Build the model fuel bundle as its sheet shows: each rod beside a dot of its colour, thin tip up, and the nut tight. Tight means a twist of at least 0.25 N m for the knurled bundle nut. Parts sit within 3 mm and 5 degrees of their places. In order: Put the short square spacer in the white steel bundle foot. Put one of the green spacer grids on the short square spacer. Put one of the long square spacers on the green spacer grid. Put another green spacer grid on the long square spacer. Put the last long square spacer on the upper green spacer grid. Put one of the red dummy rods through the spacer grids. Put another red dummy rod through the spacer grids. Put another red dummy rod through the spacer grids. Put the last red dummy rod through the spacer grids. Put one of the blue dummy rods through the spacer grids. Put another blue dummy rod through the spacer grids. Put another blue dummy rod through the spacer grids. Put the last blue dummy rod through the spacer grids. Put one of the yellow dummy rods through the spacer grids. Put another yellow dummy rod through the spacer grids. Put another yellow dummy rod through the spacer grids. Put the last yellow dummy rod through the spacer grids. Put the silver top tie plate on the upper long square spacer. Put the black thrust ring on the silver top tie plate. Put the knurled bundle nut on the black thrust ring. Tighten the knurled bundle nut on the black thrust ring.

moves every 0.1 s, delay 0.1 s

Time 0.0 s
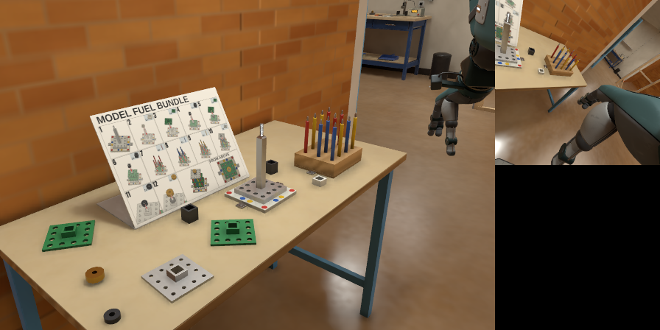C524 R599579457499600500511500599096t515488623i521606624m504606625e604449469

hold
Rm500498500
Ri498500500m500481499
Ri496500500m500456485
Ri495500500m501444462
Ri496500500m502456456
Rm502480467
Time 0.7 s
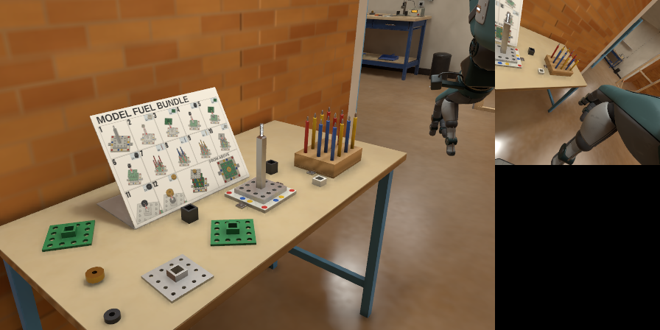C524 R599579457499600500511500599075t515488623i517605624m505549593e604449469

Rm501495485
Rm501498493
Rt500501501i500498501m500500495
R502503505501503501500t500511501i500483501
R506507512502507503500t500512501i500484501
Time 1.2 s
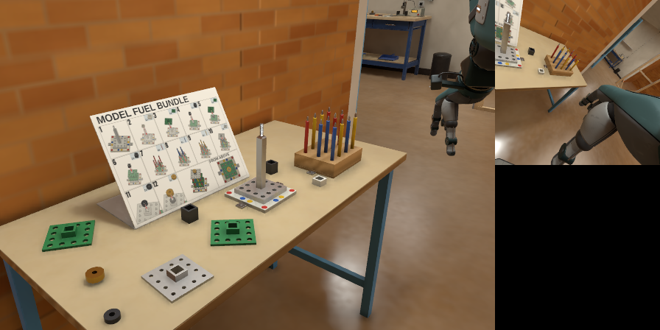C524 R599580457499600501513500599069t515489623i516601625m506544575e605449470

R511511519503511505500t500513501i500487500
R515514525505514507500t500509501i500489500
R518517528506516508500i499488500
R519518529506516508500t500503498i500494500
R521518529506516508500t500507499i500495500
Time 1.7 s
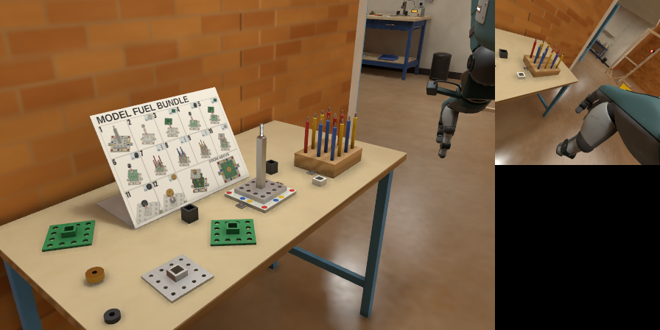C524 R606587470488599510537495593043t515504625i515579625m506544574e612456470

R522518528507517508500t500510500i500498500
R524518528507517508500t500506500i500499500
R525518528507516508500t500508500i500490499m500500499
R526518527508516508500t500503500i500499500m500499500
R527519526508516508500t500503500
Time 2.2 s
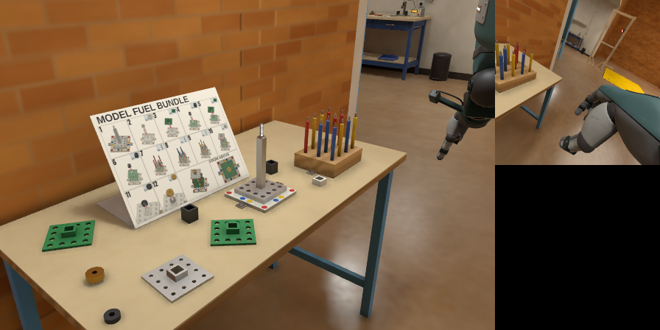C524 R617597486478594527563492578029t515515625i515573625m506544574e620465470

R529519525508516508500t500501500
R531519525508516509500i500502500
R532519524509516509500t500501500
R533519524509515508500m500501500
R533519522509515508500
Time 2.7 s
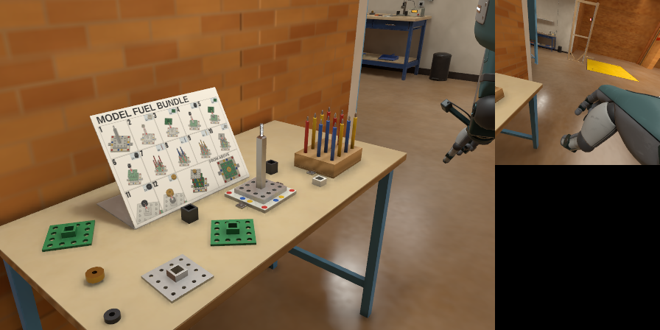C524 R632606500474585547582494556030t515516625i515577625m506543574e628478467

R534519521509514508500
R532517518508513508500
R529515515507511506500
R523511511506509505500
R517508508504506503500
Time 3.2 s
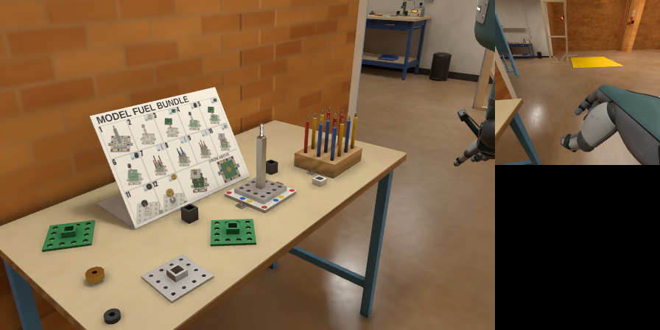C524 R646614510476574563593499537030t515516625i515577625m506544574e633490463

R511505504502504502500
hold
hold
hold
hold
B503500505
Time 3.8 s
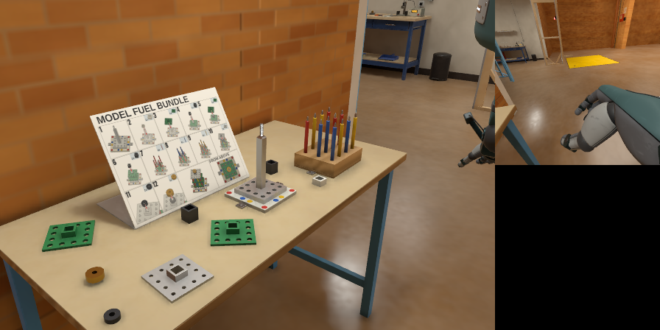C524 R649615511476572565594500534030t515516625i515577625m506544574e634492462

B509500516
B519501533
R498500501 B528501550
B536502562
R498500501 B540502569
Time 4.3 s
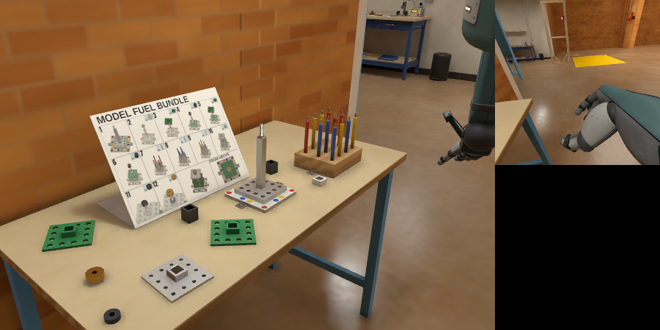C524 R628615518470572562590500544030t515516625i515577625m506544574e614492469

B542503574
R499500499501500500500 B542503574
R500500499 B539503568
R500500500500500500500 B534502557
R501499500 B526501545
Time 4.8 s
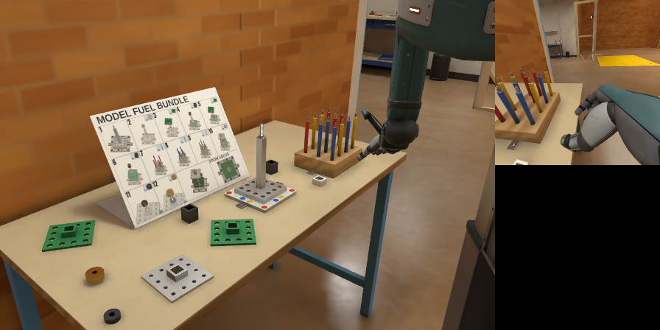C524 R573616526455572553576500565030t515516625i515577625m506544574e573492475

R502499500 B517501529
B508500513
R502500500
hold
hold
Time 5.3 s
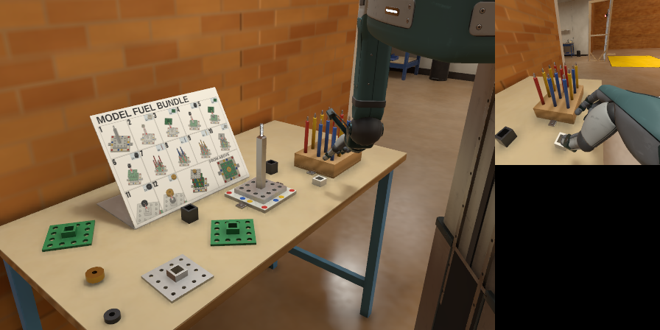C524 R558616525451572549571500570030t515516625i515577625m506544574e565492475

R499500500500500500500
R500500500
hold
hold
hold
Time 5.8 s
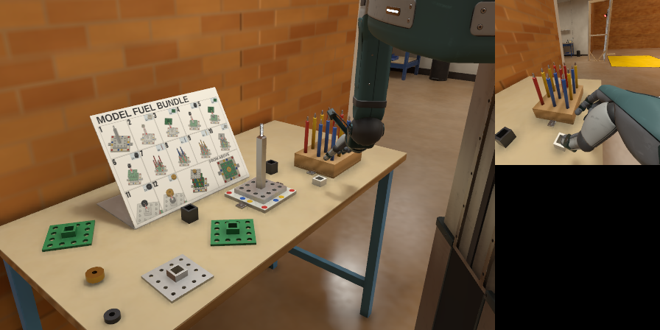C524 R558616525451572550571500570030t515516625i515577625m506544574e565492475

R499509499499499499500
R498518499498498498500
R498523499497497497500
R498522499497498497500
R499516499498498498500
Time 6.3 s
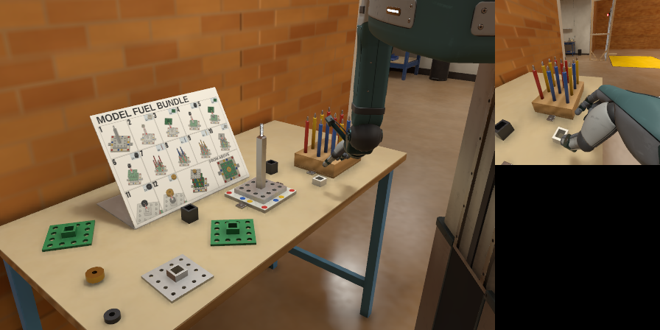C524 R557623525452575546569500572030t515516625i515577625m506544574e564498473

R499510499499499499500
R500506499
R500504500
hold
R500501500
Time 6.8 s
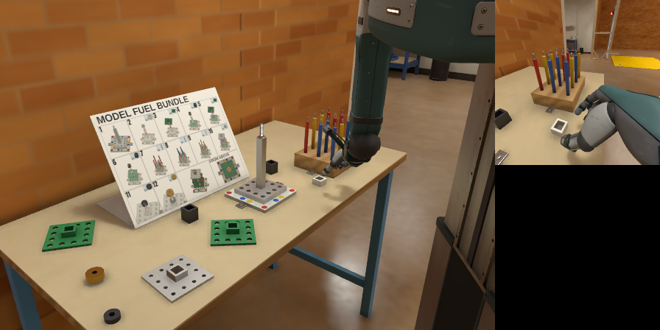C524 R557627525453576544568500573030t515516625i515577625m506544574e564501472

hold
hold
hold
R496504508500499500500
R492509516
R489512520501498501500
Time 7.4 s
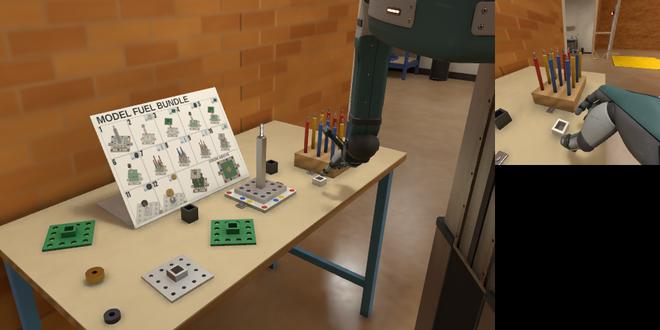C524 R555630529452576544567500574030t515516625i515577625m506544574e563504471

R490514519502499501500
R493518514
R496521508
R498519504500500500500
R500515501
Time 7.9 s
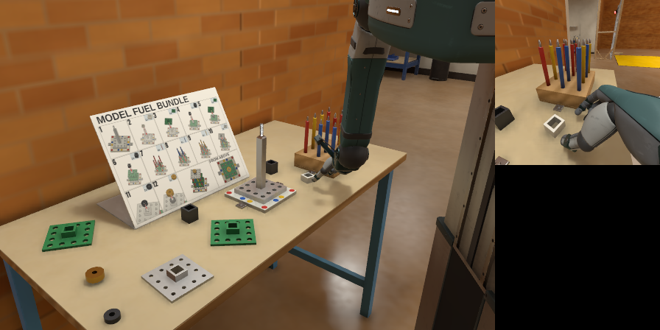C524 R551638534450575544566500575030t515516625i515577625m506544574e560516465

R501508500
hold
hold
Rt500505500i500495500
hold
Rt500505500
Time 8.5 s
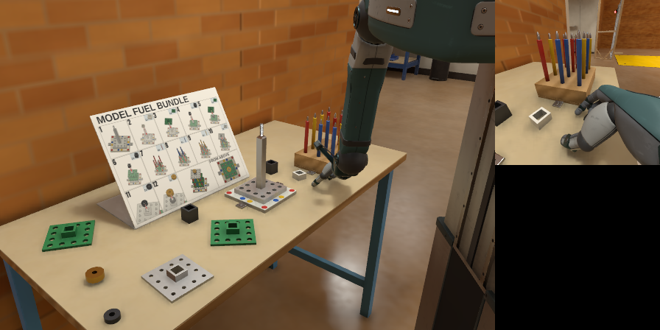C524 R552640534450575544567500575025t515519625i515574625m506544574e561519464

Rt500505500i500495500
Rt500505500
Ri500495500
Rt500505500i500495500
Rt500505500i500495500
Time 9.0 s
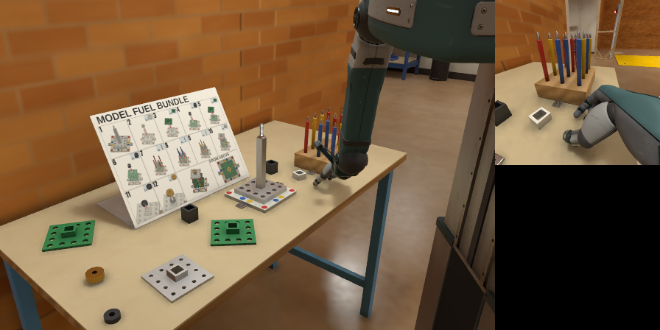C524 R552640534450575544567500575017t516525625i516569625m506544574e561519464

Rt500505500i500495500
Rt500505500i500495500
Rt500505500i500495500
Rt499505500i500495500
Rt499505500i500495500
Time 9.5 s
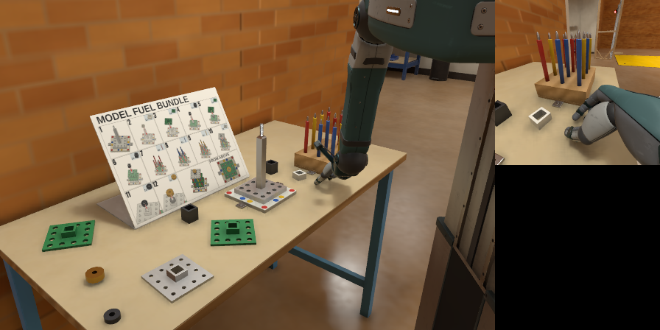C524 R552640534450575544567500575006t516532625i516561626m506544574e561519464

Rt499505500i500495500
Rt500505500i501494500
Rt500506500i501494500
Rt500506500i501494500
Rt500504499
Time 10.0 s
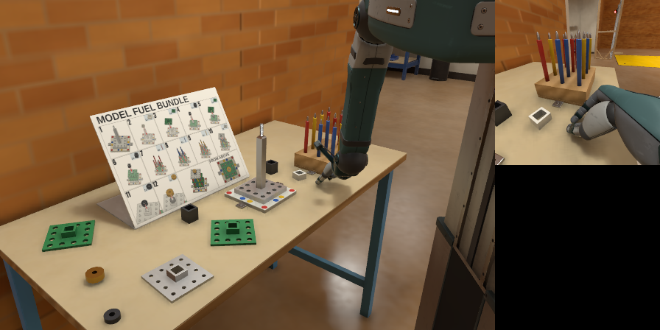C524 R552640534450575544567500575000t515539625i516554626m506544574e561519464

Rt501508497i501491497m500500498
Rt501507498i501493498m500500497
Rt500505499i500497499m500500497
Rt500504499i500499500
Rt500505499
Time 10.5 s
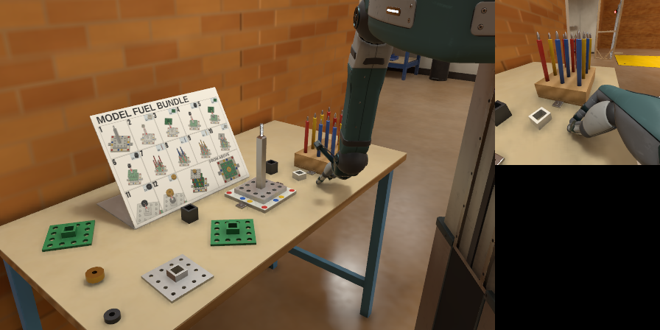C524 R552640534450575544567500575000t514540625i517551625m506544571e561519464

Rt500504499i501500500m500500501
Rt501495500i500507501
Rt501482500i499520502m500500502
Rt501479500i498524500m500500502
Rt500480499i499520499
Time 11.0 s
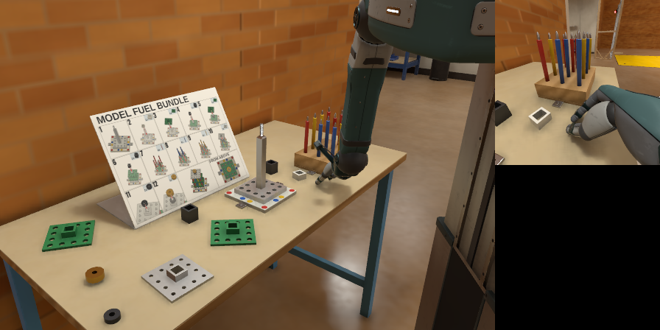C524 R552640534450575544567500575013t515528625i516568627m506544573e561519464

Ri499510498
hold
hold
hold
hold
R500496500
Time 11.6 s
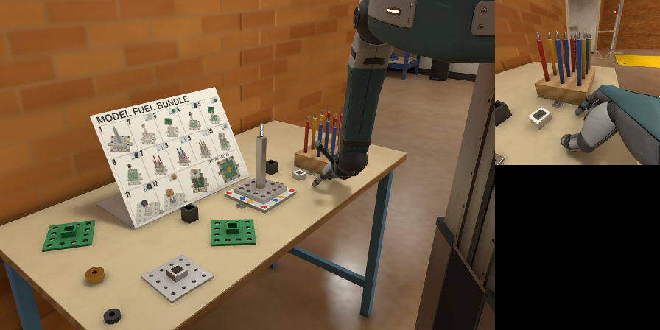C524 R552640534450575544567500575030t515516624i515577625m506544574e561519464

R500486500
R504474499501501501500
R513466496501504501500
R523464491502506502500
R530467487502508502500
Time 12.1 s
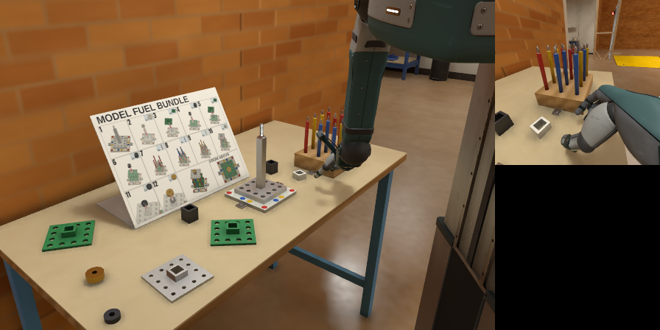C524 R557628533452573548570500571030t515516624i515578625m506544574e564504471

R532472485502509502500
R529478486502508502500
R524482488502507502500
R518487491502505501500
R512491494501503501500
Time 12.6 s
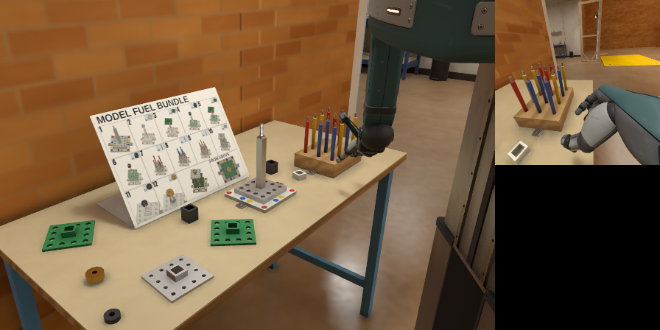C524 R570617527455570556578500563030t515516624i515578625m506544574e572494474

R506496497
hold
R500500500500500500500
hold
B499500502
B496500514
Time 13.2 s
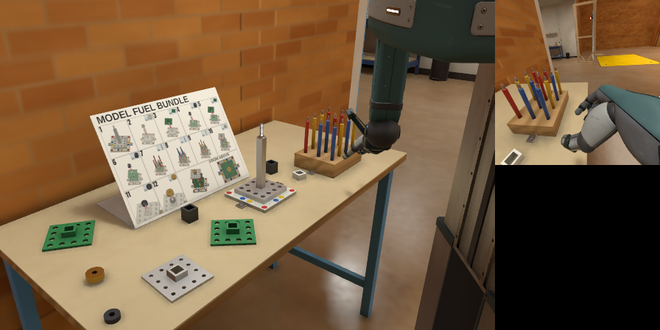C524 R572615526456570557579500561030t515516624i515578625m506544574e573493474

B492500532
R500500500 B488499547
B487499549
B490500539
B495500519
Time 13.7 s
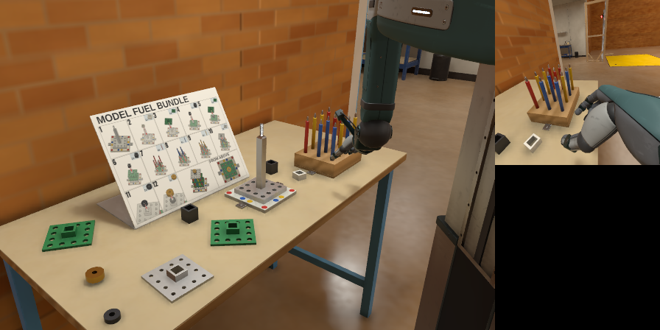C524 R559615524449570550570500571030t515516624i515578625m506544574e567493473

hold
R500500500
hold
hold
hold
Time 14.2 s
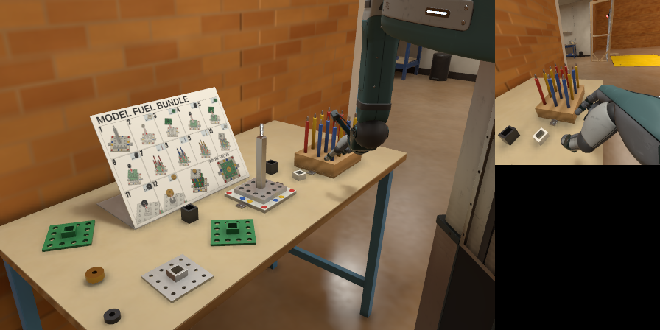C524 R558615524449570550570500572030t515516624i515578625m506544574e567493473

hold
R490500500501499501500
R479500500503497503500
R470501500504496504500
R467501500505496505500
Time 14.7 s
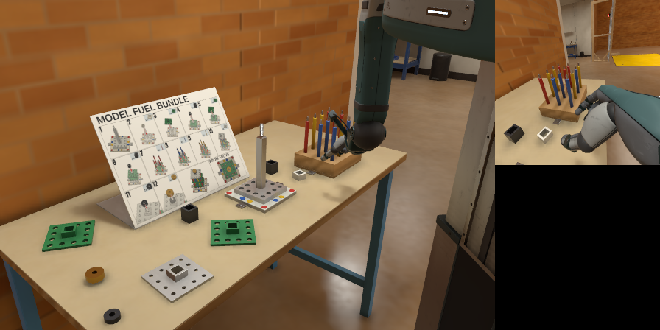C524 R552615524446567550568500573030t515516624i515578625m506544574e562495472

R469501499505496505500
R473500498504497505500
R479500498503497504500
R485500499
R491500499501499501500
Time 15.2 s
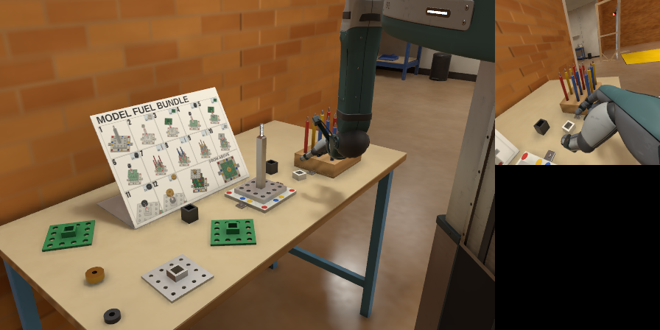C524 R539615523438559551563500577030t515516624i515578625m506544574e555499470

hold
R499500500
R500500500500500500500
B501500499
R500500500 B508500490
B522499473
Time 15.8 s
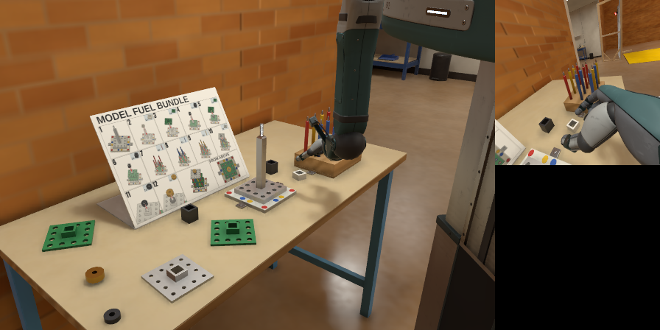C524 R538615524437559551563500577030t515516624i515578625m506544574e554499470

R499500500 B538498455
R498500500 B550498442
B556497436
R501500501 B555497434
B549497441
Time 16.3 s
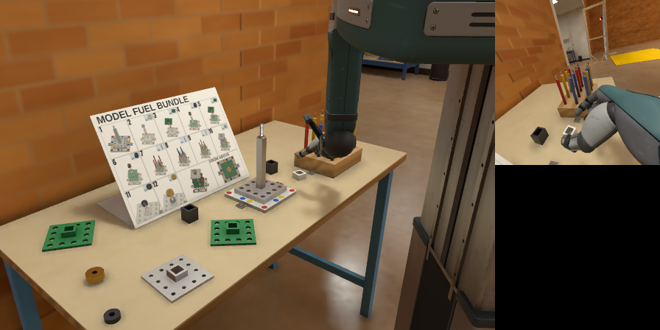C524 R540615529448559562576500565030t515516624i515578625m506544574e547499474

B538498455
B523499474
R501500499
R501500499
hold
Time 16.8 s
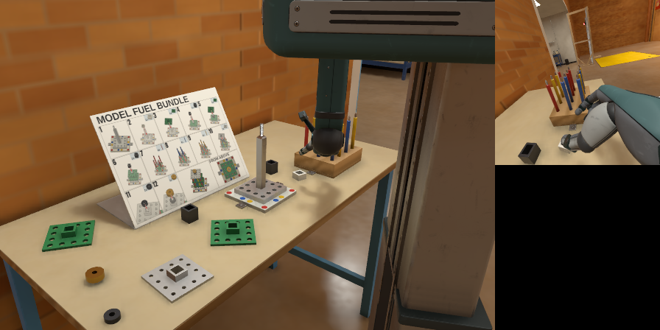C524 R542615532455559567583500556030t515516624i515578625m506544574e543499476

hold
hold
R499510500
R500519499
R499525498
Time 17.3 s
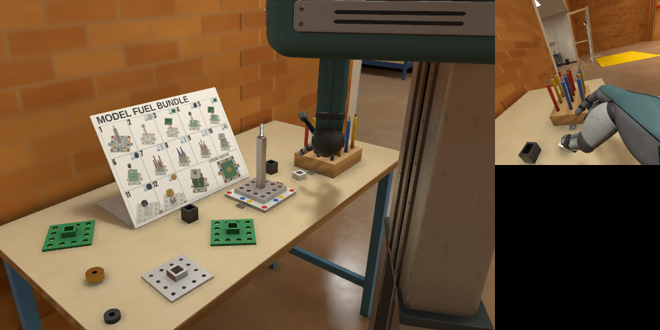C524 R542618532455559567583500556030t515516624i515578625m506544574e543503475

R498523499
R499518499
R500512499
R500507499
R499504500
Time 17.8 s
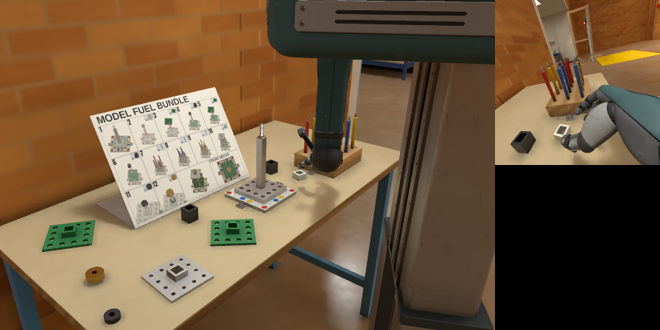C524 R542627532454559567583500556030t515516624i515578625m506544574e542511471

hold
R500501500500500500500
hold
hold
hold
R497503510500499500500
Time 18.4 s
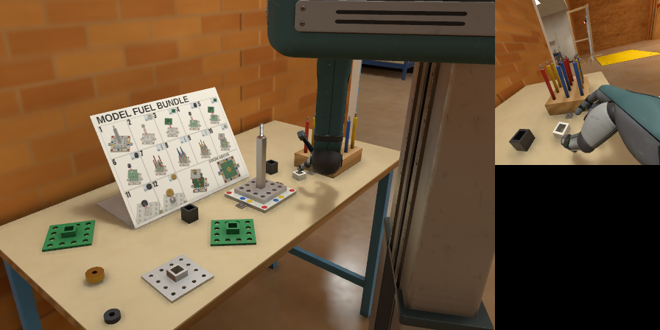C524 R541628532454559567582500557030t515516624i515578625m506544574e542512471

R494507520500498500500
R492511525499497500500
R493511524
R496508516
R499503506500499499500
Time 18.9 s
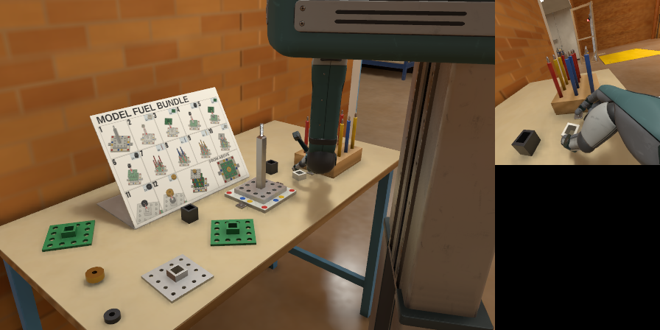C524 R538633542452559565581501559030t515516624i515578625m506544574e539519468

hold
R500500499500500500500
hold
hold
R499486504t500505500i500495500
R499471507
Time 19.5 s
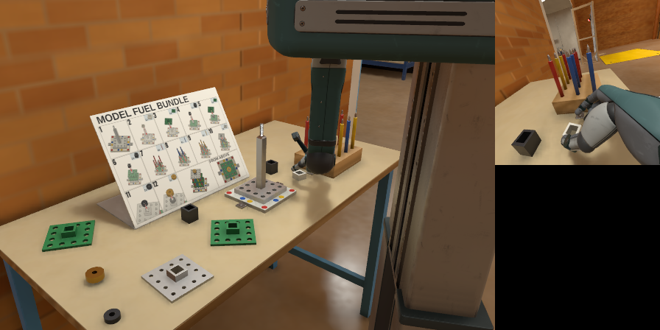C524 R538631543452559565580500560029t515517624i515577625m506544574e539517469

R499456507501500500500t500505500i500495500
R498449503t500504500i500494500
R497443501t500503500
R496442500500499500500t500503500i500494500
R492442498t500503500i500494500
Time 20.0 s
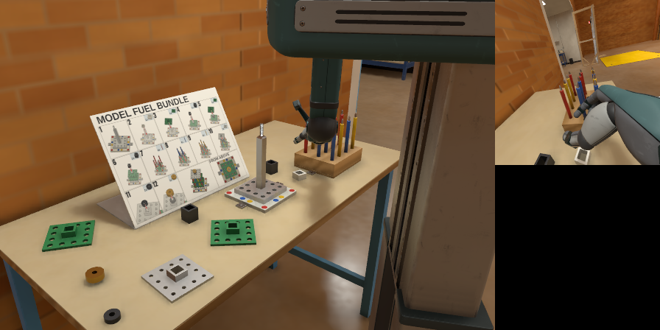C524 R538605544452559565580500560019t515523624i515569626m506544574e540490479

R487444495500498500500t500503500i500494500
R478448490500496500500t500504500i500494500
R470454485500494500500t500504500i501494500
R462463480500493500500t500504500i501494500
R457472476500492501500t500504500i501494500
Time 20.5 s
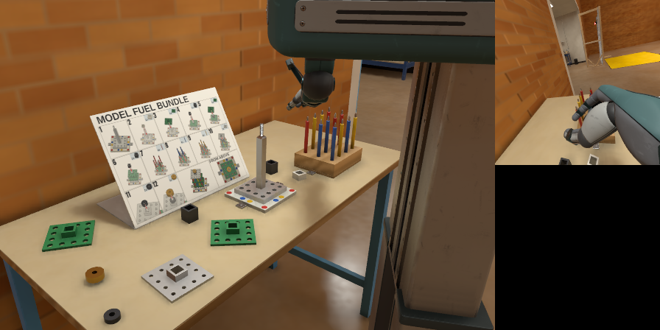C524 R527581538447559561575500566009t515528624i516560626m506544574e534464481

R454481472500491501500t499504500i500494500
R454489469500490500500t499504500i500494500
R459495470500491500500t500504500i501494499
R466498475501492500500t500504500i501495499
R475500481501494501500t500505500
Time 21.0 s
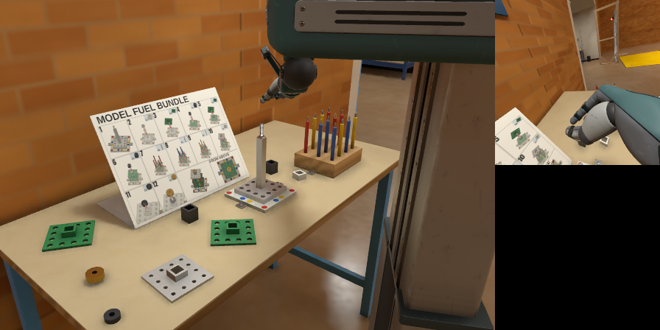C524 R507575523439559552565500576000t515534624i517551625m506544574e521459479

R482500486500496501500t500505500
R490500492t500505500
R495500496500499500500t500505500
Rt500505500
Rt500502499
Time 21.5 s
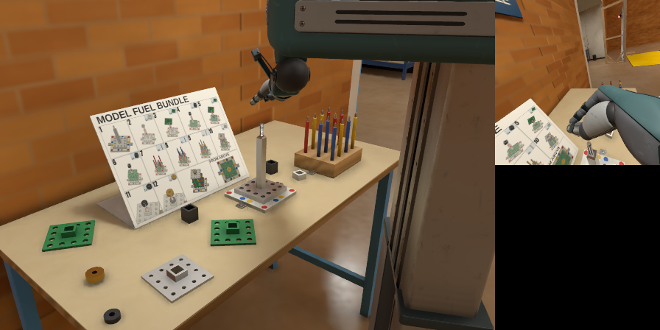C524 R502575519436559550562500579000t515539625i517552626m506544574e518459479

Rt501505498i501495498m500500499
Rm500500497
R505496503500501500500t500502499i500498499
R515487507500503500500t500492501i499510502m500500499
R526478511500506500500t500481500i498520501m500500502
R534471514500508500500t500478500i498523500m500500503
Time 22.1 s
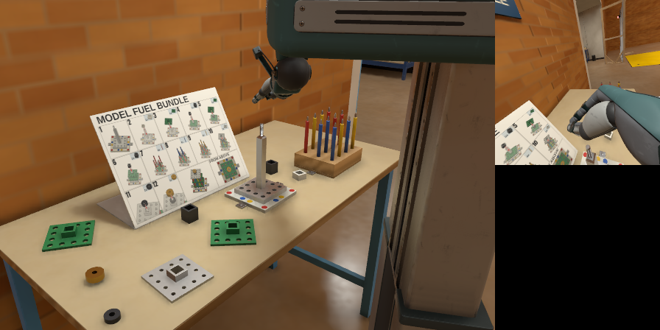C524 R505572521438559552564500577000t515537624i516555626m506544571e521454479

R540467515500509500500i499519499m500500502
R542466515500509500500
R543466513500509500500
R543467511500509500500
R540470509500509500500
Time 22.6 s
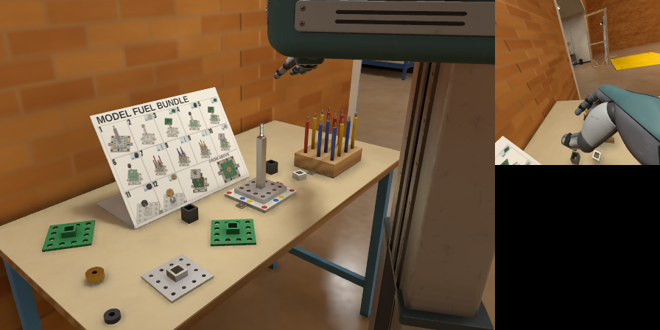C524 R528553529448559562577500564029t515517624i515577626m506544574e534437473

R535474507500507500500
R528479505500506500500
R521485504500504500500
R513491502500503500500
R507496501
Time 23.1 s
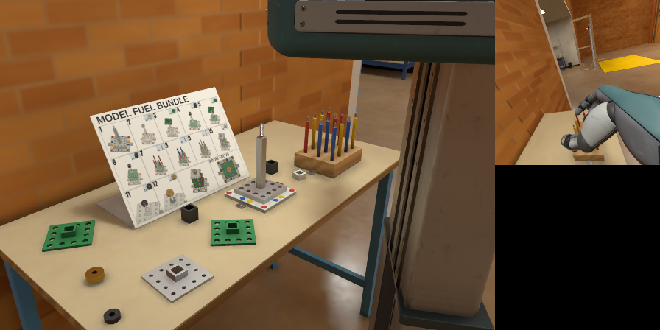C524 R540544532454559566582500557030t515517624i515578626m506544574e541428468

hold
hold
hold
R500501500
R500503500e500503500
R500507500e500507500
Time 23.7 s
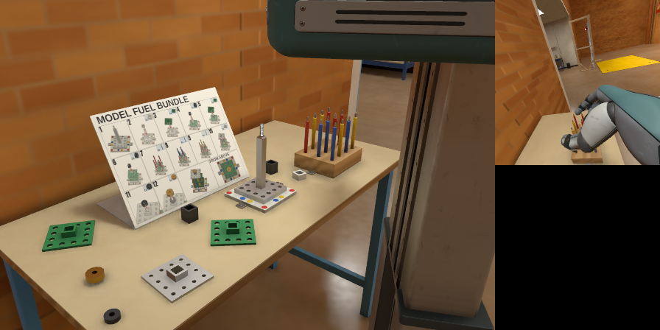C524 R542544532454558567583500556030t515517624i515578626m506544574e541428468

R500511500e500511499
R500515500e500515499
R500519499e500519499
R500522499e500522500
R500525500e500525502
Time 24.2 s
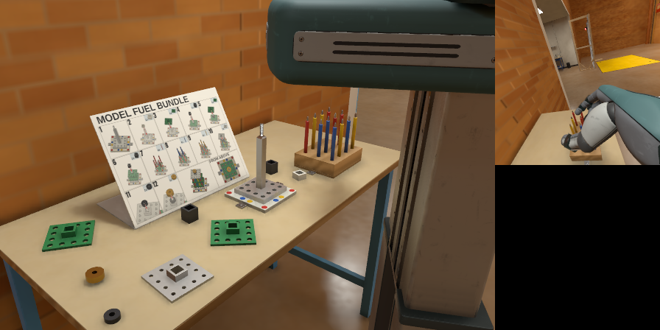C524 R542553532454559567583500556030t515517624i515577626m506544574e541437467

R500527500e500527503
R500526500e500526502
R500524500e500524501
R500522500e500522500
R500522500e500522500
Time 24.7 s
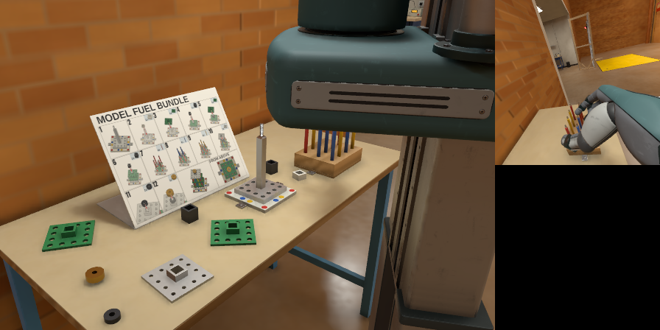C524 R542566532454559567583500556030t515517624i515578626m506544574e541450468

R500523500e500522500
R500523500e500523500
R500522500e500521499
R500522500e500521499
R500523500e500523500
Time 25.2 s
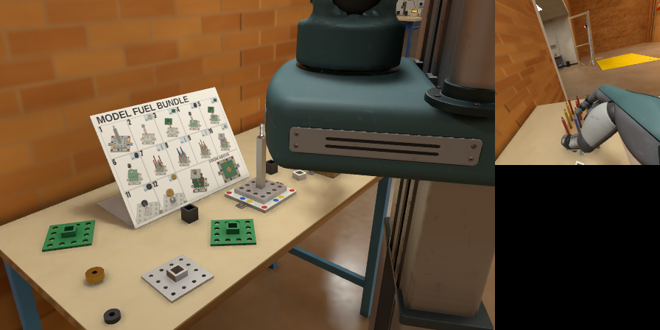C524 R542577532454559567583500556030t515517624i515577626m506544574e541462468

R500522500e500522500
R500523500e500522500
R500522500e500522500
R500523500e500523500
R500522500e500521499
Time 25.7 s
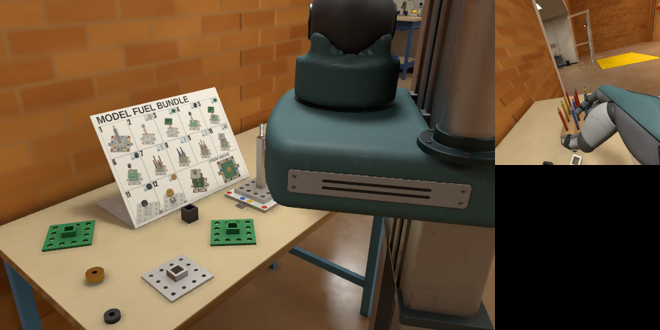C524 R542589532454558567583500556030t515517624i515577626m506544574e541473468

R500523500e500523500
R500523500e500523500
R500524500e500523500
R500524500e500523500
R500523500e500522500
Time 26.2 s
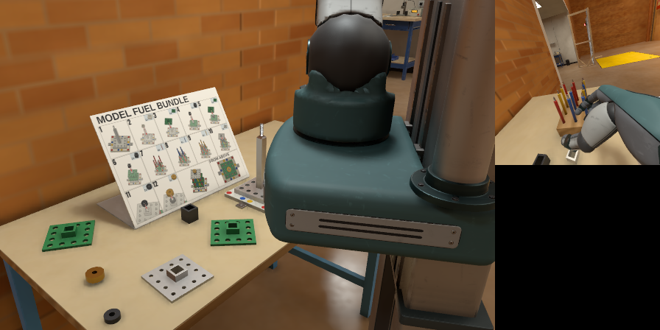C524 R542601532454559567583500556030t515517624i515577626m506544574e541485468

R500522500e500521500
R500521500e500521500
R500521500e500520499
R500522499e500522500
R500523499e500522500
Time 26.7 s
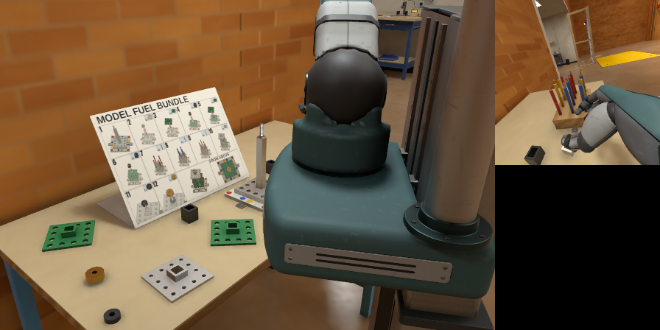C524 R541612532454559567583500556030t515517624i515578626m506544574e541497468

R500522500e500522500
R500522500e500522500
R500521500e500521499
R500520500e500520498
R500517500e499517496
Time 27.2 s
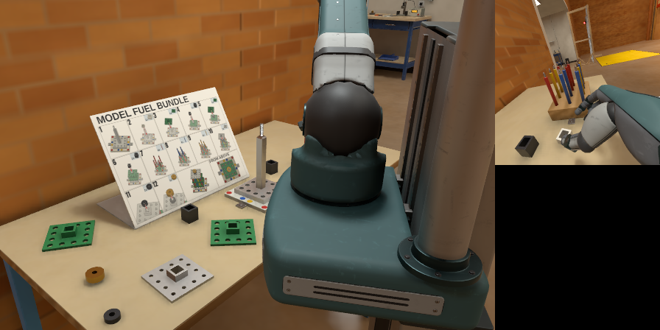C524 R542623532454559567583500556030t515517624i515577626m506544574e541508468

R500513500e499513497
R500509500e500509499
R500506500
hold
hold
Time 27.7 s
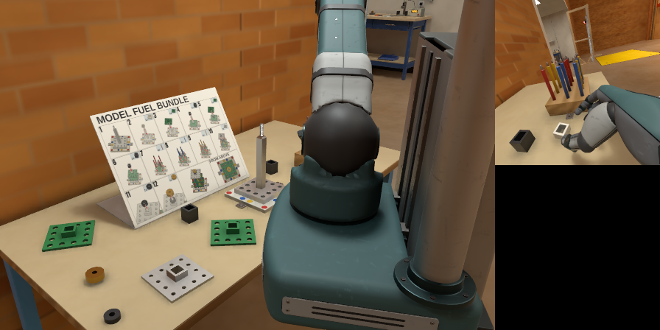C524 R542628532454558567583500556030t515517624i515577626m506544574e541512467

hold
R497504510499498499500
R493508520498497499500
R491511525498497499500
R492513524498497499500
R494518519499497498500
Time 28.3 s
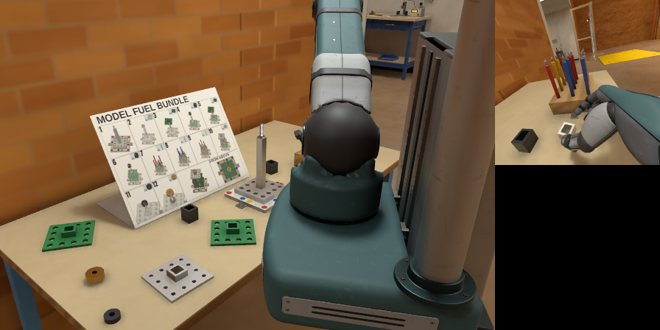C524 R539631540453561564580500559030t515517624i515577626m506544574e539516470

R496522512
R498521506
R500516502
R501509499
R501504499
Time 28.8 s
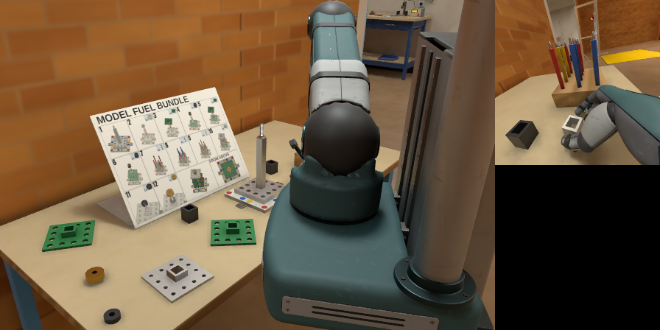C524 R537640544452562562579500561030t515517624i515577626m506544574e539525474

hold
Rt500506500i500495500
hold
Ri500495500
Rt500504500i500494500
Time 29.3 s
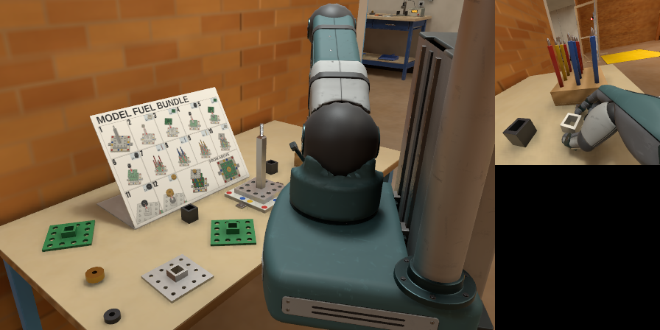C524 R537641544452562562579499561022t515522624i515573626m506544574e539525474

Rt500503500
Rt500503500i500494500
Rt500504500i500494500
Rt500501500i500497499
Rt501506499i501493498m500500499
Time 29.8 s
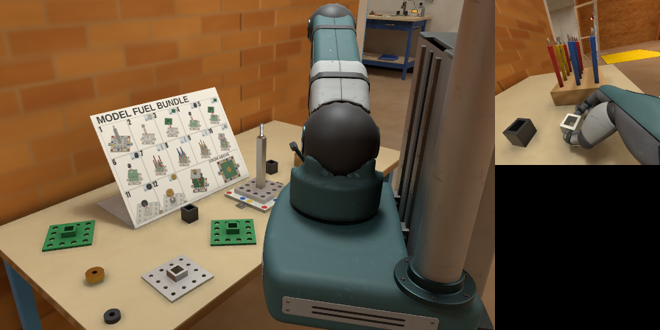C524 R537641544452562563579499561018t515524625i515568626m506544574e539525474

Rt501511497i501489496m500500497
Rt501513497i501488497
Rt501514497i501488497m500500497
Ri502488497m500500497
Rm500500497
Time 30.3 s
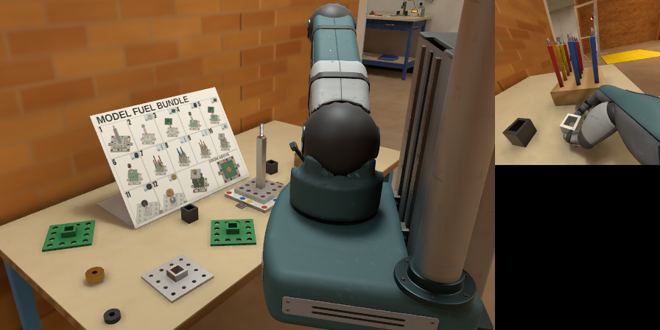C524 R537641544452562562579499561016t515525624i515567625m506544571e539525474

Ri502487497m500500497
R500497500
R500486500m500500497
R500472500
R500457500
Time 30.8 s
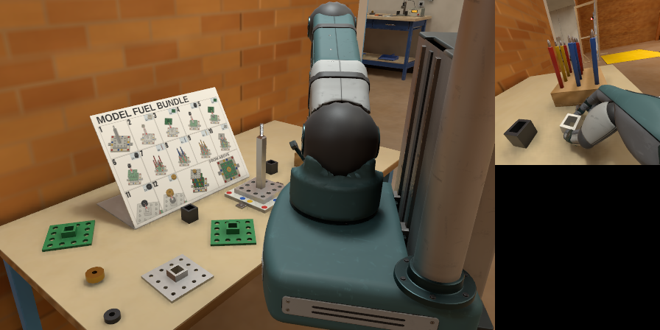C524 R537637544452562563579499561016t515525624i515567625m506544566e539520472

R500448501m500500497
R499444501
R499443500
R497443499
R494443498499499501500
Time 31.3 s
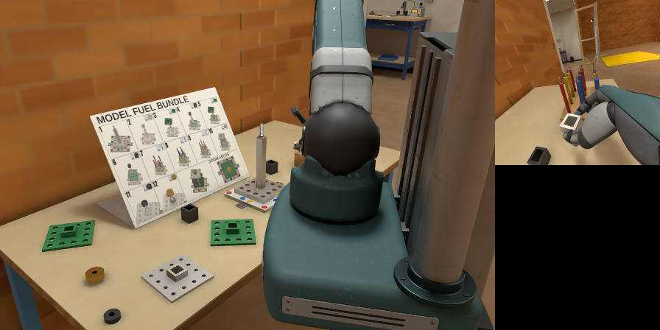C524 R537610544452562563579499561016t515525624i515567625m506544563e537497456

R487445495499498500500
R481448492500496500500
R473453487500495500500
R467459483500494500500
R460468478500492500500
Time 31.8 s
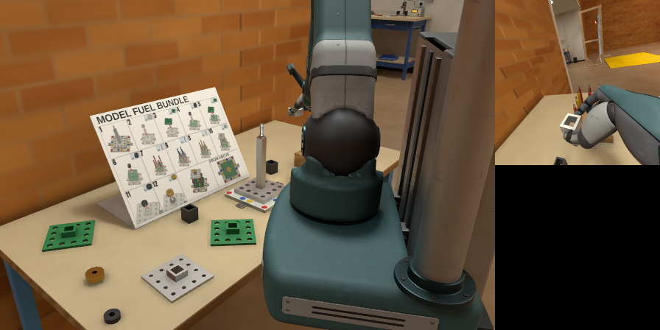C524 R529584540449562559576500565016t515525624i515567625m506544563e532481435

R456476474500491500500
R454486471500490500500
R455492470500490500500
R460497472500491500500
R467499475500492501500
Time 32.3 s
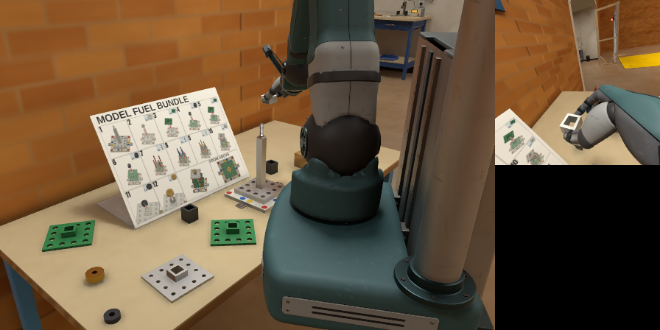C524 R508575526440562551565500576016t515525624i515567625m506544563e528476420

R475501480500494501500
R482501486499496500500
R489500492500497500500
hold
hold
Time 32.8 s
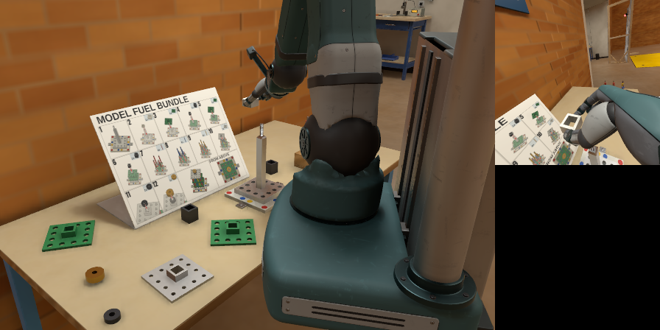C524 R499575518436562546558500581016t515525624i515567625m506544563e527475417

hold
R500500501 B499500502
B492500509
R501500500 B483500519
B478500519
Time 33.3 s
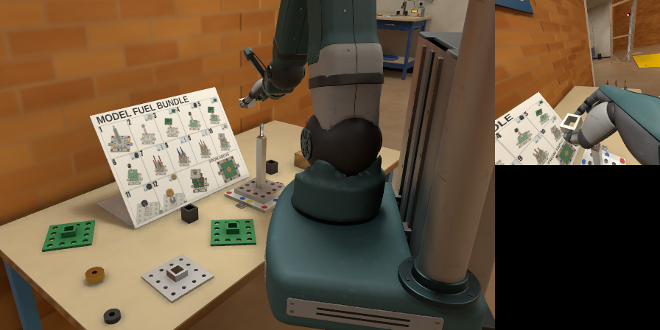C524 R497575515434562543554500584016t515525624i515567625m506544563e529475416

B485500507
hold
hold
hold
hold
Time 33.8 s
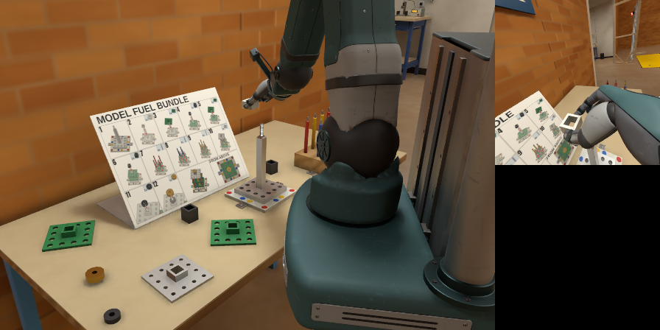C524 R499575514434562543554500584016t515525624i515567625m506544563e532475415

hold
hold
hold
hold
R508507502500502500500
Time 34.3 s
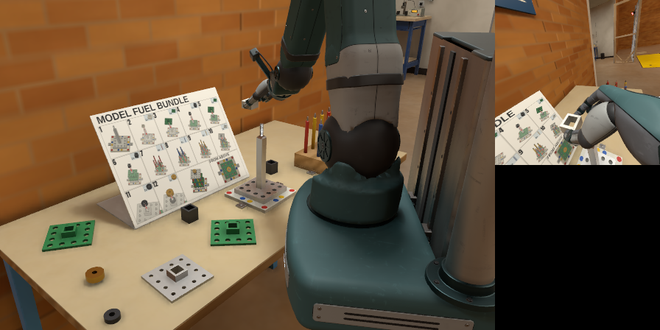C524 R499575514434562543554500584016t515525624i515567625m506544563e532475415

R515516504500504500500
R518526505500505501500
R516531504500504501500
R511532502500503500500
R505528501
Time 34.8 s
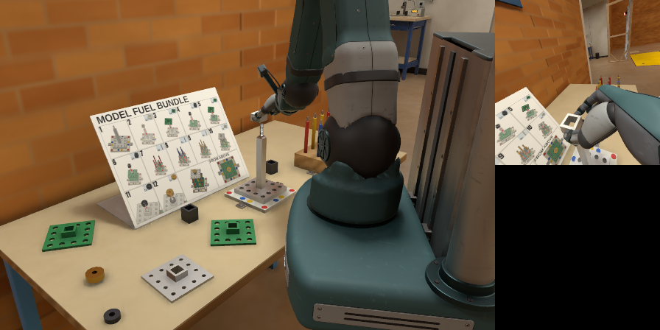C524 R506587516436561547559500581016t515525624i515567625m506544563e531479428

R502521500
R501514500
R501508500
R500504500
R500502500
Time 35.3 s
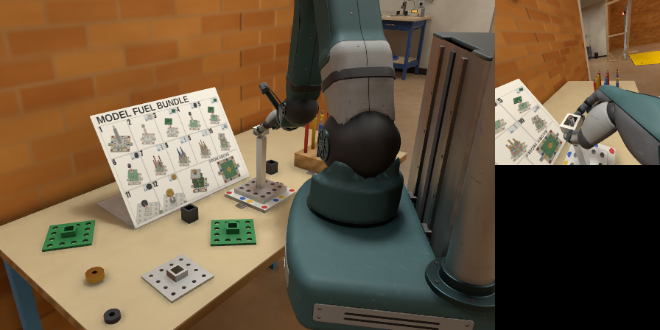C524 R506594516436561547559500580016t515525624i515567625m506544563e530483435

hold
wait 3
R501501500
R501503500
R501504500
R501504500501500500500
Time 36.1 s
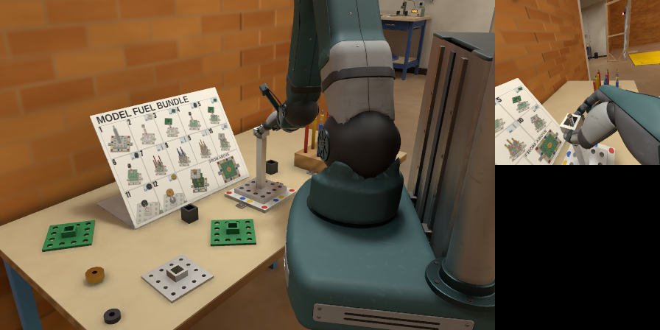C524 R507595516436561547560500580016t515525624i515567625m506544563e530483436

R501505500
R500505500
R500505500
R500505500
R500505500
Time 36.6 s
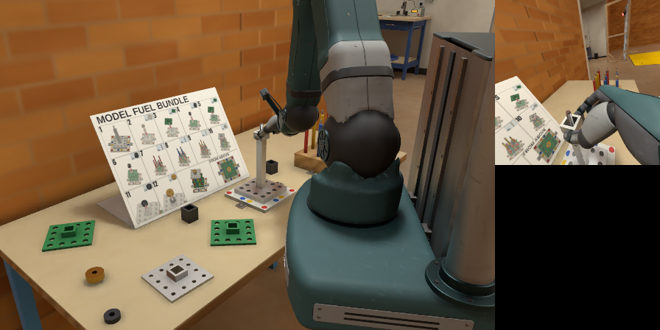C524 R507598516437561548560499580016t515525624i515567625m506544563e529485439

R500505500
R500504500
hold
hold
hold
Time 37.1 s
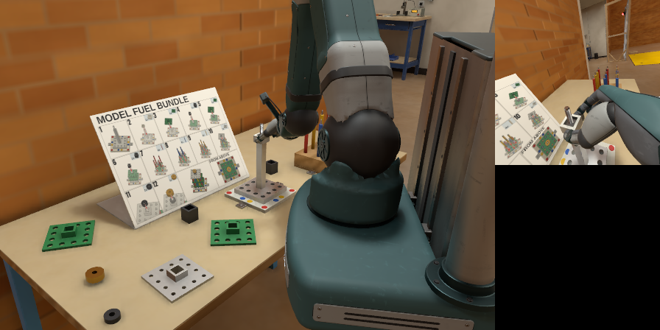C524 R507599516437561548560499580016t515525624i515567625m506544563e529486441

R500508499
R500518499
R500529500
R500534501
R500536500
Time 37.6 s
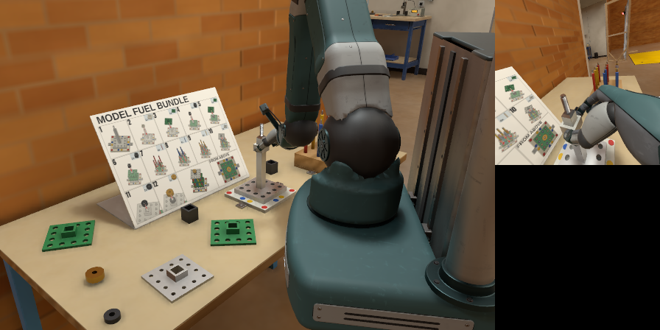C524 R507611516436561548560499580016t515525624i515567625m506544563e528494450

R500536500
R501537500
R501536500
R501533500
R500528499
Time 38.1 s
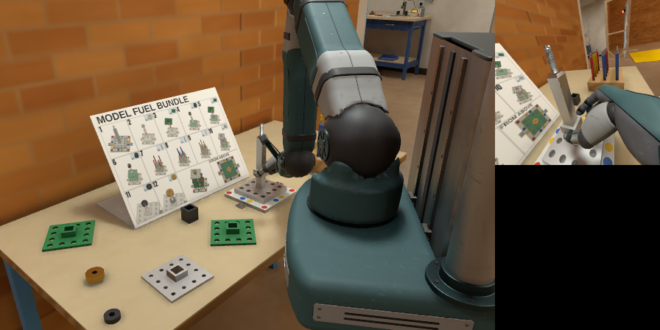C524 R507629516436561548560499580016t515525624i515567625m506544563e525510464

R500520499
R501513500
R501507500
hold
hold
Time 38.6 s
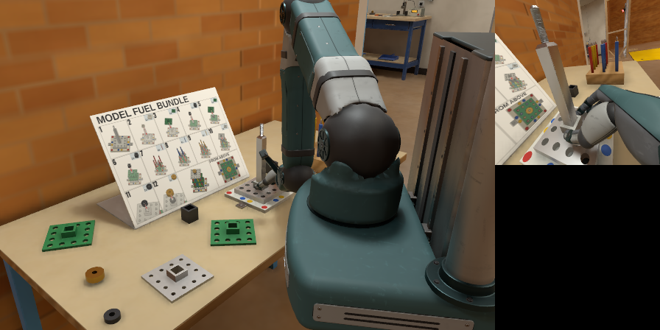C524 R507634516436561548560499580016t515525624i515567625m506544563e525517468

hold
Rt500507499i501494499
Rt501500500i500499500
Rt500498500i500502500
Rt500496500i500504500
Rt500493500i500508500m500499503
Rm500500506
Rt500497500i500504500m500500506
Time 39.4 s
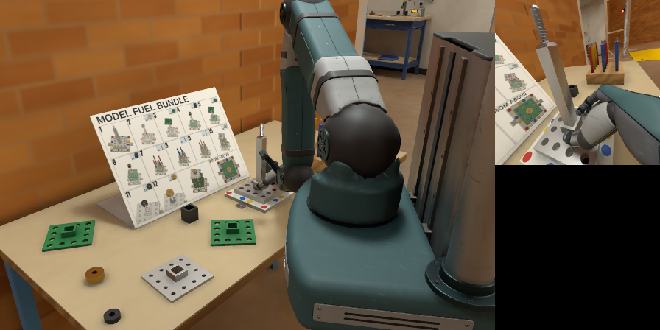C524 R507634516437561548560499580024t515520624i515573626m506544564e525517468

Rm500500506
Rm500500506
hold
R501493499t500498500i500502500
R504480497500501500500
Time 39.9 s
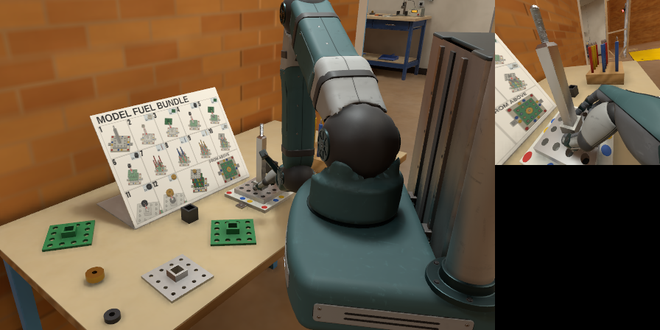C524 R507633516437561548560499580027t515518624i515576626m506544573e525516468

R510467492499502500500m500500501
R517458487499504500500
R517452486500504500500
R511448491
R504444496500501500500
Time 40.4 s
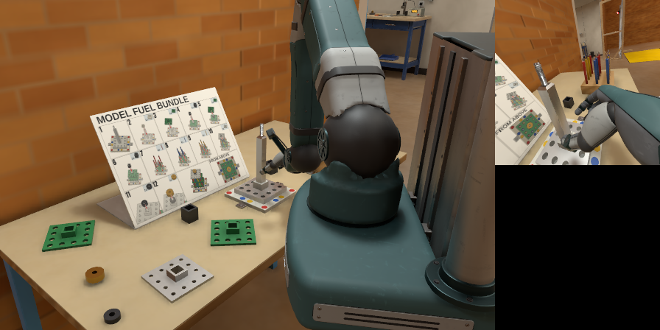C524 R513615511439561550563500577030t515516624i515577626m506544574e530495452

R501442499
R495445500500499500500
R485449502500496500500
R470462503500493500500
R455479503500489500500
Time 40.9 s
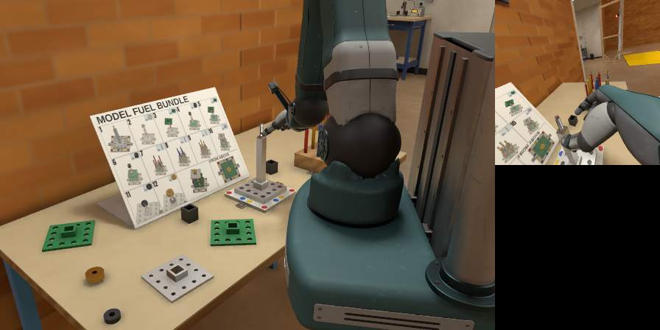C524 R508586511437561548560500580030t515516624i515578626m506544574e532477424

R445493502500487500500
R442499500499487500500
R441499496499487500500
R441500492500486500500
R441501489500487499500
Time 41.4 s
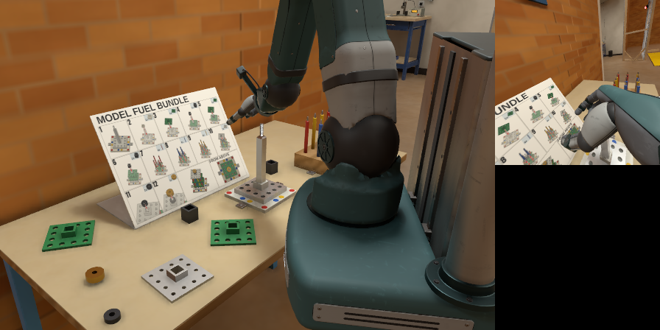C524 R483584510429562534543500590030t515516624i515578626m506544574e525478424

R441500488500487500500
R442500485500487500500
R443501481500487500500
R444500479500487500500
R445500477500488500500
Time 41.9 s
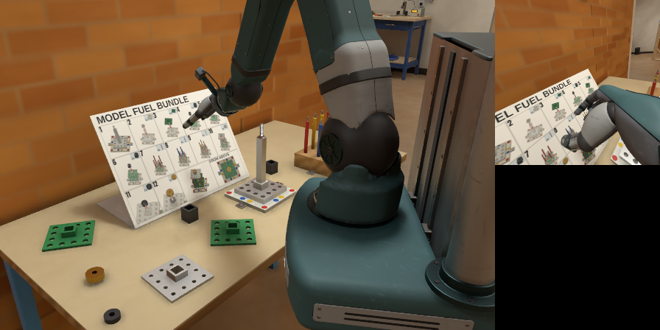C524 R452584502424563516520500598030t515516624i515578626m506544574e516480425

R446501474500488500500
R447501472500488500500
R448500470500488500500
R449500468500488500500
R451501466500488500500
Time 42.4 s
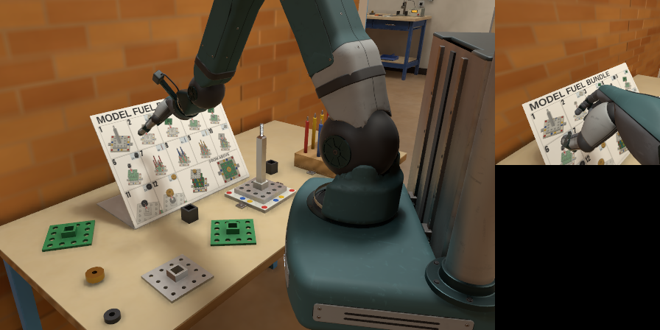C524 R429584489423563501501500600030t515516624i515578626m506544574e507482423

R453501464500488499500
R455501462500489500500
R456501459499489500500
R460510461500490500500
R467524467500491500500
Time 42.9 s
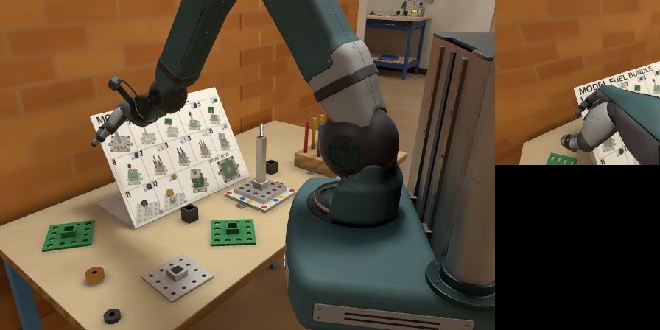C524 R406584470425564486481500598030t515516624i515578626m506544574e498485419

R478540477500494500500
R489551488
R497556495
R500556499
R500551500
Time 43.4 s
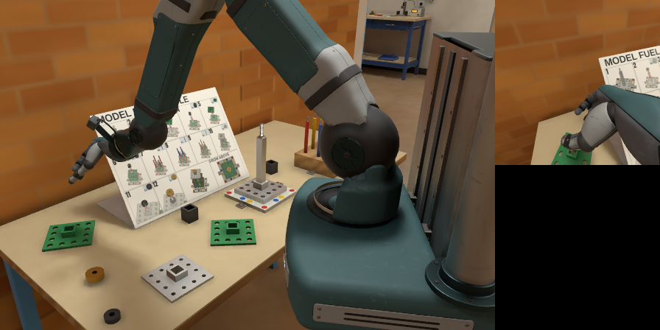C524 R399610462426564480474500597030t515516624i515578626m506544574e482500425

R501545500
R501534500
R501523500
R500514500
R501508500
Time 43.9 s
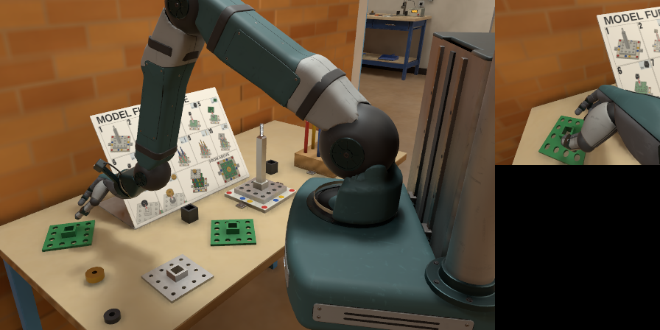C524 R399625462426564480474500597030t515516624i515578626m506544574e474512430

hold
R500500501
hold
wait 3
R504500502500500498500
R508500504501500497500
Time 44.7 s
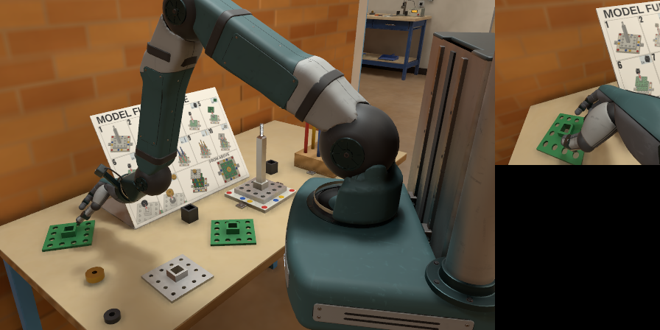C524 R399627462426564480474500597030t515516624i515578626m506544574e474513430

R508500504501500497500
hold
hold
R501500500
hold
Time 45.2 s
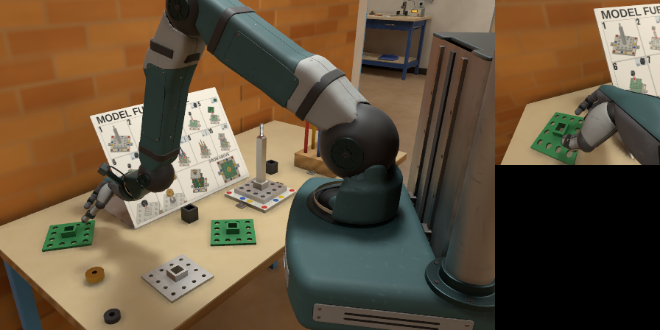C524 R402627463428567481475500597030t515516624i515578626m506544574e475512431

hold
hold
R490504501500499500500
R480509502500498500500
R474512502500498500500
R476514502500498500500
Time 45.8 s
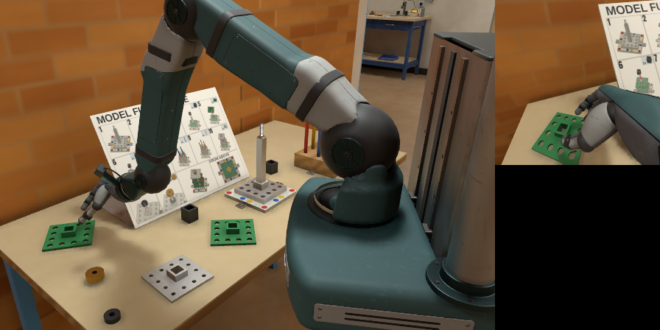C524 R396629464428567480473500596030t515516624i515578626m506544574e472516431

R482517501
R489522501500499500500
R495520501
R499515500
R500508500
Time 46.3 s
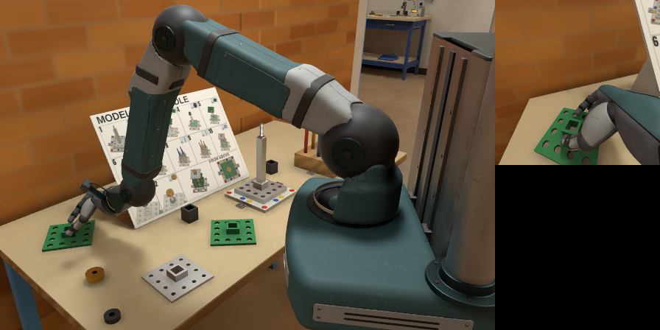C524 R389639464429567479471500596030t515516624i515578626m506544574e468525432

hold
hold
Rt500506500i500494500
hold
Ri500494500
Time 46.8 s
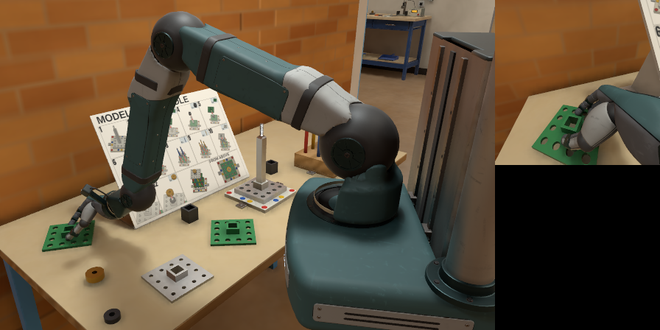C524 R389640464429567479471500596024t515520624i515574626m506544574e467526432

Rt500505500i500493500
Rt500504500i500494500
Rt500504500i500493500
Rt500501500i500497500
Rt501506499i501492498m500500499
Rt501512497i502487496m500500497
Rt501516496i502484495
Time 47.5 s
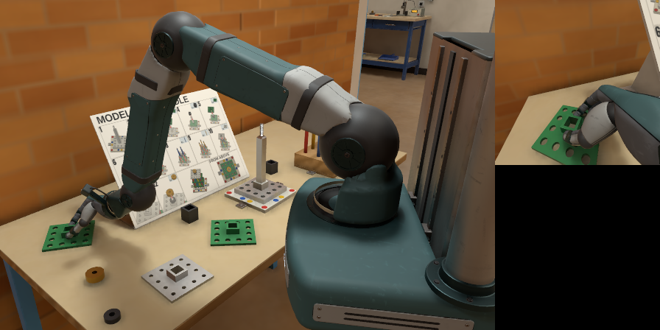C524 R389640464429567479471500596017t515524625i515566626m506544573e467526432

Rm500500497
Rt501517495i502484495m500500497
Rm500500497
Rt501517496m500500497
hold
R500498500m500500497
R500486500
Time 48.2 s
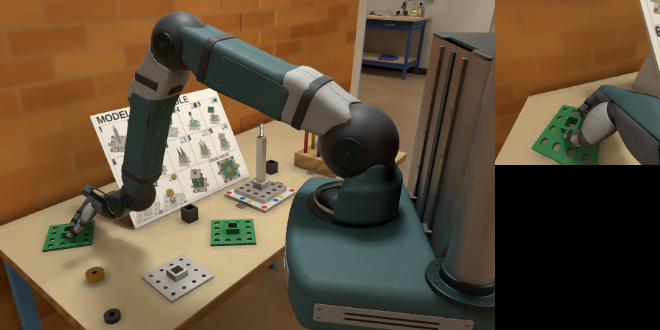C524 R389640464429567479471500596016t515524624i515566625m507544567e468526432

R500472500
R500457500t502517496m500500497
R500448500
R500444500
R500443499m500501498
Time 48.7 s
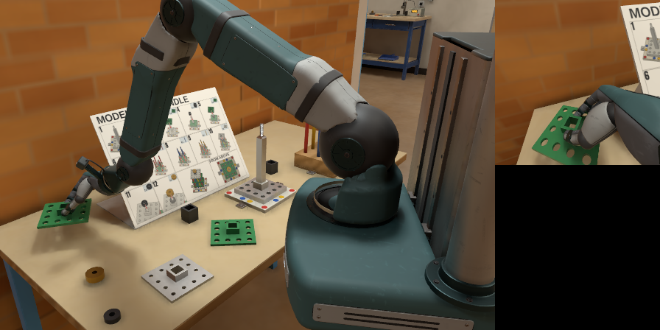C524 R389619465429567479471500596016t515524624i515566625m507544564e475509428

R500443499
R500443500
R502443502
R504445505500501500500
R510447511500503500500
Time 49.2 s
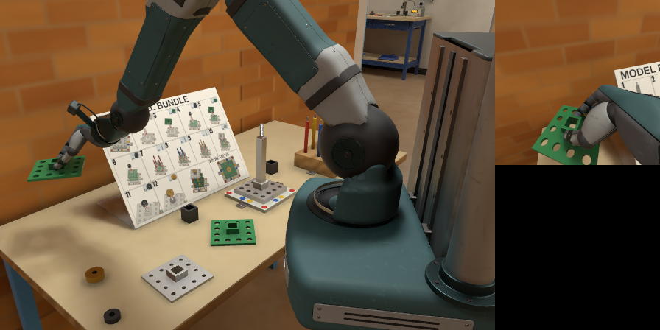C524 R390590465429567479472500596016t515524624i515566625m507545562e490492421

R515449517500504500500
R522455523500506500500
R527462528500507500500
R533472532500508500500
R537479535500509500500
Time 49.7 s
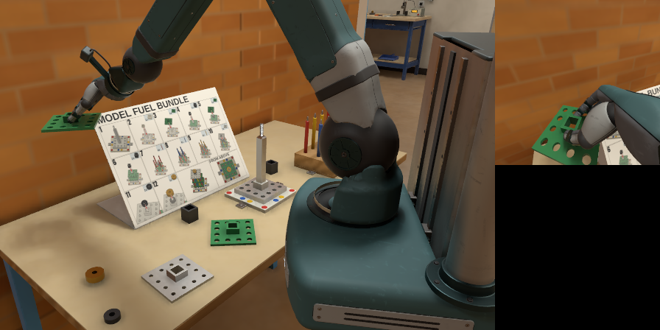C524 R402568478427567487482500598016t515524624i515566625m507545562e505482417

R541486536500510500500
R544491535500510499500
R546496534500510499500
R548498533500511500500
R549500531500511500500
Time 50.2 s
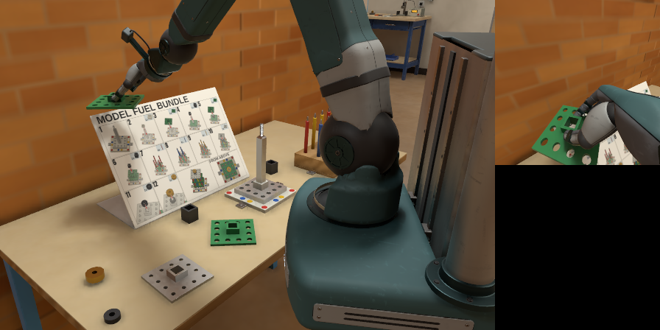C524 R426564497425567501502500600016t515524624i515566625m507545562e515478417

R551500529500511500500
R552500527500511500500
R552500525501511500500
R554501523500511499500
R555500521500511499500
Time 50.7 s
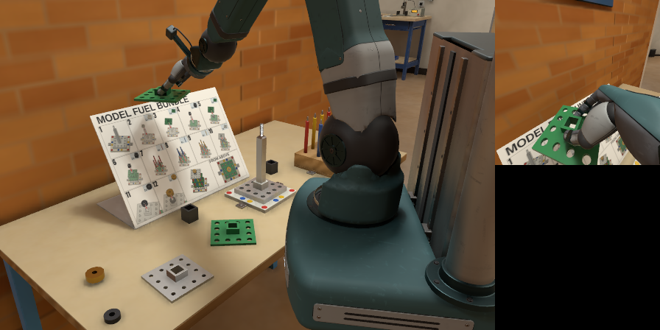C524 R450564508427567514519500598016t515524624i515566625m507545562e523476415

R556500519500511500500
R556500516500512500500
R557501514500512500500
R557500512500512499500
R558500508500512499500
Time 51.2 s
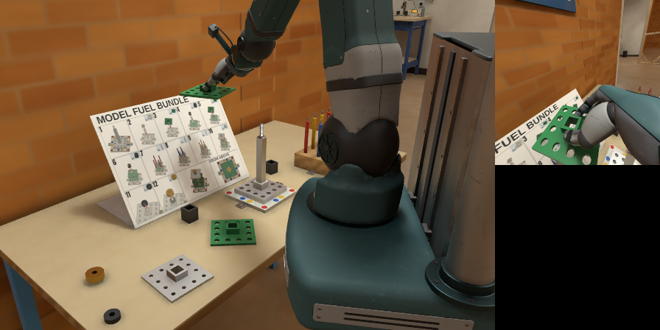C524 R477564516431567528538500592016t515524624i515566625m507545562e530474412

R559500506500512499500
R559500503500512500500
R558500501500512500500
R557501498500512500500
R554504497500512499500
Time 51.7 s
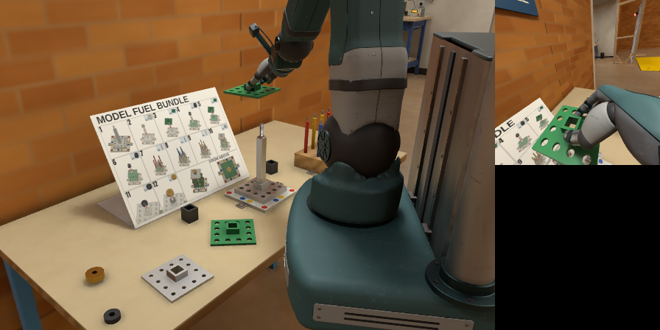C524 R506564518439567542557500582016t515524624i515566625m507545562e535473406

R542513497500509499500
R528522497500506499500
R515525499500503500500
R507520500
R503510500500501500500
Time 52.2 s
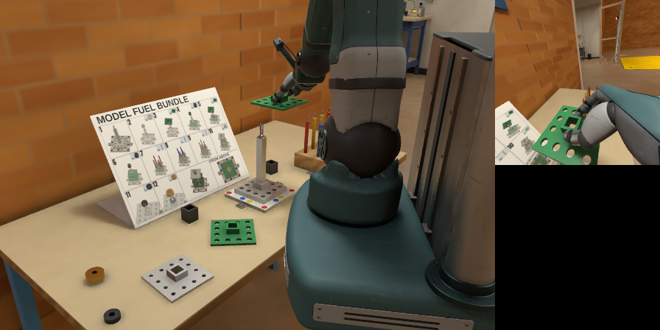C524 R518573517443567548565500576016t515524624i515566625m507545562e536474411

hold
hold
R500500500
B501500500
R500500500 B508500506
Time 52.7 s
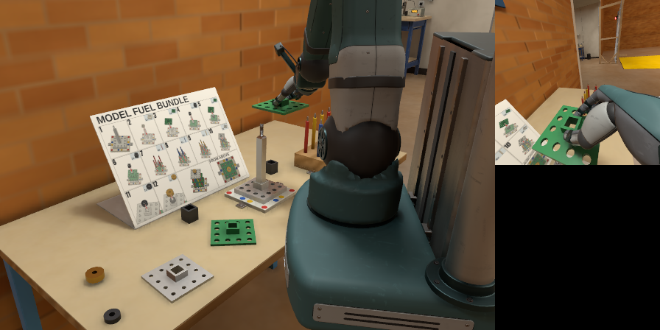C524 R519574517443567548565500576016t515524624i515566625m507545562e536474412

B517500514
B522500517
B516500510
hold
hold
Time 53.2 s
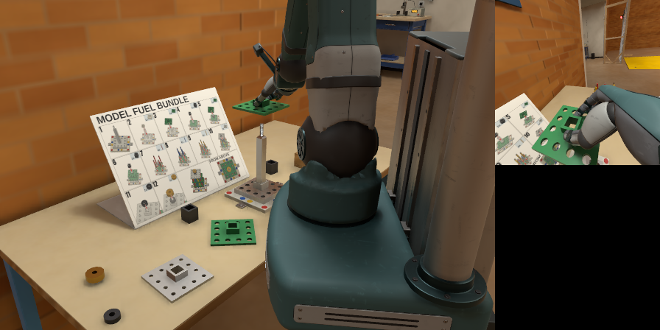C524 R507574516442567546562500579016t515524624i515566625m507545562e528474412

hold
hold
hold
hold
hold
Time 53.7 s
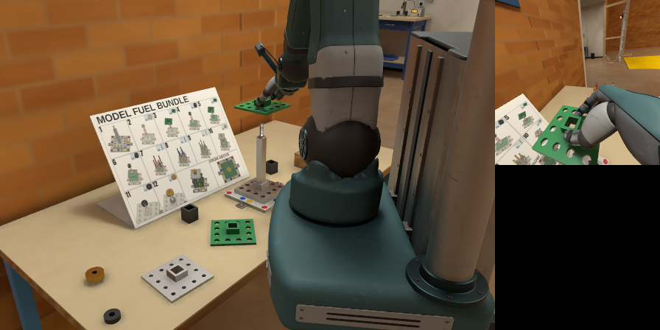C524 R507574516442567546562500579016t515524624i515566625m507545562e528474412

hold
R500509500
R499520500
R499529501500500501500
R499531501
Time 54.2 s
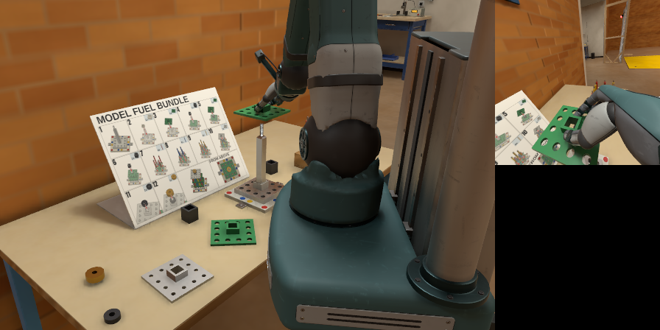C524 R507583517441567546562501579016t515524624i515566625m507545562e527475419

R500529500
R500525499
R500518500
R500511500
R500506500
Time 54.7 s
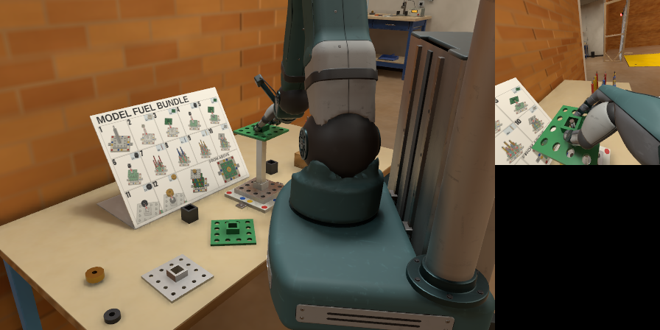C524 R506592517441566546562501579016t515524624i515566625m507545562e526480431

R501504499
hold
R500500500
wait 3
R500501500
R500503500501500500500
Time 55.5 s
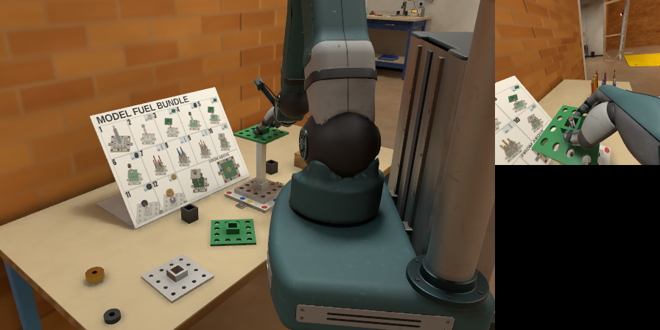C524 R506593516441566546562501579016t515524624i515566625m507545562e526481432

R500505501
R500506500
R500506500
R500506500
R500506500
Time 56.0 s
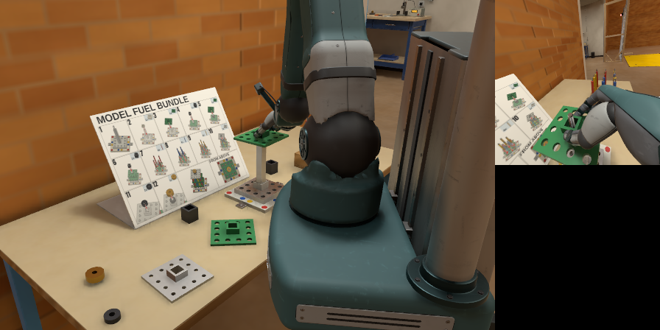C524 R506596517441566546562500579016t515524624i515566625m507545562e525482435

R500506500
R500504500
R500502500
hold
hold
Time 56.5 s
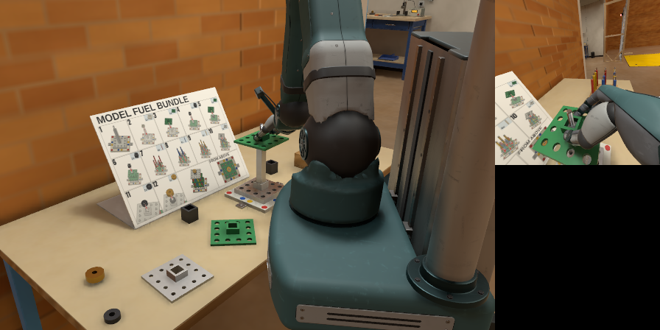C524 R507598517441566546562500579016t515524624i515566625m507545562e525484437

R499510500
R499521500
R500531501
R500536501
R500539500
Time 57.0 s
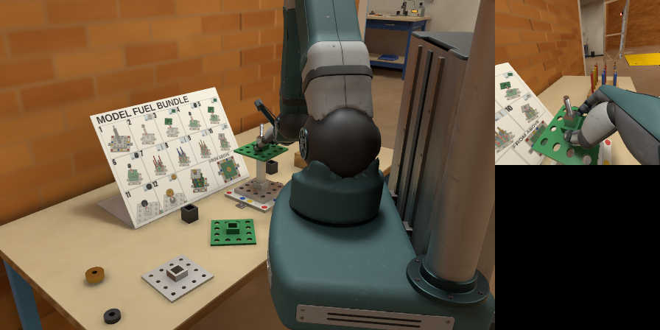C524 R507609517441566546562500579016t515524624i515566625m507545562e524491448

R499539500
R500536500
R500531500
R500523501
R500515500
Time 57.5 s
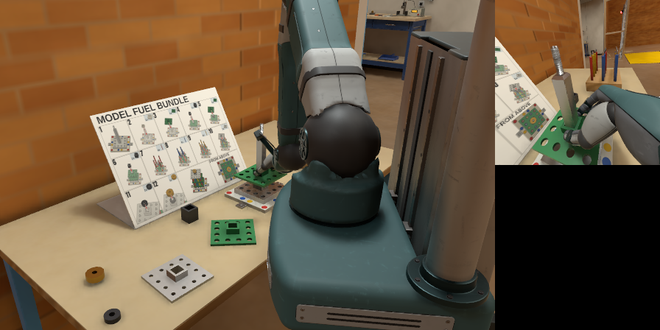C524 R506626516441566546562500579016t515524624i515566625m507545562e522506462

R500508500
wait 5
Rt501509498i501492498
Rt499500500i500499500
Rt500498500i500502500
Rt500496500i500504500
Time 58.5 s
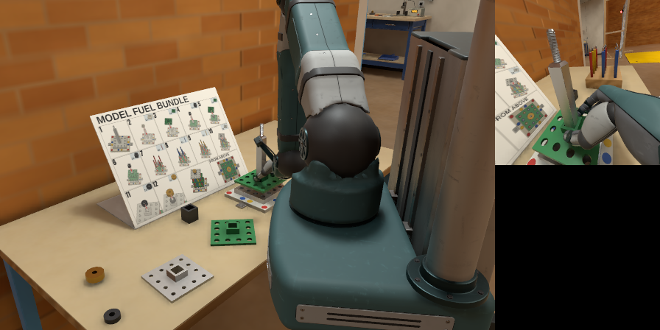C524 R506628516441566546562500579019t514522624i515568626m507545562e522508463

Rt501493500i500509500m500499503
Ri500509500m500498507
Rt501498500i501505500m500499509
Ri500501500m500499507
R501493499t500499500i500501500m499501505
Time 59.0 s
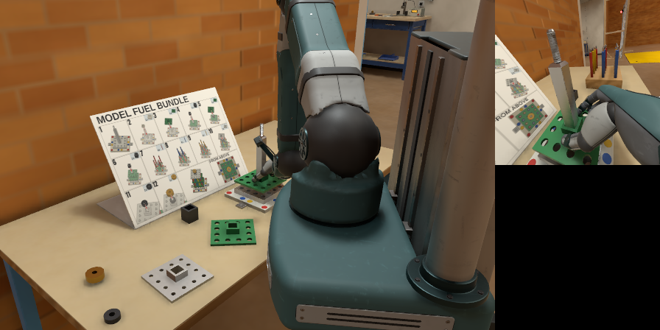C524 R506628517441566546562500579027t515518624i515576626m507543571e522508463

R503481498500501500500t500499500m499500503
R509469493500502500500
R517461486500504500500
R517454485500504500500m500500501
R511449490
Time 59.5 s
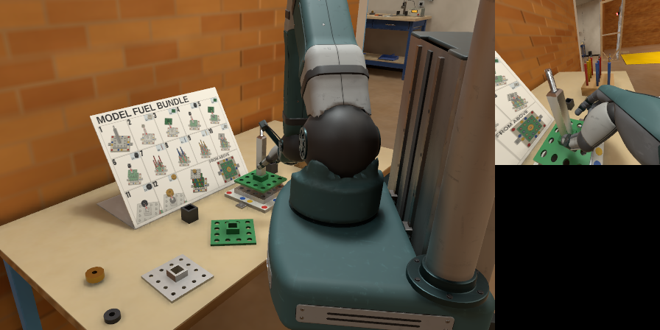C524 R512612512443566549565500576029t515517624i515577626m506543574e526493450

R504446496
R501445500499500500500
R502449510497501500500
R504458524493502501500
R506471540490503501500
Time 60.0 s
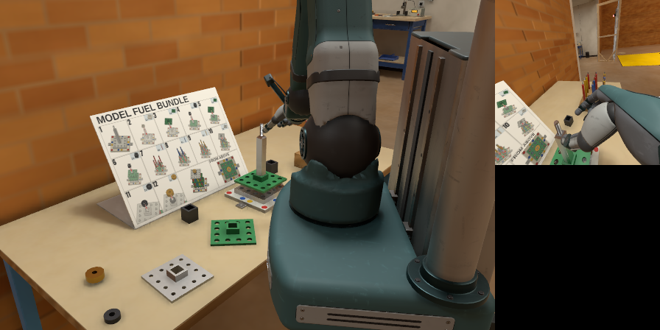C524 R514587515444568547567504574029t515517624i515577626m506543574e528477423

R508485550487504501500
R511495554486505502500
R513500556485505502500
R514509550487505501500
R513523541489504501500
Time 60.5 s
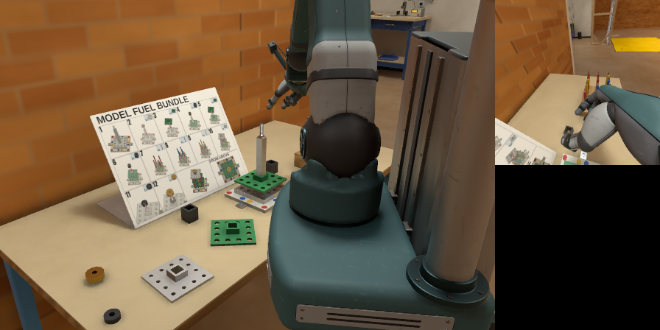C524 R519584541445576534572523566029t515517624i515577626m506543574e529482435

R510538528493503501500
R506549513
R503554503
R502554499
R501550499500500500500
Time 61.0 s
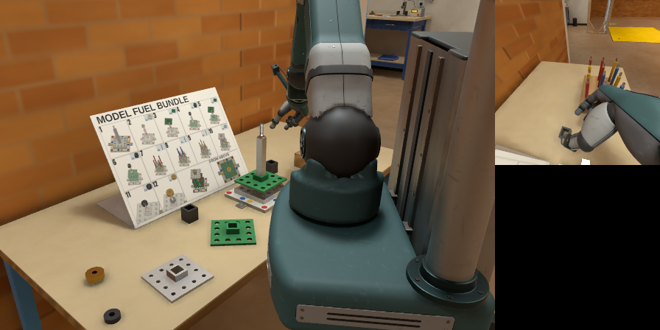C524 R521610549445578530573528562029t515517624i515577626m506543574e530495453

R501543499
R501532499
R501522499
R501513500
R501507500
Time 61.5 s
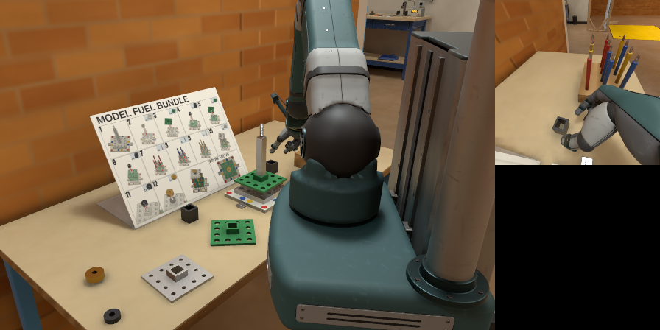C524 R521623549445578530573528562029t515517624i515577626m506543574e530504461

R501503500
hold
hold
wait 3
R495504507500498499500
R490509514499497499500
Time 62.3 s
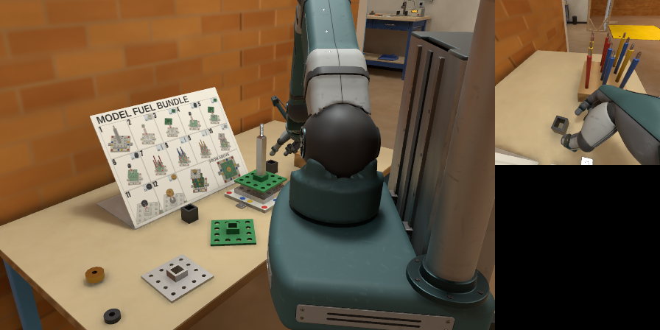C524 R521624549445578530573528562029t515517624i515577626m506543574e530506462

R488514517498496499500
R489516516498496499500
R492519511
R495521507
R498518503500499500500
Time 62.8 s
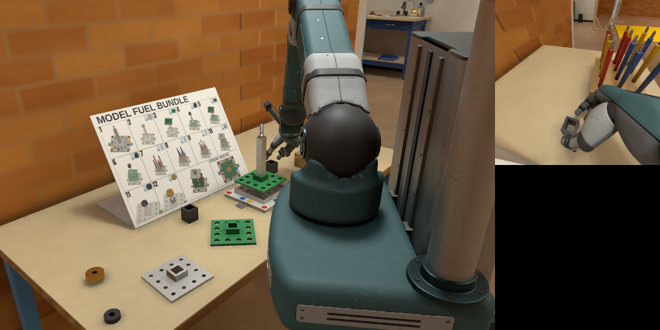C524 R516632556445580525570528566029t515517624i515577626m506543574e528515468

R500513501
R501507500
hold
hold
Rt500505500i500494500
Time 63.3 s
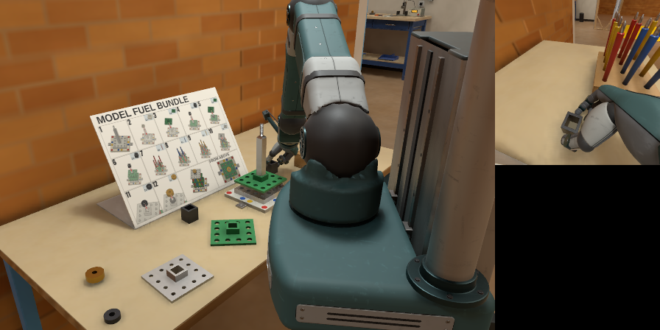C524 R516637556445580525570528566029t515517624i515577626m506543574e528518470

hold
Rt500505500i500494500
Rt500504500i500494500
Rt500504500i500494500
Rt500504500i500494500
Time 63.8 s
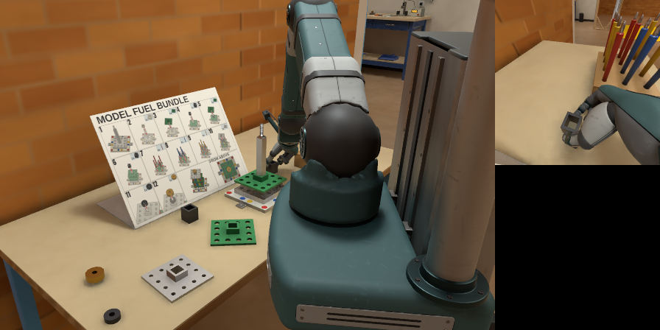C524 R516637556445580525570528566019t515522625i515570626m506543574e528518470

Rt500502499i500497499
Rt500507499i501492498m500500499
Rt501512497i502488496m500500497
Rt501513497i502486496
Rt501514497m500500497
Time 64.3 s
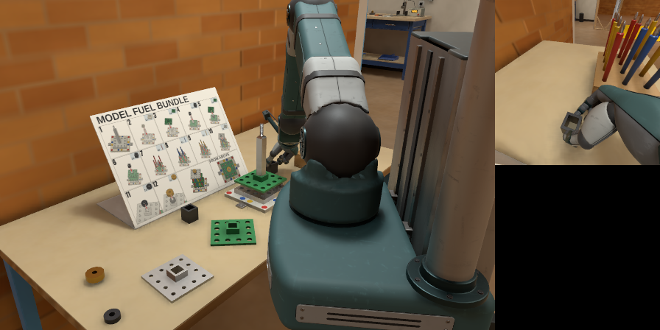C524 R516637556445580525570528566017t515524624i516567625m506543572e528518470

Rm500500497
Rt501513497m500500497
Rm500500497
hold
R500497500m500500497
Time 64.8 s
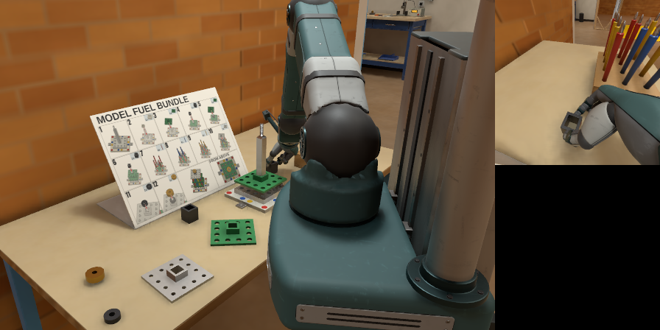C524 R516637556445580525570528566017t515524624i515567625m506543568e528518470

R500486500
R500472500m500500497
R500458500
R500449500500500500500
R500444499m500501498
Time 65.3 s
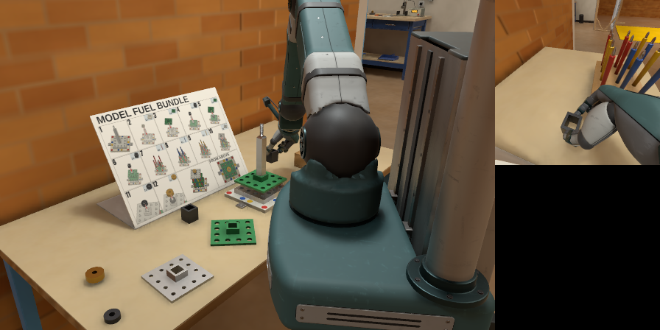C524 R516622556445580525570527566017t515524624i515567625m506543564e528507464

R499443499
R498444498
R496444497500499500500
R493445491
R489447484500498500500
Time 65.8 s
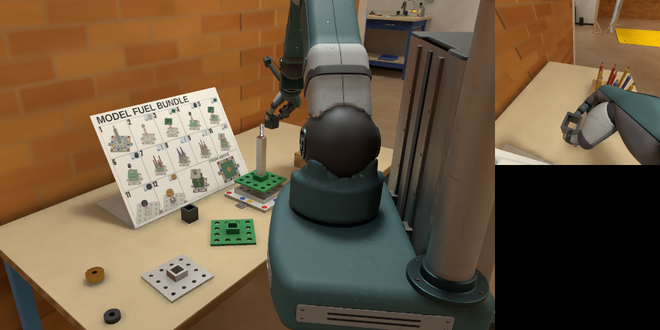C524 R515593555445580525570527566017t515524624i515567625m506544563e528492449

R484453476500497500500
R480459469500496500500
R478468462499495500500
R476476457499494500500
R476485453499494500500
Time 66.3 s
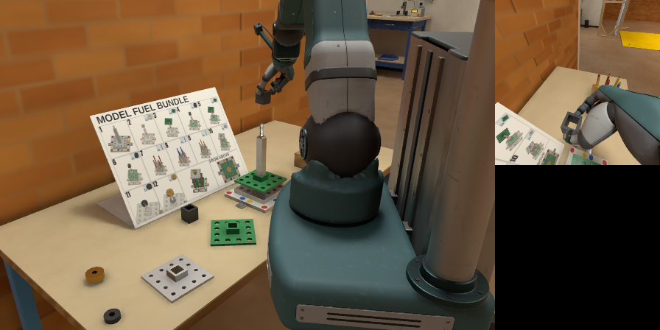C524 R506573538443580521565527571017t515524624i515567625m506544563e527479429

R477492452500494500500
R480497457500495500500
R484500463499495500500
R488501472
R491501480499498500500
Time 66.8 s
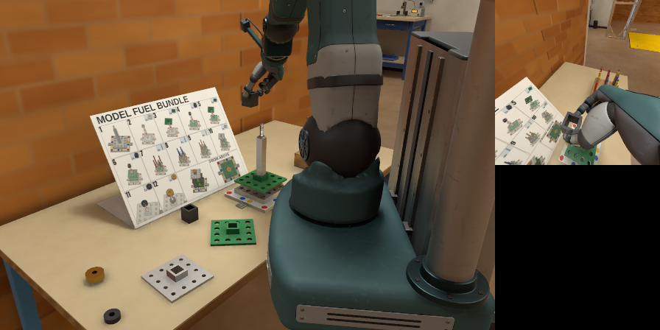C524 R498571517442580517559527576017t515524624i515567625m506544563e527474413

R494500490
R497500496500499500500
hold
hold
B500500499
B497500494
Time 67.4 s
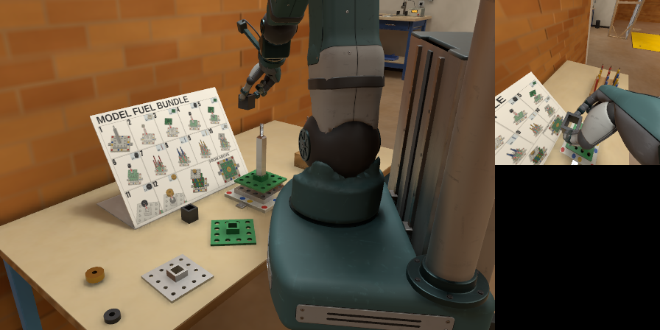C524 R496571515442580516558527577017t515524624i515567625m506544563e527473411

B494500488
B493500487
hold
hold
hold
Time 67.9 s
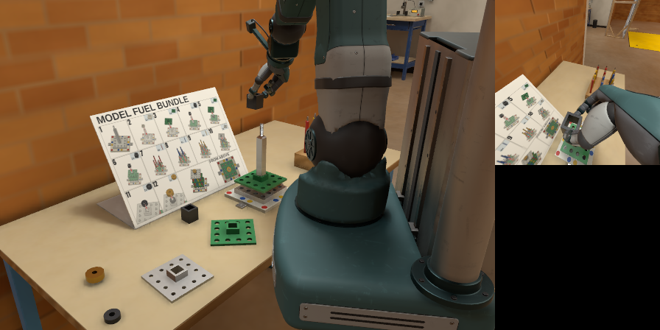C524 R502571516442580517560527575017t515524624i515567625m506544563e529473411

hold
hold
R505508501500501500500 B500500500
R509518503500502500500
R511527504500502500500
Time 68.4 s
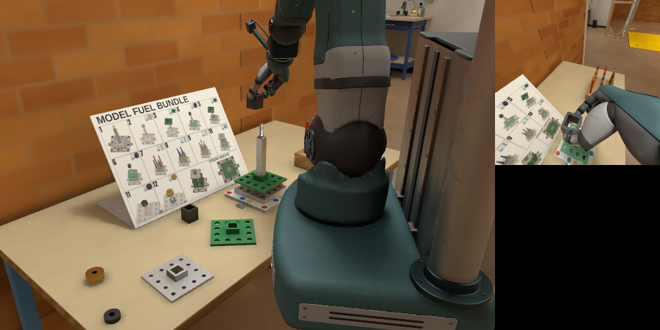C524 R503573516442580518561527575017t515524624i515567625m506544563e529474413

R510532503500502500500
R506530501
R503526500
R502519500
R501513500
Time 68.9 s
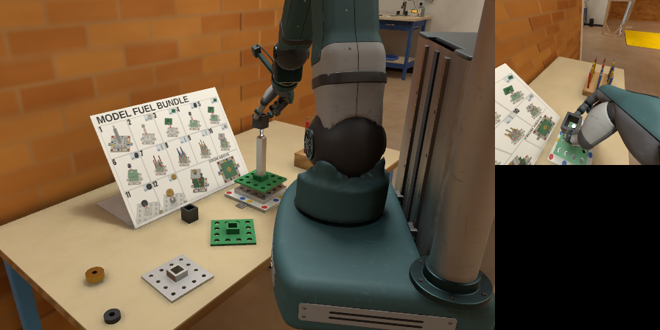C524 R506588517443580519562527573017t515524624i515567625m506544563e528477423

R501507500
R500504500
hold
hold
hold
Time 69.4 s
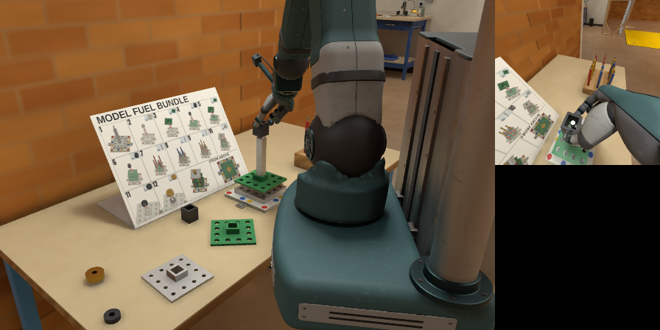C524 R506591517443580519562527573017t515524624i515567625m506544563e528477425

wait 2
R501501500
R501502500
R501504500
R501505500499500500500
R501505500
R500505500
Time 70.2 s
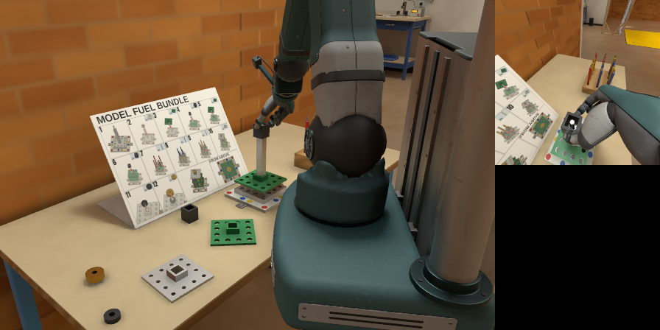C524 R507593517443580519563528573017t515524624i515567625m506544563e528478426

R500505500
R500505499
R500504499
R500504500
R500504500
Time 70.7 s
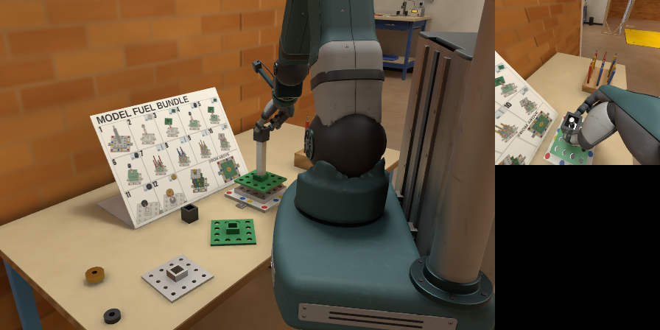C524 R506595517443580519563528573017t515524624i515567625m506544563e528479428

hold
hold
hold
R500511500
R500523500
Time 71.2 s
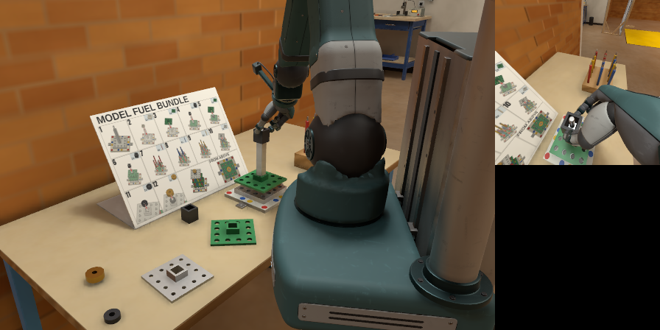C524 R507597517443580519563528573017t515524624i515567625m506544563e527480430

R500534500
R500538500
R500539500501500500500
R500535500
R501527500
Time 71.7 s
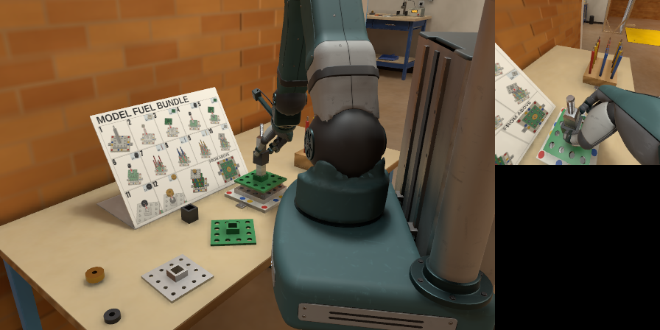C524 R506615517443580519562527573017t515524624i515567625m506544563e525488444

R501518500
R501509500
hold
hold
hold
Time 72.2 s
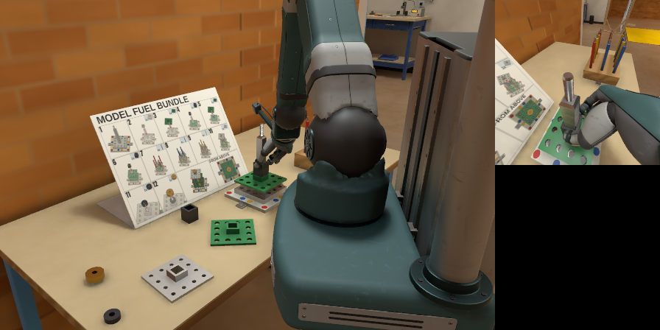C524 R507620517443580519563527573017t515524624i515567625m506544563e525491448

hold
Rt501510498i501491498m500501500
Rt500503499i500497499m500501500
Rt500499500i500501500m500499500
Rt500497500i500503500m500499500
Rt500496500i500505500
Rt500495500i500507500m500499505
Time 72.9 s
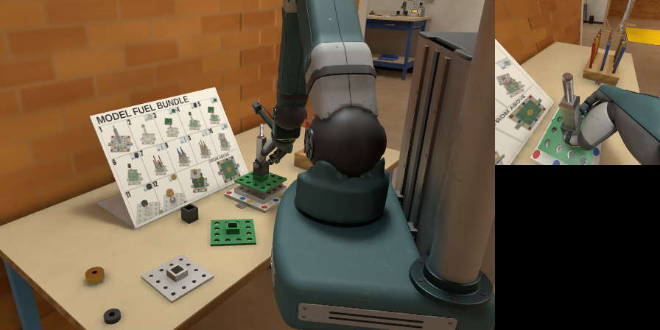C524 R507620517443580519563527573021t515521624i515569625m506544563e525491448

Ri500505500m500500506
Rt500499500m500500506
R500498500t500499500i500503500m500500506
R501488498t500499500m500500506
R504476495
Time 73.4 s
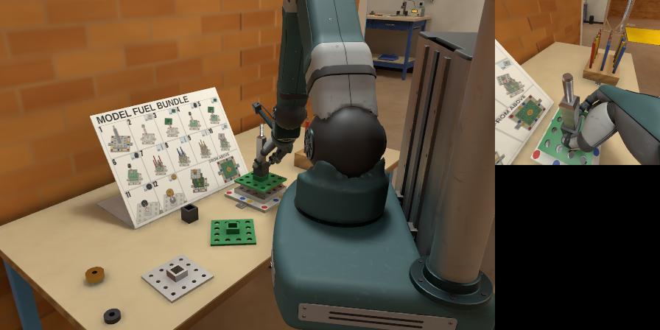C524 R507618517443580519563527573028t515517624i515577625m506543572e525490447

R510465487500502500500
R514460482500503500500
R512454484
R506450491499501500500
R502447496
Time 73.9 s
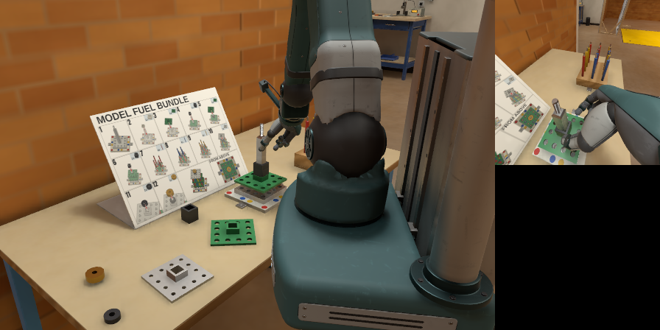C524 R512600511444580521565527571029t515517624i515577625m506544574e529478425

R501447499
R500447500500500500500
R499447500
R496447499502499500500
R492449497504497500500
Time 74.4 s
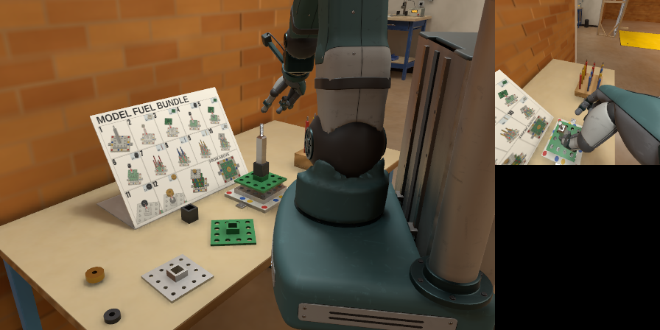C524 R512570510444580522565526571029t515517624i515577625m506544574e531472403

R483457492508494500500
R476467487512492500500
R473480484514491500500
R474489484514491501500
R477496486513492501500
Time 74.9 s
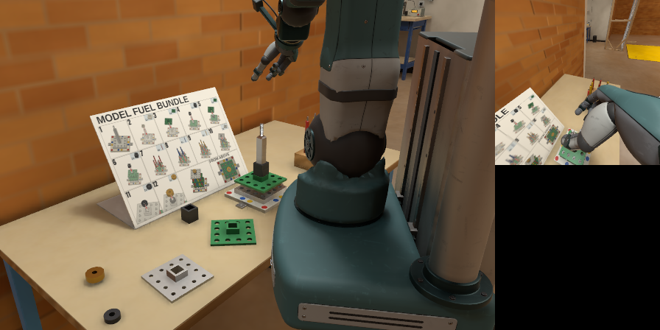C524 R503555505441575529556512582029t515517624i515577625m506544574e534472387

R480499489511494501500
R485501491508495501500
R489501493505497501500
R494500496503498501500
R497500499
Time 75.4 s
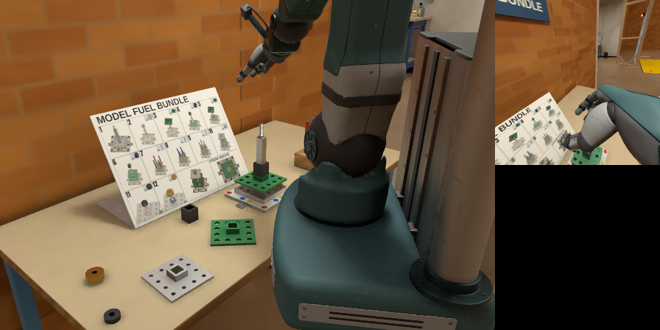C524 R495554500437570535549500587029t515517624i515577625m506544574e535473383

hold
hold
hold
B495500507
B486500520
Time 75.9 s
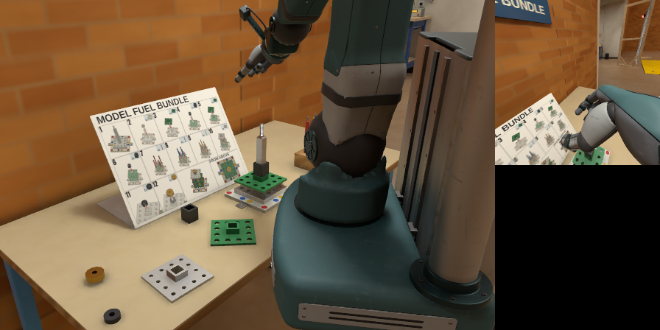C524 R495554500437569535548500587029t515517624i515577625m506544574e535473384

R501500499 B475499536
B466499549
B458498559
R500500500 B451497568
R500499500 B447496576
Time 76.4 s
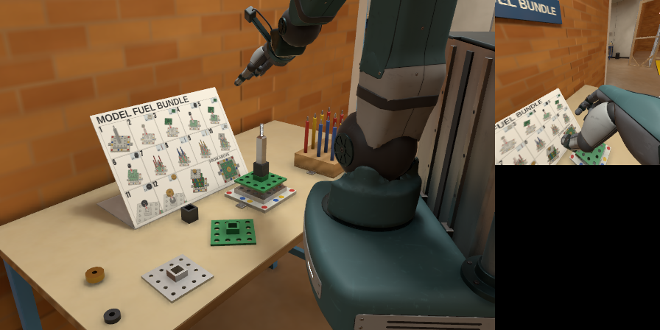C524 R494554489432569525534500594029t515517624i515577625m506544574e555473381

B445496577
R499500500 B445496577
B448496573
B453497567
B459498557
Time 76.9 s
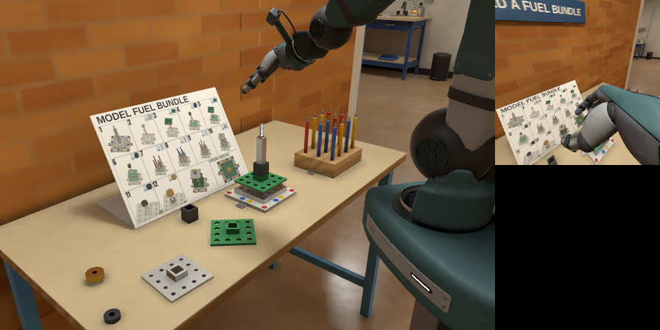C524 R498554471428569505507500600029t515517624i515577625m506544574e585473383

B467498546
B476499534
R499500500 B487499518
hold
R499501501
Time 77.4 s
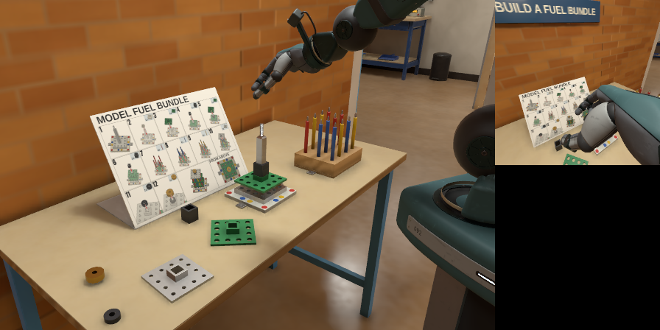C524 R501554464428569496495500600029t515517624i515577625m506544574e597473386

hold
R501500501
hold
hold
hold
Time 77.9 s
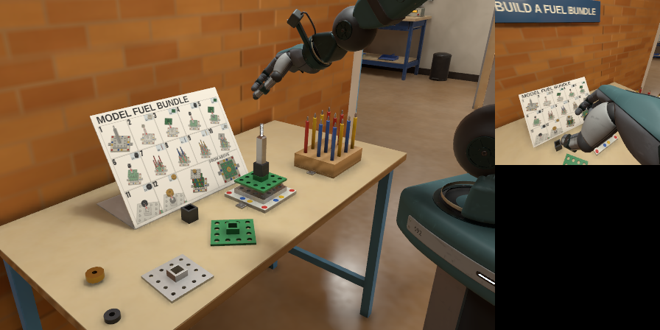C524 R501554464428569497495500600029t515517624i515577625m506544574e596473386

hold
R497513502
R494527505
R490541508
R489548509
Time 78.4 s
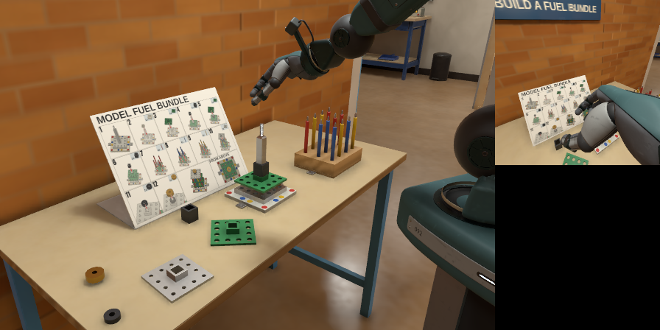C524 R499561465428569496495500600029t515517624i515577625m506544574e589472393

R491553507
R493555506
R496556504500500500500
R498555502
R501555499
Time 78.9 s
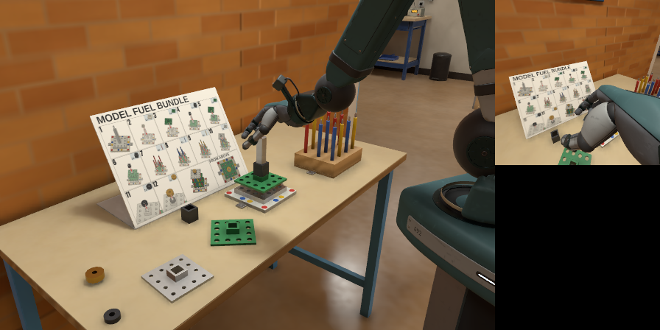C524 R495589468428569496494500600029t515517624i515577625m506544574e565478416

R503555498
R505554496
R506551495
R507544495
R507537495
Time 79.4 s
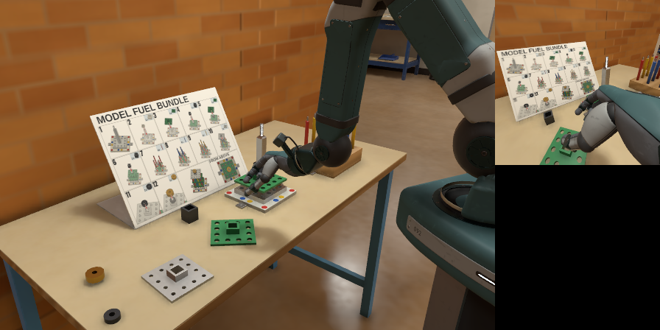C524 R497616466428569496494500600029t515517624i515577625m506544574e545496434

R506527496
R504518497
R502509499
R501505500
hold
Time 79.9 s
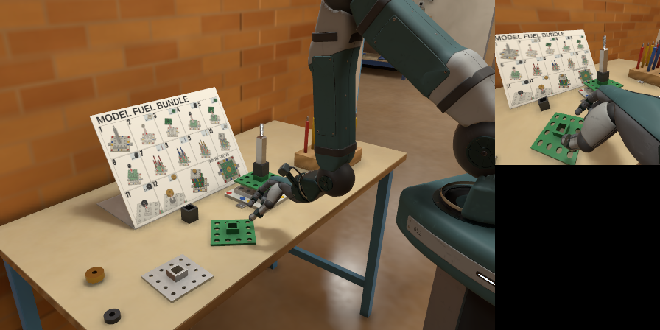C524 R499627465428569496495500600029t515517624i515577625m506544574e539504440

hold
hold
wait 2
R491504502500499500500
R482508505500498500500
R477512507500497500500
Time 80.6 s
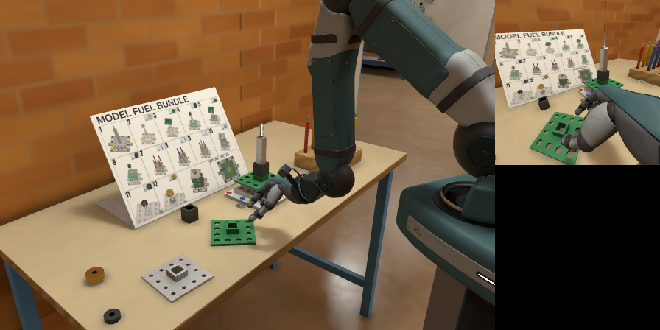C524 R497628465428569495494500600029t515517624i515577625m506544574e538506440

R478514507
R484518504500498500500
R489521502
R495520501
R499515501
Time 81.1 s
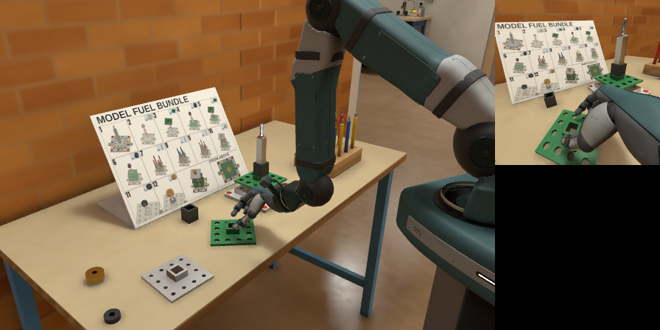C524 R488637467428569493490500600029t515517624i515577625m506544574e532516442

R500508501
R501503500
hold
Ri500496500
hold
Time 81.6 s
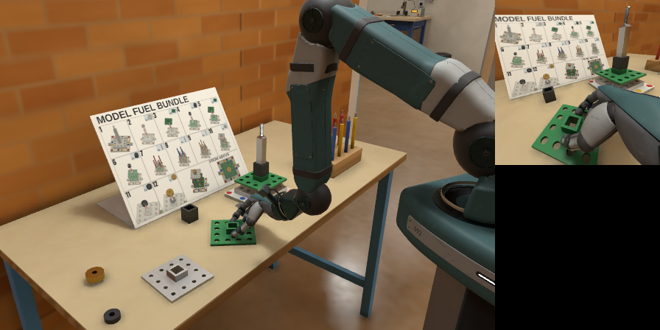C524 R488640468428569493490500600029t515517624i515577625m506544574e531518443

Ri500496500
Ri500496500
Ri500496500
Ri500496500
Ri500496500
Ri500496500
Ri500496500
Ri500496500
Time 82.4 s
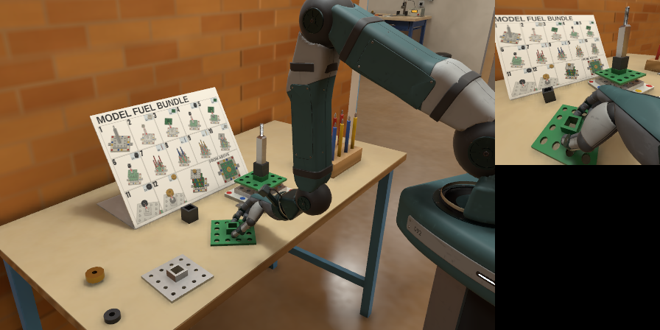C524 R488640468428569493490500600025t515516624i515568625m506544574e531518443

Ri500495500
Ri500495500
Ri500495500
Ri500495500
Ri500494500
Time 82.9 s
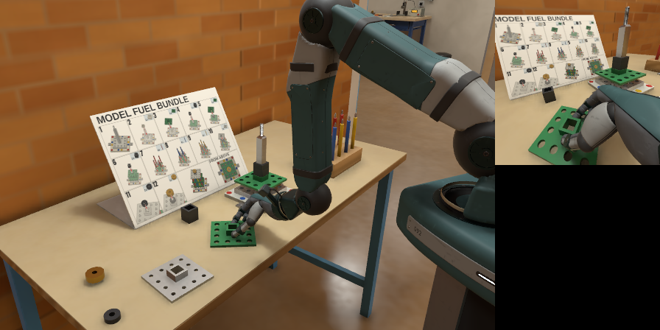C524 R488640468428569493490500600022t515516624i515562626m506544574e531518443

Rt500505500i500497499
Rt500511499i501492497m500500498
Rt501518497i502488495m500500497
Rt501518497i502486495
Rt501518497i503484495m500500497
Rm500500497
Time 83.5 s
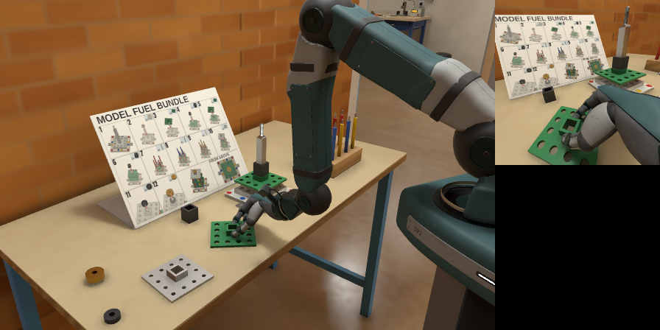C524 R488640468428569493490500600019t515519624i516560625m506544571e531518443

Rm500500497
Ri502484494m500500497
R500498500
R499487500m500500497
R499473500
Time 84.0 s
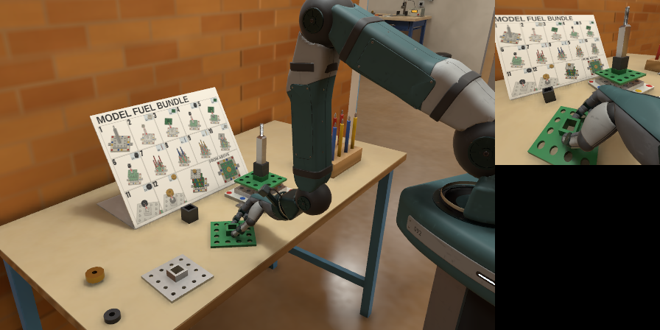C524 R488639468428569493490500600019t515519624i516560626m506544567e532516442

R500459500
R500450500m500500497
R499445500
R499445500
R500445501
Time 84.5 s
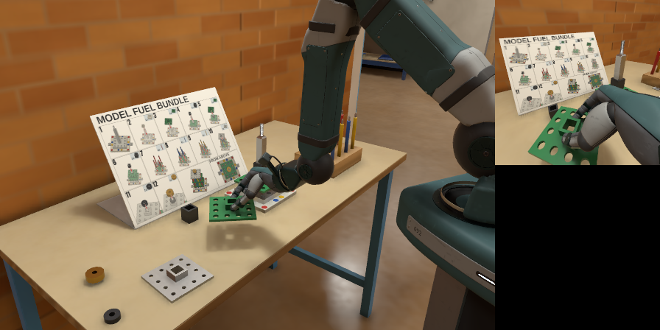C524 R488616468428569493490500600019t515519624i516560626m506544564e545493431

R501445503
R502445507500502500500
R504447513500503500500
R507452522500505500500
R510457530500507500500
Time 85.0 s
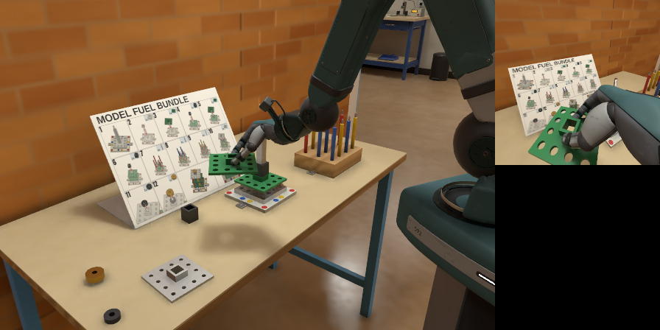C524 R490589472428569495494500600019t515519624i516560626m506544563e566478415

R514466537500508500500
R518474543500509500500
R523483547500510500500
R526490548500511500500
R529495547500511500500
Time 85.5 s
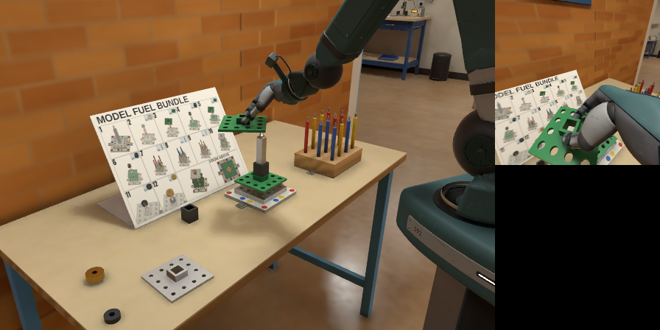C524 R498575492428569506509500600019t515519624i516560626m506544563e573476414

R532498547500511500500
R534500546501511500500
R536501545501511500500
R538501544500511499500
R539500542500510499500
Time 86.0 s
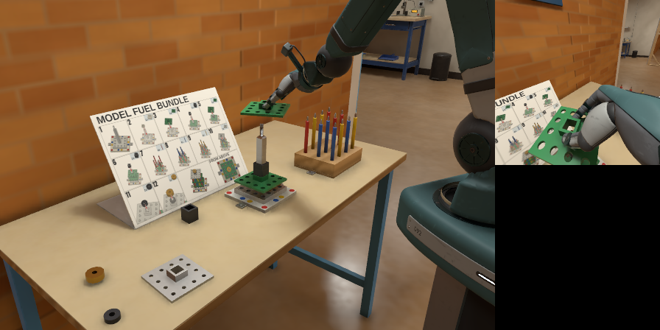C524 R513574516431569520528500596019t515519624i516560626m506544563e574478422

R540501539501510500500
R540501536501510500500
R536501530500509500500
R531500524500507500500
R525500518500505500500t503517497m500501499
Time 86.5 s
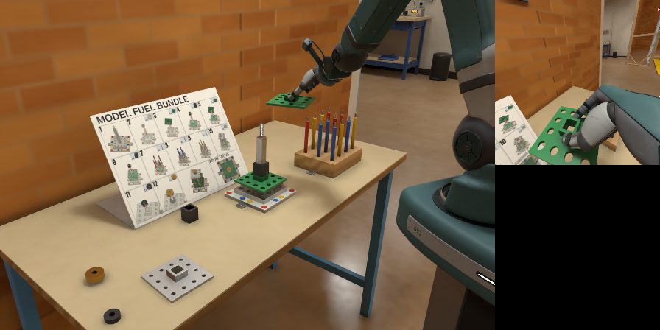C524 R531574534435569530543501590019t515519624i516560626m506544563e577481429

R518500513501504500500
R511500507
hold
hold
hold
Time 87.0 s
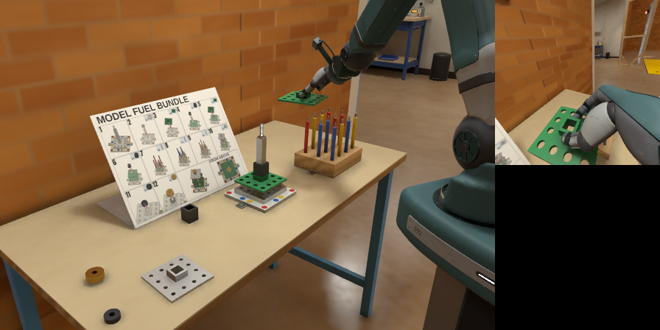C524 R538574538436569534547500588019t516519625i516560626m507545562e578481431

R497500491500499500500
R492499481500498500500
R489498473500496500500
R488499470500496500500
R489500471500496500500
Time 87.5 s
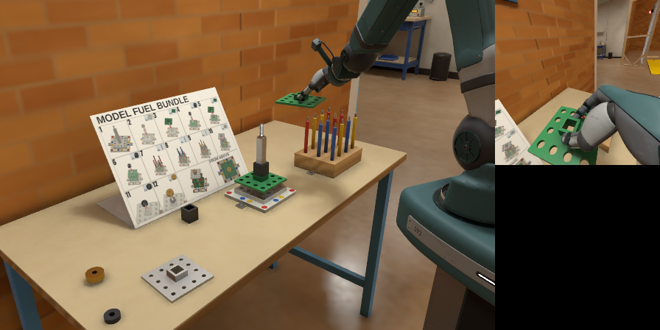C524 R534574529435569531543500590019t516519625i516560626m507545562e578479425

R490500475500497500500
R493499481500497500500
R495500486
R496500492
hold
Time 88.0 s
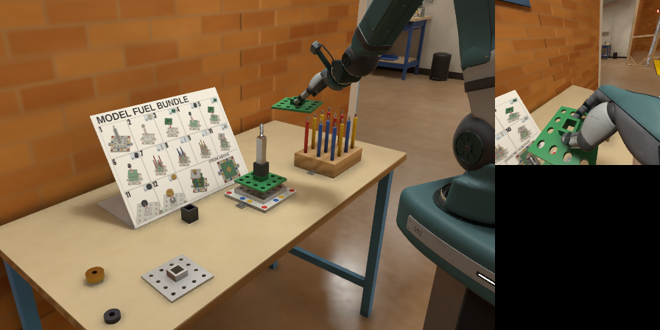C524 R531574520434569529539500592019t516519625i516560625m507545562e578477420

hold
hold
B503500498
B513500491
B527500483
Rt501517497i503485495 B541499478
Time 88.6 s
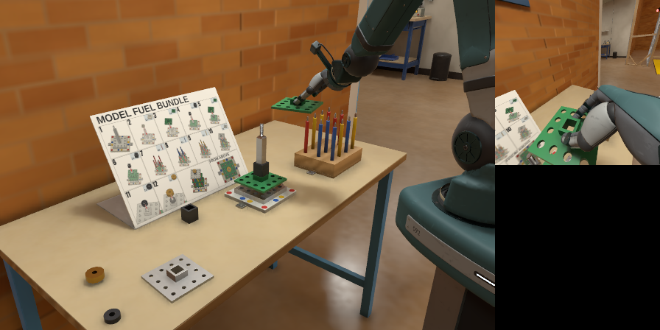C524 R532574521435569531543500590019t516519625i516560626m507545562e575477419

R498500499 B551500475
B559499468
B564499463
R500500500 B566499459
B564499461
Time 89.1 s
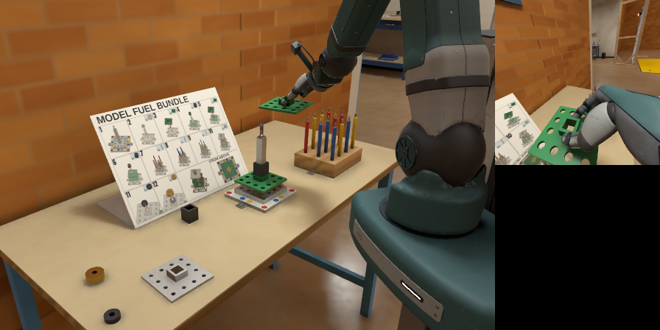C524 R521574519439569539553500585019t515519624i517560626m507545562e549477413

B557499462
B548500468
B537501476
B524501484
R500499500
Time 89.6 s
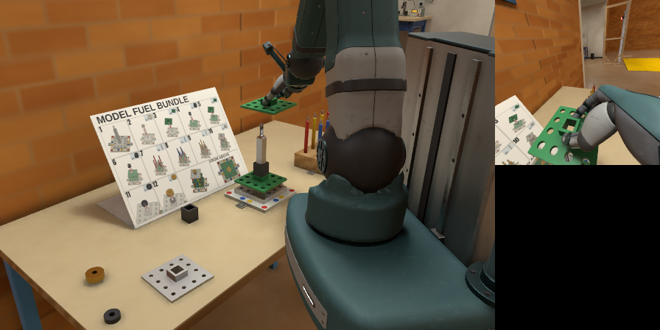C524 R511574519444569545563499578019t515519624i517560626m507545562e529477410

hold
hold
hold
hold
hold
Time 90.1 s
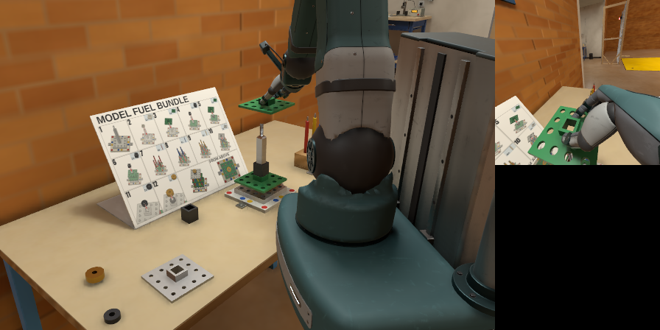C524 R511574519444569546563500578019t515519624i517560626m507545562e529477410

hold
hold
R499501499500500500500t503517496 B500500500
R496509498
R493518496499499501500
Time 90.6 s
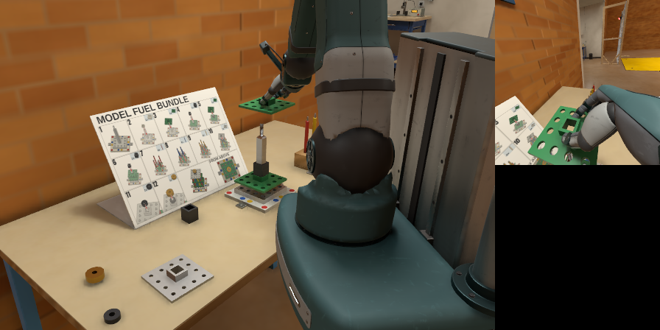C524 R511574519444569546563500578019t516519624i517560626m507545562e529477411

R492527496498499501500
R494531496
R496531497
R498526499
R499519500
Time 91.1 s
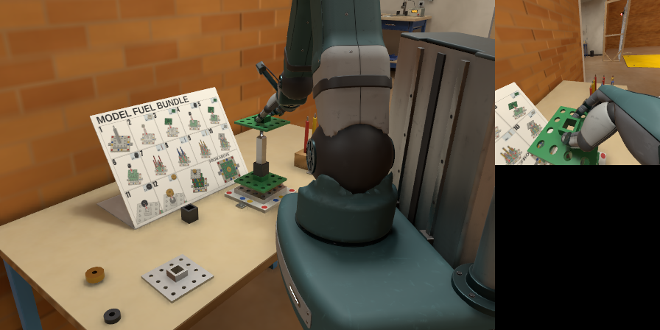C524 R508588517443569544562502578019t516519624i517561626m507545562e527482422

R500512500
R500507500
R500503500
R500501500
hold
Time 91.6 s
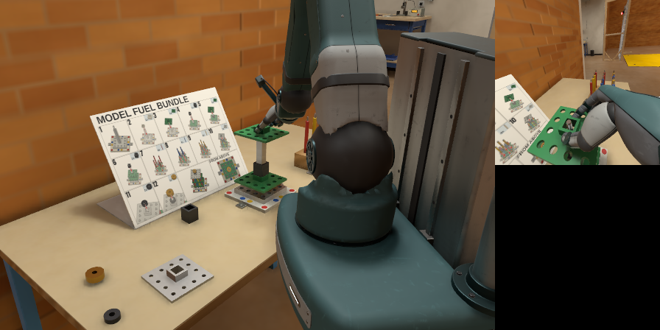C524 R508593518443569544562502578019t516519624i517561626m507545562e527483425

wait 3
R500500499500500500500
R500501499
R499503499501499499500
R499505499
R500505499
R500505500
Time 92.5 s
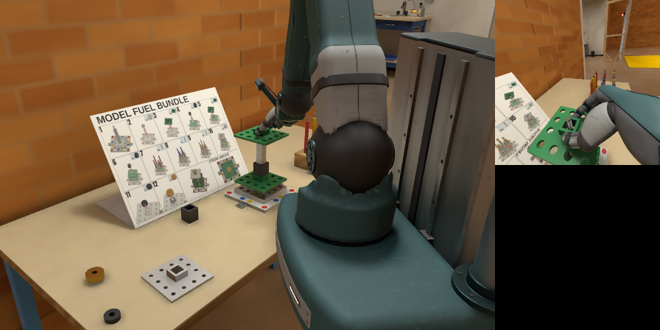C524 R508595517443569544561501579019t516519624i517561626m507545562e527484426

R500505500
R500505500
R500505500
R500505500
R500504500
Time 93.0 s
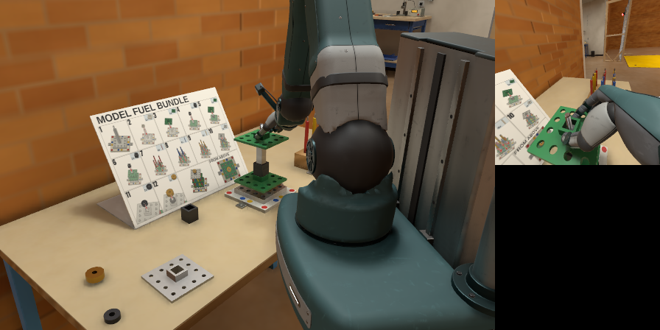C524 R508598517443569544561501579019t516519624i517561626m507545562e526486429

hold
hold
hold
R500511500
R500522500
R500530500
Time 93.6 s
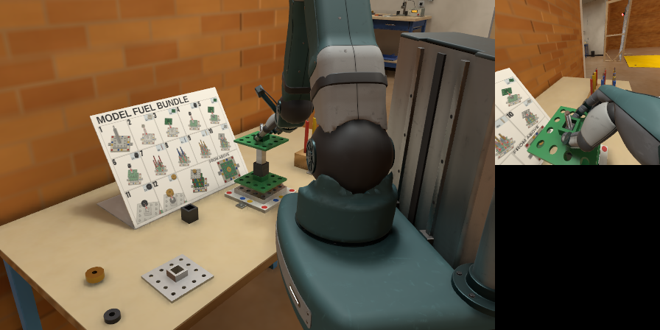C524 R508603517443569544561501579019t517519624i517561626m507545562e526489433

R500531500
R500526499
R500518499
R500508500
hold
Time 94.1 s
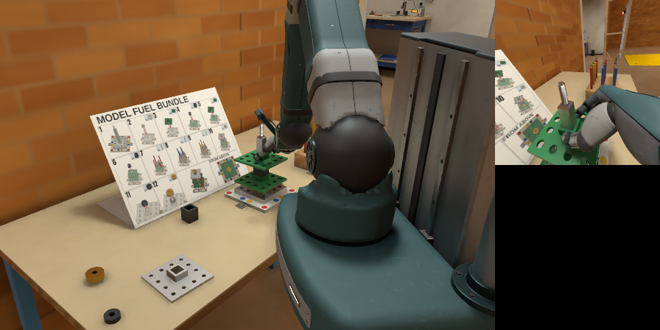C524 R508614517443569544561501579019t517519624i517561626m507545562e525496442

hold
Rt501512498i501488496
Rt500504500i500496499
Rt500499500i500501500
Rt500497500i500503500
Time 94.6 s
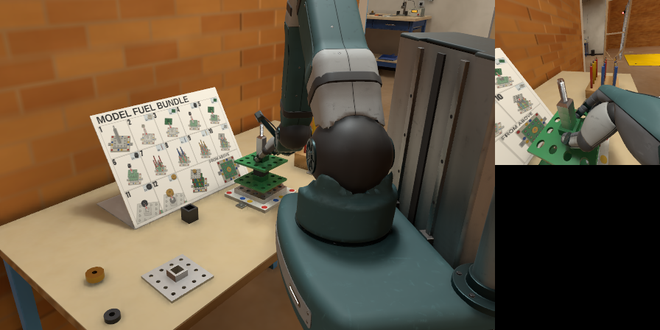C524 R508614517443569544561501579021t516518624i516561626m507545562e525496442

Rt500495500i500505500
Rt500485500i500523499m500499505
Rt499488500i499520499m500499504
Rt499495500i499514499m500500506
Rt499504500m500500506
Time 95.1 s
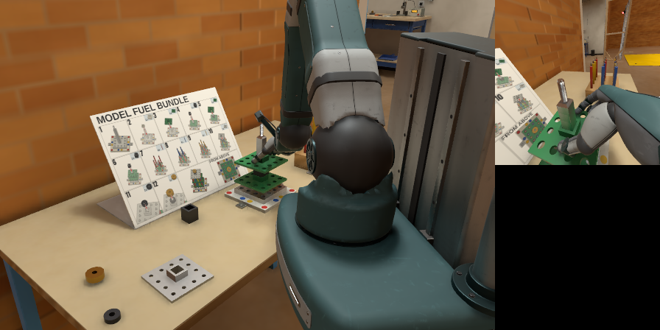C524 R508614517443569544561501579043t516505624i516582625m506544567e525496442

Rm500500506
R501498499t500504500m500499505
R502488498
R506475496501501500500m500500502
R513465489501503500500
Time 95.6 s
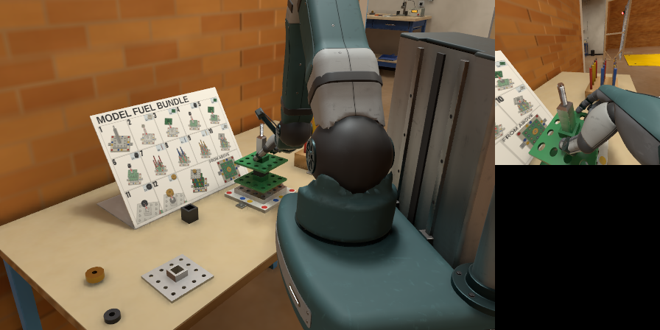C524 R509609517443569545562500579038t515511624i515582625m506543574e526492438

R519460484500504500500t500504500i500495500
R513455487499502499500
R501451495499499498500t500504500
R486454501497494495500t500501500
R474460505496490493500t500506499i500493499m500500499
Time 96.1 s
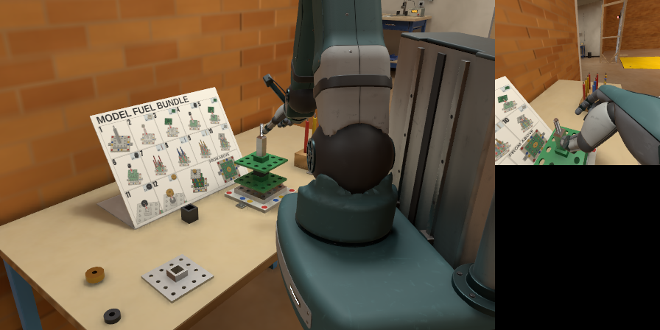C524 R510584512445573542560499580032t515515624i515578625m506544574e529479416

R467473505496487491500t500502500i500497500m499500500
R463484505496485490500t500508499i501492499m500500498
R461493504495484490500t500499501i500504501m500500501
R460496503496484490500t500498500
R460499501496484490500
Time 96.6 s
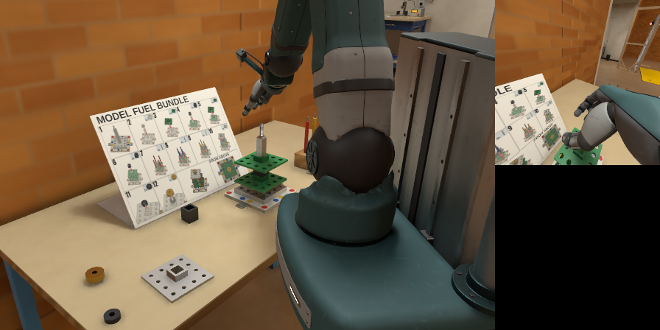C524 R494578514450583524540497592027t515518624i515576625m506544574e525477411

R460499500496484491500i500502500
R460500499497484491500
R460501498497484491500
R459507496497484491500
R460514495498484491500
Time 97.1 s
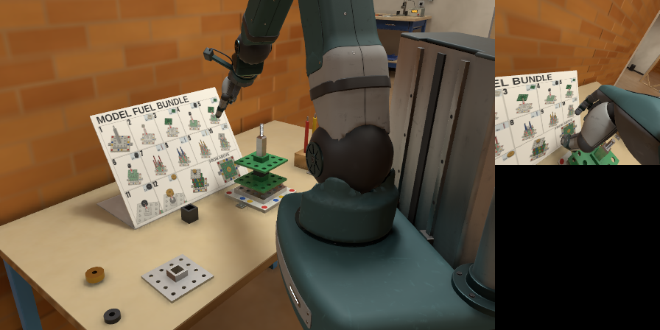C524 R473581512463593505509498600030t515516624i515577625m506544575e519479415

R465527495498486493500
R473536496498489494500
R483538497499494497500
R492534498500497499500
R497526498
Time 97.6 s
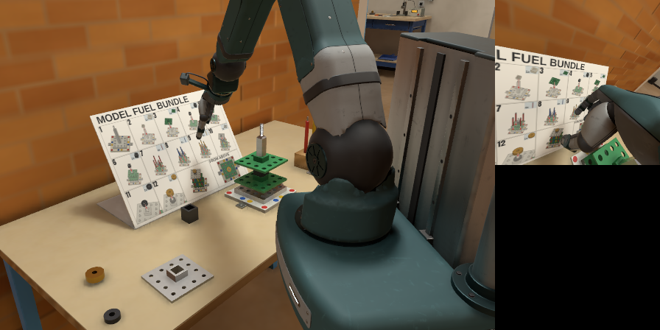C524 R464596511469595498496500600030t515516624i515577625m506544575e512486425

R499519499
R500511500
hold
hold
hold
B498500504
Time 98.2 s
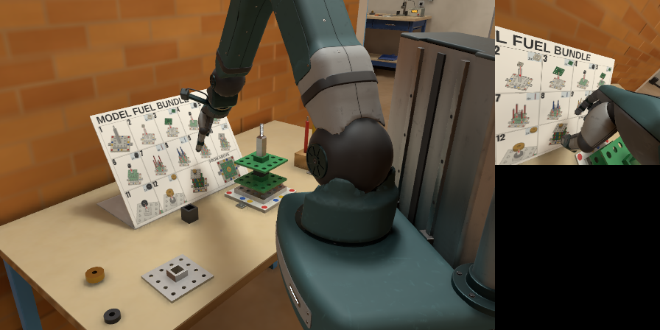C524 R464601511469595499495500600030t515516624i515577625m506544575e510488428

B493500515
B485500531
R500499499 B478499548
B472498561
B468498570
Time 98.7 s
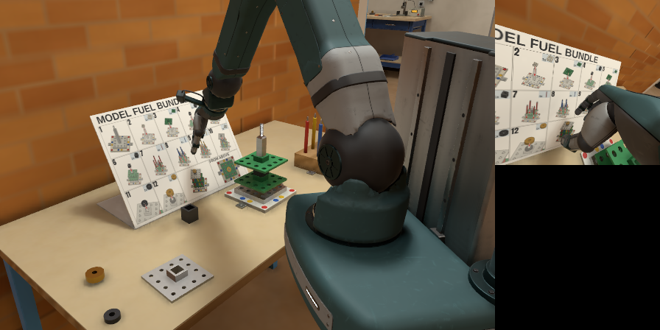C524 R458601503469595495485500599030t515516624i515577625m506544575e513488425

R500500500 B465498573
R500500500 B465498574
B467498570
B472498561
B477499549
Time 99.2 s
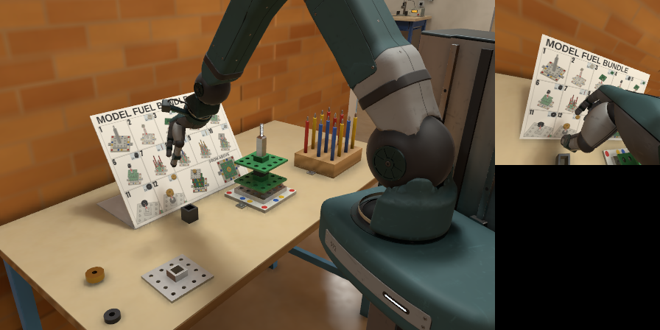C524 R448601481471595488461500592030t515516624i515577625m506544575e520488419

B484499533
R500500500 B492500516
B493500507
R499500501 B486500508
R501500501 B473499516
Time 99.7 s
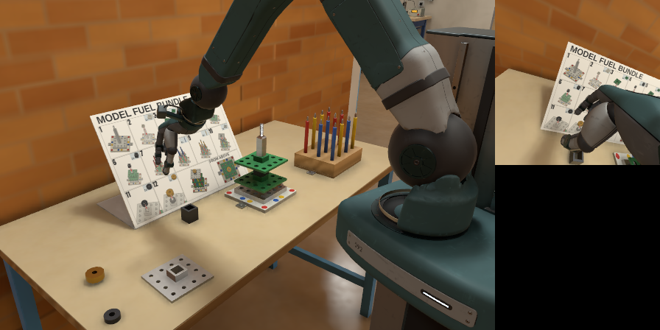C524 R446601473473595486453500588030t515516624i515577625m506544575e524488419

B461499525
B450498531
B442498536
B436497540
R500500500 B432497542
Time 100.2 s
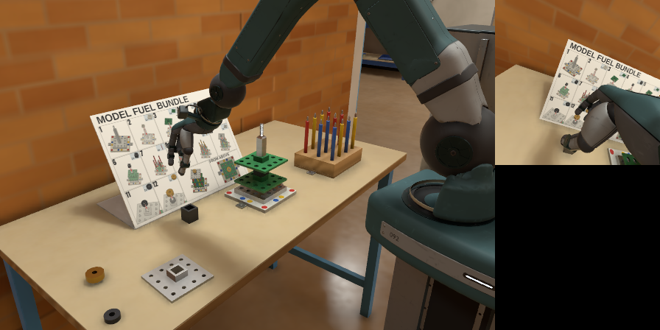C524 R458601474474595483444500583030t515516624i515577625m506544575e543488428

R499500499 B431497543
B432497541
B436498540
B443498535
B452498531
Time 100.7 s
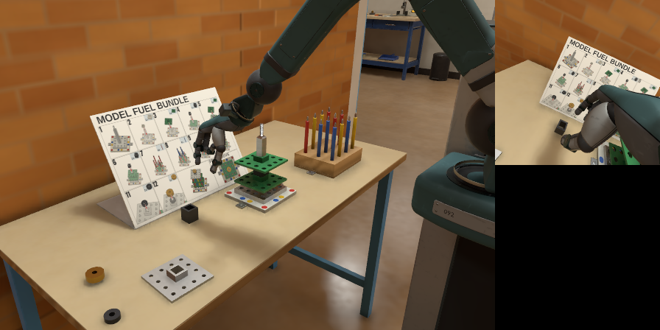C524 R474601476477595479433500574030t515516624i515577625m506544575e565488444

B463499524
B475499515
R500500500 B487499507
hold
hold
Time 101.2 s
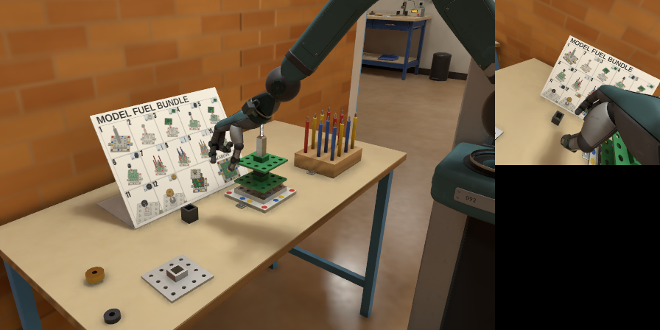C524 R481601478478595478428500570030t515516624i515577625m506544575e572488450

hold
R500500501
hold
hold
R493511503 B500500500
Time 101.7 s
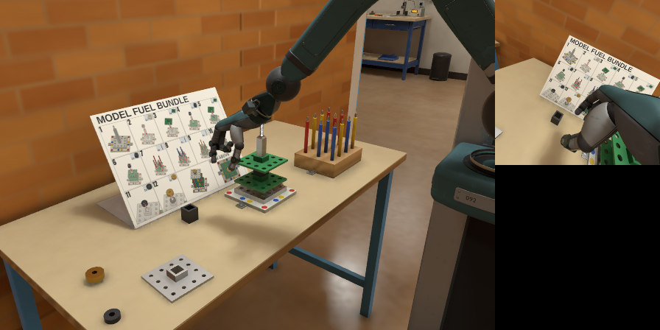C524 R481601478479595478428500569030t515516624i515577625m506544575e572488450

R485522507
R477533510
R474537512
R476536512
R479530510
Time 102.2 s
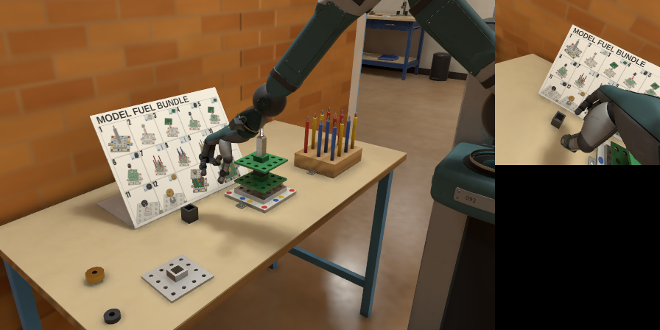C524 R471617482479595478428501570030t515516624i515577625m506544575e559501455

R485522508
R491514505
R495507503
R498504502
hold
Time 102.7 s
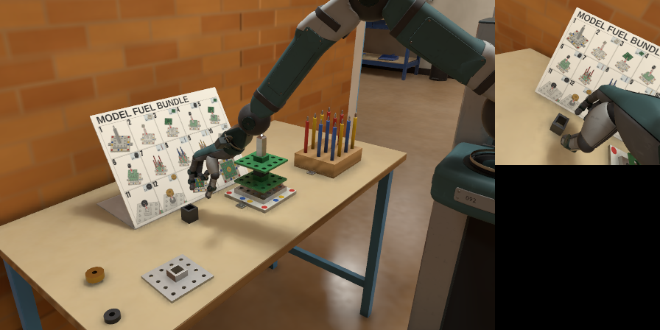C524 R466624485479595478428500570030t515516624i515577625m506544575e553508457

hold
hold
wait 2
R493505499
R486510498
R483516497500499500500
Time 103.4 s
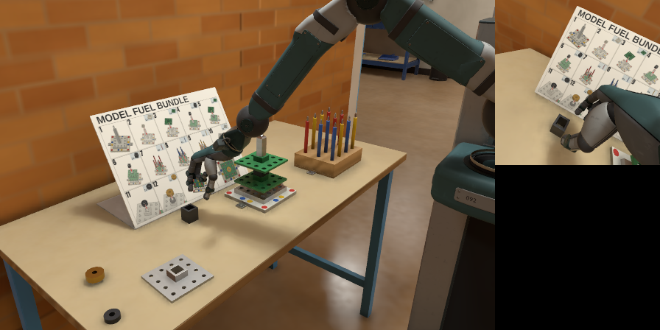C524 R463626484479595478428500569030t515516624i515577625m506544575e552511457

R486518498
R491519498500499500500
R495519499
R498516499
R500512500
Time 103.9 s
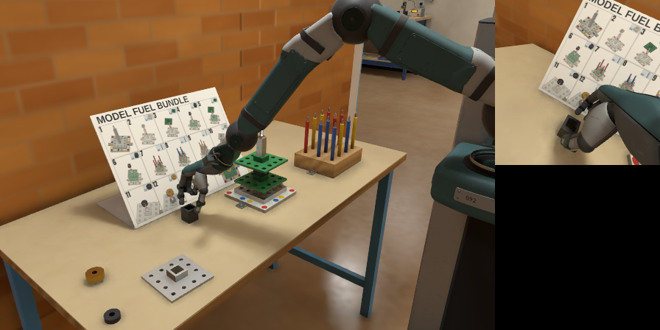C524 R459636484479595477427501568030t515516624i515577625m506544575e547519458

R500506500
R500502500
hold
Rt500505500i500495500
hold
Rt500505500i500495500
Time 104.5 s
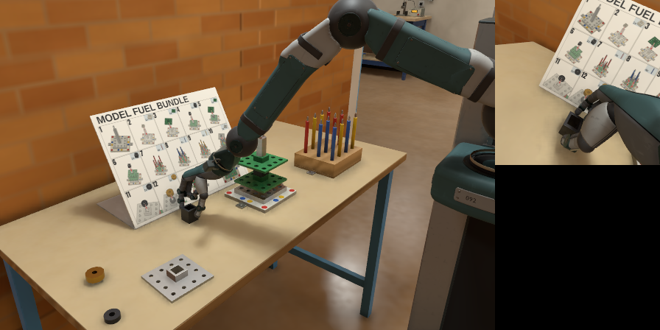C524 R459637484479595477427500568027t515518624i515575625m506544575e546520458

Rt500504500i500495500
Rt500504500i500495500
Ri500495500
Rt500504500i500495500
Rt500504500i500495500
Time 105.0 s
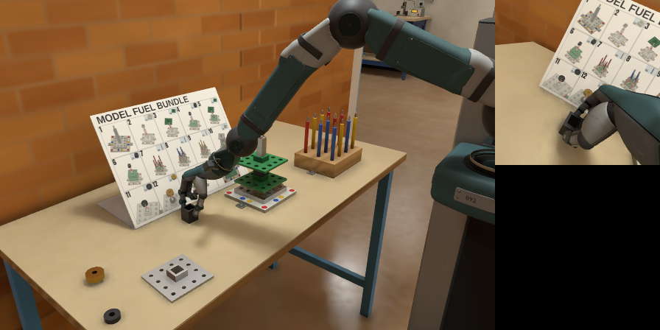C524 R459637484479595477427500568018t515523624i515568626m506544575e546520458

Rt500502499i500497499m500500499
Rt500507499i501492498m500500497
Rt501512497i502488496
Rt501513497i502488496m500500497
Rt501514497i501487497m500500497
Rm500500497
Rt501513497m500500497
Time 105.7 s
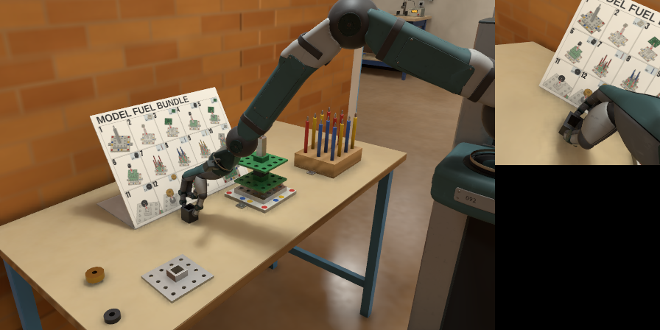C524 R459637484479595477427500568016t515525624i515567625m506544570e546520458

Rm500500497
hold
R500498500i502487496m500500497
R500488500
R500475500m500500497
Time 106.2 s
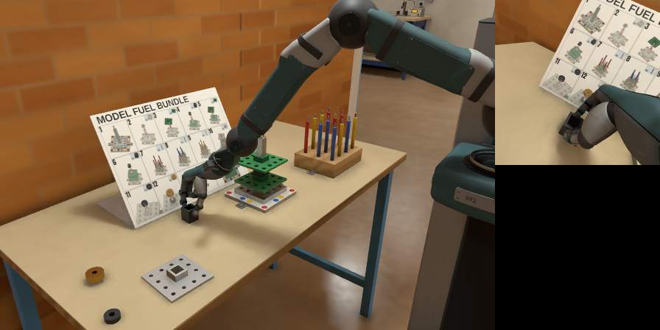C524 R459636484479595477427500568016t515525624i515566625m507544566e547519458

R503462500
R506455501
R509450501500501500500m500501498
R512449501
R514450501500501500500
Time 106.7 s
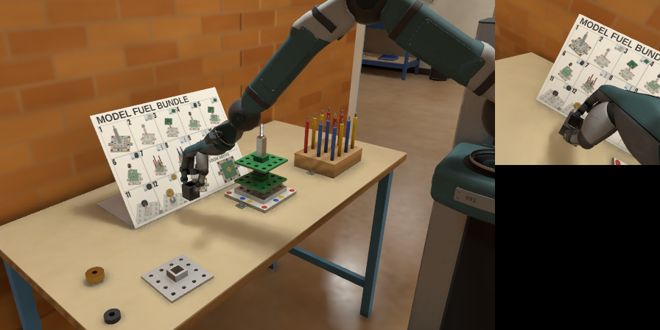C524 R461615484478595478428500569016t515525624i515566625m507545563e557503455

R515450501
R515451501500501499500
R515451501
R514452501500501500500
R513454501500501500500
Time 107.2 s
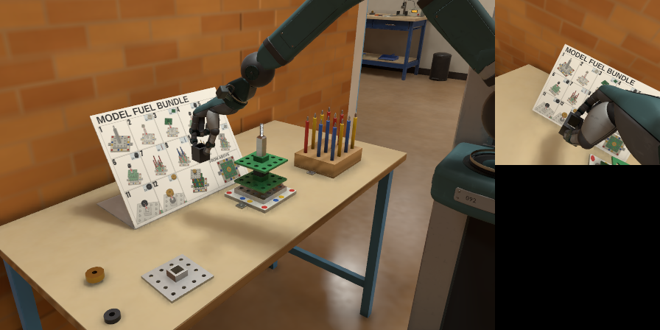C524 R469590485478595478429500570016t515525624i515566625m507545562e571489450

R511460500
R509468500500501499500
R506476500
R504483500
R503491500
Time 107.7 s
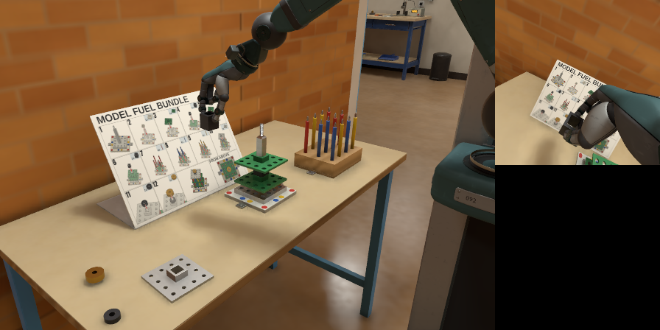C524 R474573485478595478430500571016t515525624i515566625m507545562e580482447

R501497500
hold
hold
B499500500
B493500502
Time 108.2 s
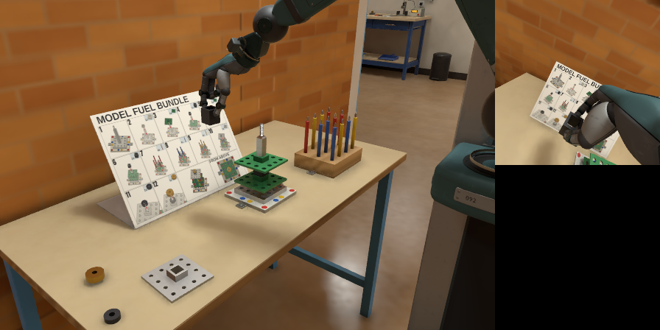C524 R474571485478595479430500571016t515525624i515566625m507545562e581482447

B481500506
B467500510
B455499514
Rt500513497 B445499517
B438499519
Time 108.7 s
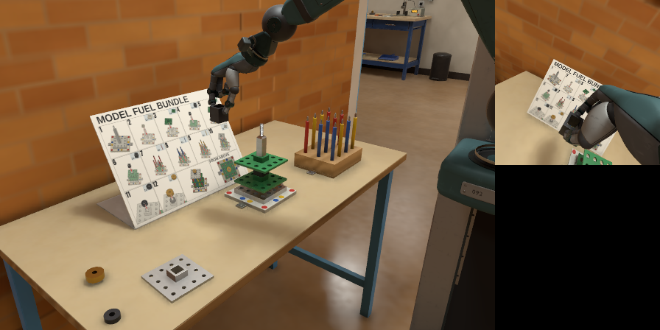C524 R482571491479595478427500569016t515525624i515566625m507545562e592482459

B434499520
B434499522
R500500499 B438499521
R499500498500500500500 B444499519
R500500500 B453499515
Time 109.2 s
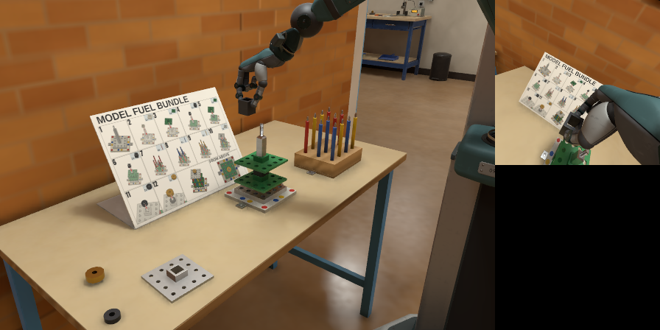C524 R500571508481595476422500563016t515525624i515566625m507545562e610482482

B464500511
B478500506
hold
R499500498
hold
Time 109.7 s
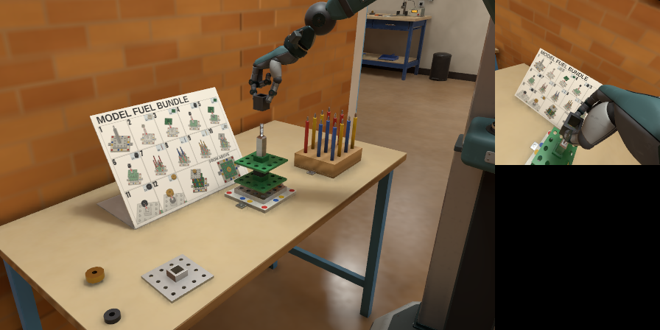C524 R505571513481595476421500561016t515525624i515566625m507545562e615482490

hold
hold
hold
R501509505500501500500
R502518511500502500500
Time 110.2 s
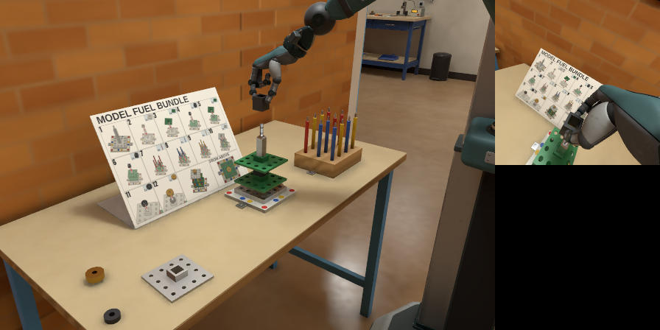C524 R504571513481595476421500561016t515525624i515566625m507545562e615482490

R502527512499503500500
R501530509
R501530505500501500500
R501526503
R500519501
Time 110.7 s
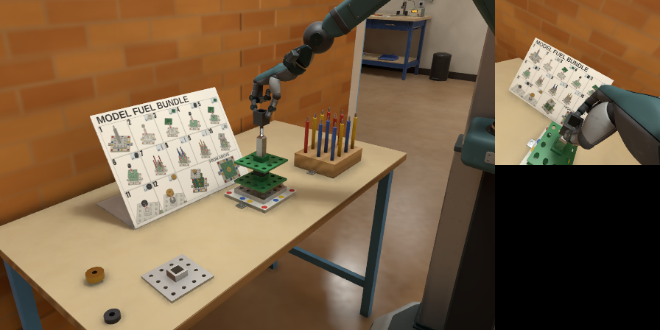C524 R505585517481595476423500564016t515525624i515566625m507545562e609486493

R500512500
R500507500
R500504500
hold
hold
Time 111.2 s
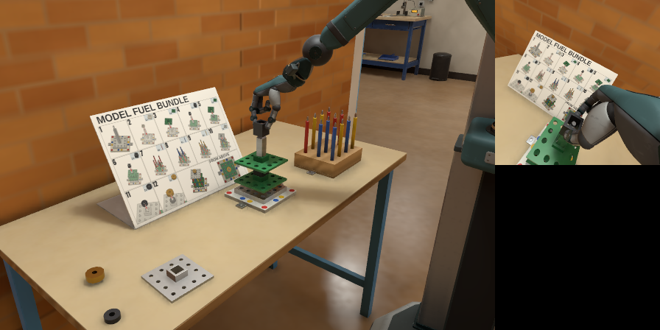C524 R505590517480595476423500564016t515525624i515566625m507545562e607488494

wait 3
R501501500
R501503500500500501500
R500505500
R500506500
R500506500
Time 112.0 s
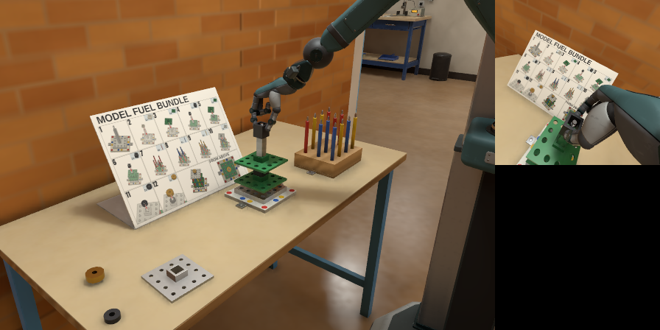C524 R505592517480595476423500564016t515525624i515566625m507545562e606488494

R500506500
R500507500
R500506500
R500504500
hold
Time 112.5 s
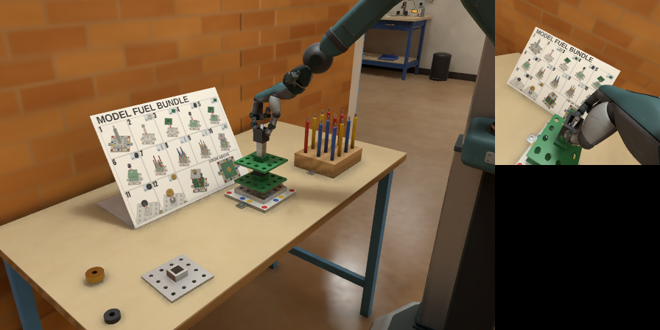C524 R505595517480595476423500564016t515525624i515566625m507545562e605489494

R500501500
hold
hold
R500507500
R500514500
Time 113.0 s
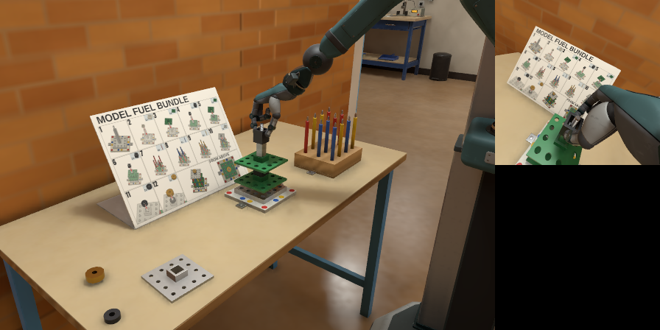C524 R505596517480595476423500564016t515525624i515566625m507545562e604490494

R500520501
R500519501
R500516500
R500511500
hold
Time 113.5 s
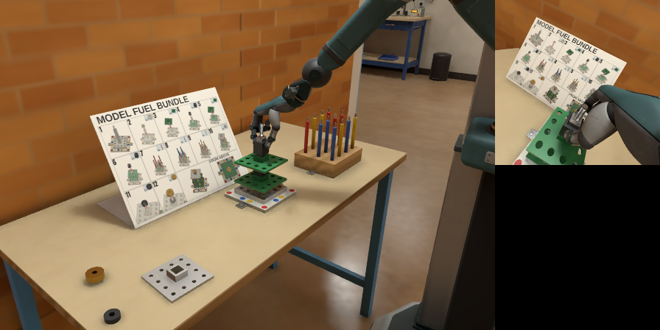C524 R505605517480595476423500564016t515525624i515566625m507545562e600494496

hold
hold
R500500500
hold
Rt500507499i501494499
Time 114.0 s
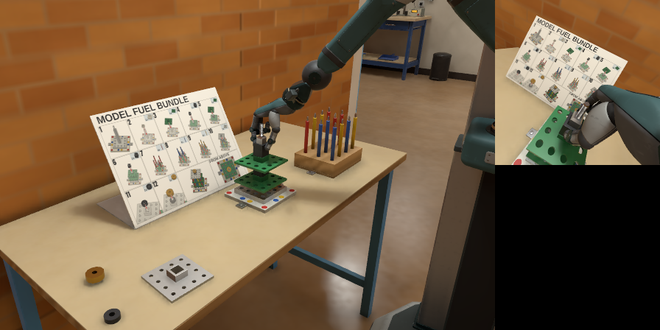C524 R505605517480595476423500564016t515525624i515566625m507545562e600494496

Rt499500500i500499500
Rt500498500i500502500
Rt500496500i500504500
Rt500493500i500508500m500499503
Rm500499506
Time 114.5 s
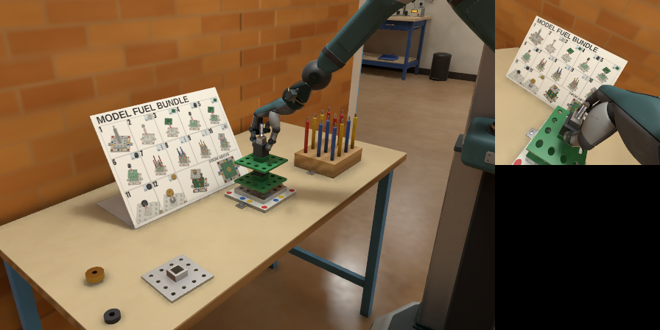C524 R505605517480595476423500564023t514521624i515571625m507545563e600494496

Rt500497500
Rt501500500m500500506
R501493501t501499500i501502500m500500506
R502481503500501500500m500500505
R508469509500502500500m500500504
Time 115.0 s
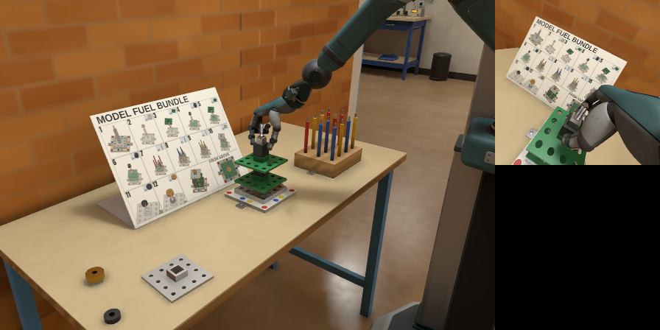C524 R506602518480595476423500564029t515517624i515577626m507544572e602492495

R515462518500504500500i500501500
R516456516t500512500i500488500
R508452504501500499500t500504500i500496500
R500455487503494498500t500504500i500496500
R494466471505488497500t500504500i500495500
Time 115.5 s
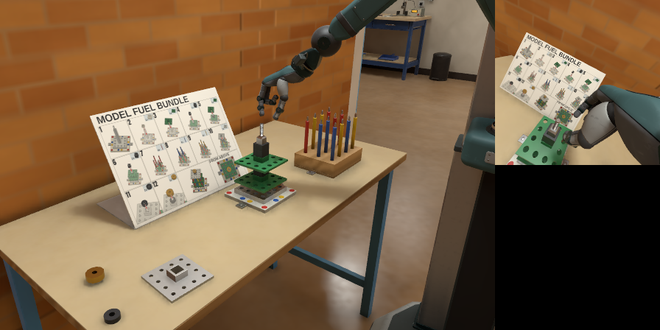C524 R510580521480595478424499565021t515522625i516571626m507544574e615483493

R493480461506484497500t500504500
R493490457506483496500t500505500
R494496456506483496500t500503499i500496499
R495499455507482497500t500508498i500492498m500500498
R497500454507482498500t500501500i499500500m499500500
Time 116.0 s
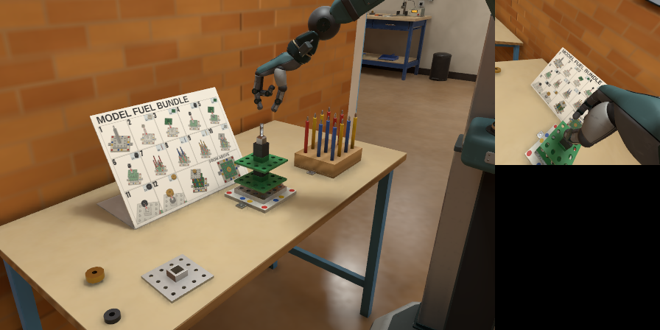C524 R508574501491599485408498539011t515528624i516563625m507544574e616481486

R499500454506482497500
R500500455506483497500m500500501
R500500457506483498500i500502500
R501500461506484499500
R503500466505487499500
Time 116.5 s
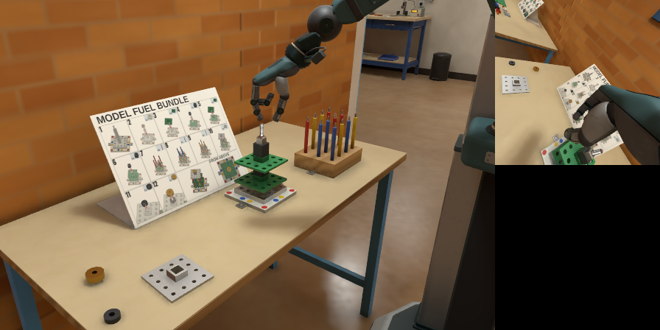C524 R508574480498600496400498510012t515528624i515565625m507544574e616481480

R503500472503490499500
R502500479502492499500
R501500487502495499500
hold
R500500497
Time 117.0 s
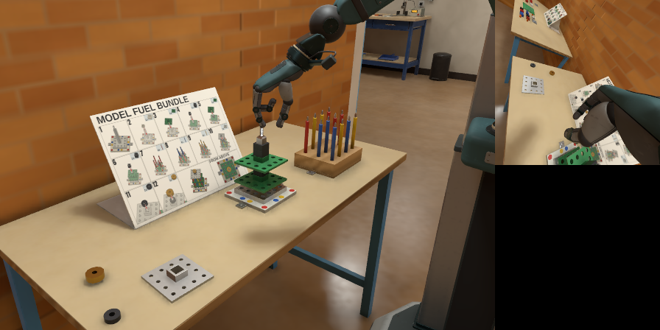C524 R509575472500600500400500497012t515528624i515565625m507544574e616481478

hold
hold
B498500496
B493500485
B486500469
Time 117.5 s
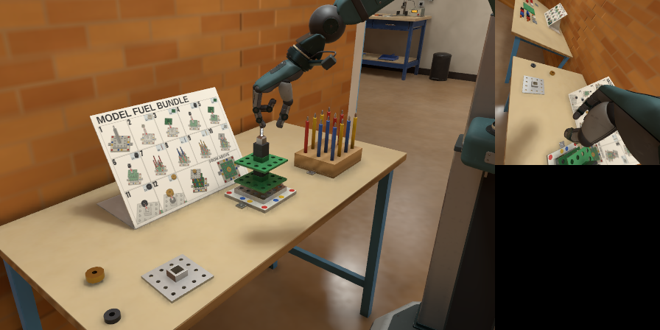C524 R509575474500600500400500499012t515528624i515565625m507544574e616481479

R501499503 B478501453
B472501441
B468502432
R500500500 B466502428
B466502426
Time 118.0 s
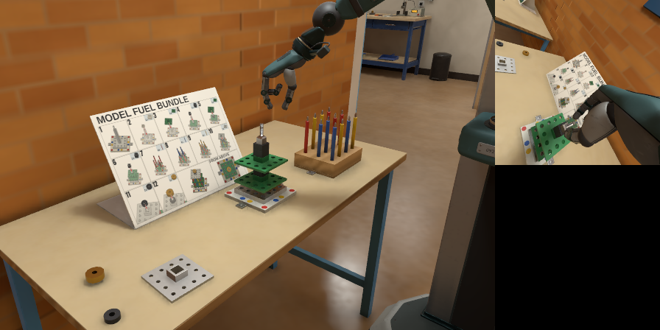C524 R518575519500600500402500520012t515528624i515565625m507544574e623481501

B467502430
B471502436
B476501448
B483501463
B490500479
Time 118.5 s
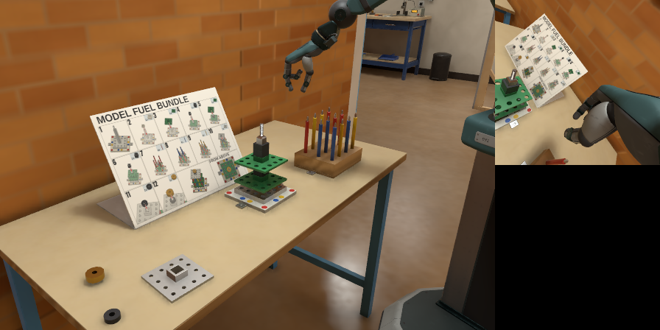C524 R535575559500600500408500540012t515528624i515565625m507544574e634481520

R500500499 B493500488
R499500498 B489500483
B481501471
R502499502 B479501468
B486501480
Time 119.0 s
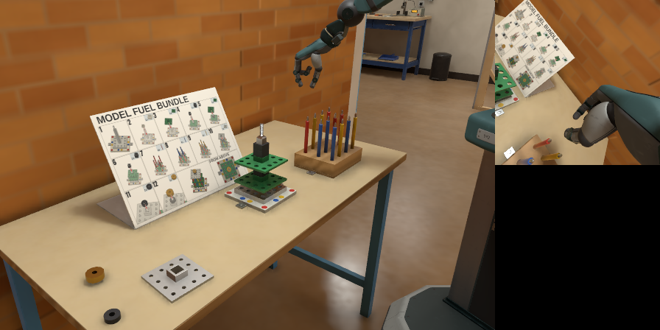C524 R545574574500600500412500547012t515528624i515565625m507544574e641481527

R499500498
hold
hold
hold
hold
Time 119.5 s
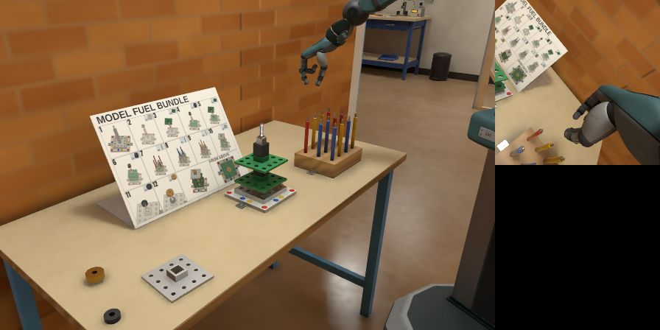C524 R547574576500600500412500548012t515528624i515565625m507544574e642481528

hold
R500510498
R500521495500499500500
R498531492500498500500
R498534492
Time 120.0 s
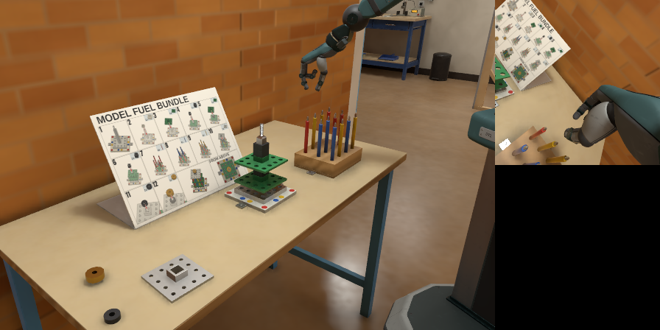C524 R546582574500600500412500547012t515528624i515565625m507544574e640482529

R499532493500499500500
R499527493500499500500
R499520494
R499513496500499500500
R500507498
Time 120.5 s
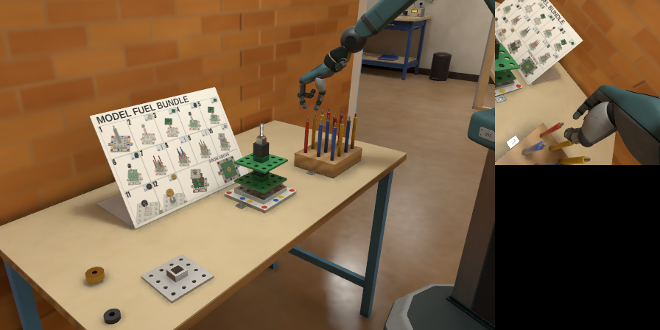C524 R546594571500600500411500545012t515528624i515565625m507544574e634486531

R500504499
hold
hold
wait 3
R496508499
R492517498500499500500
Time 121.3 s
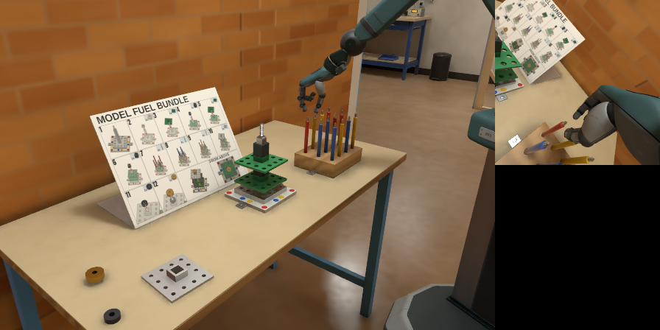C524 R546595571500600500411500545012t515528624i515565625m507544574e633487531

R493524499
R496523500t500506500i500495500
R500518500
R500513500i500495500
R500507500t500505500i501495500
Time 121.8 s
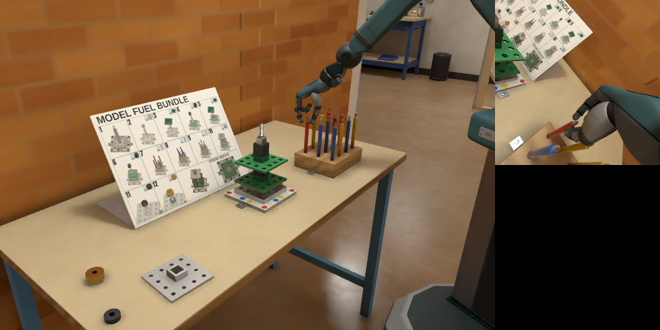C524 R543606571500600500410500544006t515533624i515561625m507544574e627491534

Rt500504500i501495500
Rt500505500i501495500
Rt500503499i500497499
Rt501507497i501493497m500500498
R500498500t501511495i502489495m500500497
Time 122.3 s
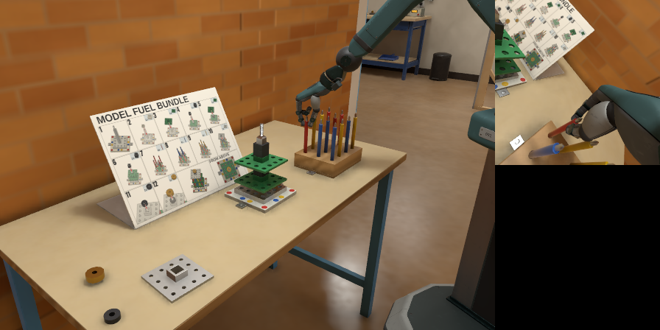C524 R543607571500600500410500544002t515535625i516558626m507544574e627492534

R500489500t501512496i502489496
R500477500i502489496m500500497
R501463500m500500497
R499454499m500500497
R486455491500497500500m500500497
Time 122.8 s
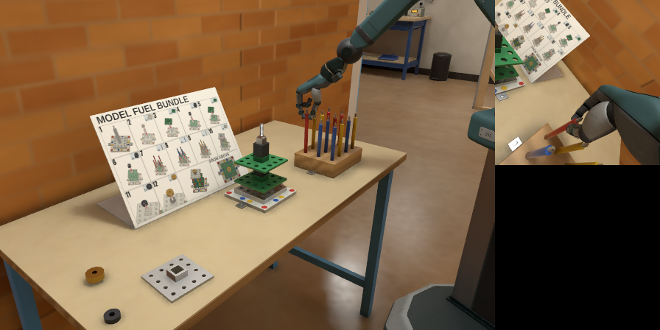C524 R544596571500600500410500544000t515536624i516558625m507544570e633486531

R471463482500494500500
R461471474500492500500m500500497
R458476469500492500500
R458477465500492500500
R459478464500492500500m500500497
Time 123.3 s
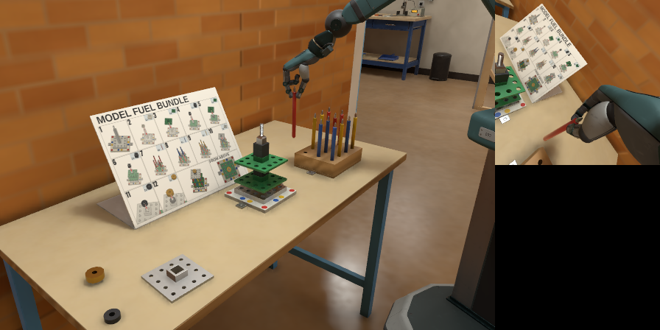C524 R526578558500600500405500533000t515536624i517558625m507544566e629488526

R460479462500492501500
R461479460500492501500
R462479458500492501500
R464479458500492500500
R466480457500492500500
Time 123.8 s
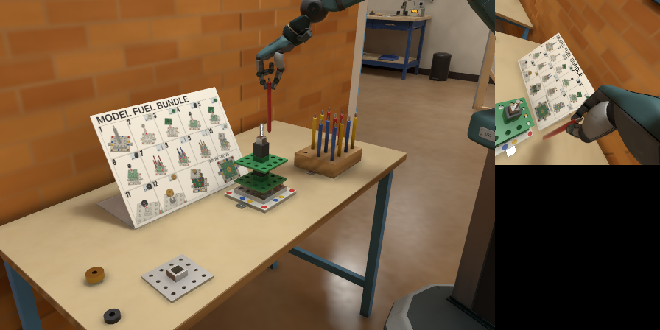C524 R508568540500600500402500520000t515536624i517558625m507544563e619494521

R467480456500492501500
R469483454500493501500
R472489456500493500500
R480506468500495500500
R489522483
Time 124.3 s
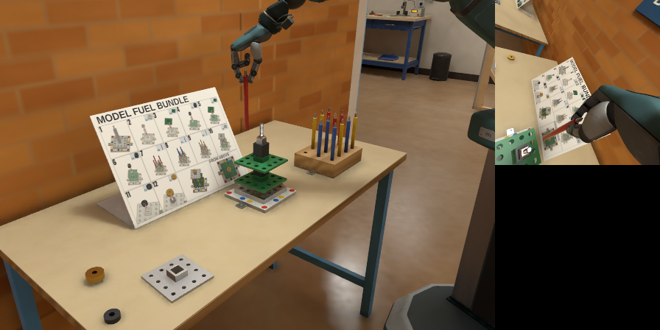C524 R492561519501600500400501507000t515536624i517558625m507544563e609505514

R496525493
R499518497t502511496m500501499
R500510499
R501505500
hold
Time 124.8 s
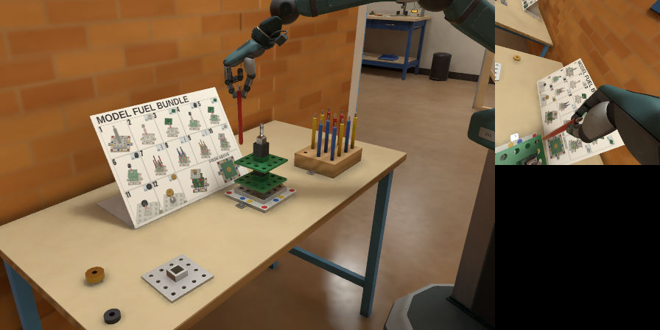C524 R490570516500600500400500506000t515536624i517558625m507545562e607507514

R500500500500500500500
R500500500
hold
hold
hold
R500507499
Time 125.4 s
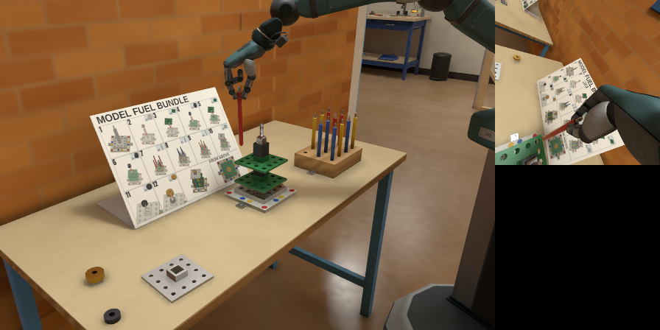C524 R490570516500600500400500506000t515536624i517558625m507545562e607507514

R500514499
R501520499
R500520500
R500520500
R500519500
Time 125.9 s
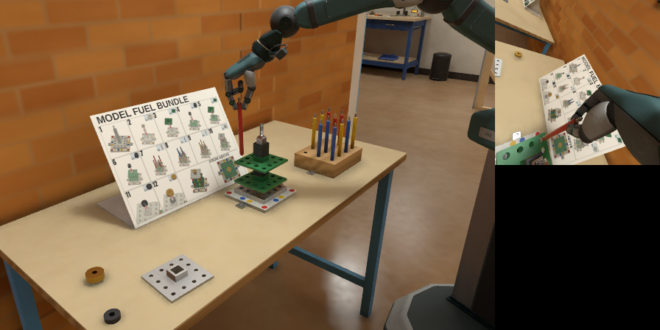C524 R490579516500600500400500506000t515536624i517558625m507545562e606509514

R500516500t503511497
R501512500
R500507500
hold
hold
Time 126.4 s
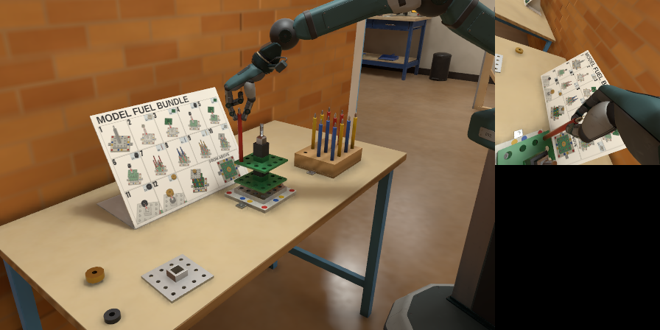C524 R490585516500600500400500506000t517536624i517558625m507545562e605510514

hold
hold
R501506499
R502514498
R502520498
R502521499
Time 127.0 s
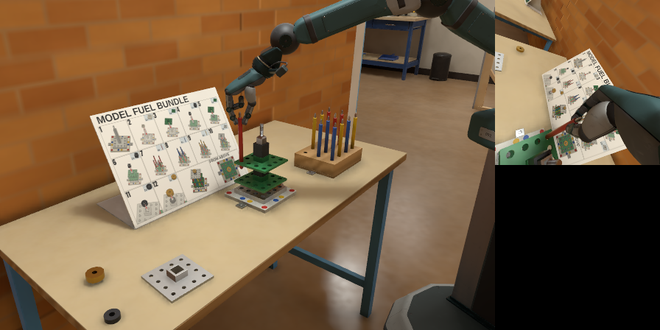C524 R491589515500600500400500505000t517536624i517558625m507545562e604511513

R501521499
R501522499
R500522500
R500521501
R500517501
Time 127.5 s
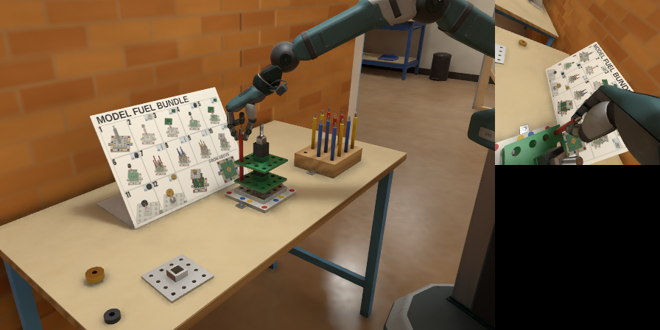C524 R491602515500600500400500505001t517536624i517558625m507545562e602515514

R500513500
R500507500
hold
hold
hold
R500502500
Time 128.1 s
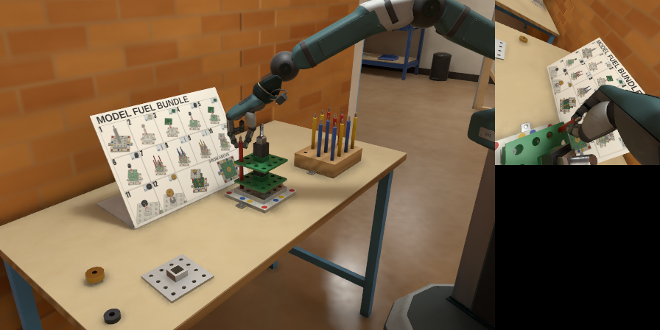C524 R491604515500600500400500505001t517536624i517558625m507545562e601516514

R500504501t501509497i501492497
Rt500503499i500497499
Rt500499500i500501500
Rt500497500i500503500
R500500500i500502500
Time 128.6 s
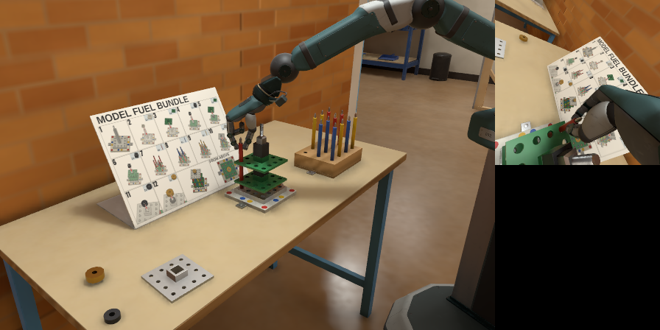C524 R491605516500600500400500506003t517535624i516559625m507545562e601517514

hold
R500498500m500500502
R500486500t499499500
R501472501i499501500m500499507
R505462507m500497506
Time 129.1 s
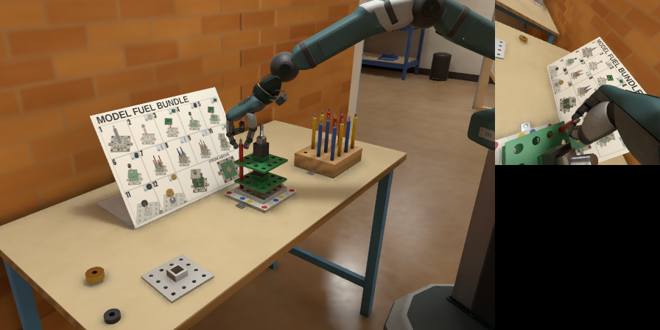C524 R491602516500600500400500506006t516533624i516560625m507545564e602514514

R510461515500502500500t499496500i499505500m499499507
R519473528500505500500m499501504
R528488539500507500500m500501504
R534498545500508500500m500500502
R535500546500508500500m500500502
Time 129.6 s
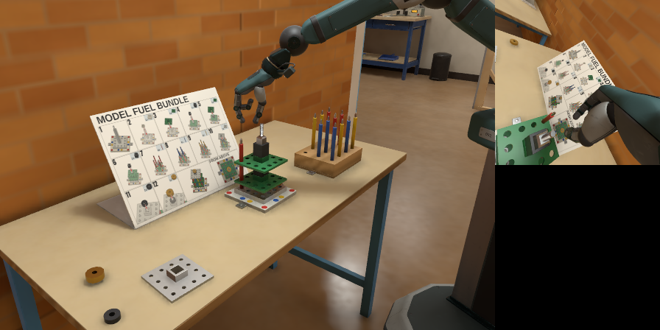C524 R502589531499600500401499514011t515529624i515566625m506544573e612502519

R537500545500508499500
R538500543500508499500m500500501
R540500542500508499500
R542500540500509500500
R544500539500509500500
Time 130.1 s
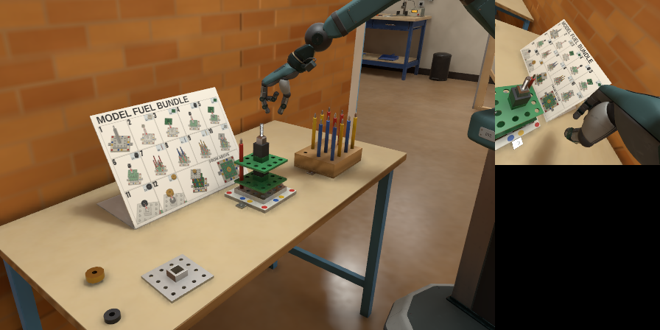C524 R520589550500600500404500527012t515529624i515566625m506544574e624492525

R545500537500509499500
R546500535500509499500
R547500534500509499500
R549500532500509499500
R551500530500509499500
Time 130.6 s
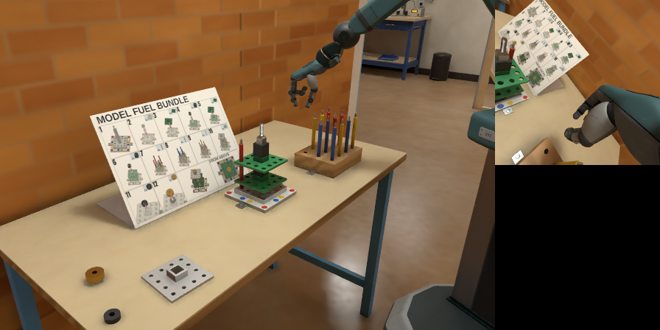C524 R545589569499600500410500544012t515529624i515566625m506544574e637484529

R551500527500509500500
R549501523500509500500
R543505519500508499500
R534509515500506499500
R520513509
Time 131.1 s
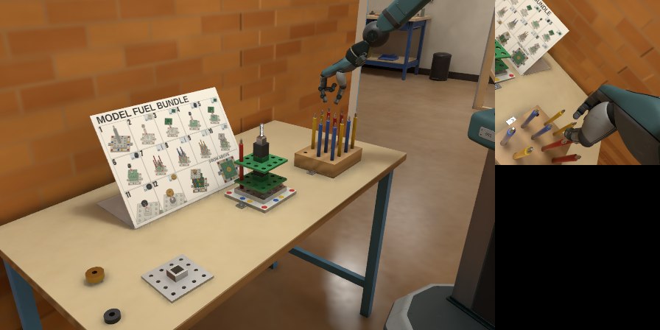C524 R568591579499600500418500557012t515529624i515566625m506544574e648479529

R509513504
R502510502
R501505502
R501502501500500500500
hold
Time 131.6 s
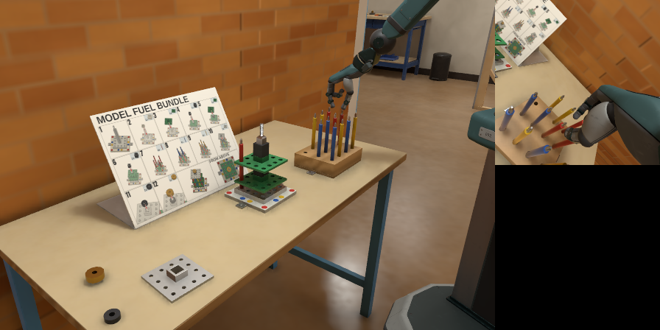C524 R570595580500600500418500557012t515529624i515566625m506544574e646480530

hold
hold
hold
R496509500
R492518500500499500500
R492523500
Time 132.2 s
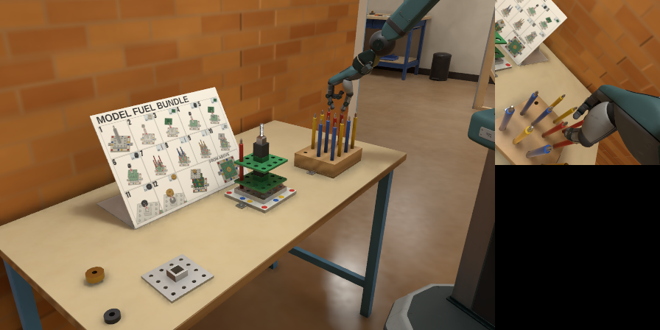C524 R569599580500600500418500557012t515529624i515566625m506544574e644481532

R496523500t500504500i500495500
R499518499
R500513499t500504500
R500507500t500504500i501495500
Rt500504500i501495500
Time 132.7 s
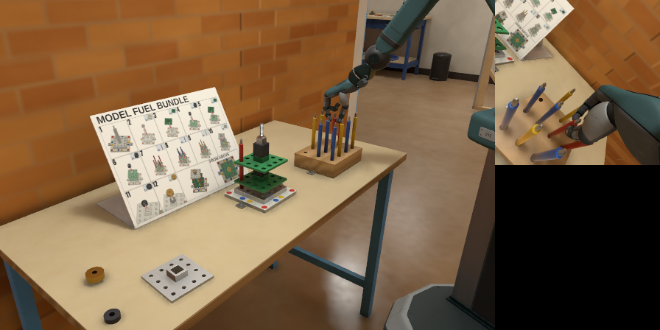C524 R568607580500600500418500557005t515533624i516561625m506544574e638485535

Ri501495500
Rt500499500i500499500
Rt500504498i500495498m500500499
R500498500t501509497i501491497m500500497
R500489500t501512496i502489496
R500478500m500500497
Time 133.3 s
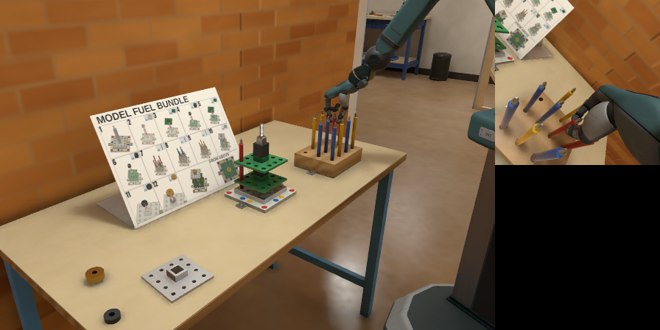C524 R568606580500600500418500557001t515534624i516557625m506544572e639484535

R500464500t501511497m500500497
R500453500m500500497
R500446499t501511497m500500497
R498444498m500500497
R492444497500498500500
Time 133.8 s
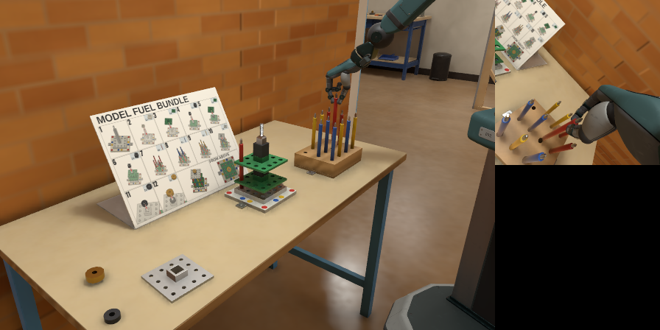C524 R568585580500600500418499557000t516535624i517557625m506544568e652477526

R485447495500497499500m500500497
R476453490500495499500
R467460485500494500500
R458471480500492500500m500501498
R453483476500491500500
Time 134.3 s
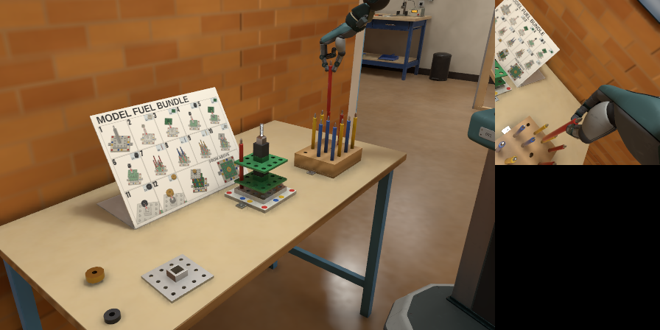C524 R556561575500600500413500550000t516535624i517557625m507544565e653476522

R450492472500491500500
R451496468500491501500
R452498465500491501500
R453500464500491501500
R455501462500491500500
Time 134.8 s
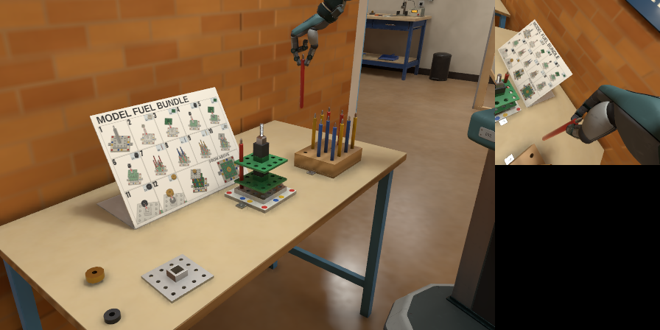C524 R530557559500600500406500534001t516535624i517557625m507545563e638482523

R456501460500491500500
R458500458500492501500
R460501457500492501500
R463504457500492501500
R467509460500493501500
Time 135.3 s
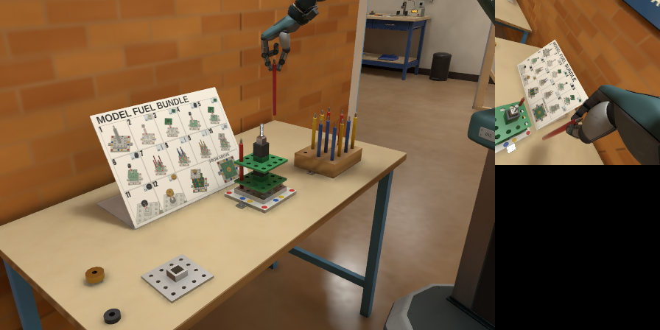C524 R509558539500600500402500519001t516535624i517557625m507545563e623491520

R478519472500495501500
R489528485
R497526494
R500519498
R500510499
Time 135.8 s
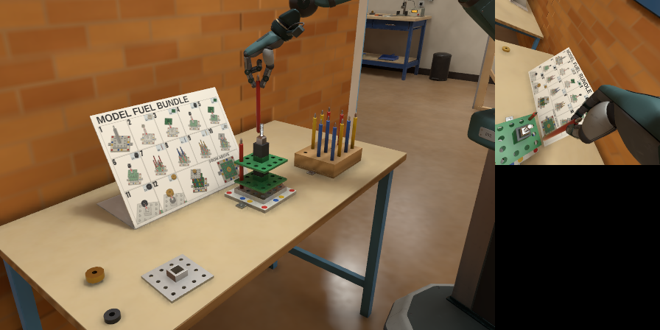C524 R503568531500600500401500514001t516535624i517557625m507545563e617496518

R500505500500500500500
hold
hold
hold
hold
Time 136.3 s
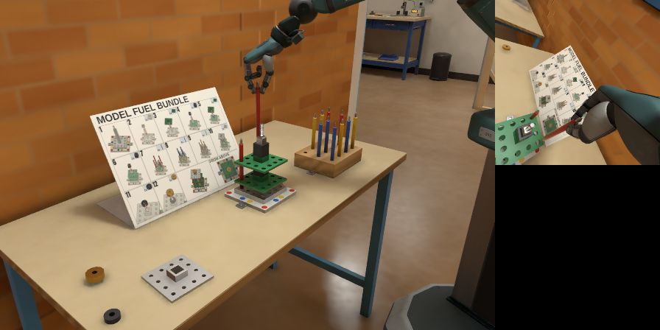C524 R503570531500600500401500514001t516535624i517557625m507545563e617496518

hold
R501507500
R501515500
R500520500
R499520500
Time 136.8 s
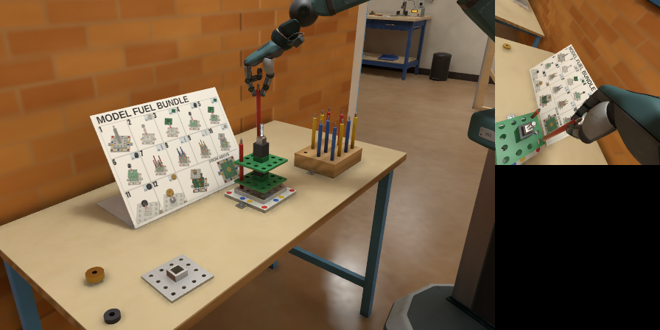C524 R503574531500600500401500514001t516535624i517557625m507545563e616497518

R500520500
R500519500
R500516500
R501513500
R501507500
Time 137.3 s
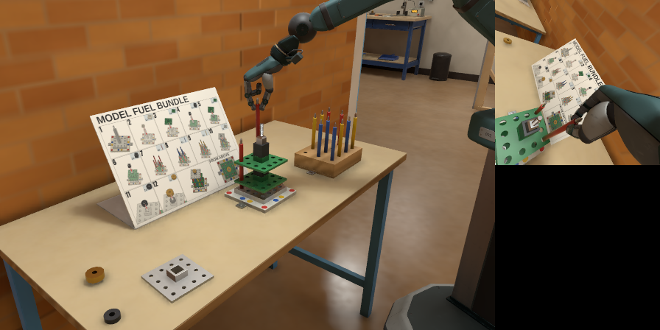C524 R503583531500600500401500514001t516535624i517557625m507545563e614499519

R500502500
hold
hold
R501510500
R502520500
R501528500t502511497m500500499
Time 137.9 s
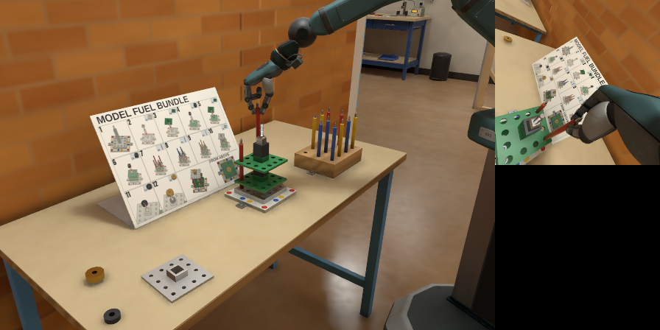C524 R503587531500600500401500514001t516535624i517557625m507545563e613501519

R501530500
R501531500
R501529500
R501523500
R501517500t501508497i501492497
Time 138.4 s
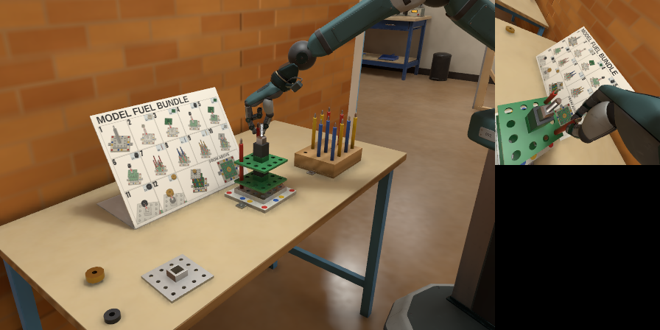C524 R503602531500600500401500514001t516535624i517557625m507545562e608506519

R501509500t500503499i500497499
Rt500499500i500501500
Rt500497500i500503500
hold
hold
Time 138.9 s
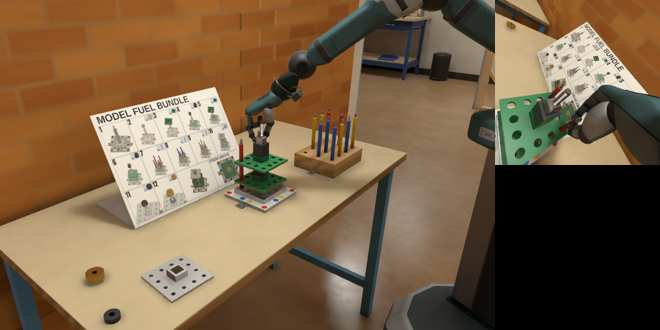C524 R504605531500600500401500514005t516533624i516559625m507545562e608507520

R500497500m500500502
R500487500i499501500m500499505
R501476501t499500500i499501500m500497506
R508472511500502500500i499501500m500500505
R517476524500505500500t499496500i499504500m500500503
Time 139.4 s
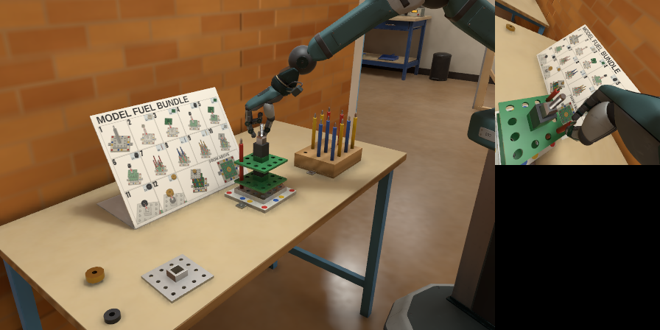C524 R504599531500600500401500514005t516532624i516561625m507543567e611503520

R526486535500507500500m500500502
R531495540500508500500m500500502
R534500542500508499500m500500502
R536501542500508499500i500501500m500500502
R538501541500509500500m500500502
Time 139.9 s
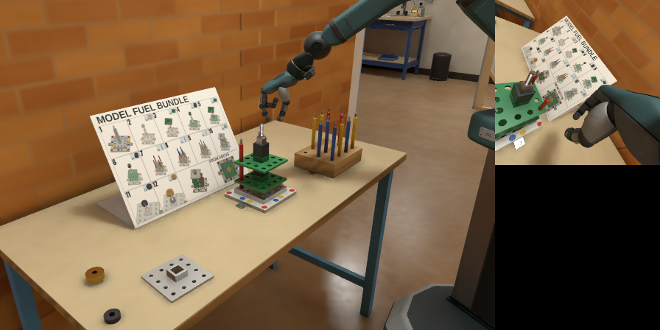C524 R518594549500600500404500527011t515528624i515565625m507544571e621494526

R540501539500509500500m499500502
R541500538500509499500m499500502
R543500537500509499500
R544500535500509499500
R545501533500509500500m500500501
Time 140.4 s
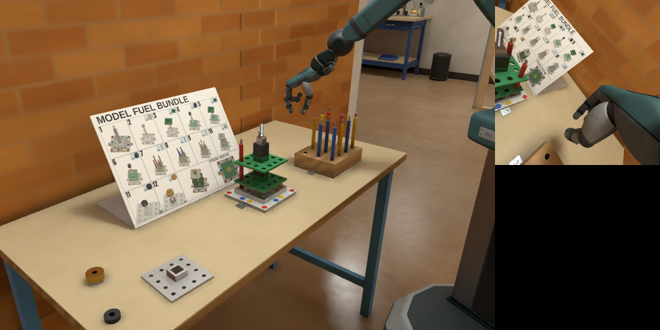C524 R539595568499600500409500542012t515528624i515566625m506543573e632487531

R546501531500509500500
R548501530500509499500
R548500527500509499500
R547500524500509499500
R542500520500508500500
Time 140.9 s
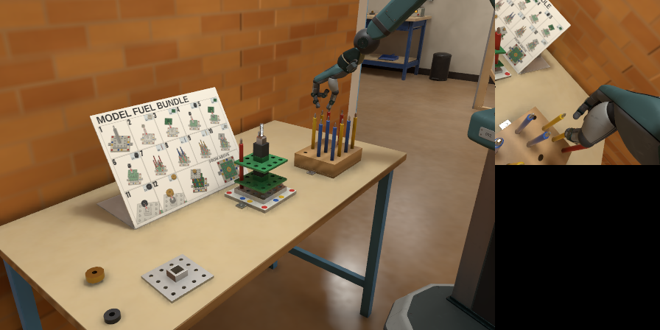C524 R562595582500600500417500556011t515528624i515566625m506543574e643482533

R535501516500507500500
R526501511500505500500
R518500508500503499500
R511500505
R506500503500501499500
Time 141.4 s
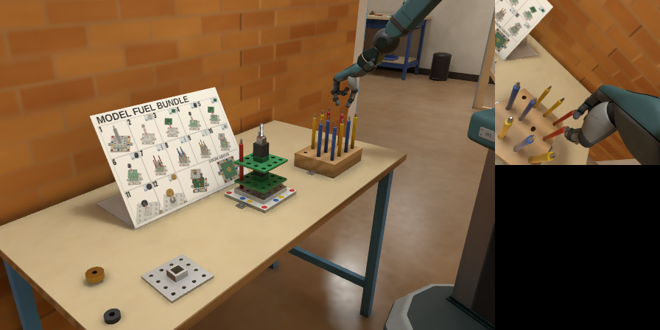C524 R576595588500600500423500564011t515528624i515566625m506543574e649480532

hold
hold
hold
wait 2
R496509500
R492518501500499500500
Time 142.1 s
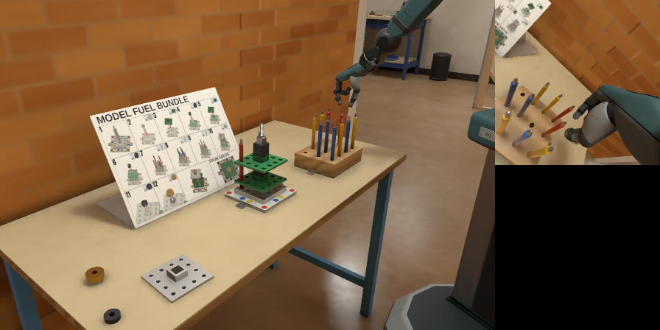C524 R577595588500600500424500565011t515528624i515566625m506543574e648480533

R493524501
R497523500t500504500i500495500
R500519499
R500514499i500495500
Rt500503500i500495500
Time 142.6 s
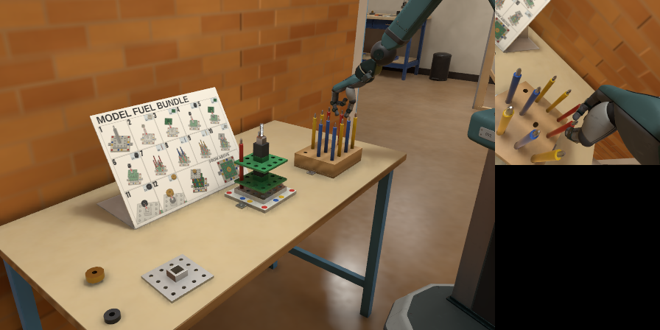C524 R575606588500600500423500564006t515532624i515561625m506543574e641485538

R500502500t500503500i501495500
Rt500503500i501495500
Rt500503500i501494500
Rt500503499i500496498
R500498500t501507498i501492497m500500497
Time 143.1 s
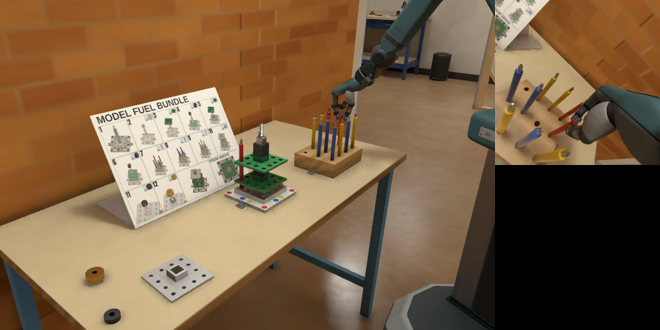C524 R575607588500600500423500564002t515533624i516557626m506543574e641485538

R500490500t502512496i502489495
R500478500t501511496m500500497
R500463500t501512496i502489496m500500497
R500453500t501511497m500500497
R500446500m500500497
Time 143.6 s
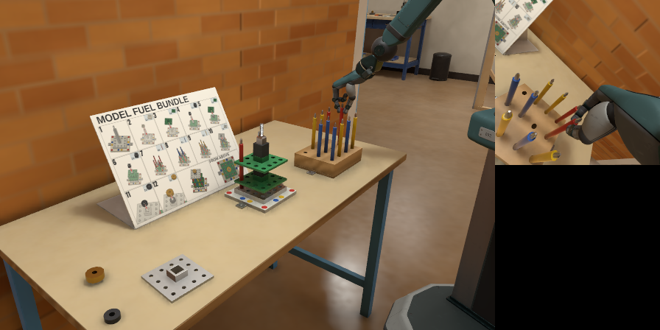C524 R575596588500600500423500564000t515534624i516556625m506544570e648480532

R499444499m500500497
R496443498500499500500
R492444496500498500500m500500497
R486446492500497500500
R480450488500495500500m500500497
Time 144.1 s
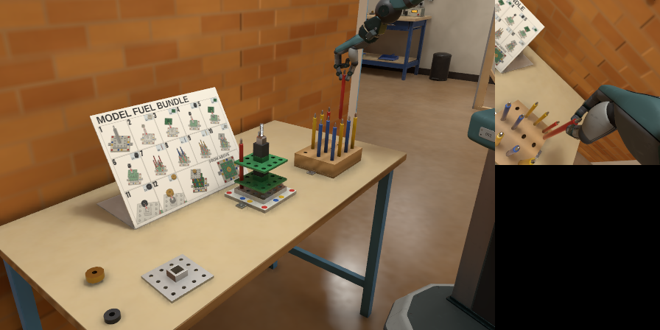C524 R573568587500600500422500562000t515534624i516556625m506544566e660474522

R471457483500493500500
R464465478500492500500
R459475471499491500500m500501498
R456483467499490500500
R455491463500489500500
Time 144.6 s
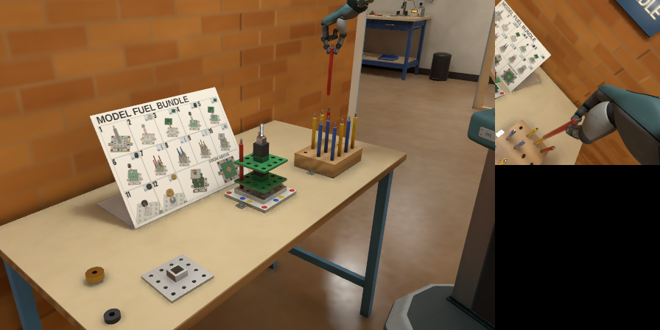C524 R557549577500600500414500551001t515534624i516556625m506544563e656475521

R456495461500489500500
R458498458500489500500
R459500456500490501500
R461501454500490501500
R463501453500490501500
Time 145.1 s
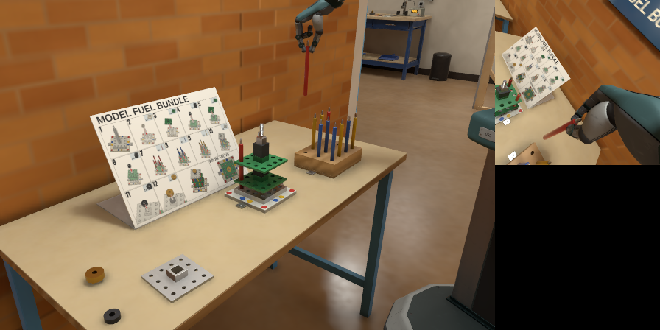C524 R535547557500600500406500534001t515534624i516556625m506545563e644479521

R465500452500490501500
R467500451500490500500
R469500449500490500500
R471500448500490501500
R474500447499491501500
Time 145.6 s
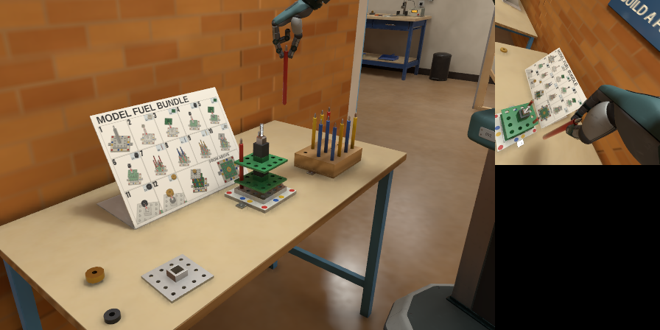C524 R518547533501600501401500516001t515534624i516556625m506545563e633484516

R476501446499491500500
R477503446500491500500
R480509448500491501500
R486524460500494501500
R492538474500496501500
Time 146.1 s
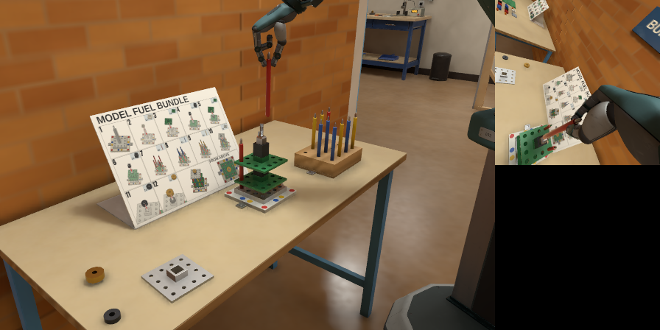C524 R507550508500600500400500501001t515534624i516556625m506545563e623490510

R497543488
R499538496t502512496
R500528499
R500519500
R500510500
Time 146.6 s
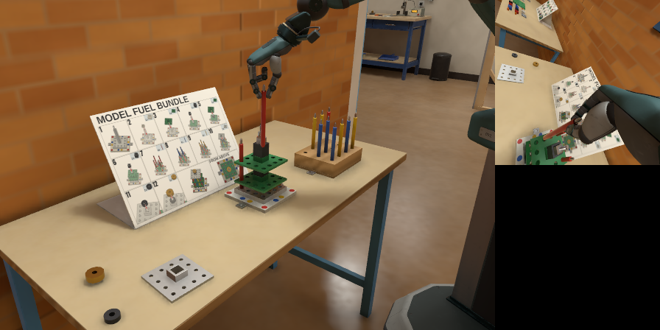C524 R505568503500600500400500498001t515535624i516556625m506545563e620493509

R500505500500500500500
hold
hold
hold
hold
hold
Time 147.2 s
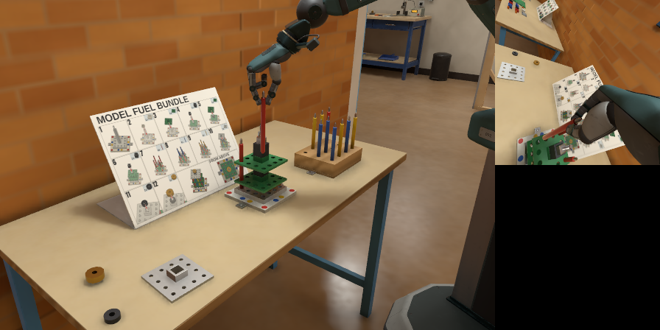C524 R505570503500600500400500498001t515535624i516556625m506545563e619493509

R502507500
R503514501
R502519501
R500520501
R500520500
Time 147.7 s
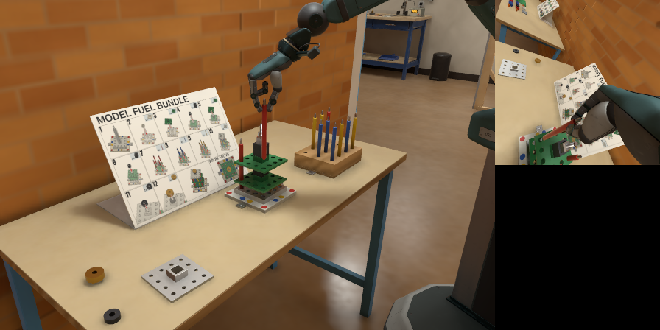C524 R506577503500600500400500498001t515535624i516556625m506545563e618494509

R500519500
R500516500
R501513500
R500507500
hold
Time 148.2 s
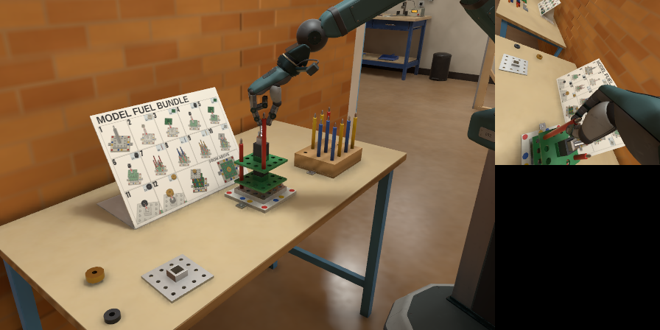C524 R506585503500600500400500498001t515535624i516556625m506545563e616496509

hold
hold
R501510500
R502520500
R502528500
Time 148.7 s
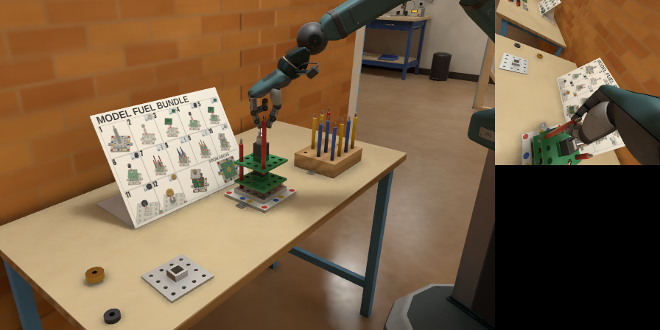C524 R507589503500600500400500498001t515535624i516556625m506545563e615498509

R501530500
R500531500
R499529500
R499523500
R499517500t502509497i501492497
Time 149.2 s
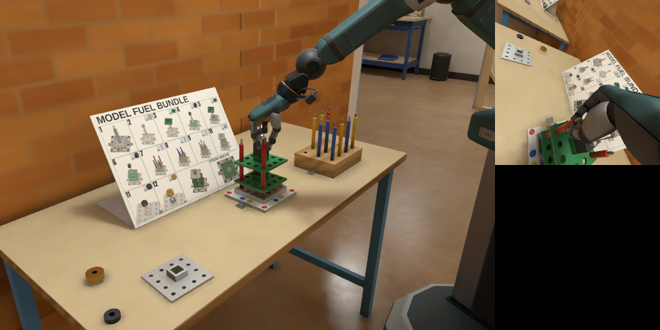C524 R506603503500600500400500498001t515535624i516556625m506545563e610503509

R500509499t500503499i500497499
Rt500499500i500501500
R500499500t500497500i500503500
Ri500502500
hold
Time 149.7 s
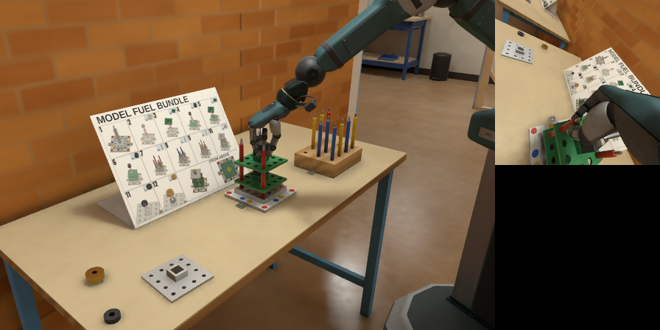C524 R506605503500600500400500498005t515532624i516559625m506545563e609504509

R500498500i500502500m500500502
R500487500t500501500
R500473500m500499507
R501460503500501500500i499502500m500499504
R502455508t500496500i499505500m500499507
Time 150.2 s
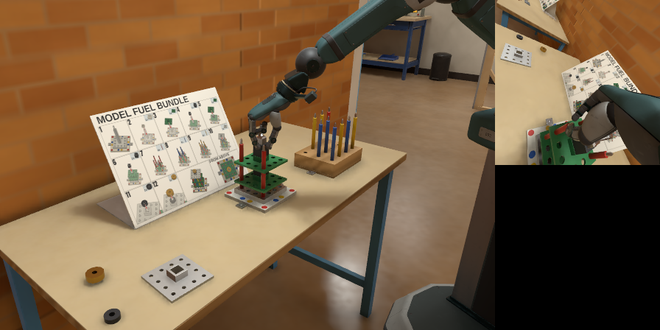C524 R506596504500600500400500499005t516533624i516561625m506544568e612500509

R506462523500504500500m500500505
R510474538500507500500m500500505
R514488548500509499500
R516496551500509499500m500500502
R519500553500509500500
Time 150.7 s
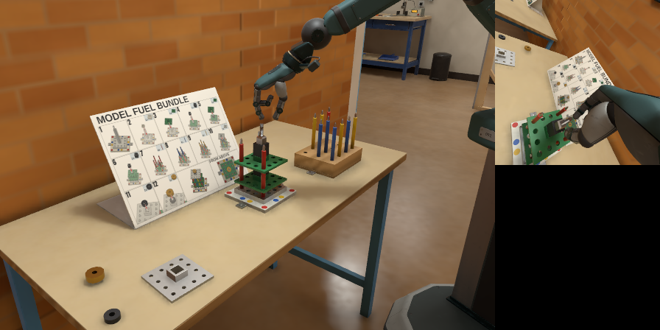C524 R512584522500600500401500510011t515529624i515566625m506543574e620493515

R521500553500509500500
R523500552500509500500
R524500551500509499500
R526500550500510500500
R528500550500510500500
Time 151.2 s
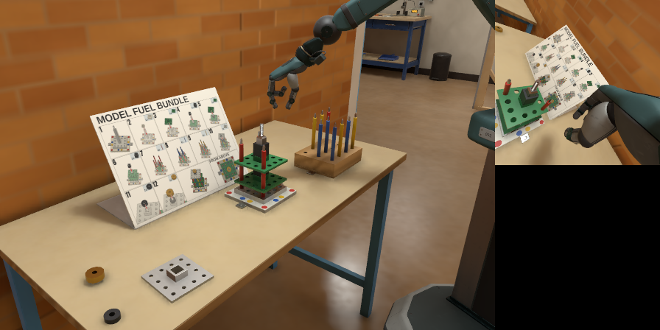C524 R523584547500600500404500527012t515528624i515566625m506543574e627489523

R530500549500510500500
R531500548500509499500
R533500546500509499500
R535500544500510500500
R537500543500510500500
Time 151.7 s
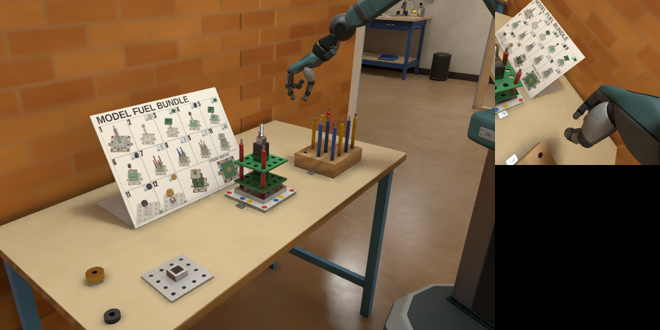C524 R539584570500600500410500543012t515528624i515566625m506543574e635485529

R539500543500510500500
R540500541500510499500
R541500539500510500500
R541502536501510500500
R540507532500509500500
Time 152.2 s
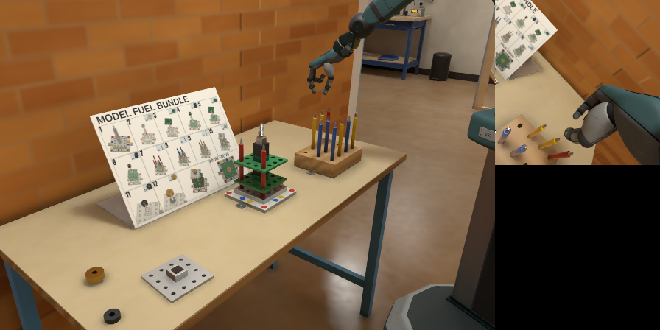C524 R561585591499600500420499560012t515528624i515566625m506543574e643482533

R530517524500507499500
R519524515500504499500
R509523508
R504517503
R502509501
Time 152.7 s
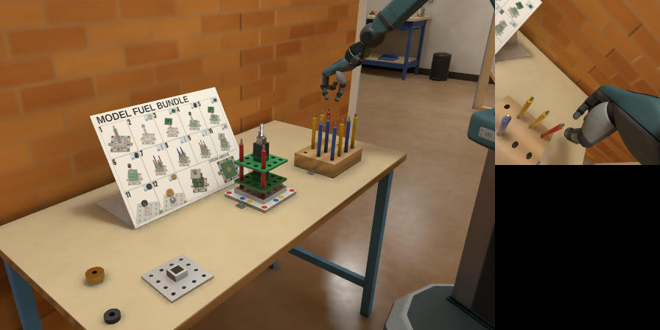C524 R568594596500600500424500564012t515528624i515566625m506543574e643484537

R501505500
hold
R500501500
hold
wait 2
R496508500
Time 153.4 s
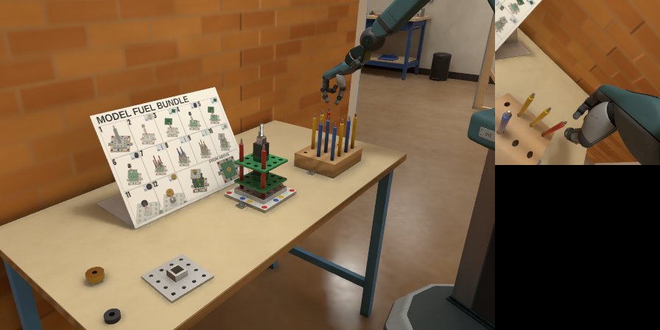C524 R568595596500600500423500564012t515528624i515566625m506543574e642484538

R492517500
R493523500500499500500
R496523500t500503501i500495500
R500519499
R500513499t499504500i500495500
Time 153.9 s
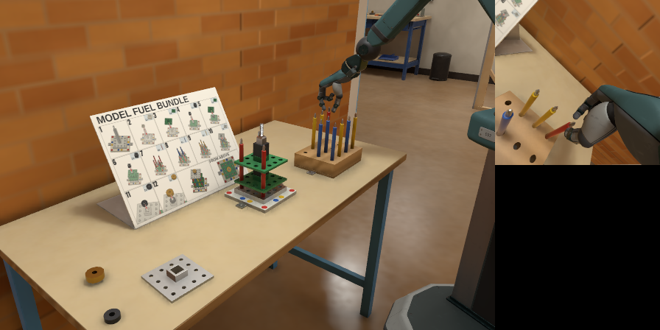C524 R565604596500600500423500564010t515529624i515564626m506543574e637489542

R500507500t500505500i501494500
Rt500505500i501495500
Rt500505500i501494500
Rt500501499i500498499
Rt501505498i501494498m500500499
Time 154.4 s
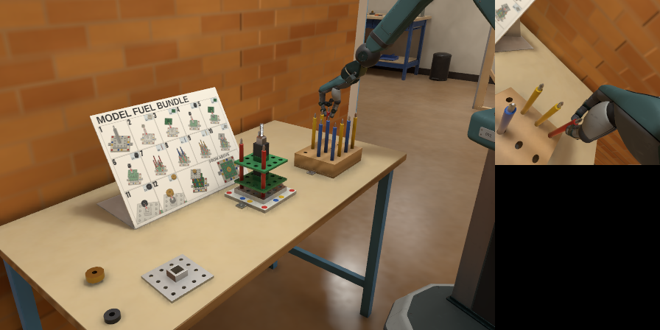C524 R565607596500600500423500564002t515534625i516558626m506543574e636489543

R500499500t501510496i502490496m500500497
R500490500t501513496i502488496
R500477500m500500497
R500462500t501511497m500500497
R501452500m500500497
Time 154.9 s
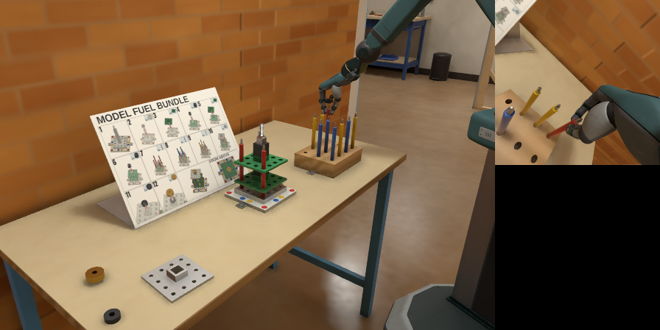C524 R565599596500600500423500564000t515535624i516557625m506544571e640486540

R500446500m500500497
R500443500
R497443498m500500497
R493445494500498500500
R484451485500496500500
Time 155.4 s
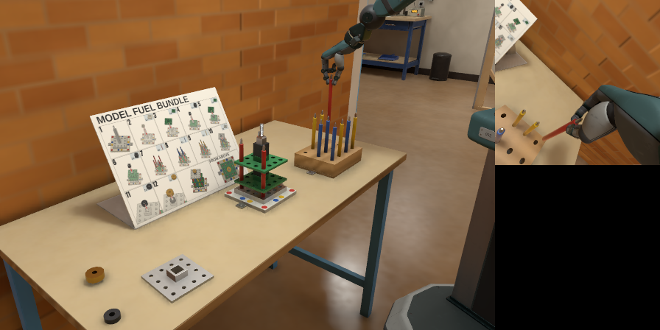C524 R565573596500600500423500563000t515535624i516557626m506544567e650478530

R475458477500493500500m500500497
R467472468500491500500
R463484461500490500500
R462494456499489500500m500501498
R462498454500489500500
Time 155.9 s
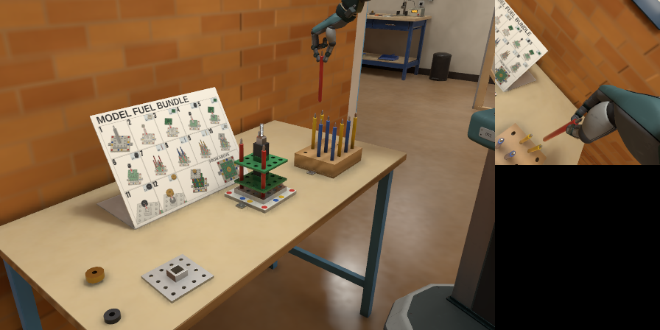C524 R551557582500600501414499552000t515535624i516557626m507544564e648478526

R464501452500489500500
R466501451500489500500
R468500449500489500500
R470500447500489500500
R472500446499490501500
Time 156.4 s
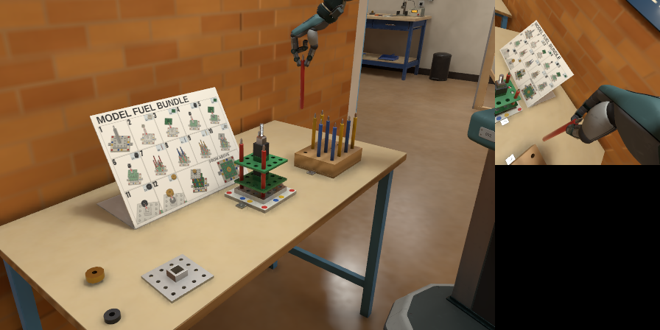C524 R533557558500600501406500534001t515535624i516557626m507545562e641480522

R474500446499490501500
R477500445500489500500
R479501444500489500500
R482503445500490501500
R485508449499491501500
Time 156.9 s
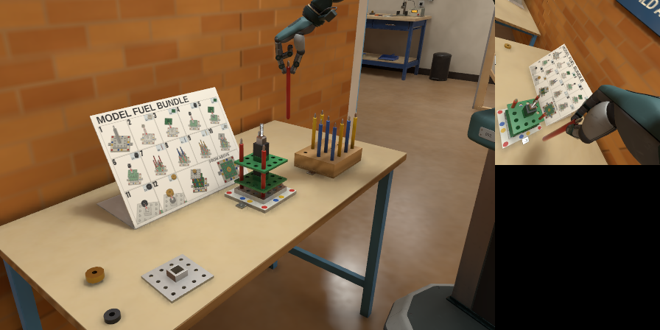C524 R522558531500600501401500515001t515535624i516557626m507545562e635483516

R490519464499494500500
R494528480499497500500
R498527492
R500519497
R501510499
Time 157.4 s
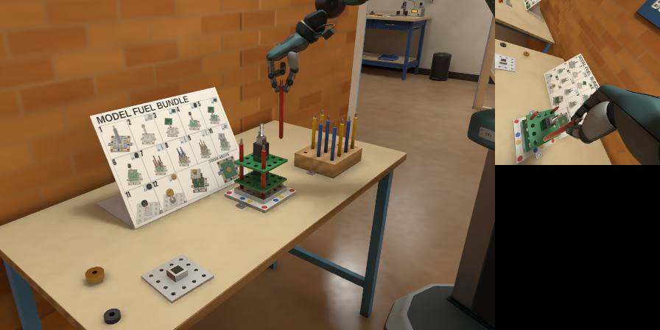C524 R518569519500600500400500508001t515535624i516557626m507545562e630486513

R500505500
hold
R500500500
hold
hold
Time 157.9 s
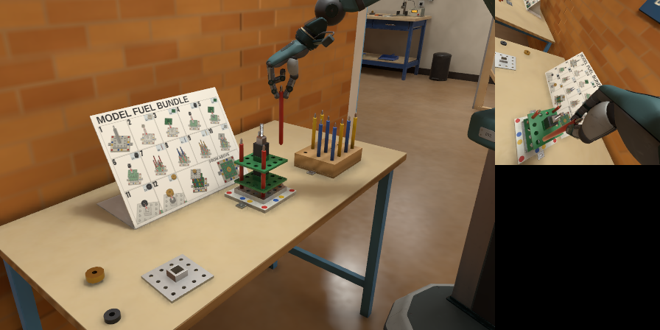C524 R518570518500600500400500508001t515535624i516557626m507545562e629486513

hold
R500507500
R500514499
R500520499500499500500
R500520499
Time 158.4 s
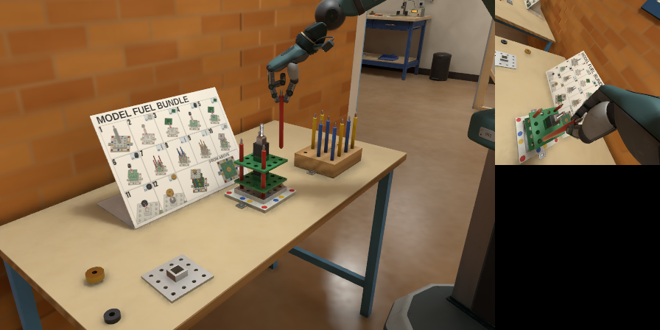C524 R518575518500600500400500508001t515535624i516557626m507545562e628487513

R500521499
R500519500
R500516500
R500512500
R500507500
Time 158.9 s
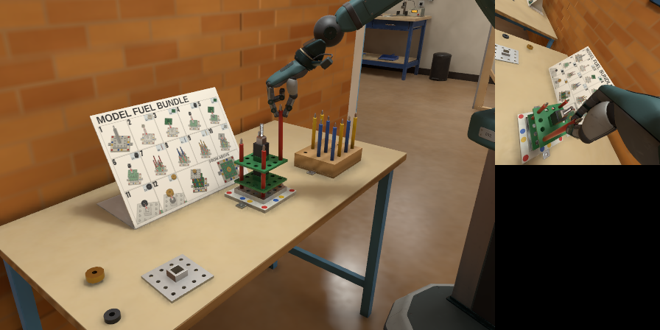C524 R518584518500600500400500508001t515535624i516557626m507545562e624489514

R500503500500500500500
hold
hold
R502510501
R503520502
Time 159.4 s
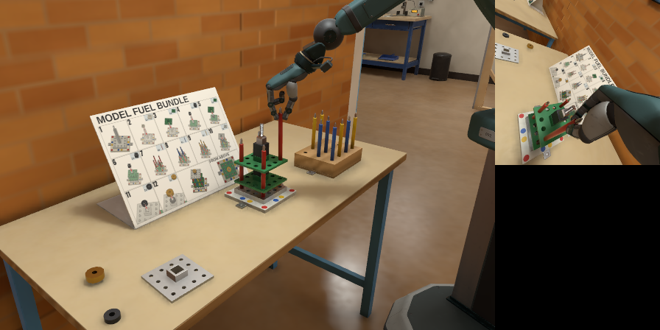C524 R518587518500600500400500508001t515535624i516557626m507545562e624490514

R502528502
R501529501
R501531500
R500529499
R500524499
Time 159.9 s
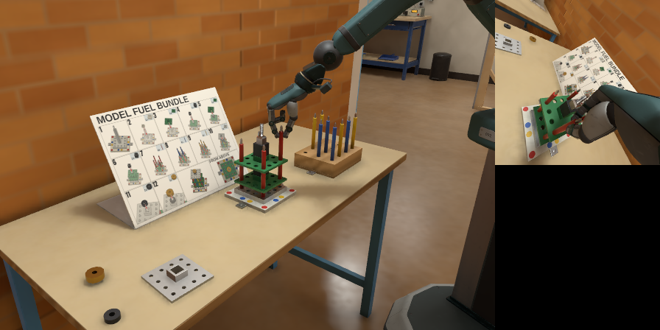C524 R519601518500600500400500508001t515535624i516557625m507545562e618495514

R501517499t502508497i501492497
R501508499t500503499i500497499
R500502500t500499500i500501500
R500500500t500497500i500503500
Rt500497500i500503500
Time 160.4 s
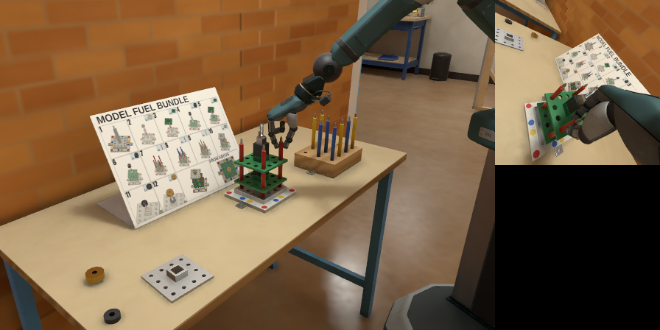C524 R519605518500600500400500508004t515533624i516558626m507545562e616497514

hold
R500498500t499500500i500502500m500500502
R500488500t500501500m500499505
R501476502m500497506
R509472510500502500500i499501500m500499507
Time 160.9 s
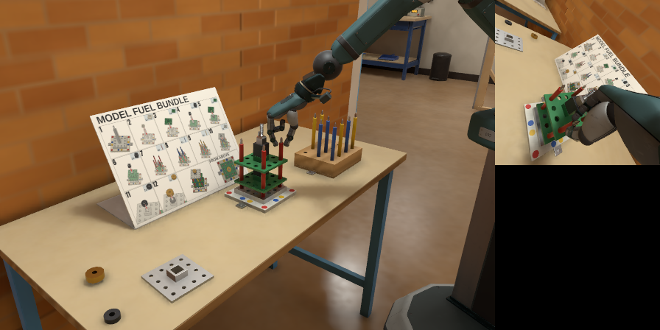C524 R519601518500600500400500508006t515532624i516561626m507543567e618495514

R518476521500504500500t500496500i499504500m500500504
R527486531500507500500m500500503
R533495536500508500500m500500502
R538501537500508499500m500500502
R540502537500508499500m500500502
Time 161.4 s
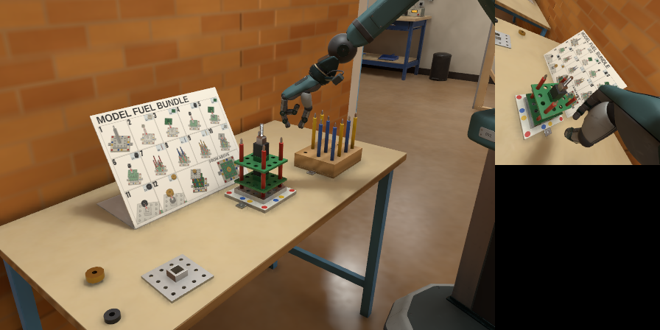C524 R533594533499600500402499519011t515528624i515565626m507543572e629486518

R541501536500509500500m500500502
R542501534500509500500
R542501532500508499500m499501501
R541501529500508499500
R537501524500507499500
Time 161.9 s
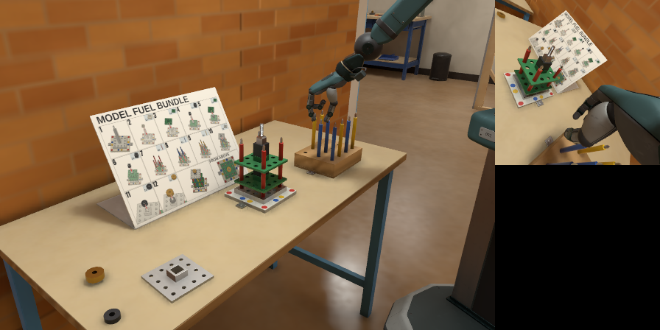C524 R556595550499600500406499535012t515528624i515565626m506544574e641480522

R532501519500506499500
R523500514500504500500
R515500510500503500500
R509500506
R505501504500501499500
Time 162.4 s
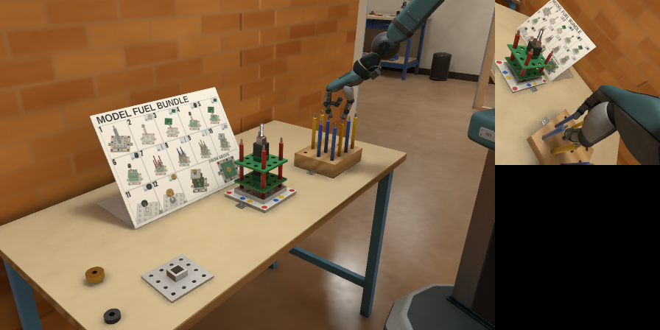C524 R565595554500600500409500541012t515528624i515565626m506544574e647478522

hold
R501500501
hold
hold
hold
R495509499500499500500
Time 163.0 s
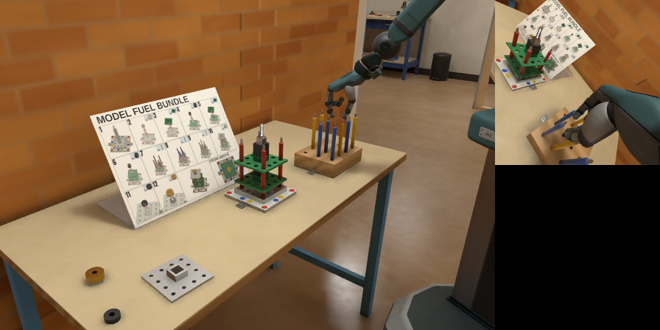C524 R565595555500600500409500541012t515528624i515565626m506544574e647478522

R492518498
R493523499
R496522499t500505500i500495500
R499518499
R500514500i500494500
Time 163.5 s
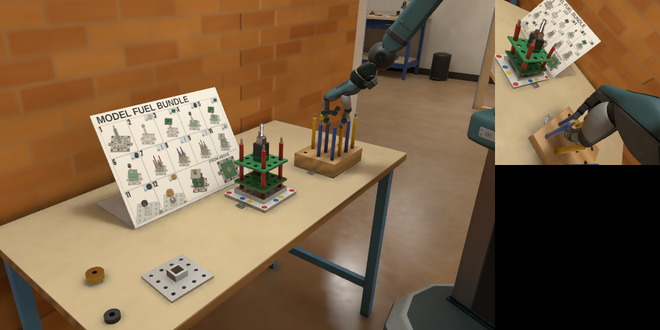C524 R563604554500600500408500540009t515530624i515564626m506544574e639482526

R500507500t500504500i501494500
Rt500504500i501494500
Ri501494500
R500500500t500502499i500496498
Rt501506498i501492497m500500498
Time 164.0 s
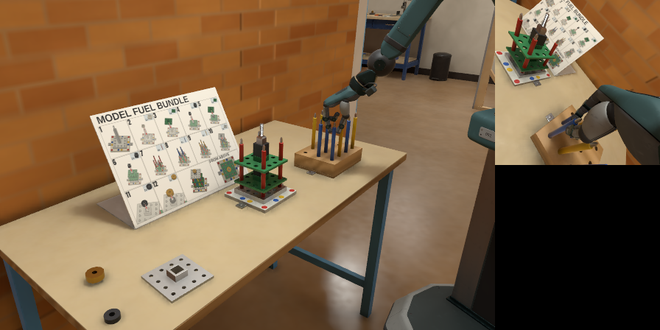C524 R563607554500600500408500540002t515533625i516557626m506544574e638483526

R500499500t501511496i502489495m501500497
R500490500t501512496
R501479500t501513496i502489496m500500497
R501466500m500500497
R501456500m500500497
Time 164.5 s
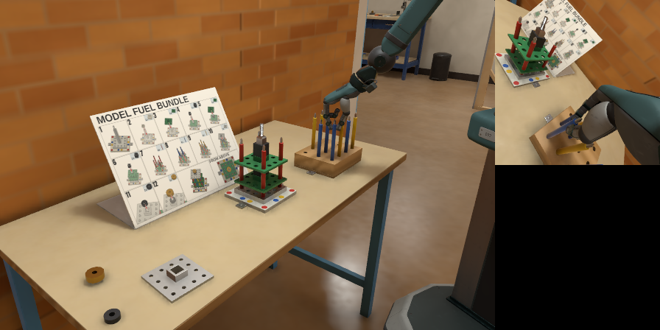C524 R563601554500600500408500540001t515535624i516556625m506544570e643480524

R500449500t501511497m500500497
R498447500
R494447499500499500500m500500497
R488447498500498500500
R479452495500497500500
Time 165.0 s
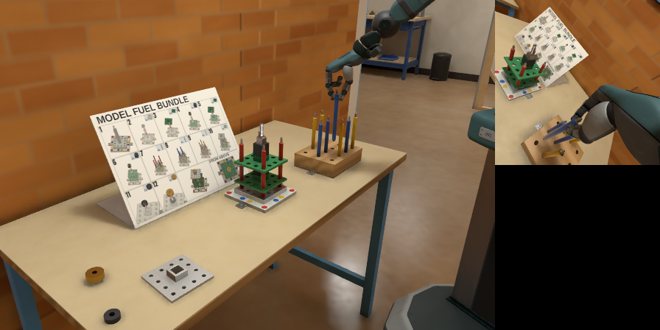C524 R561575554499600500408499539001t515535624i516556625m506544566e658474517

R470458493500496500500t502511496m500500497
R460469489500495499500
R454478486500494500500
R450488483500494500500
R449494480500494500500
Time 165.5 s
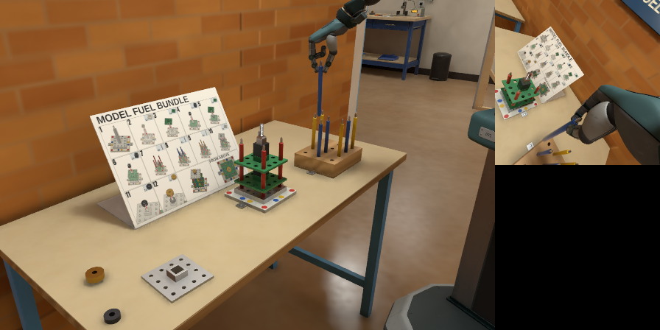C524 R541558549500600500405500530000t515535624i516556625m506544563e649477518

R449498478500493501500
R450500476500493501500
R452500474500494501500
R452500472500494501500
R454500471500494501500
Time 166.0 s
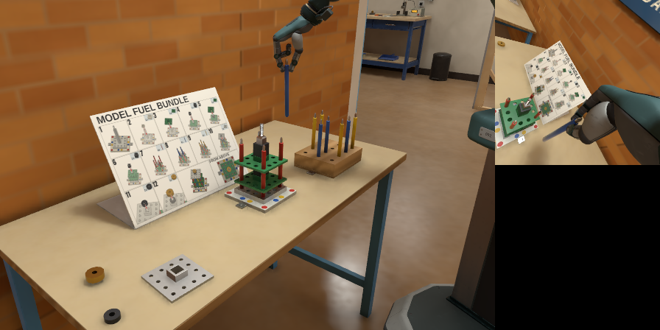C524 R518557538501600500402501520000t515535624i516556625m506544563e629486519

R458501472500494501500
R465504475500495501500
R473508480500496501500
R484511487
R493511494
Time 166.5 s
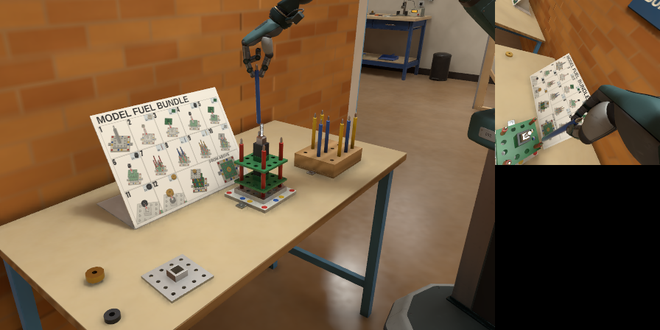C524 R500559526501600500401501511000t515535624i516556625m506544563e616497517

R499508498
R500505500
R500502500
hold
hold
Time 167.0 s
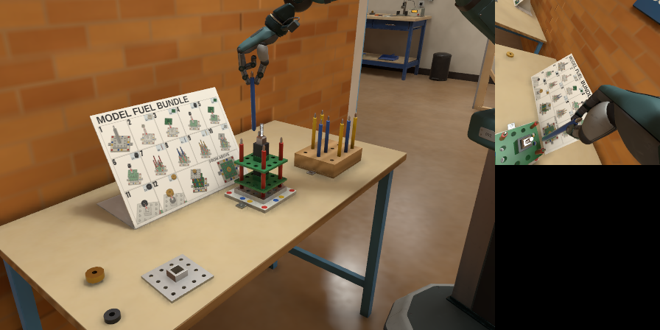C524 R499563526500600500401500511000t515535624i516556625m506544563e615498516

hold
hold
R499507500
R499514500t503511497m500501500
R499519500
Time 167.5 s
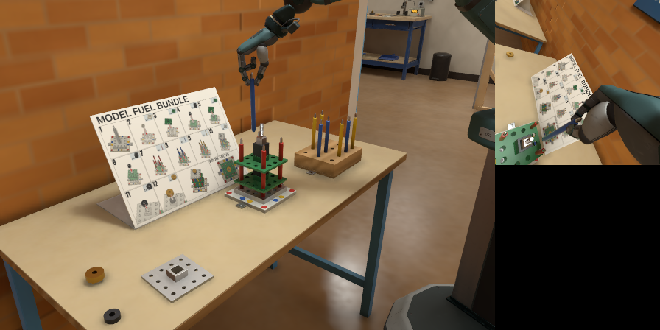C524 R498565526500600500401500511001t515535624i516556625m506544563e614498517

R500519500
R500519500
R500520500
R500519500
R500519500
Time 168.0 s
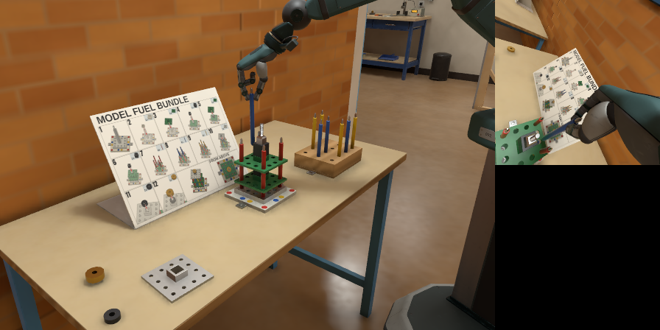C524 R498575526500600500401500511001t516535624i516556625m507545563e613500517

R500519500
R500519500
R500516500
R500512500
R500506500
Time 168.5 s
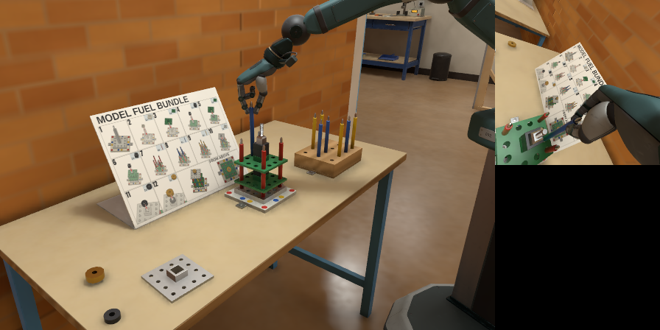C524 R498584526500600500401500511001t516535624i516556625m507545563e611503517

hold
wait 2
R500500500
R501505500
R503515500
R504524500
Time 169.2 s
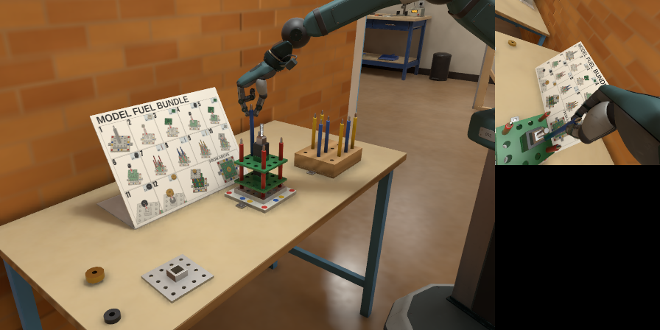C524 R499586526500600500401500511001t516535624i516556625m507545563e610503517

R502529500
R501530500
R501531500
R500527500
R500521500
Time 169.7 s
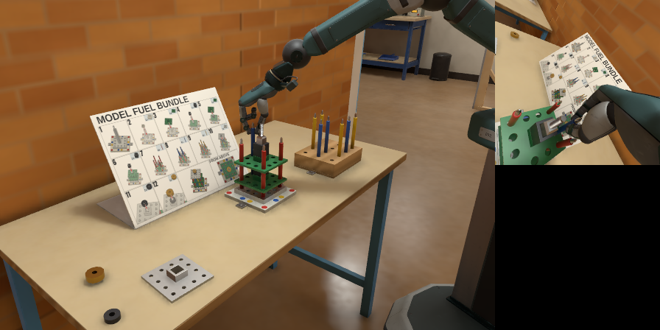C524 R499601526500600500401500511001t516535624i516556625m507545563e606509518

R501512500t501506498i501494498
R501505500t499500500i500499500
Rt500498500i500502500
R500500500t500497500i499503500
Ri500502500
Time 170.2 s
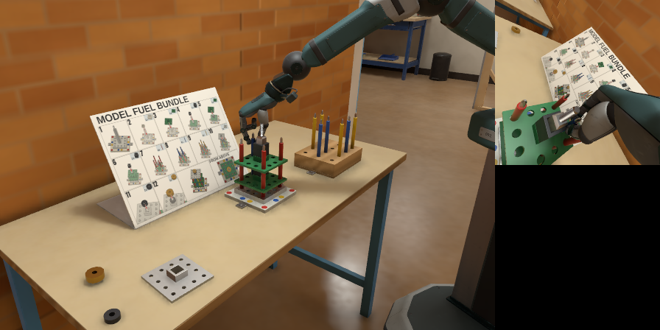C524 R500605526500600500401500511005t516532624i516558626m507545563e605510518

hold
R500492500t500501500i500502500m500500502
R500479500m500498507
R507471506500501500500t499501500i499502500m500499505
R519474518500504500500m500498505
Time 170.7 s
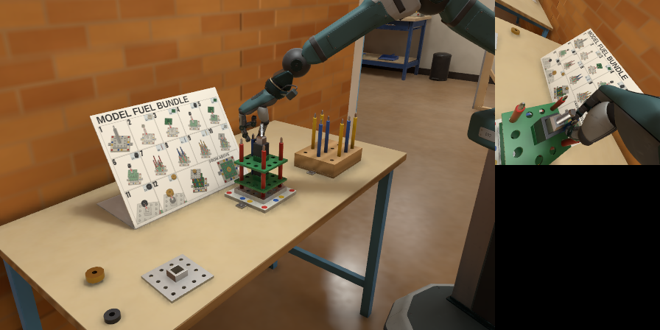C524 R500600526500600500401500511006t516532624i516561626m507544567e608506518

R531484530500506500500t499496500i499504500m500499504
R538493536500507500500
R543499537500507500500
R545501537500508499500m500500502
R547501535500508499500m500501502
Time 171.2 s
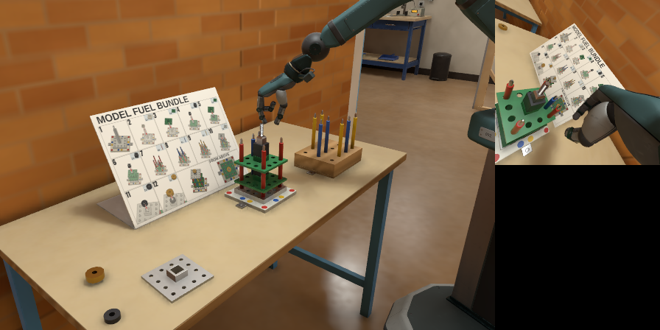C524 R517595541499600500402499522010t515529624i515565626m507542572e621494523

R548500534500508499500
R549501531500508499500
R550501529500508499500
R547501526500508499500
R542501522500507500500
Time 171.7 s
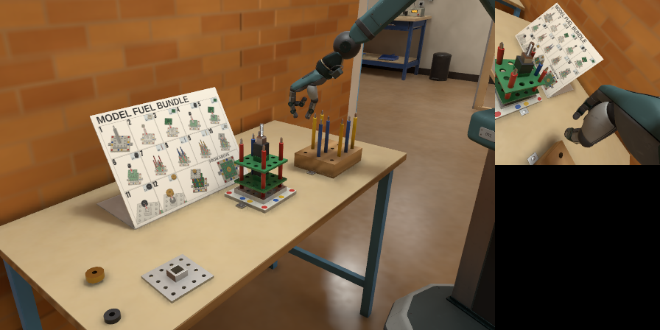C524 R542595557500600500407500536011t515528624i515565626m507543574e634485526

R533501516500505500500
R523501511500503499500
R514500507500502499500
R508500505
R504500503
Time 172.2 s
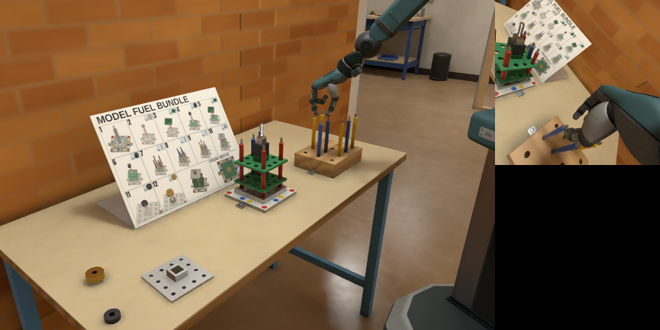C524 R555595562500600500410500543011t515528624i515565626m507543574e640482526

hold
hold
hold
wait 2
R496508499
R492517498500499500500
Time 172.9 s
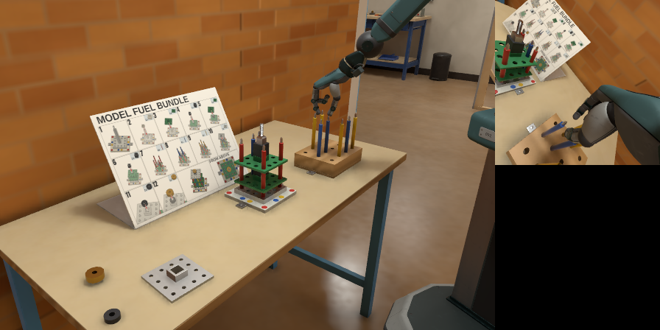C524 R555595563500600500410500543011t515528624i515565626m507543574e639482527

R493523498
R497523499t500504500i500494500
R500518500
R500513500t500504500i501494500
R500507500t500504500i501493499
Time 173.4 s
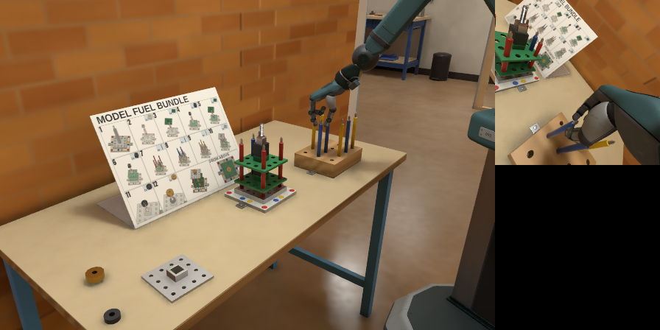C524 R553606562500600500409500542006t515532624i515560626m507543574e633486530

Ri501494500
R500500500t500504500i501494500
Rt500503499i500497499
Rt501508497i501493496m500500497
R500499500t501512496i502489495
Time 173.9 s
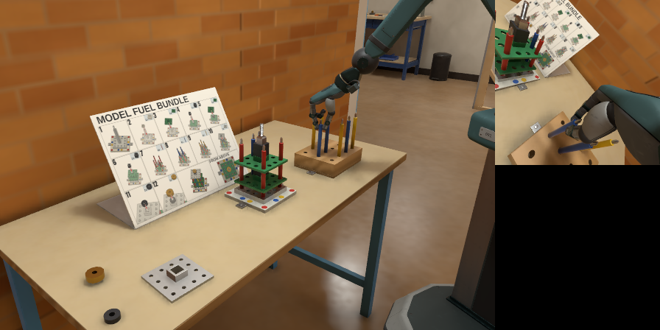C524 R553607562500600500409500542002t515533625i516556626m507543574e632487530

R500489500m500500497
R500477500m500500497
R501463500m500500497
R501453500m500500497
R500446500
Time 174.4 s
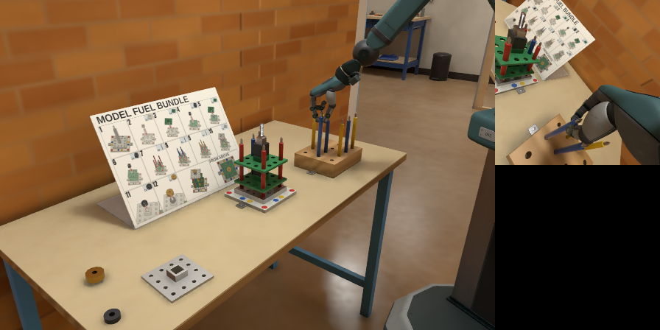C524 R553596562500600500409500542001t515534624i517556625m507544569e640481526

R499444499t502511497m500500497
R496444498
R492444496500498499500
R485446493500497499500m500500497
R478450489500496500500
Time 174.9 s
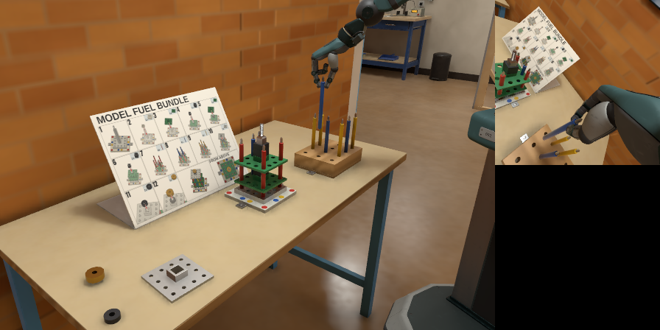C524 R551568561500600500409500541000t515534624i517556625m507544566e652476520

R470458483500495500500
R464466478500493500500m500501499
R458475472500492500500
R455483469500492500500
R455490465500492500500
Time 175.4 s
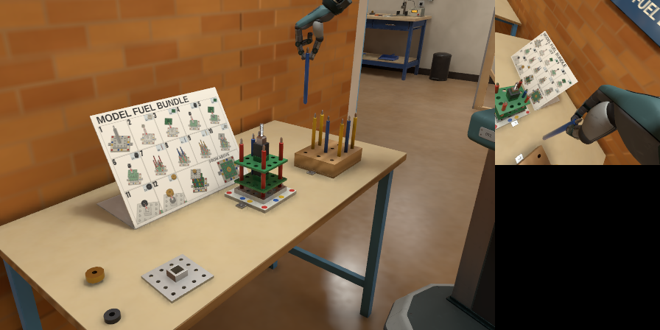C524 R534549551500600500405500530001t515534624i517556625m507545563e643479520

R456495463500492501500
R457498461500492501500
R458499459500492501500
R460500457500492501500
R462501455500492501500
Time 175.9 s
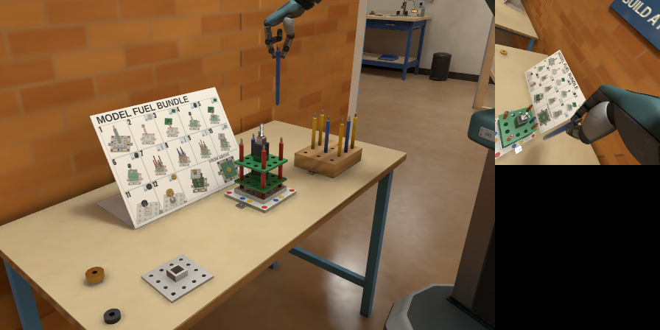C524 R512547533500600500401500516001t515534624i517556625m507545563e626488517

R464503454500492501500
R467509456500493500500
R476524466500495500500
R486539479500497501500
R494542490
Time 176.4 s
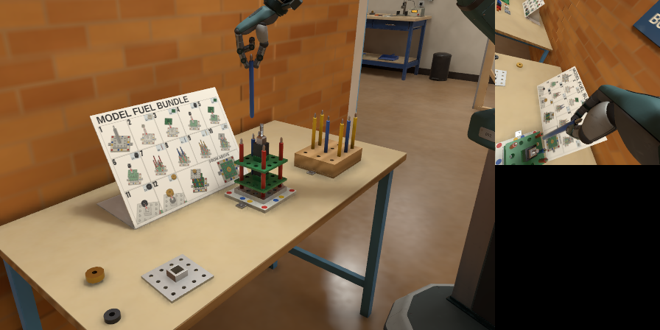C524 R496554513501600500400501504001t515534624i517556625m507545563e613499512

R499538496
R500528499
R501519500500500500500
R500510500
R500505500
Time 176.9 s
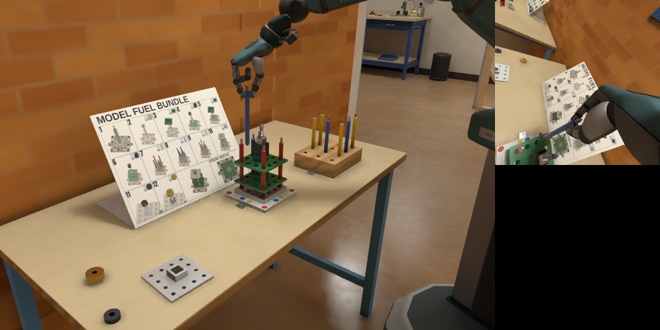C524 R496569512500600500400500503001t515534624i517556625m507545563e611501512

hold
R500500500
Rt503511497
hold
hold
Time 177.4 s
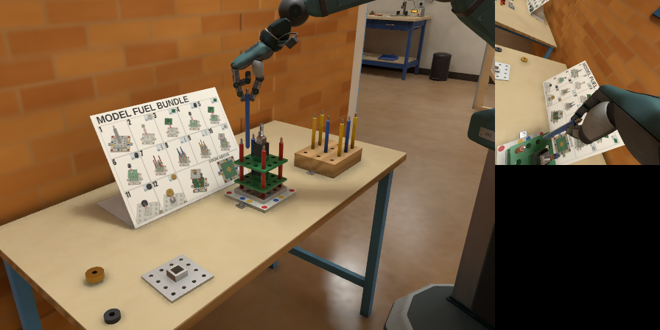C524 R495570512500600500400500503001t515534624i517556625m507545563e611501512

R502507500
R503514500
R502519501
R501520501
R501520500
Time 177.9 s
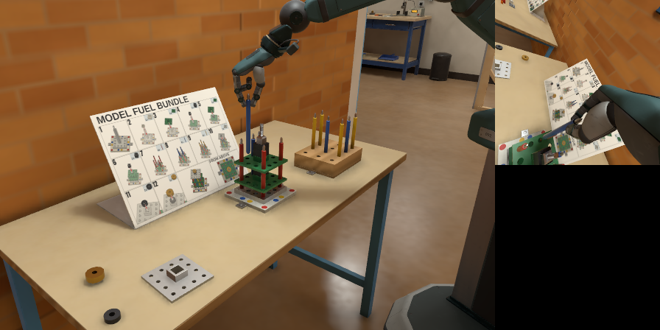C524 R496576512500600500400500503001t516534624i517556625m507545563e611502512

R501520500
R500516500
R500513500
R500507500
hold
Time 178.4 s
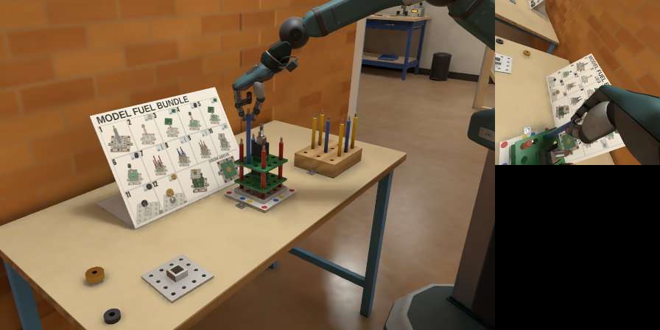C524 R496584512500600500400500503001t516534624i517556625m507545563e609504512

hold
R500499500
hold
hold
hold
R500499499
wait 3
R500510500
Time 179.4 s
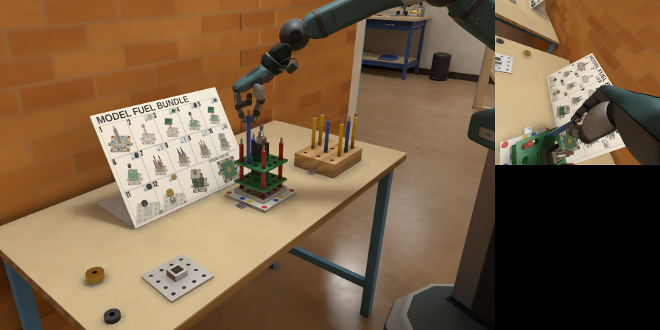C524 R496584511500600500400500503001t516534624i517556625m507545563e609504512

R500520499
R500528498
R500531499
R500531500
R500530501
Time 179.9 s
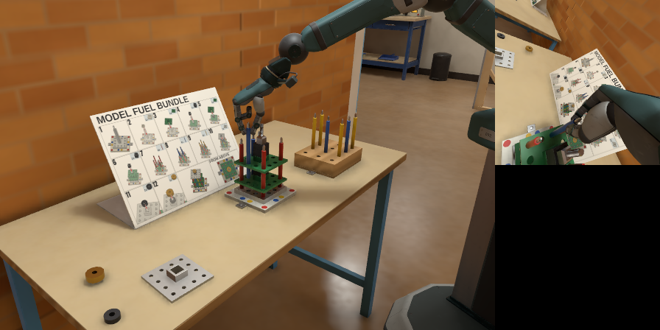C524 R496596511500600500400500503001t516535624i517556625m507545563e606509512

R500524501
R500517501t501508497i501492497
R500508500t500503499i500497499
Rt500499500i500501500
Rt500497500i500503500
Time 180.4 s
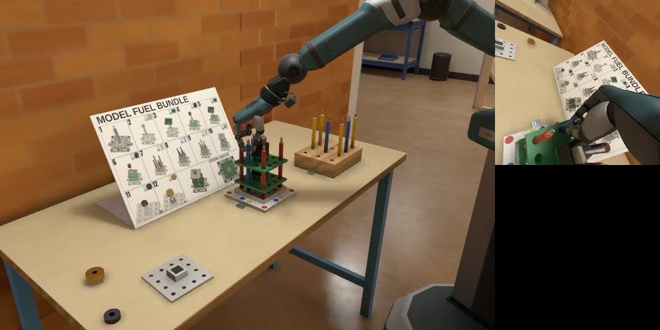C524 R496605511500600500400500503003t516534624i516557626m507545563e603512512

hold
hold
R500498500t500501500i499502500m500500502
R500487500t500501500i499502500
R500473501m500499507
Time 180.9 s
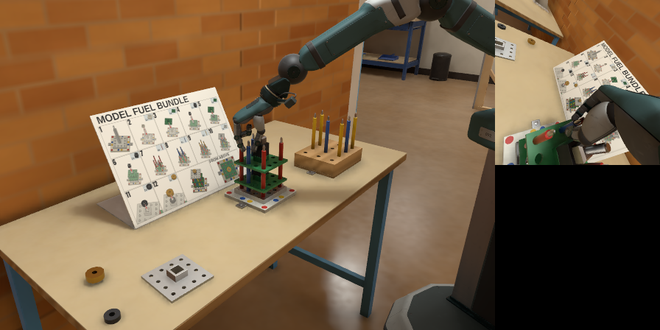C524 R496605511500600500400500503006t516532624i516560625m507545564e604511512

R501460503m500499504
R504454507500501500500t499496500i499504500
R513462519500503500500m499499504
R522474532500506500500
R529487542500507500500i500502500
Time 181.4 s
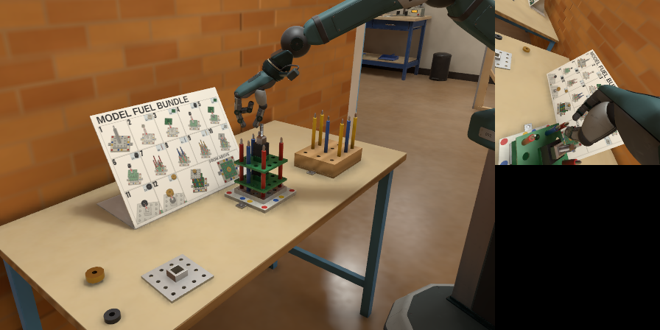C524 R499586517500600500400500506010t515529624i515564625m506543570e612500514

R531495544500508499500m500500502
R533500544500508499500m500501502
R535501543500508499500
R538500542500508500500
R539500541500508500500
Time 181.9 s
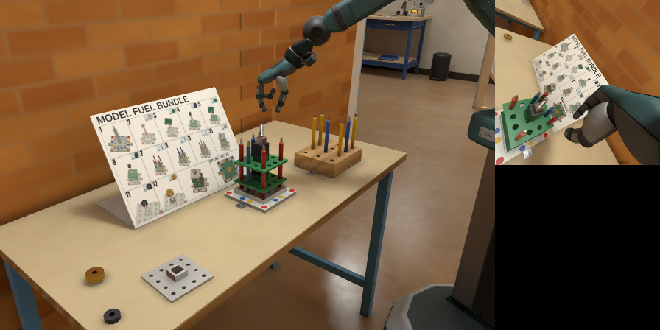C524 R516584538500600500402500520012t515528624i515566625m506543574e624491521

R540500539500508499500
R541500538500509499500
R543500536500509499500
R544500534500509499500
R546500532500509499500
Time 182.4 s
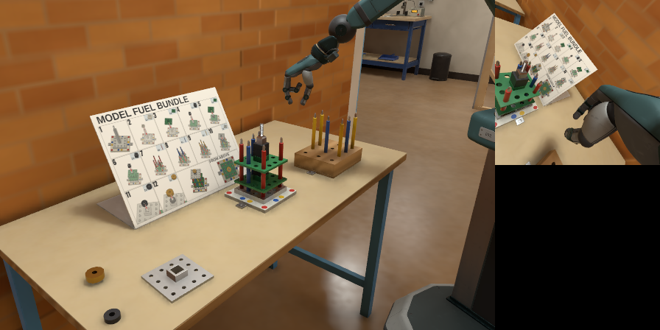C524 R539584558500600500407500536012t515528624i515566625m506543574e637483525

R547501531500509500500
R547503528500509500500
R543507525500508499500
R532516518500506499500
R520524511
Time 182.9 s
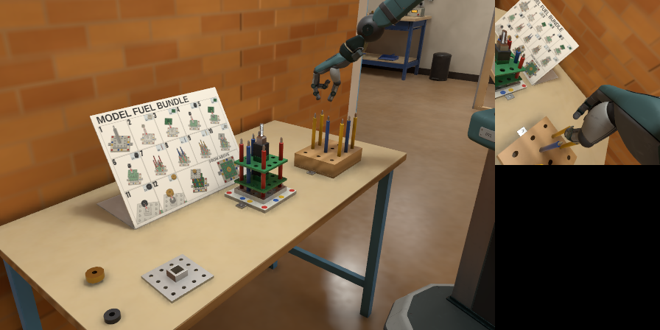C524 R559586569499600500413500549012t515528624i515566625m506543574e647479526

R509523505
R503517503
R501510502500500500500
R501505501
R500502500
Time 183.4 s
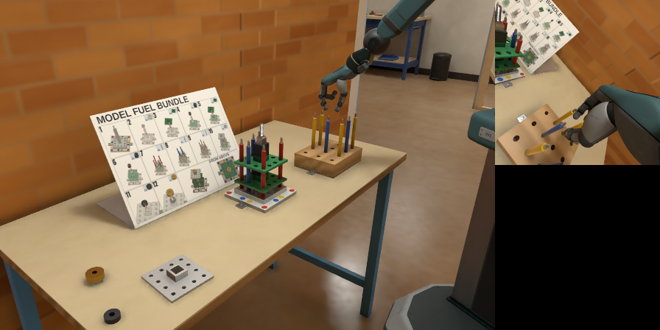C524 R563595571500600500414500550012t515528624i515566625m506543574e644480528

R500500500
hold
hold
hold
R496509499
R492518499500499500500
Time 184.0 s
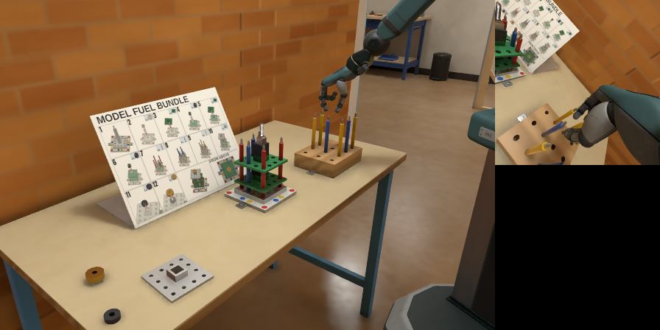C524 R562596571500600500414500550012t515528624i515566625m506543574e643481529

R493524499
R496523500t500504500i500495500
R499518500
R500513500i500495500
R500507500t500503500i500494500
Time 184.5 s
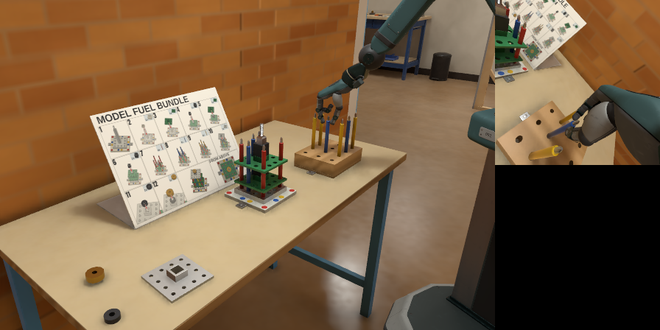C524 R560606571500600500413500550006t515532624i515561626m506544574e636485532

Rt500503500i501495500
Rt500503500i501494500
Rt500499500
Rt501503499i501495498
R500498500t501509497i501491496m500500497
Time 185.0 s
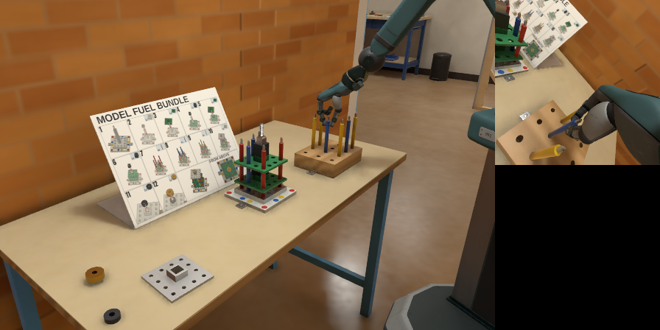C524 R560607571500600500413500550003t515532624i516556626m506544574e635486533

R500490500t501513496i501490496
R500479500m500500497
R501466500m500500497
R499457499i502490496m500500497
R489456493500497500500m500500497
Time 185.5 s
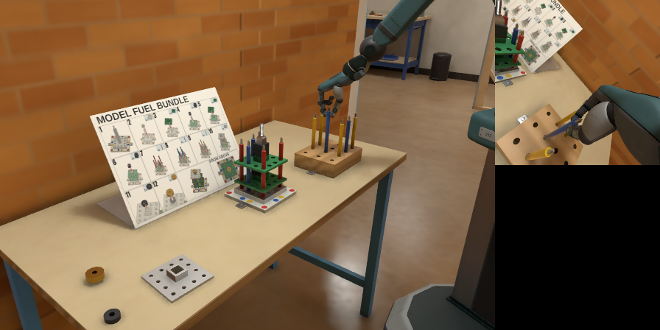C524 R560594571500600500413500550001t515534624i516556625m506544570e643481528

R477461485500495500500m500500497
R467469478500493500500
R462474473500492500500m500500497
R461477469500491500500
R461478466500491500500m500500497
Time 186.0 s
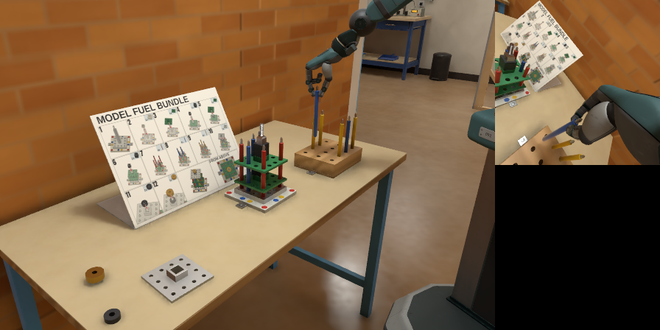C524 R545578560500600500408500538001t515534624i517556625m506544566e643480524

R463478464500491500500
R464478463500491500500
R465478462500491500500t502511497m500501498
R466479460500492500500
R467478459499492501500
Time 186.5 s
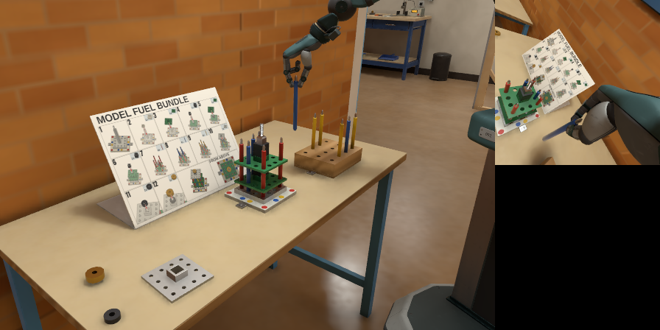C524 R527567542501600500403500523002t515534624i517556625m506545563e635483520

R469480458500492501500
R471484457500492501500
R475492460500493500500
R483507472500495500500
R492521485
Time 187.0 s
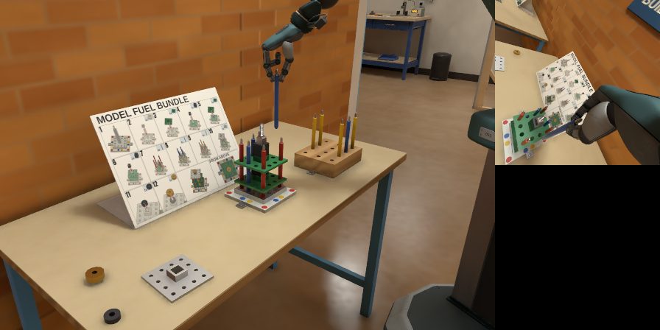C524 R513563523500600500401500510002t515534624i517556625m506545562e627487515

R498524495
R500517498
R500510499
R500505499
R500502500500500500500
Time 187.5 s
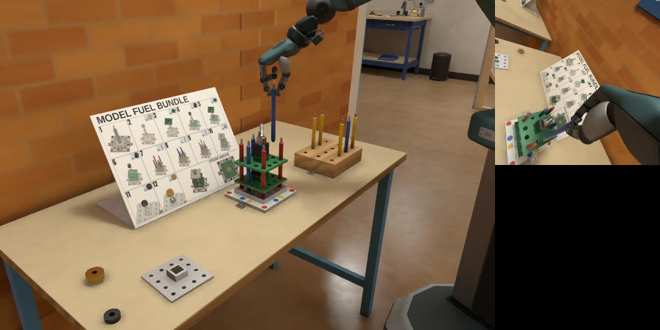C524 R513570522500600500401500510002t515534624i517556625m506545562e625489515

hold
hold
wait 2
R501507500
R501514500
R501519500
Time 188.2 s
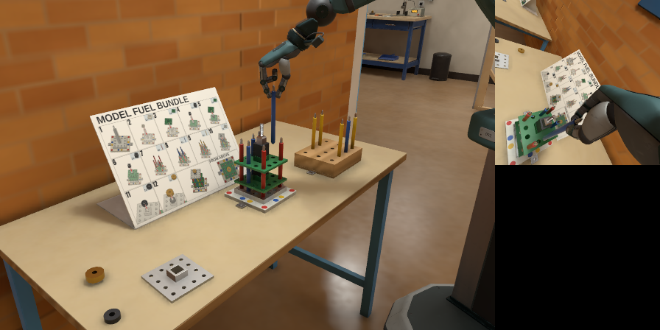C524 R513573522500600500401500510002t515534624i517556625m506545562e624489515

R500520500
R500521500
R500520500
R500516500
R500512500
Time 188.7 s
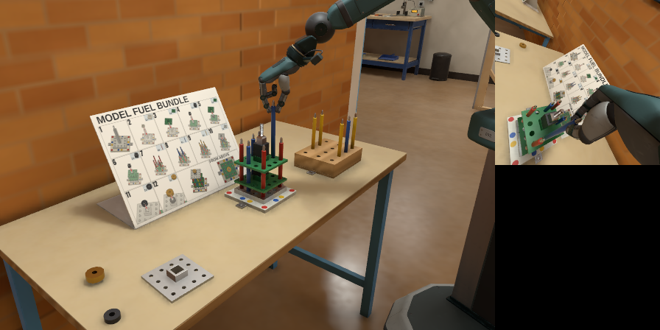C524 R513583522500600500401500510002t515534624i517556625m506545562e621492515

R500507500
hold
hold
hold
R501509500
R502520500500500501500
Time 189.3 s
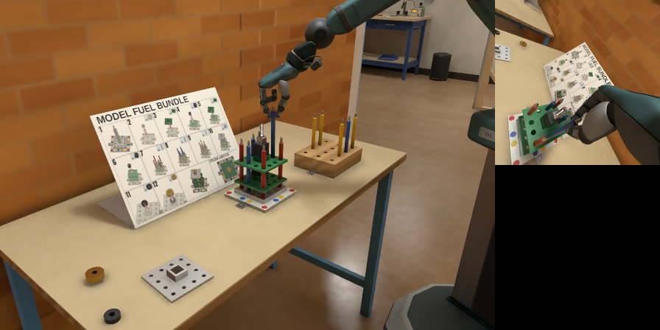C524 R513585522500600500401500510002t515534624i517556625m506545562e620493515

R503528500500500504500
R503530499501500508500
R503530499501500510500
R502528500501500510500
R501523500501500507500
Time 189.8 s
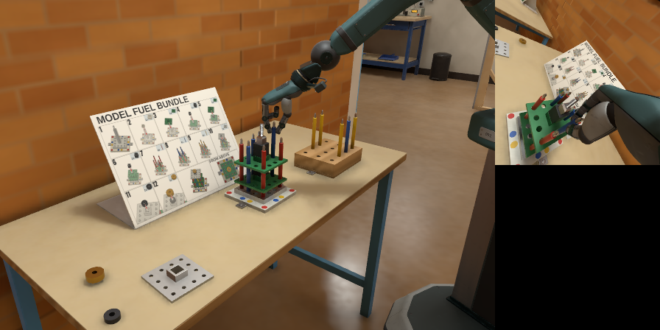C524 R514599522489599501401489510001t515535624i517556625m506545562e617496516

R501517500t502508498i501492498
R501509500t500503499i500497499
R500503500500500501500t500499500i500501500
R500500500t500497500i500502499
hold
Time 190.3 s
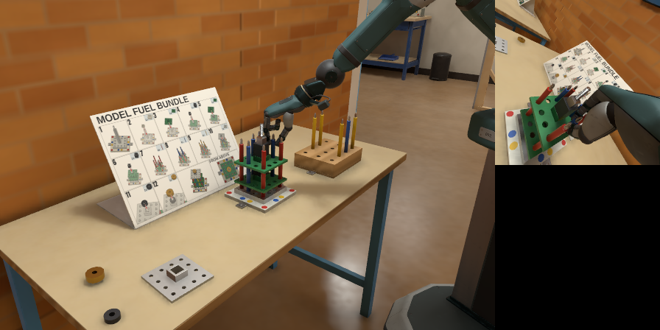C524 R514605522484599502402484510003t515534624i516558626m506545562e615497516

hold
R500497500
R500487500t500501500i500502500m500499503
R501475502t500500501m500499504
R509472512499503499500i499502501m500499508
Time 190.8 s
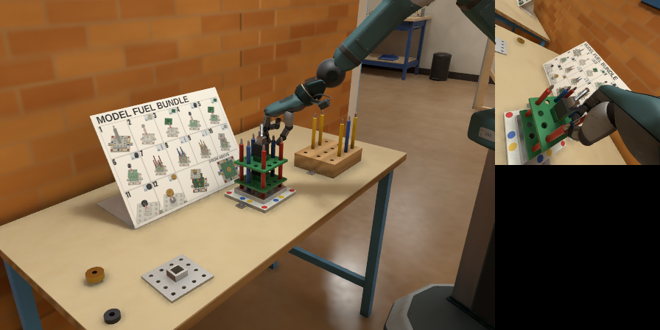C524 R514600522484599502402484510005t516533624i516560625m506544564e618495516

R518477523499506498500t500496500i499505500
R526487534498508498500i499504500m500500504
R532496539499509498500m500500502
R536500541498510497500m500500502
R538501541498511497500m500500502
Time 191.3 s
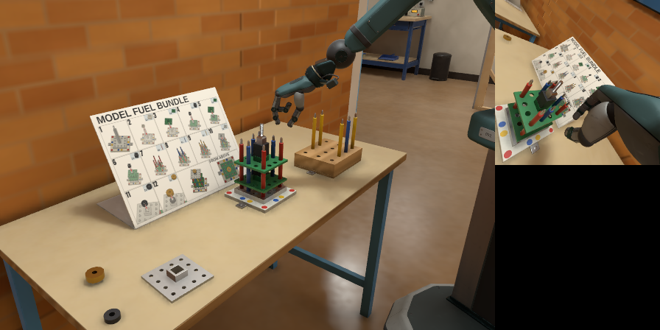C524 R526594536487599501403487522011t515529624i515565625m506544571e628487520

R540501540498511497500m500500502
R541501538498511497500m500500502
R543501536498511497500
R544501535498511497500
R546501533498511497500
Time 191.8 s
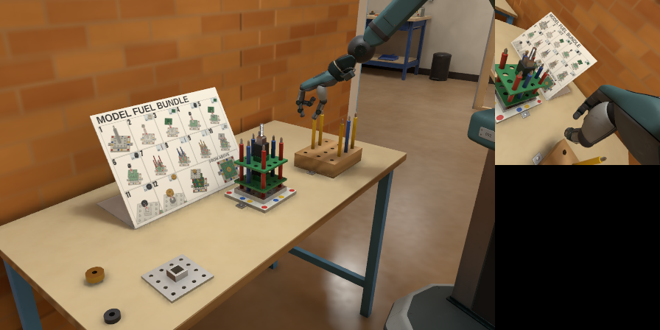C524 R546594555491600499409492541011t515529624i515565625m507544573e639482525

R547501530498511497500
R547502528498512498500
R546501525498512498500
R541501521498510498500
R535501516498508498500
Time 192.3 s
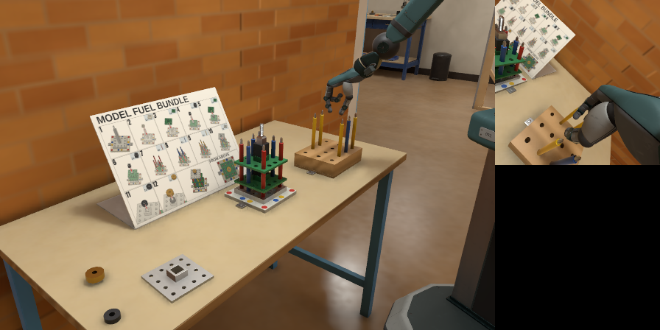C524 R569595568494600496419497558011t515529624i515565625m507544574e650478526

R526501512499506498500
R517500508499504499500
R510500505
R506500503500501499500
hold
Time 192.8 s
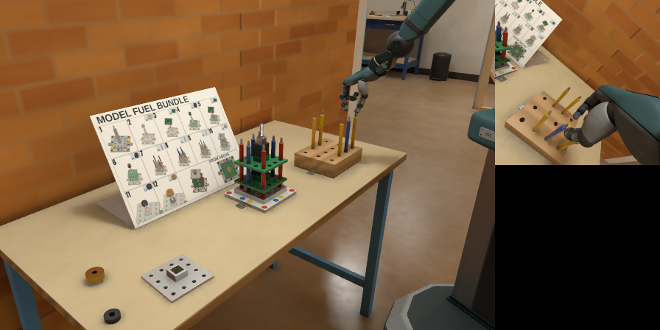C524 R579595572495600495424499565011t515529624i515565625m507544574e654476525

hold
R500500501
hold
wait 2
R495508499
R491517499500499500500
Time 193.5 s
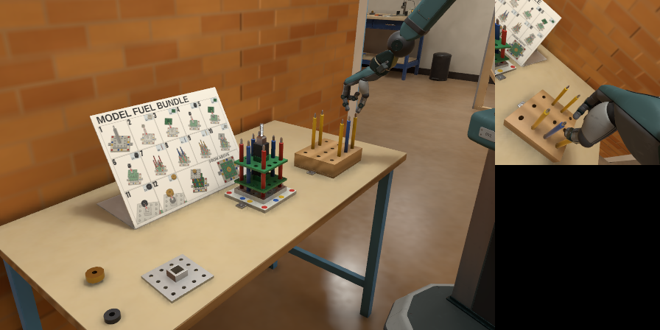C524 R580595572495600495424500565011t515529624i515565625m507544574e653477526

R492523499500499500500
R496523499t500504500i500496500
R499519499
R500514499i500496500
R500507500t499503500i500496500
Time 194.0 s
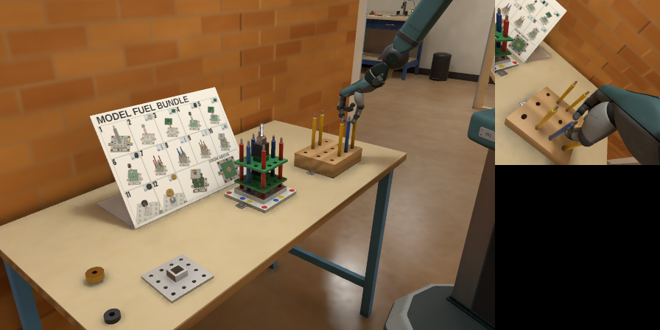C524 R577606572496600495423500564007t516532624i515562625m507544574e645481531

Rt499503500i500496500m500500501
R500500500i501496500
Rt500503500i500495500
Rt500501500i500498500
R500498500t501505499i501494498m500500498
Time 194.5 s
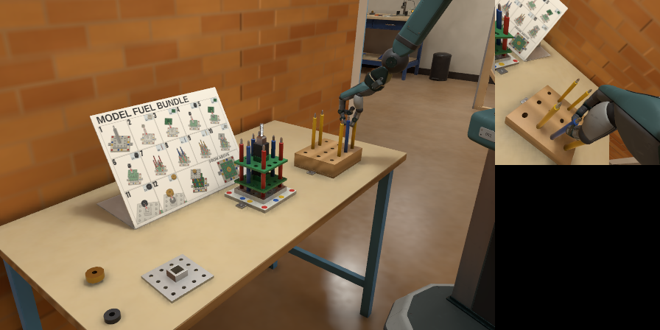C524 R577607572495600495423500564002t515534624i516558626m507544574e644481531

R500490500t502510497i502491496m500500497
R500478500t502511496i502490496
R501463500t501512496i501489496m500500497
R501452500m500500497
R499446499m500500497
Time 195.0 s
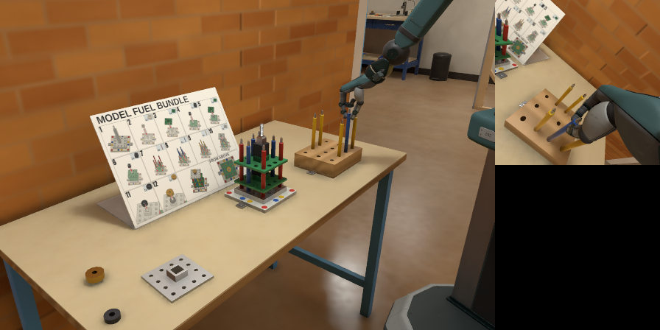C524 R577596572495600495423500564000t515535624i516557625m507544571e653476525

R497444499500499500500m500500497
R492444497500498500500
R486446494500497500500m500500497
R476452489500495499500
R467460484500493499500m500500497
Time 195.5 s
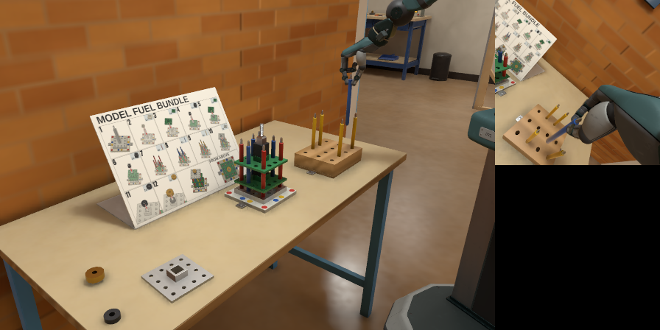C524 R573568570495600495421499562000t515535624i516557625m507544567e666473516

R458472478500491500500
R453483473500490500500m500500497
R451492469500490500500
R451497465500490500500
R453500462500490501500
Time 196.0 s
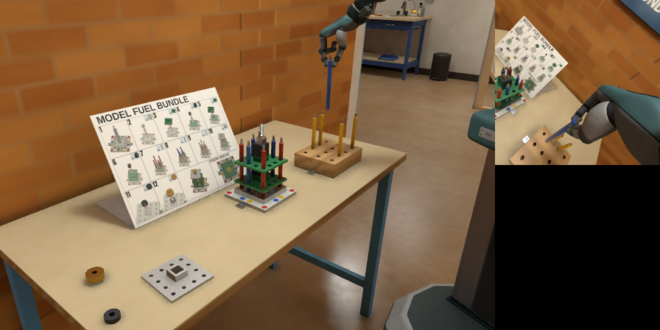C524 R552557558497600494412500548000t515535624i516557625m507544563e655475518

R455501460500490501500
R457500458500490501500
R459500457500490500500
R460501454500490501500
R462501453500490501500
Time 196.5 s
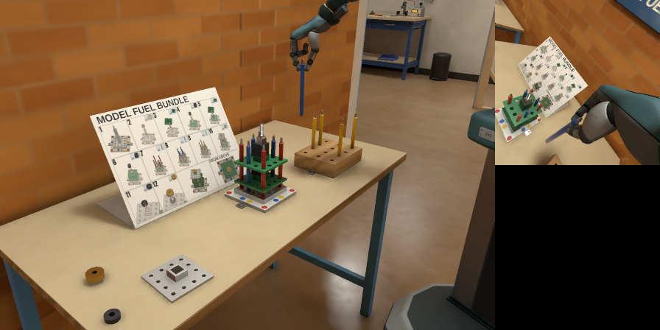C524 R530557539499600494405501531000t515535624i516557625m507544563e641480517

R464501451500491501500
R467501451500491501500
R470504451500491501500
R474509454500492500500
R482520468499495500500
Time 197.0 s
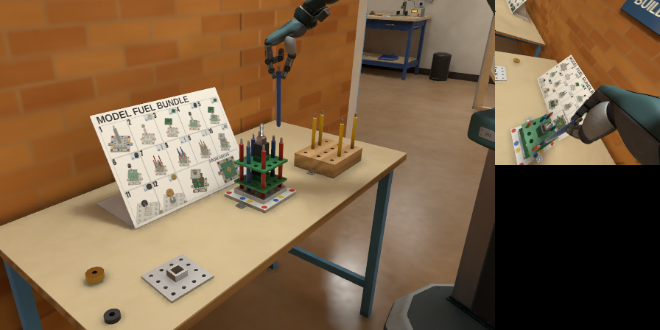C524 R513558515499600494401500515000t515535624i516557625m507544563e628487512

R491528483
R498526493500499501500
R500518497
R500511499
R500506500
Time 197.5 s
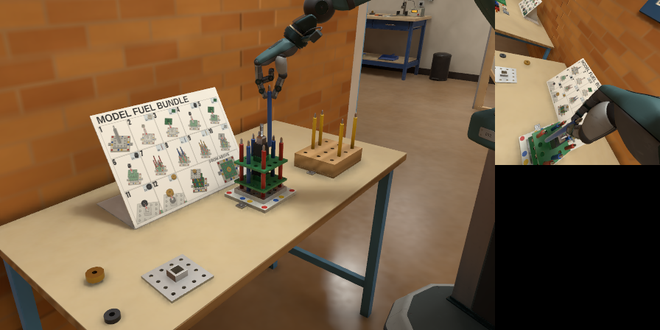C524 R510569508499600493401500511000t515535624i516557625m507544563e623490511

hold
hold
hold
hold
hold
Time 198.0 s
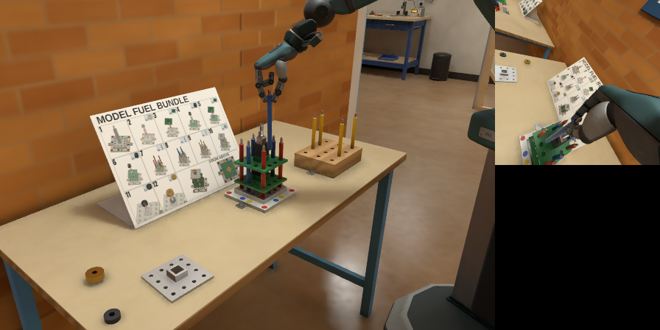C524 R510570508499600493401500511000t515535624i516557625m507544563e623490511

R500507499
R499514499
R499520499
R500520499
R500520499
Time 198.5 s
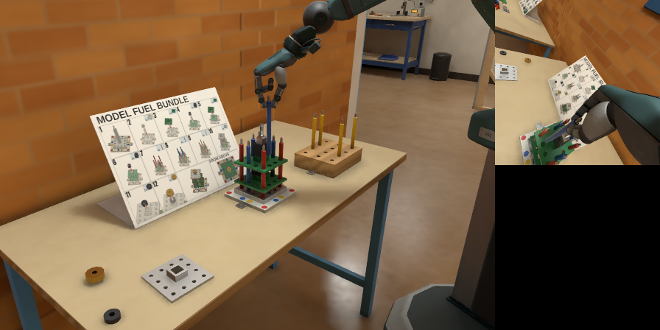C524 R509576508499600493401500511000t515535624i516557625m507544563e621492511

R500519500
R500517500
R501513500
R500507500
hold
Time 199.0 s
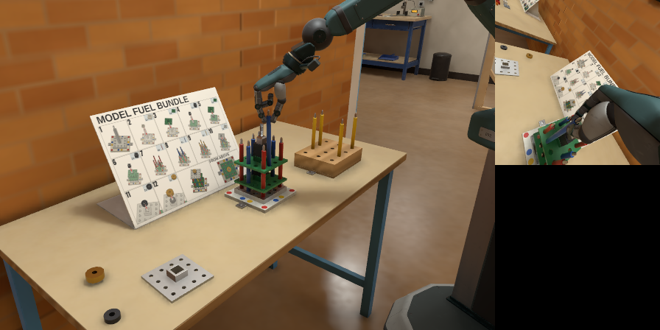C524 R510584508499600493401500511000t515535624i516557625m507544563e619494511

hold
hold
R502509500
R503520500
R502528500500500500500
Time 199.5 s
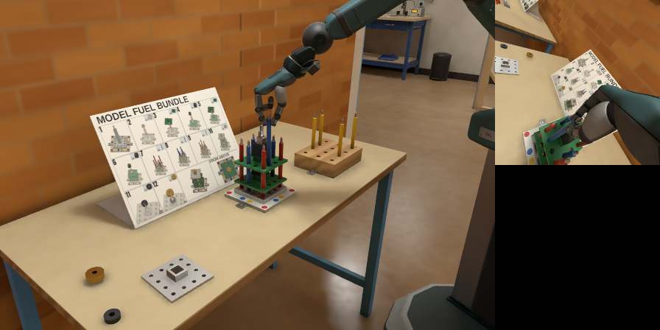C524 R510588508499600493401500511000t515535624i516557625m507544563e618495511

R500530500
R500531500
R501530500
R500524500
R500517500t502509498i501492498m500501500
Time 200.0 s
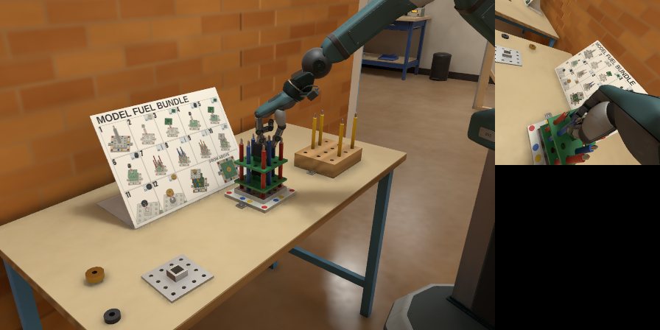C524 R510603508499600493401500511000t515535624i516557625m507544563e612500511

R500508500t500503499i500497499
Rt500499500i500501500m500499500
Rt500498500i500502500m500499500
Rt500498500
R500500500
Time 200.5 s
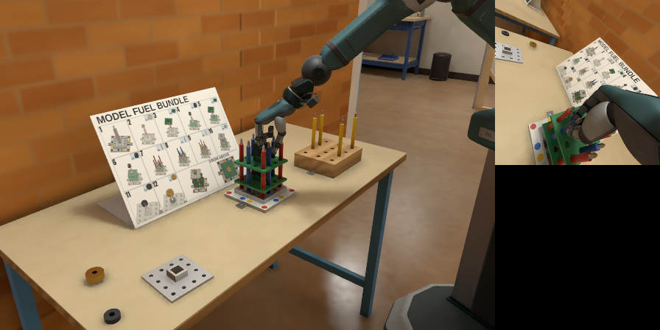C524 R510605508499600493401500511004t515533624i516559626m507544563e611501511

R500498500
R500486500i499501500m500500502
R501472501i499502500m500500507
R502458503
R505453508500501500500t500496501i499505500m499500504
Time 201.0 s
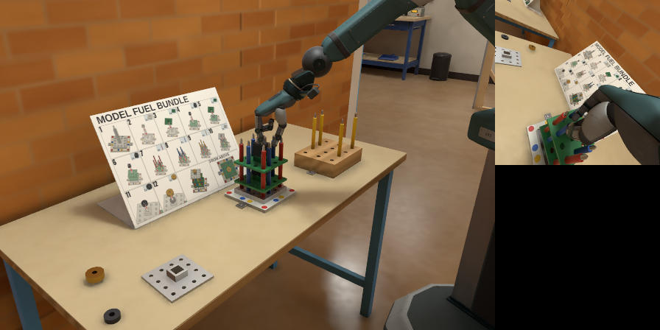C524 R510595508499600493401500511005t515533624i515561626m507543568e615497511

R514462522500503500500i500504500m499500502
R524477535501505499500t500496500m499500502
R531490543501507499500m500500502
R534496545501507499500m500500502
R536500545501507500500m500500502
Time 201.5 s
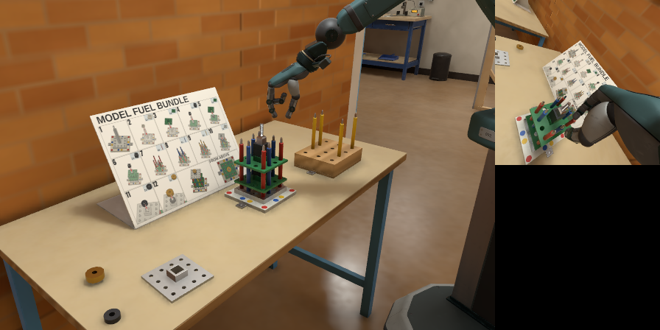C524 R522584525498600494402500520011t515528624i515565626m506543571e628487516

R538500544502507499500m500500502
R540500542501507499500m500500502
R541500541501508499500
R543500539501508499500
R545500538502508499500
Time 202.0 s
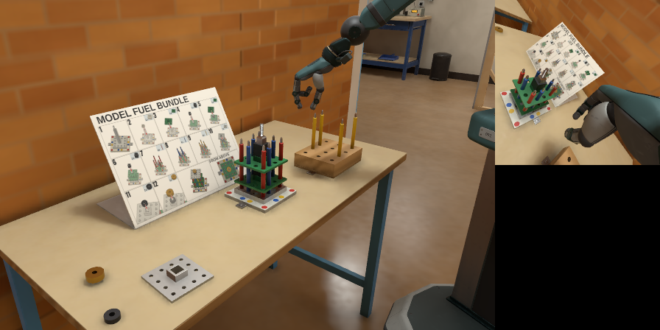C524 R543584545498600497406500533011t515528624i515565626m506543574e641480520

R547500535502508499500
R548500533502508499500
R548502530502508498500
R546506526501507498500
R535516519501506499500
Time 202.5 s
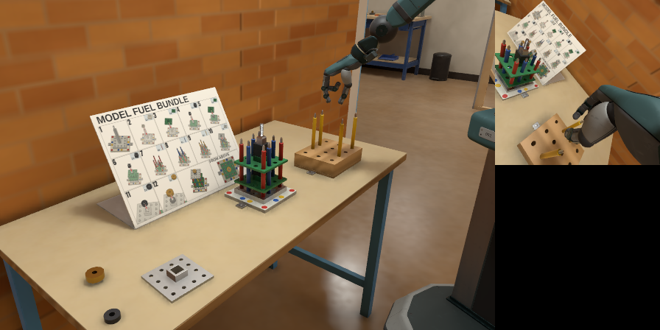C524 R566585560499600499411500546011t515528624i515565626m506543574e654475520

R522524513
R511525507501502499500
R504518504
R501510501
R500505501
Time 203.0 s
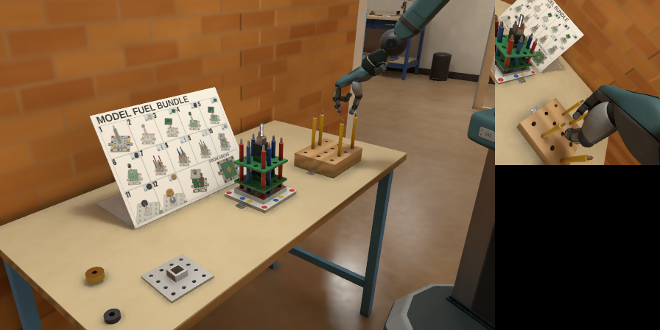C524 R572595563500600500413500549011t515528624i515565626m506543574e651477523

R500502500500500500500
hold
R500500500
hold
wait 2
R496508499500499500500
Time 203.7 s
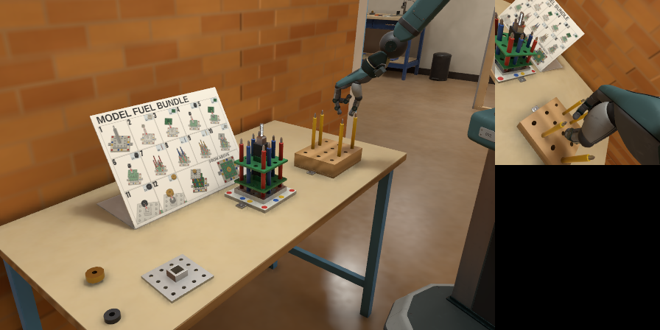C524 R572595563500600500413500549011t515528624i515565626m506543574e651477524

R492517499
R493523499500499500500
R497523499t500504500i500494500
R500519499
R500514500t500504500i500494500
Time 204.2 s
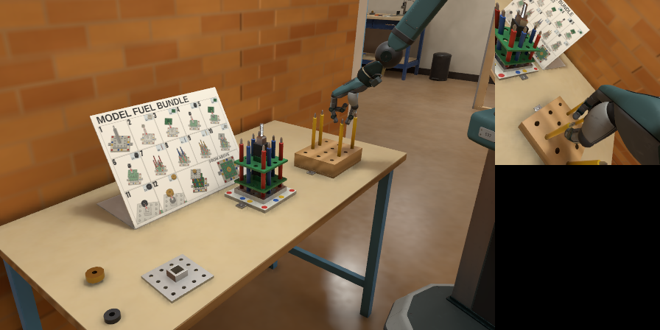C524 R570604563500600500412500548009t515530624i515563626m506543574e642481528

R500507500t501504500i501493499
Rt500504500i501494500
Ri501494500
Rt500502499i500497499
Rt501507498i501493497m500500498
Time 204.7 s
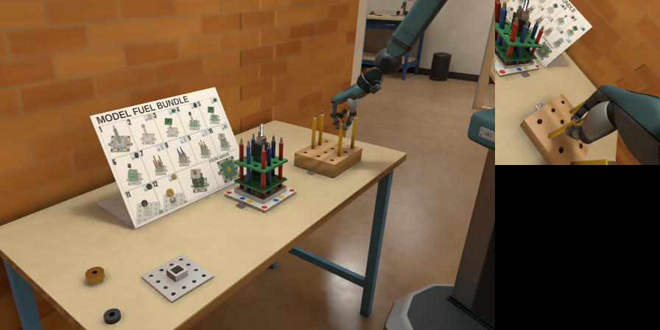C524 R570607563500600500412500548003t515533625i516557627m506543574e641482529

R500499500t501512496i502490495m500500497
R500490500
R500479500t501513496i502489496m500500497
R501465500m500500497
R501455500t502512497m500500497
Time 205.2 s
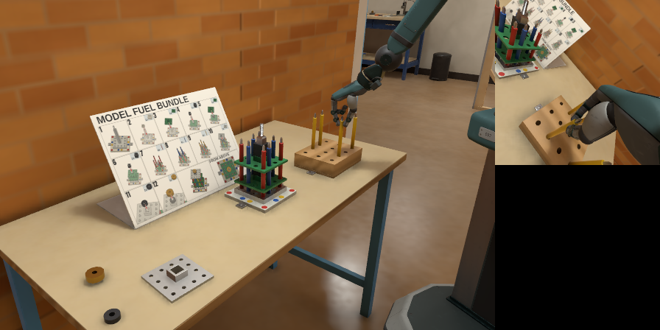C524 R570601563500600500412500548000t515534624i517556625m506544570e647479526

R500449500t502511497m500500497
R498447500
R493446500500499499500i502488496m500500497
R488447498500498499500
R479452495500497500500m500500497
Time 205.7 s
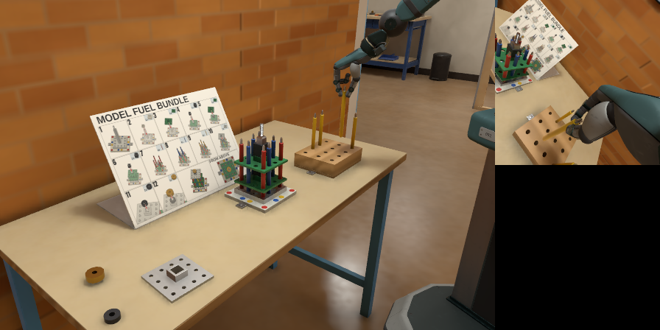C524 R568572563500600500412500547000t515534624i517556626m506544566e661473517

R469458492500495500500
R459469488500494500500
R452479485500493500500m500501498
R450489481500493500500
R449495478500492500500
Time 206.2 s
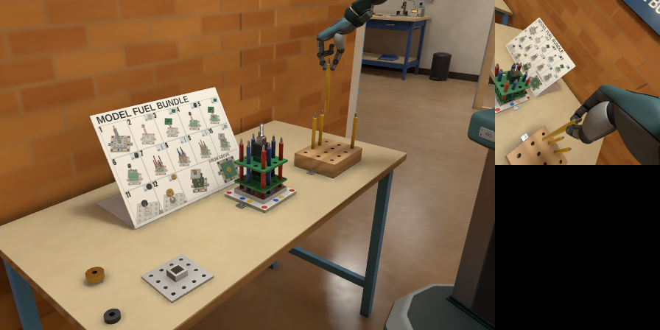C524 R550558558500600500408500538001t515534624i517556626m506544563e653476519

R450498476500492500500
R450499474500493501500
R451500471500493501500
R453501469500493501500
R454501468500493501500
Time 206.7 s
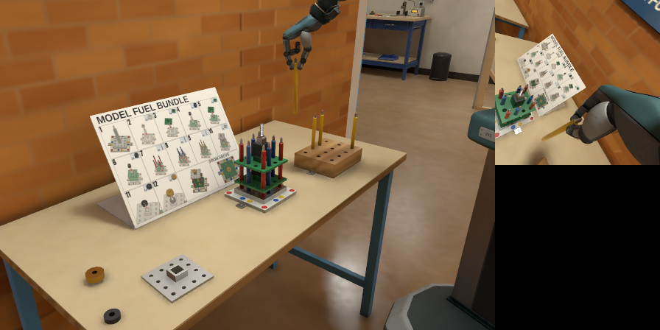C524 R525557546501600500403501525001t515534624i517556626m506545562e634483520

R454500466500493501500
R456500464500493501500
R458501464500493501500
R461505464500493501500t503511497
R465511467500494501500
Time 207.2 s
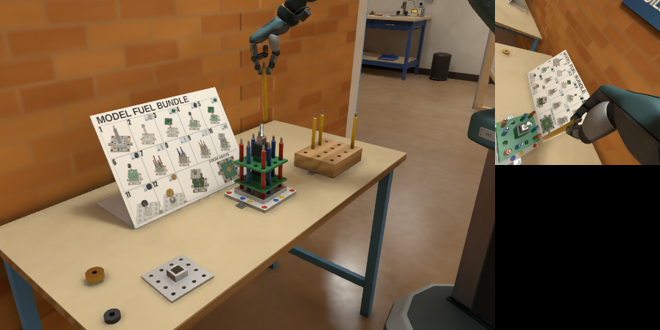C524 R501558527501600500401501512001t515534624i517556626m506545562e617496517

R477521477
R490527489
R498524496500500501500
R500517498
R500510499
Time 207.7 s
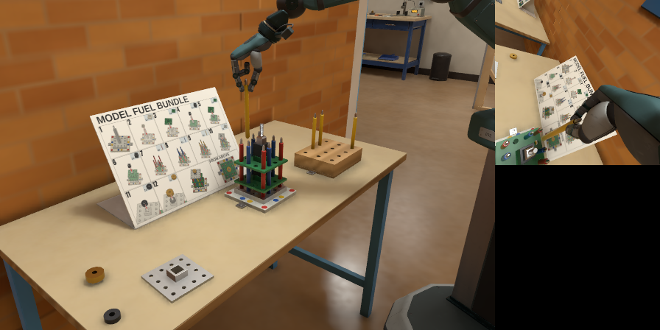C524 R494568521500600500400500508001t516534624i517556626m506545562e611502515

R500505500500500500500
hold
R500500500
hold
hold
hold
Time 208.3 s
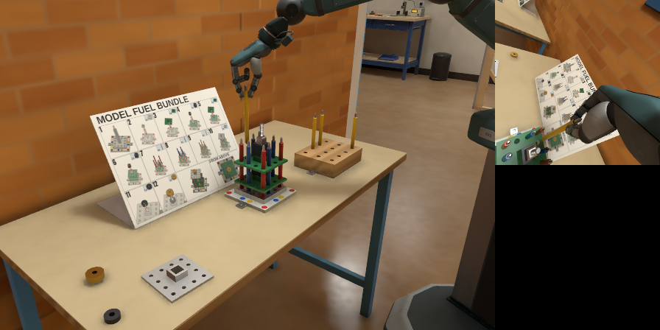C524 R494570521500600500400500508001t516534624i517556626m506545562e611503515

R501507501
R502514501
R501519501
R501520500
R500521500
R500520500
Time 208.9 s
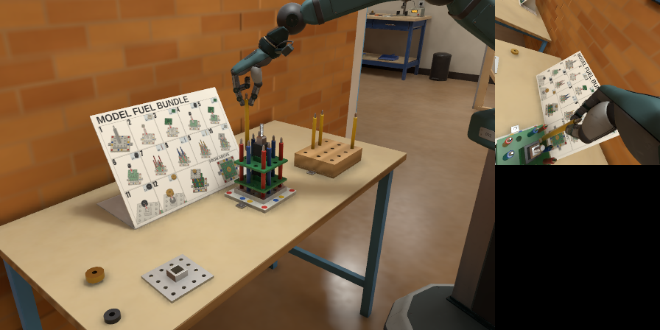C524 R495579521500600500400500508001t516534624i517556626m506545562e609504515

R500516500
R500512500
R501507500
hold
hold
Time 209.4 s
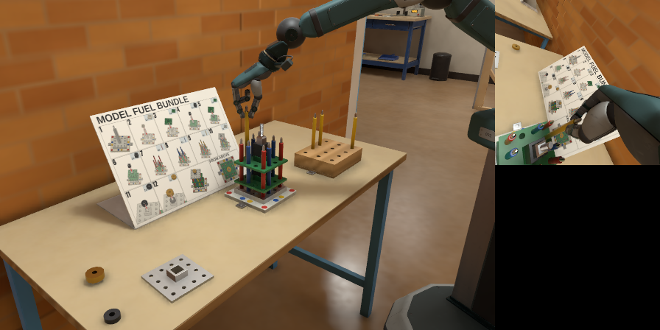C524 R495585521500600500400500508002t516534624i517556626m506545562e608506515

hold
R500510500
R500520500500500499500
R500528500500500496500
R499529501499500493500
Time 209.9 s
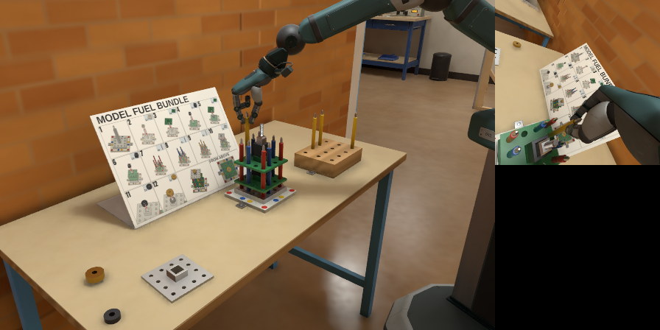C524 R495591521502600500400502508002t516534624i517556626m506545562e606508515

R499530501499500490500
R498529500499500490500
R499524500499500493500
R500517500500500497500t501510497i500492497
R501508501500500499500t500503499i500497499
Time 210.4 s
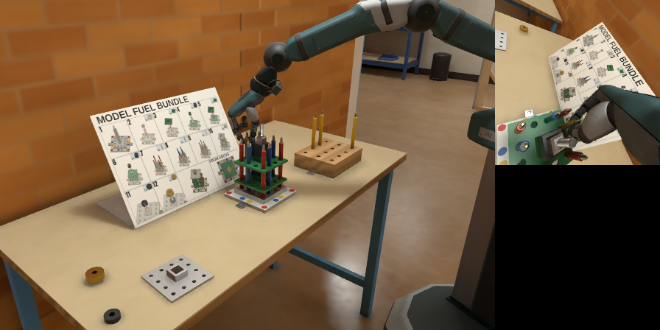C524 R495604521515599499402515508002t516533625i517555626m506545562e599520516

Rt500499500i500501500
Rt500497500i501503500
Rt500497500i500504500
hold
Rt500499500i499503500m500500502
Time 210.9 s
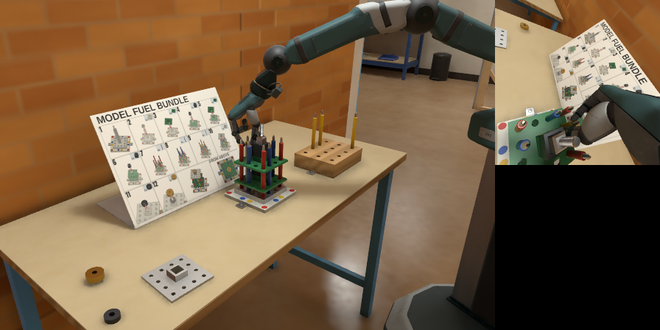C524 R495605521515599499402516508008t516530625i517560626m506545562e599520516

Rt499502500i499502500
R500498500m500500505
R500487500i499501500m500497506
R501475502m500499508
R508471512500502501500
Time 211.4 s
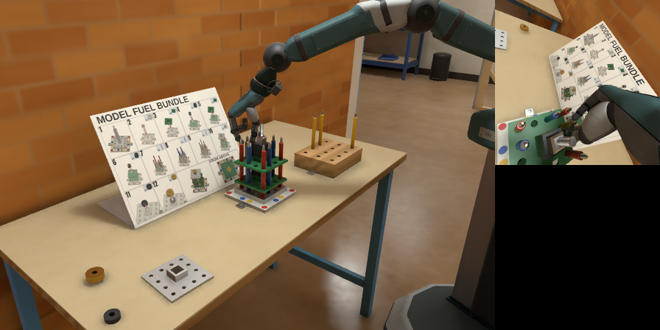C524 R495600521515599499402515508006t515532625i516562626m506542569e600518516

R516477525500504501500t500497500i500504500
R523487536500506502500m500500502
R528496542500507502500m500500502
R532500543500508502500
R534501544500508502500
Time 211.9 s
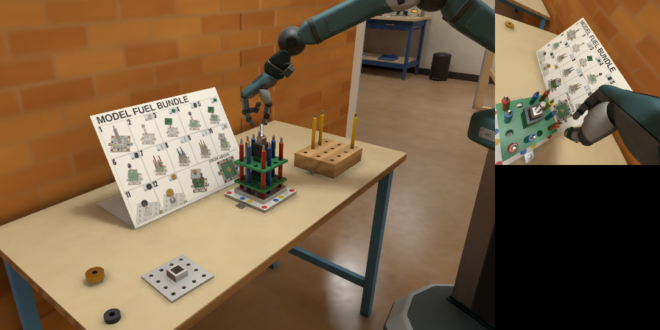C524 R507594538512599498403512519011t515529625i516565626m506543574e610505522

R535501543501508503500
R536501542501508503500
R538501541501509502500
R540501540501509502500
R542501538501509502500
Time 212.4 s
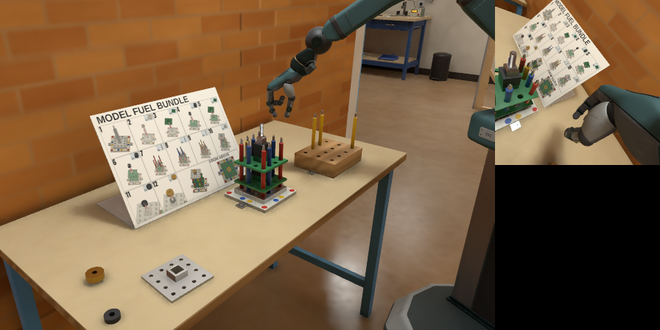C524 R525594559506600498406506534011t515529625i516566626m506543574e622494529

R543501536501508502500
R542501534501508502500
R541501531501508502500
R537501526501507502500
R532500521501506501500
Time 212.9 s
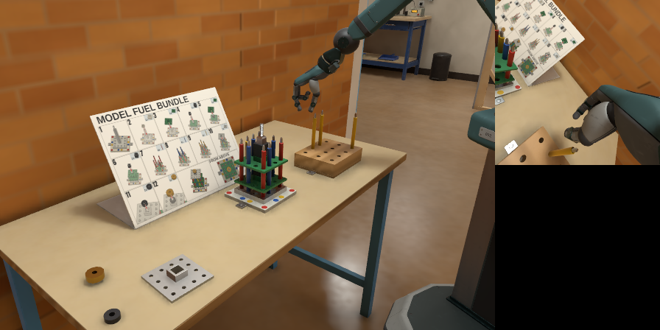C524 R546595575501600499412501547011t515529625i516566626m506543574e633487532

R523500515501504501500
R516501510501503501500
R509500507
R505500504500501500500
R502500502
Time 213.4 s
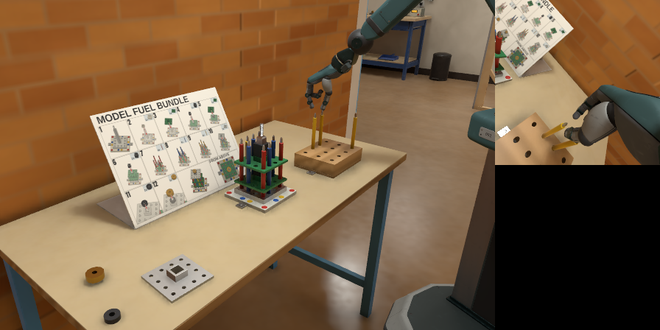C524 R553595579500600500414499552011t515529625i516566626m506543574e637485533

hold
hold
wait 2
R496509499
R492518499500499500500
R493523499
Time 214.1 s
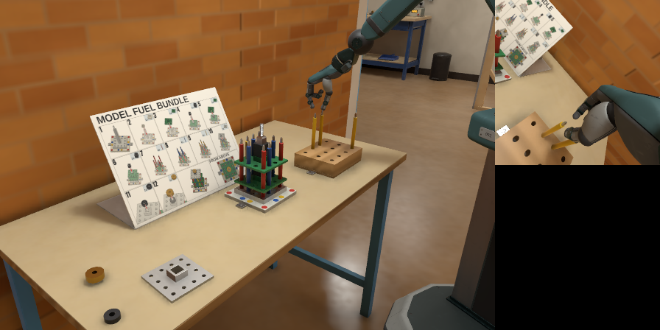C524 R552597579500600500414500552011t515529625i516566626m506543574e635487534

R497523499t500507500i500495500
R500518499
R500514500t500507500i500494500
Rt500506500i500494500
R500503500t500506500i501494500
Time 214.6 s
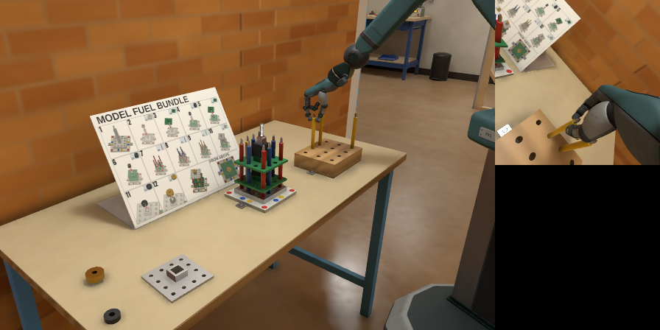C524 R551607579500600500414500551002t515535625i516561626m506543574e630490537

Rt500503499i500497499
Rt500507497i501493497m500500498
R500500500t501511495i502489495m500500497
R500498500t501513495i502488495
R500489500i502488496m500500497
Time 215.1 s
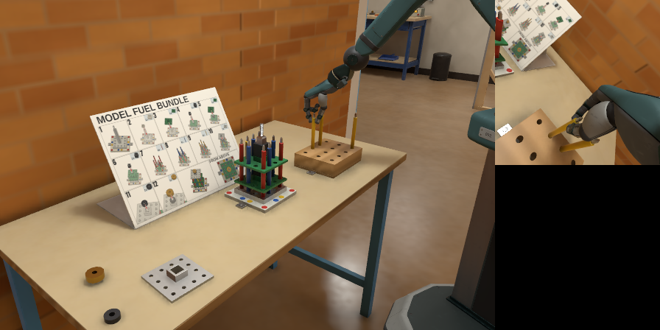C524 R551607579500600500414500551000t515537624i516558625m507544572e630490537

R500478500m500500497
R501464500m500500497
R501453500m500500497
R500446500
R499444500m500500497
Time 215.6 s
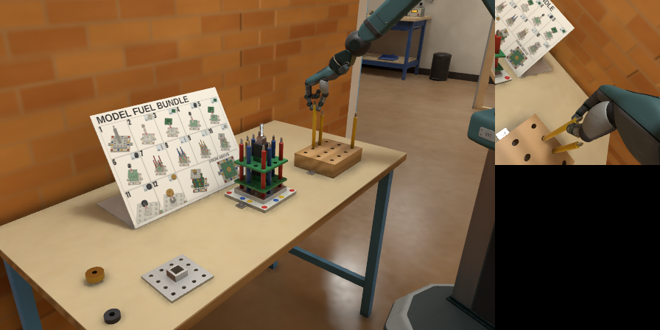C524 R551591579499600500414499551000t515537624i516559625m507544568e639483531

R496444497500499499500
R493445494500498499500m500500497
R487447489500497500500
R481451485500496500500
R474457478500494500500m500501498
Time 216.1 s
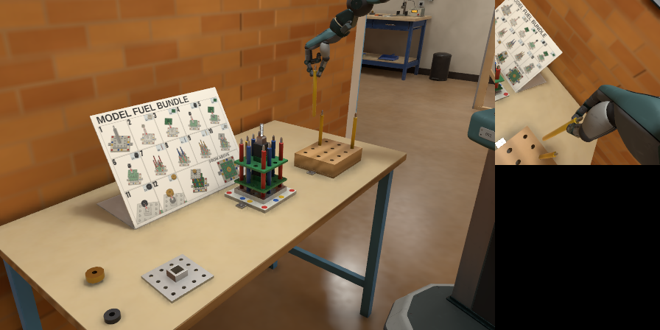C524 R547563576499600500412499548000t515537624i516559625m507544565e647479525

R469464472500492500500
R465474465500491500500
R463482460499491500500
R462490457499491500500
R463495455500490500500
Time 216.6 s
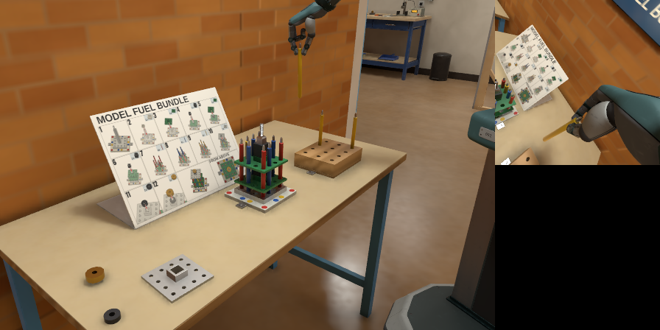C524 R531548560500600500406500535000t515537624i516559625m507545563e640481523

R465498453500490500500
R467499451500490501500
R469500450500491501500
R470500449500491501500
R472500448500491500500
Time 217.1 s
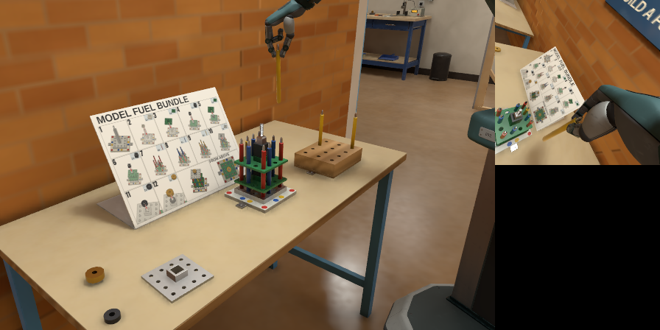C524 R514547537500600500402500519000t515537624i516559625m507545563e628487518

R474500447500491500500
R477503447500491500500
R480509449500492501500
R485524461500494501500
R491538475
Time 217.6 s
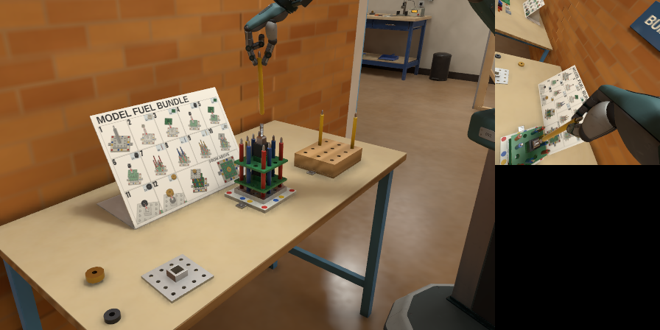C524 R501552510500600500400500502000t515537624i516559625m507545563e619494511

R496543488499499500500
R499538496
R501527499
R501518500
R500510500
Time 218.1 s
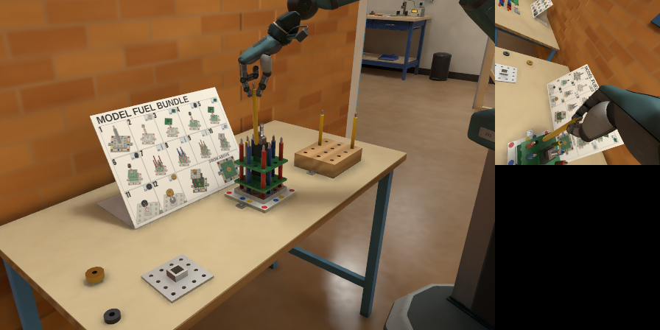C524 R500568507500600500400500501000t515537624i516559625m507545563e616497510

R500506500
hold
Rt502512496
hold
hold
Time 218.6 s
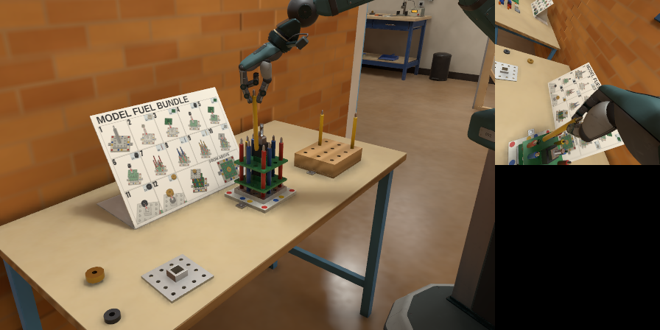C524 R500570507500600500400500501000t515537624i516559625m507545563e615497510

hold
R500507500
R500514500
R500519500
R500519500
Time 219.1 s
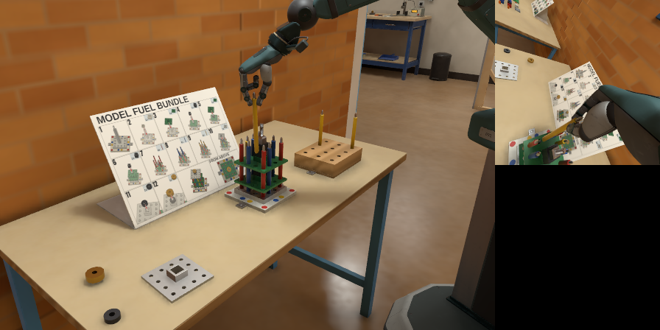C524 R500574507500600500400500501000t515537624i516559625m507545563e614498510

R500520500
R500520500
R500517500
R500513500
hold
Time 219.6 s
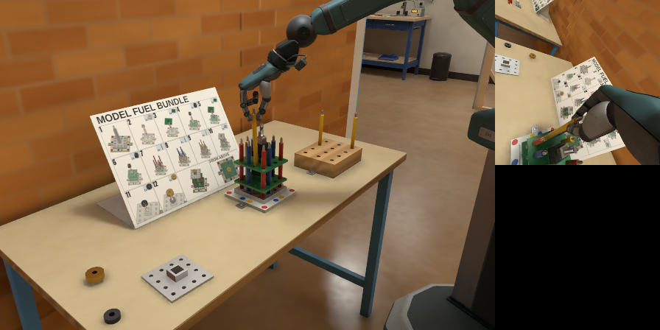C524 R500583507500600500400500501000t515537624i516559625m507545563e612501510

hold
R500500500
hold
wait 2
R502509500
R503519500
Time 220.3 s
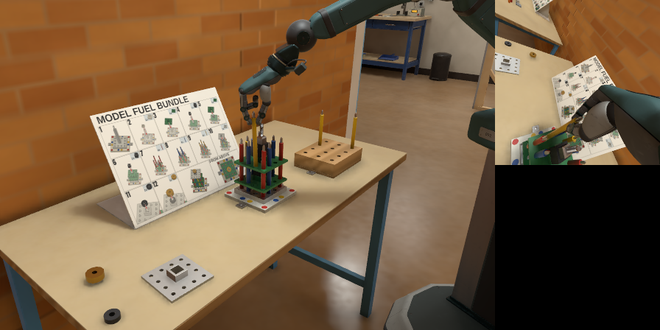C524 R501586507500600500400500501000t515537624i516559625m507545563e612501510

R502527500500500498500
R501530501500500496500
R500530501500500495500
R499529500500500495500
R499524500500500496500
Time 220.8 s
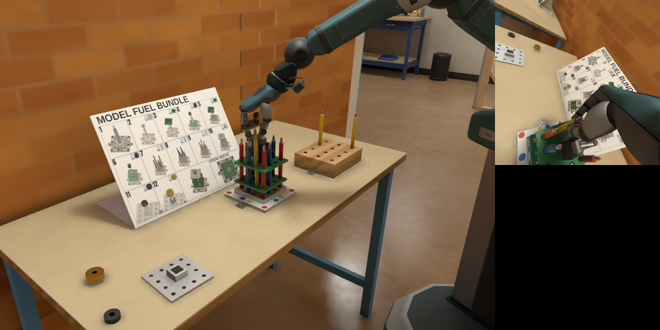C524 R501598508505600500400505501000t515537624i516559625m507545563e606507510

R500521500500500497500t501508497i501491497
Rt500503499i500497499
R501506500t500498500i500502500
Rt500497500i499504500
hold
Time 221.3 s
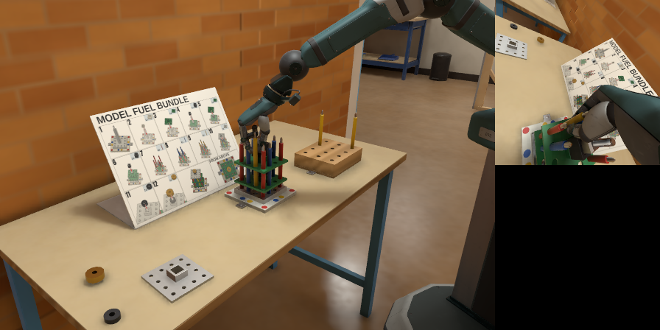C524 R501605508509600500400509501003t515535624i516560625m507545563e604510510

hold
R500497500t501498500m500500502
R500485500
R500471501m500499507
R502457505t500499500m500499504
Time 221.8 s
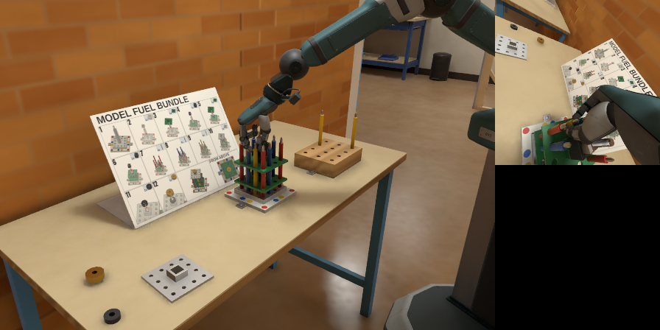C524 R501601507508600500400508501006t516533624i515562625m507545564e606508510

R505452511501501500500t500496500i500503500m499499507
R510462527501503500500m499500505
R516478543501505501500m499500505
R521492551502506501500m500500502
R524497553502506501500m500500502
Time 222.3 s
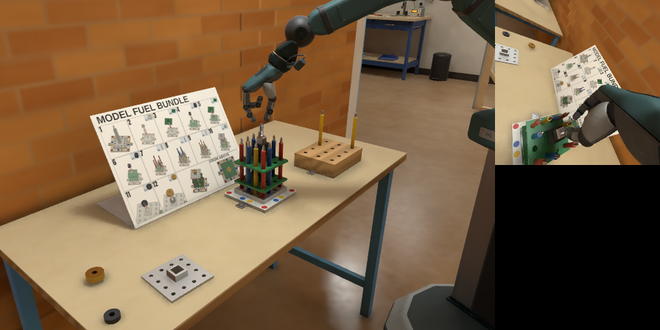C524 R506584520507600501400507507011t515529624i515565625m506543573e615498516

R527500553502506501500
R529500553503506501500
R530500552503506501500
R532500551503507501500
R534500549502507500500
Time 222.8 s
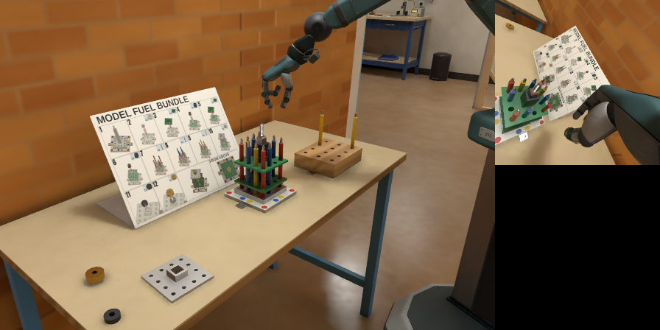C524 R520583546505600504402504518011t515529624i515565625m506543574e624491524

R536500548503507500500
R538500546503507500500
R540500545503507500500
R542499544503507500500
R544500542503507500500
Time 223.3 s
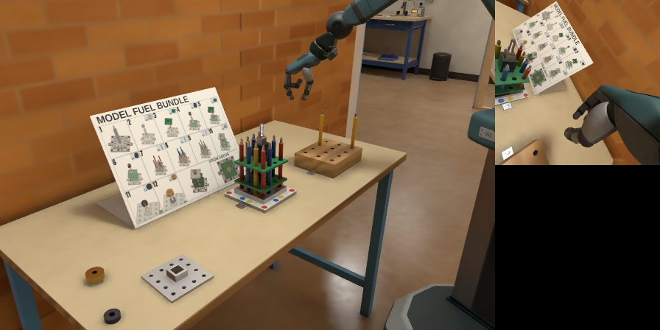C524 R539584569505600508405502530011t515529624i515565625m506543574e635485529

R545502539503507500500
R543506535503506500500
R533516526503505500500
R522526517
R511526509501501499500
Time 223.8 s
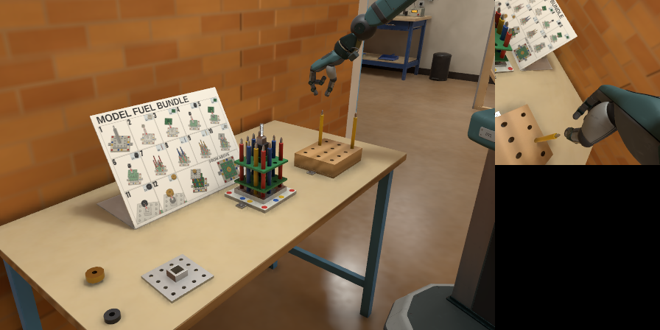C524 R558588585505599512408499540011t515529624i515565625m506543574e642482533

R504519504
R501510501
R500505501
R500502501
hold
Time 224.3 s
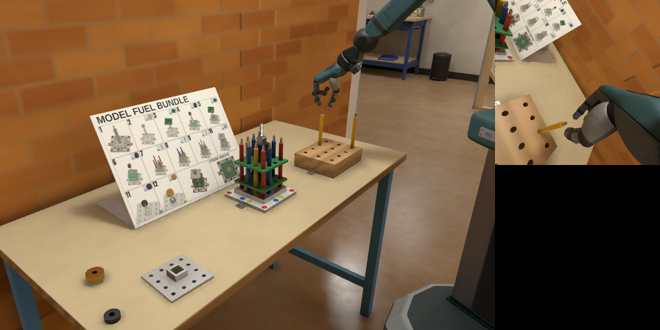C524 R560595587506599513409500540011t515529624i515565625m506543574e639484535

hold
hold
hold
R496509500
R493518501
R494524501
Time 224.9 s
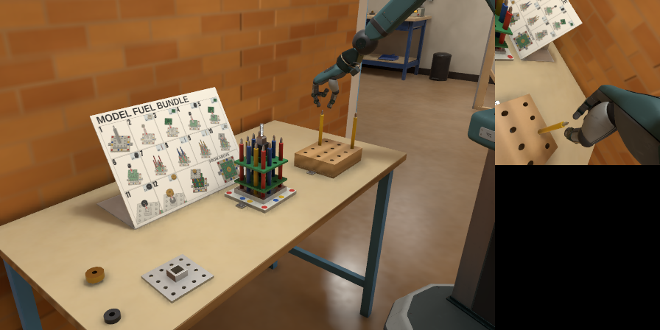C524 R558600587506599513408500540011t515529624i515565625m506543574e637486536

R498523500t500504500i500496500
R500518499
R500513499i500496500
R500507500t499503500i500495500
Rt499503500i500495500
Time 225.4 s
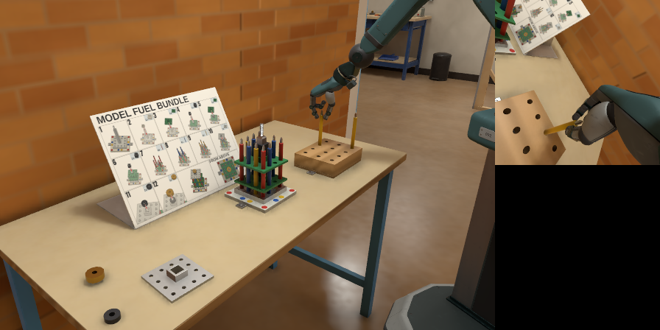C524 R558607587506599513408500540005t515533624i516561625m506543574e633490539

R500500500t500503500i501495500
Rt500501500i501495500
Rt501503499i501496499m500500499
R500499500t501507498i501492497m500500497
R500490500t501512496i501490495
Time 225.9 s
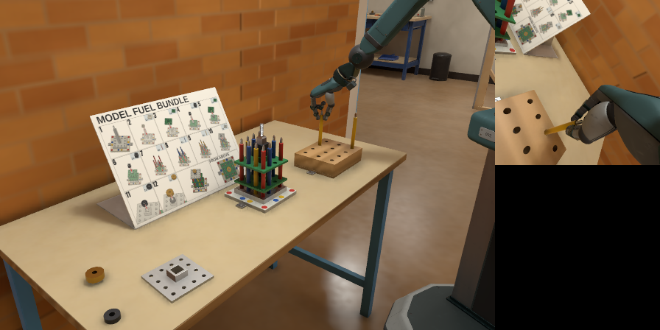C524 R558607587506599513408500540002t515534624i516557626m506544573e633490539

R500479500m500500497
R501466500t501513496i502490496m500500497
R499458499500500500500t501512497m500500497
R489457492500498500500t501511497m500500497
R478462484500495500500m500500497
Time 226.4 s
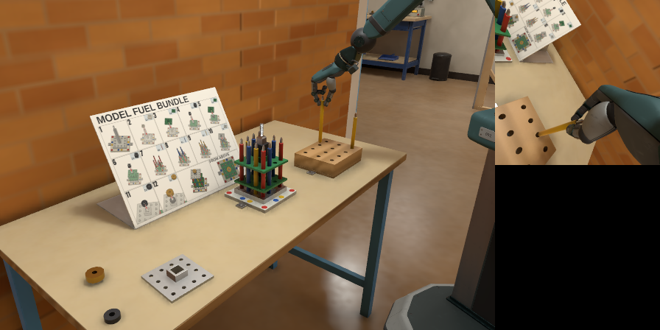C524 R556590586505599513408500539000t515535624i516557625m506544569e640484533

R469470476500493500500
R464476470500491500500m500500497
R462480466500491500500
R463481464500491500500m500500497
R464480462500491500500
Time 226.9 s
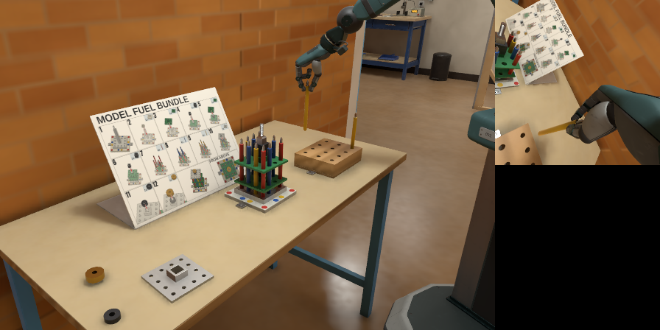C524 R539578572503599514403500525000t515535624i517557625m506544565e637484528

R465480460500491500500
R467481459500491500500t502511497m500501498
R468481458500491500500
R470481457500491500500
R471481456500492500500
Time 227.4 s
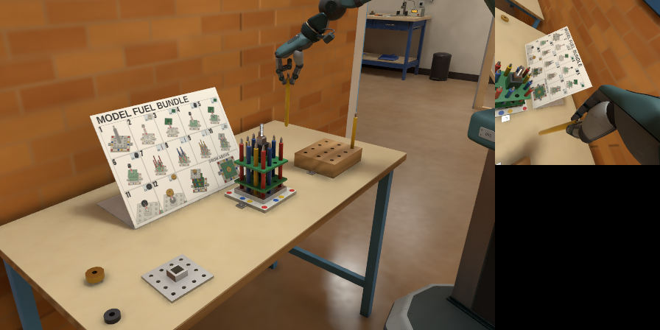C524 R523568552502599514400500509001t515535624i517557625m506545563e631486523

R472482455500492501500
R474483454500492501500
R476487454500492500500
R479493457500493500500
R486510471500495500500
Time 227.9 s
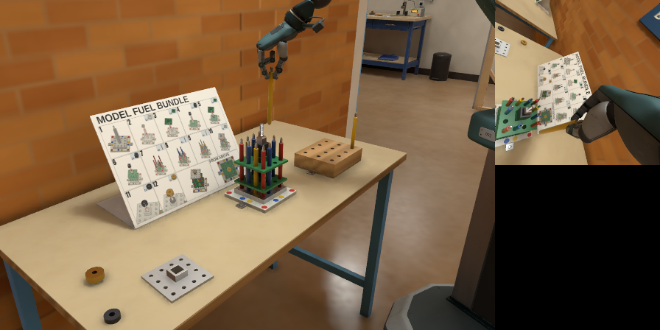C524 R510560530500599514400500495001t515535624i517557625m506545562e624489517

R493523485
R498524494
R500517498
R501509499
R500505500
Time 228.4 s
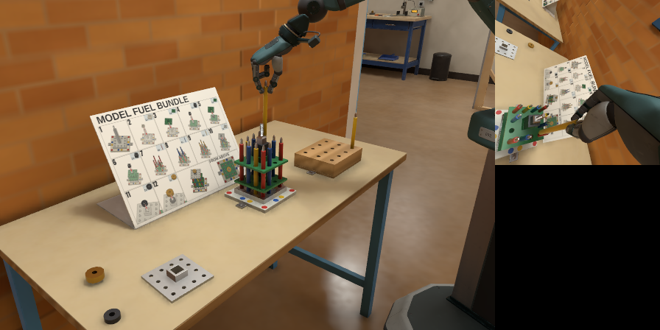C524 R508570526499599514400500493001t515535624i517557625m506545562e621492516

hold
R500500500500500500500
hold
hold
R500500500
hold
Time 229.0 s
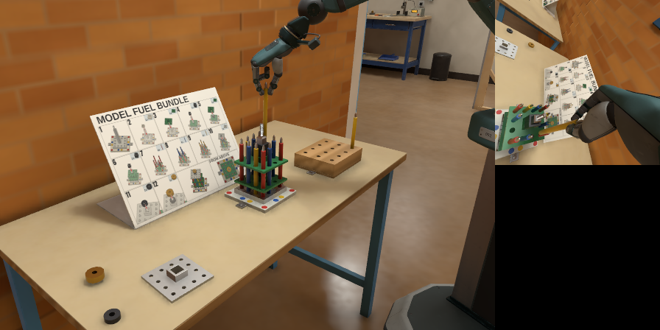C524 R508570526499599514400500493001t515535624i517557625m506545562e621492516

hold
R503507500
R505514500
R505519500
R502519500
R501520500
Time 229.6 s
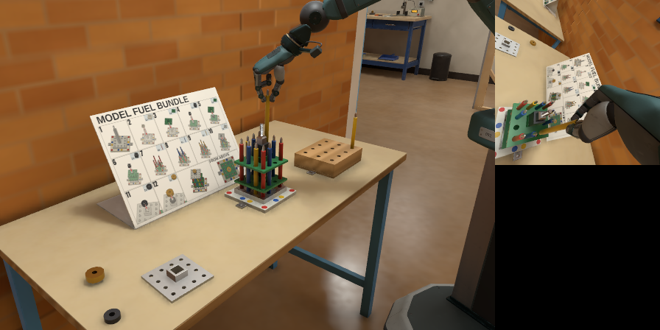C524 R510577526499599514400500493001t515535624i517557625m506545562e621493516

R500520500
R500518500
R500513500
R500506500
hold
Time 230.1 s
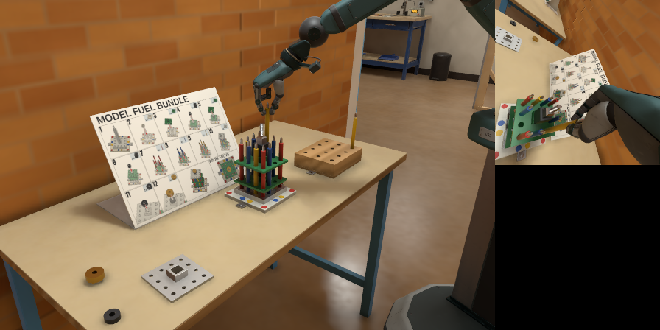C524 R509584526499599514400500493001t515535624i517557625m506545562e618495516

hold
R500510499
R499520499
R499528499
R499530500
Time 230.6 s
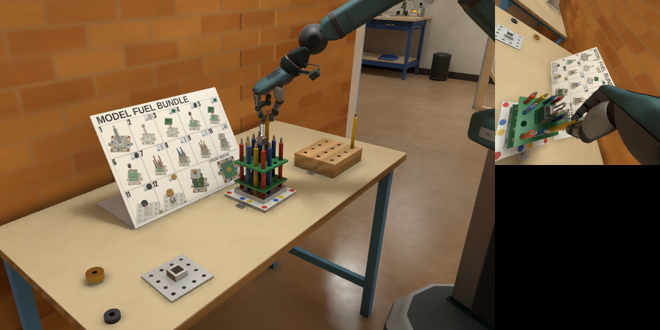C524 R509591526499599514400500493001t515535624i517557625m506545562e616497516

R500530500
R499528500
R499523500
R499516501t502509497i501492498
R499508501t500503499i500497499
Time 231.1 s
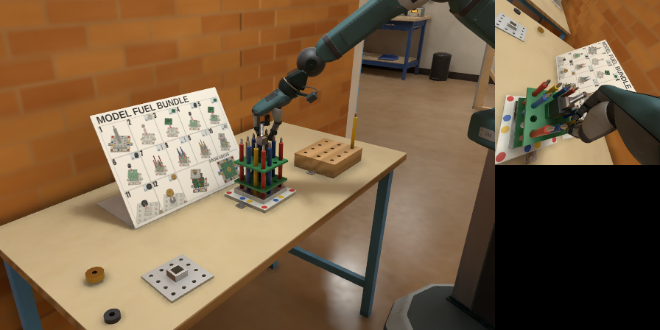C524 R509604526499599514400500493001t516535624i516557625m506545562e611502517

Rt500499500i500501500
Rt500497500i500502499
hold
Ri500501500
R500498500
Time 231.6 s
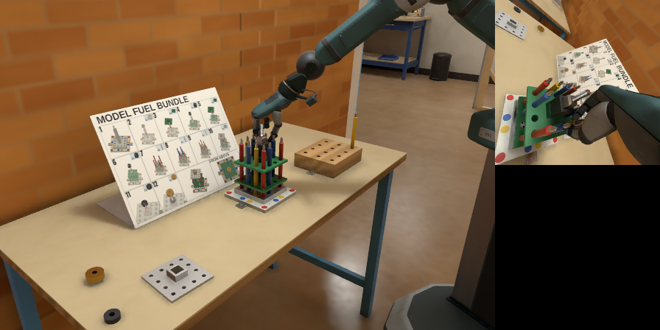C524 R509605526499599514400500493005t516533624i516560625m506545562e610503517

R500487500t500499500i500501500m500499505
R502475502i499501500m500499504
R510472512499503500500m500499508
R519477524499506500500t500496500i499505500m500500505
R527487535498509500500
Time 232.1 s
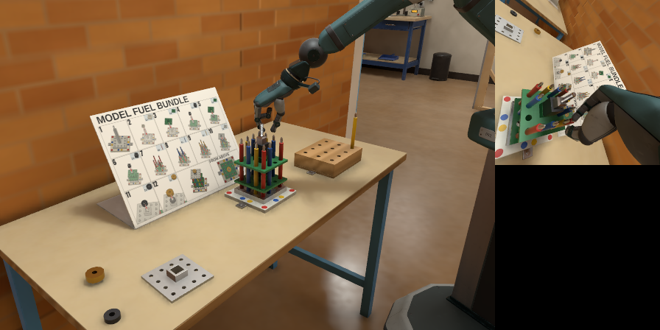C524 R512595531499599513400500497007t516531624i516562625m506543570e616497518

R533495540498511500500m500500502
R537500542498512500500m500500502
R539501542498512500500m500500502
R540501540498512500500m500500502
R542501538498512500500m500500502
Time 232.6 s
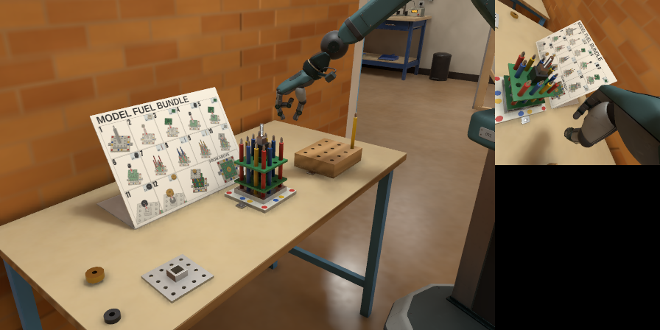C524 R531594550501600509402499517012t515528624i515566625m506544573e627489524

R543501537498512500500
R545501536498512500500
R547501534498512500500
R548501531498513500500
R549501529498513500500
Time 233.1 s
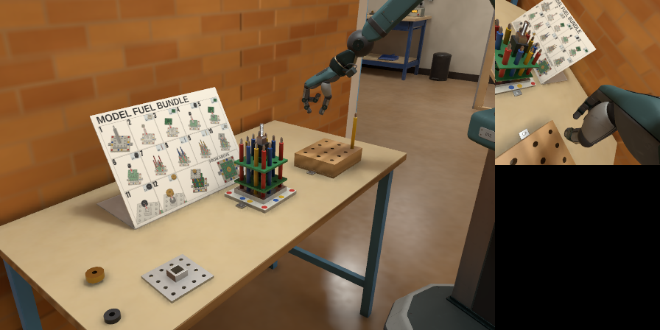C524 R554595567501600505408499539012t515528624i515566625m506544574e639482528

R550501527498513500500
R551501524498513501500
R550501521498513501500
R544500517498512500500
R537501514499509500500
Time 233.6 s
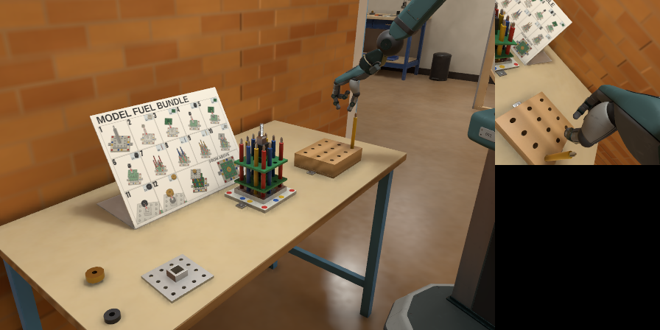C524 R578595577500600501419499558012t515528624i515566625m506544574e651477528

R527501510499507500500
R519501507499505500500
R512500504
R506500503
R503500502500500500500
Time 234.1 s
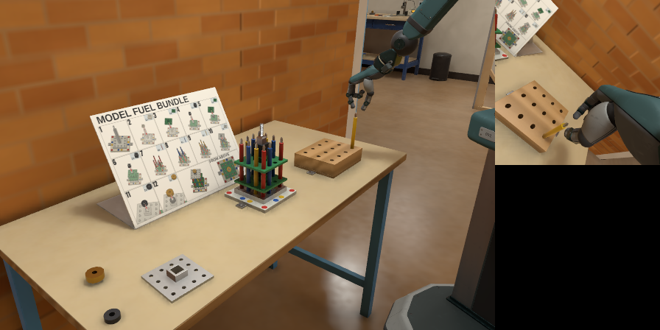C524 R586595580500600500424500564012t515528624i515566625m506544574e655476527

R501500501
R500500500500500500500
R500500500
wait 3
R496508500
R493517501500499500500
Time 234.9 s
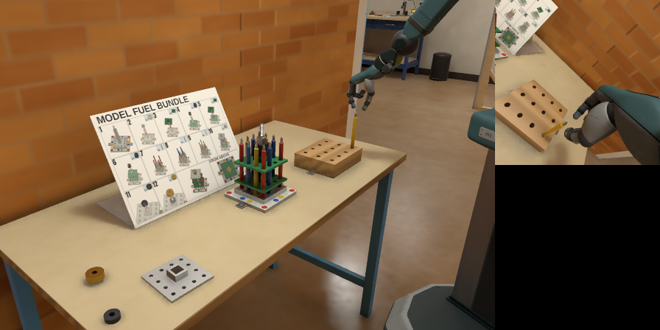C524 R587595580500600500424500565012t515528624i515566625m506544574e654477528

R493523501
R496523500t500504500i500497500
R499518499
R500513500i500496500
R500507500t499503500i500496500
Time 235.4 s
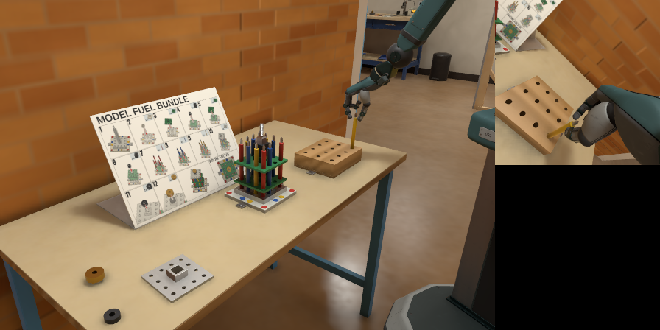C524 R584606580500600500423500564008t516531624i515563625m506544574e647481533

Rt499503500i500496500
Rt499503500i500496500
Rt500504500i500496500
Rt500504500i500496500
R500498500t501503499i501497499
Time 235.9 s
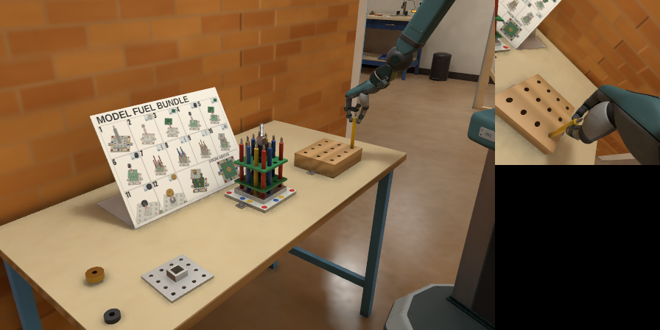C524 R584607580500600500423500564002t515535625i516559626m506544574e647481534

R501490500t501507497i501493497m500500497
R501478500t501511496i502489496
R501463500m500500497
R498454499500499500500m500500497
R484457494500496500500m500500497
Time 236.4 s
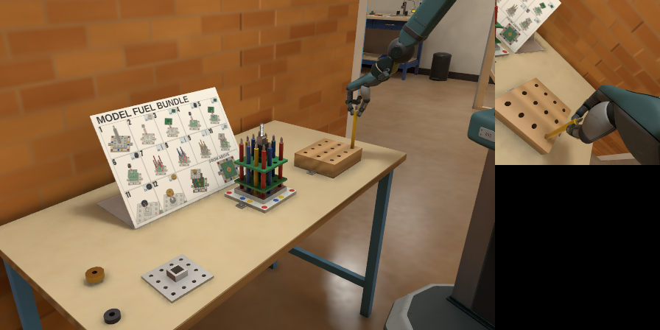C524 R585596580500600500423499564000t515536624i516558625m507544571e655476527

R469466487500493500500m500500497
R457474481499491499500m500500497
R453479476499489500500
R452482472500489500500m500500497
R452483469500489501500
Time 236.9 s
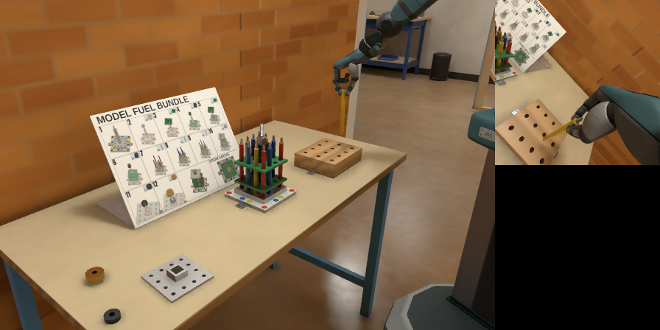C524 R565580571500600500414500550000t515536624i516558625m507544566e653476523

R453483466500489500500m500500497
R455483464500489500500
R457483462500490501500
R458484460500490501500m500501499
R460484458499490500500
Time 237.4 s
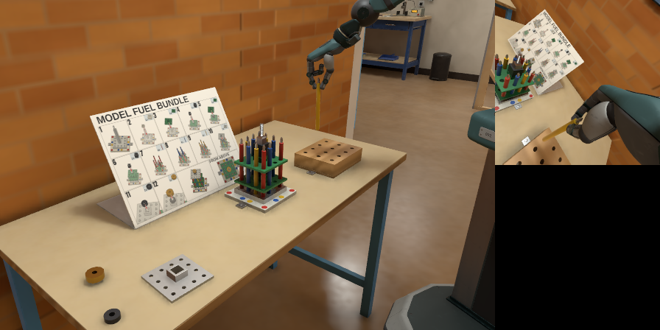C524 R545572556500600500406500535000t515536624i516558625m507544564e645478521

R461484456499490500500
R464484455500490501500
R466484454500490501500
R468484452500491501500
R469485451499491500500
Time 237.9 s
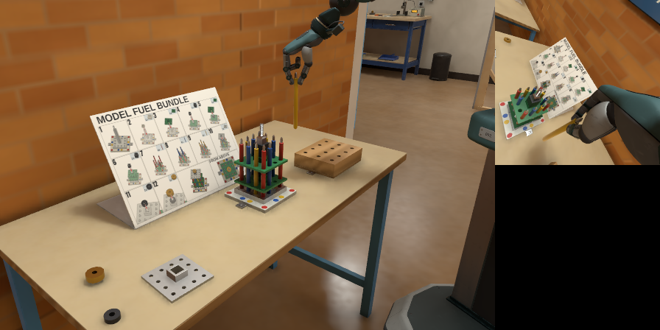C524 R526564534500600500402500518001t515536624i516558625m507545563e636482516

R471488451500491500500
R474494454500492501500
R483510467500494501500
R492523481
R498525492
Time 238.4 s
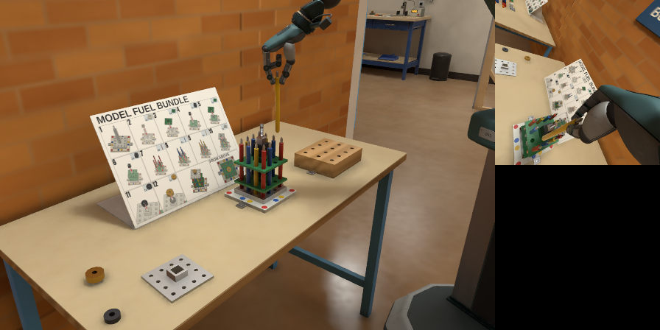C524 R514564513500600500400500504001t515536624i516558625m507545563e628487512

R499519497
R500511499
R500505500
R500502500500500500500
hold
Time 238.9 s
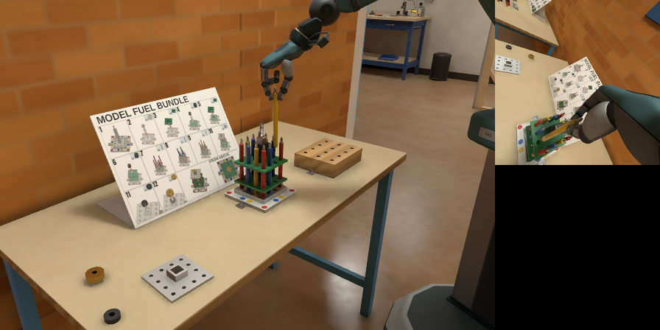C524 R514570513500600500400500504001t515536624i516558625m507545563e626488512

hold
hold
hold
R500507500
R500514500
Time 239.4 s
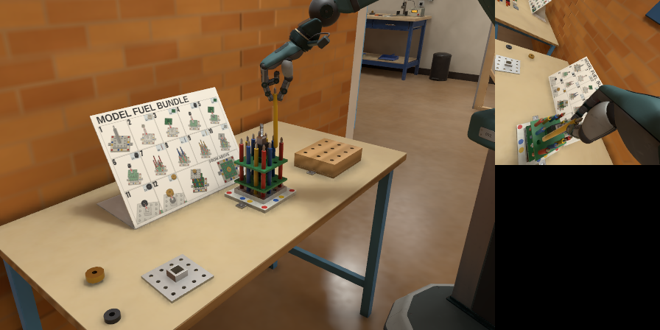C524 R514571513500600500400500504001t515536624i516558625m507545563e626488512

R500519500
R500519500
R500520500
R500520500
R500517501
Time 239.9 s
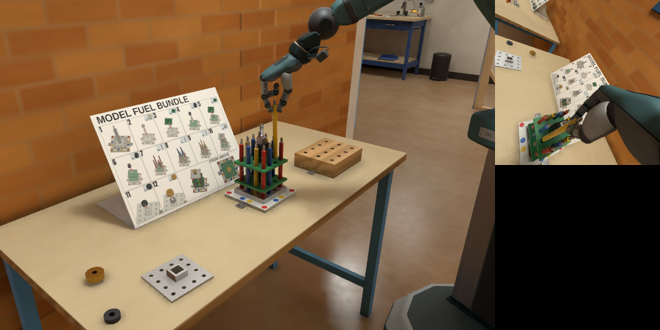C524 R514581513500600500400500504001t515536624i516558625m507545563e622491512

R500512501
R500506500
hold
hold
hold
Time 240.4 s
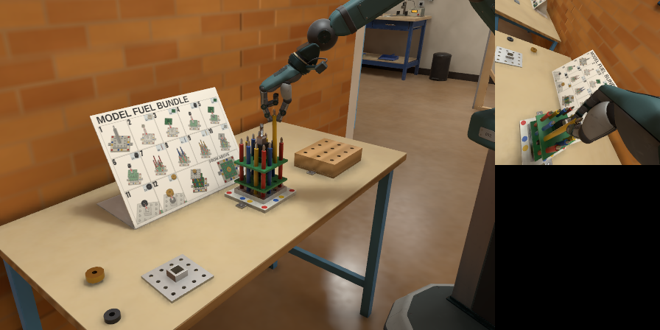C524 R514585513500600500400500504001t515536624i516558625m507545563e621492512

R502510501
R503520501500500501500t502510497
R503528501500500504500
R502529500500500508500
R503530500500500510500
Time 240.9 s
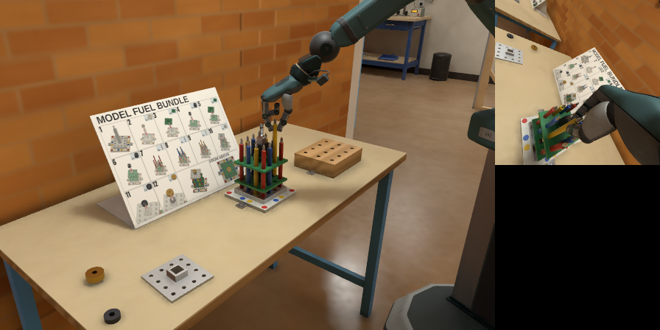C524 R514594513495600500400495505001t516536624i516558625m507545563e619494512

R502529500500500510500
R502523500500500507500
R501517500500500504500t501507498i501492497
R500508499t500502499i500497499
Rt500499500i500501500
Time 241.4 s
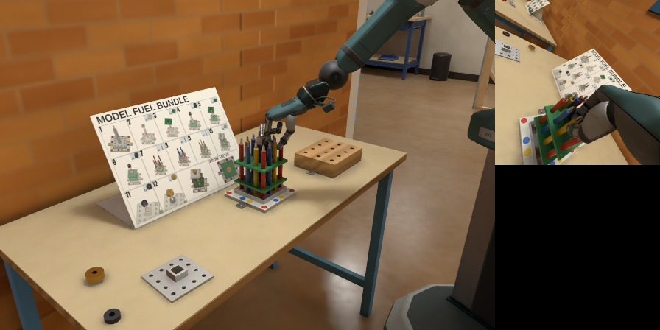C524 R515605513484599501401484505001t516536624i516558625m507545563e616497512

Rt500497500i500502500
Rt500498500
hold
R500498500
R500487500i500501500m500500503
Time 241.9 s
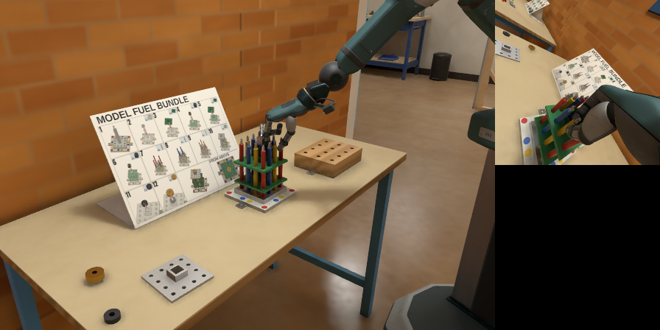C524 R515605513484599500401484505005t516533624i516560625m507545563e616497512

R501475503t500499500m500498507
R506469514499504500500m500499504
R512472528497509500500t499493501i499507500m500498505
R517480541495513500500t499484501i499516500m500499504
R521487547494515500500
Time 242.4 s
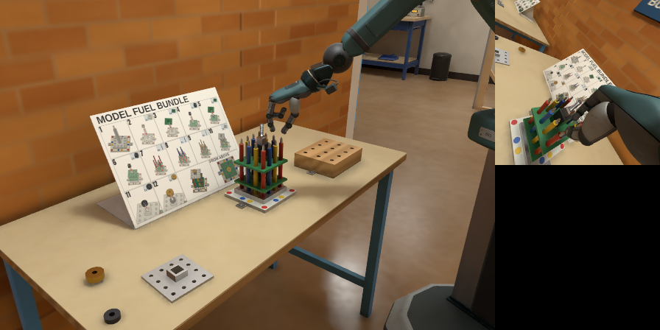C524 R519592523484599498402484516013t515527625i515567625m507543570e624489515

R524491550493516501500t500489500
R526491550494517501500m499501503
R528491550494517501500
R530492549494517501500
R533492548494517501500
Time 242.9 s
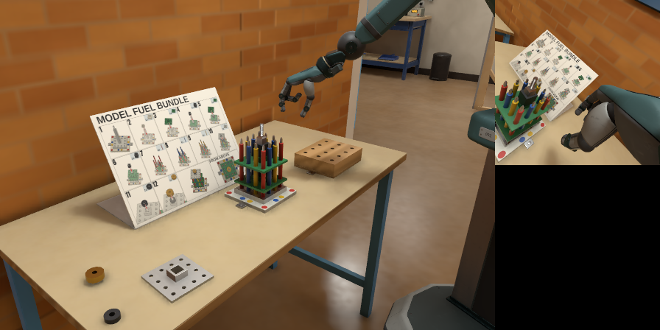C524 R532587546480598492412486545029t515517625i515577625m506543574e634484522

R534491547494518502500
R536491545494518502500
R538491543494518502500
R540491541494518502500
R541491539494518503500
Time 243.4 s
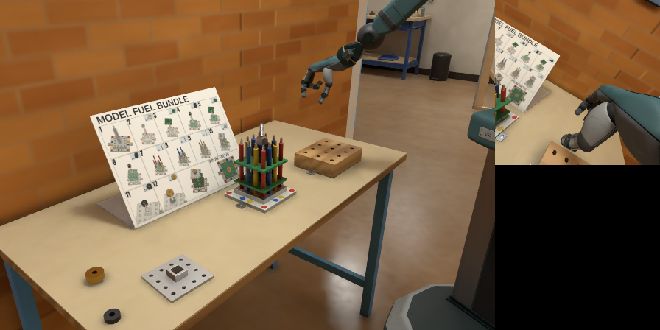C524 R552582569472595487433490574029t515517625i515577625m506543574e646479525

R542491537494518503500
R543491536494518503500
R543491533494518503500
R544491531495518503500
R544491528495517504500
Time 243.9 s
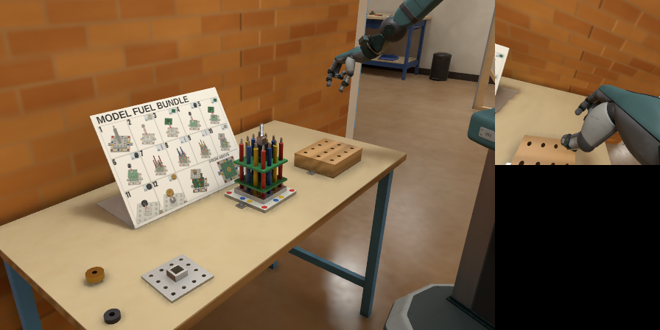C524 R570578584462592488458495590029t515517625i515577625m506543574e658475524

R543492525495517504500
R539493520496515503500
R533494516497512502500
R525496512498509502500
R518497509498507501500
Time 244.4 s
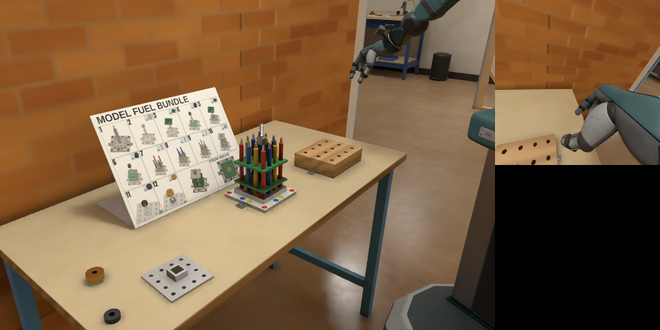C524 R588574593454589492481499598029t515517625i515577625m506543574e666473520

R509498506
R504499503500501500500
hold
hold
hold
hold
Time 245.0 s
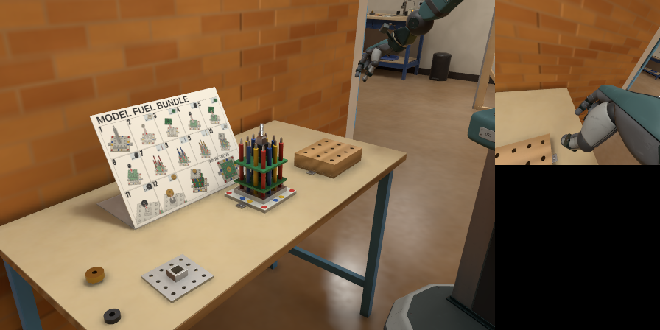C524 R590574595454588492484500599029t515517625i515577625m506543574e667473520

R500501500
R500501501
hold
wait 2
B502500502
B507500505
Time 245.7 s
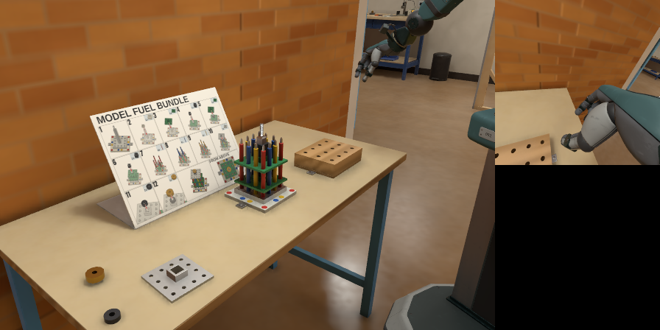C524 R590574594454588492483500599029t515517625i515577625m506543574e667473520

B514500508
B523500510
B531500513
B539500516
B545500520
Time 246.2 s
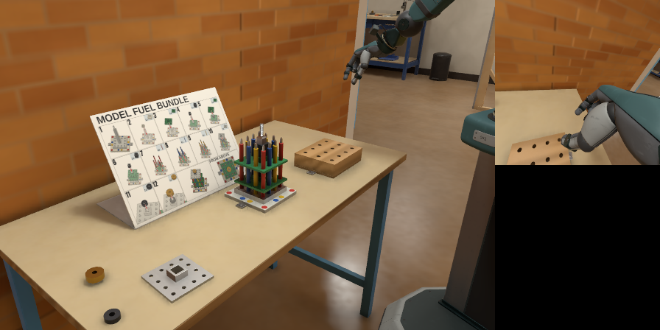C524 R571574579454588489476500597029t515517625i515577625m506543574e656473512

R499500499 B552500525
B558500530
B563501534
B567501539
B570501541
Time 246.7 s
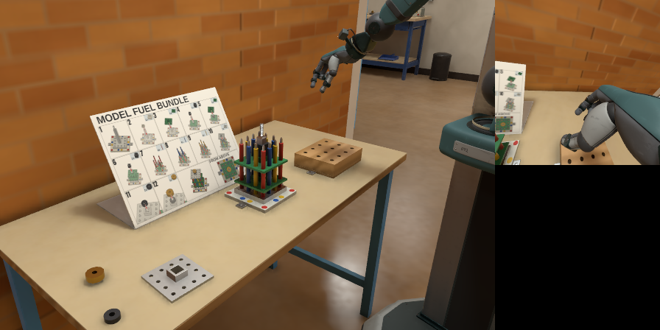C524 R538574546456588483464500593029t515517625i515577625m506543574e631473491

B573502544
B574502547
B576502547
B576502546
B575502548
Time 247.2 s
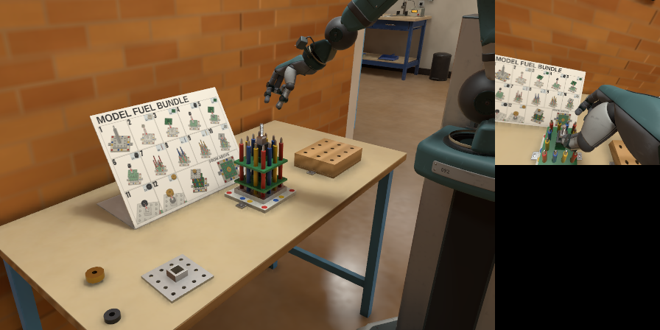C524 R506574505459588477451500587029t515517625i515577625m506543574e604473461

B572503547
B570502545
B566502541
B562502539
B557502537
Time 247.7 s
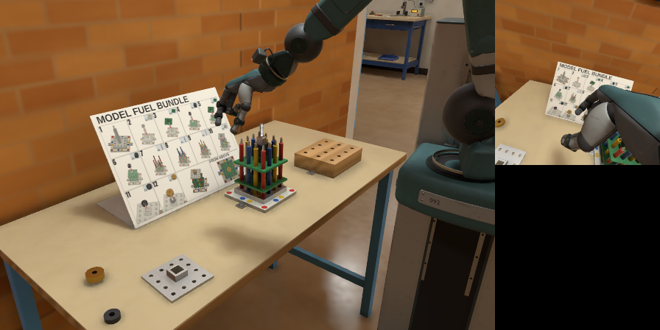C524 R480574458463588471438500579029t515517625i515577625m506543574e584473430

B551501532
B544501526
B537501523
B529501519
R501500501 B521500513
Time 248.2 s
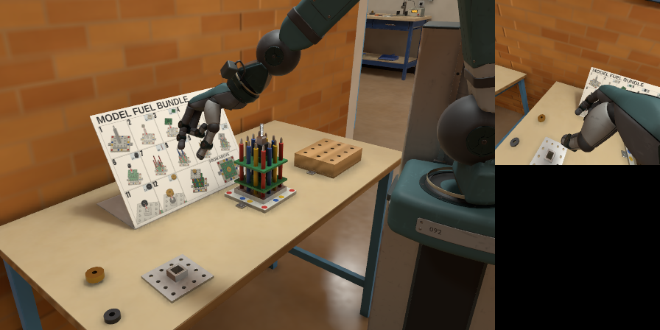C524 R468574428466588468431500572029t515517625i515577625m506543574e574473409

B513500508
hold
hold
hold
hold
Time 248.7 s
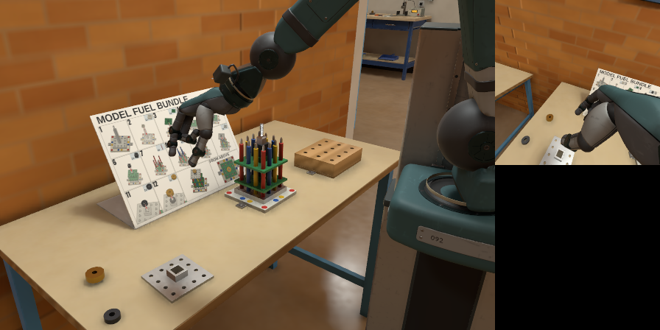C524 R467574424466588467430500572029t515517625i515577625m506543574e573473406

R499500499
hold
hold
R500502500
R500514501
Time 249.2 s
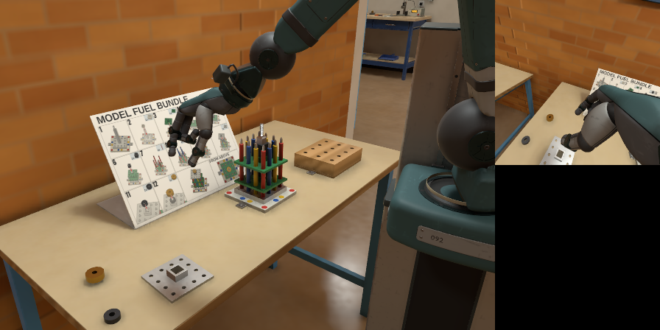C524 R467575423466588467430500572029t515517625i515577625m506543574e572473406

R501528502
R501542504501500499500
R501551504
R501555505
R502556505
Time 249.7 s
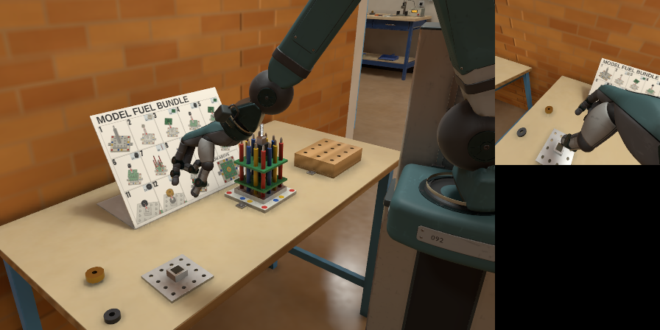C524 R467596425467589468430500572029t515516625i515577625m506543574e555478411

R502555505501500499500
R502553505
R501547505
R501539504500501500500
R501528503
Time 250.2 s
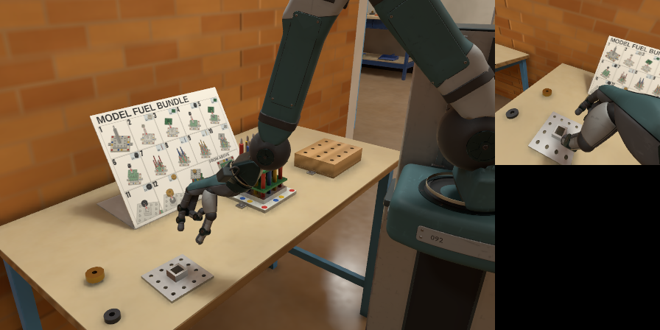C524 R468622427468590469431500572029t515516625i515577625m506543574e533492418

R501518502500500500500
R501510501
R501505501
hold
hold
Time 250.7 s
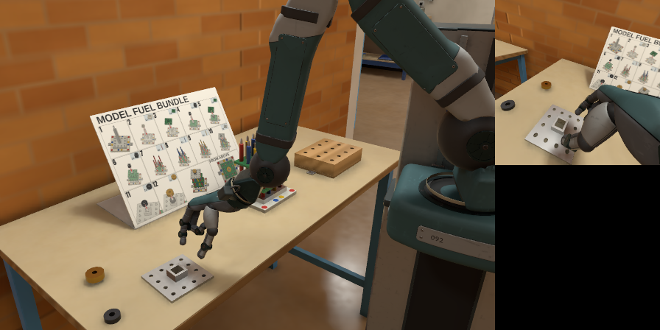C524 R468626428468590469431500572029t515516625i515577625m506543574e529496419

R500500500
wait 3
R492504498500499500500
R485510496500498500500
R482515495500497500500
R484517495
R489519497500499500500
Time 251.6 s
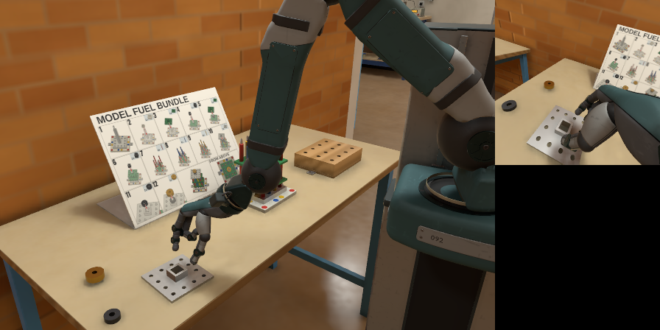C524 R462631426469590469429500570029t515516625i515577625m506543574e524501419

R494520498500499500500
R498517499
R499513500
hold
hold
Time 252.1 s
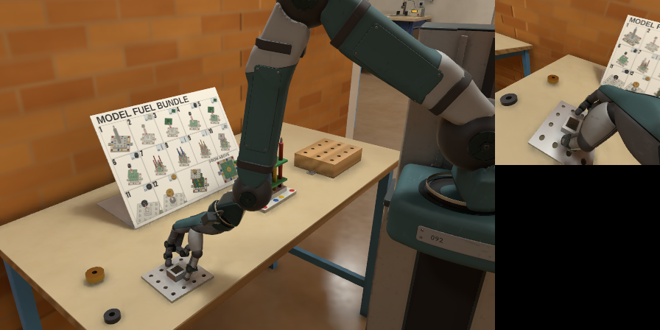C524 R460639425470590468428500569029t515516625i515577625m506543574e518508420

hold
R501500500t500507500i500495500
hold
Ri500495500
Rt500505500i500495500
Rt500504500i500495500
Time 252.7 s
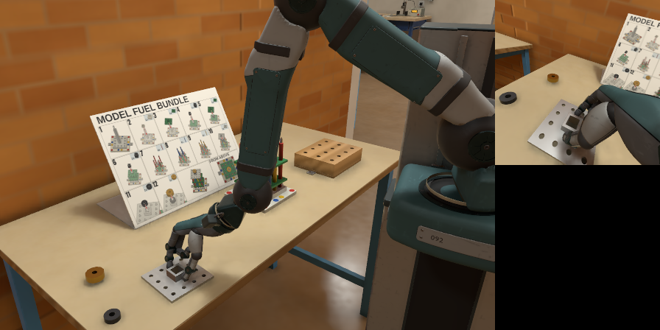C524 R460639425470590469428500569020t515523625i515572625m506543574e518508420

Rt500504500i500495500
Rt500499500i500495500
Rt500502500i500498500
Rt501508498i501493498m500500499
Rt501515497i501488497m500500497
Rt502517495i502485495
Ri502485496m500500497
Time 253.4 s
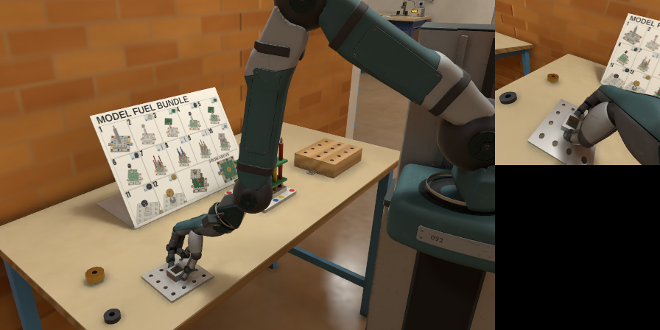C524 R460639425470590469428500569015t515526624i515568625m506543572e518508420

Rt501517496i502484496m500500497
Rm500500497
Rm500500497
hold
Rm500500497
R500492500
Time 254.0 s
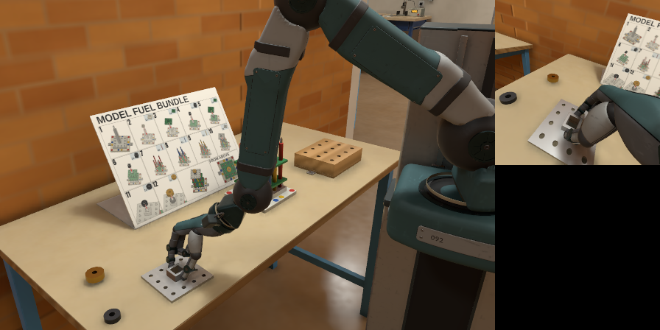C524 R460639425470590469428500569015t515526625i515568625m506543567e518508420

R499479500m500500497
R496466495500499500500
R491456488500497500500m500501498
R485455478500495500500
R479458469500493500500
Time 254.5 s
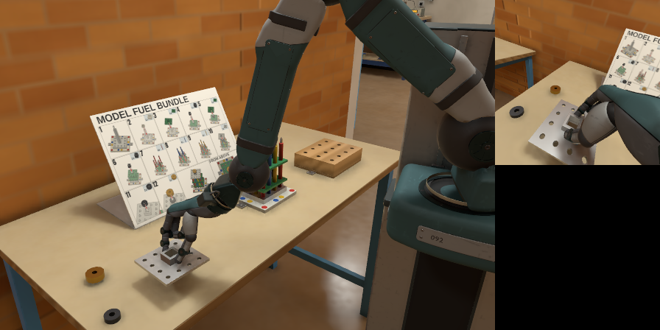C524 R457623421471590467425500567015t515527625i515568625m506544564e528495415

R476462463500491500500
R476463461500491500500
R478464459500491500500
R479464458500491500500
R480464457500491500500
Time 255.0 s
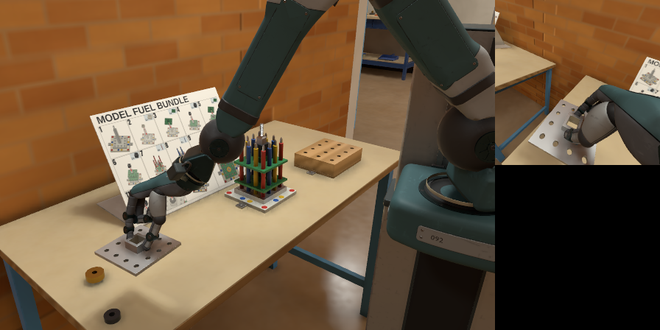C524 R445604402476590464416500554015t515527625i515568625m506544564e536488405

R482465456500492500500
R484465455499492500500
R486465455500492500500
R487465455500492501500
R488467455500492501500
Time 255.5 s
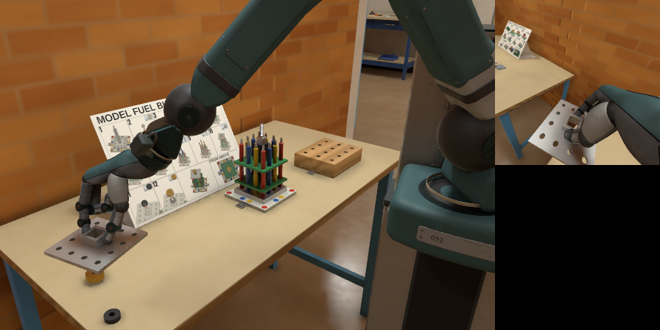C524 R437587380482590460409500541015t515527625i515568625m506544564e542484399

R491470458500493500500
R493474463500494500500
R495479470500495500500
R497484477500496500500
R498490486
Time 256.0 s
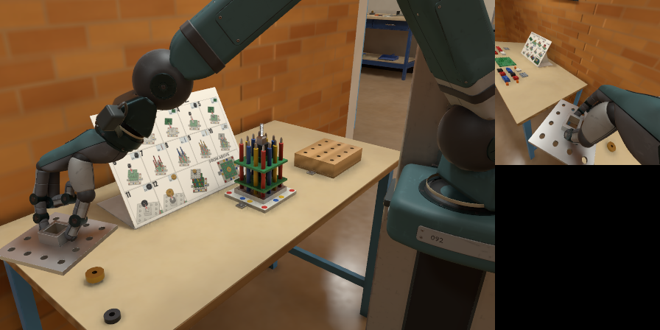C524 R434575363487590459405500531015t515527625i515568625m506544564e544484394

R500495493
hold
hold
R500500500
B498500498
B492500494
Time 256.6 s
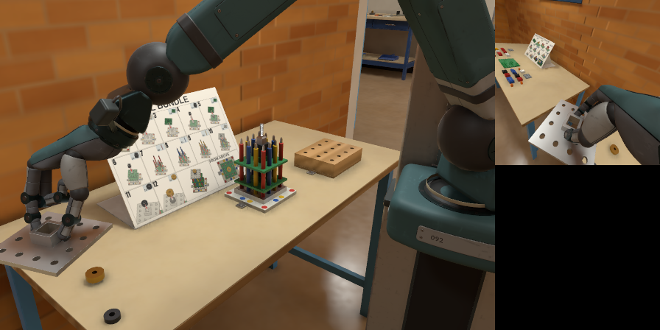C524 R434574361487590458405500531015t515527625i515568625m506544564e544484394

B483500487
B474500480
R501498502 B465501473
B457501466
B450502462
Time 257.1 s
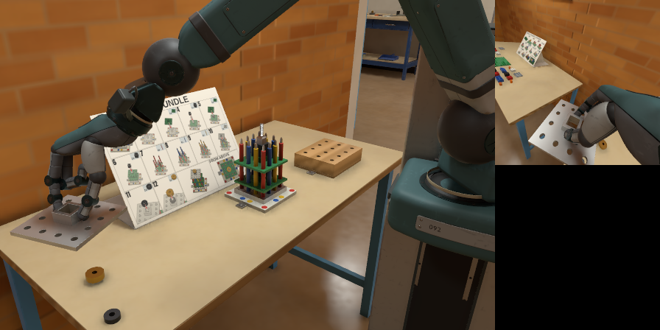C524 R436574382484590459407500537015t515527625i515568625m506544564e549484410

R500499501 B443502457
R500499501 B437503453
B432503450
B429503448
R501499500 B427504447
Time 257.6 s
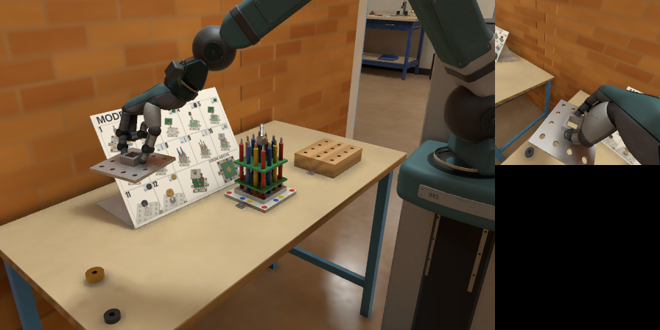C524 R451574440477590463415500553015t515527625i515568625m506544564e565484445

B426504445
B426504446
B426504447
B428504448
B432503451
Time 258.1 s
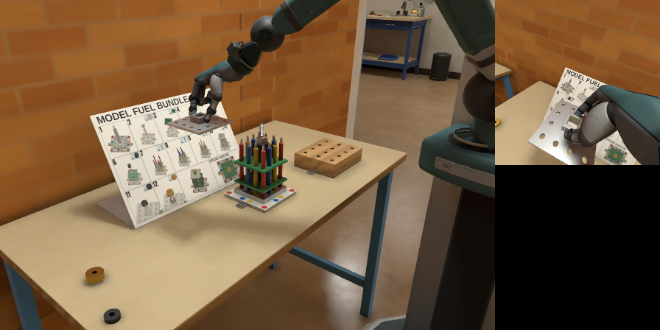C524 R475574495471590468426500567015t515527625i515568625m506544564e591484482

B437503455
B443503458
B449502463
B457502470
R500499499 B465501475
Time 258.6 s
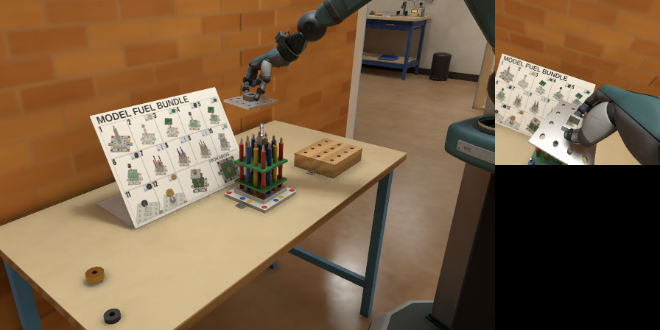C524 R504574537466590472437500577015t514527625i515568625m506544564e615484506

B473501481
R499500499 B482501488
B492501494
R499500498
hold
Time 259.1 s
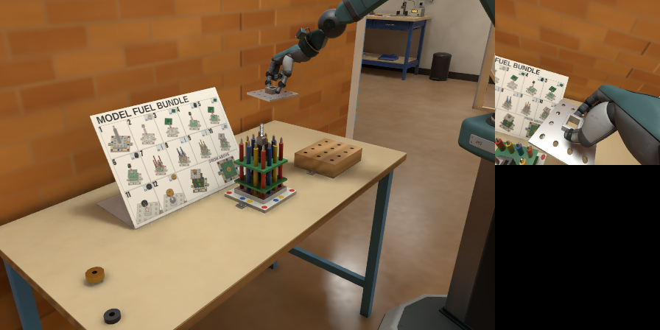C524 R515574550465590474441500581015t514527625i515568625m506544564e623484512

hold
hold
hold
hold
hold
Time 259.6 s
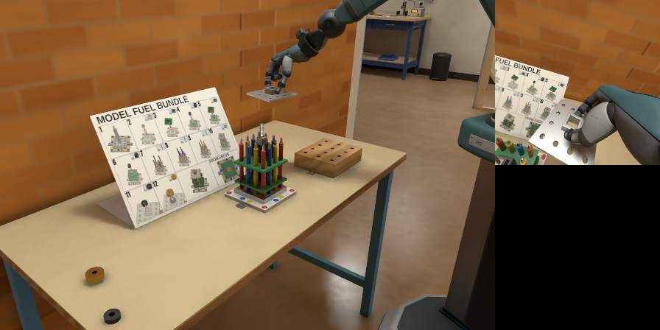C524 R515574550465590474441500581015t514527625i515568625m506544564e623483512

R496501489500498500500 B500500500
R492504477500495500500
R488507465500493500500
R487508459500492500500
R487508454500491500500
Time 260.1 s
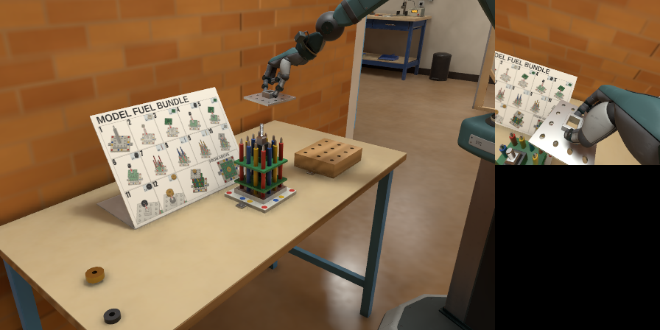C524 R511576540467590472435500576015t514527625i515568625m506544564e620484509

R487509452500491501500
R489515455500491501500
R492521463500493500500
R496526477500496500500
R498526489
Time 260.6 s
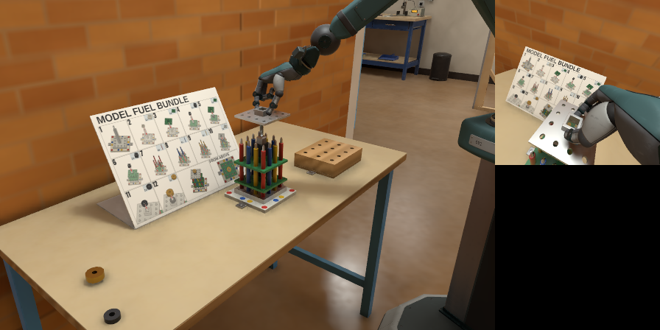C524 R506585519471590468425500566015t514527625i515568625m506544564e615487505

R500522496
R500515499
R500508500
R501504500500500500500
hold
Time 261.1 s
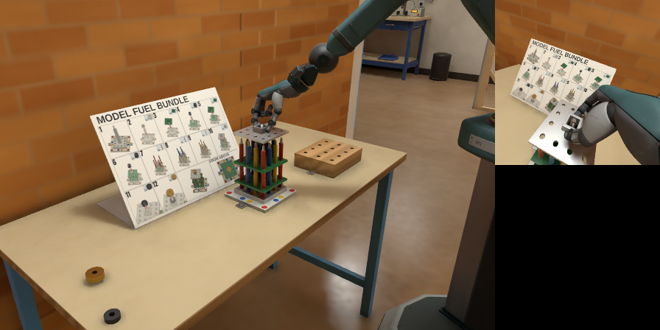C524 R506593518471590468425500566015t514527625i515568625m506544564e611490505

hold
R500499500
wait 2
R500500500
R500503499t503516495m500501499
R501505499500500501500
R501506499
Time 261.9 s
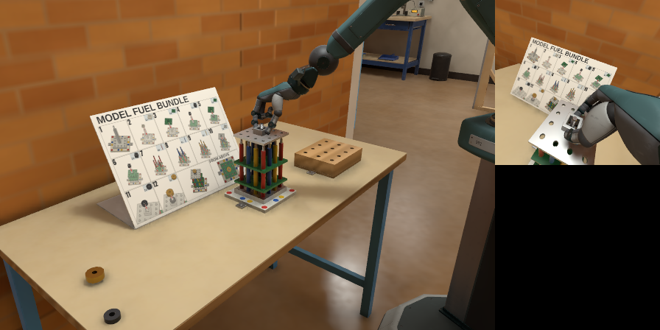C524 R506594517471590468425499566015t515527624i515568625m506545563e610490505

R500505500
R500505500
R500505500
R500505500
R500504500
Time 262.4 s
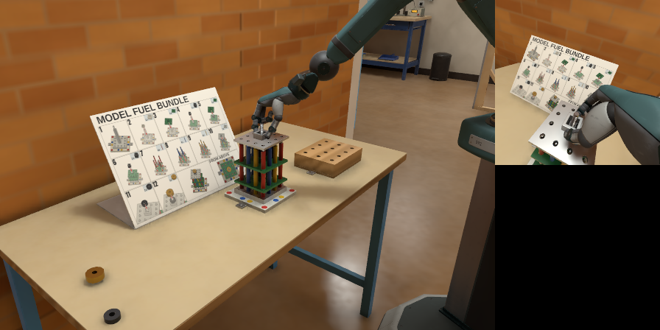C524 R506597517470590468425499566015t515527624i515568625m506545563e609492505

hold
hold
hold
R500501500
R500503500
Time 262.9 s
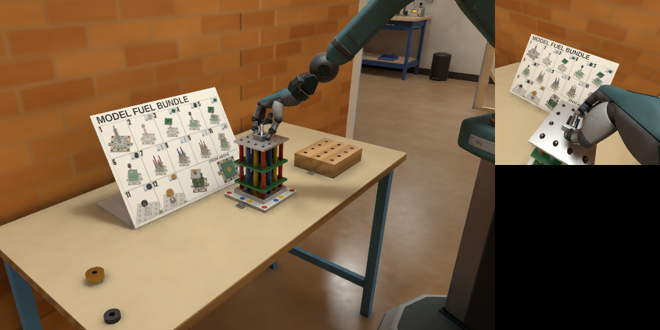C524 R506598517470590468425499566015t515527624i515568625m506545563e608492505

hold
hold
hold
Rt500508498i501492498
Rt501500500i500499500
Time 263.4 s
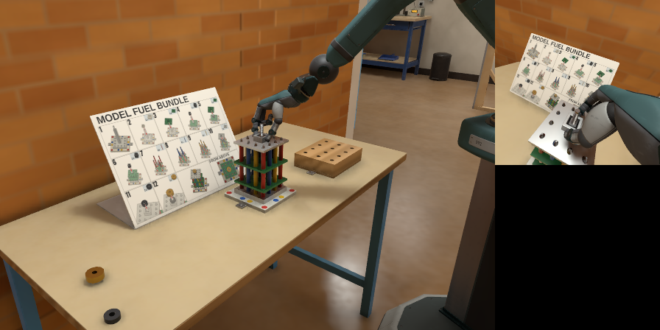C524 R506599517470590468425499566016t515527624i515568625m506545563e608492505

Rt500498500i500502500
Rt500496500i500504500
R500500500t500493500i500507500m500499503
Rt500493500m500499506
Rt500496500i500503500
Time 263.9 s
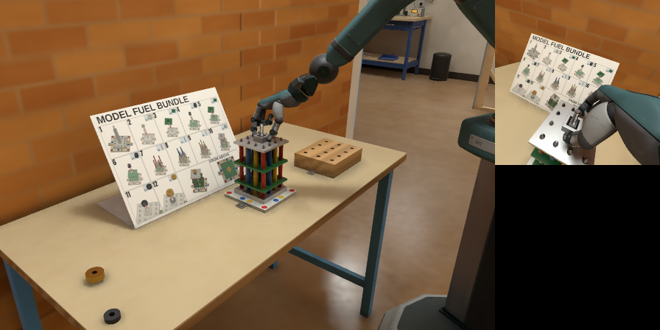C524 R506599517470590468425499566027t515519624i514576626m506544567e608492505

Rm500500506
Rm500500505
Rm500499505
R500493500t501498500i501502500m500500502
R500481500m500500502
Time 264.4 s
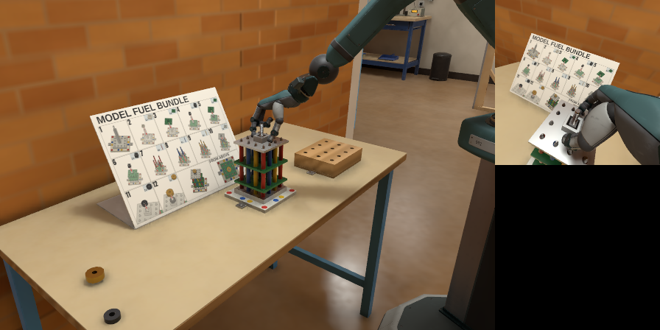C524 R506598517470590468425499566027t515518624i515576626m506544573e608492505

R500468498500499499500
R500459495501498499500t500499500
R500463487503494498500
R501478476506489496500
R500492468507486495500
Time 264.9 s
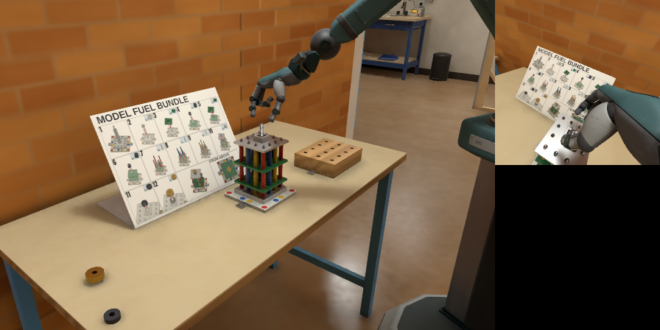C524 R506582512476592469420498559030t515516624i516578626m506544574e616486502

R500497465508484495500
R502499464508484495500
R503501464508484496500
R503506465507484496500
R504513466507485496500
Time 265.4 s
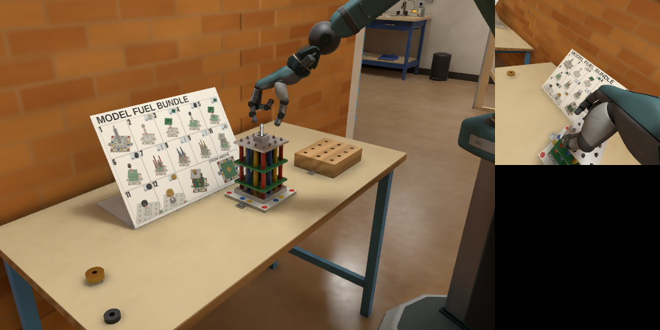C524 R508583494492597479405499532030t515516624i516578626m506544574e616486497

R504520472506488497500
R503526482504492498500
R501527490502496499500
R500522496
R500514498
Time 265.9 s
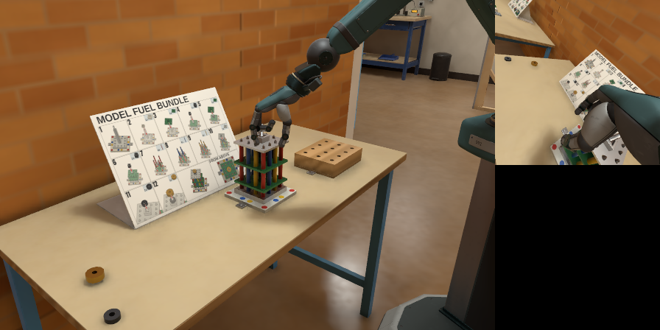C524 R509594488497599483402500522030t515516624i516578626m506544574e610489494

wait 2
R500500500
hold
B502500501
B509500503
R500500500 B519500506
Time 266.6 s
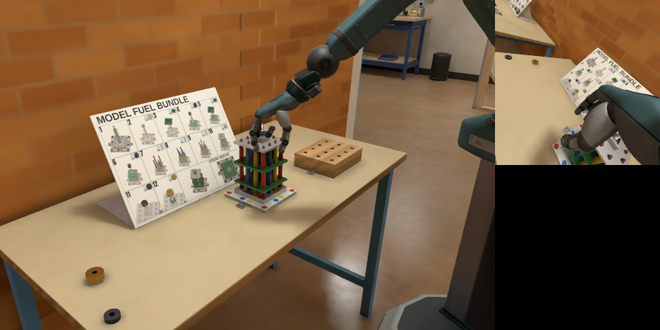C524 R509595487496598483402500522030t515516624i516578626m506544574e609490493

B530500509
B540500512
B549501516
B557501519
B563501520
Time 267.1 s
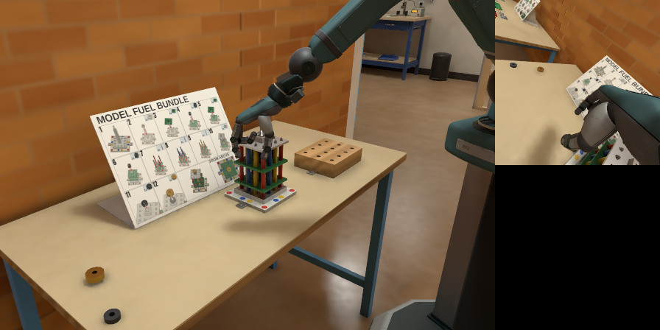C524 R493595470497598483401500517030t515516624i516578626m506544574e591490480

B567501520
R500500499500500500500 B571501523
R500500499 B572501524
B572502524
B570502524
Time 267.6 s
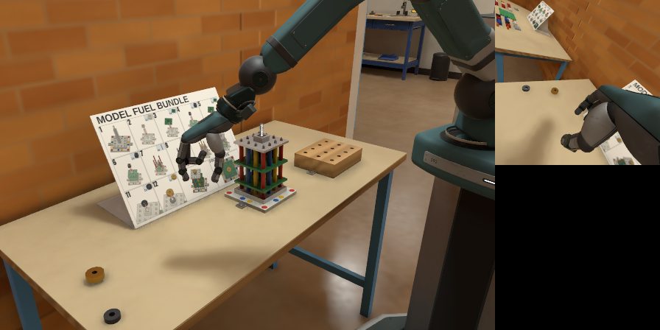C524 R466596438498598483400500509030t515516624i516578626m506544574e562490455

B567501521
B562501518
B555501518
R501499501 B548501517
B538501512
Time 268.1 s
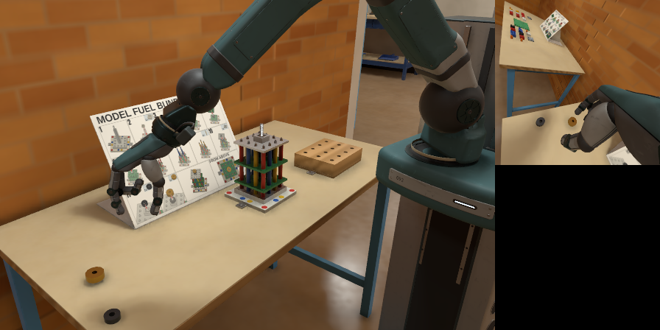C524 R443596407500598483400500502030t515516624i516578626m506544574e539490432

B529500509
B518500505
B508500502
hold
hold
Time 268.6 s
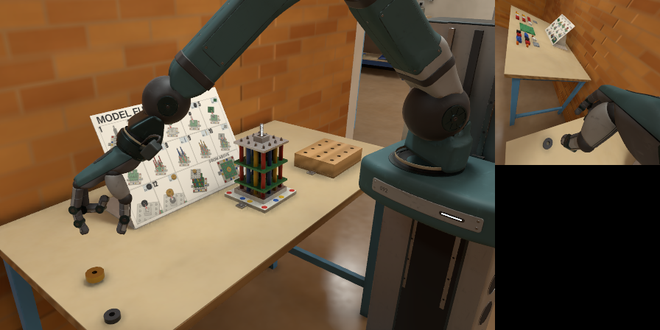C524 R436596397500599483400500500030t515516624i516578626m506544574e532490425

hold
hold
R501511501
R502523503
R502536504500501500500
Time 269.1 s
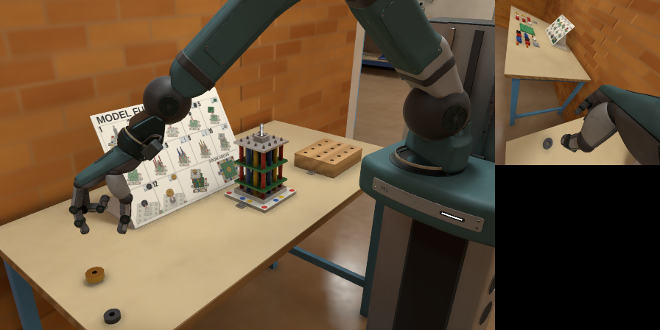C524 R437598397500598483400500500030t515516624i516578626m506544574e531492425

R502542504
R502544505
R502543505
R502537504500501500500
R502530504
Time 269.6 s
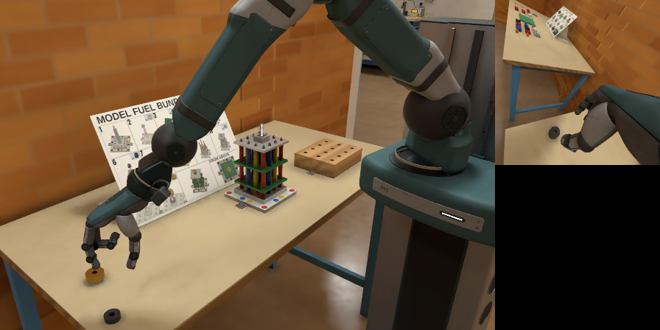C524 R438621399500599483400500501030t515516624i516578626m506544574e521501424

R501521503
R501514502
R500508501
R501505501
hold
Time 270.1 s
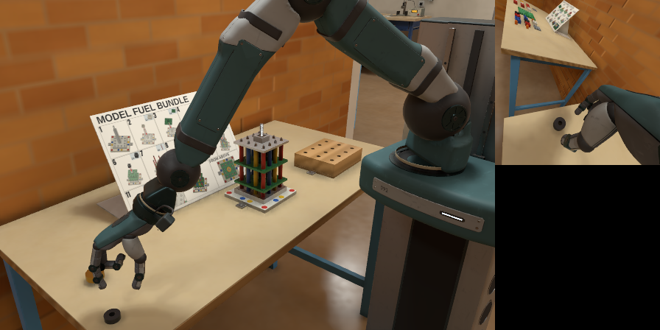C524 R438628400500599483400500502030t515516624i516578626m506544574e517505423

hold
hold
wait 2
R494507495
R488516490500499500500
R488524489
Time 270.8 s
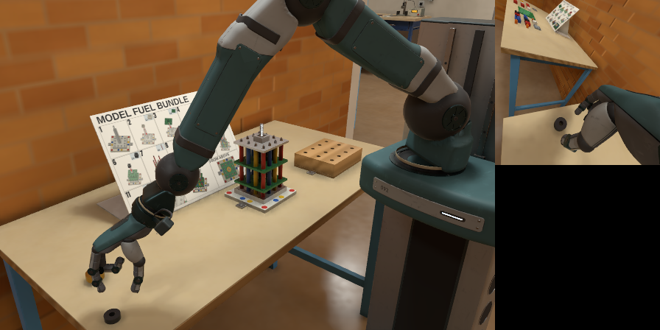C524 R436631398500598483400500501030t515516624i516578626m506544574e515509422

R492526492500499500500
R496522497
R498516499
R500509500
hold
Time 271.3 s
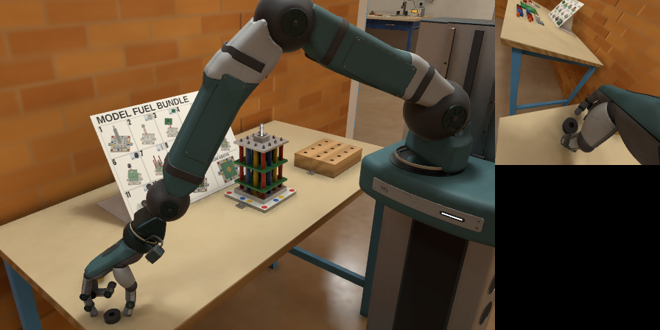C524 R433641396500598483400500500030t515516624i516578626m506544574e510517420

hold
Rt500505500i500495500
hold
Rt500505500i500495500
Rt500504500i500494500
Rt500504500i500494500
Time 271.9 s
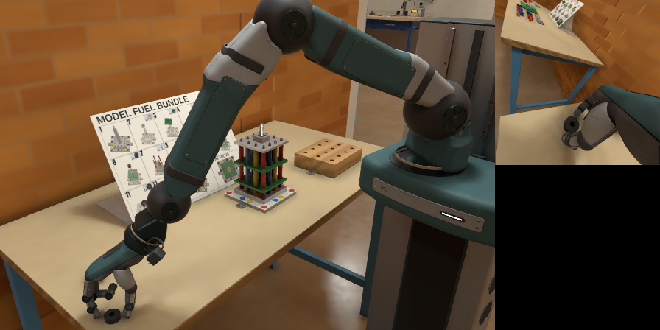C524 R434641396500598483400500500022t515521624i516572626m506544574e511517420

Rt500504500i500494500
Rt500504500i500494500
Rt500504500i500494500
Rt500504500i500494500
Rt500502500i500496499
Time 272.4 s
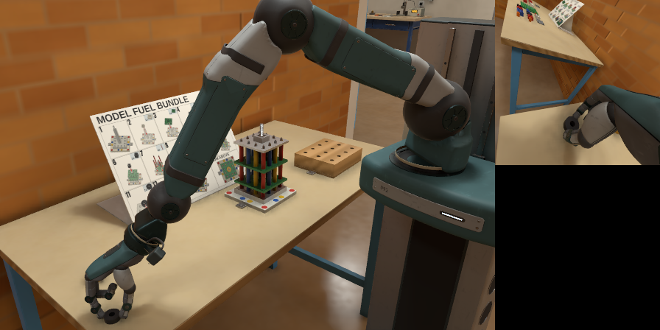C524 R434641396500598483400500500015t516525625i516565626m506544574e511517420

Rt500506498i500493497m500500498
Rt500508498i501492497m500500497
Rt500510498i501491498
Rm500500497
Rm500500497
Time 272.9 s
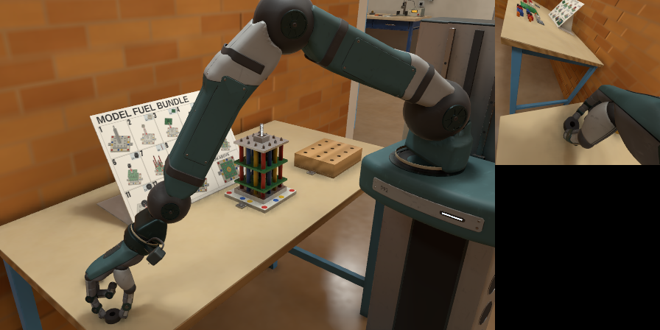C524 R434641396500598483400500500014t515526624i515564626m506544571e511517420

Rm500500497
hold
R500498500m500500497
R500487500
R500474502
R500465514500502500500m500500497
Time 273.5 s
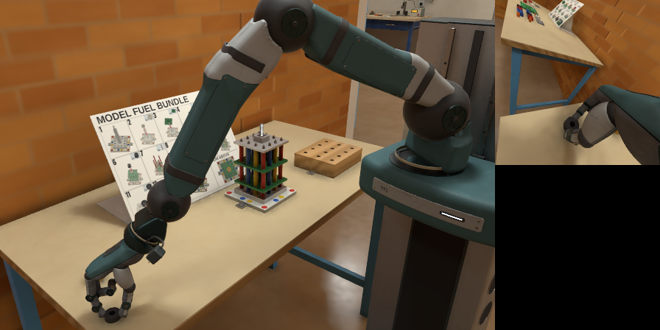C524 R434636397500598483400500500014t515526625i515564626m506544566e513513421

R501465528500505500500
R503472542500508500500
R505480550500509500500m500501498
R506483554500510500500
R508484554500510500500
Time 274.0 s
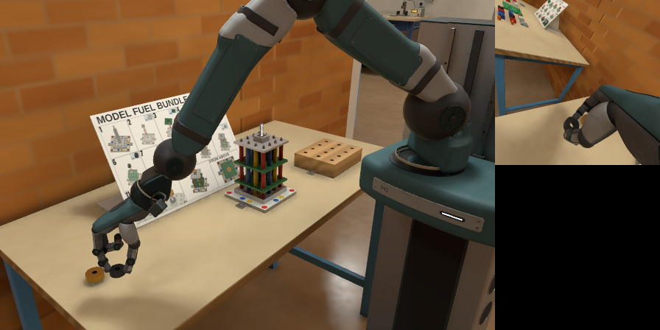C524 R435622417497598482401499513014t515526625i515564626m506545563e519502431

R510484554500510500500
R512485554500510499500
R514484554500510499500
R516484553501510500500
R519483553501510500500
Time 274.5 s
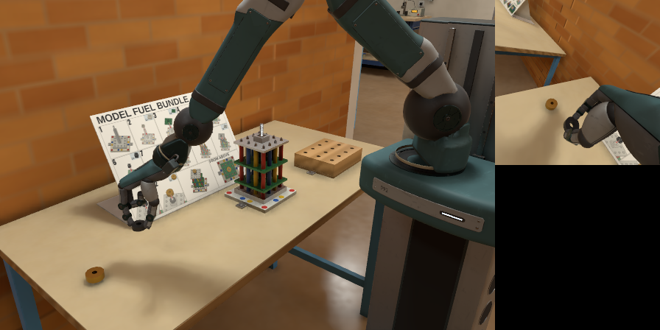C524 R441615441495598483404500529014t515526625i515564626m506545563e527494442

R521483552500511500500
R523483551500511499500
R524483550500511499500
R526483549501511499500
R528483548501511500500
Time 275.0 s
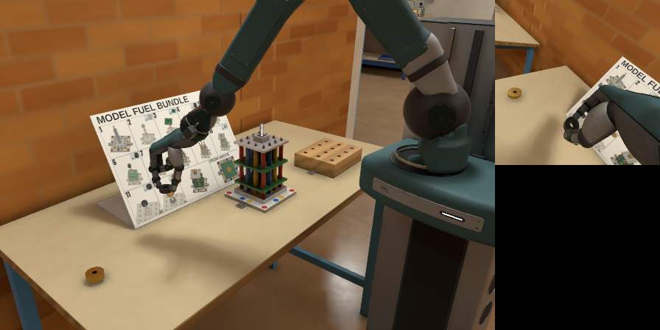C524 R452606466492598484412500547014t515526625i515564626m506545563e538486450

R531483546501511500500
R533483546500511500500
R534482544500511499500
R536482542500511499500
R538482540500512499500
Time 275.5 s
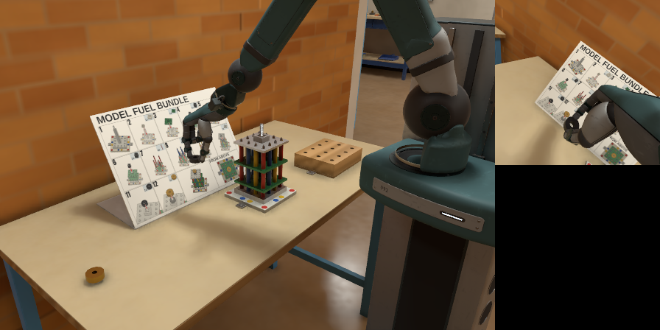C524 R467597488489598486423500564014t515526625i515564626m506545563e552480454

R540482539500512500500
R542481537500512500500
R543481535501512499500
R544481533500512499500
R544482530500512499500
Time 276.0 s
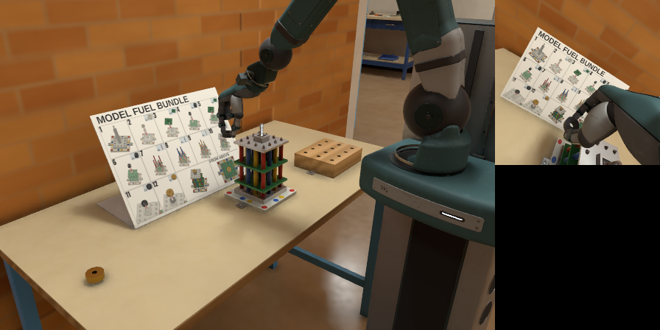C524 R490587507486598489440500580014t515526625i515564626m506545563e567475452

R539484525500510499500
R534487519501508499500
R525490514501506500500
R518493510500504500500
R511497506500503499500
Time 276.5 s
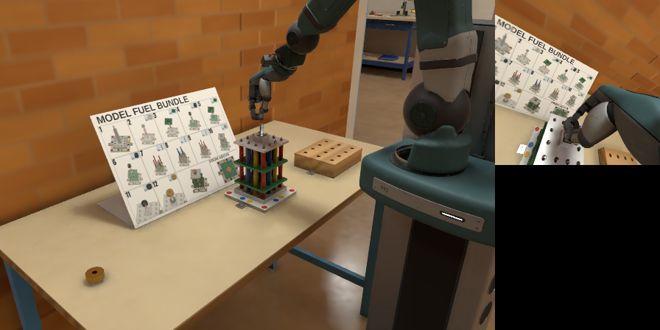C524 R503581515484598492451499587014t515526625i515564626m506545563e575473447

R506499504
hold
hold
hold
hold
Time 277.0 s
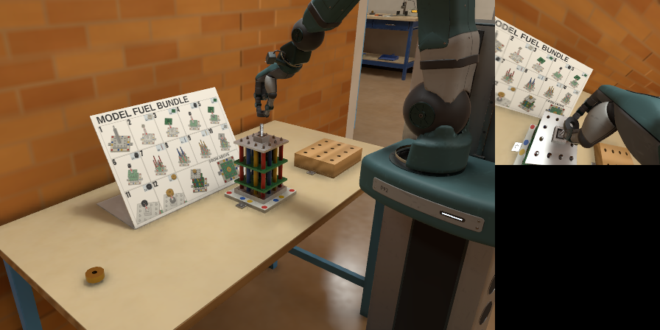C524 R506581517485598492452500588014t515526625i515564626m506545563e576473447

hold
R499505502500501500500
R499511504
R499511503
R500508501
R500505500
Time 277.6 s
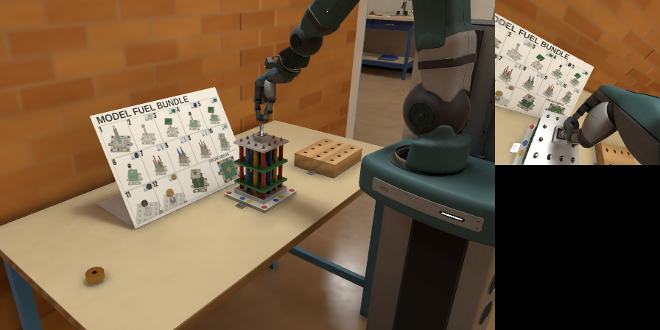C524 R505584518485598492453500588014t515526625i515564626m506545563e573473449

R500504500
hold
hold
hold
hold
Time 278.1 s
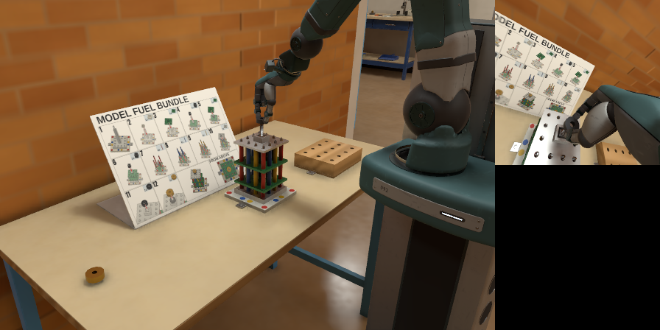C524 R505585518485598492453500588014t515526625i515564626m506545563e573474450

hold
R500500500
R500502500
R500504500
R500504499
R500504499
R500504500
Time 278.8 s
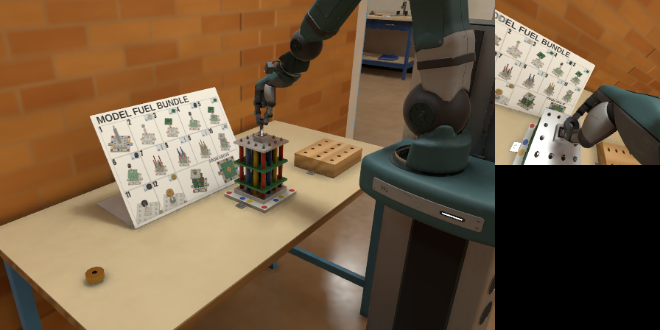C524 R505587518485598492453500588014t515526625i515564626m506545563e572474451

R500504500
hold
hold
hold
R499504500
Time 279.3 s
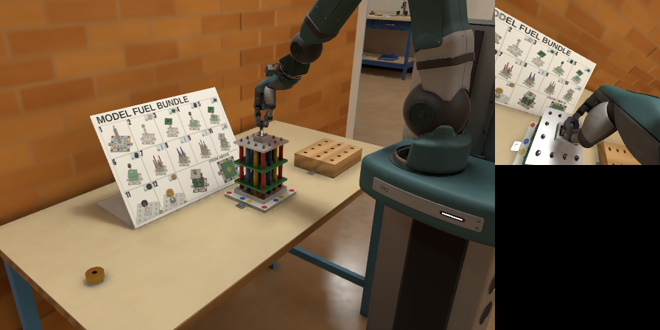C524 R505588517485598492453500588014t515526625i515564626m506545563e571474452

R499510500
R500513500
R500513500
R500511500
R500509500
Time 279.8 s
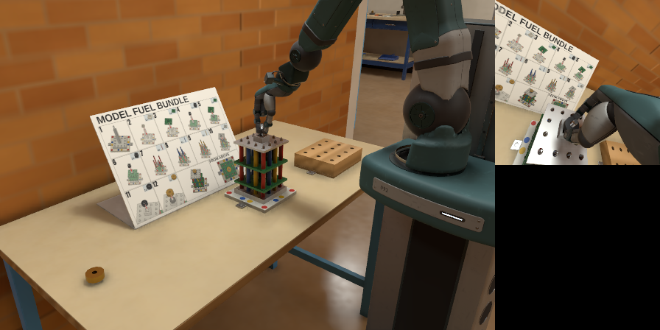C524 R505594518485598492453500588014t515526625i515564626m506545563e568475455

hold
R500502500
hold
hold
Rt501505499i501495499
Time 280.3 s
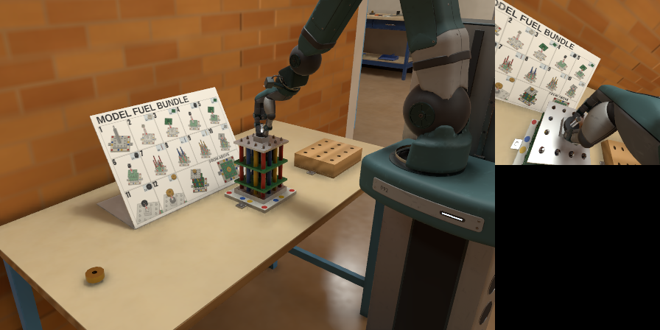C524 R505595518485598492453500588014t515526625i515564626m506545563e567476456

Rt501500500i500499500
Rt500498500i500502500
Rt500496500i500504500
Rt500490499i500512499m500500502
Rm500498506
Rt500496500i500507500m500499506
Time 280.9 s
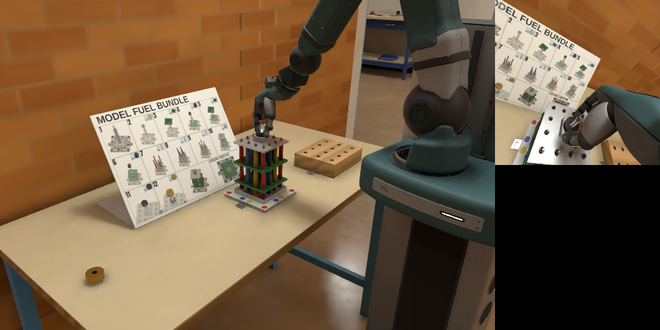C524 R505595518485598492453500588027t515518624i515574625m506545565e567476456

Ri500502500m500500506
R500492500t500500501i500501500m500500506
R500479500
R492475496500498500500m500499504
R477484491501493500500
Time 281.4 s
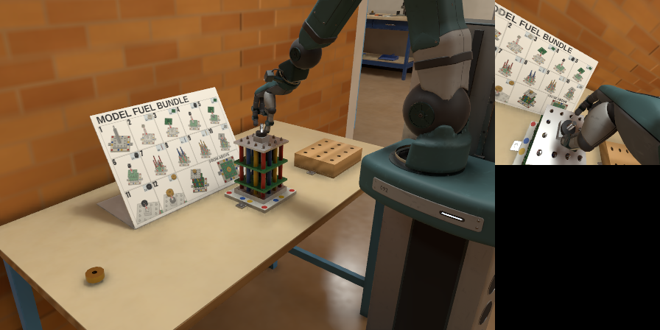C524 R503587517485598492451500587030t515516625i515577625m506543574e571474452

R462498486501488499500
R453511482501486498500
R450518477501485498500
R450521473502485499500
R451520470502485499500
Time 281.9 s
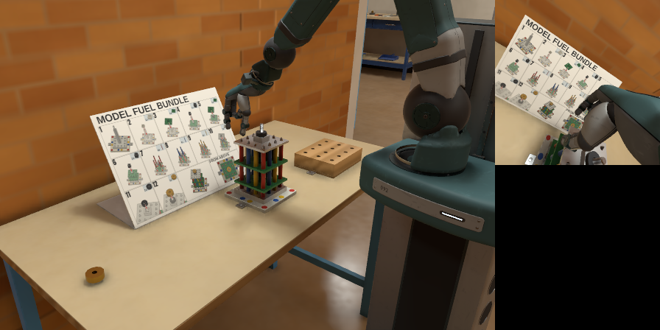C524 R483593508490599491433500574030t515516625i515577625m506543574e559478457

R452520468502485499500
R453520465501486499500
R455520463501486500500
R457519461502486500500
R459518459502486500500
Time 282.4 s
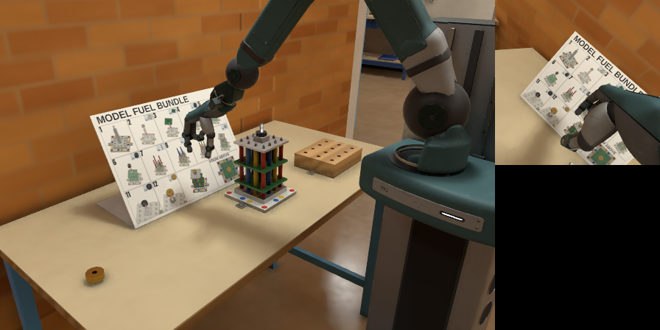C524 R460603492494600492416500555030t515516625i515577625m506543574e543485458

R460518457502486499500
R462519455502486499500
R464519454502487500500
R466518452501487500500
R468518451502487500500
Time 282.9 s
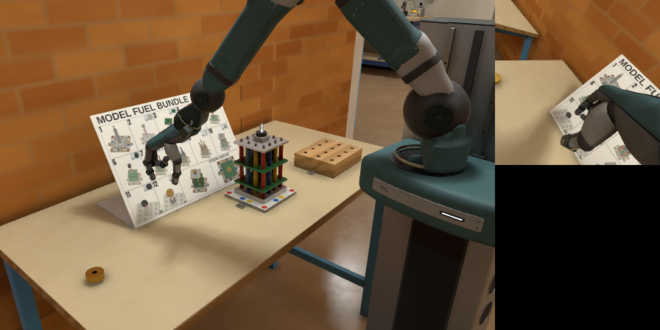C524 R440613468498600495405500531030t515516625i515577625m506543574e528494452

R470518450502487500500
R472517449502487500500
R474517448502487500500
R476517448501488500500
R478517448501489500500
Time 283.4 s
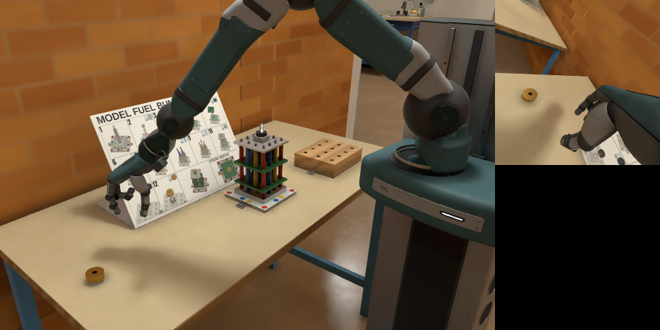C524 R427622443500600498400500509030t515516625i515577625m506543574e517504443

R482515451501489500500
R486513457501490501500
R490509466501493501500
R493507476500495501500
R496504485500497500500
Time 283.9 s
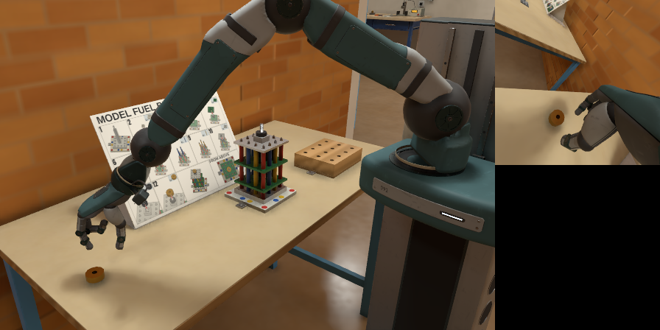C524 R421627426500600500400500495030t515516625i515577625m506543574e512512434

R499502492
R499500496
hold
R500500499
hold
hold
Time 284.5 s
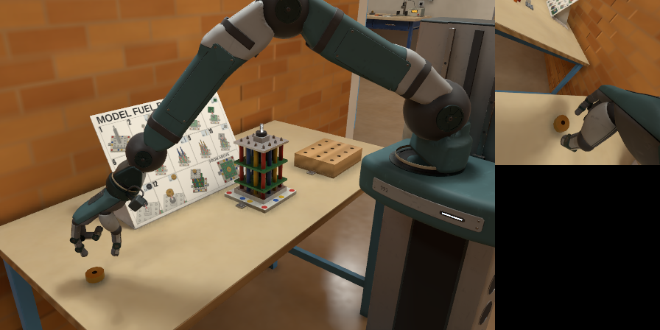C524 R421627424500600500400500495030t515516625i515577625m506543574e511512433

hold
R494509499
R489518497500499500500
R489526497
R493526498
R497521499
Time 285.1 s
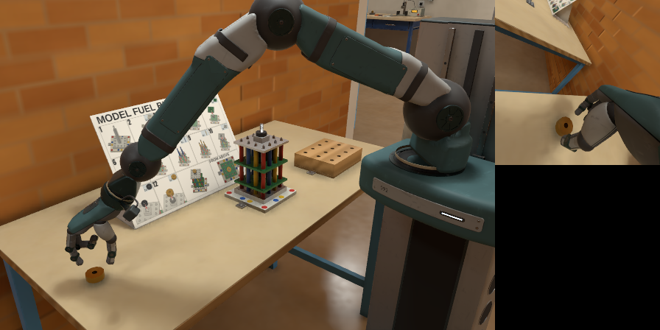C524 R417635424501600500400501494030t515516625i515577625m506543574e507521433

R499515500
R500508500
hold
R500500500
Rt500507500i500495500
hold
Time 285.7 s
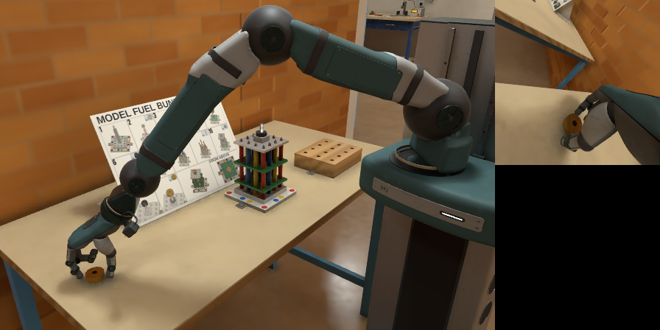C524 R417640423500600500400500494029t515516625i515577625m506543574e505524433

Ri500495500
Rt500506499i500495500
Rt500501499i500495500
Ri500495500
Rt500503499i500497499
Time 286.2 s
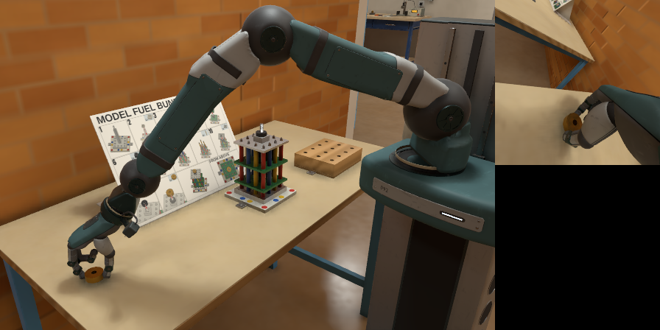C524 R417641423500600500400500494020t515522624i515570626m506543574e505524433

Rt501509499i501494499m500500498
Rt501513498i501491498m500500497
Ri501491498
Rt501512498i501489498m500500497
Rm500500497
Rm500500497
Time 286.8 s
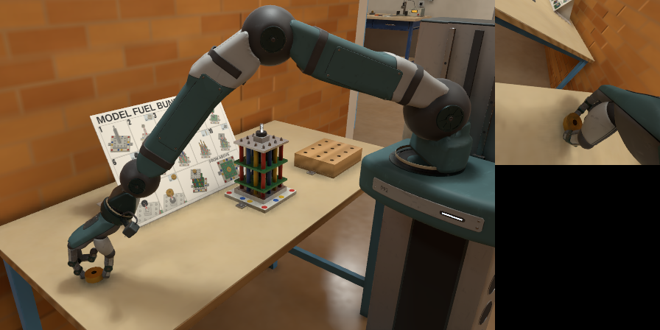C524 R417640423500600500400500494018t515524624i515569626m507543570e505524433

Ri501489497m500500497
hold
R500498500m500500497
R500487500
R501473503m500500497
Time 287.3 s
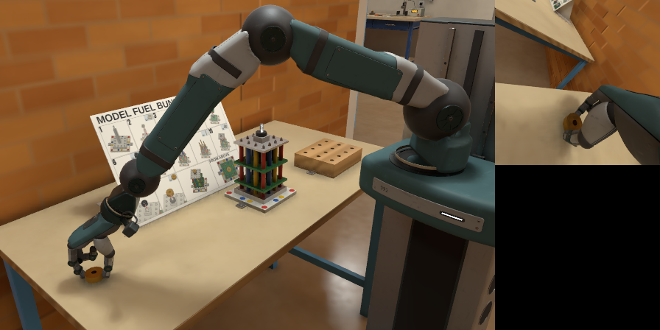C524 R417639423500600500400500494018t515524625i515569625m507543566e506522433

R505464513500502500500
R509463526500504500500
R513470538500507500500m500501498
R517478546500508500500
R520483549500509500500
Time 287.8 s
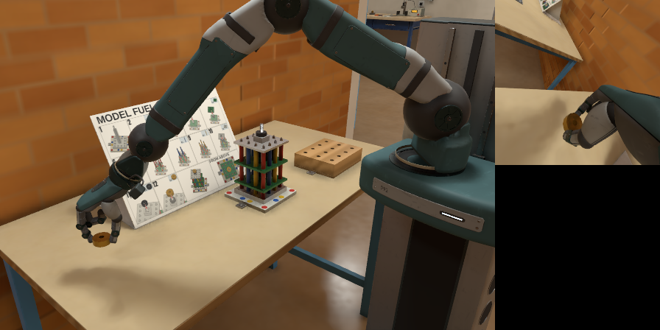C524 R422623437499600500400499502018t515524625i515569625m507544563e514509439

R522483550500509499500
R524482549500509499500
R525482548500509500500
R527482547500509500500
R529482546500509499500
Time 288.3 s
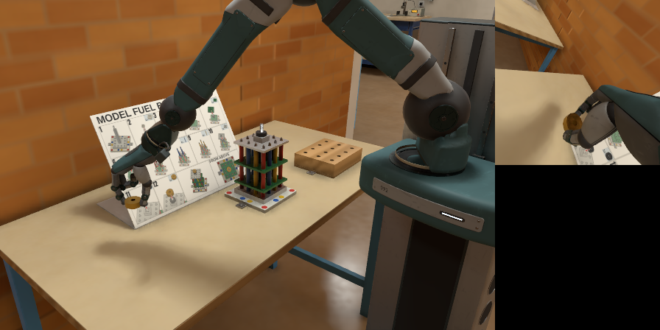C524 R434614461499600500402499519018t515524625i515569625m507544563e523498449

R531482545500509499500
R532482545500509500500t500511498m500501500
R534482543500509500500
R535481542500510499500
R537481540500510499500
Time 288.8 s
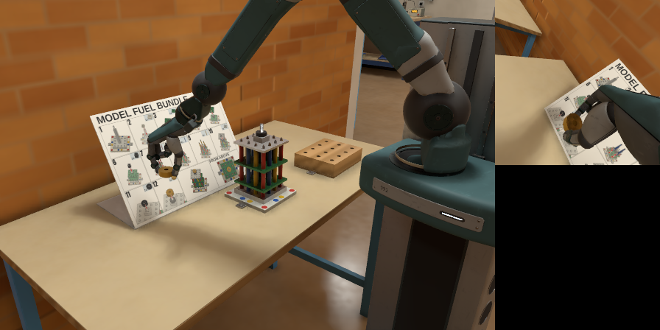C524 R450605483499600500406499535019t515524625i515569625m507545563e536489455

R539481539500510499500
R540480537500510500500
R541480535500510500500
R543480533500510499500
R544480532500510499500
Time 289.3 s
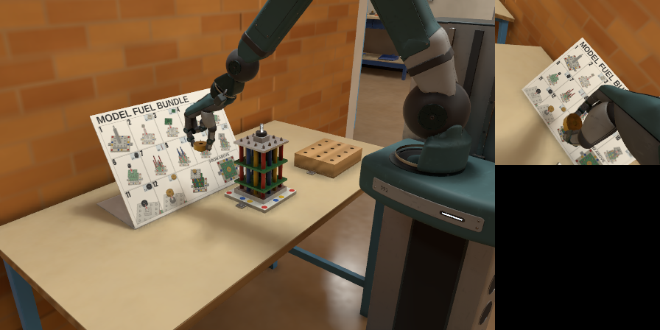C524 R470595500499600500414500551019t515524625i515569625m507545563e551481457

R546479530500510499500
R547479528500511500500
R547479525500511500500
R545480522500510499500
R541482518500509499500
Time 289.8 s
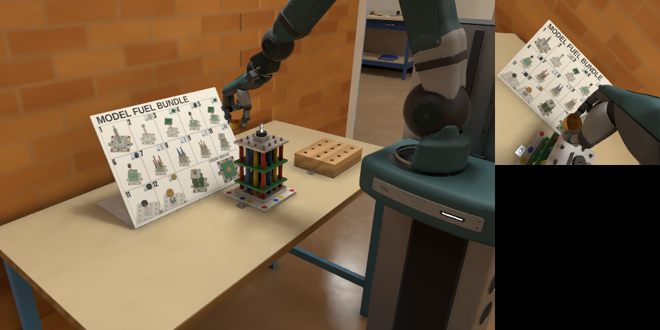C524 R493585512499600500425500567019t515524625i515569625m507545563e567475452

R536485514500508499500
R526489510501506500500
R518493507
R510496505500502499500
R506498503
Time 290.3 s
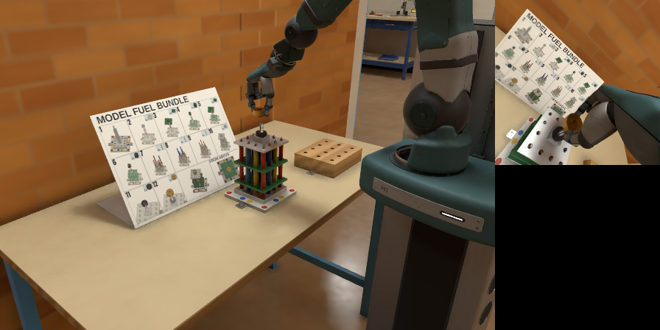C524 R505580517499600500432499573019t515524625i515569625m507545563e575473447

hold
R501499501
hold
hold
hold
R500506500
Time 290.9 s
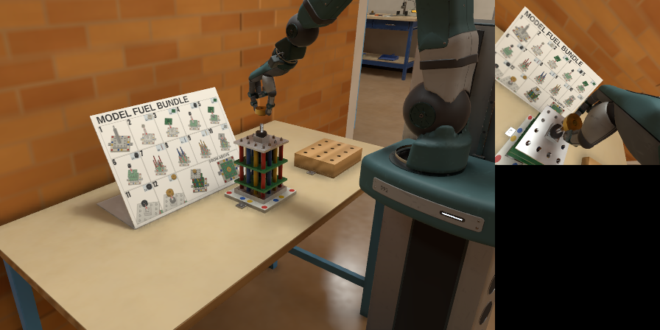C524 R505580517500600500432500574019t515524625i515569625m507545563e575473447

R500512500500501501500
R500512501
R500508501
R500504500
R500503499
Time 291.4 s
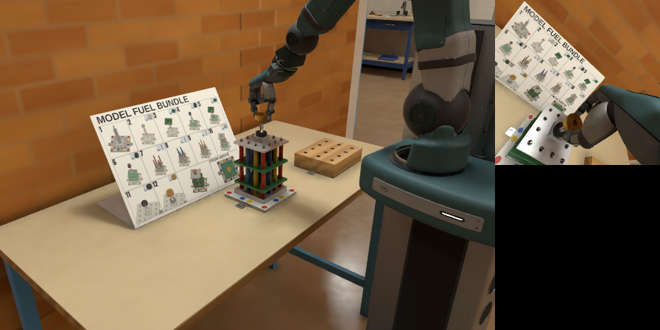C524 R505584517499600500433499574019t515524625i515569625m507545563e572474450

hold
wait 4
R500500500
R499502500
R499504500
R500504500
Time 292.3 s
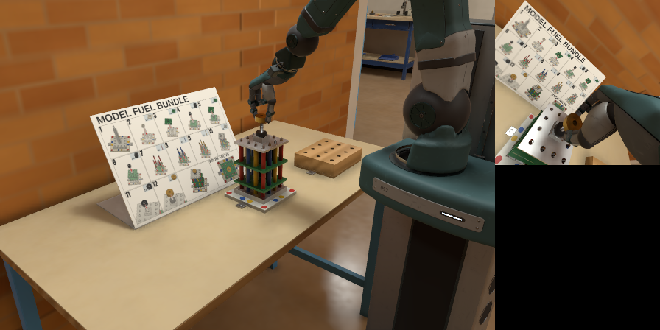C524 R505586517499600500433499574019t515524625i515569625m507545563e572474450

R500504500
R500505500
R500500500
hold
hold
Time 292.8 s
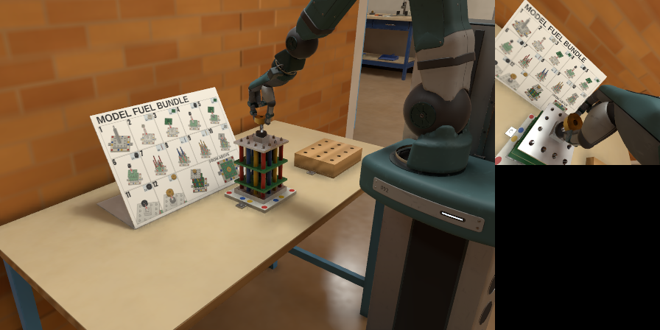C524 R505586517499600500433499574019t515524625i515569625m507545563e572474451

hold
hold
hold
R500498500
R500496500
R500496500
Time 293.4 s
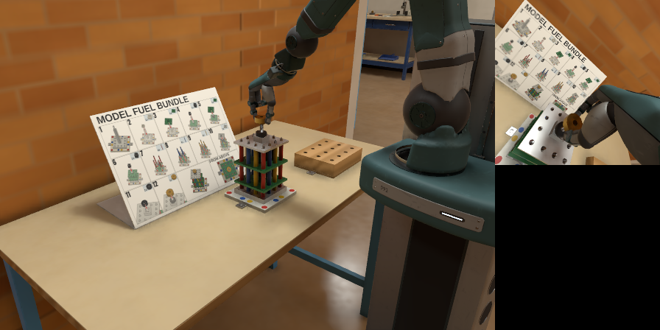C524 R505585517499600500433499574019t515524625i515569625m507545563e572474450

hold
hold
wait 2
R500501499
R500503499
R500505499
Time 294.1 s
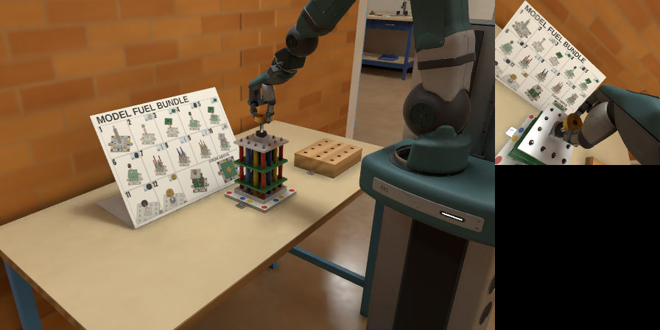C524 R505586517499600500433499574019t515524625i515569625m507545563e572474450

R500505500
R500504500
hold
R500501500
hold
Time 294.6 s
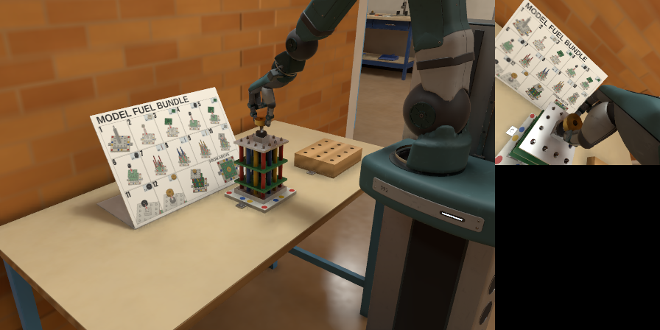C524 R505587517499600500433499574019t514524625i515569625m507545563e571474451

hold
R500504500
R500508500
R500509500
R500507500
hold
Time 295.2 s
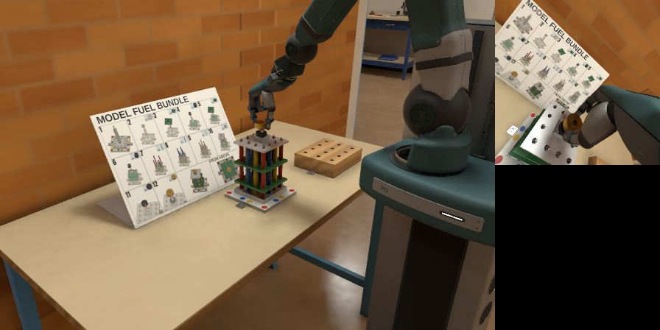C524 R505590517499600500433499574019t514524625i515569625m507545563e569475453

R500501500
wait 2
Rt501509498i502493499
Rt500503500i500498500
Rt500499500i500501500
Rt500497500i499503500
Rt500496500i500503500
hold
Rm500499502
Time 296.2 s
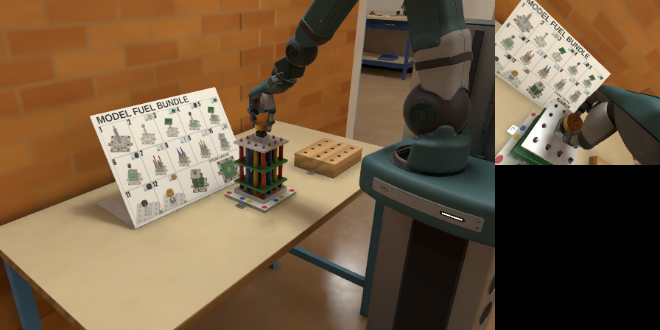C524 R505591517499600500433499574025t514520625i515572625m507545563e569475453

Rm500499505
Rt500501500m500500506
Rt501501499m500500506
Rm500500506
hold
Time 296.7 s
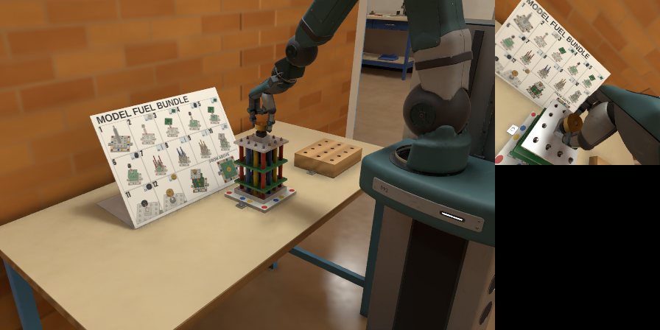C524 R505591517499600500433499574024t515520624i515573625m507544570e569475453

hold
R500498500500500499500m500500502
R500497500500499499500
R502497499
R504499497
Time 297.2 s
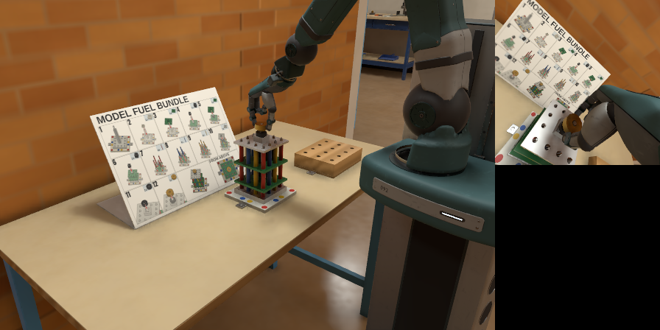C524 R505590517500600500432500573024t515520624i515573625m507544574e570474453

R510500500500502500500
R515500503500504500500
R518500500
R518501494500502500500
R515501488i501495499
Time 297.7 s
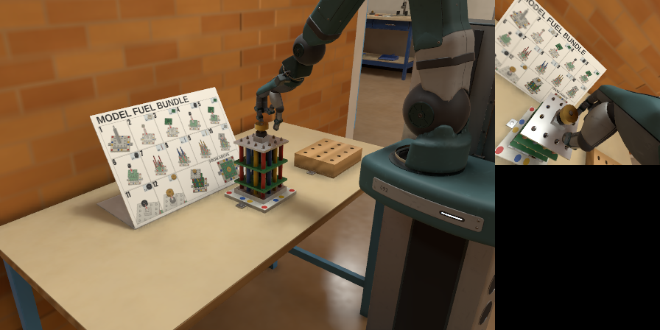C524 R513590516500600500436499576026t515520624i514578626m507544574e573474450

R510500483499499500500i501493499
R502500481499497499500i502492499
R494500480500495499500i503491499
R484501483500494500500
R478501488500494500500i502500501
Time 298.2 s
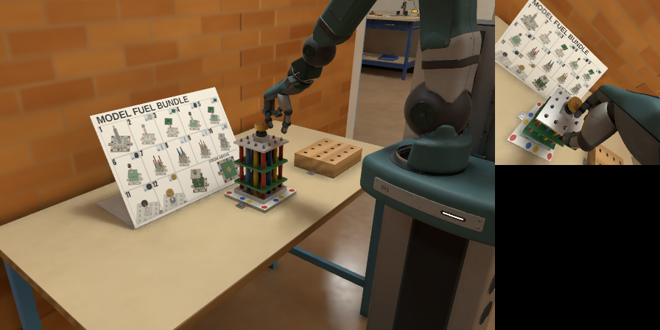C524 R513590509500600500432500574020t515520624i516566624m507544574e576473446

R478501498500495500500i501505502
R480501505i500508502
R484501511i499510502
R489501516499501500500i498513502
R497501519500503500500i498513502
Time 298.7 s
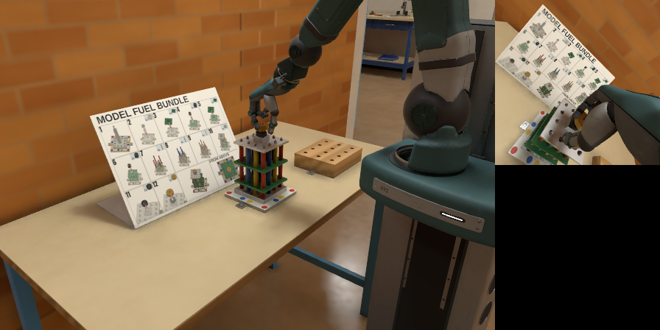C524 R505590511500600500429500571021t515520624i517568625m507544574e571474450

R506501519500504500500i498511501
R513500515500505500500i498505500
R517499509500505500500i498501500
R518500502500504500500i499496499
R518500496500503500500i500494499
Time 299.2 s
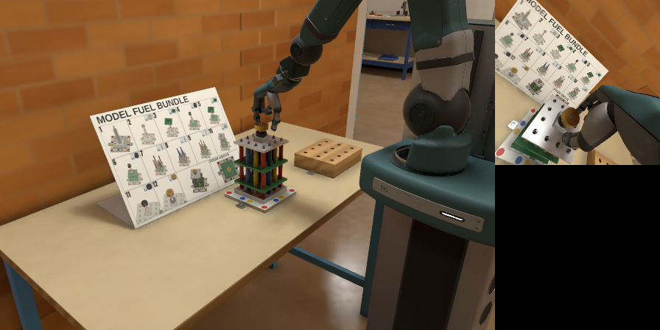C524 R510590517500600500435500576027t515520624i514579626m507544574e572474451

R514500490500501500500i501494499
R510500484500499500500i501493499
R502500481500497500500i502492500
R494500480500495500500i503491500
R484501483500493499500i503493500
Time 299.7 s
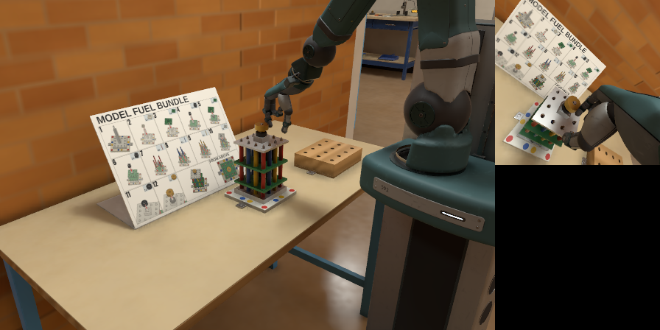C524 R515590510499600500434500575022t515520624i514570625m507544574e576473446

R478501488500493499500i502499500
R478501498i501504501
R480501505500497500500i500507501
R483501511500499500500i499510501
R488501516500501500500i498513502
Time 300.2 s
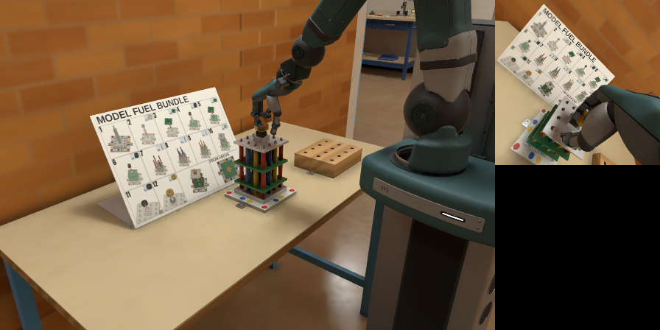C524 R506590509500600500429500570019t515520624i517564624m507544574e572474449

R497500519500503500500i498514502
R506500519500505500500i498512501
R513500515500505500500i498506500
R516500509500505500500i498501499
R518500502500504500500i499496500
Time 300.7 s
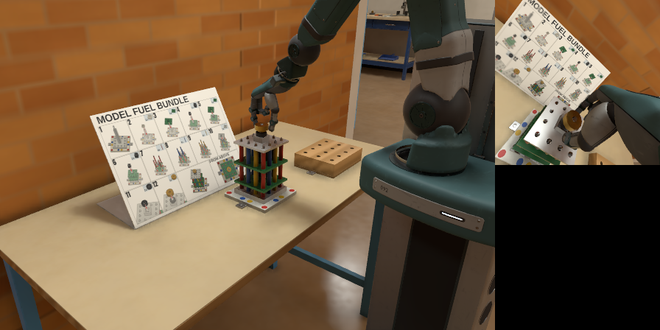C524 R509590517500600500434500575027t515520624i515580626m507544574e571474452

R518500496i500494500
R514500490i501494500
R509500484500499500500i501493499
R502501481500497500500i502491499
R494500480500495500500i503490499
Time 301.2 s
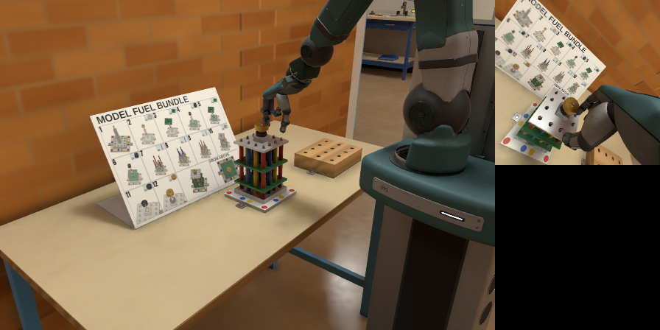C524 R515590512500600500435500576026t515520624i513576625m507544574e575473447

R484500482500494500500i503492500
R478501488500494500500
R478502498500495500500i501503501
R480501505i500506501
R483501511i499510502
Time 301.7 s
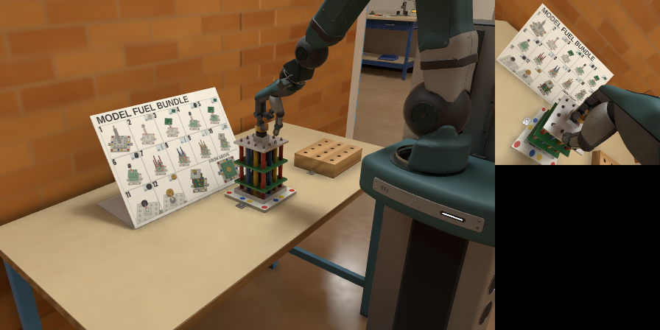C524 R508590508500600500429500571019t515520624i517563624m507544574e573473448

R488501515i499512502
R494500512500501500500i498514502
R499500507i498512501
Ri498507500
Ri498504500
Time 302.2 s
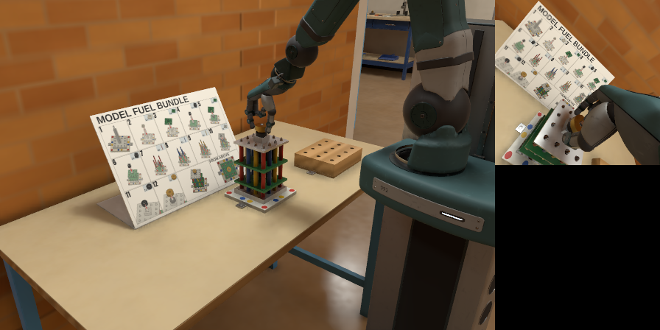C524 R504591513500600500430500571027t515520624i515578626m507544574e570474451

R500500501i499498500
R503500507500502500500i500495500
R507500513500504500500
R512501513500505500500i501496499
R516501508500504500500i500496499
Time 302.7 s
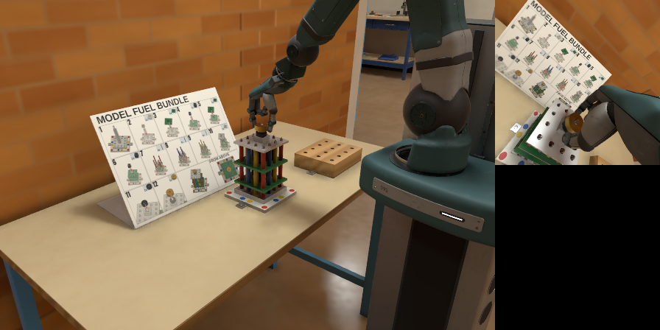C524 R507591516500600500433500574026t515520624i515576626m507544574e570474452

R519500501500503499500i500496499
R519500495500502499500i500495500
R515500488
R510500483500499500500i501493500
R502500481500497500500i502492499
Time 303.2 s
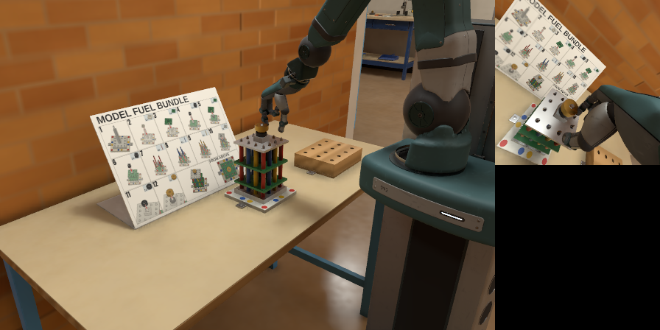C524 R515591514500600500435500576026t515520624i513578626m507544574e574473449

R493500481500495500500i503491499
R484501483500494500500i502494499
R479501489500494500500
R478501498499495500500i501504501
R480501504i500507502
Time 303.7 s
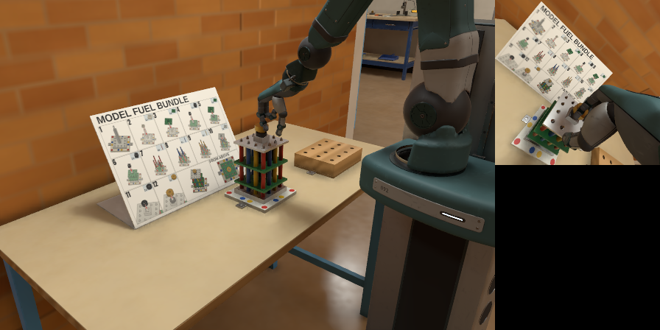C524 R509591508500600500430500571019t515520624i516563623m507544574e574473448

R484501511i500511502
R489501516500501500500i499513502
R500500516500503500500i498514502
R511500514500504500500i498513502
R515500514500505500500i498507501
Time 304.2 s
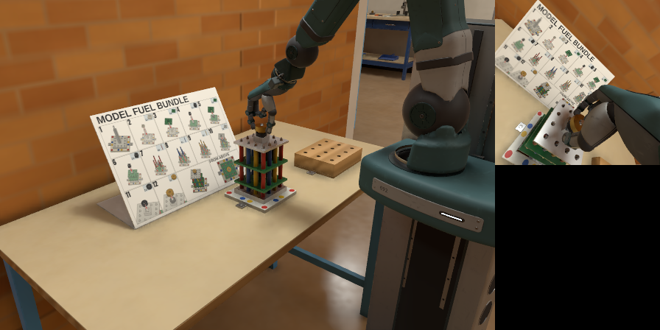C524 R506591514500600500431500573027t515520624i517580626m507544574e571474451

R513501516500505500500i498500500
R507501517500504500500i498495499
R501500516500503500500i499494499
R494500512500501500500i500494499
R488500507500499500500
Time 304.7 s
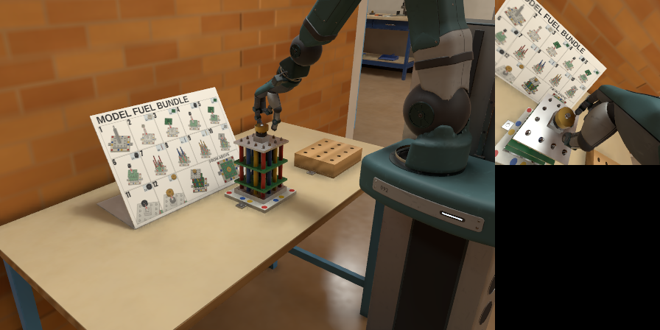C524 R508591521500600500435500576025t515520624i515575625m507544574e569475455

R485500500500497500500i500497500
R484499494500496500500
R484499489501495500500t504504500i500499500
R486500486501495501500t507508500
R492500485500497501500t508512500
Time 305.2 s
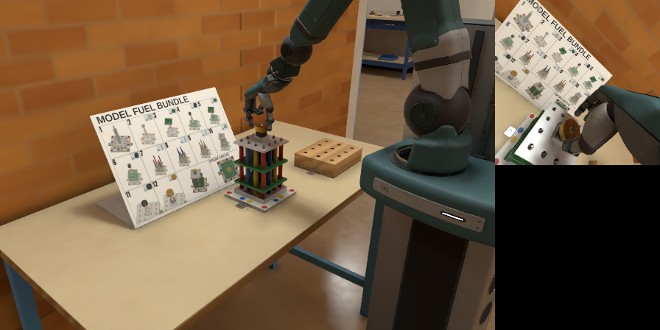C524 R502591518500600500430500572032t512512624i515573625m507544574e567475455

R499500485500498500500t506513500
R506499488500499500500t504510500
R512499493500501500500t500501500
R515500500500503500500t498497500
R516501506500505500500
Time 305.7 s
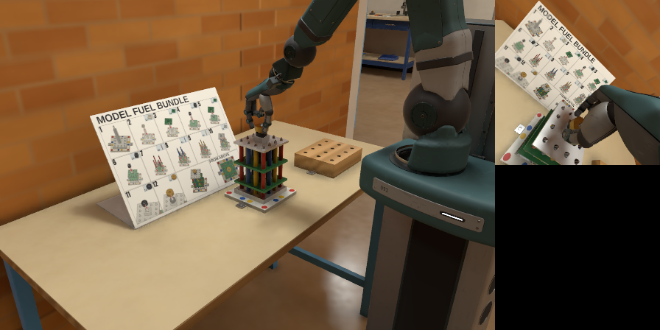C524 R505591513500600500431500572023t517522624i516577626m507544574e570474452

R516501511500505500500t498497500
R515500515499505500500i500494500
R509500516499504499500i500492499
R501500516i500492499
R494500512i500497500
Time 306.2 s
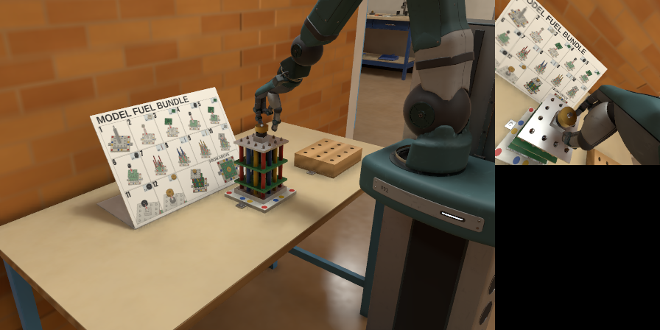C524 R509591520500600500435501576023t515520624i515572625m507544574e570475454

R489500507500499500500i500501500
R485500500501497501500
R483500494501496500500
R484500489500495500500
R486500485500496500500t508507500
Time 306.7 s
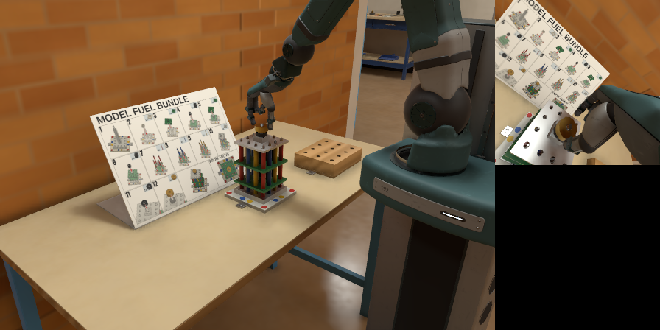C524 R503591519501600500431501573032t508512624i515573625m507544574e567476455

R492500484500497501500t509511500
R499500486500498501500t507513499
R507500489
R512500493500501500500t499501500
R515500499500503500500t498497500
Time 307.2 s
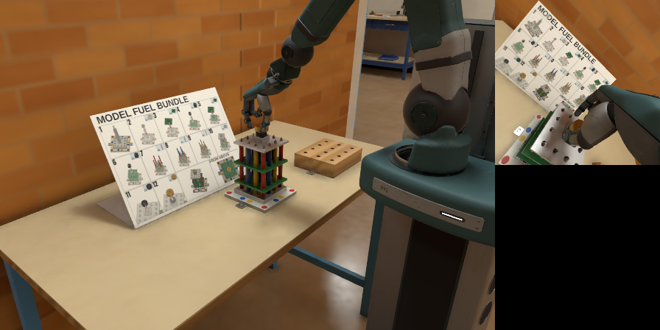C524 R503591513500600500429500571020t518524624i515573625m507544574e569474452

R516500506500504500500
R516500512500505500500
R515500516500505500500t499499500i499494500
R509500517499504500500i499491500
R502500516499503499500i499491500
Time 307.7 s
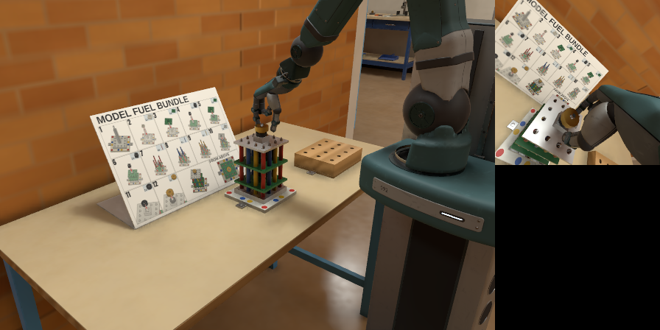C524 R509591518500600500435500576024t515521624i515574626m507544574e570474453

R494501512500501500500i500498500
R488500507500499500500i500501500
R485500500500497500500
R484500495500496500500
R488500495
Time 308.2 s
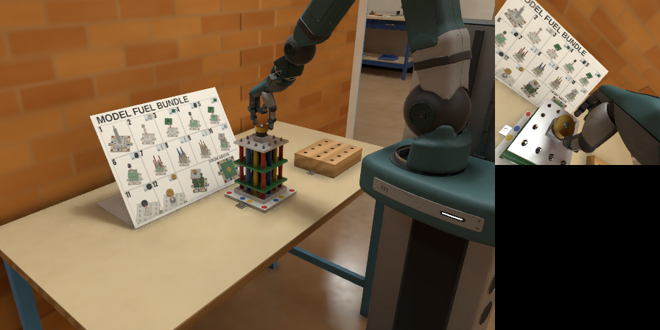C524 R504591521500600499433501574029t508515624i515573626m507544574e567476456

Rt509507501
Rt511510501
Rt513513501
Rt514514500
Rt515516499
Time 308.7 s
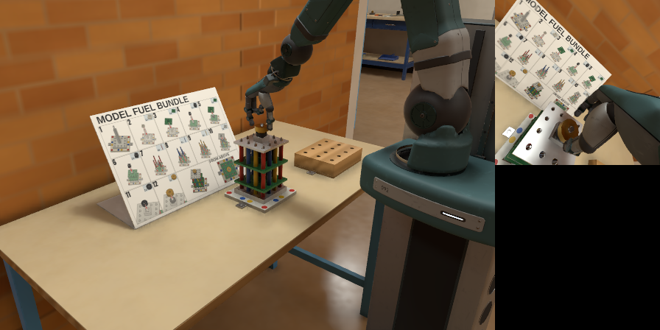C524 R503591520500600499432501574032t509512625i515573626m507544574e567476456

R495500498501499501500t515518498
R491500492501497501500t514520498
R491500488501497501500t513521497
R495500487500497500500t508521497
R504500487t502511497
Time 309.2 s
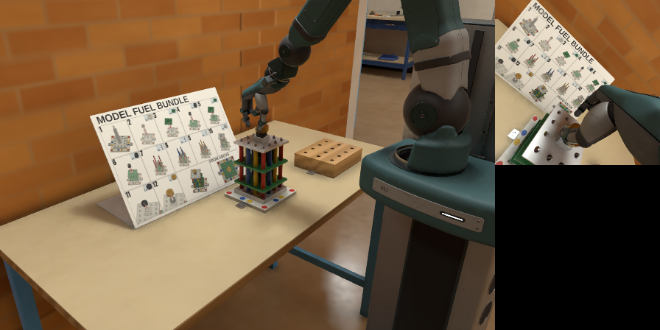C524 R500591515500600500429500570013t524531623i515573626m507544574e567475454

R511500490500500500500t493494501
R514500496500503501500t491488502
R516500503500504500500t491487502
R516500509500505500500
R516500514500505499500
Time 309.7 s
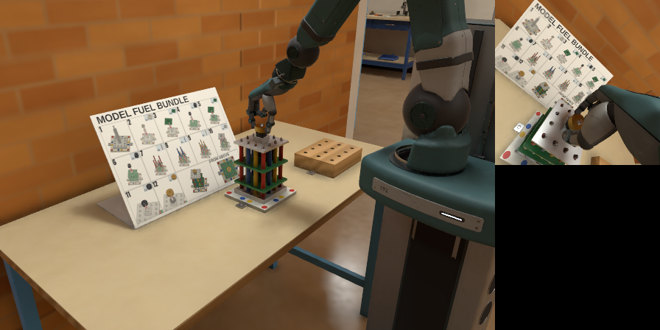C524 R506591514499600500432499573026t516521624i517579626m507544574e571474451

R513500518499505499500i498493499
R507501518499504499500i499490498
R498500514500502500500i500493499
R491500510501500500500i500499500
R487500504501498500500i500502501
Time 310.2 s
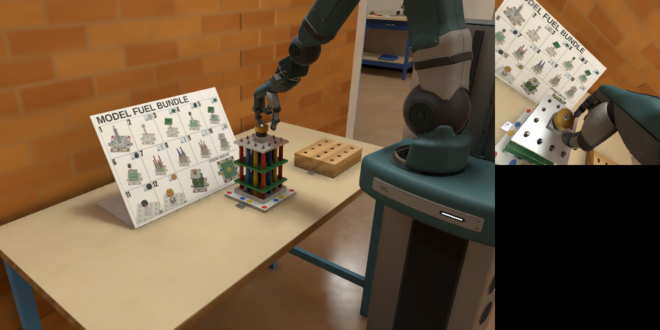C524 R508591521500600500435500576023t515520624i515571625m507544574e569475455

R484500497500496500500
R483500491500495500500t502503500
R484500487500495500500
R489499485500496501500t508510500
R495499485500497501500t510513500
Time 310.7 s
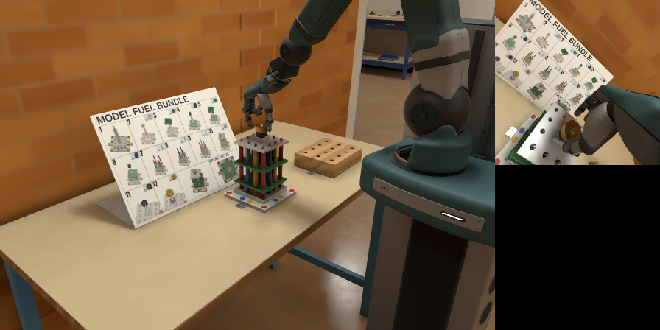C524 R501591517500600500430500571030t513514625i515573626m507544574e567475455

R503500487t507512500
R510500490500500500500t502505500
R514500496500502500500t498499500
R516500503500504500500t497496500
R515500508499505500500t497496500
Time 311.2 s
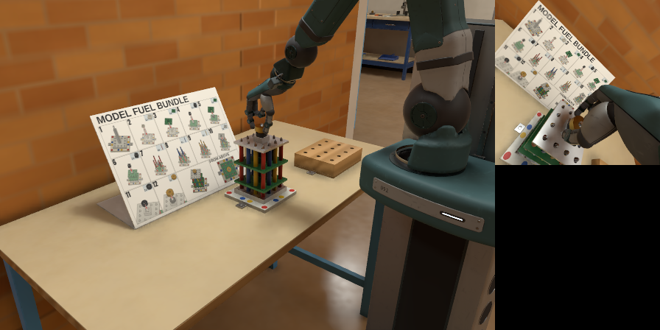C524 R505591513500600500431500572024t517523624i515577626m507544574e570474452

R514500510499505500500
R512500511500504500500i499492499
R510501512500503500500i499489499
R505500512500502499500i500490499
R500500511
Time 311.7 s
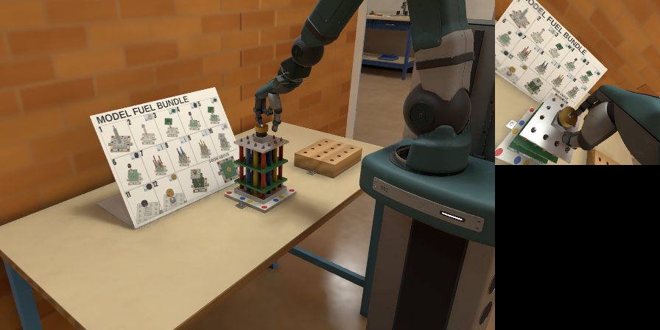C524 R510591519500600500435500576023t515520624i515571625m507544574e571474453

R496500510500501500500i500498499
R494500508i500502500
R491500504500499500500i500504500
R489500501500498500500
R488500497500497500500
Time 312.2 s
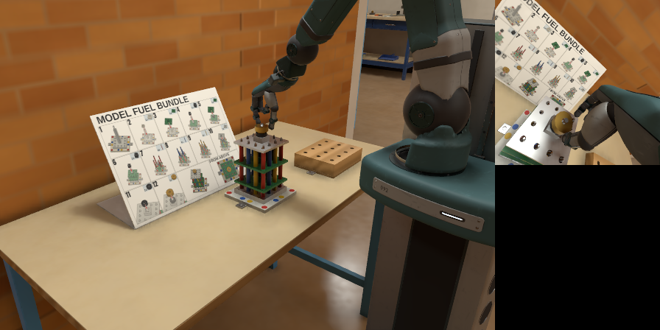C524 R506591522500600499435501576027t511517624i515573625m507544574e568475456

R488500495500497500500t503503500
R488500493501497500500t506505500
R488500491501497501500t510507500
R489499490500497501500t511511500
R492499489500498501500t513514499
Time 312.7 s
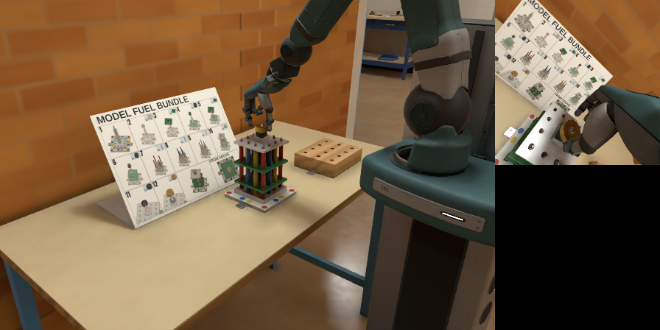C524 R502591518500600500430500572033t508511624i515573625m507544574e567476455

R495499489500498500500t513516499
R500500490t506512498
R507500496500501500500t500503500
R513500506500504500500t495496501
R513500511502501499500t494494501
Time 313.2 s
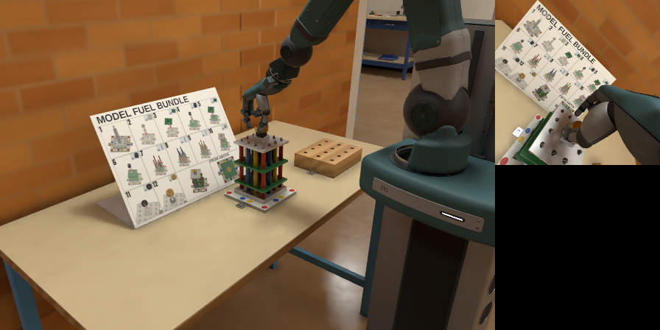C524 R503591515500600500430500572019t520525624i515573625m507544574e568475453

R507500507504494496500
R502500501506488494500t496498500
R499500499507486493500t497499500
R499500499508486494500
R499500499508486495500t500501500
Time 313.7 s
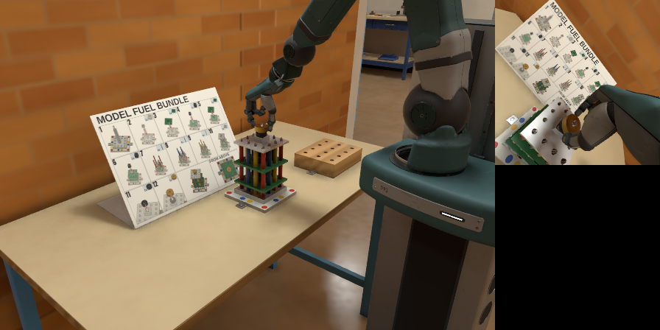C524 R505591517509599513417500556025t514520624i515573625m507544574e569475453

R499500498508487495500t501501500
R500501497508487495500
R500501498509487496500
R500500498509488496500
R499500498507491497500
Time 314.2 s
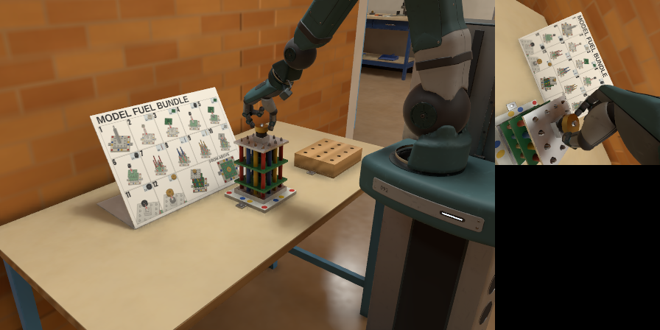C524 R505591517512595529408500538024t515520624i515573625m507544574e569475452

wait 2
R500500500500500500500
hold
Ri500496500
R500501500
hold
Ri500496500
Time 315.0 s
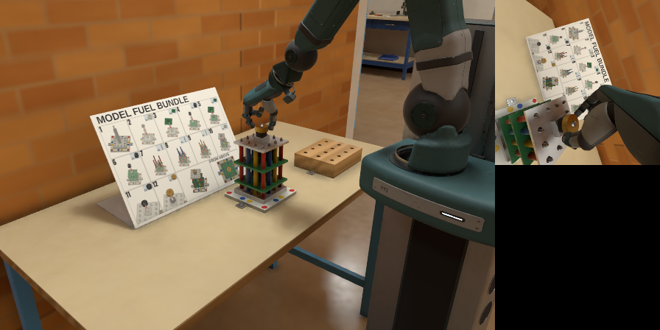C524 R505591517512594532406500535022t515520624i515570625m507544574e569475452

hold
Ri500501500
Rt501513498i502490498m500499499
Rt502525493i503478493m500500497
Rt503533489i505470488
Rm500500497
Ri502470488m500500497
Rt507533489m500500497
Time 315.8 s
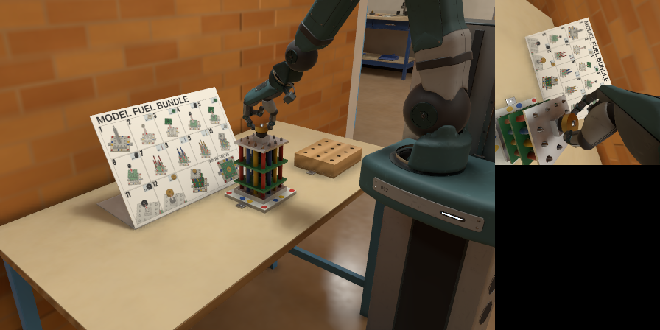C524 R505591518511594532406499535016t511523624i529564624m507544571e569475452

Rt510534488m500500497
Rt514534488m500500497
hold
R501499500498502500500t515534487m500500497
R502499501494507501500
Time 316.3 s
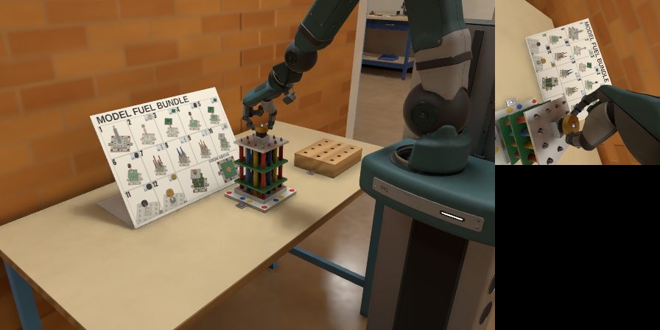C524 R504591517511594531406499535017t509523624i522564624m507544566e568475452

R502499502492511503500t516534488m500500497
R502499502491512503500
R502499502491513504500t517534487m500501498
R502499502491514505500
R502499501491514505500t518534487i498472488
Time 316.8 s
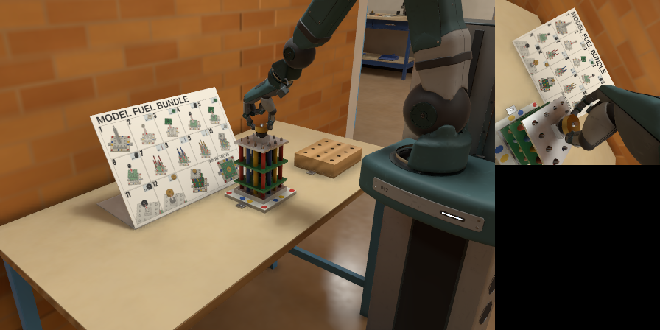C524 R505591517509598515416500554017t512523624i522566625m507545562e568475453

R501499501492514506500
R501499501492514506500
R502499502493515507500t511533487i504473490
R502499501493515507500t507532488
R502499501493515508500
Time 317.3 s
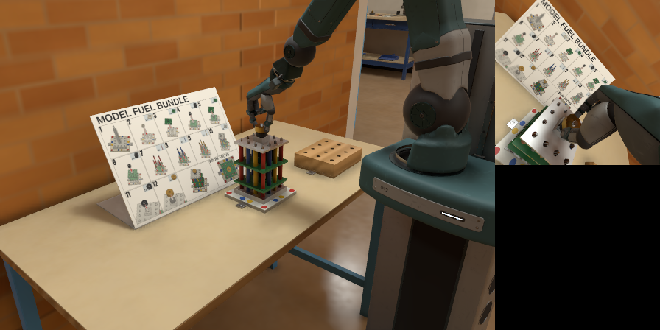C524 R505591517502600502430500571017t522524624i515567625m507545562e569475454

R502499501494515508500t504531488i505472489
R502499501494515508500
R502499501494515509500
R502499501495515509500
R502499500495514509500t504531489
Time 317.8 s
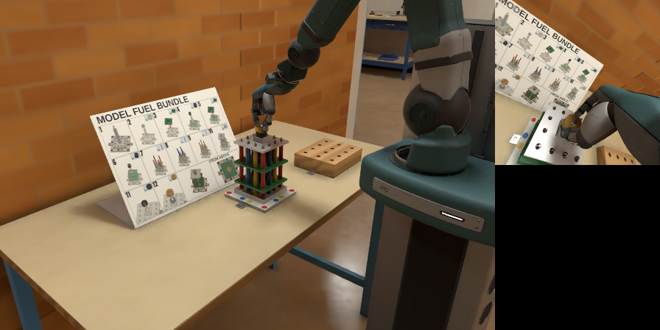C524 R505592517487599493450500586017t521524624i515567625m507545562e569475454

R502499500495513509500
R502499500496513509500
R503499500496513510500
R502499500497510508500t504531489i505471489
hold
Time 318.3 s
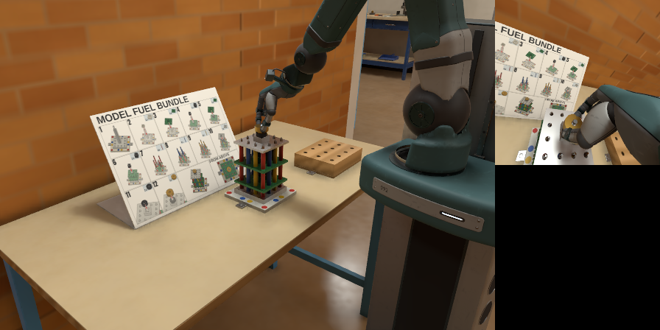C524 R505592517469595491470500595017t519524624i515568625m507545562e570475454

R501499500499502501500
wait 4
R501498500
hold
Rt504531489i505471488
hold
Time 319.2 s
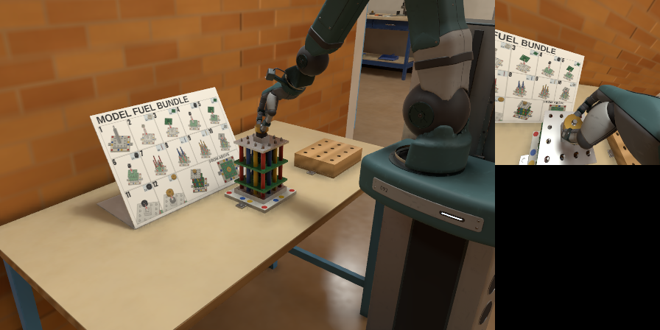C524 R505591517467594491472500596018t519524624i515568625m507545562e570475453

hold
Rt503529490i504477493m500500501
Rt501513498i502492499m499497512
Rt499493503i501512503m498504538
R501498500t497474501i504526501m499538558
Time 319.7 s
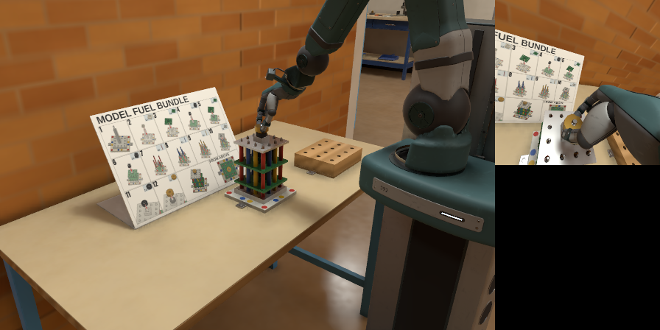C524 R506591517467594491472500596018t519523625i516570626m507541575e570474453

Rt497466498i505530499m498563550
Ri506523498m499551527
Rt499484497i505512498m503540508
Rt499493498i503507498
Ri502505498m502508499
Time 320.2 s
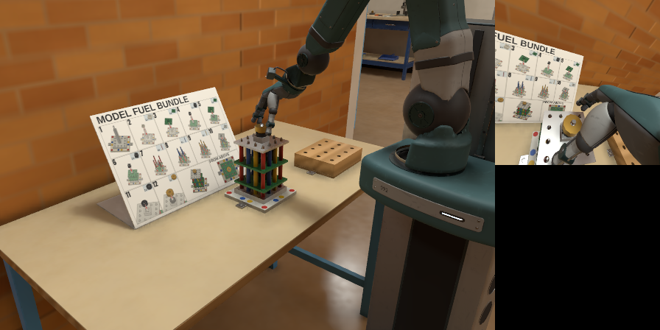C524 R506591517467594491472500596096t515489623i523600626m506606626e570474453

Ri501506498
R500500500500499499500t500510501i501498499m500494499
R499501500501495496500t500517502i500491500m500487500
R498501501503490493500t500517501i500490500m500487500
R497501500504487491500t500513500i500490499m500487500
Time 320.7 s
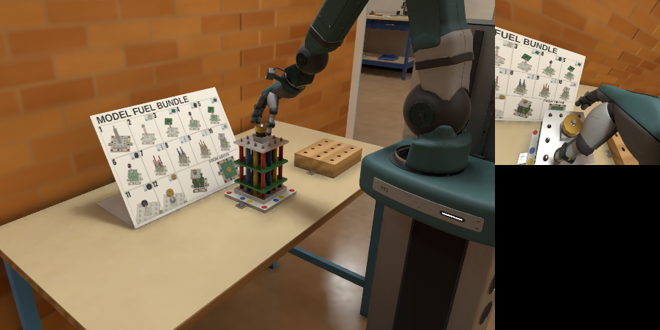C524 R506591517475596491464500593075t515504625i523593626m506595625e570475454

R497500500504486490500t500512500i500490500m500488500
R498500499504486490500t500513500i500489500m500488500
R498499500505485491500t500507500i500487500m500488500
R498499499506485491500t500504500i500494500m500490500
R498499499506485491500t500502500i500495500m500495500
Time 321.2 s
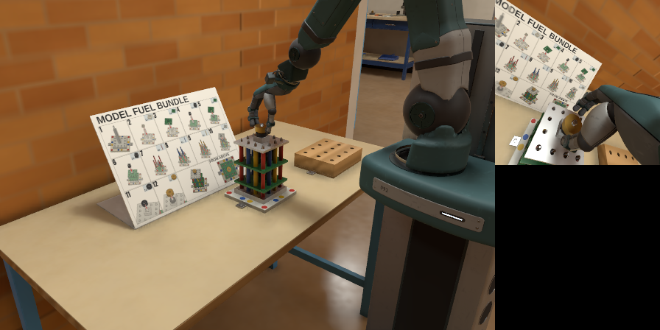C524 R505592517492600495443500582048t515516624i524578625m506579625e569475454

R498499499507484492500t500501500i500499500m500499500
R497500498507484492500t501512498i500493499m500496499
R498500498507484492500t500504500i500497500m500497500
R498500498508484493500t501514498i500492499m500492499
R498500498509485494500t499496501i500502501m500501501
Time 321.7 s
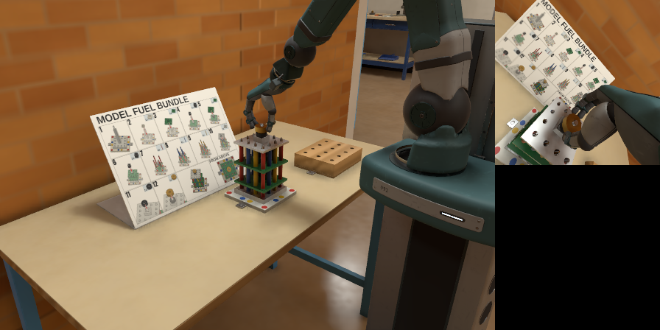C524 R505591517506600508422500563037t516522624i523573625m506573625e568475454

R499500498509485494500i500503500
R499500498509485494500t499494501
R499501498509486495500t500497500
R499501497509486495500t500500499
R499501498509487496500
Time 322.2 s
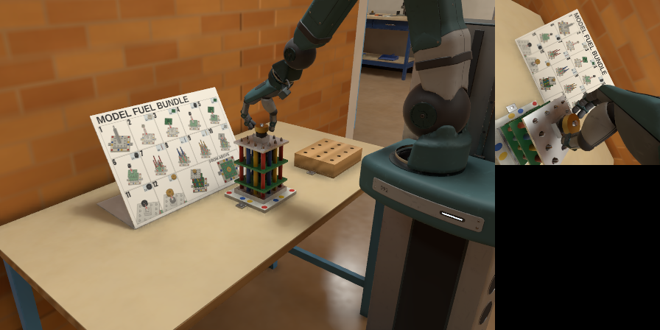C524 R505591517512596526409500541043t515517625i524575625m506575625e568475453

R500500498506492497500t500501500
R500500499
hold
Rt500505500i500496500m500495500
hold
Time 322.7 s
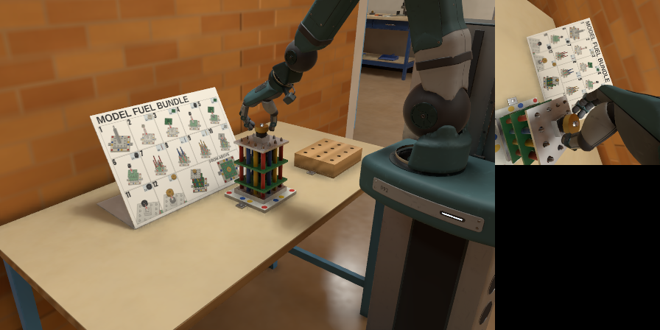C524 R505592517512594532406500534041t515519625i524575625m506574625e568475452

Rt500505500i500496500m500495500
Rt500499500i500496500m500495500
Rt500499500i500496500m500495500
Ri500496500m500495500
Rt500501499i500501500m500499499
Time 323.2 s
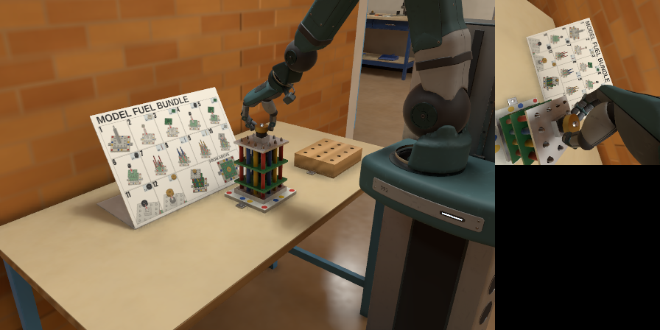C524 R505592517512594532406500534034t515520624i524570625m506568626e568475452

Rt501514497i500496499m500494497
Rt502526493i499490497m500489495
Rt503533489i498485495m499484493
Rt503531490i498486496
Ri498486496m499483493
hold
Rt503531489
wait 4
R499500501
hold
hold
R499500502497504502500
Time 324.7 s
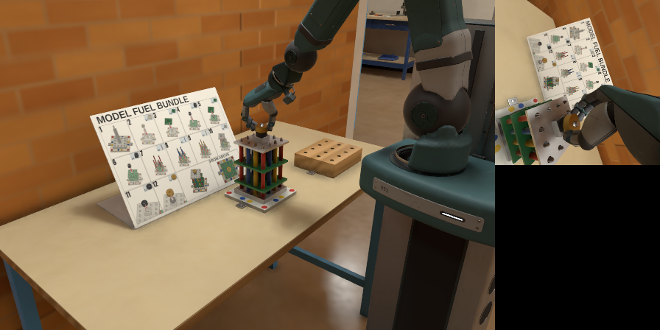C524 R505592517512594532406500534029t515524624i524567625m506567625e568475453

R499499502494508503500
R499499503493510504500
R500499503493510504500
R500499503493511504500
R501499503493512504500
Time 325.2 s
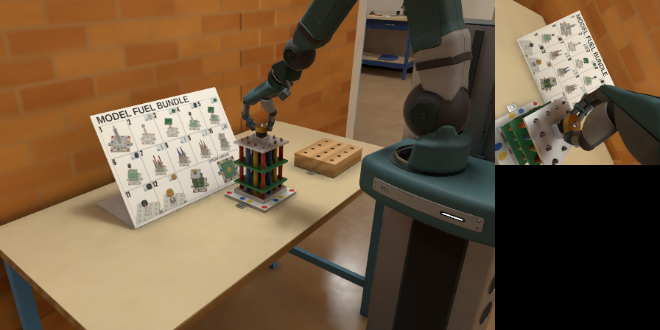C524 R505592517511597521412500547029t512523624i524566624m506567625e568475453

R501499503493512505500t507532489m499484494
R501500503493512505500
R501500503493512505500
R502500503493513505500
R502500503494513506500
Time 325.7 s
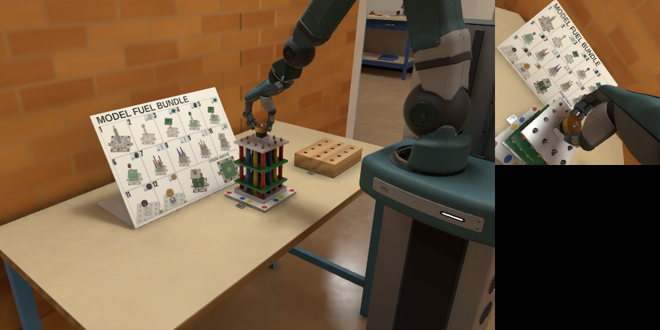C524 R505592517505600506424500565029t512523624i524566624m506567625e568475454

R502500503494513506500t508532489
R502500503494512506500
R502500503494512506500
R502500502496510505500
R501500502497507503500
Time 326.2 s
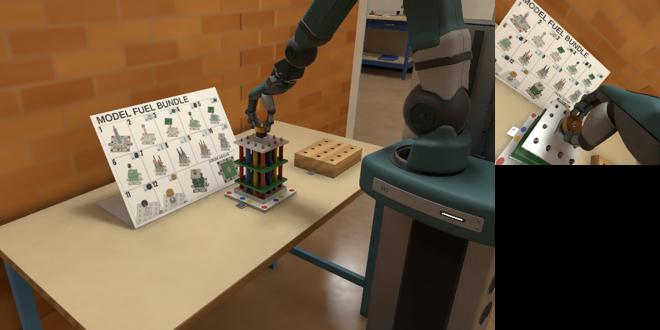C524 R505591517495600497439500579029t513523624i524566624m506567625e569475454

R501500501498505502500
R501500501498505502500
R501500501498505503500t508533488
R501500501498505503500
R502501501497508504500
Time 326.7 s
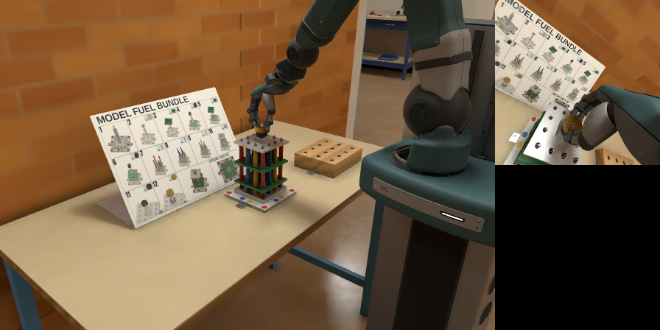C524 R505591517491599494444500583029t514523624i524566625m506567625e569475454

R502501501496510506500
R502500501497509505500
R501500501498506504500
R501501501498505503500
R501501501498505503500
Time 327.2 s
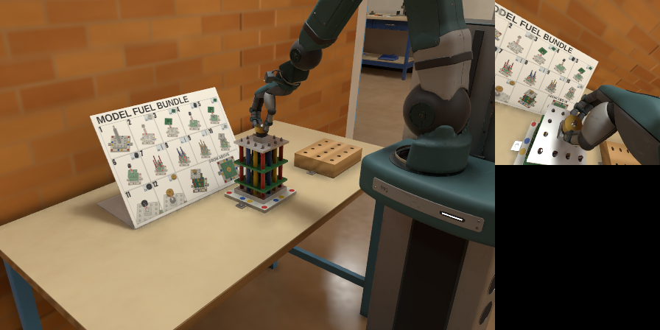C524 R505591517483598492454499589029t514523624i524566625m506567625e569475454

R501501501498504502500
R501500501498504503500
R502501501498507505500
R502501501497510507500
R502501501497510508500
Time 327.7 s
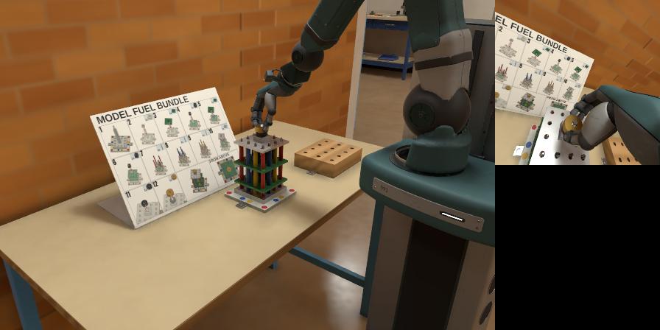C524 R505591517476597491462499592029t514523624i524566625m506567625e570475454

R502501501497510507500
R502501501498507505500t508533489m499485495
hold
hold
R500500500500500500500
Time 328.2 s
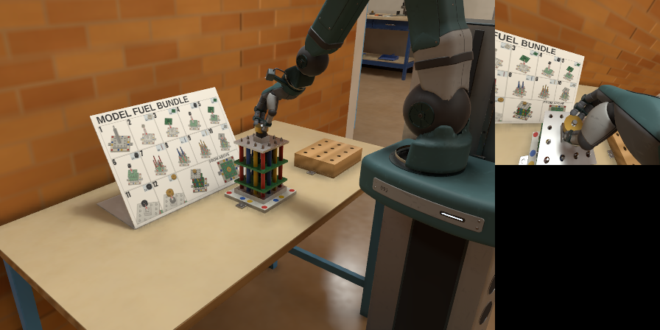C524 R505592517467594491472499596029t515523624i524566625m505567625e570475454

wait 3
Rt506528492i498489497m500487496
Rt503512498i499495499m500494499
Rt500499500i500501500m500501500
Rt500497500i500503500m500503500
Rt500496500i500505500m500505500
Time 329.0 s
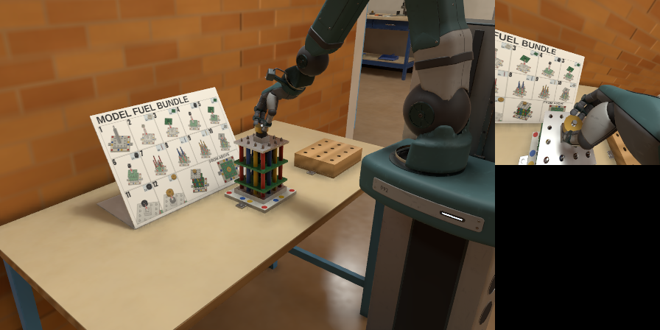C524 R505591517467594491471499596033t515521625i524568625m505569625e570475454

Rt500494500i500508500m500507500
Rt500496499m501506500
Rt500499500i500504500m501503500
hold
R500500500501497497500
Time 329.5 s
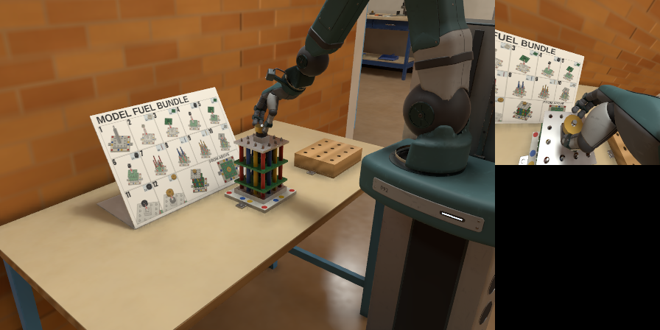C524 R505592517467594491472499596044t515517624i524575625m506575625e570475454

R499500500502492493500t500501500
R498499500503488490500
R498499500504487490500
R498499500504486490500
R497500500505485490500
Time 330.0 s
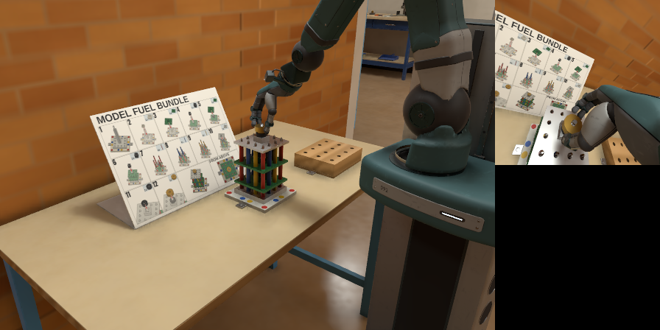C524 R505591518486599492451500587043t515518624i524575625m506575625e569475454

R497500500506485491500
R498500499506485491500
R498499498507484492500
R498499498507484492500
R498500498507484492500
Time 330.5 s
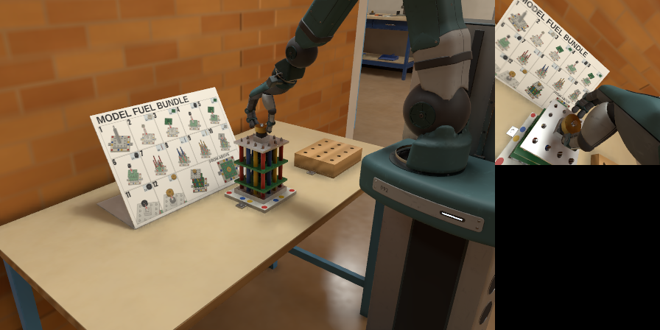C524 R505592517501600501431500572043t515518624i524575625m506575625e568475454

R498500498508484493500
R498500498508485493500
R499500497508485494500
R499500497509485494500
R499501497510485495500
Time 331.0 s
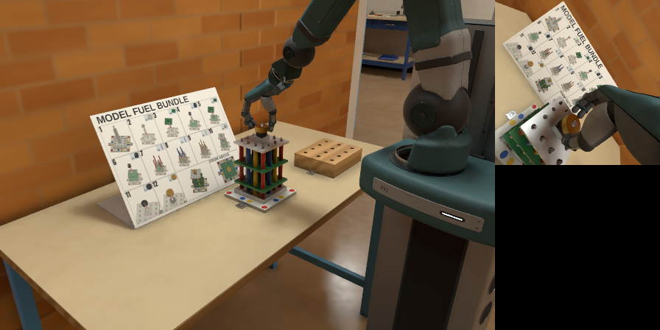C524 R505592517510598517414500551043t515518624i524575625m506575625e568475453

R499500498510486495500
R500500498509487496500
R500501498506492497500
R500501499503496499500
hold
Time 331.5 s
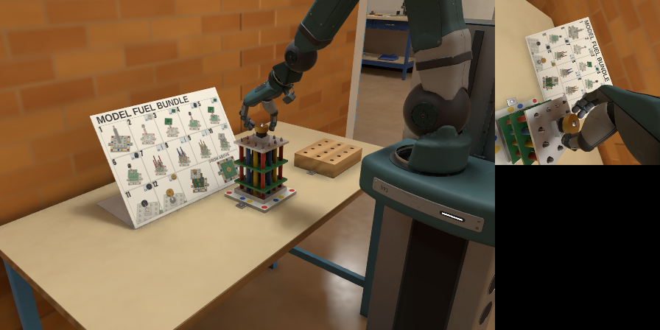C524 R505592517512594532406500535043t515518624i524575625m506575625e568475453

Rt500504500i500497500m500497500
Rt500505500i500496500m500495500
Rt500505500i500496500
Rt500499500i500496500m500495500
Rt500499500i500496500m500495500
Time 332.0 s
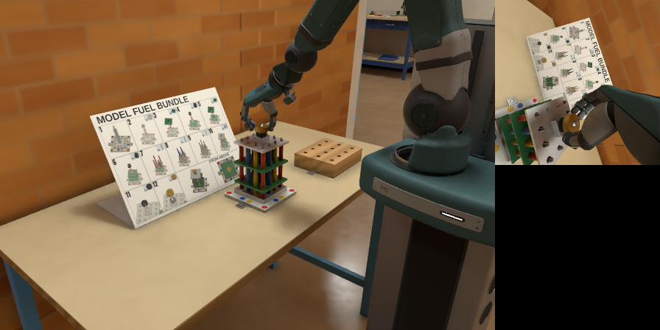C524 R505592517512594532406500534035t515521625i524571625m506570625e568475453

Ri500496500m500495500
Ri500496500m500495500
Ri500498500m500501500
Rt501512498i499496499m500496498
Rt502524494i498491498m500490496
Rt503530491i498487496m499486494
Rt502522494i498490497m499489496
Rt502523494i498489497m499488496
hold
Rt502526492i499488496m500487495
Rt503531490i498485496m500485494
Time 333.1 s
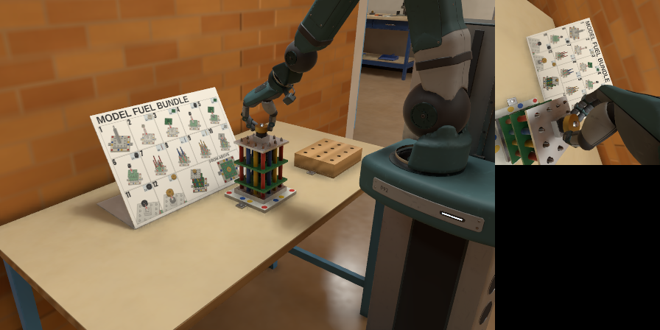C524 R505592517512594532406500534030t515522624i524567625m506566625e568475453

R500499501497503501500t503532489i498485495m500484493
R500499502494507502500
R500499502493510503500
R501498502493511504500
R501498503493511504500
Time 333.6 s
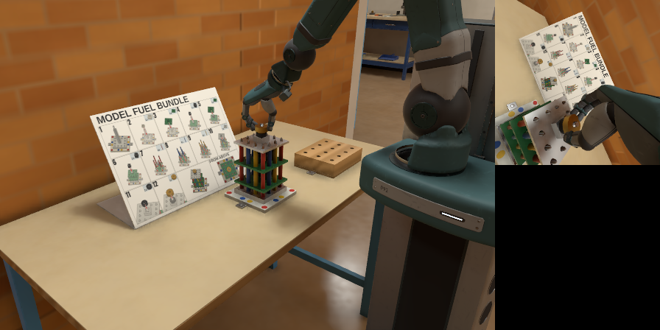C524 R505592517511597522411500545029t513522624i524566625m507566625e568475453

R501499503493511504500
R502499503493512504500t507533489i498487496
R502498503493512504500
R503498503493512505500t510533489
R503499503493513505500
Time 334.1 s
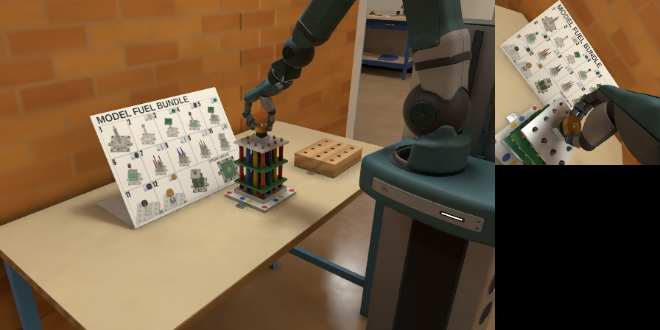C524 R504592517507599509421500562029t510522624i524565625m508566625e568475454

R503499503494513505500
R503499503494513506500t512533489
R503499503494513506500
R504499503494513506500t515533488m497482493
R504500502494513506500
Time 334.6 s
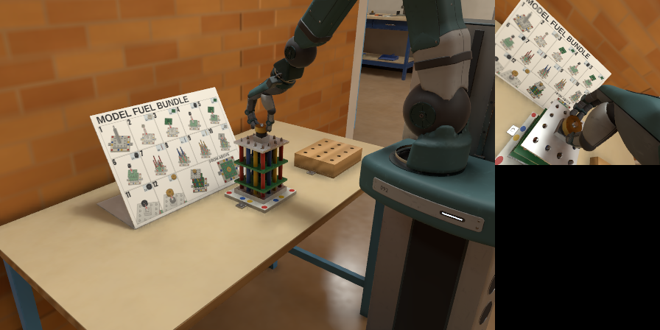C524 R505591517497600498436500577028t509523624i524565625m507566625e569475454

R502500501495512506500
R502499501495512507500t515532489i497486496m500486495
R502499501496512507500
R502500501496512507500
R502500501496512507500t518531489i497486495m500485494
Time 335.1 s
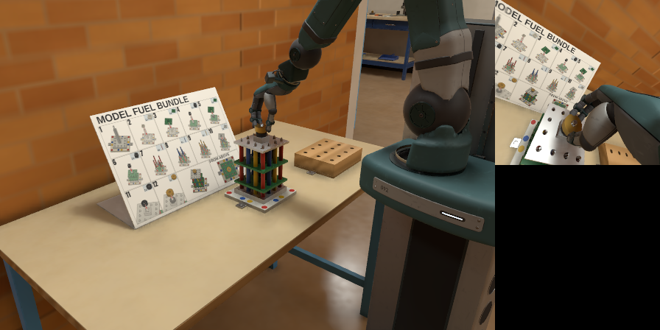C524 R505591517484598492453500588026t507525623i525565625m505565625e569475454

R502500501497510506500
R502500501498507504500t521531489m500484493
R501500501498505503500
R501500501499504503500t523531488i497485494
R501500501499504503500
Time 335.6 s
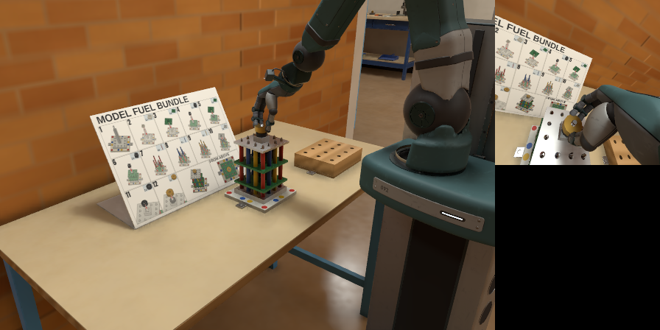C524 R505591517475596491463500593026t506525623i525565625m506566625e570475454

R501500501499505503500
R501500501498505503500
R501501501499505503500
R501501501499505503500
R501500501499505503500
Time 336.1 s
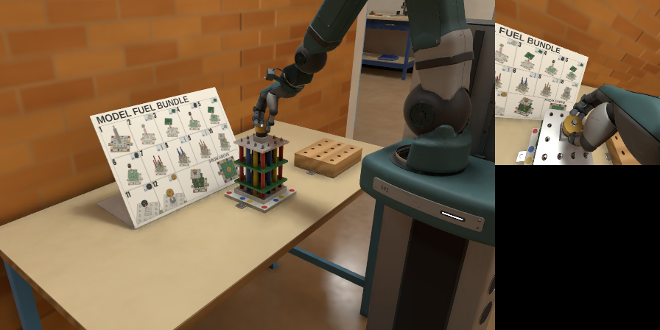C524 R506591517471595490468500595026t506526623i525565625m506567625e570475454

R499500499500500500500t524531489i496484494m499482492
hold
Rt511529490i497486495m499483493
hold
hold
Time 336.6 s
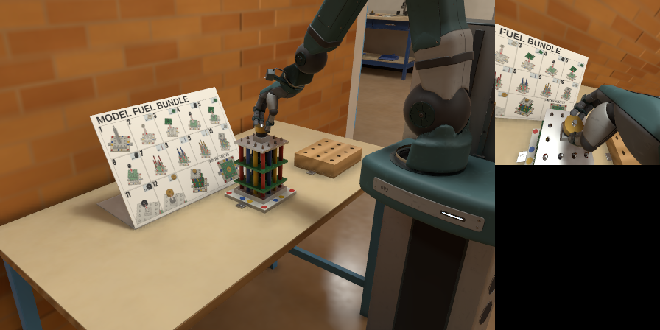C524 R505591517472595490467500594026t504526622i524566625m505567625e570475453

R500501501501496496500
R500501502502492493500t511522495i498490497m500487496
R500501501502494495500t503508499i499496499m500496499
Rt498500499i500501500m500502500
Rt498498499i500504500m500504500
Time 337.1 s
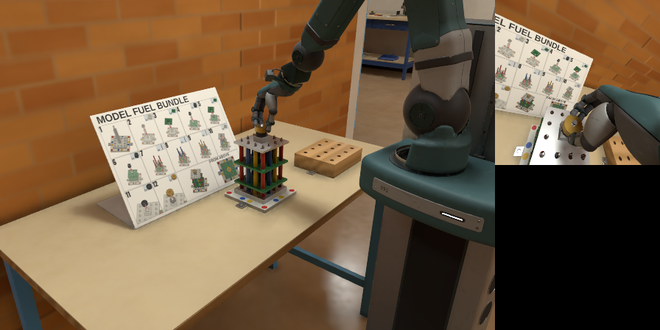C524 R505591517478597491460500592029t505524623i524567625m505568625e570475454

Rt499496499i500505500m500506500
R501501501t505491501i500510500m500510500
Rt508493502i500508500m501507500
R500500500t509496502i500505500m501504500
Rt506500501
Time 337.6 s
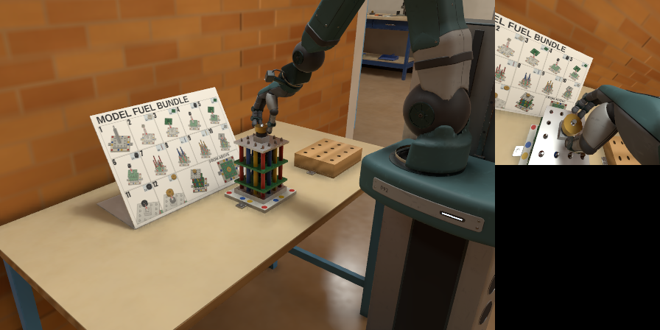C524 R506592518478597491460500592046t512516624i524576625m506577625e569475454

Rt504501500
Rt502501500
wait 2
R500487499500499499500t501497500i500503500m500503500
R501474497501497498500
R505466493503493495500
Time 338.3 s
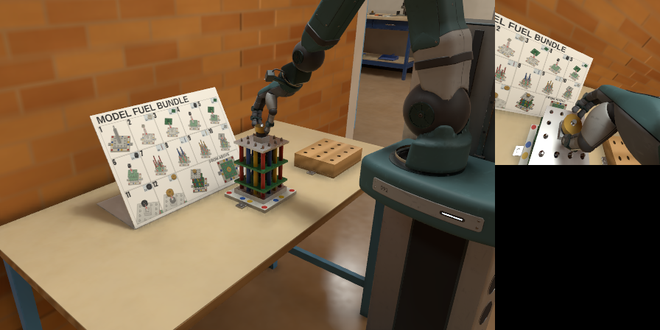C524 R506587517480597491458500591049t515515624i524578625m506579625e572474450

R509468489504489493500
R510473487505486491500
R510479486505486491500
R508483488505487492500
R506486490504489494500
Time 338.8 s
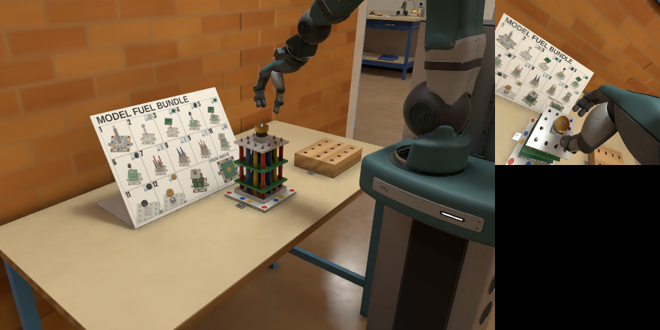C524 R511575512493600496441499581051t515514624i524579625m506580625e583472438

R504490493503492495500
R503494495501495497500
R501497498500497498500
R501498499
hold
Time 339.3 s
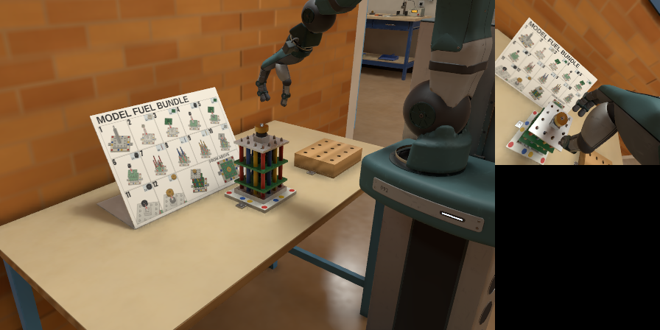C524 R513571509500600499433500574051t515514624i524579625m506580625e586472435

R500500499500500500500
hold
R500500500
hold
hold
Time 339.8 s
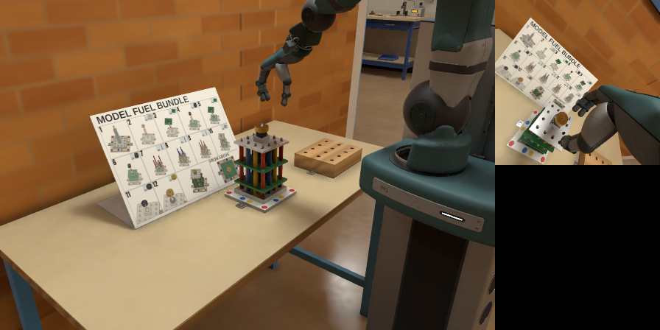C524 R513571509500600499433500574051t515514624i524579625m506580625e586472435

hold
hold
hold
hold
hold
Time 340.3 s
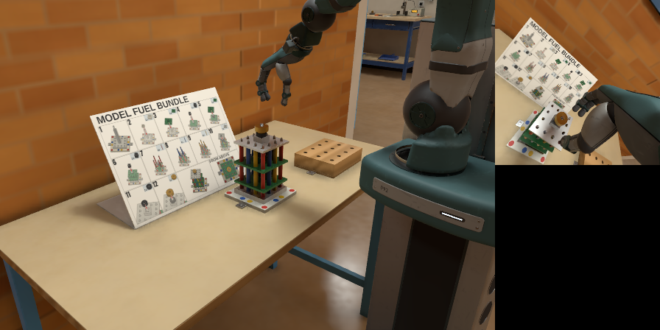C524 R513571509500600499433500574051t515514624i524579625m506580625e586472435

done
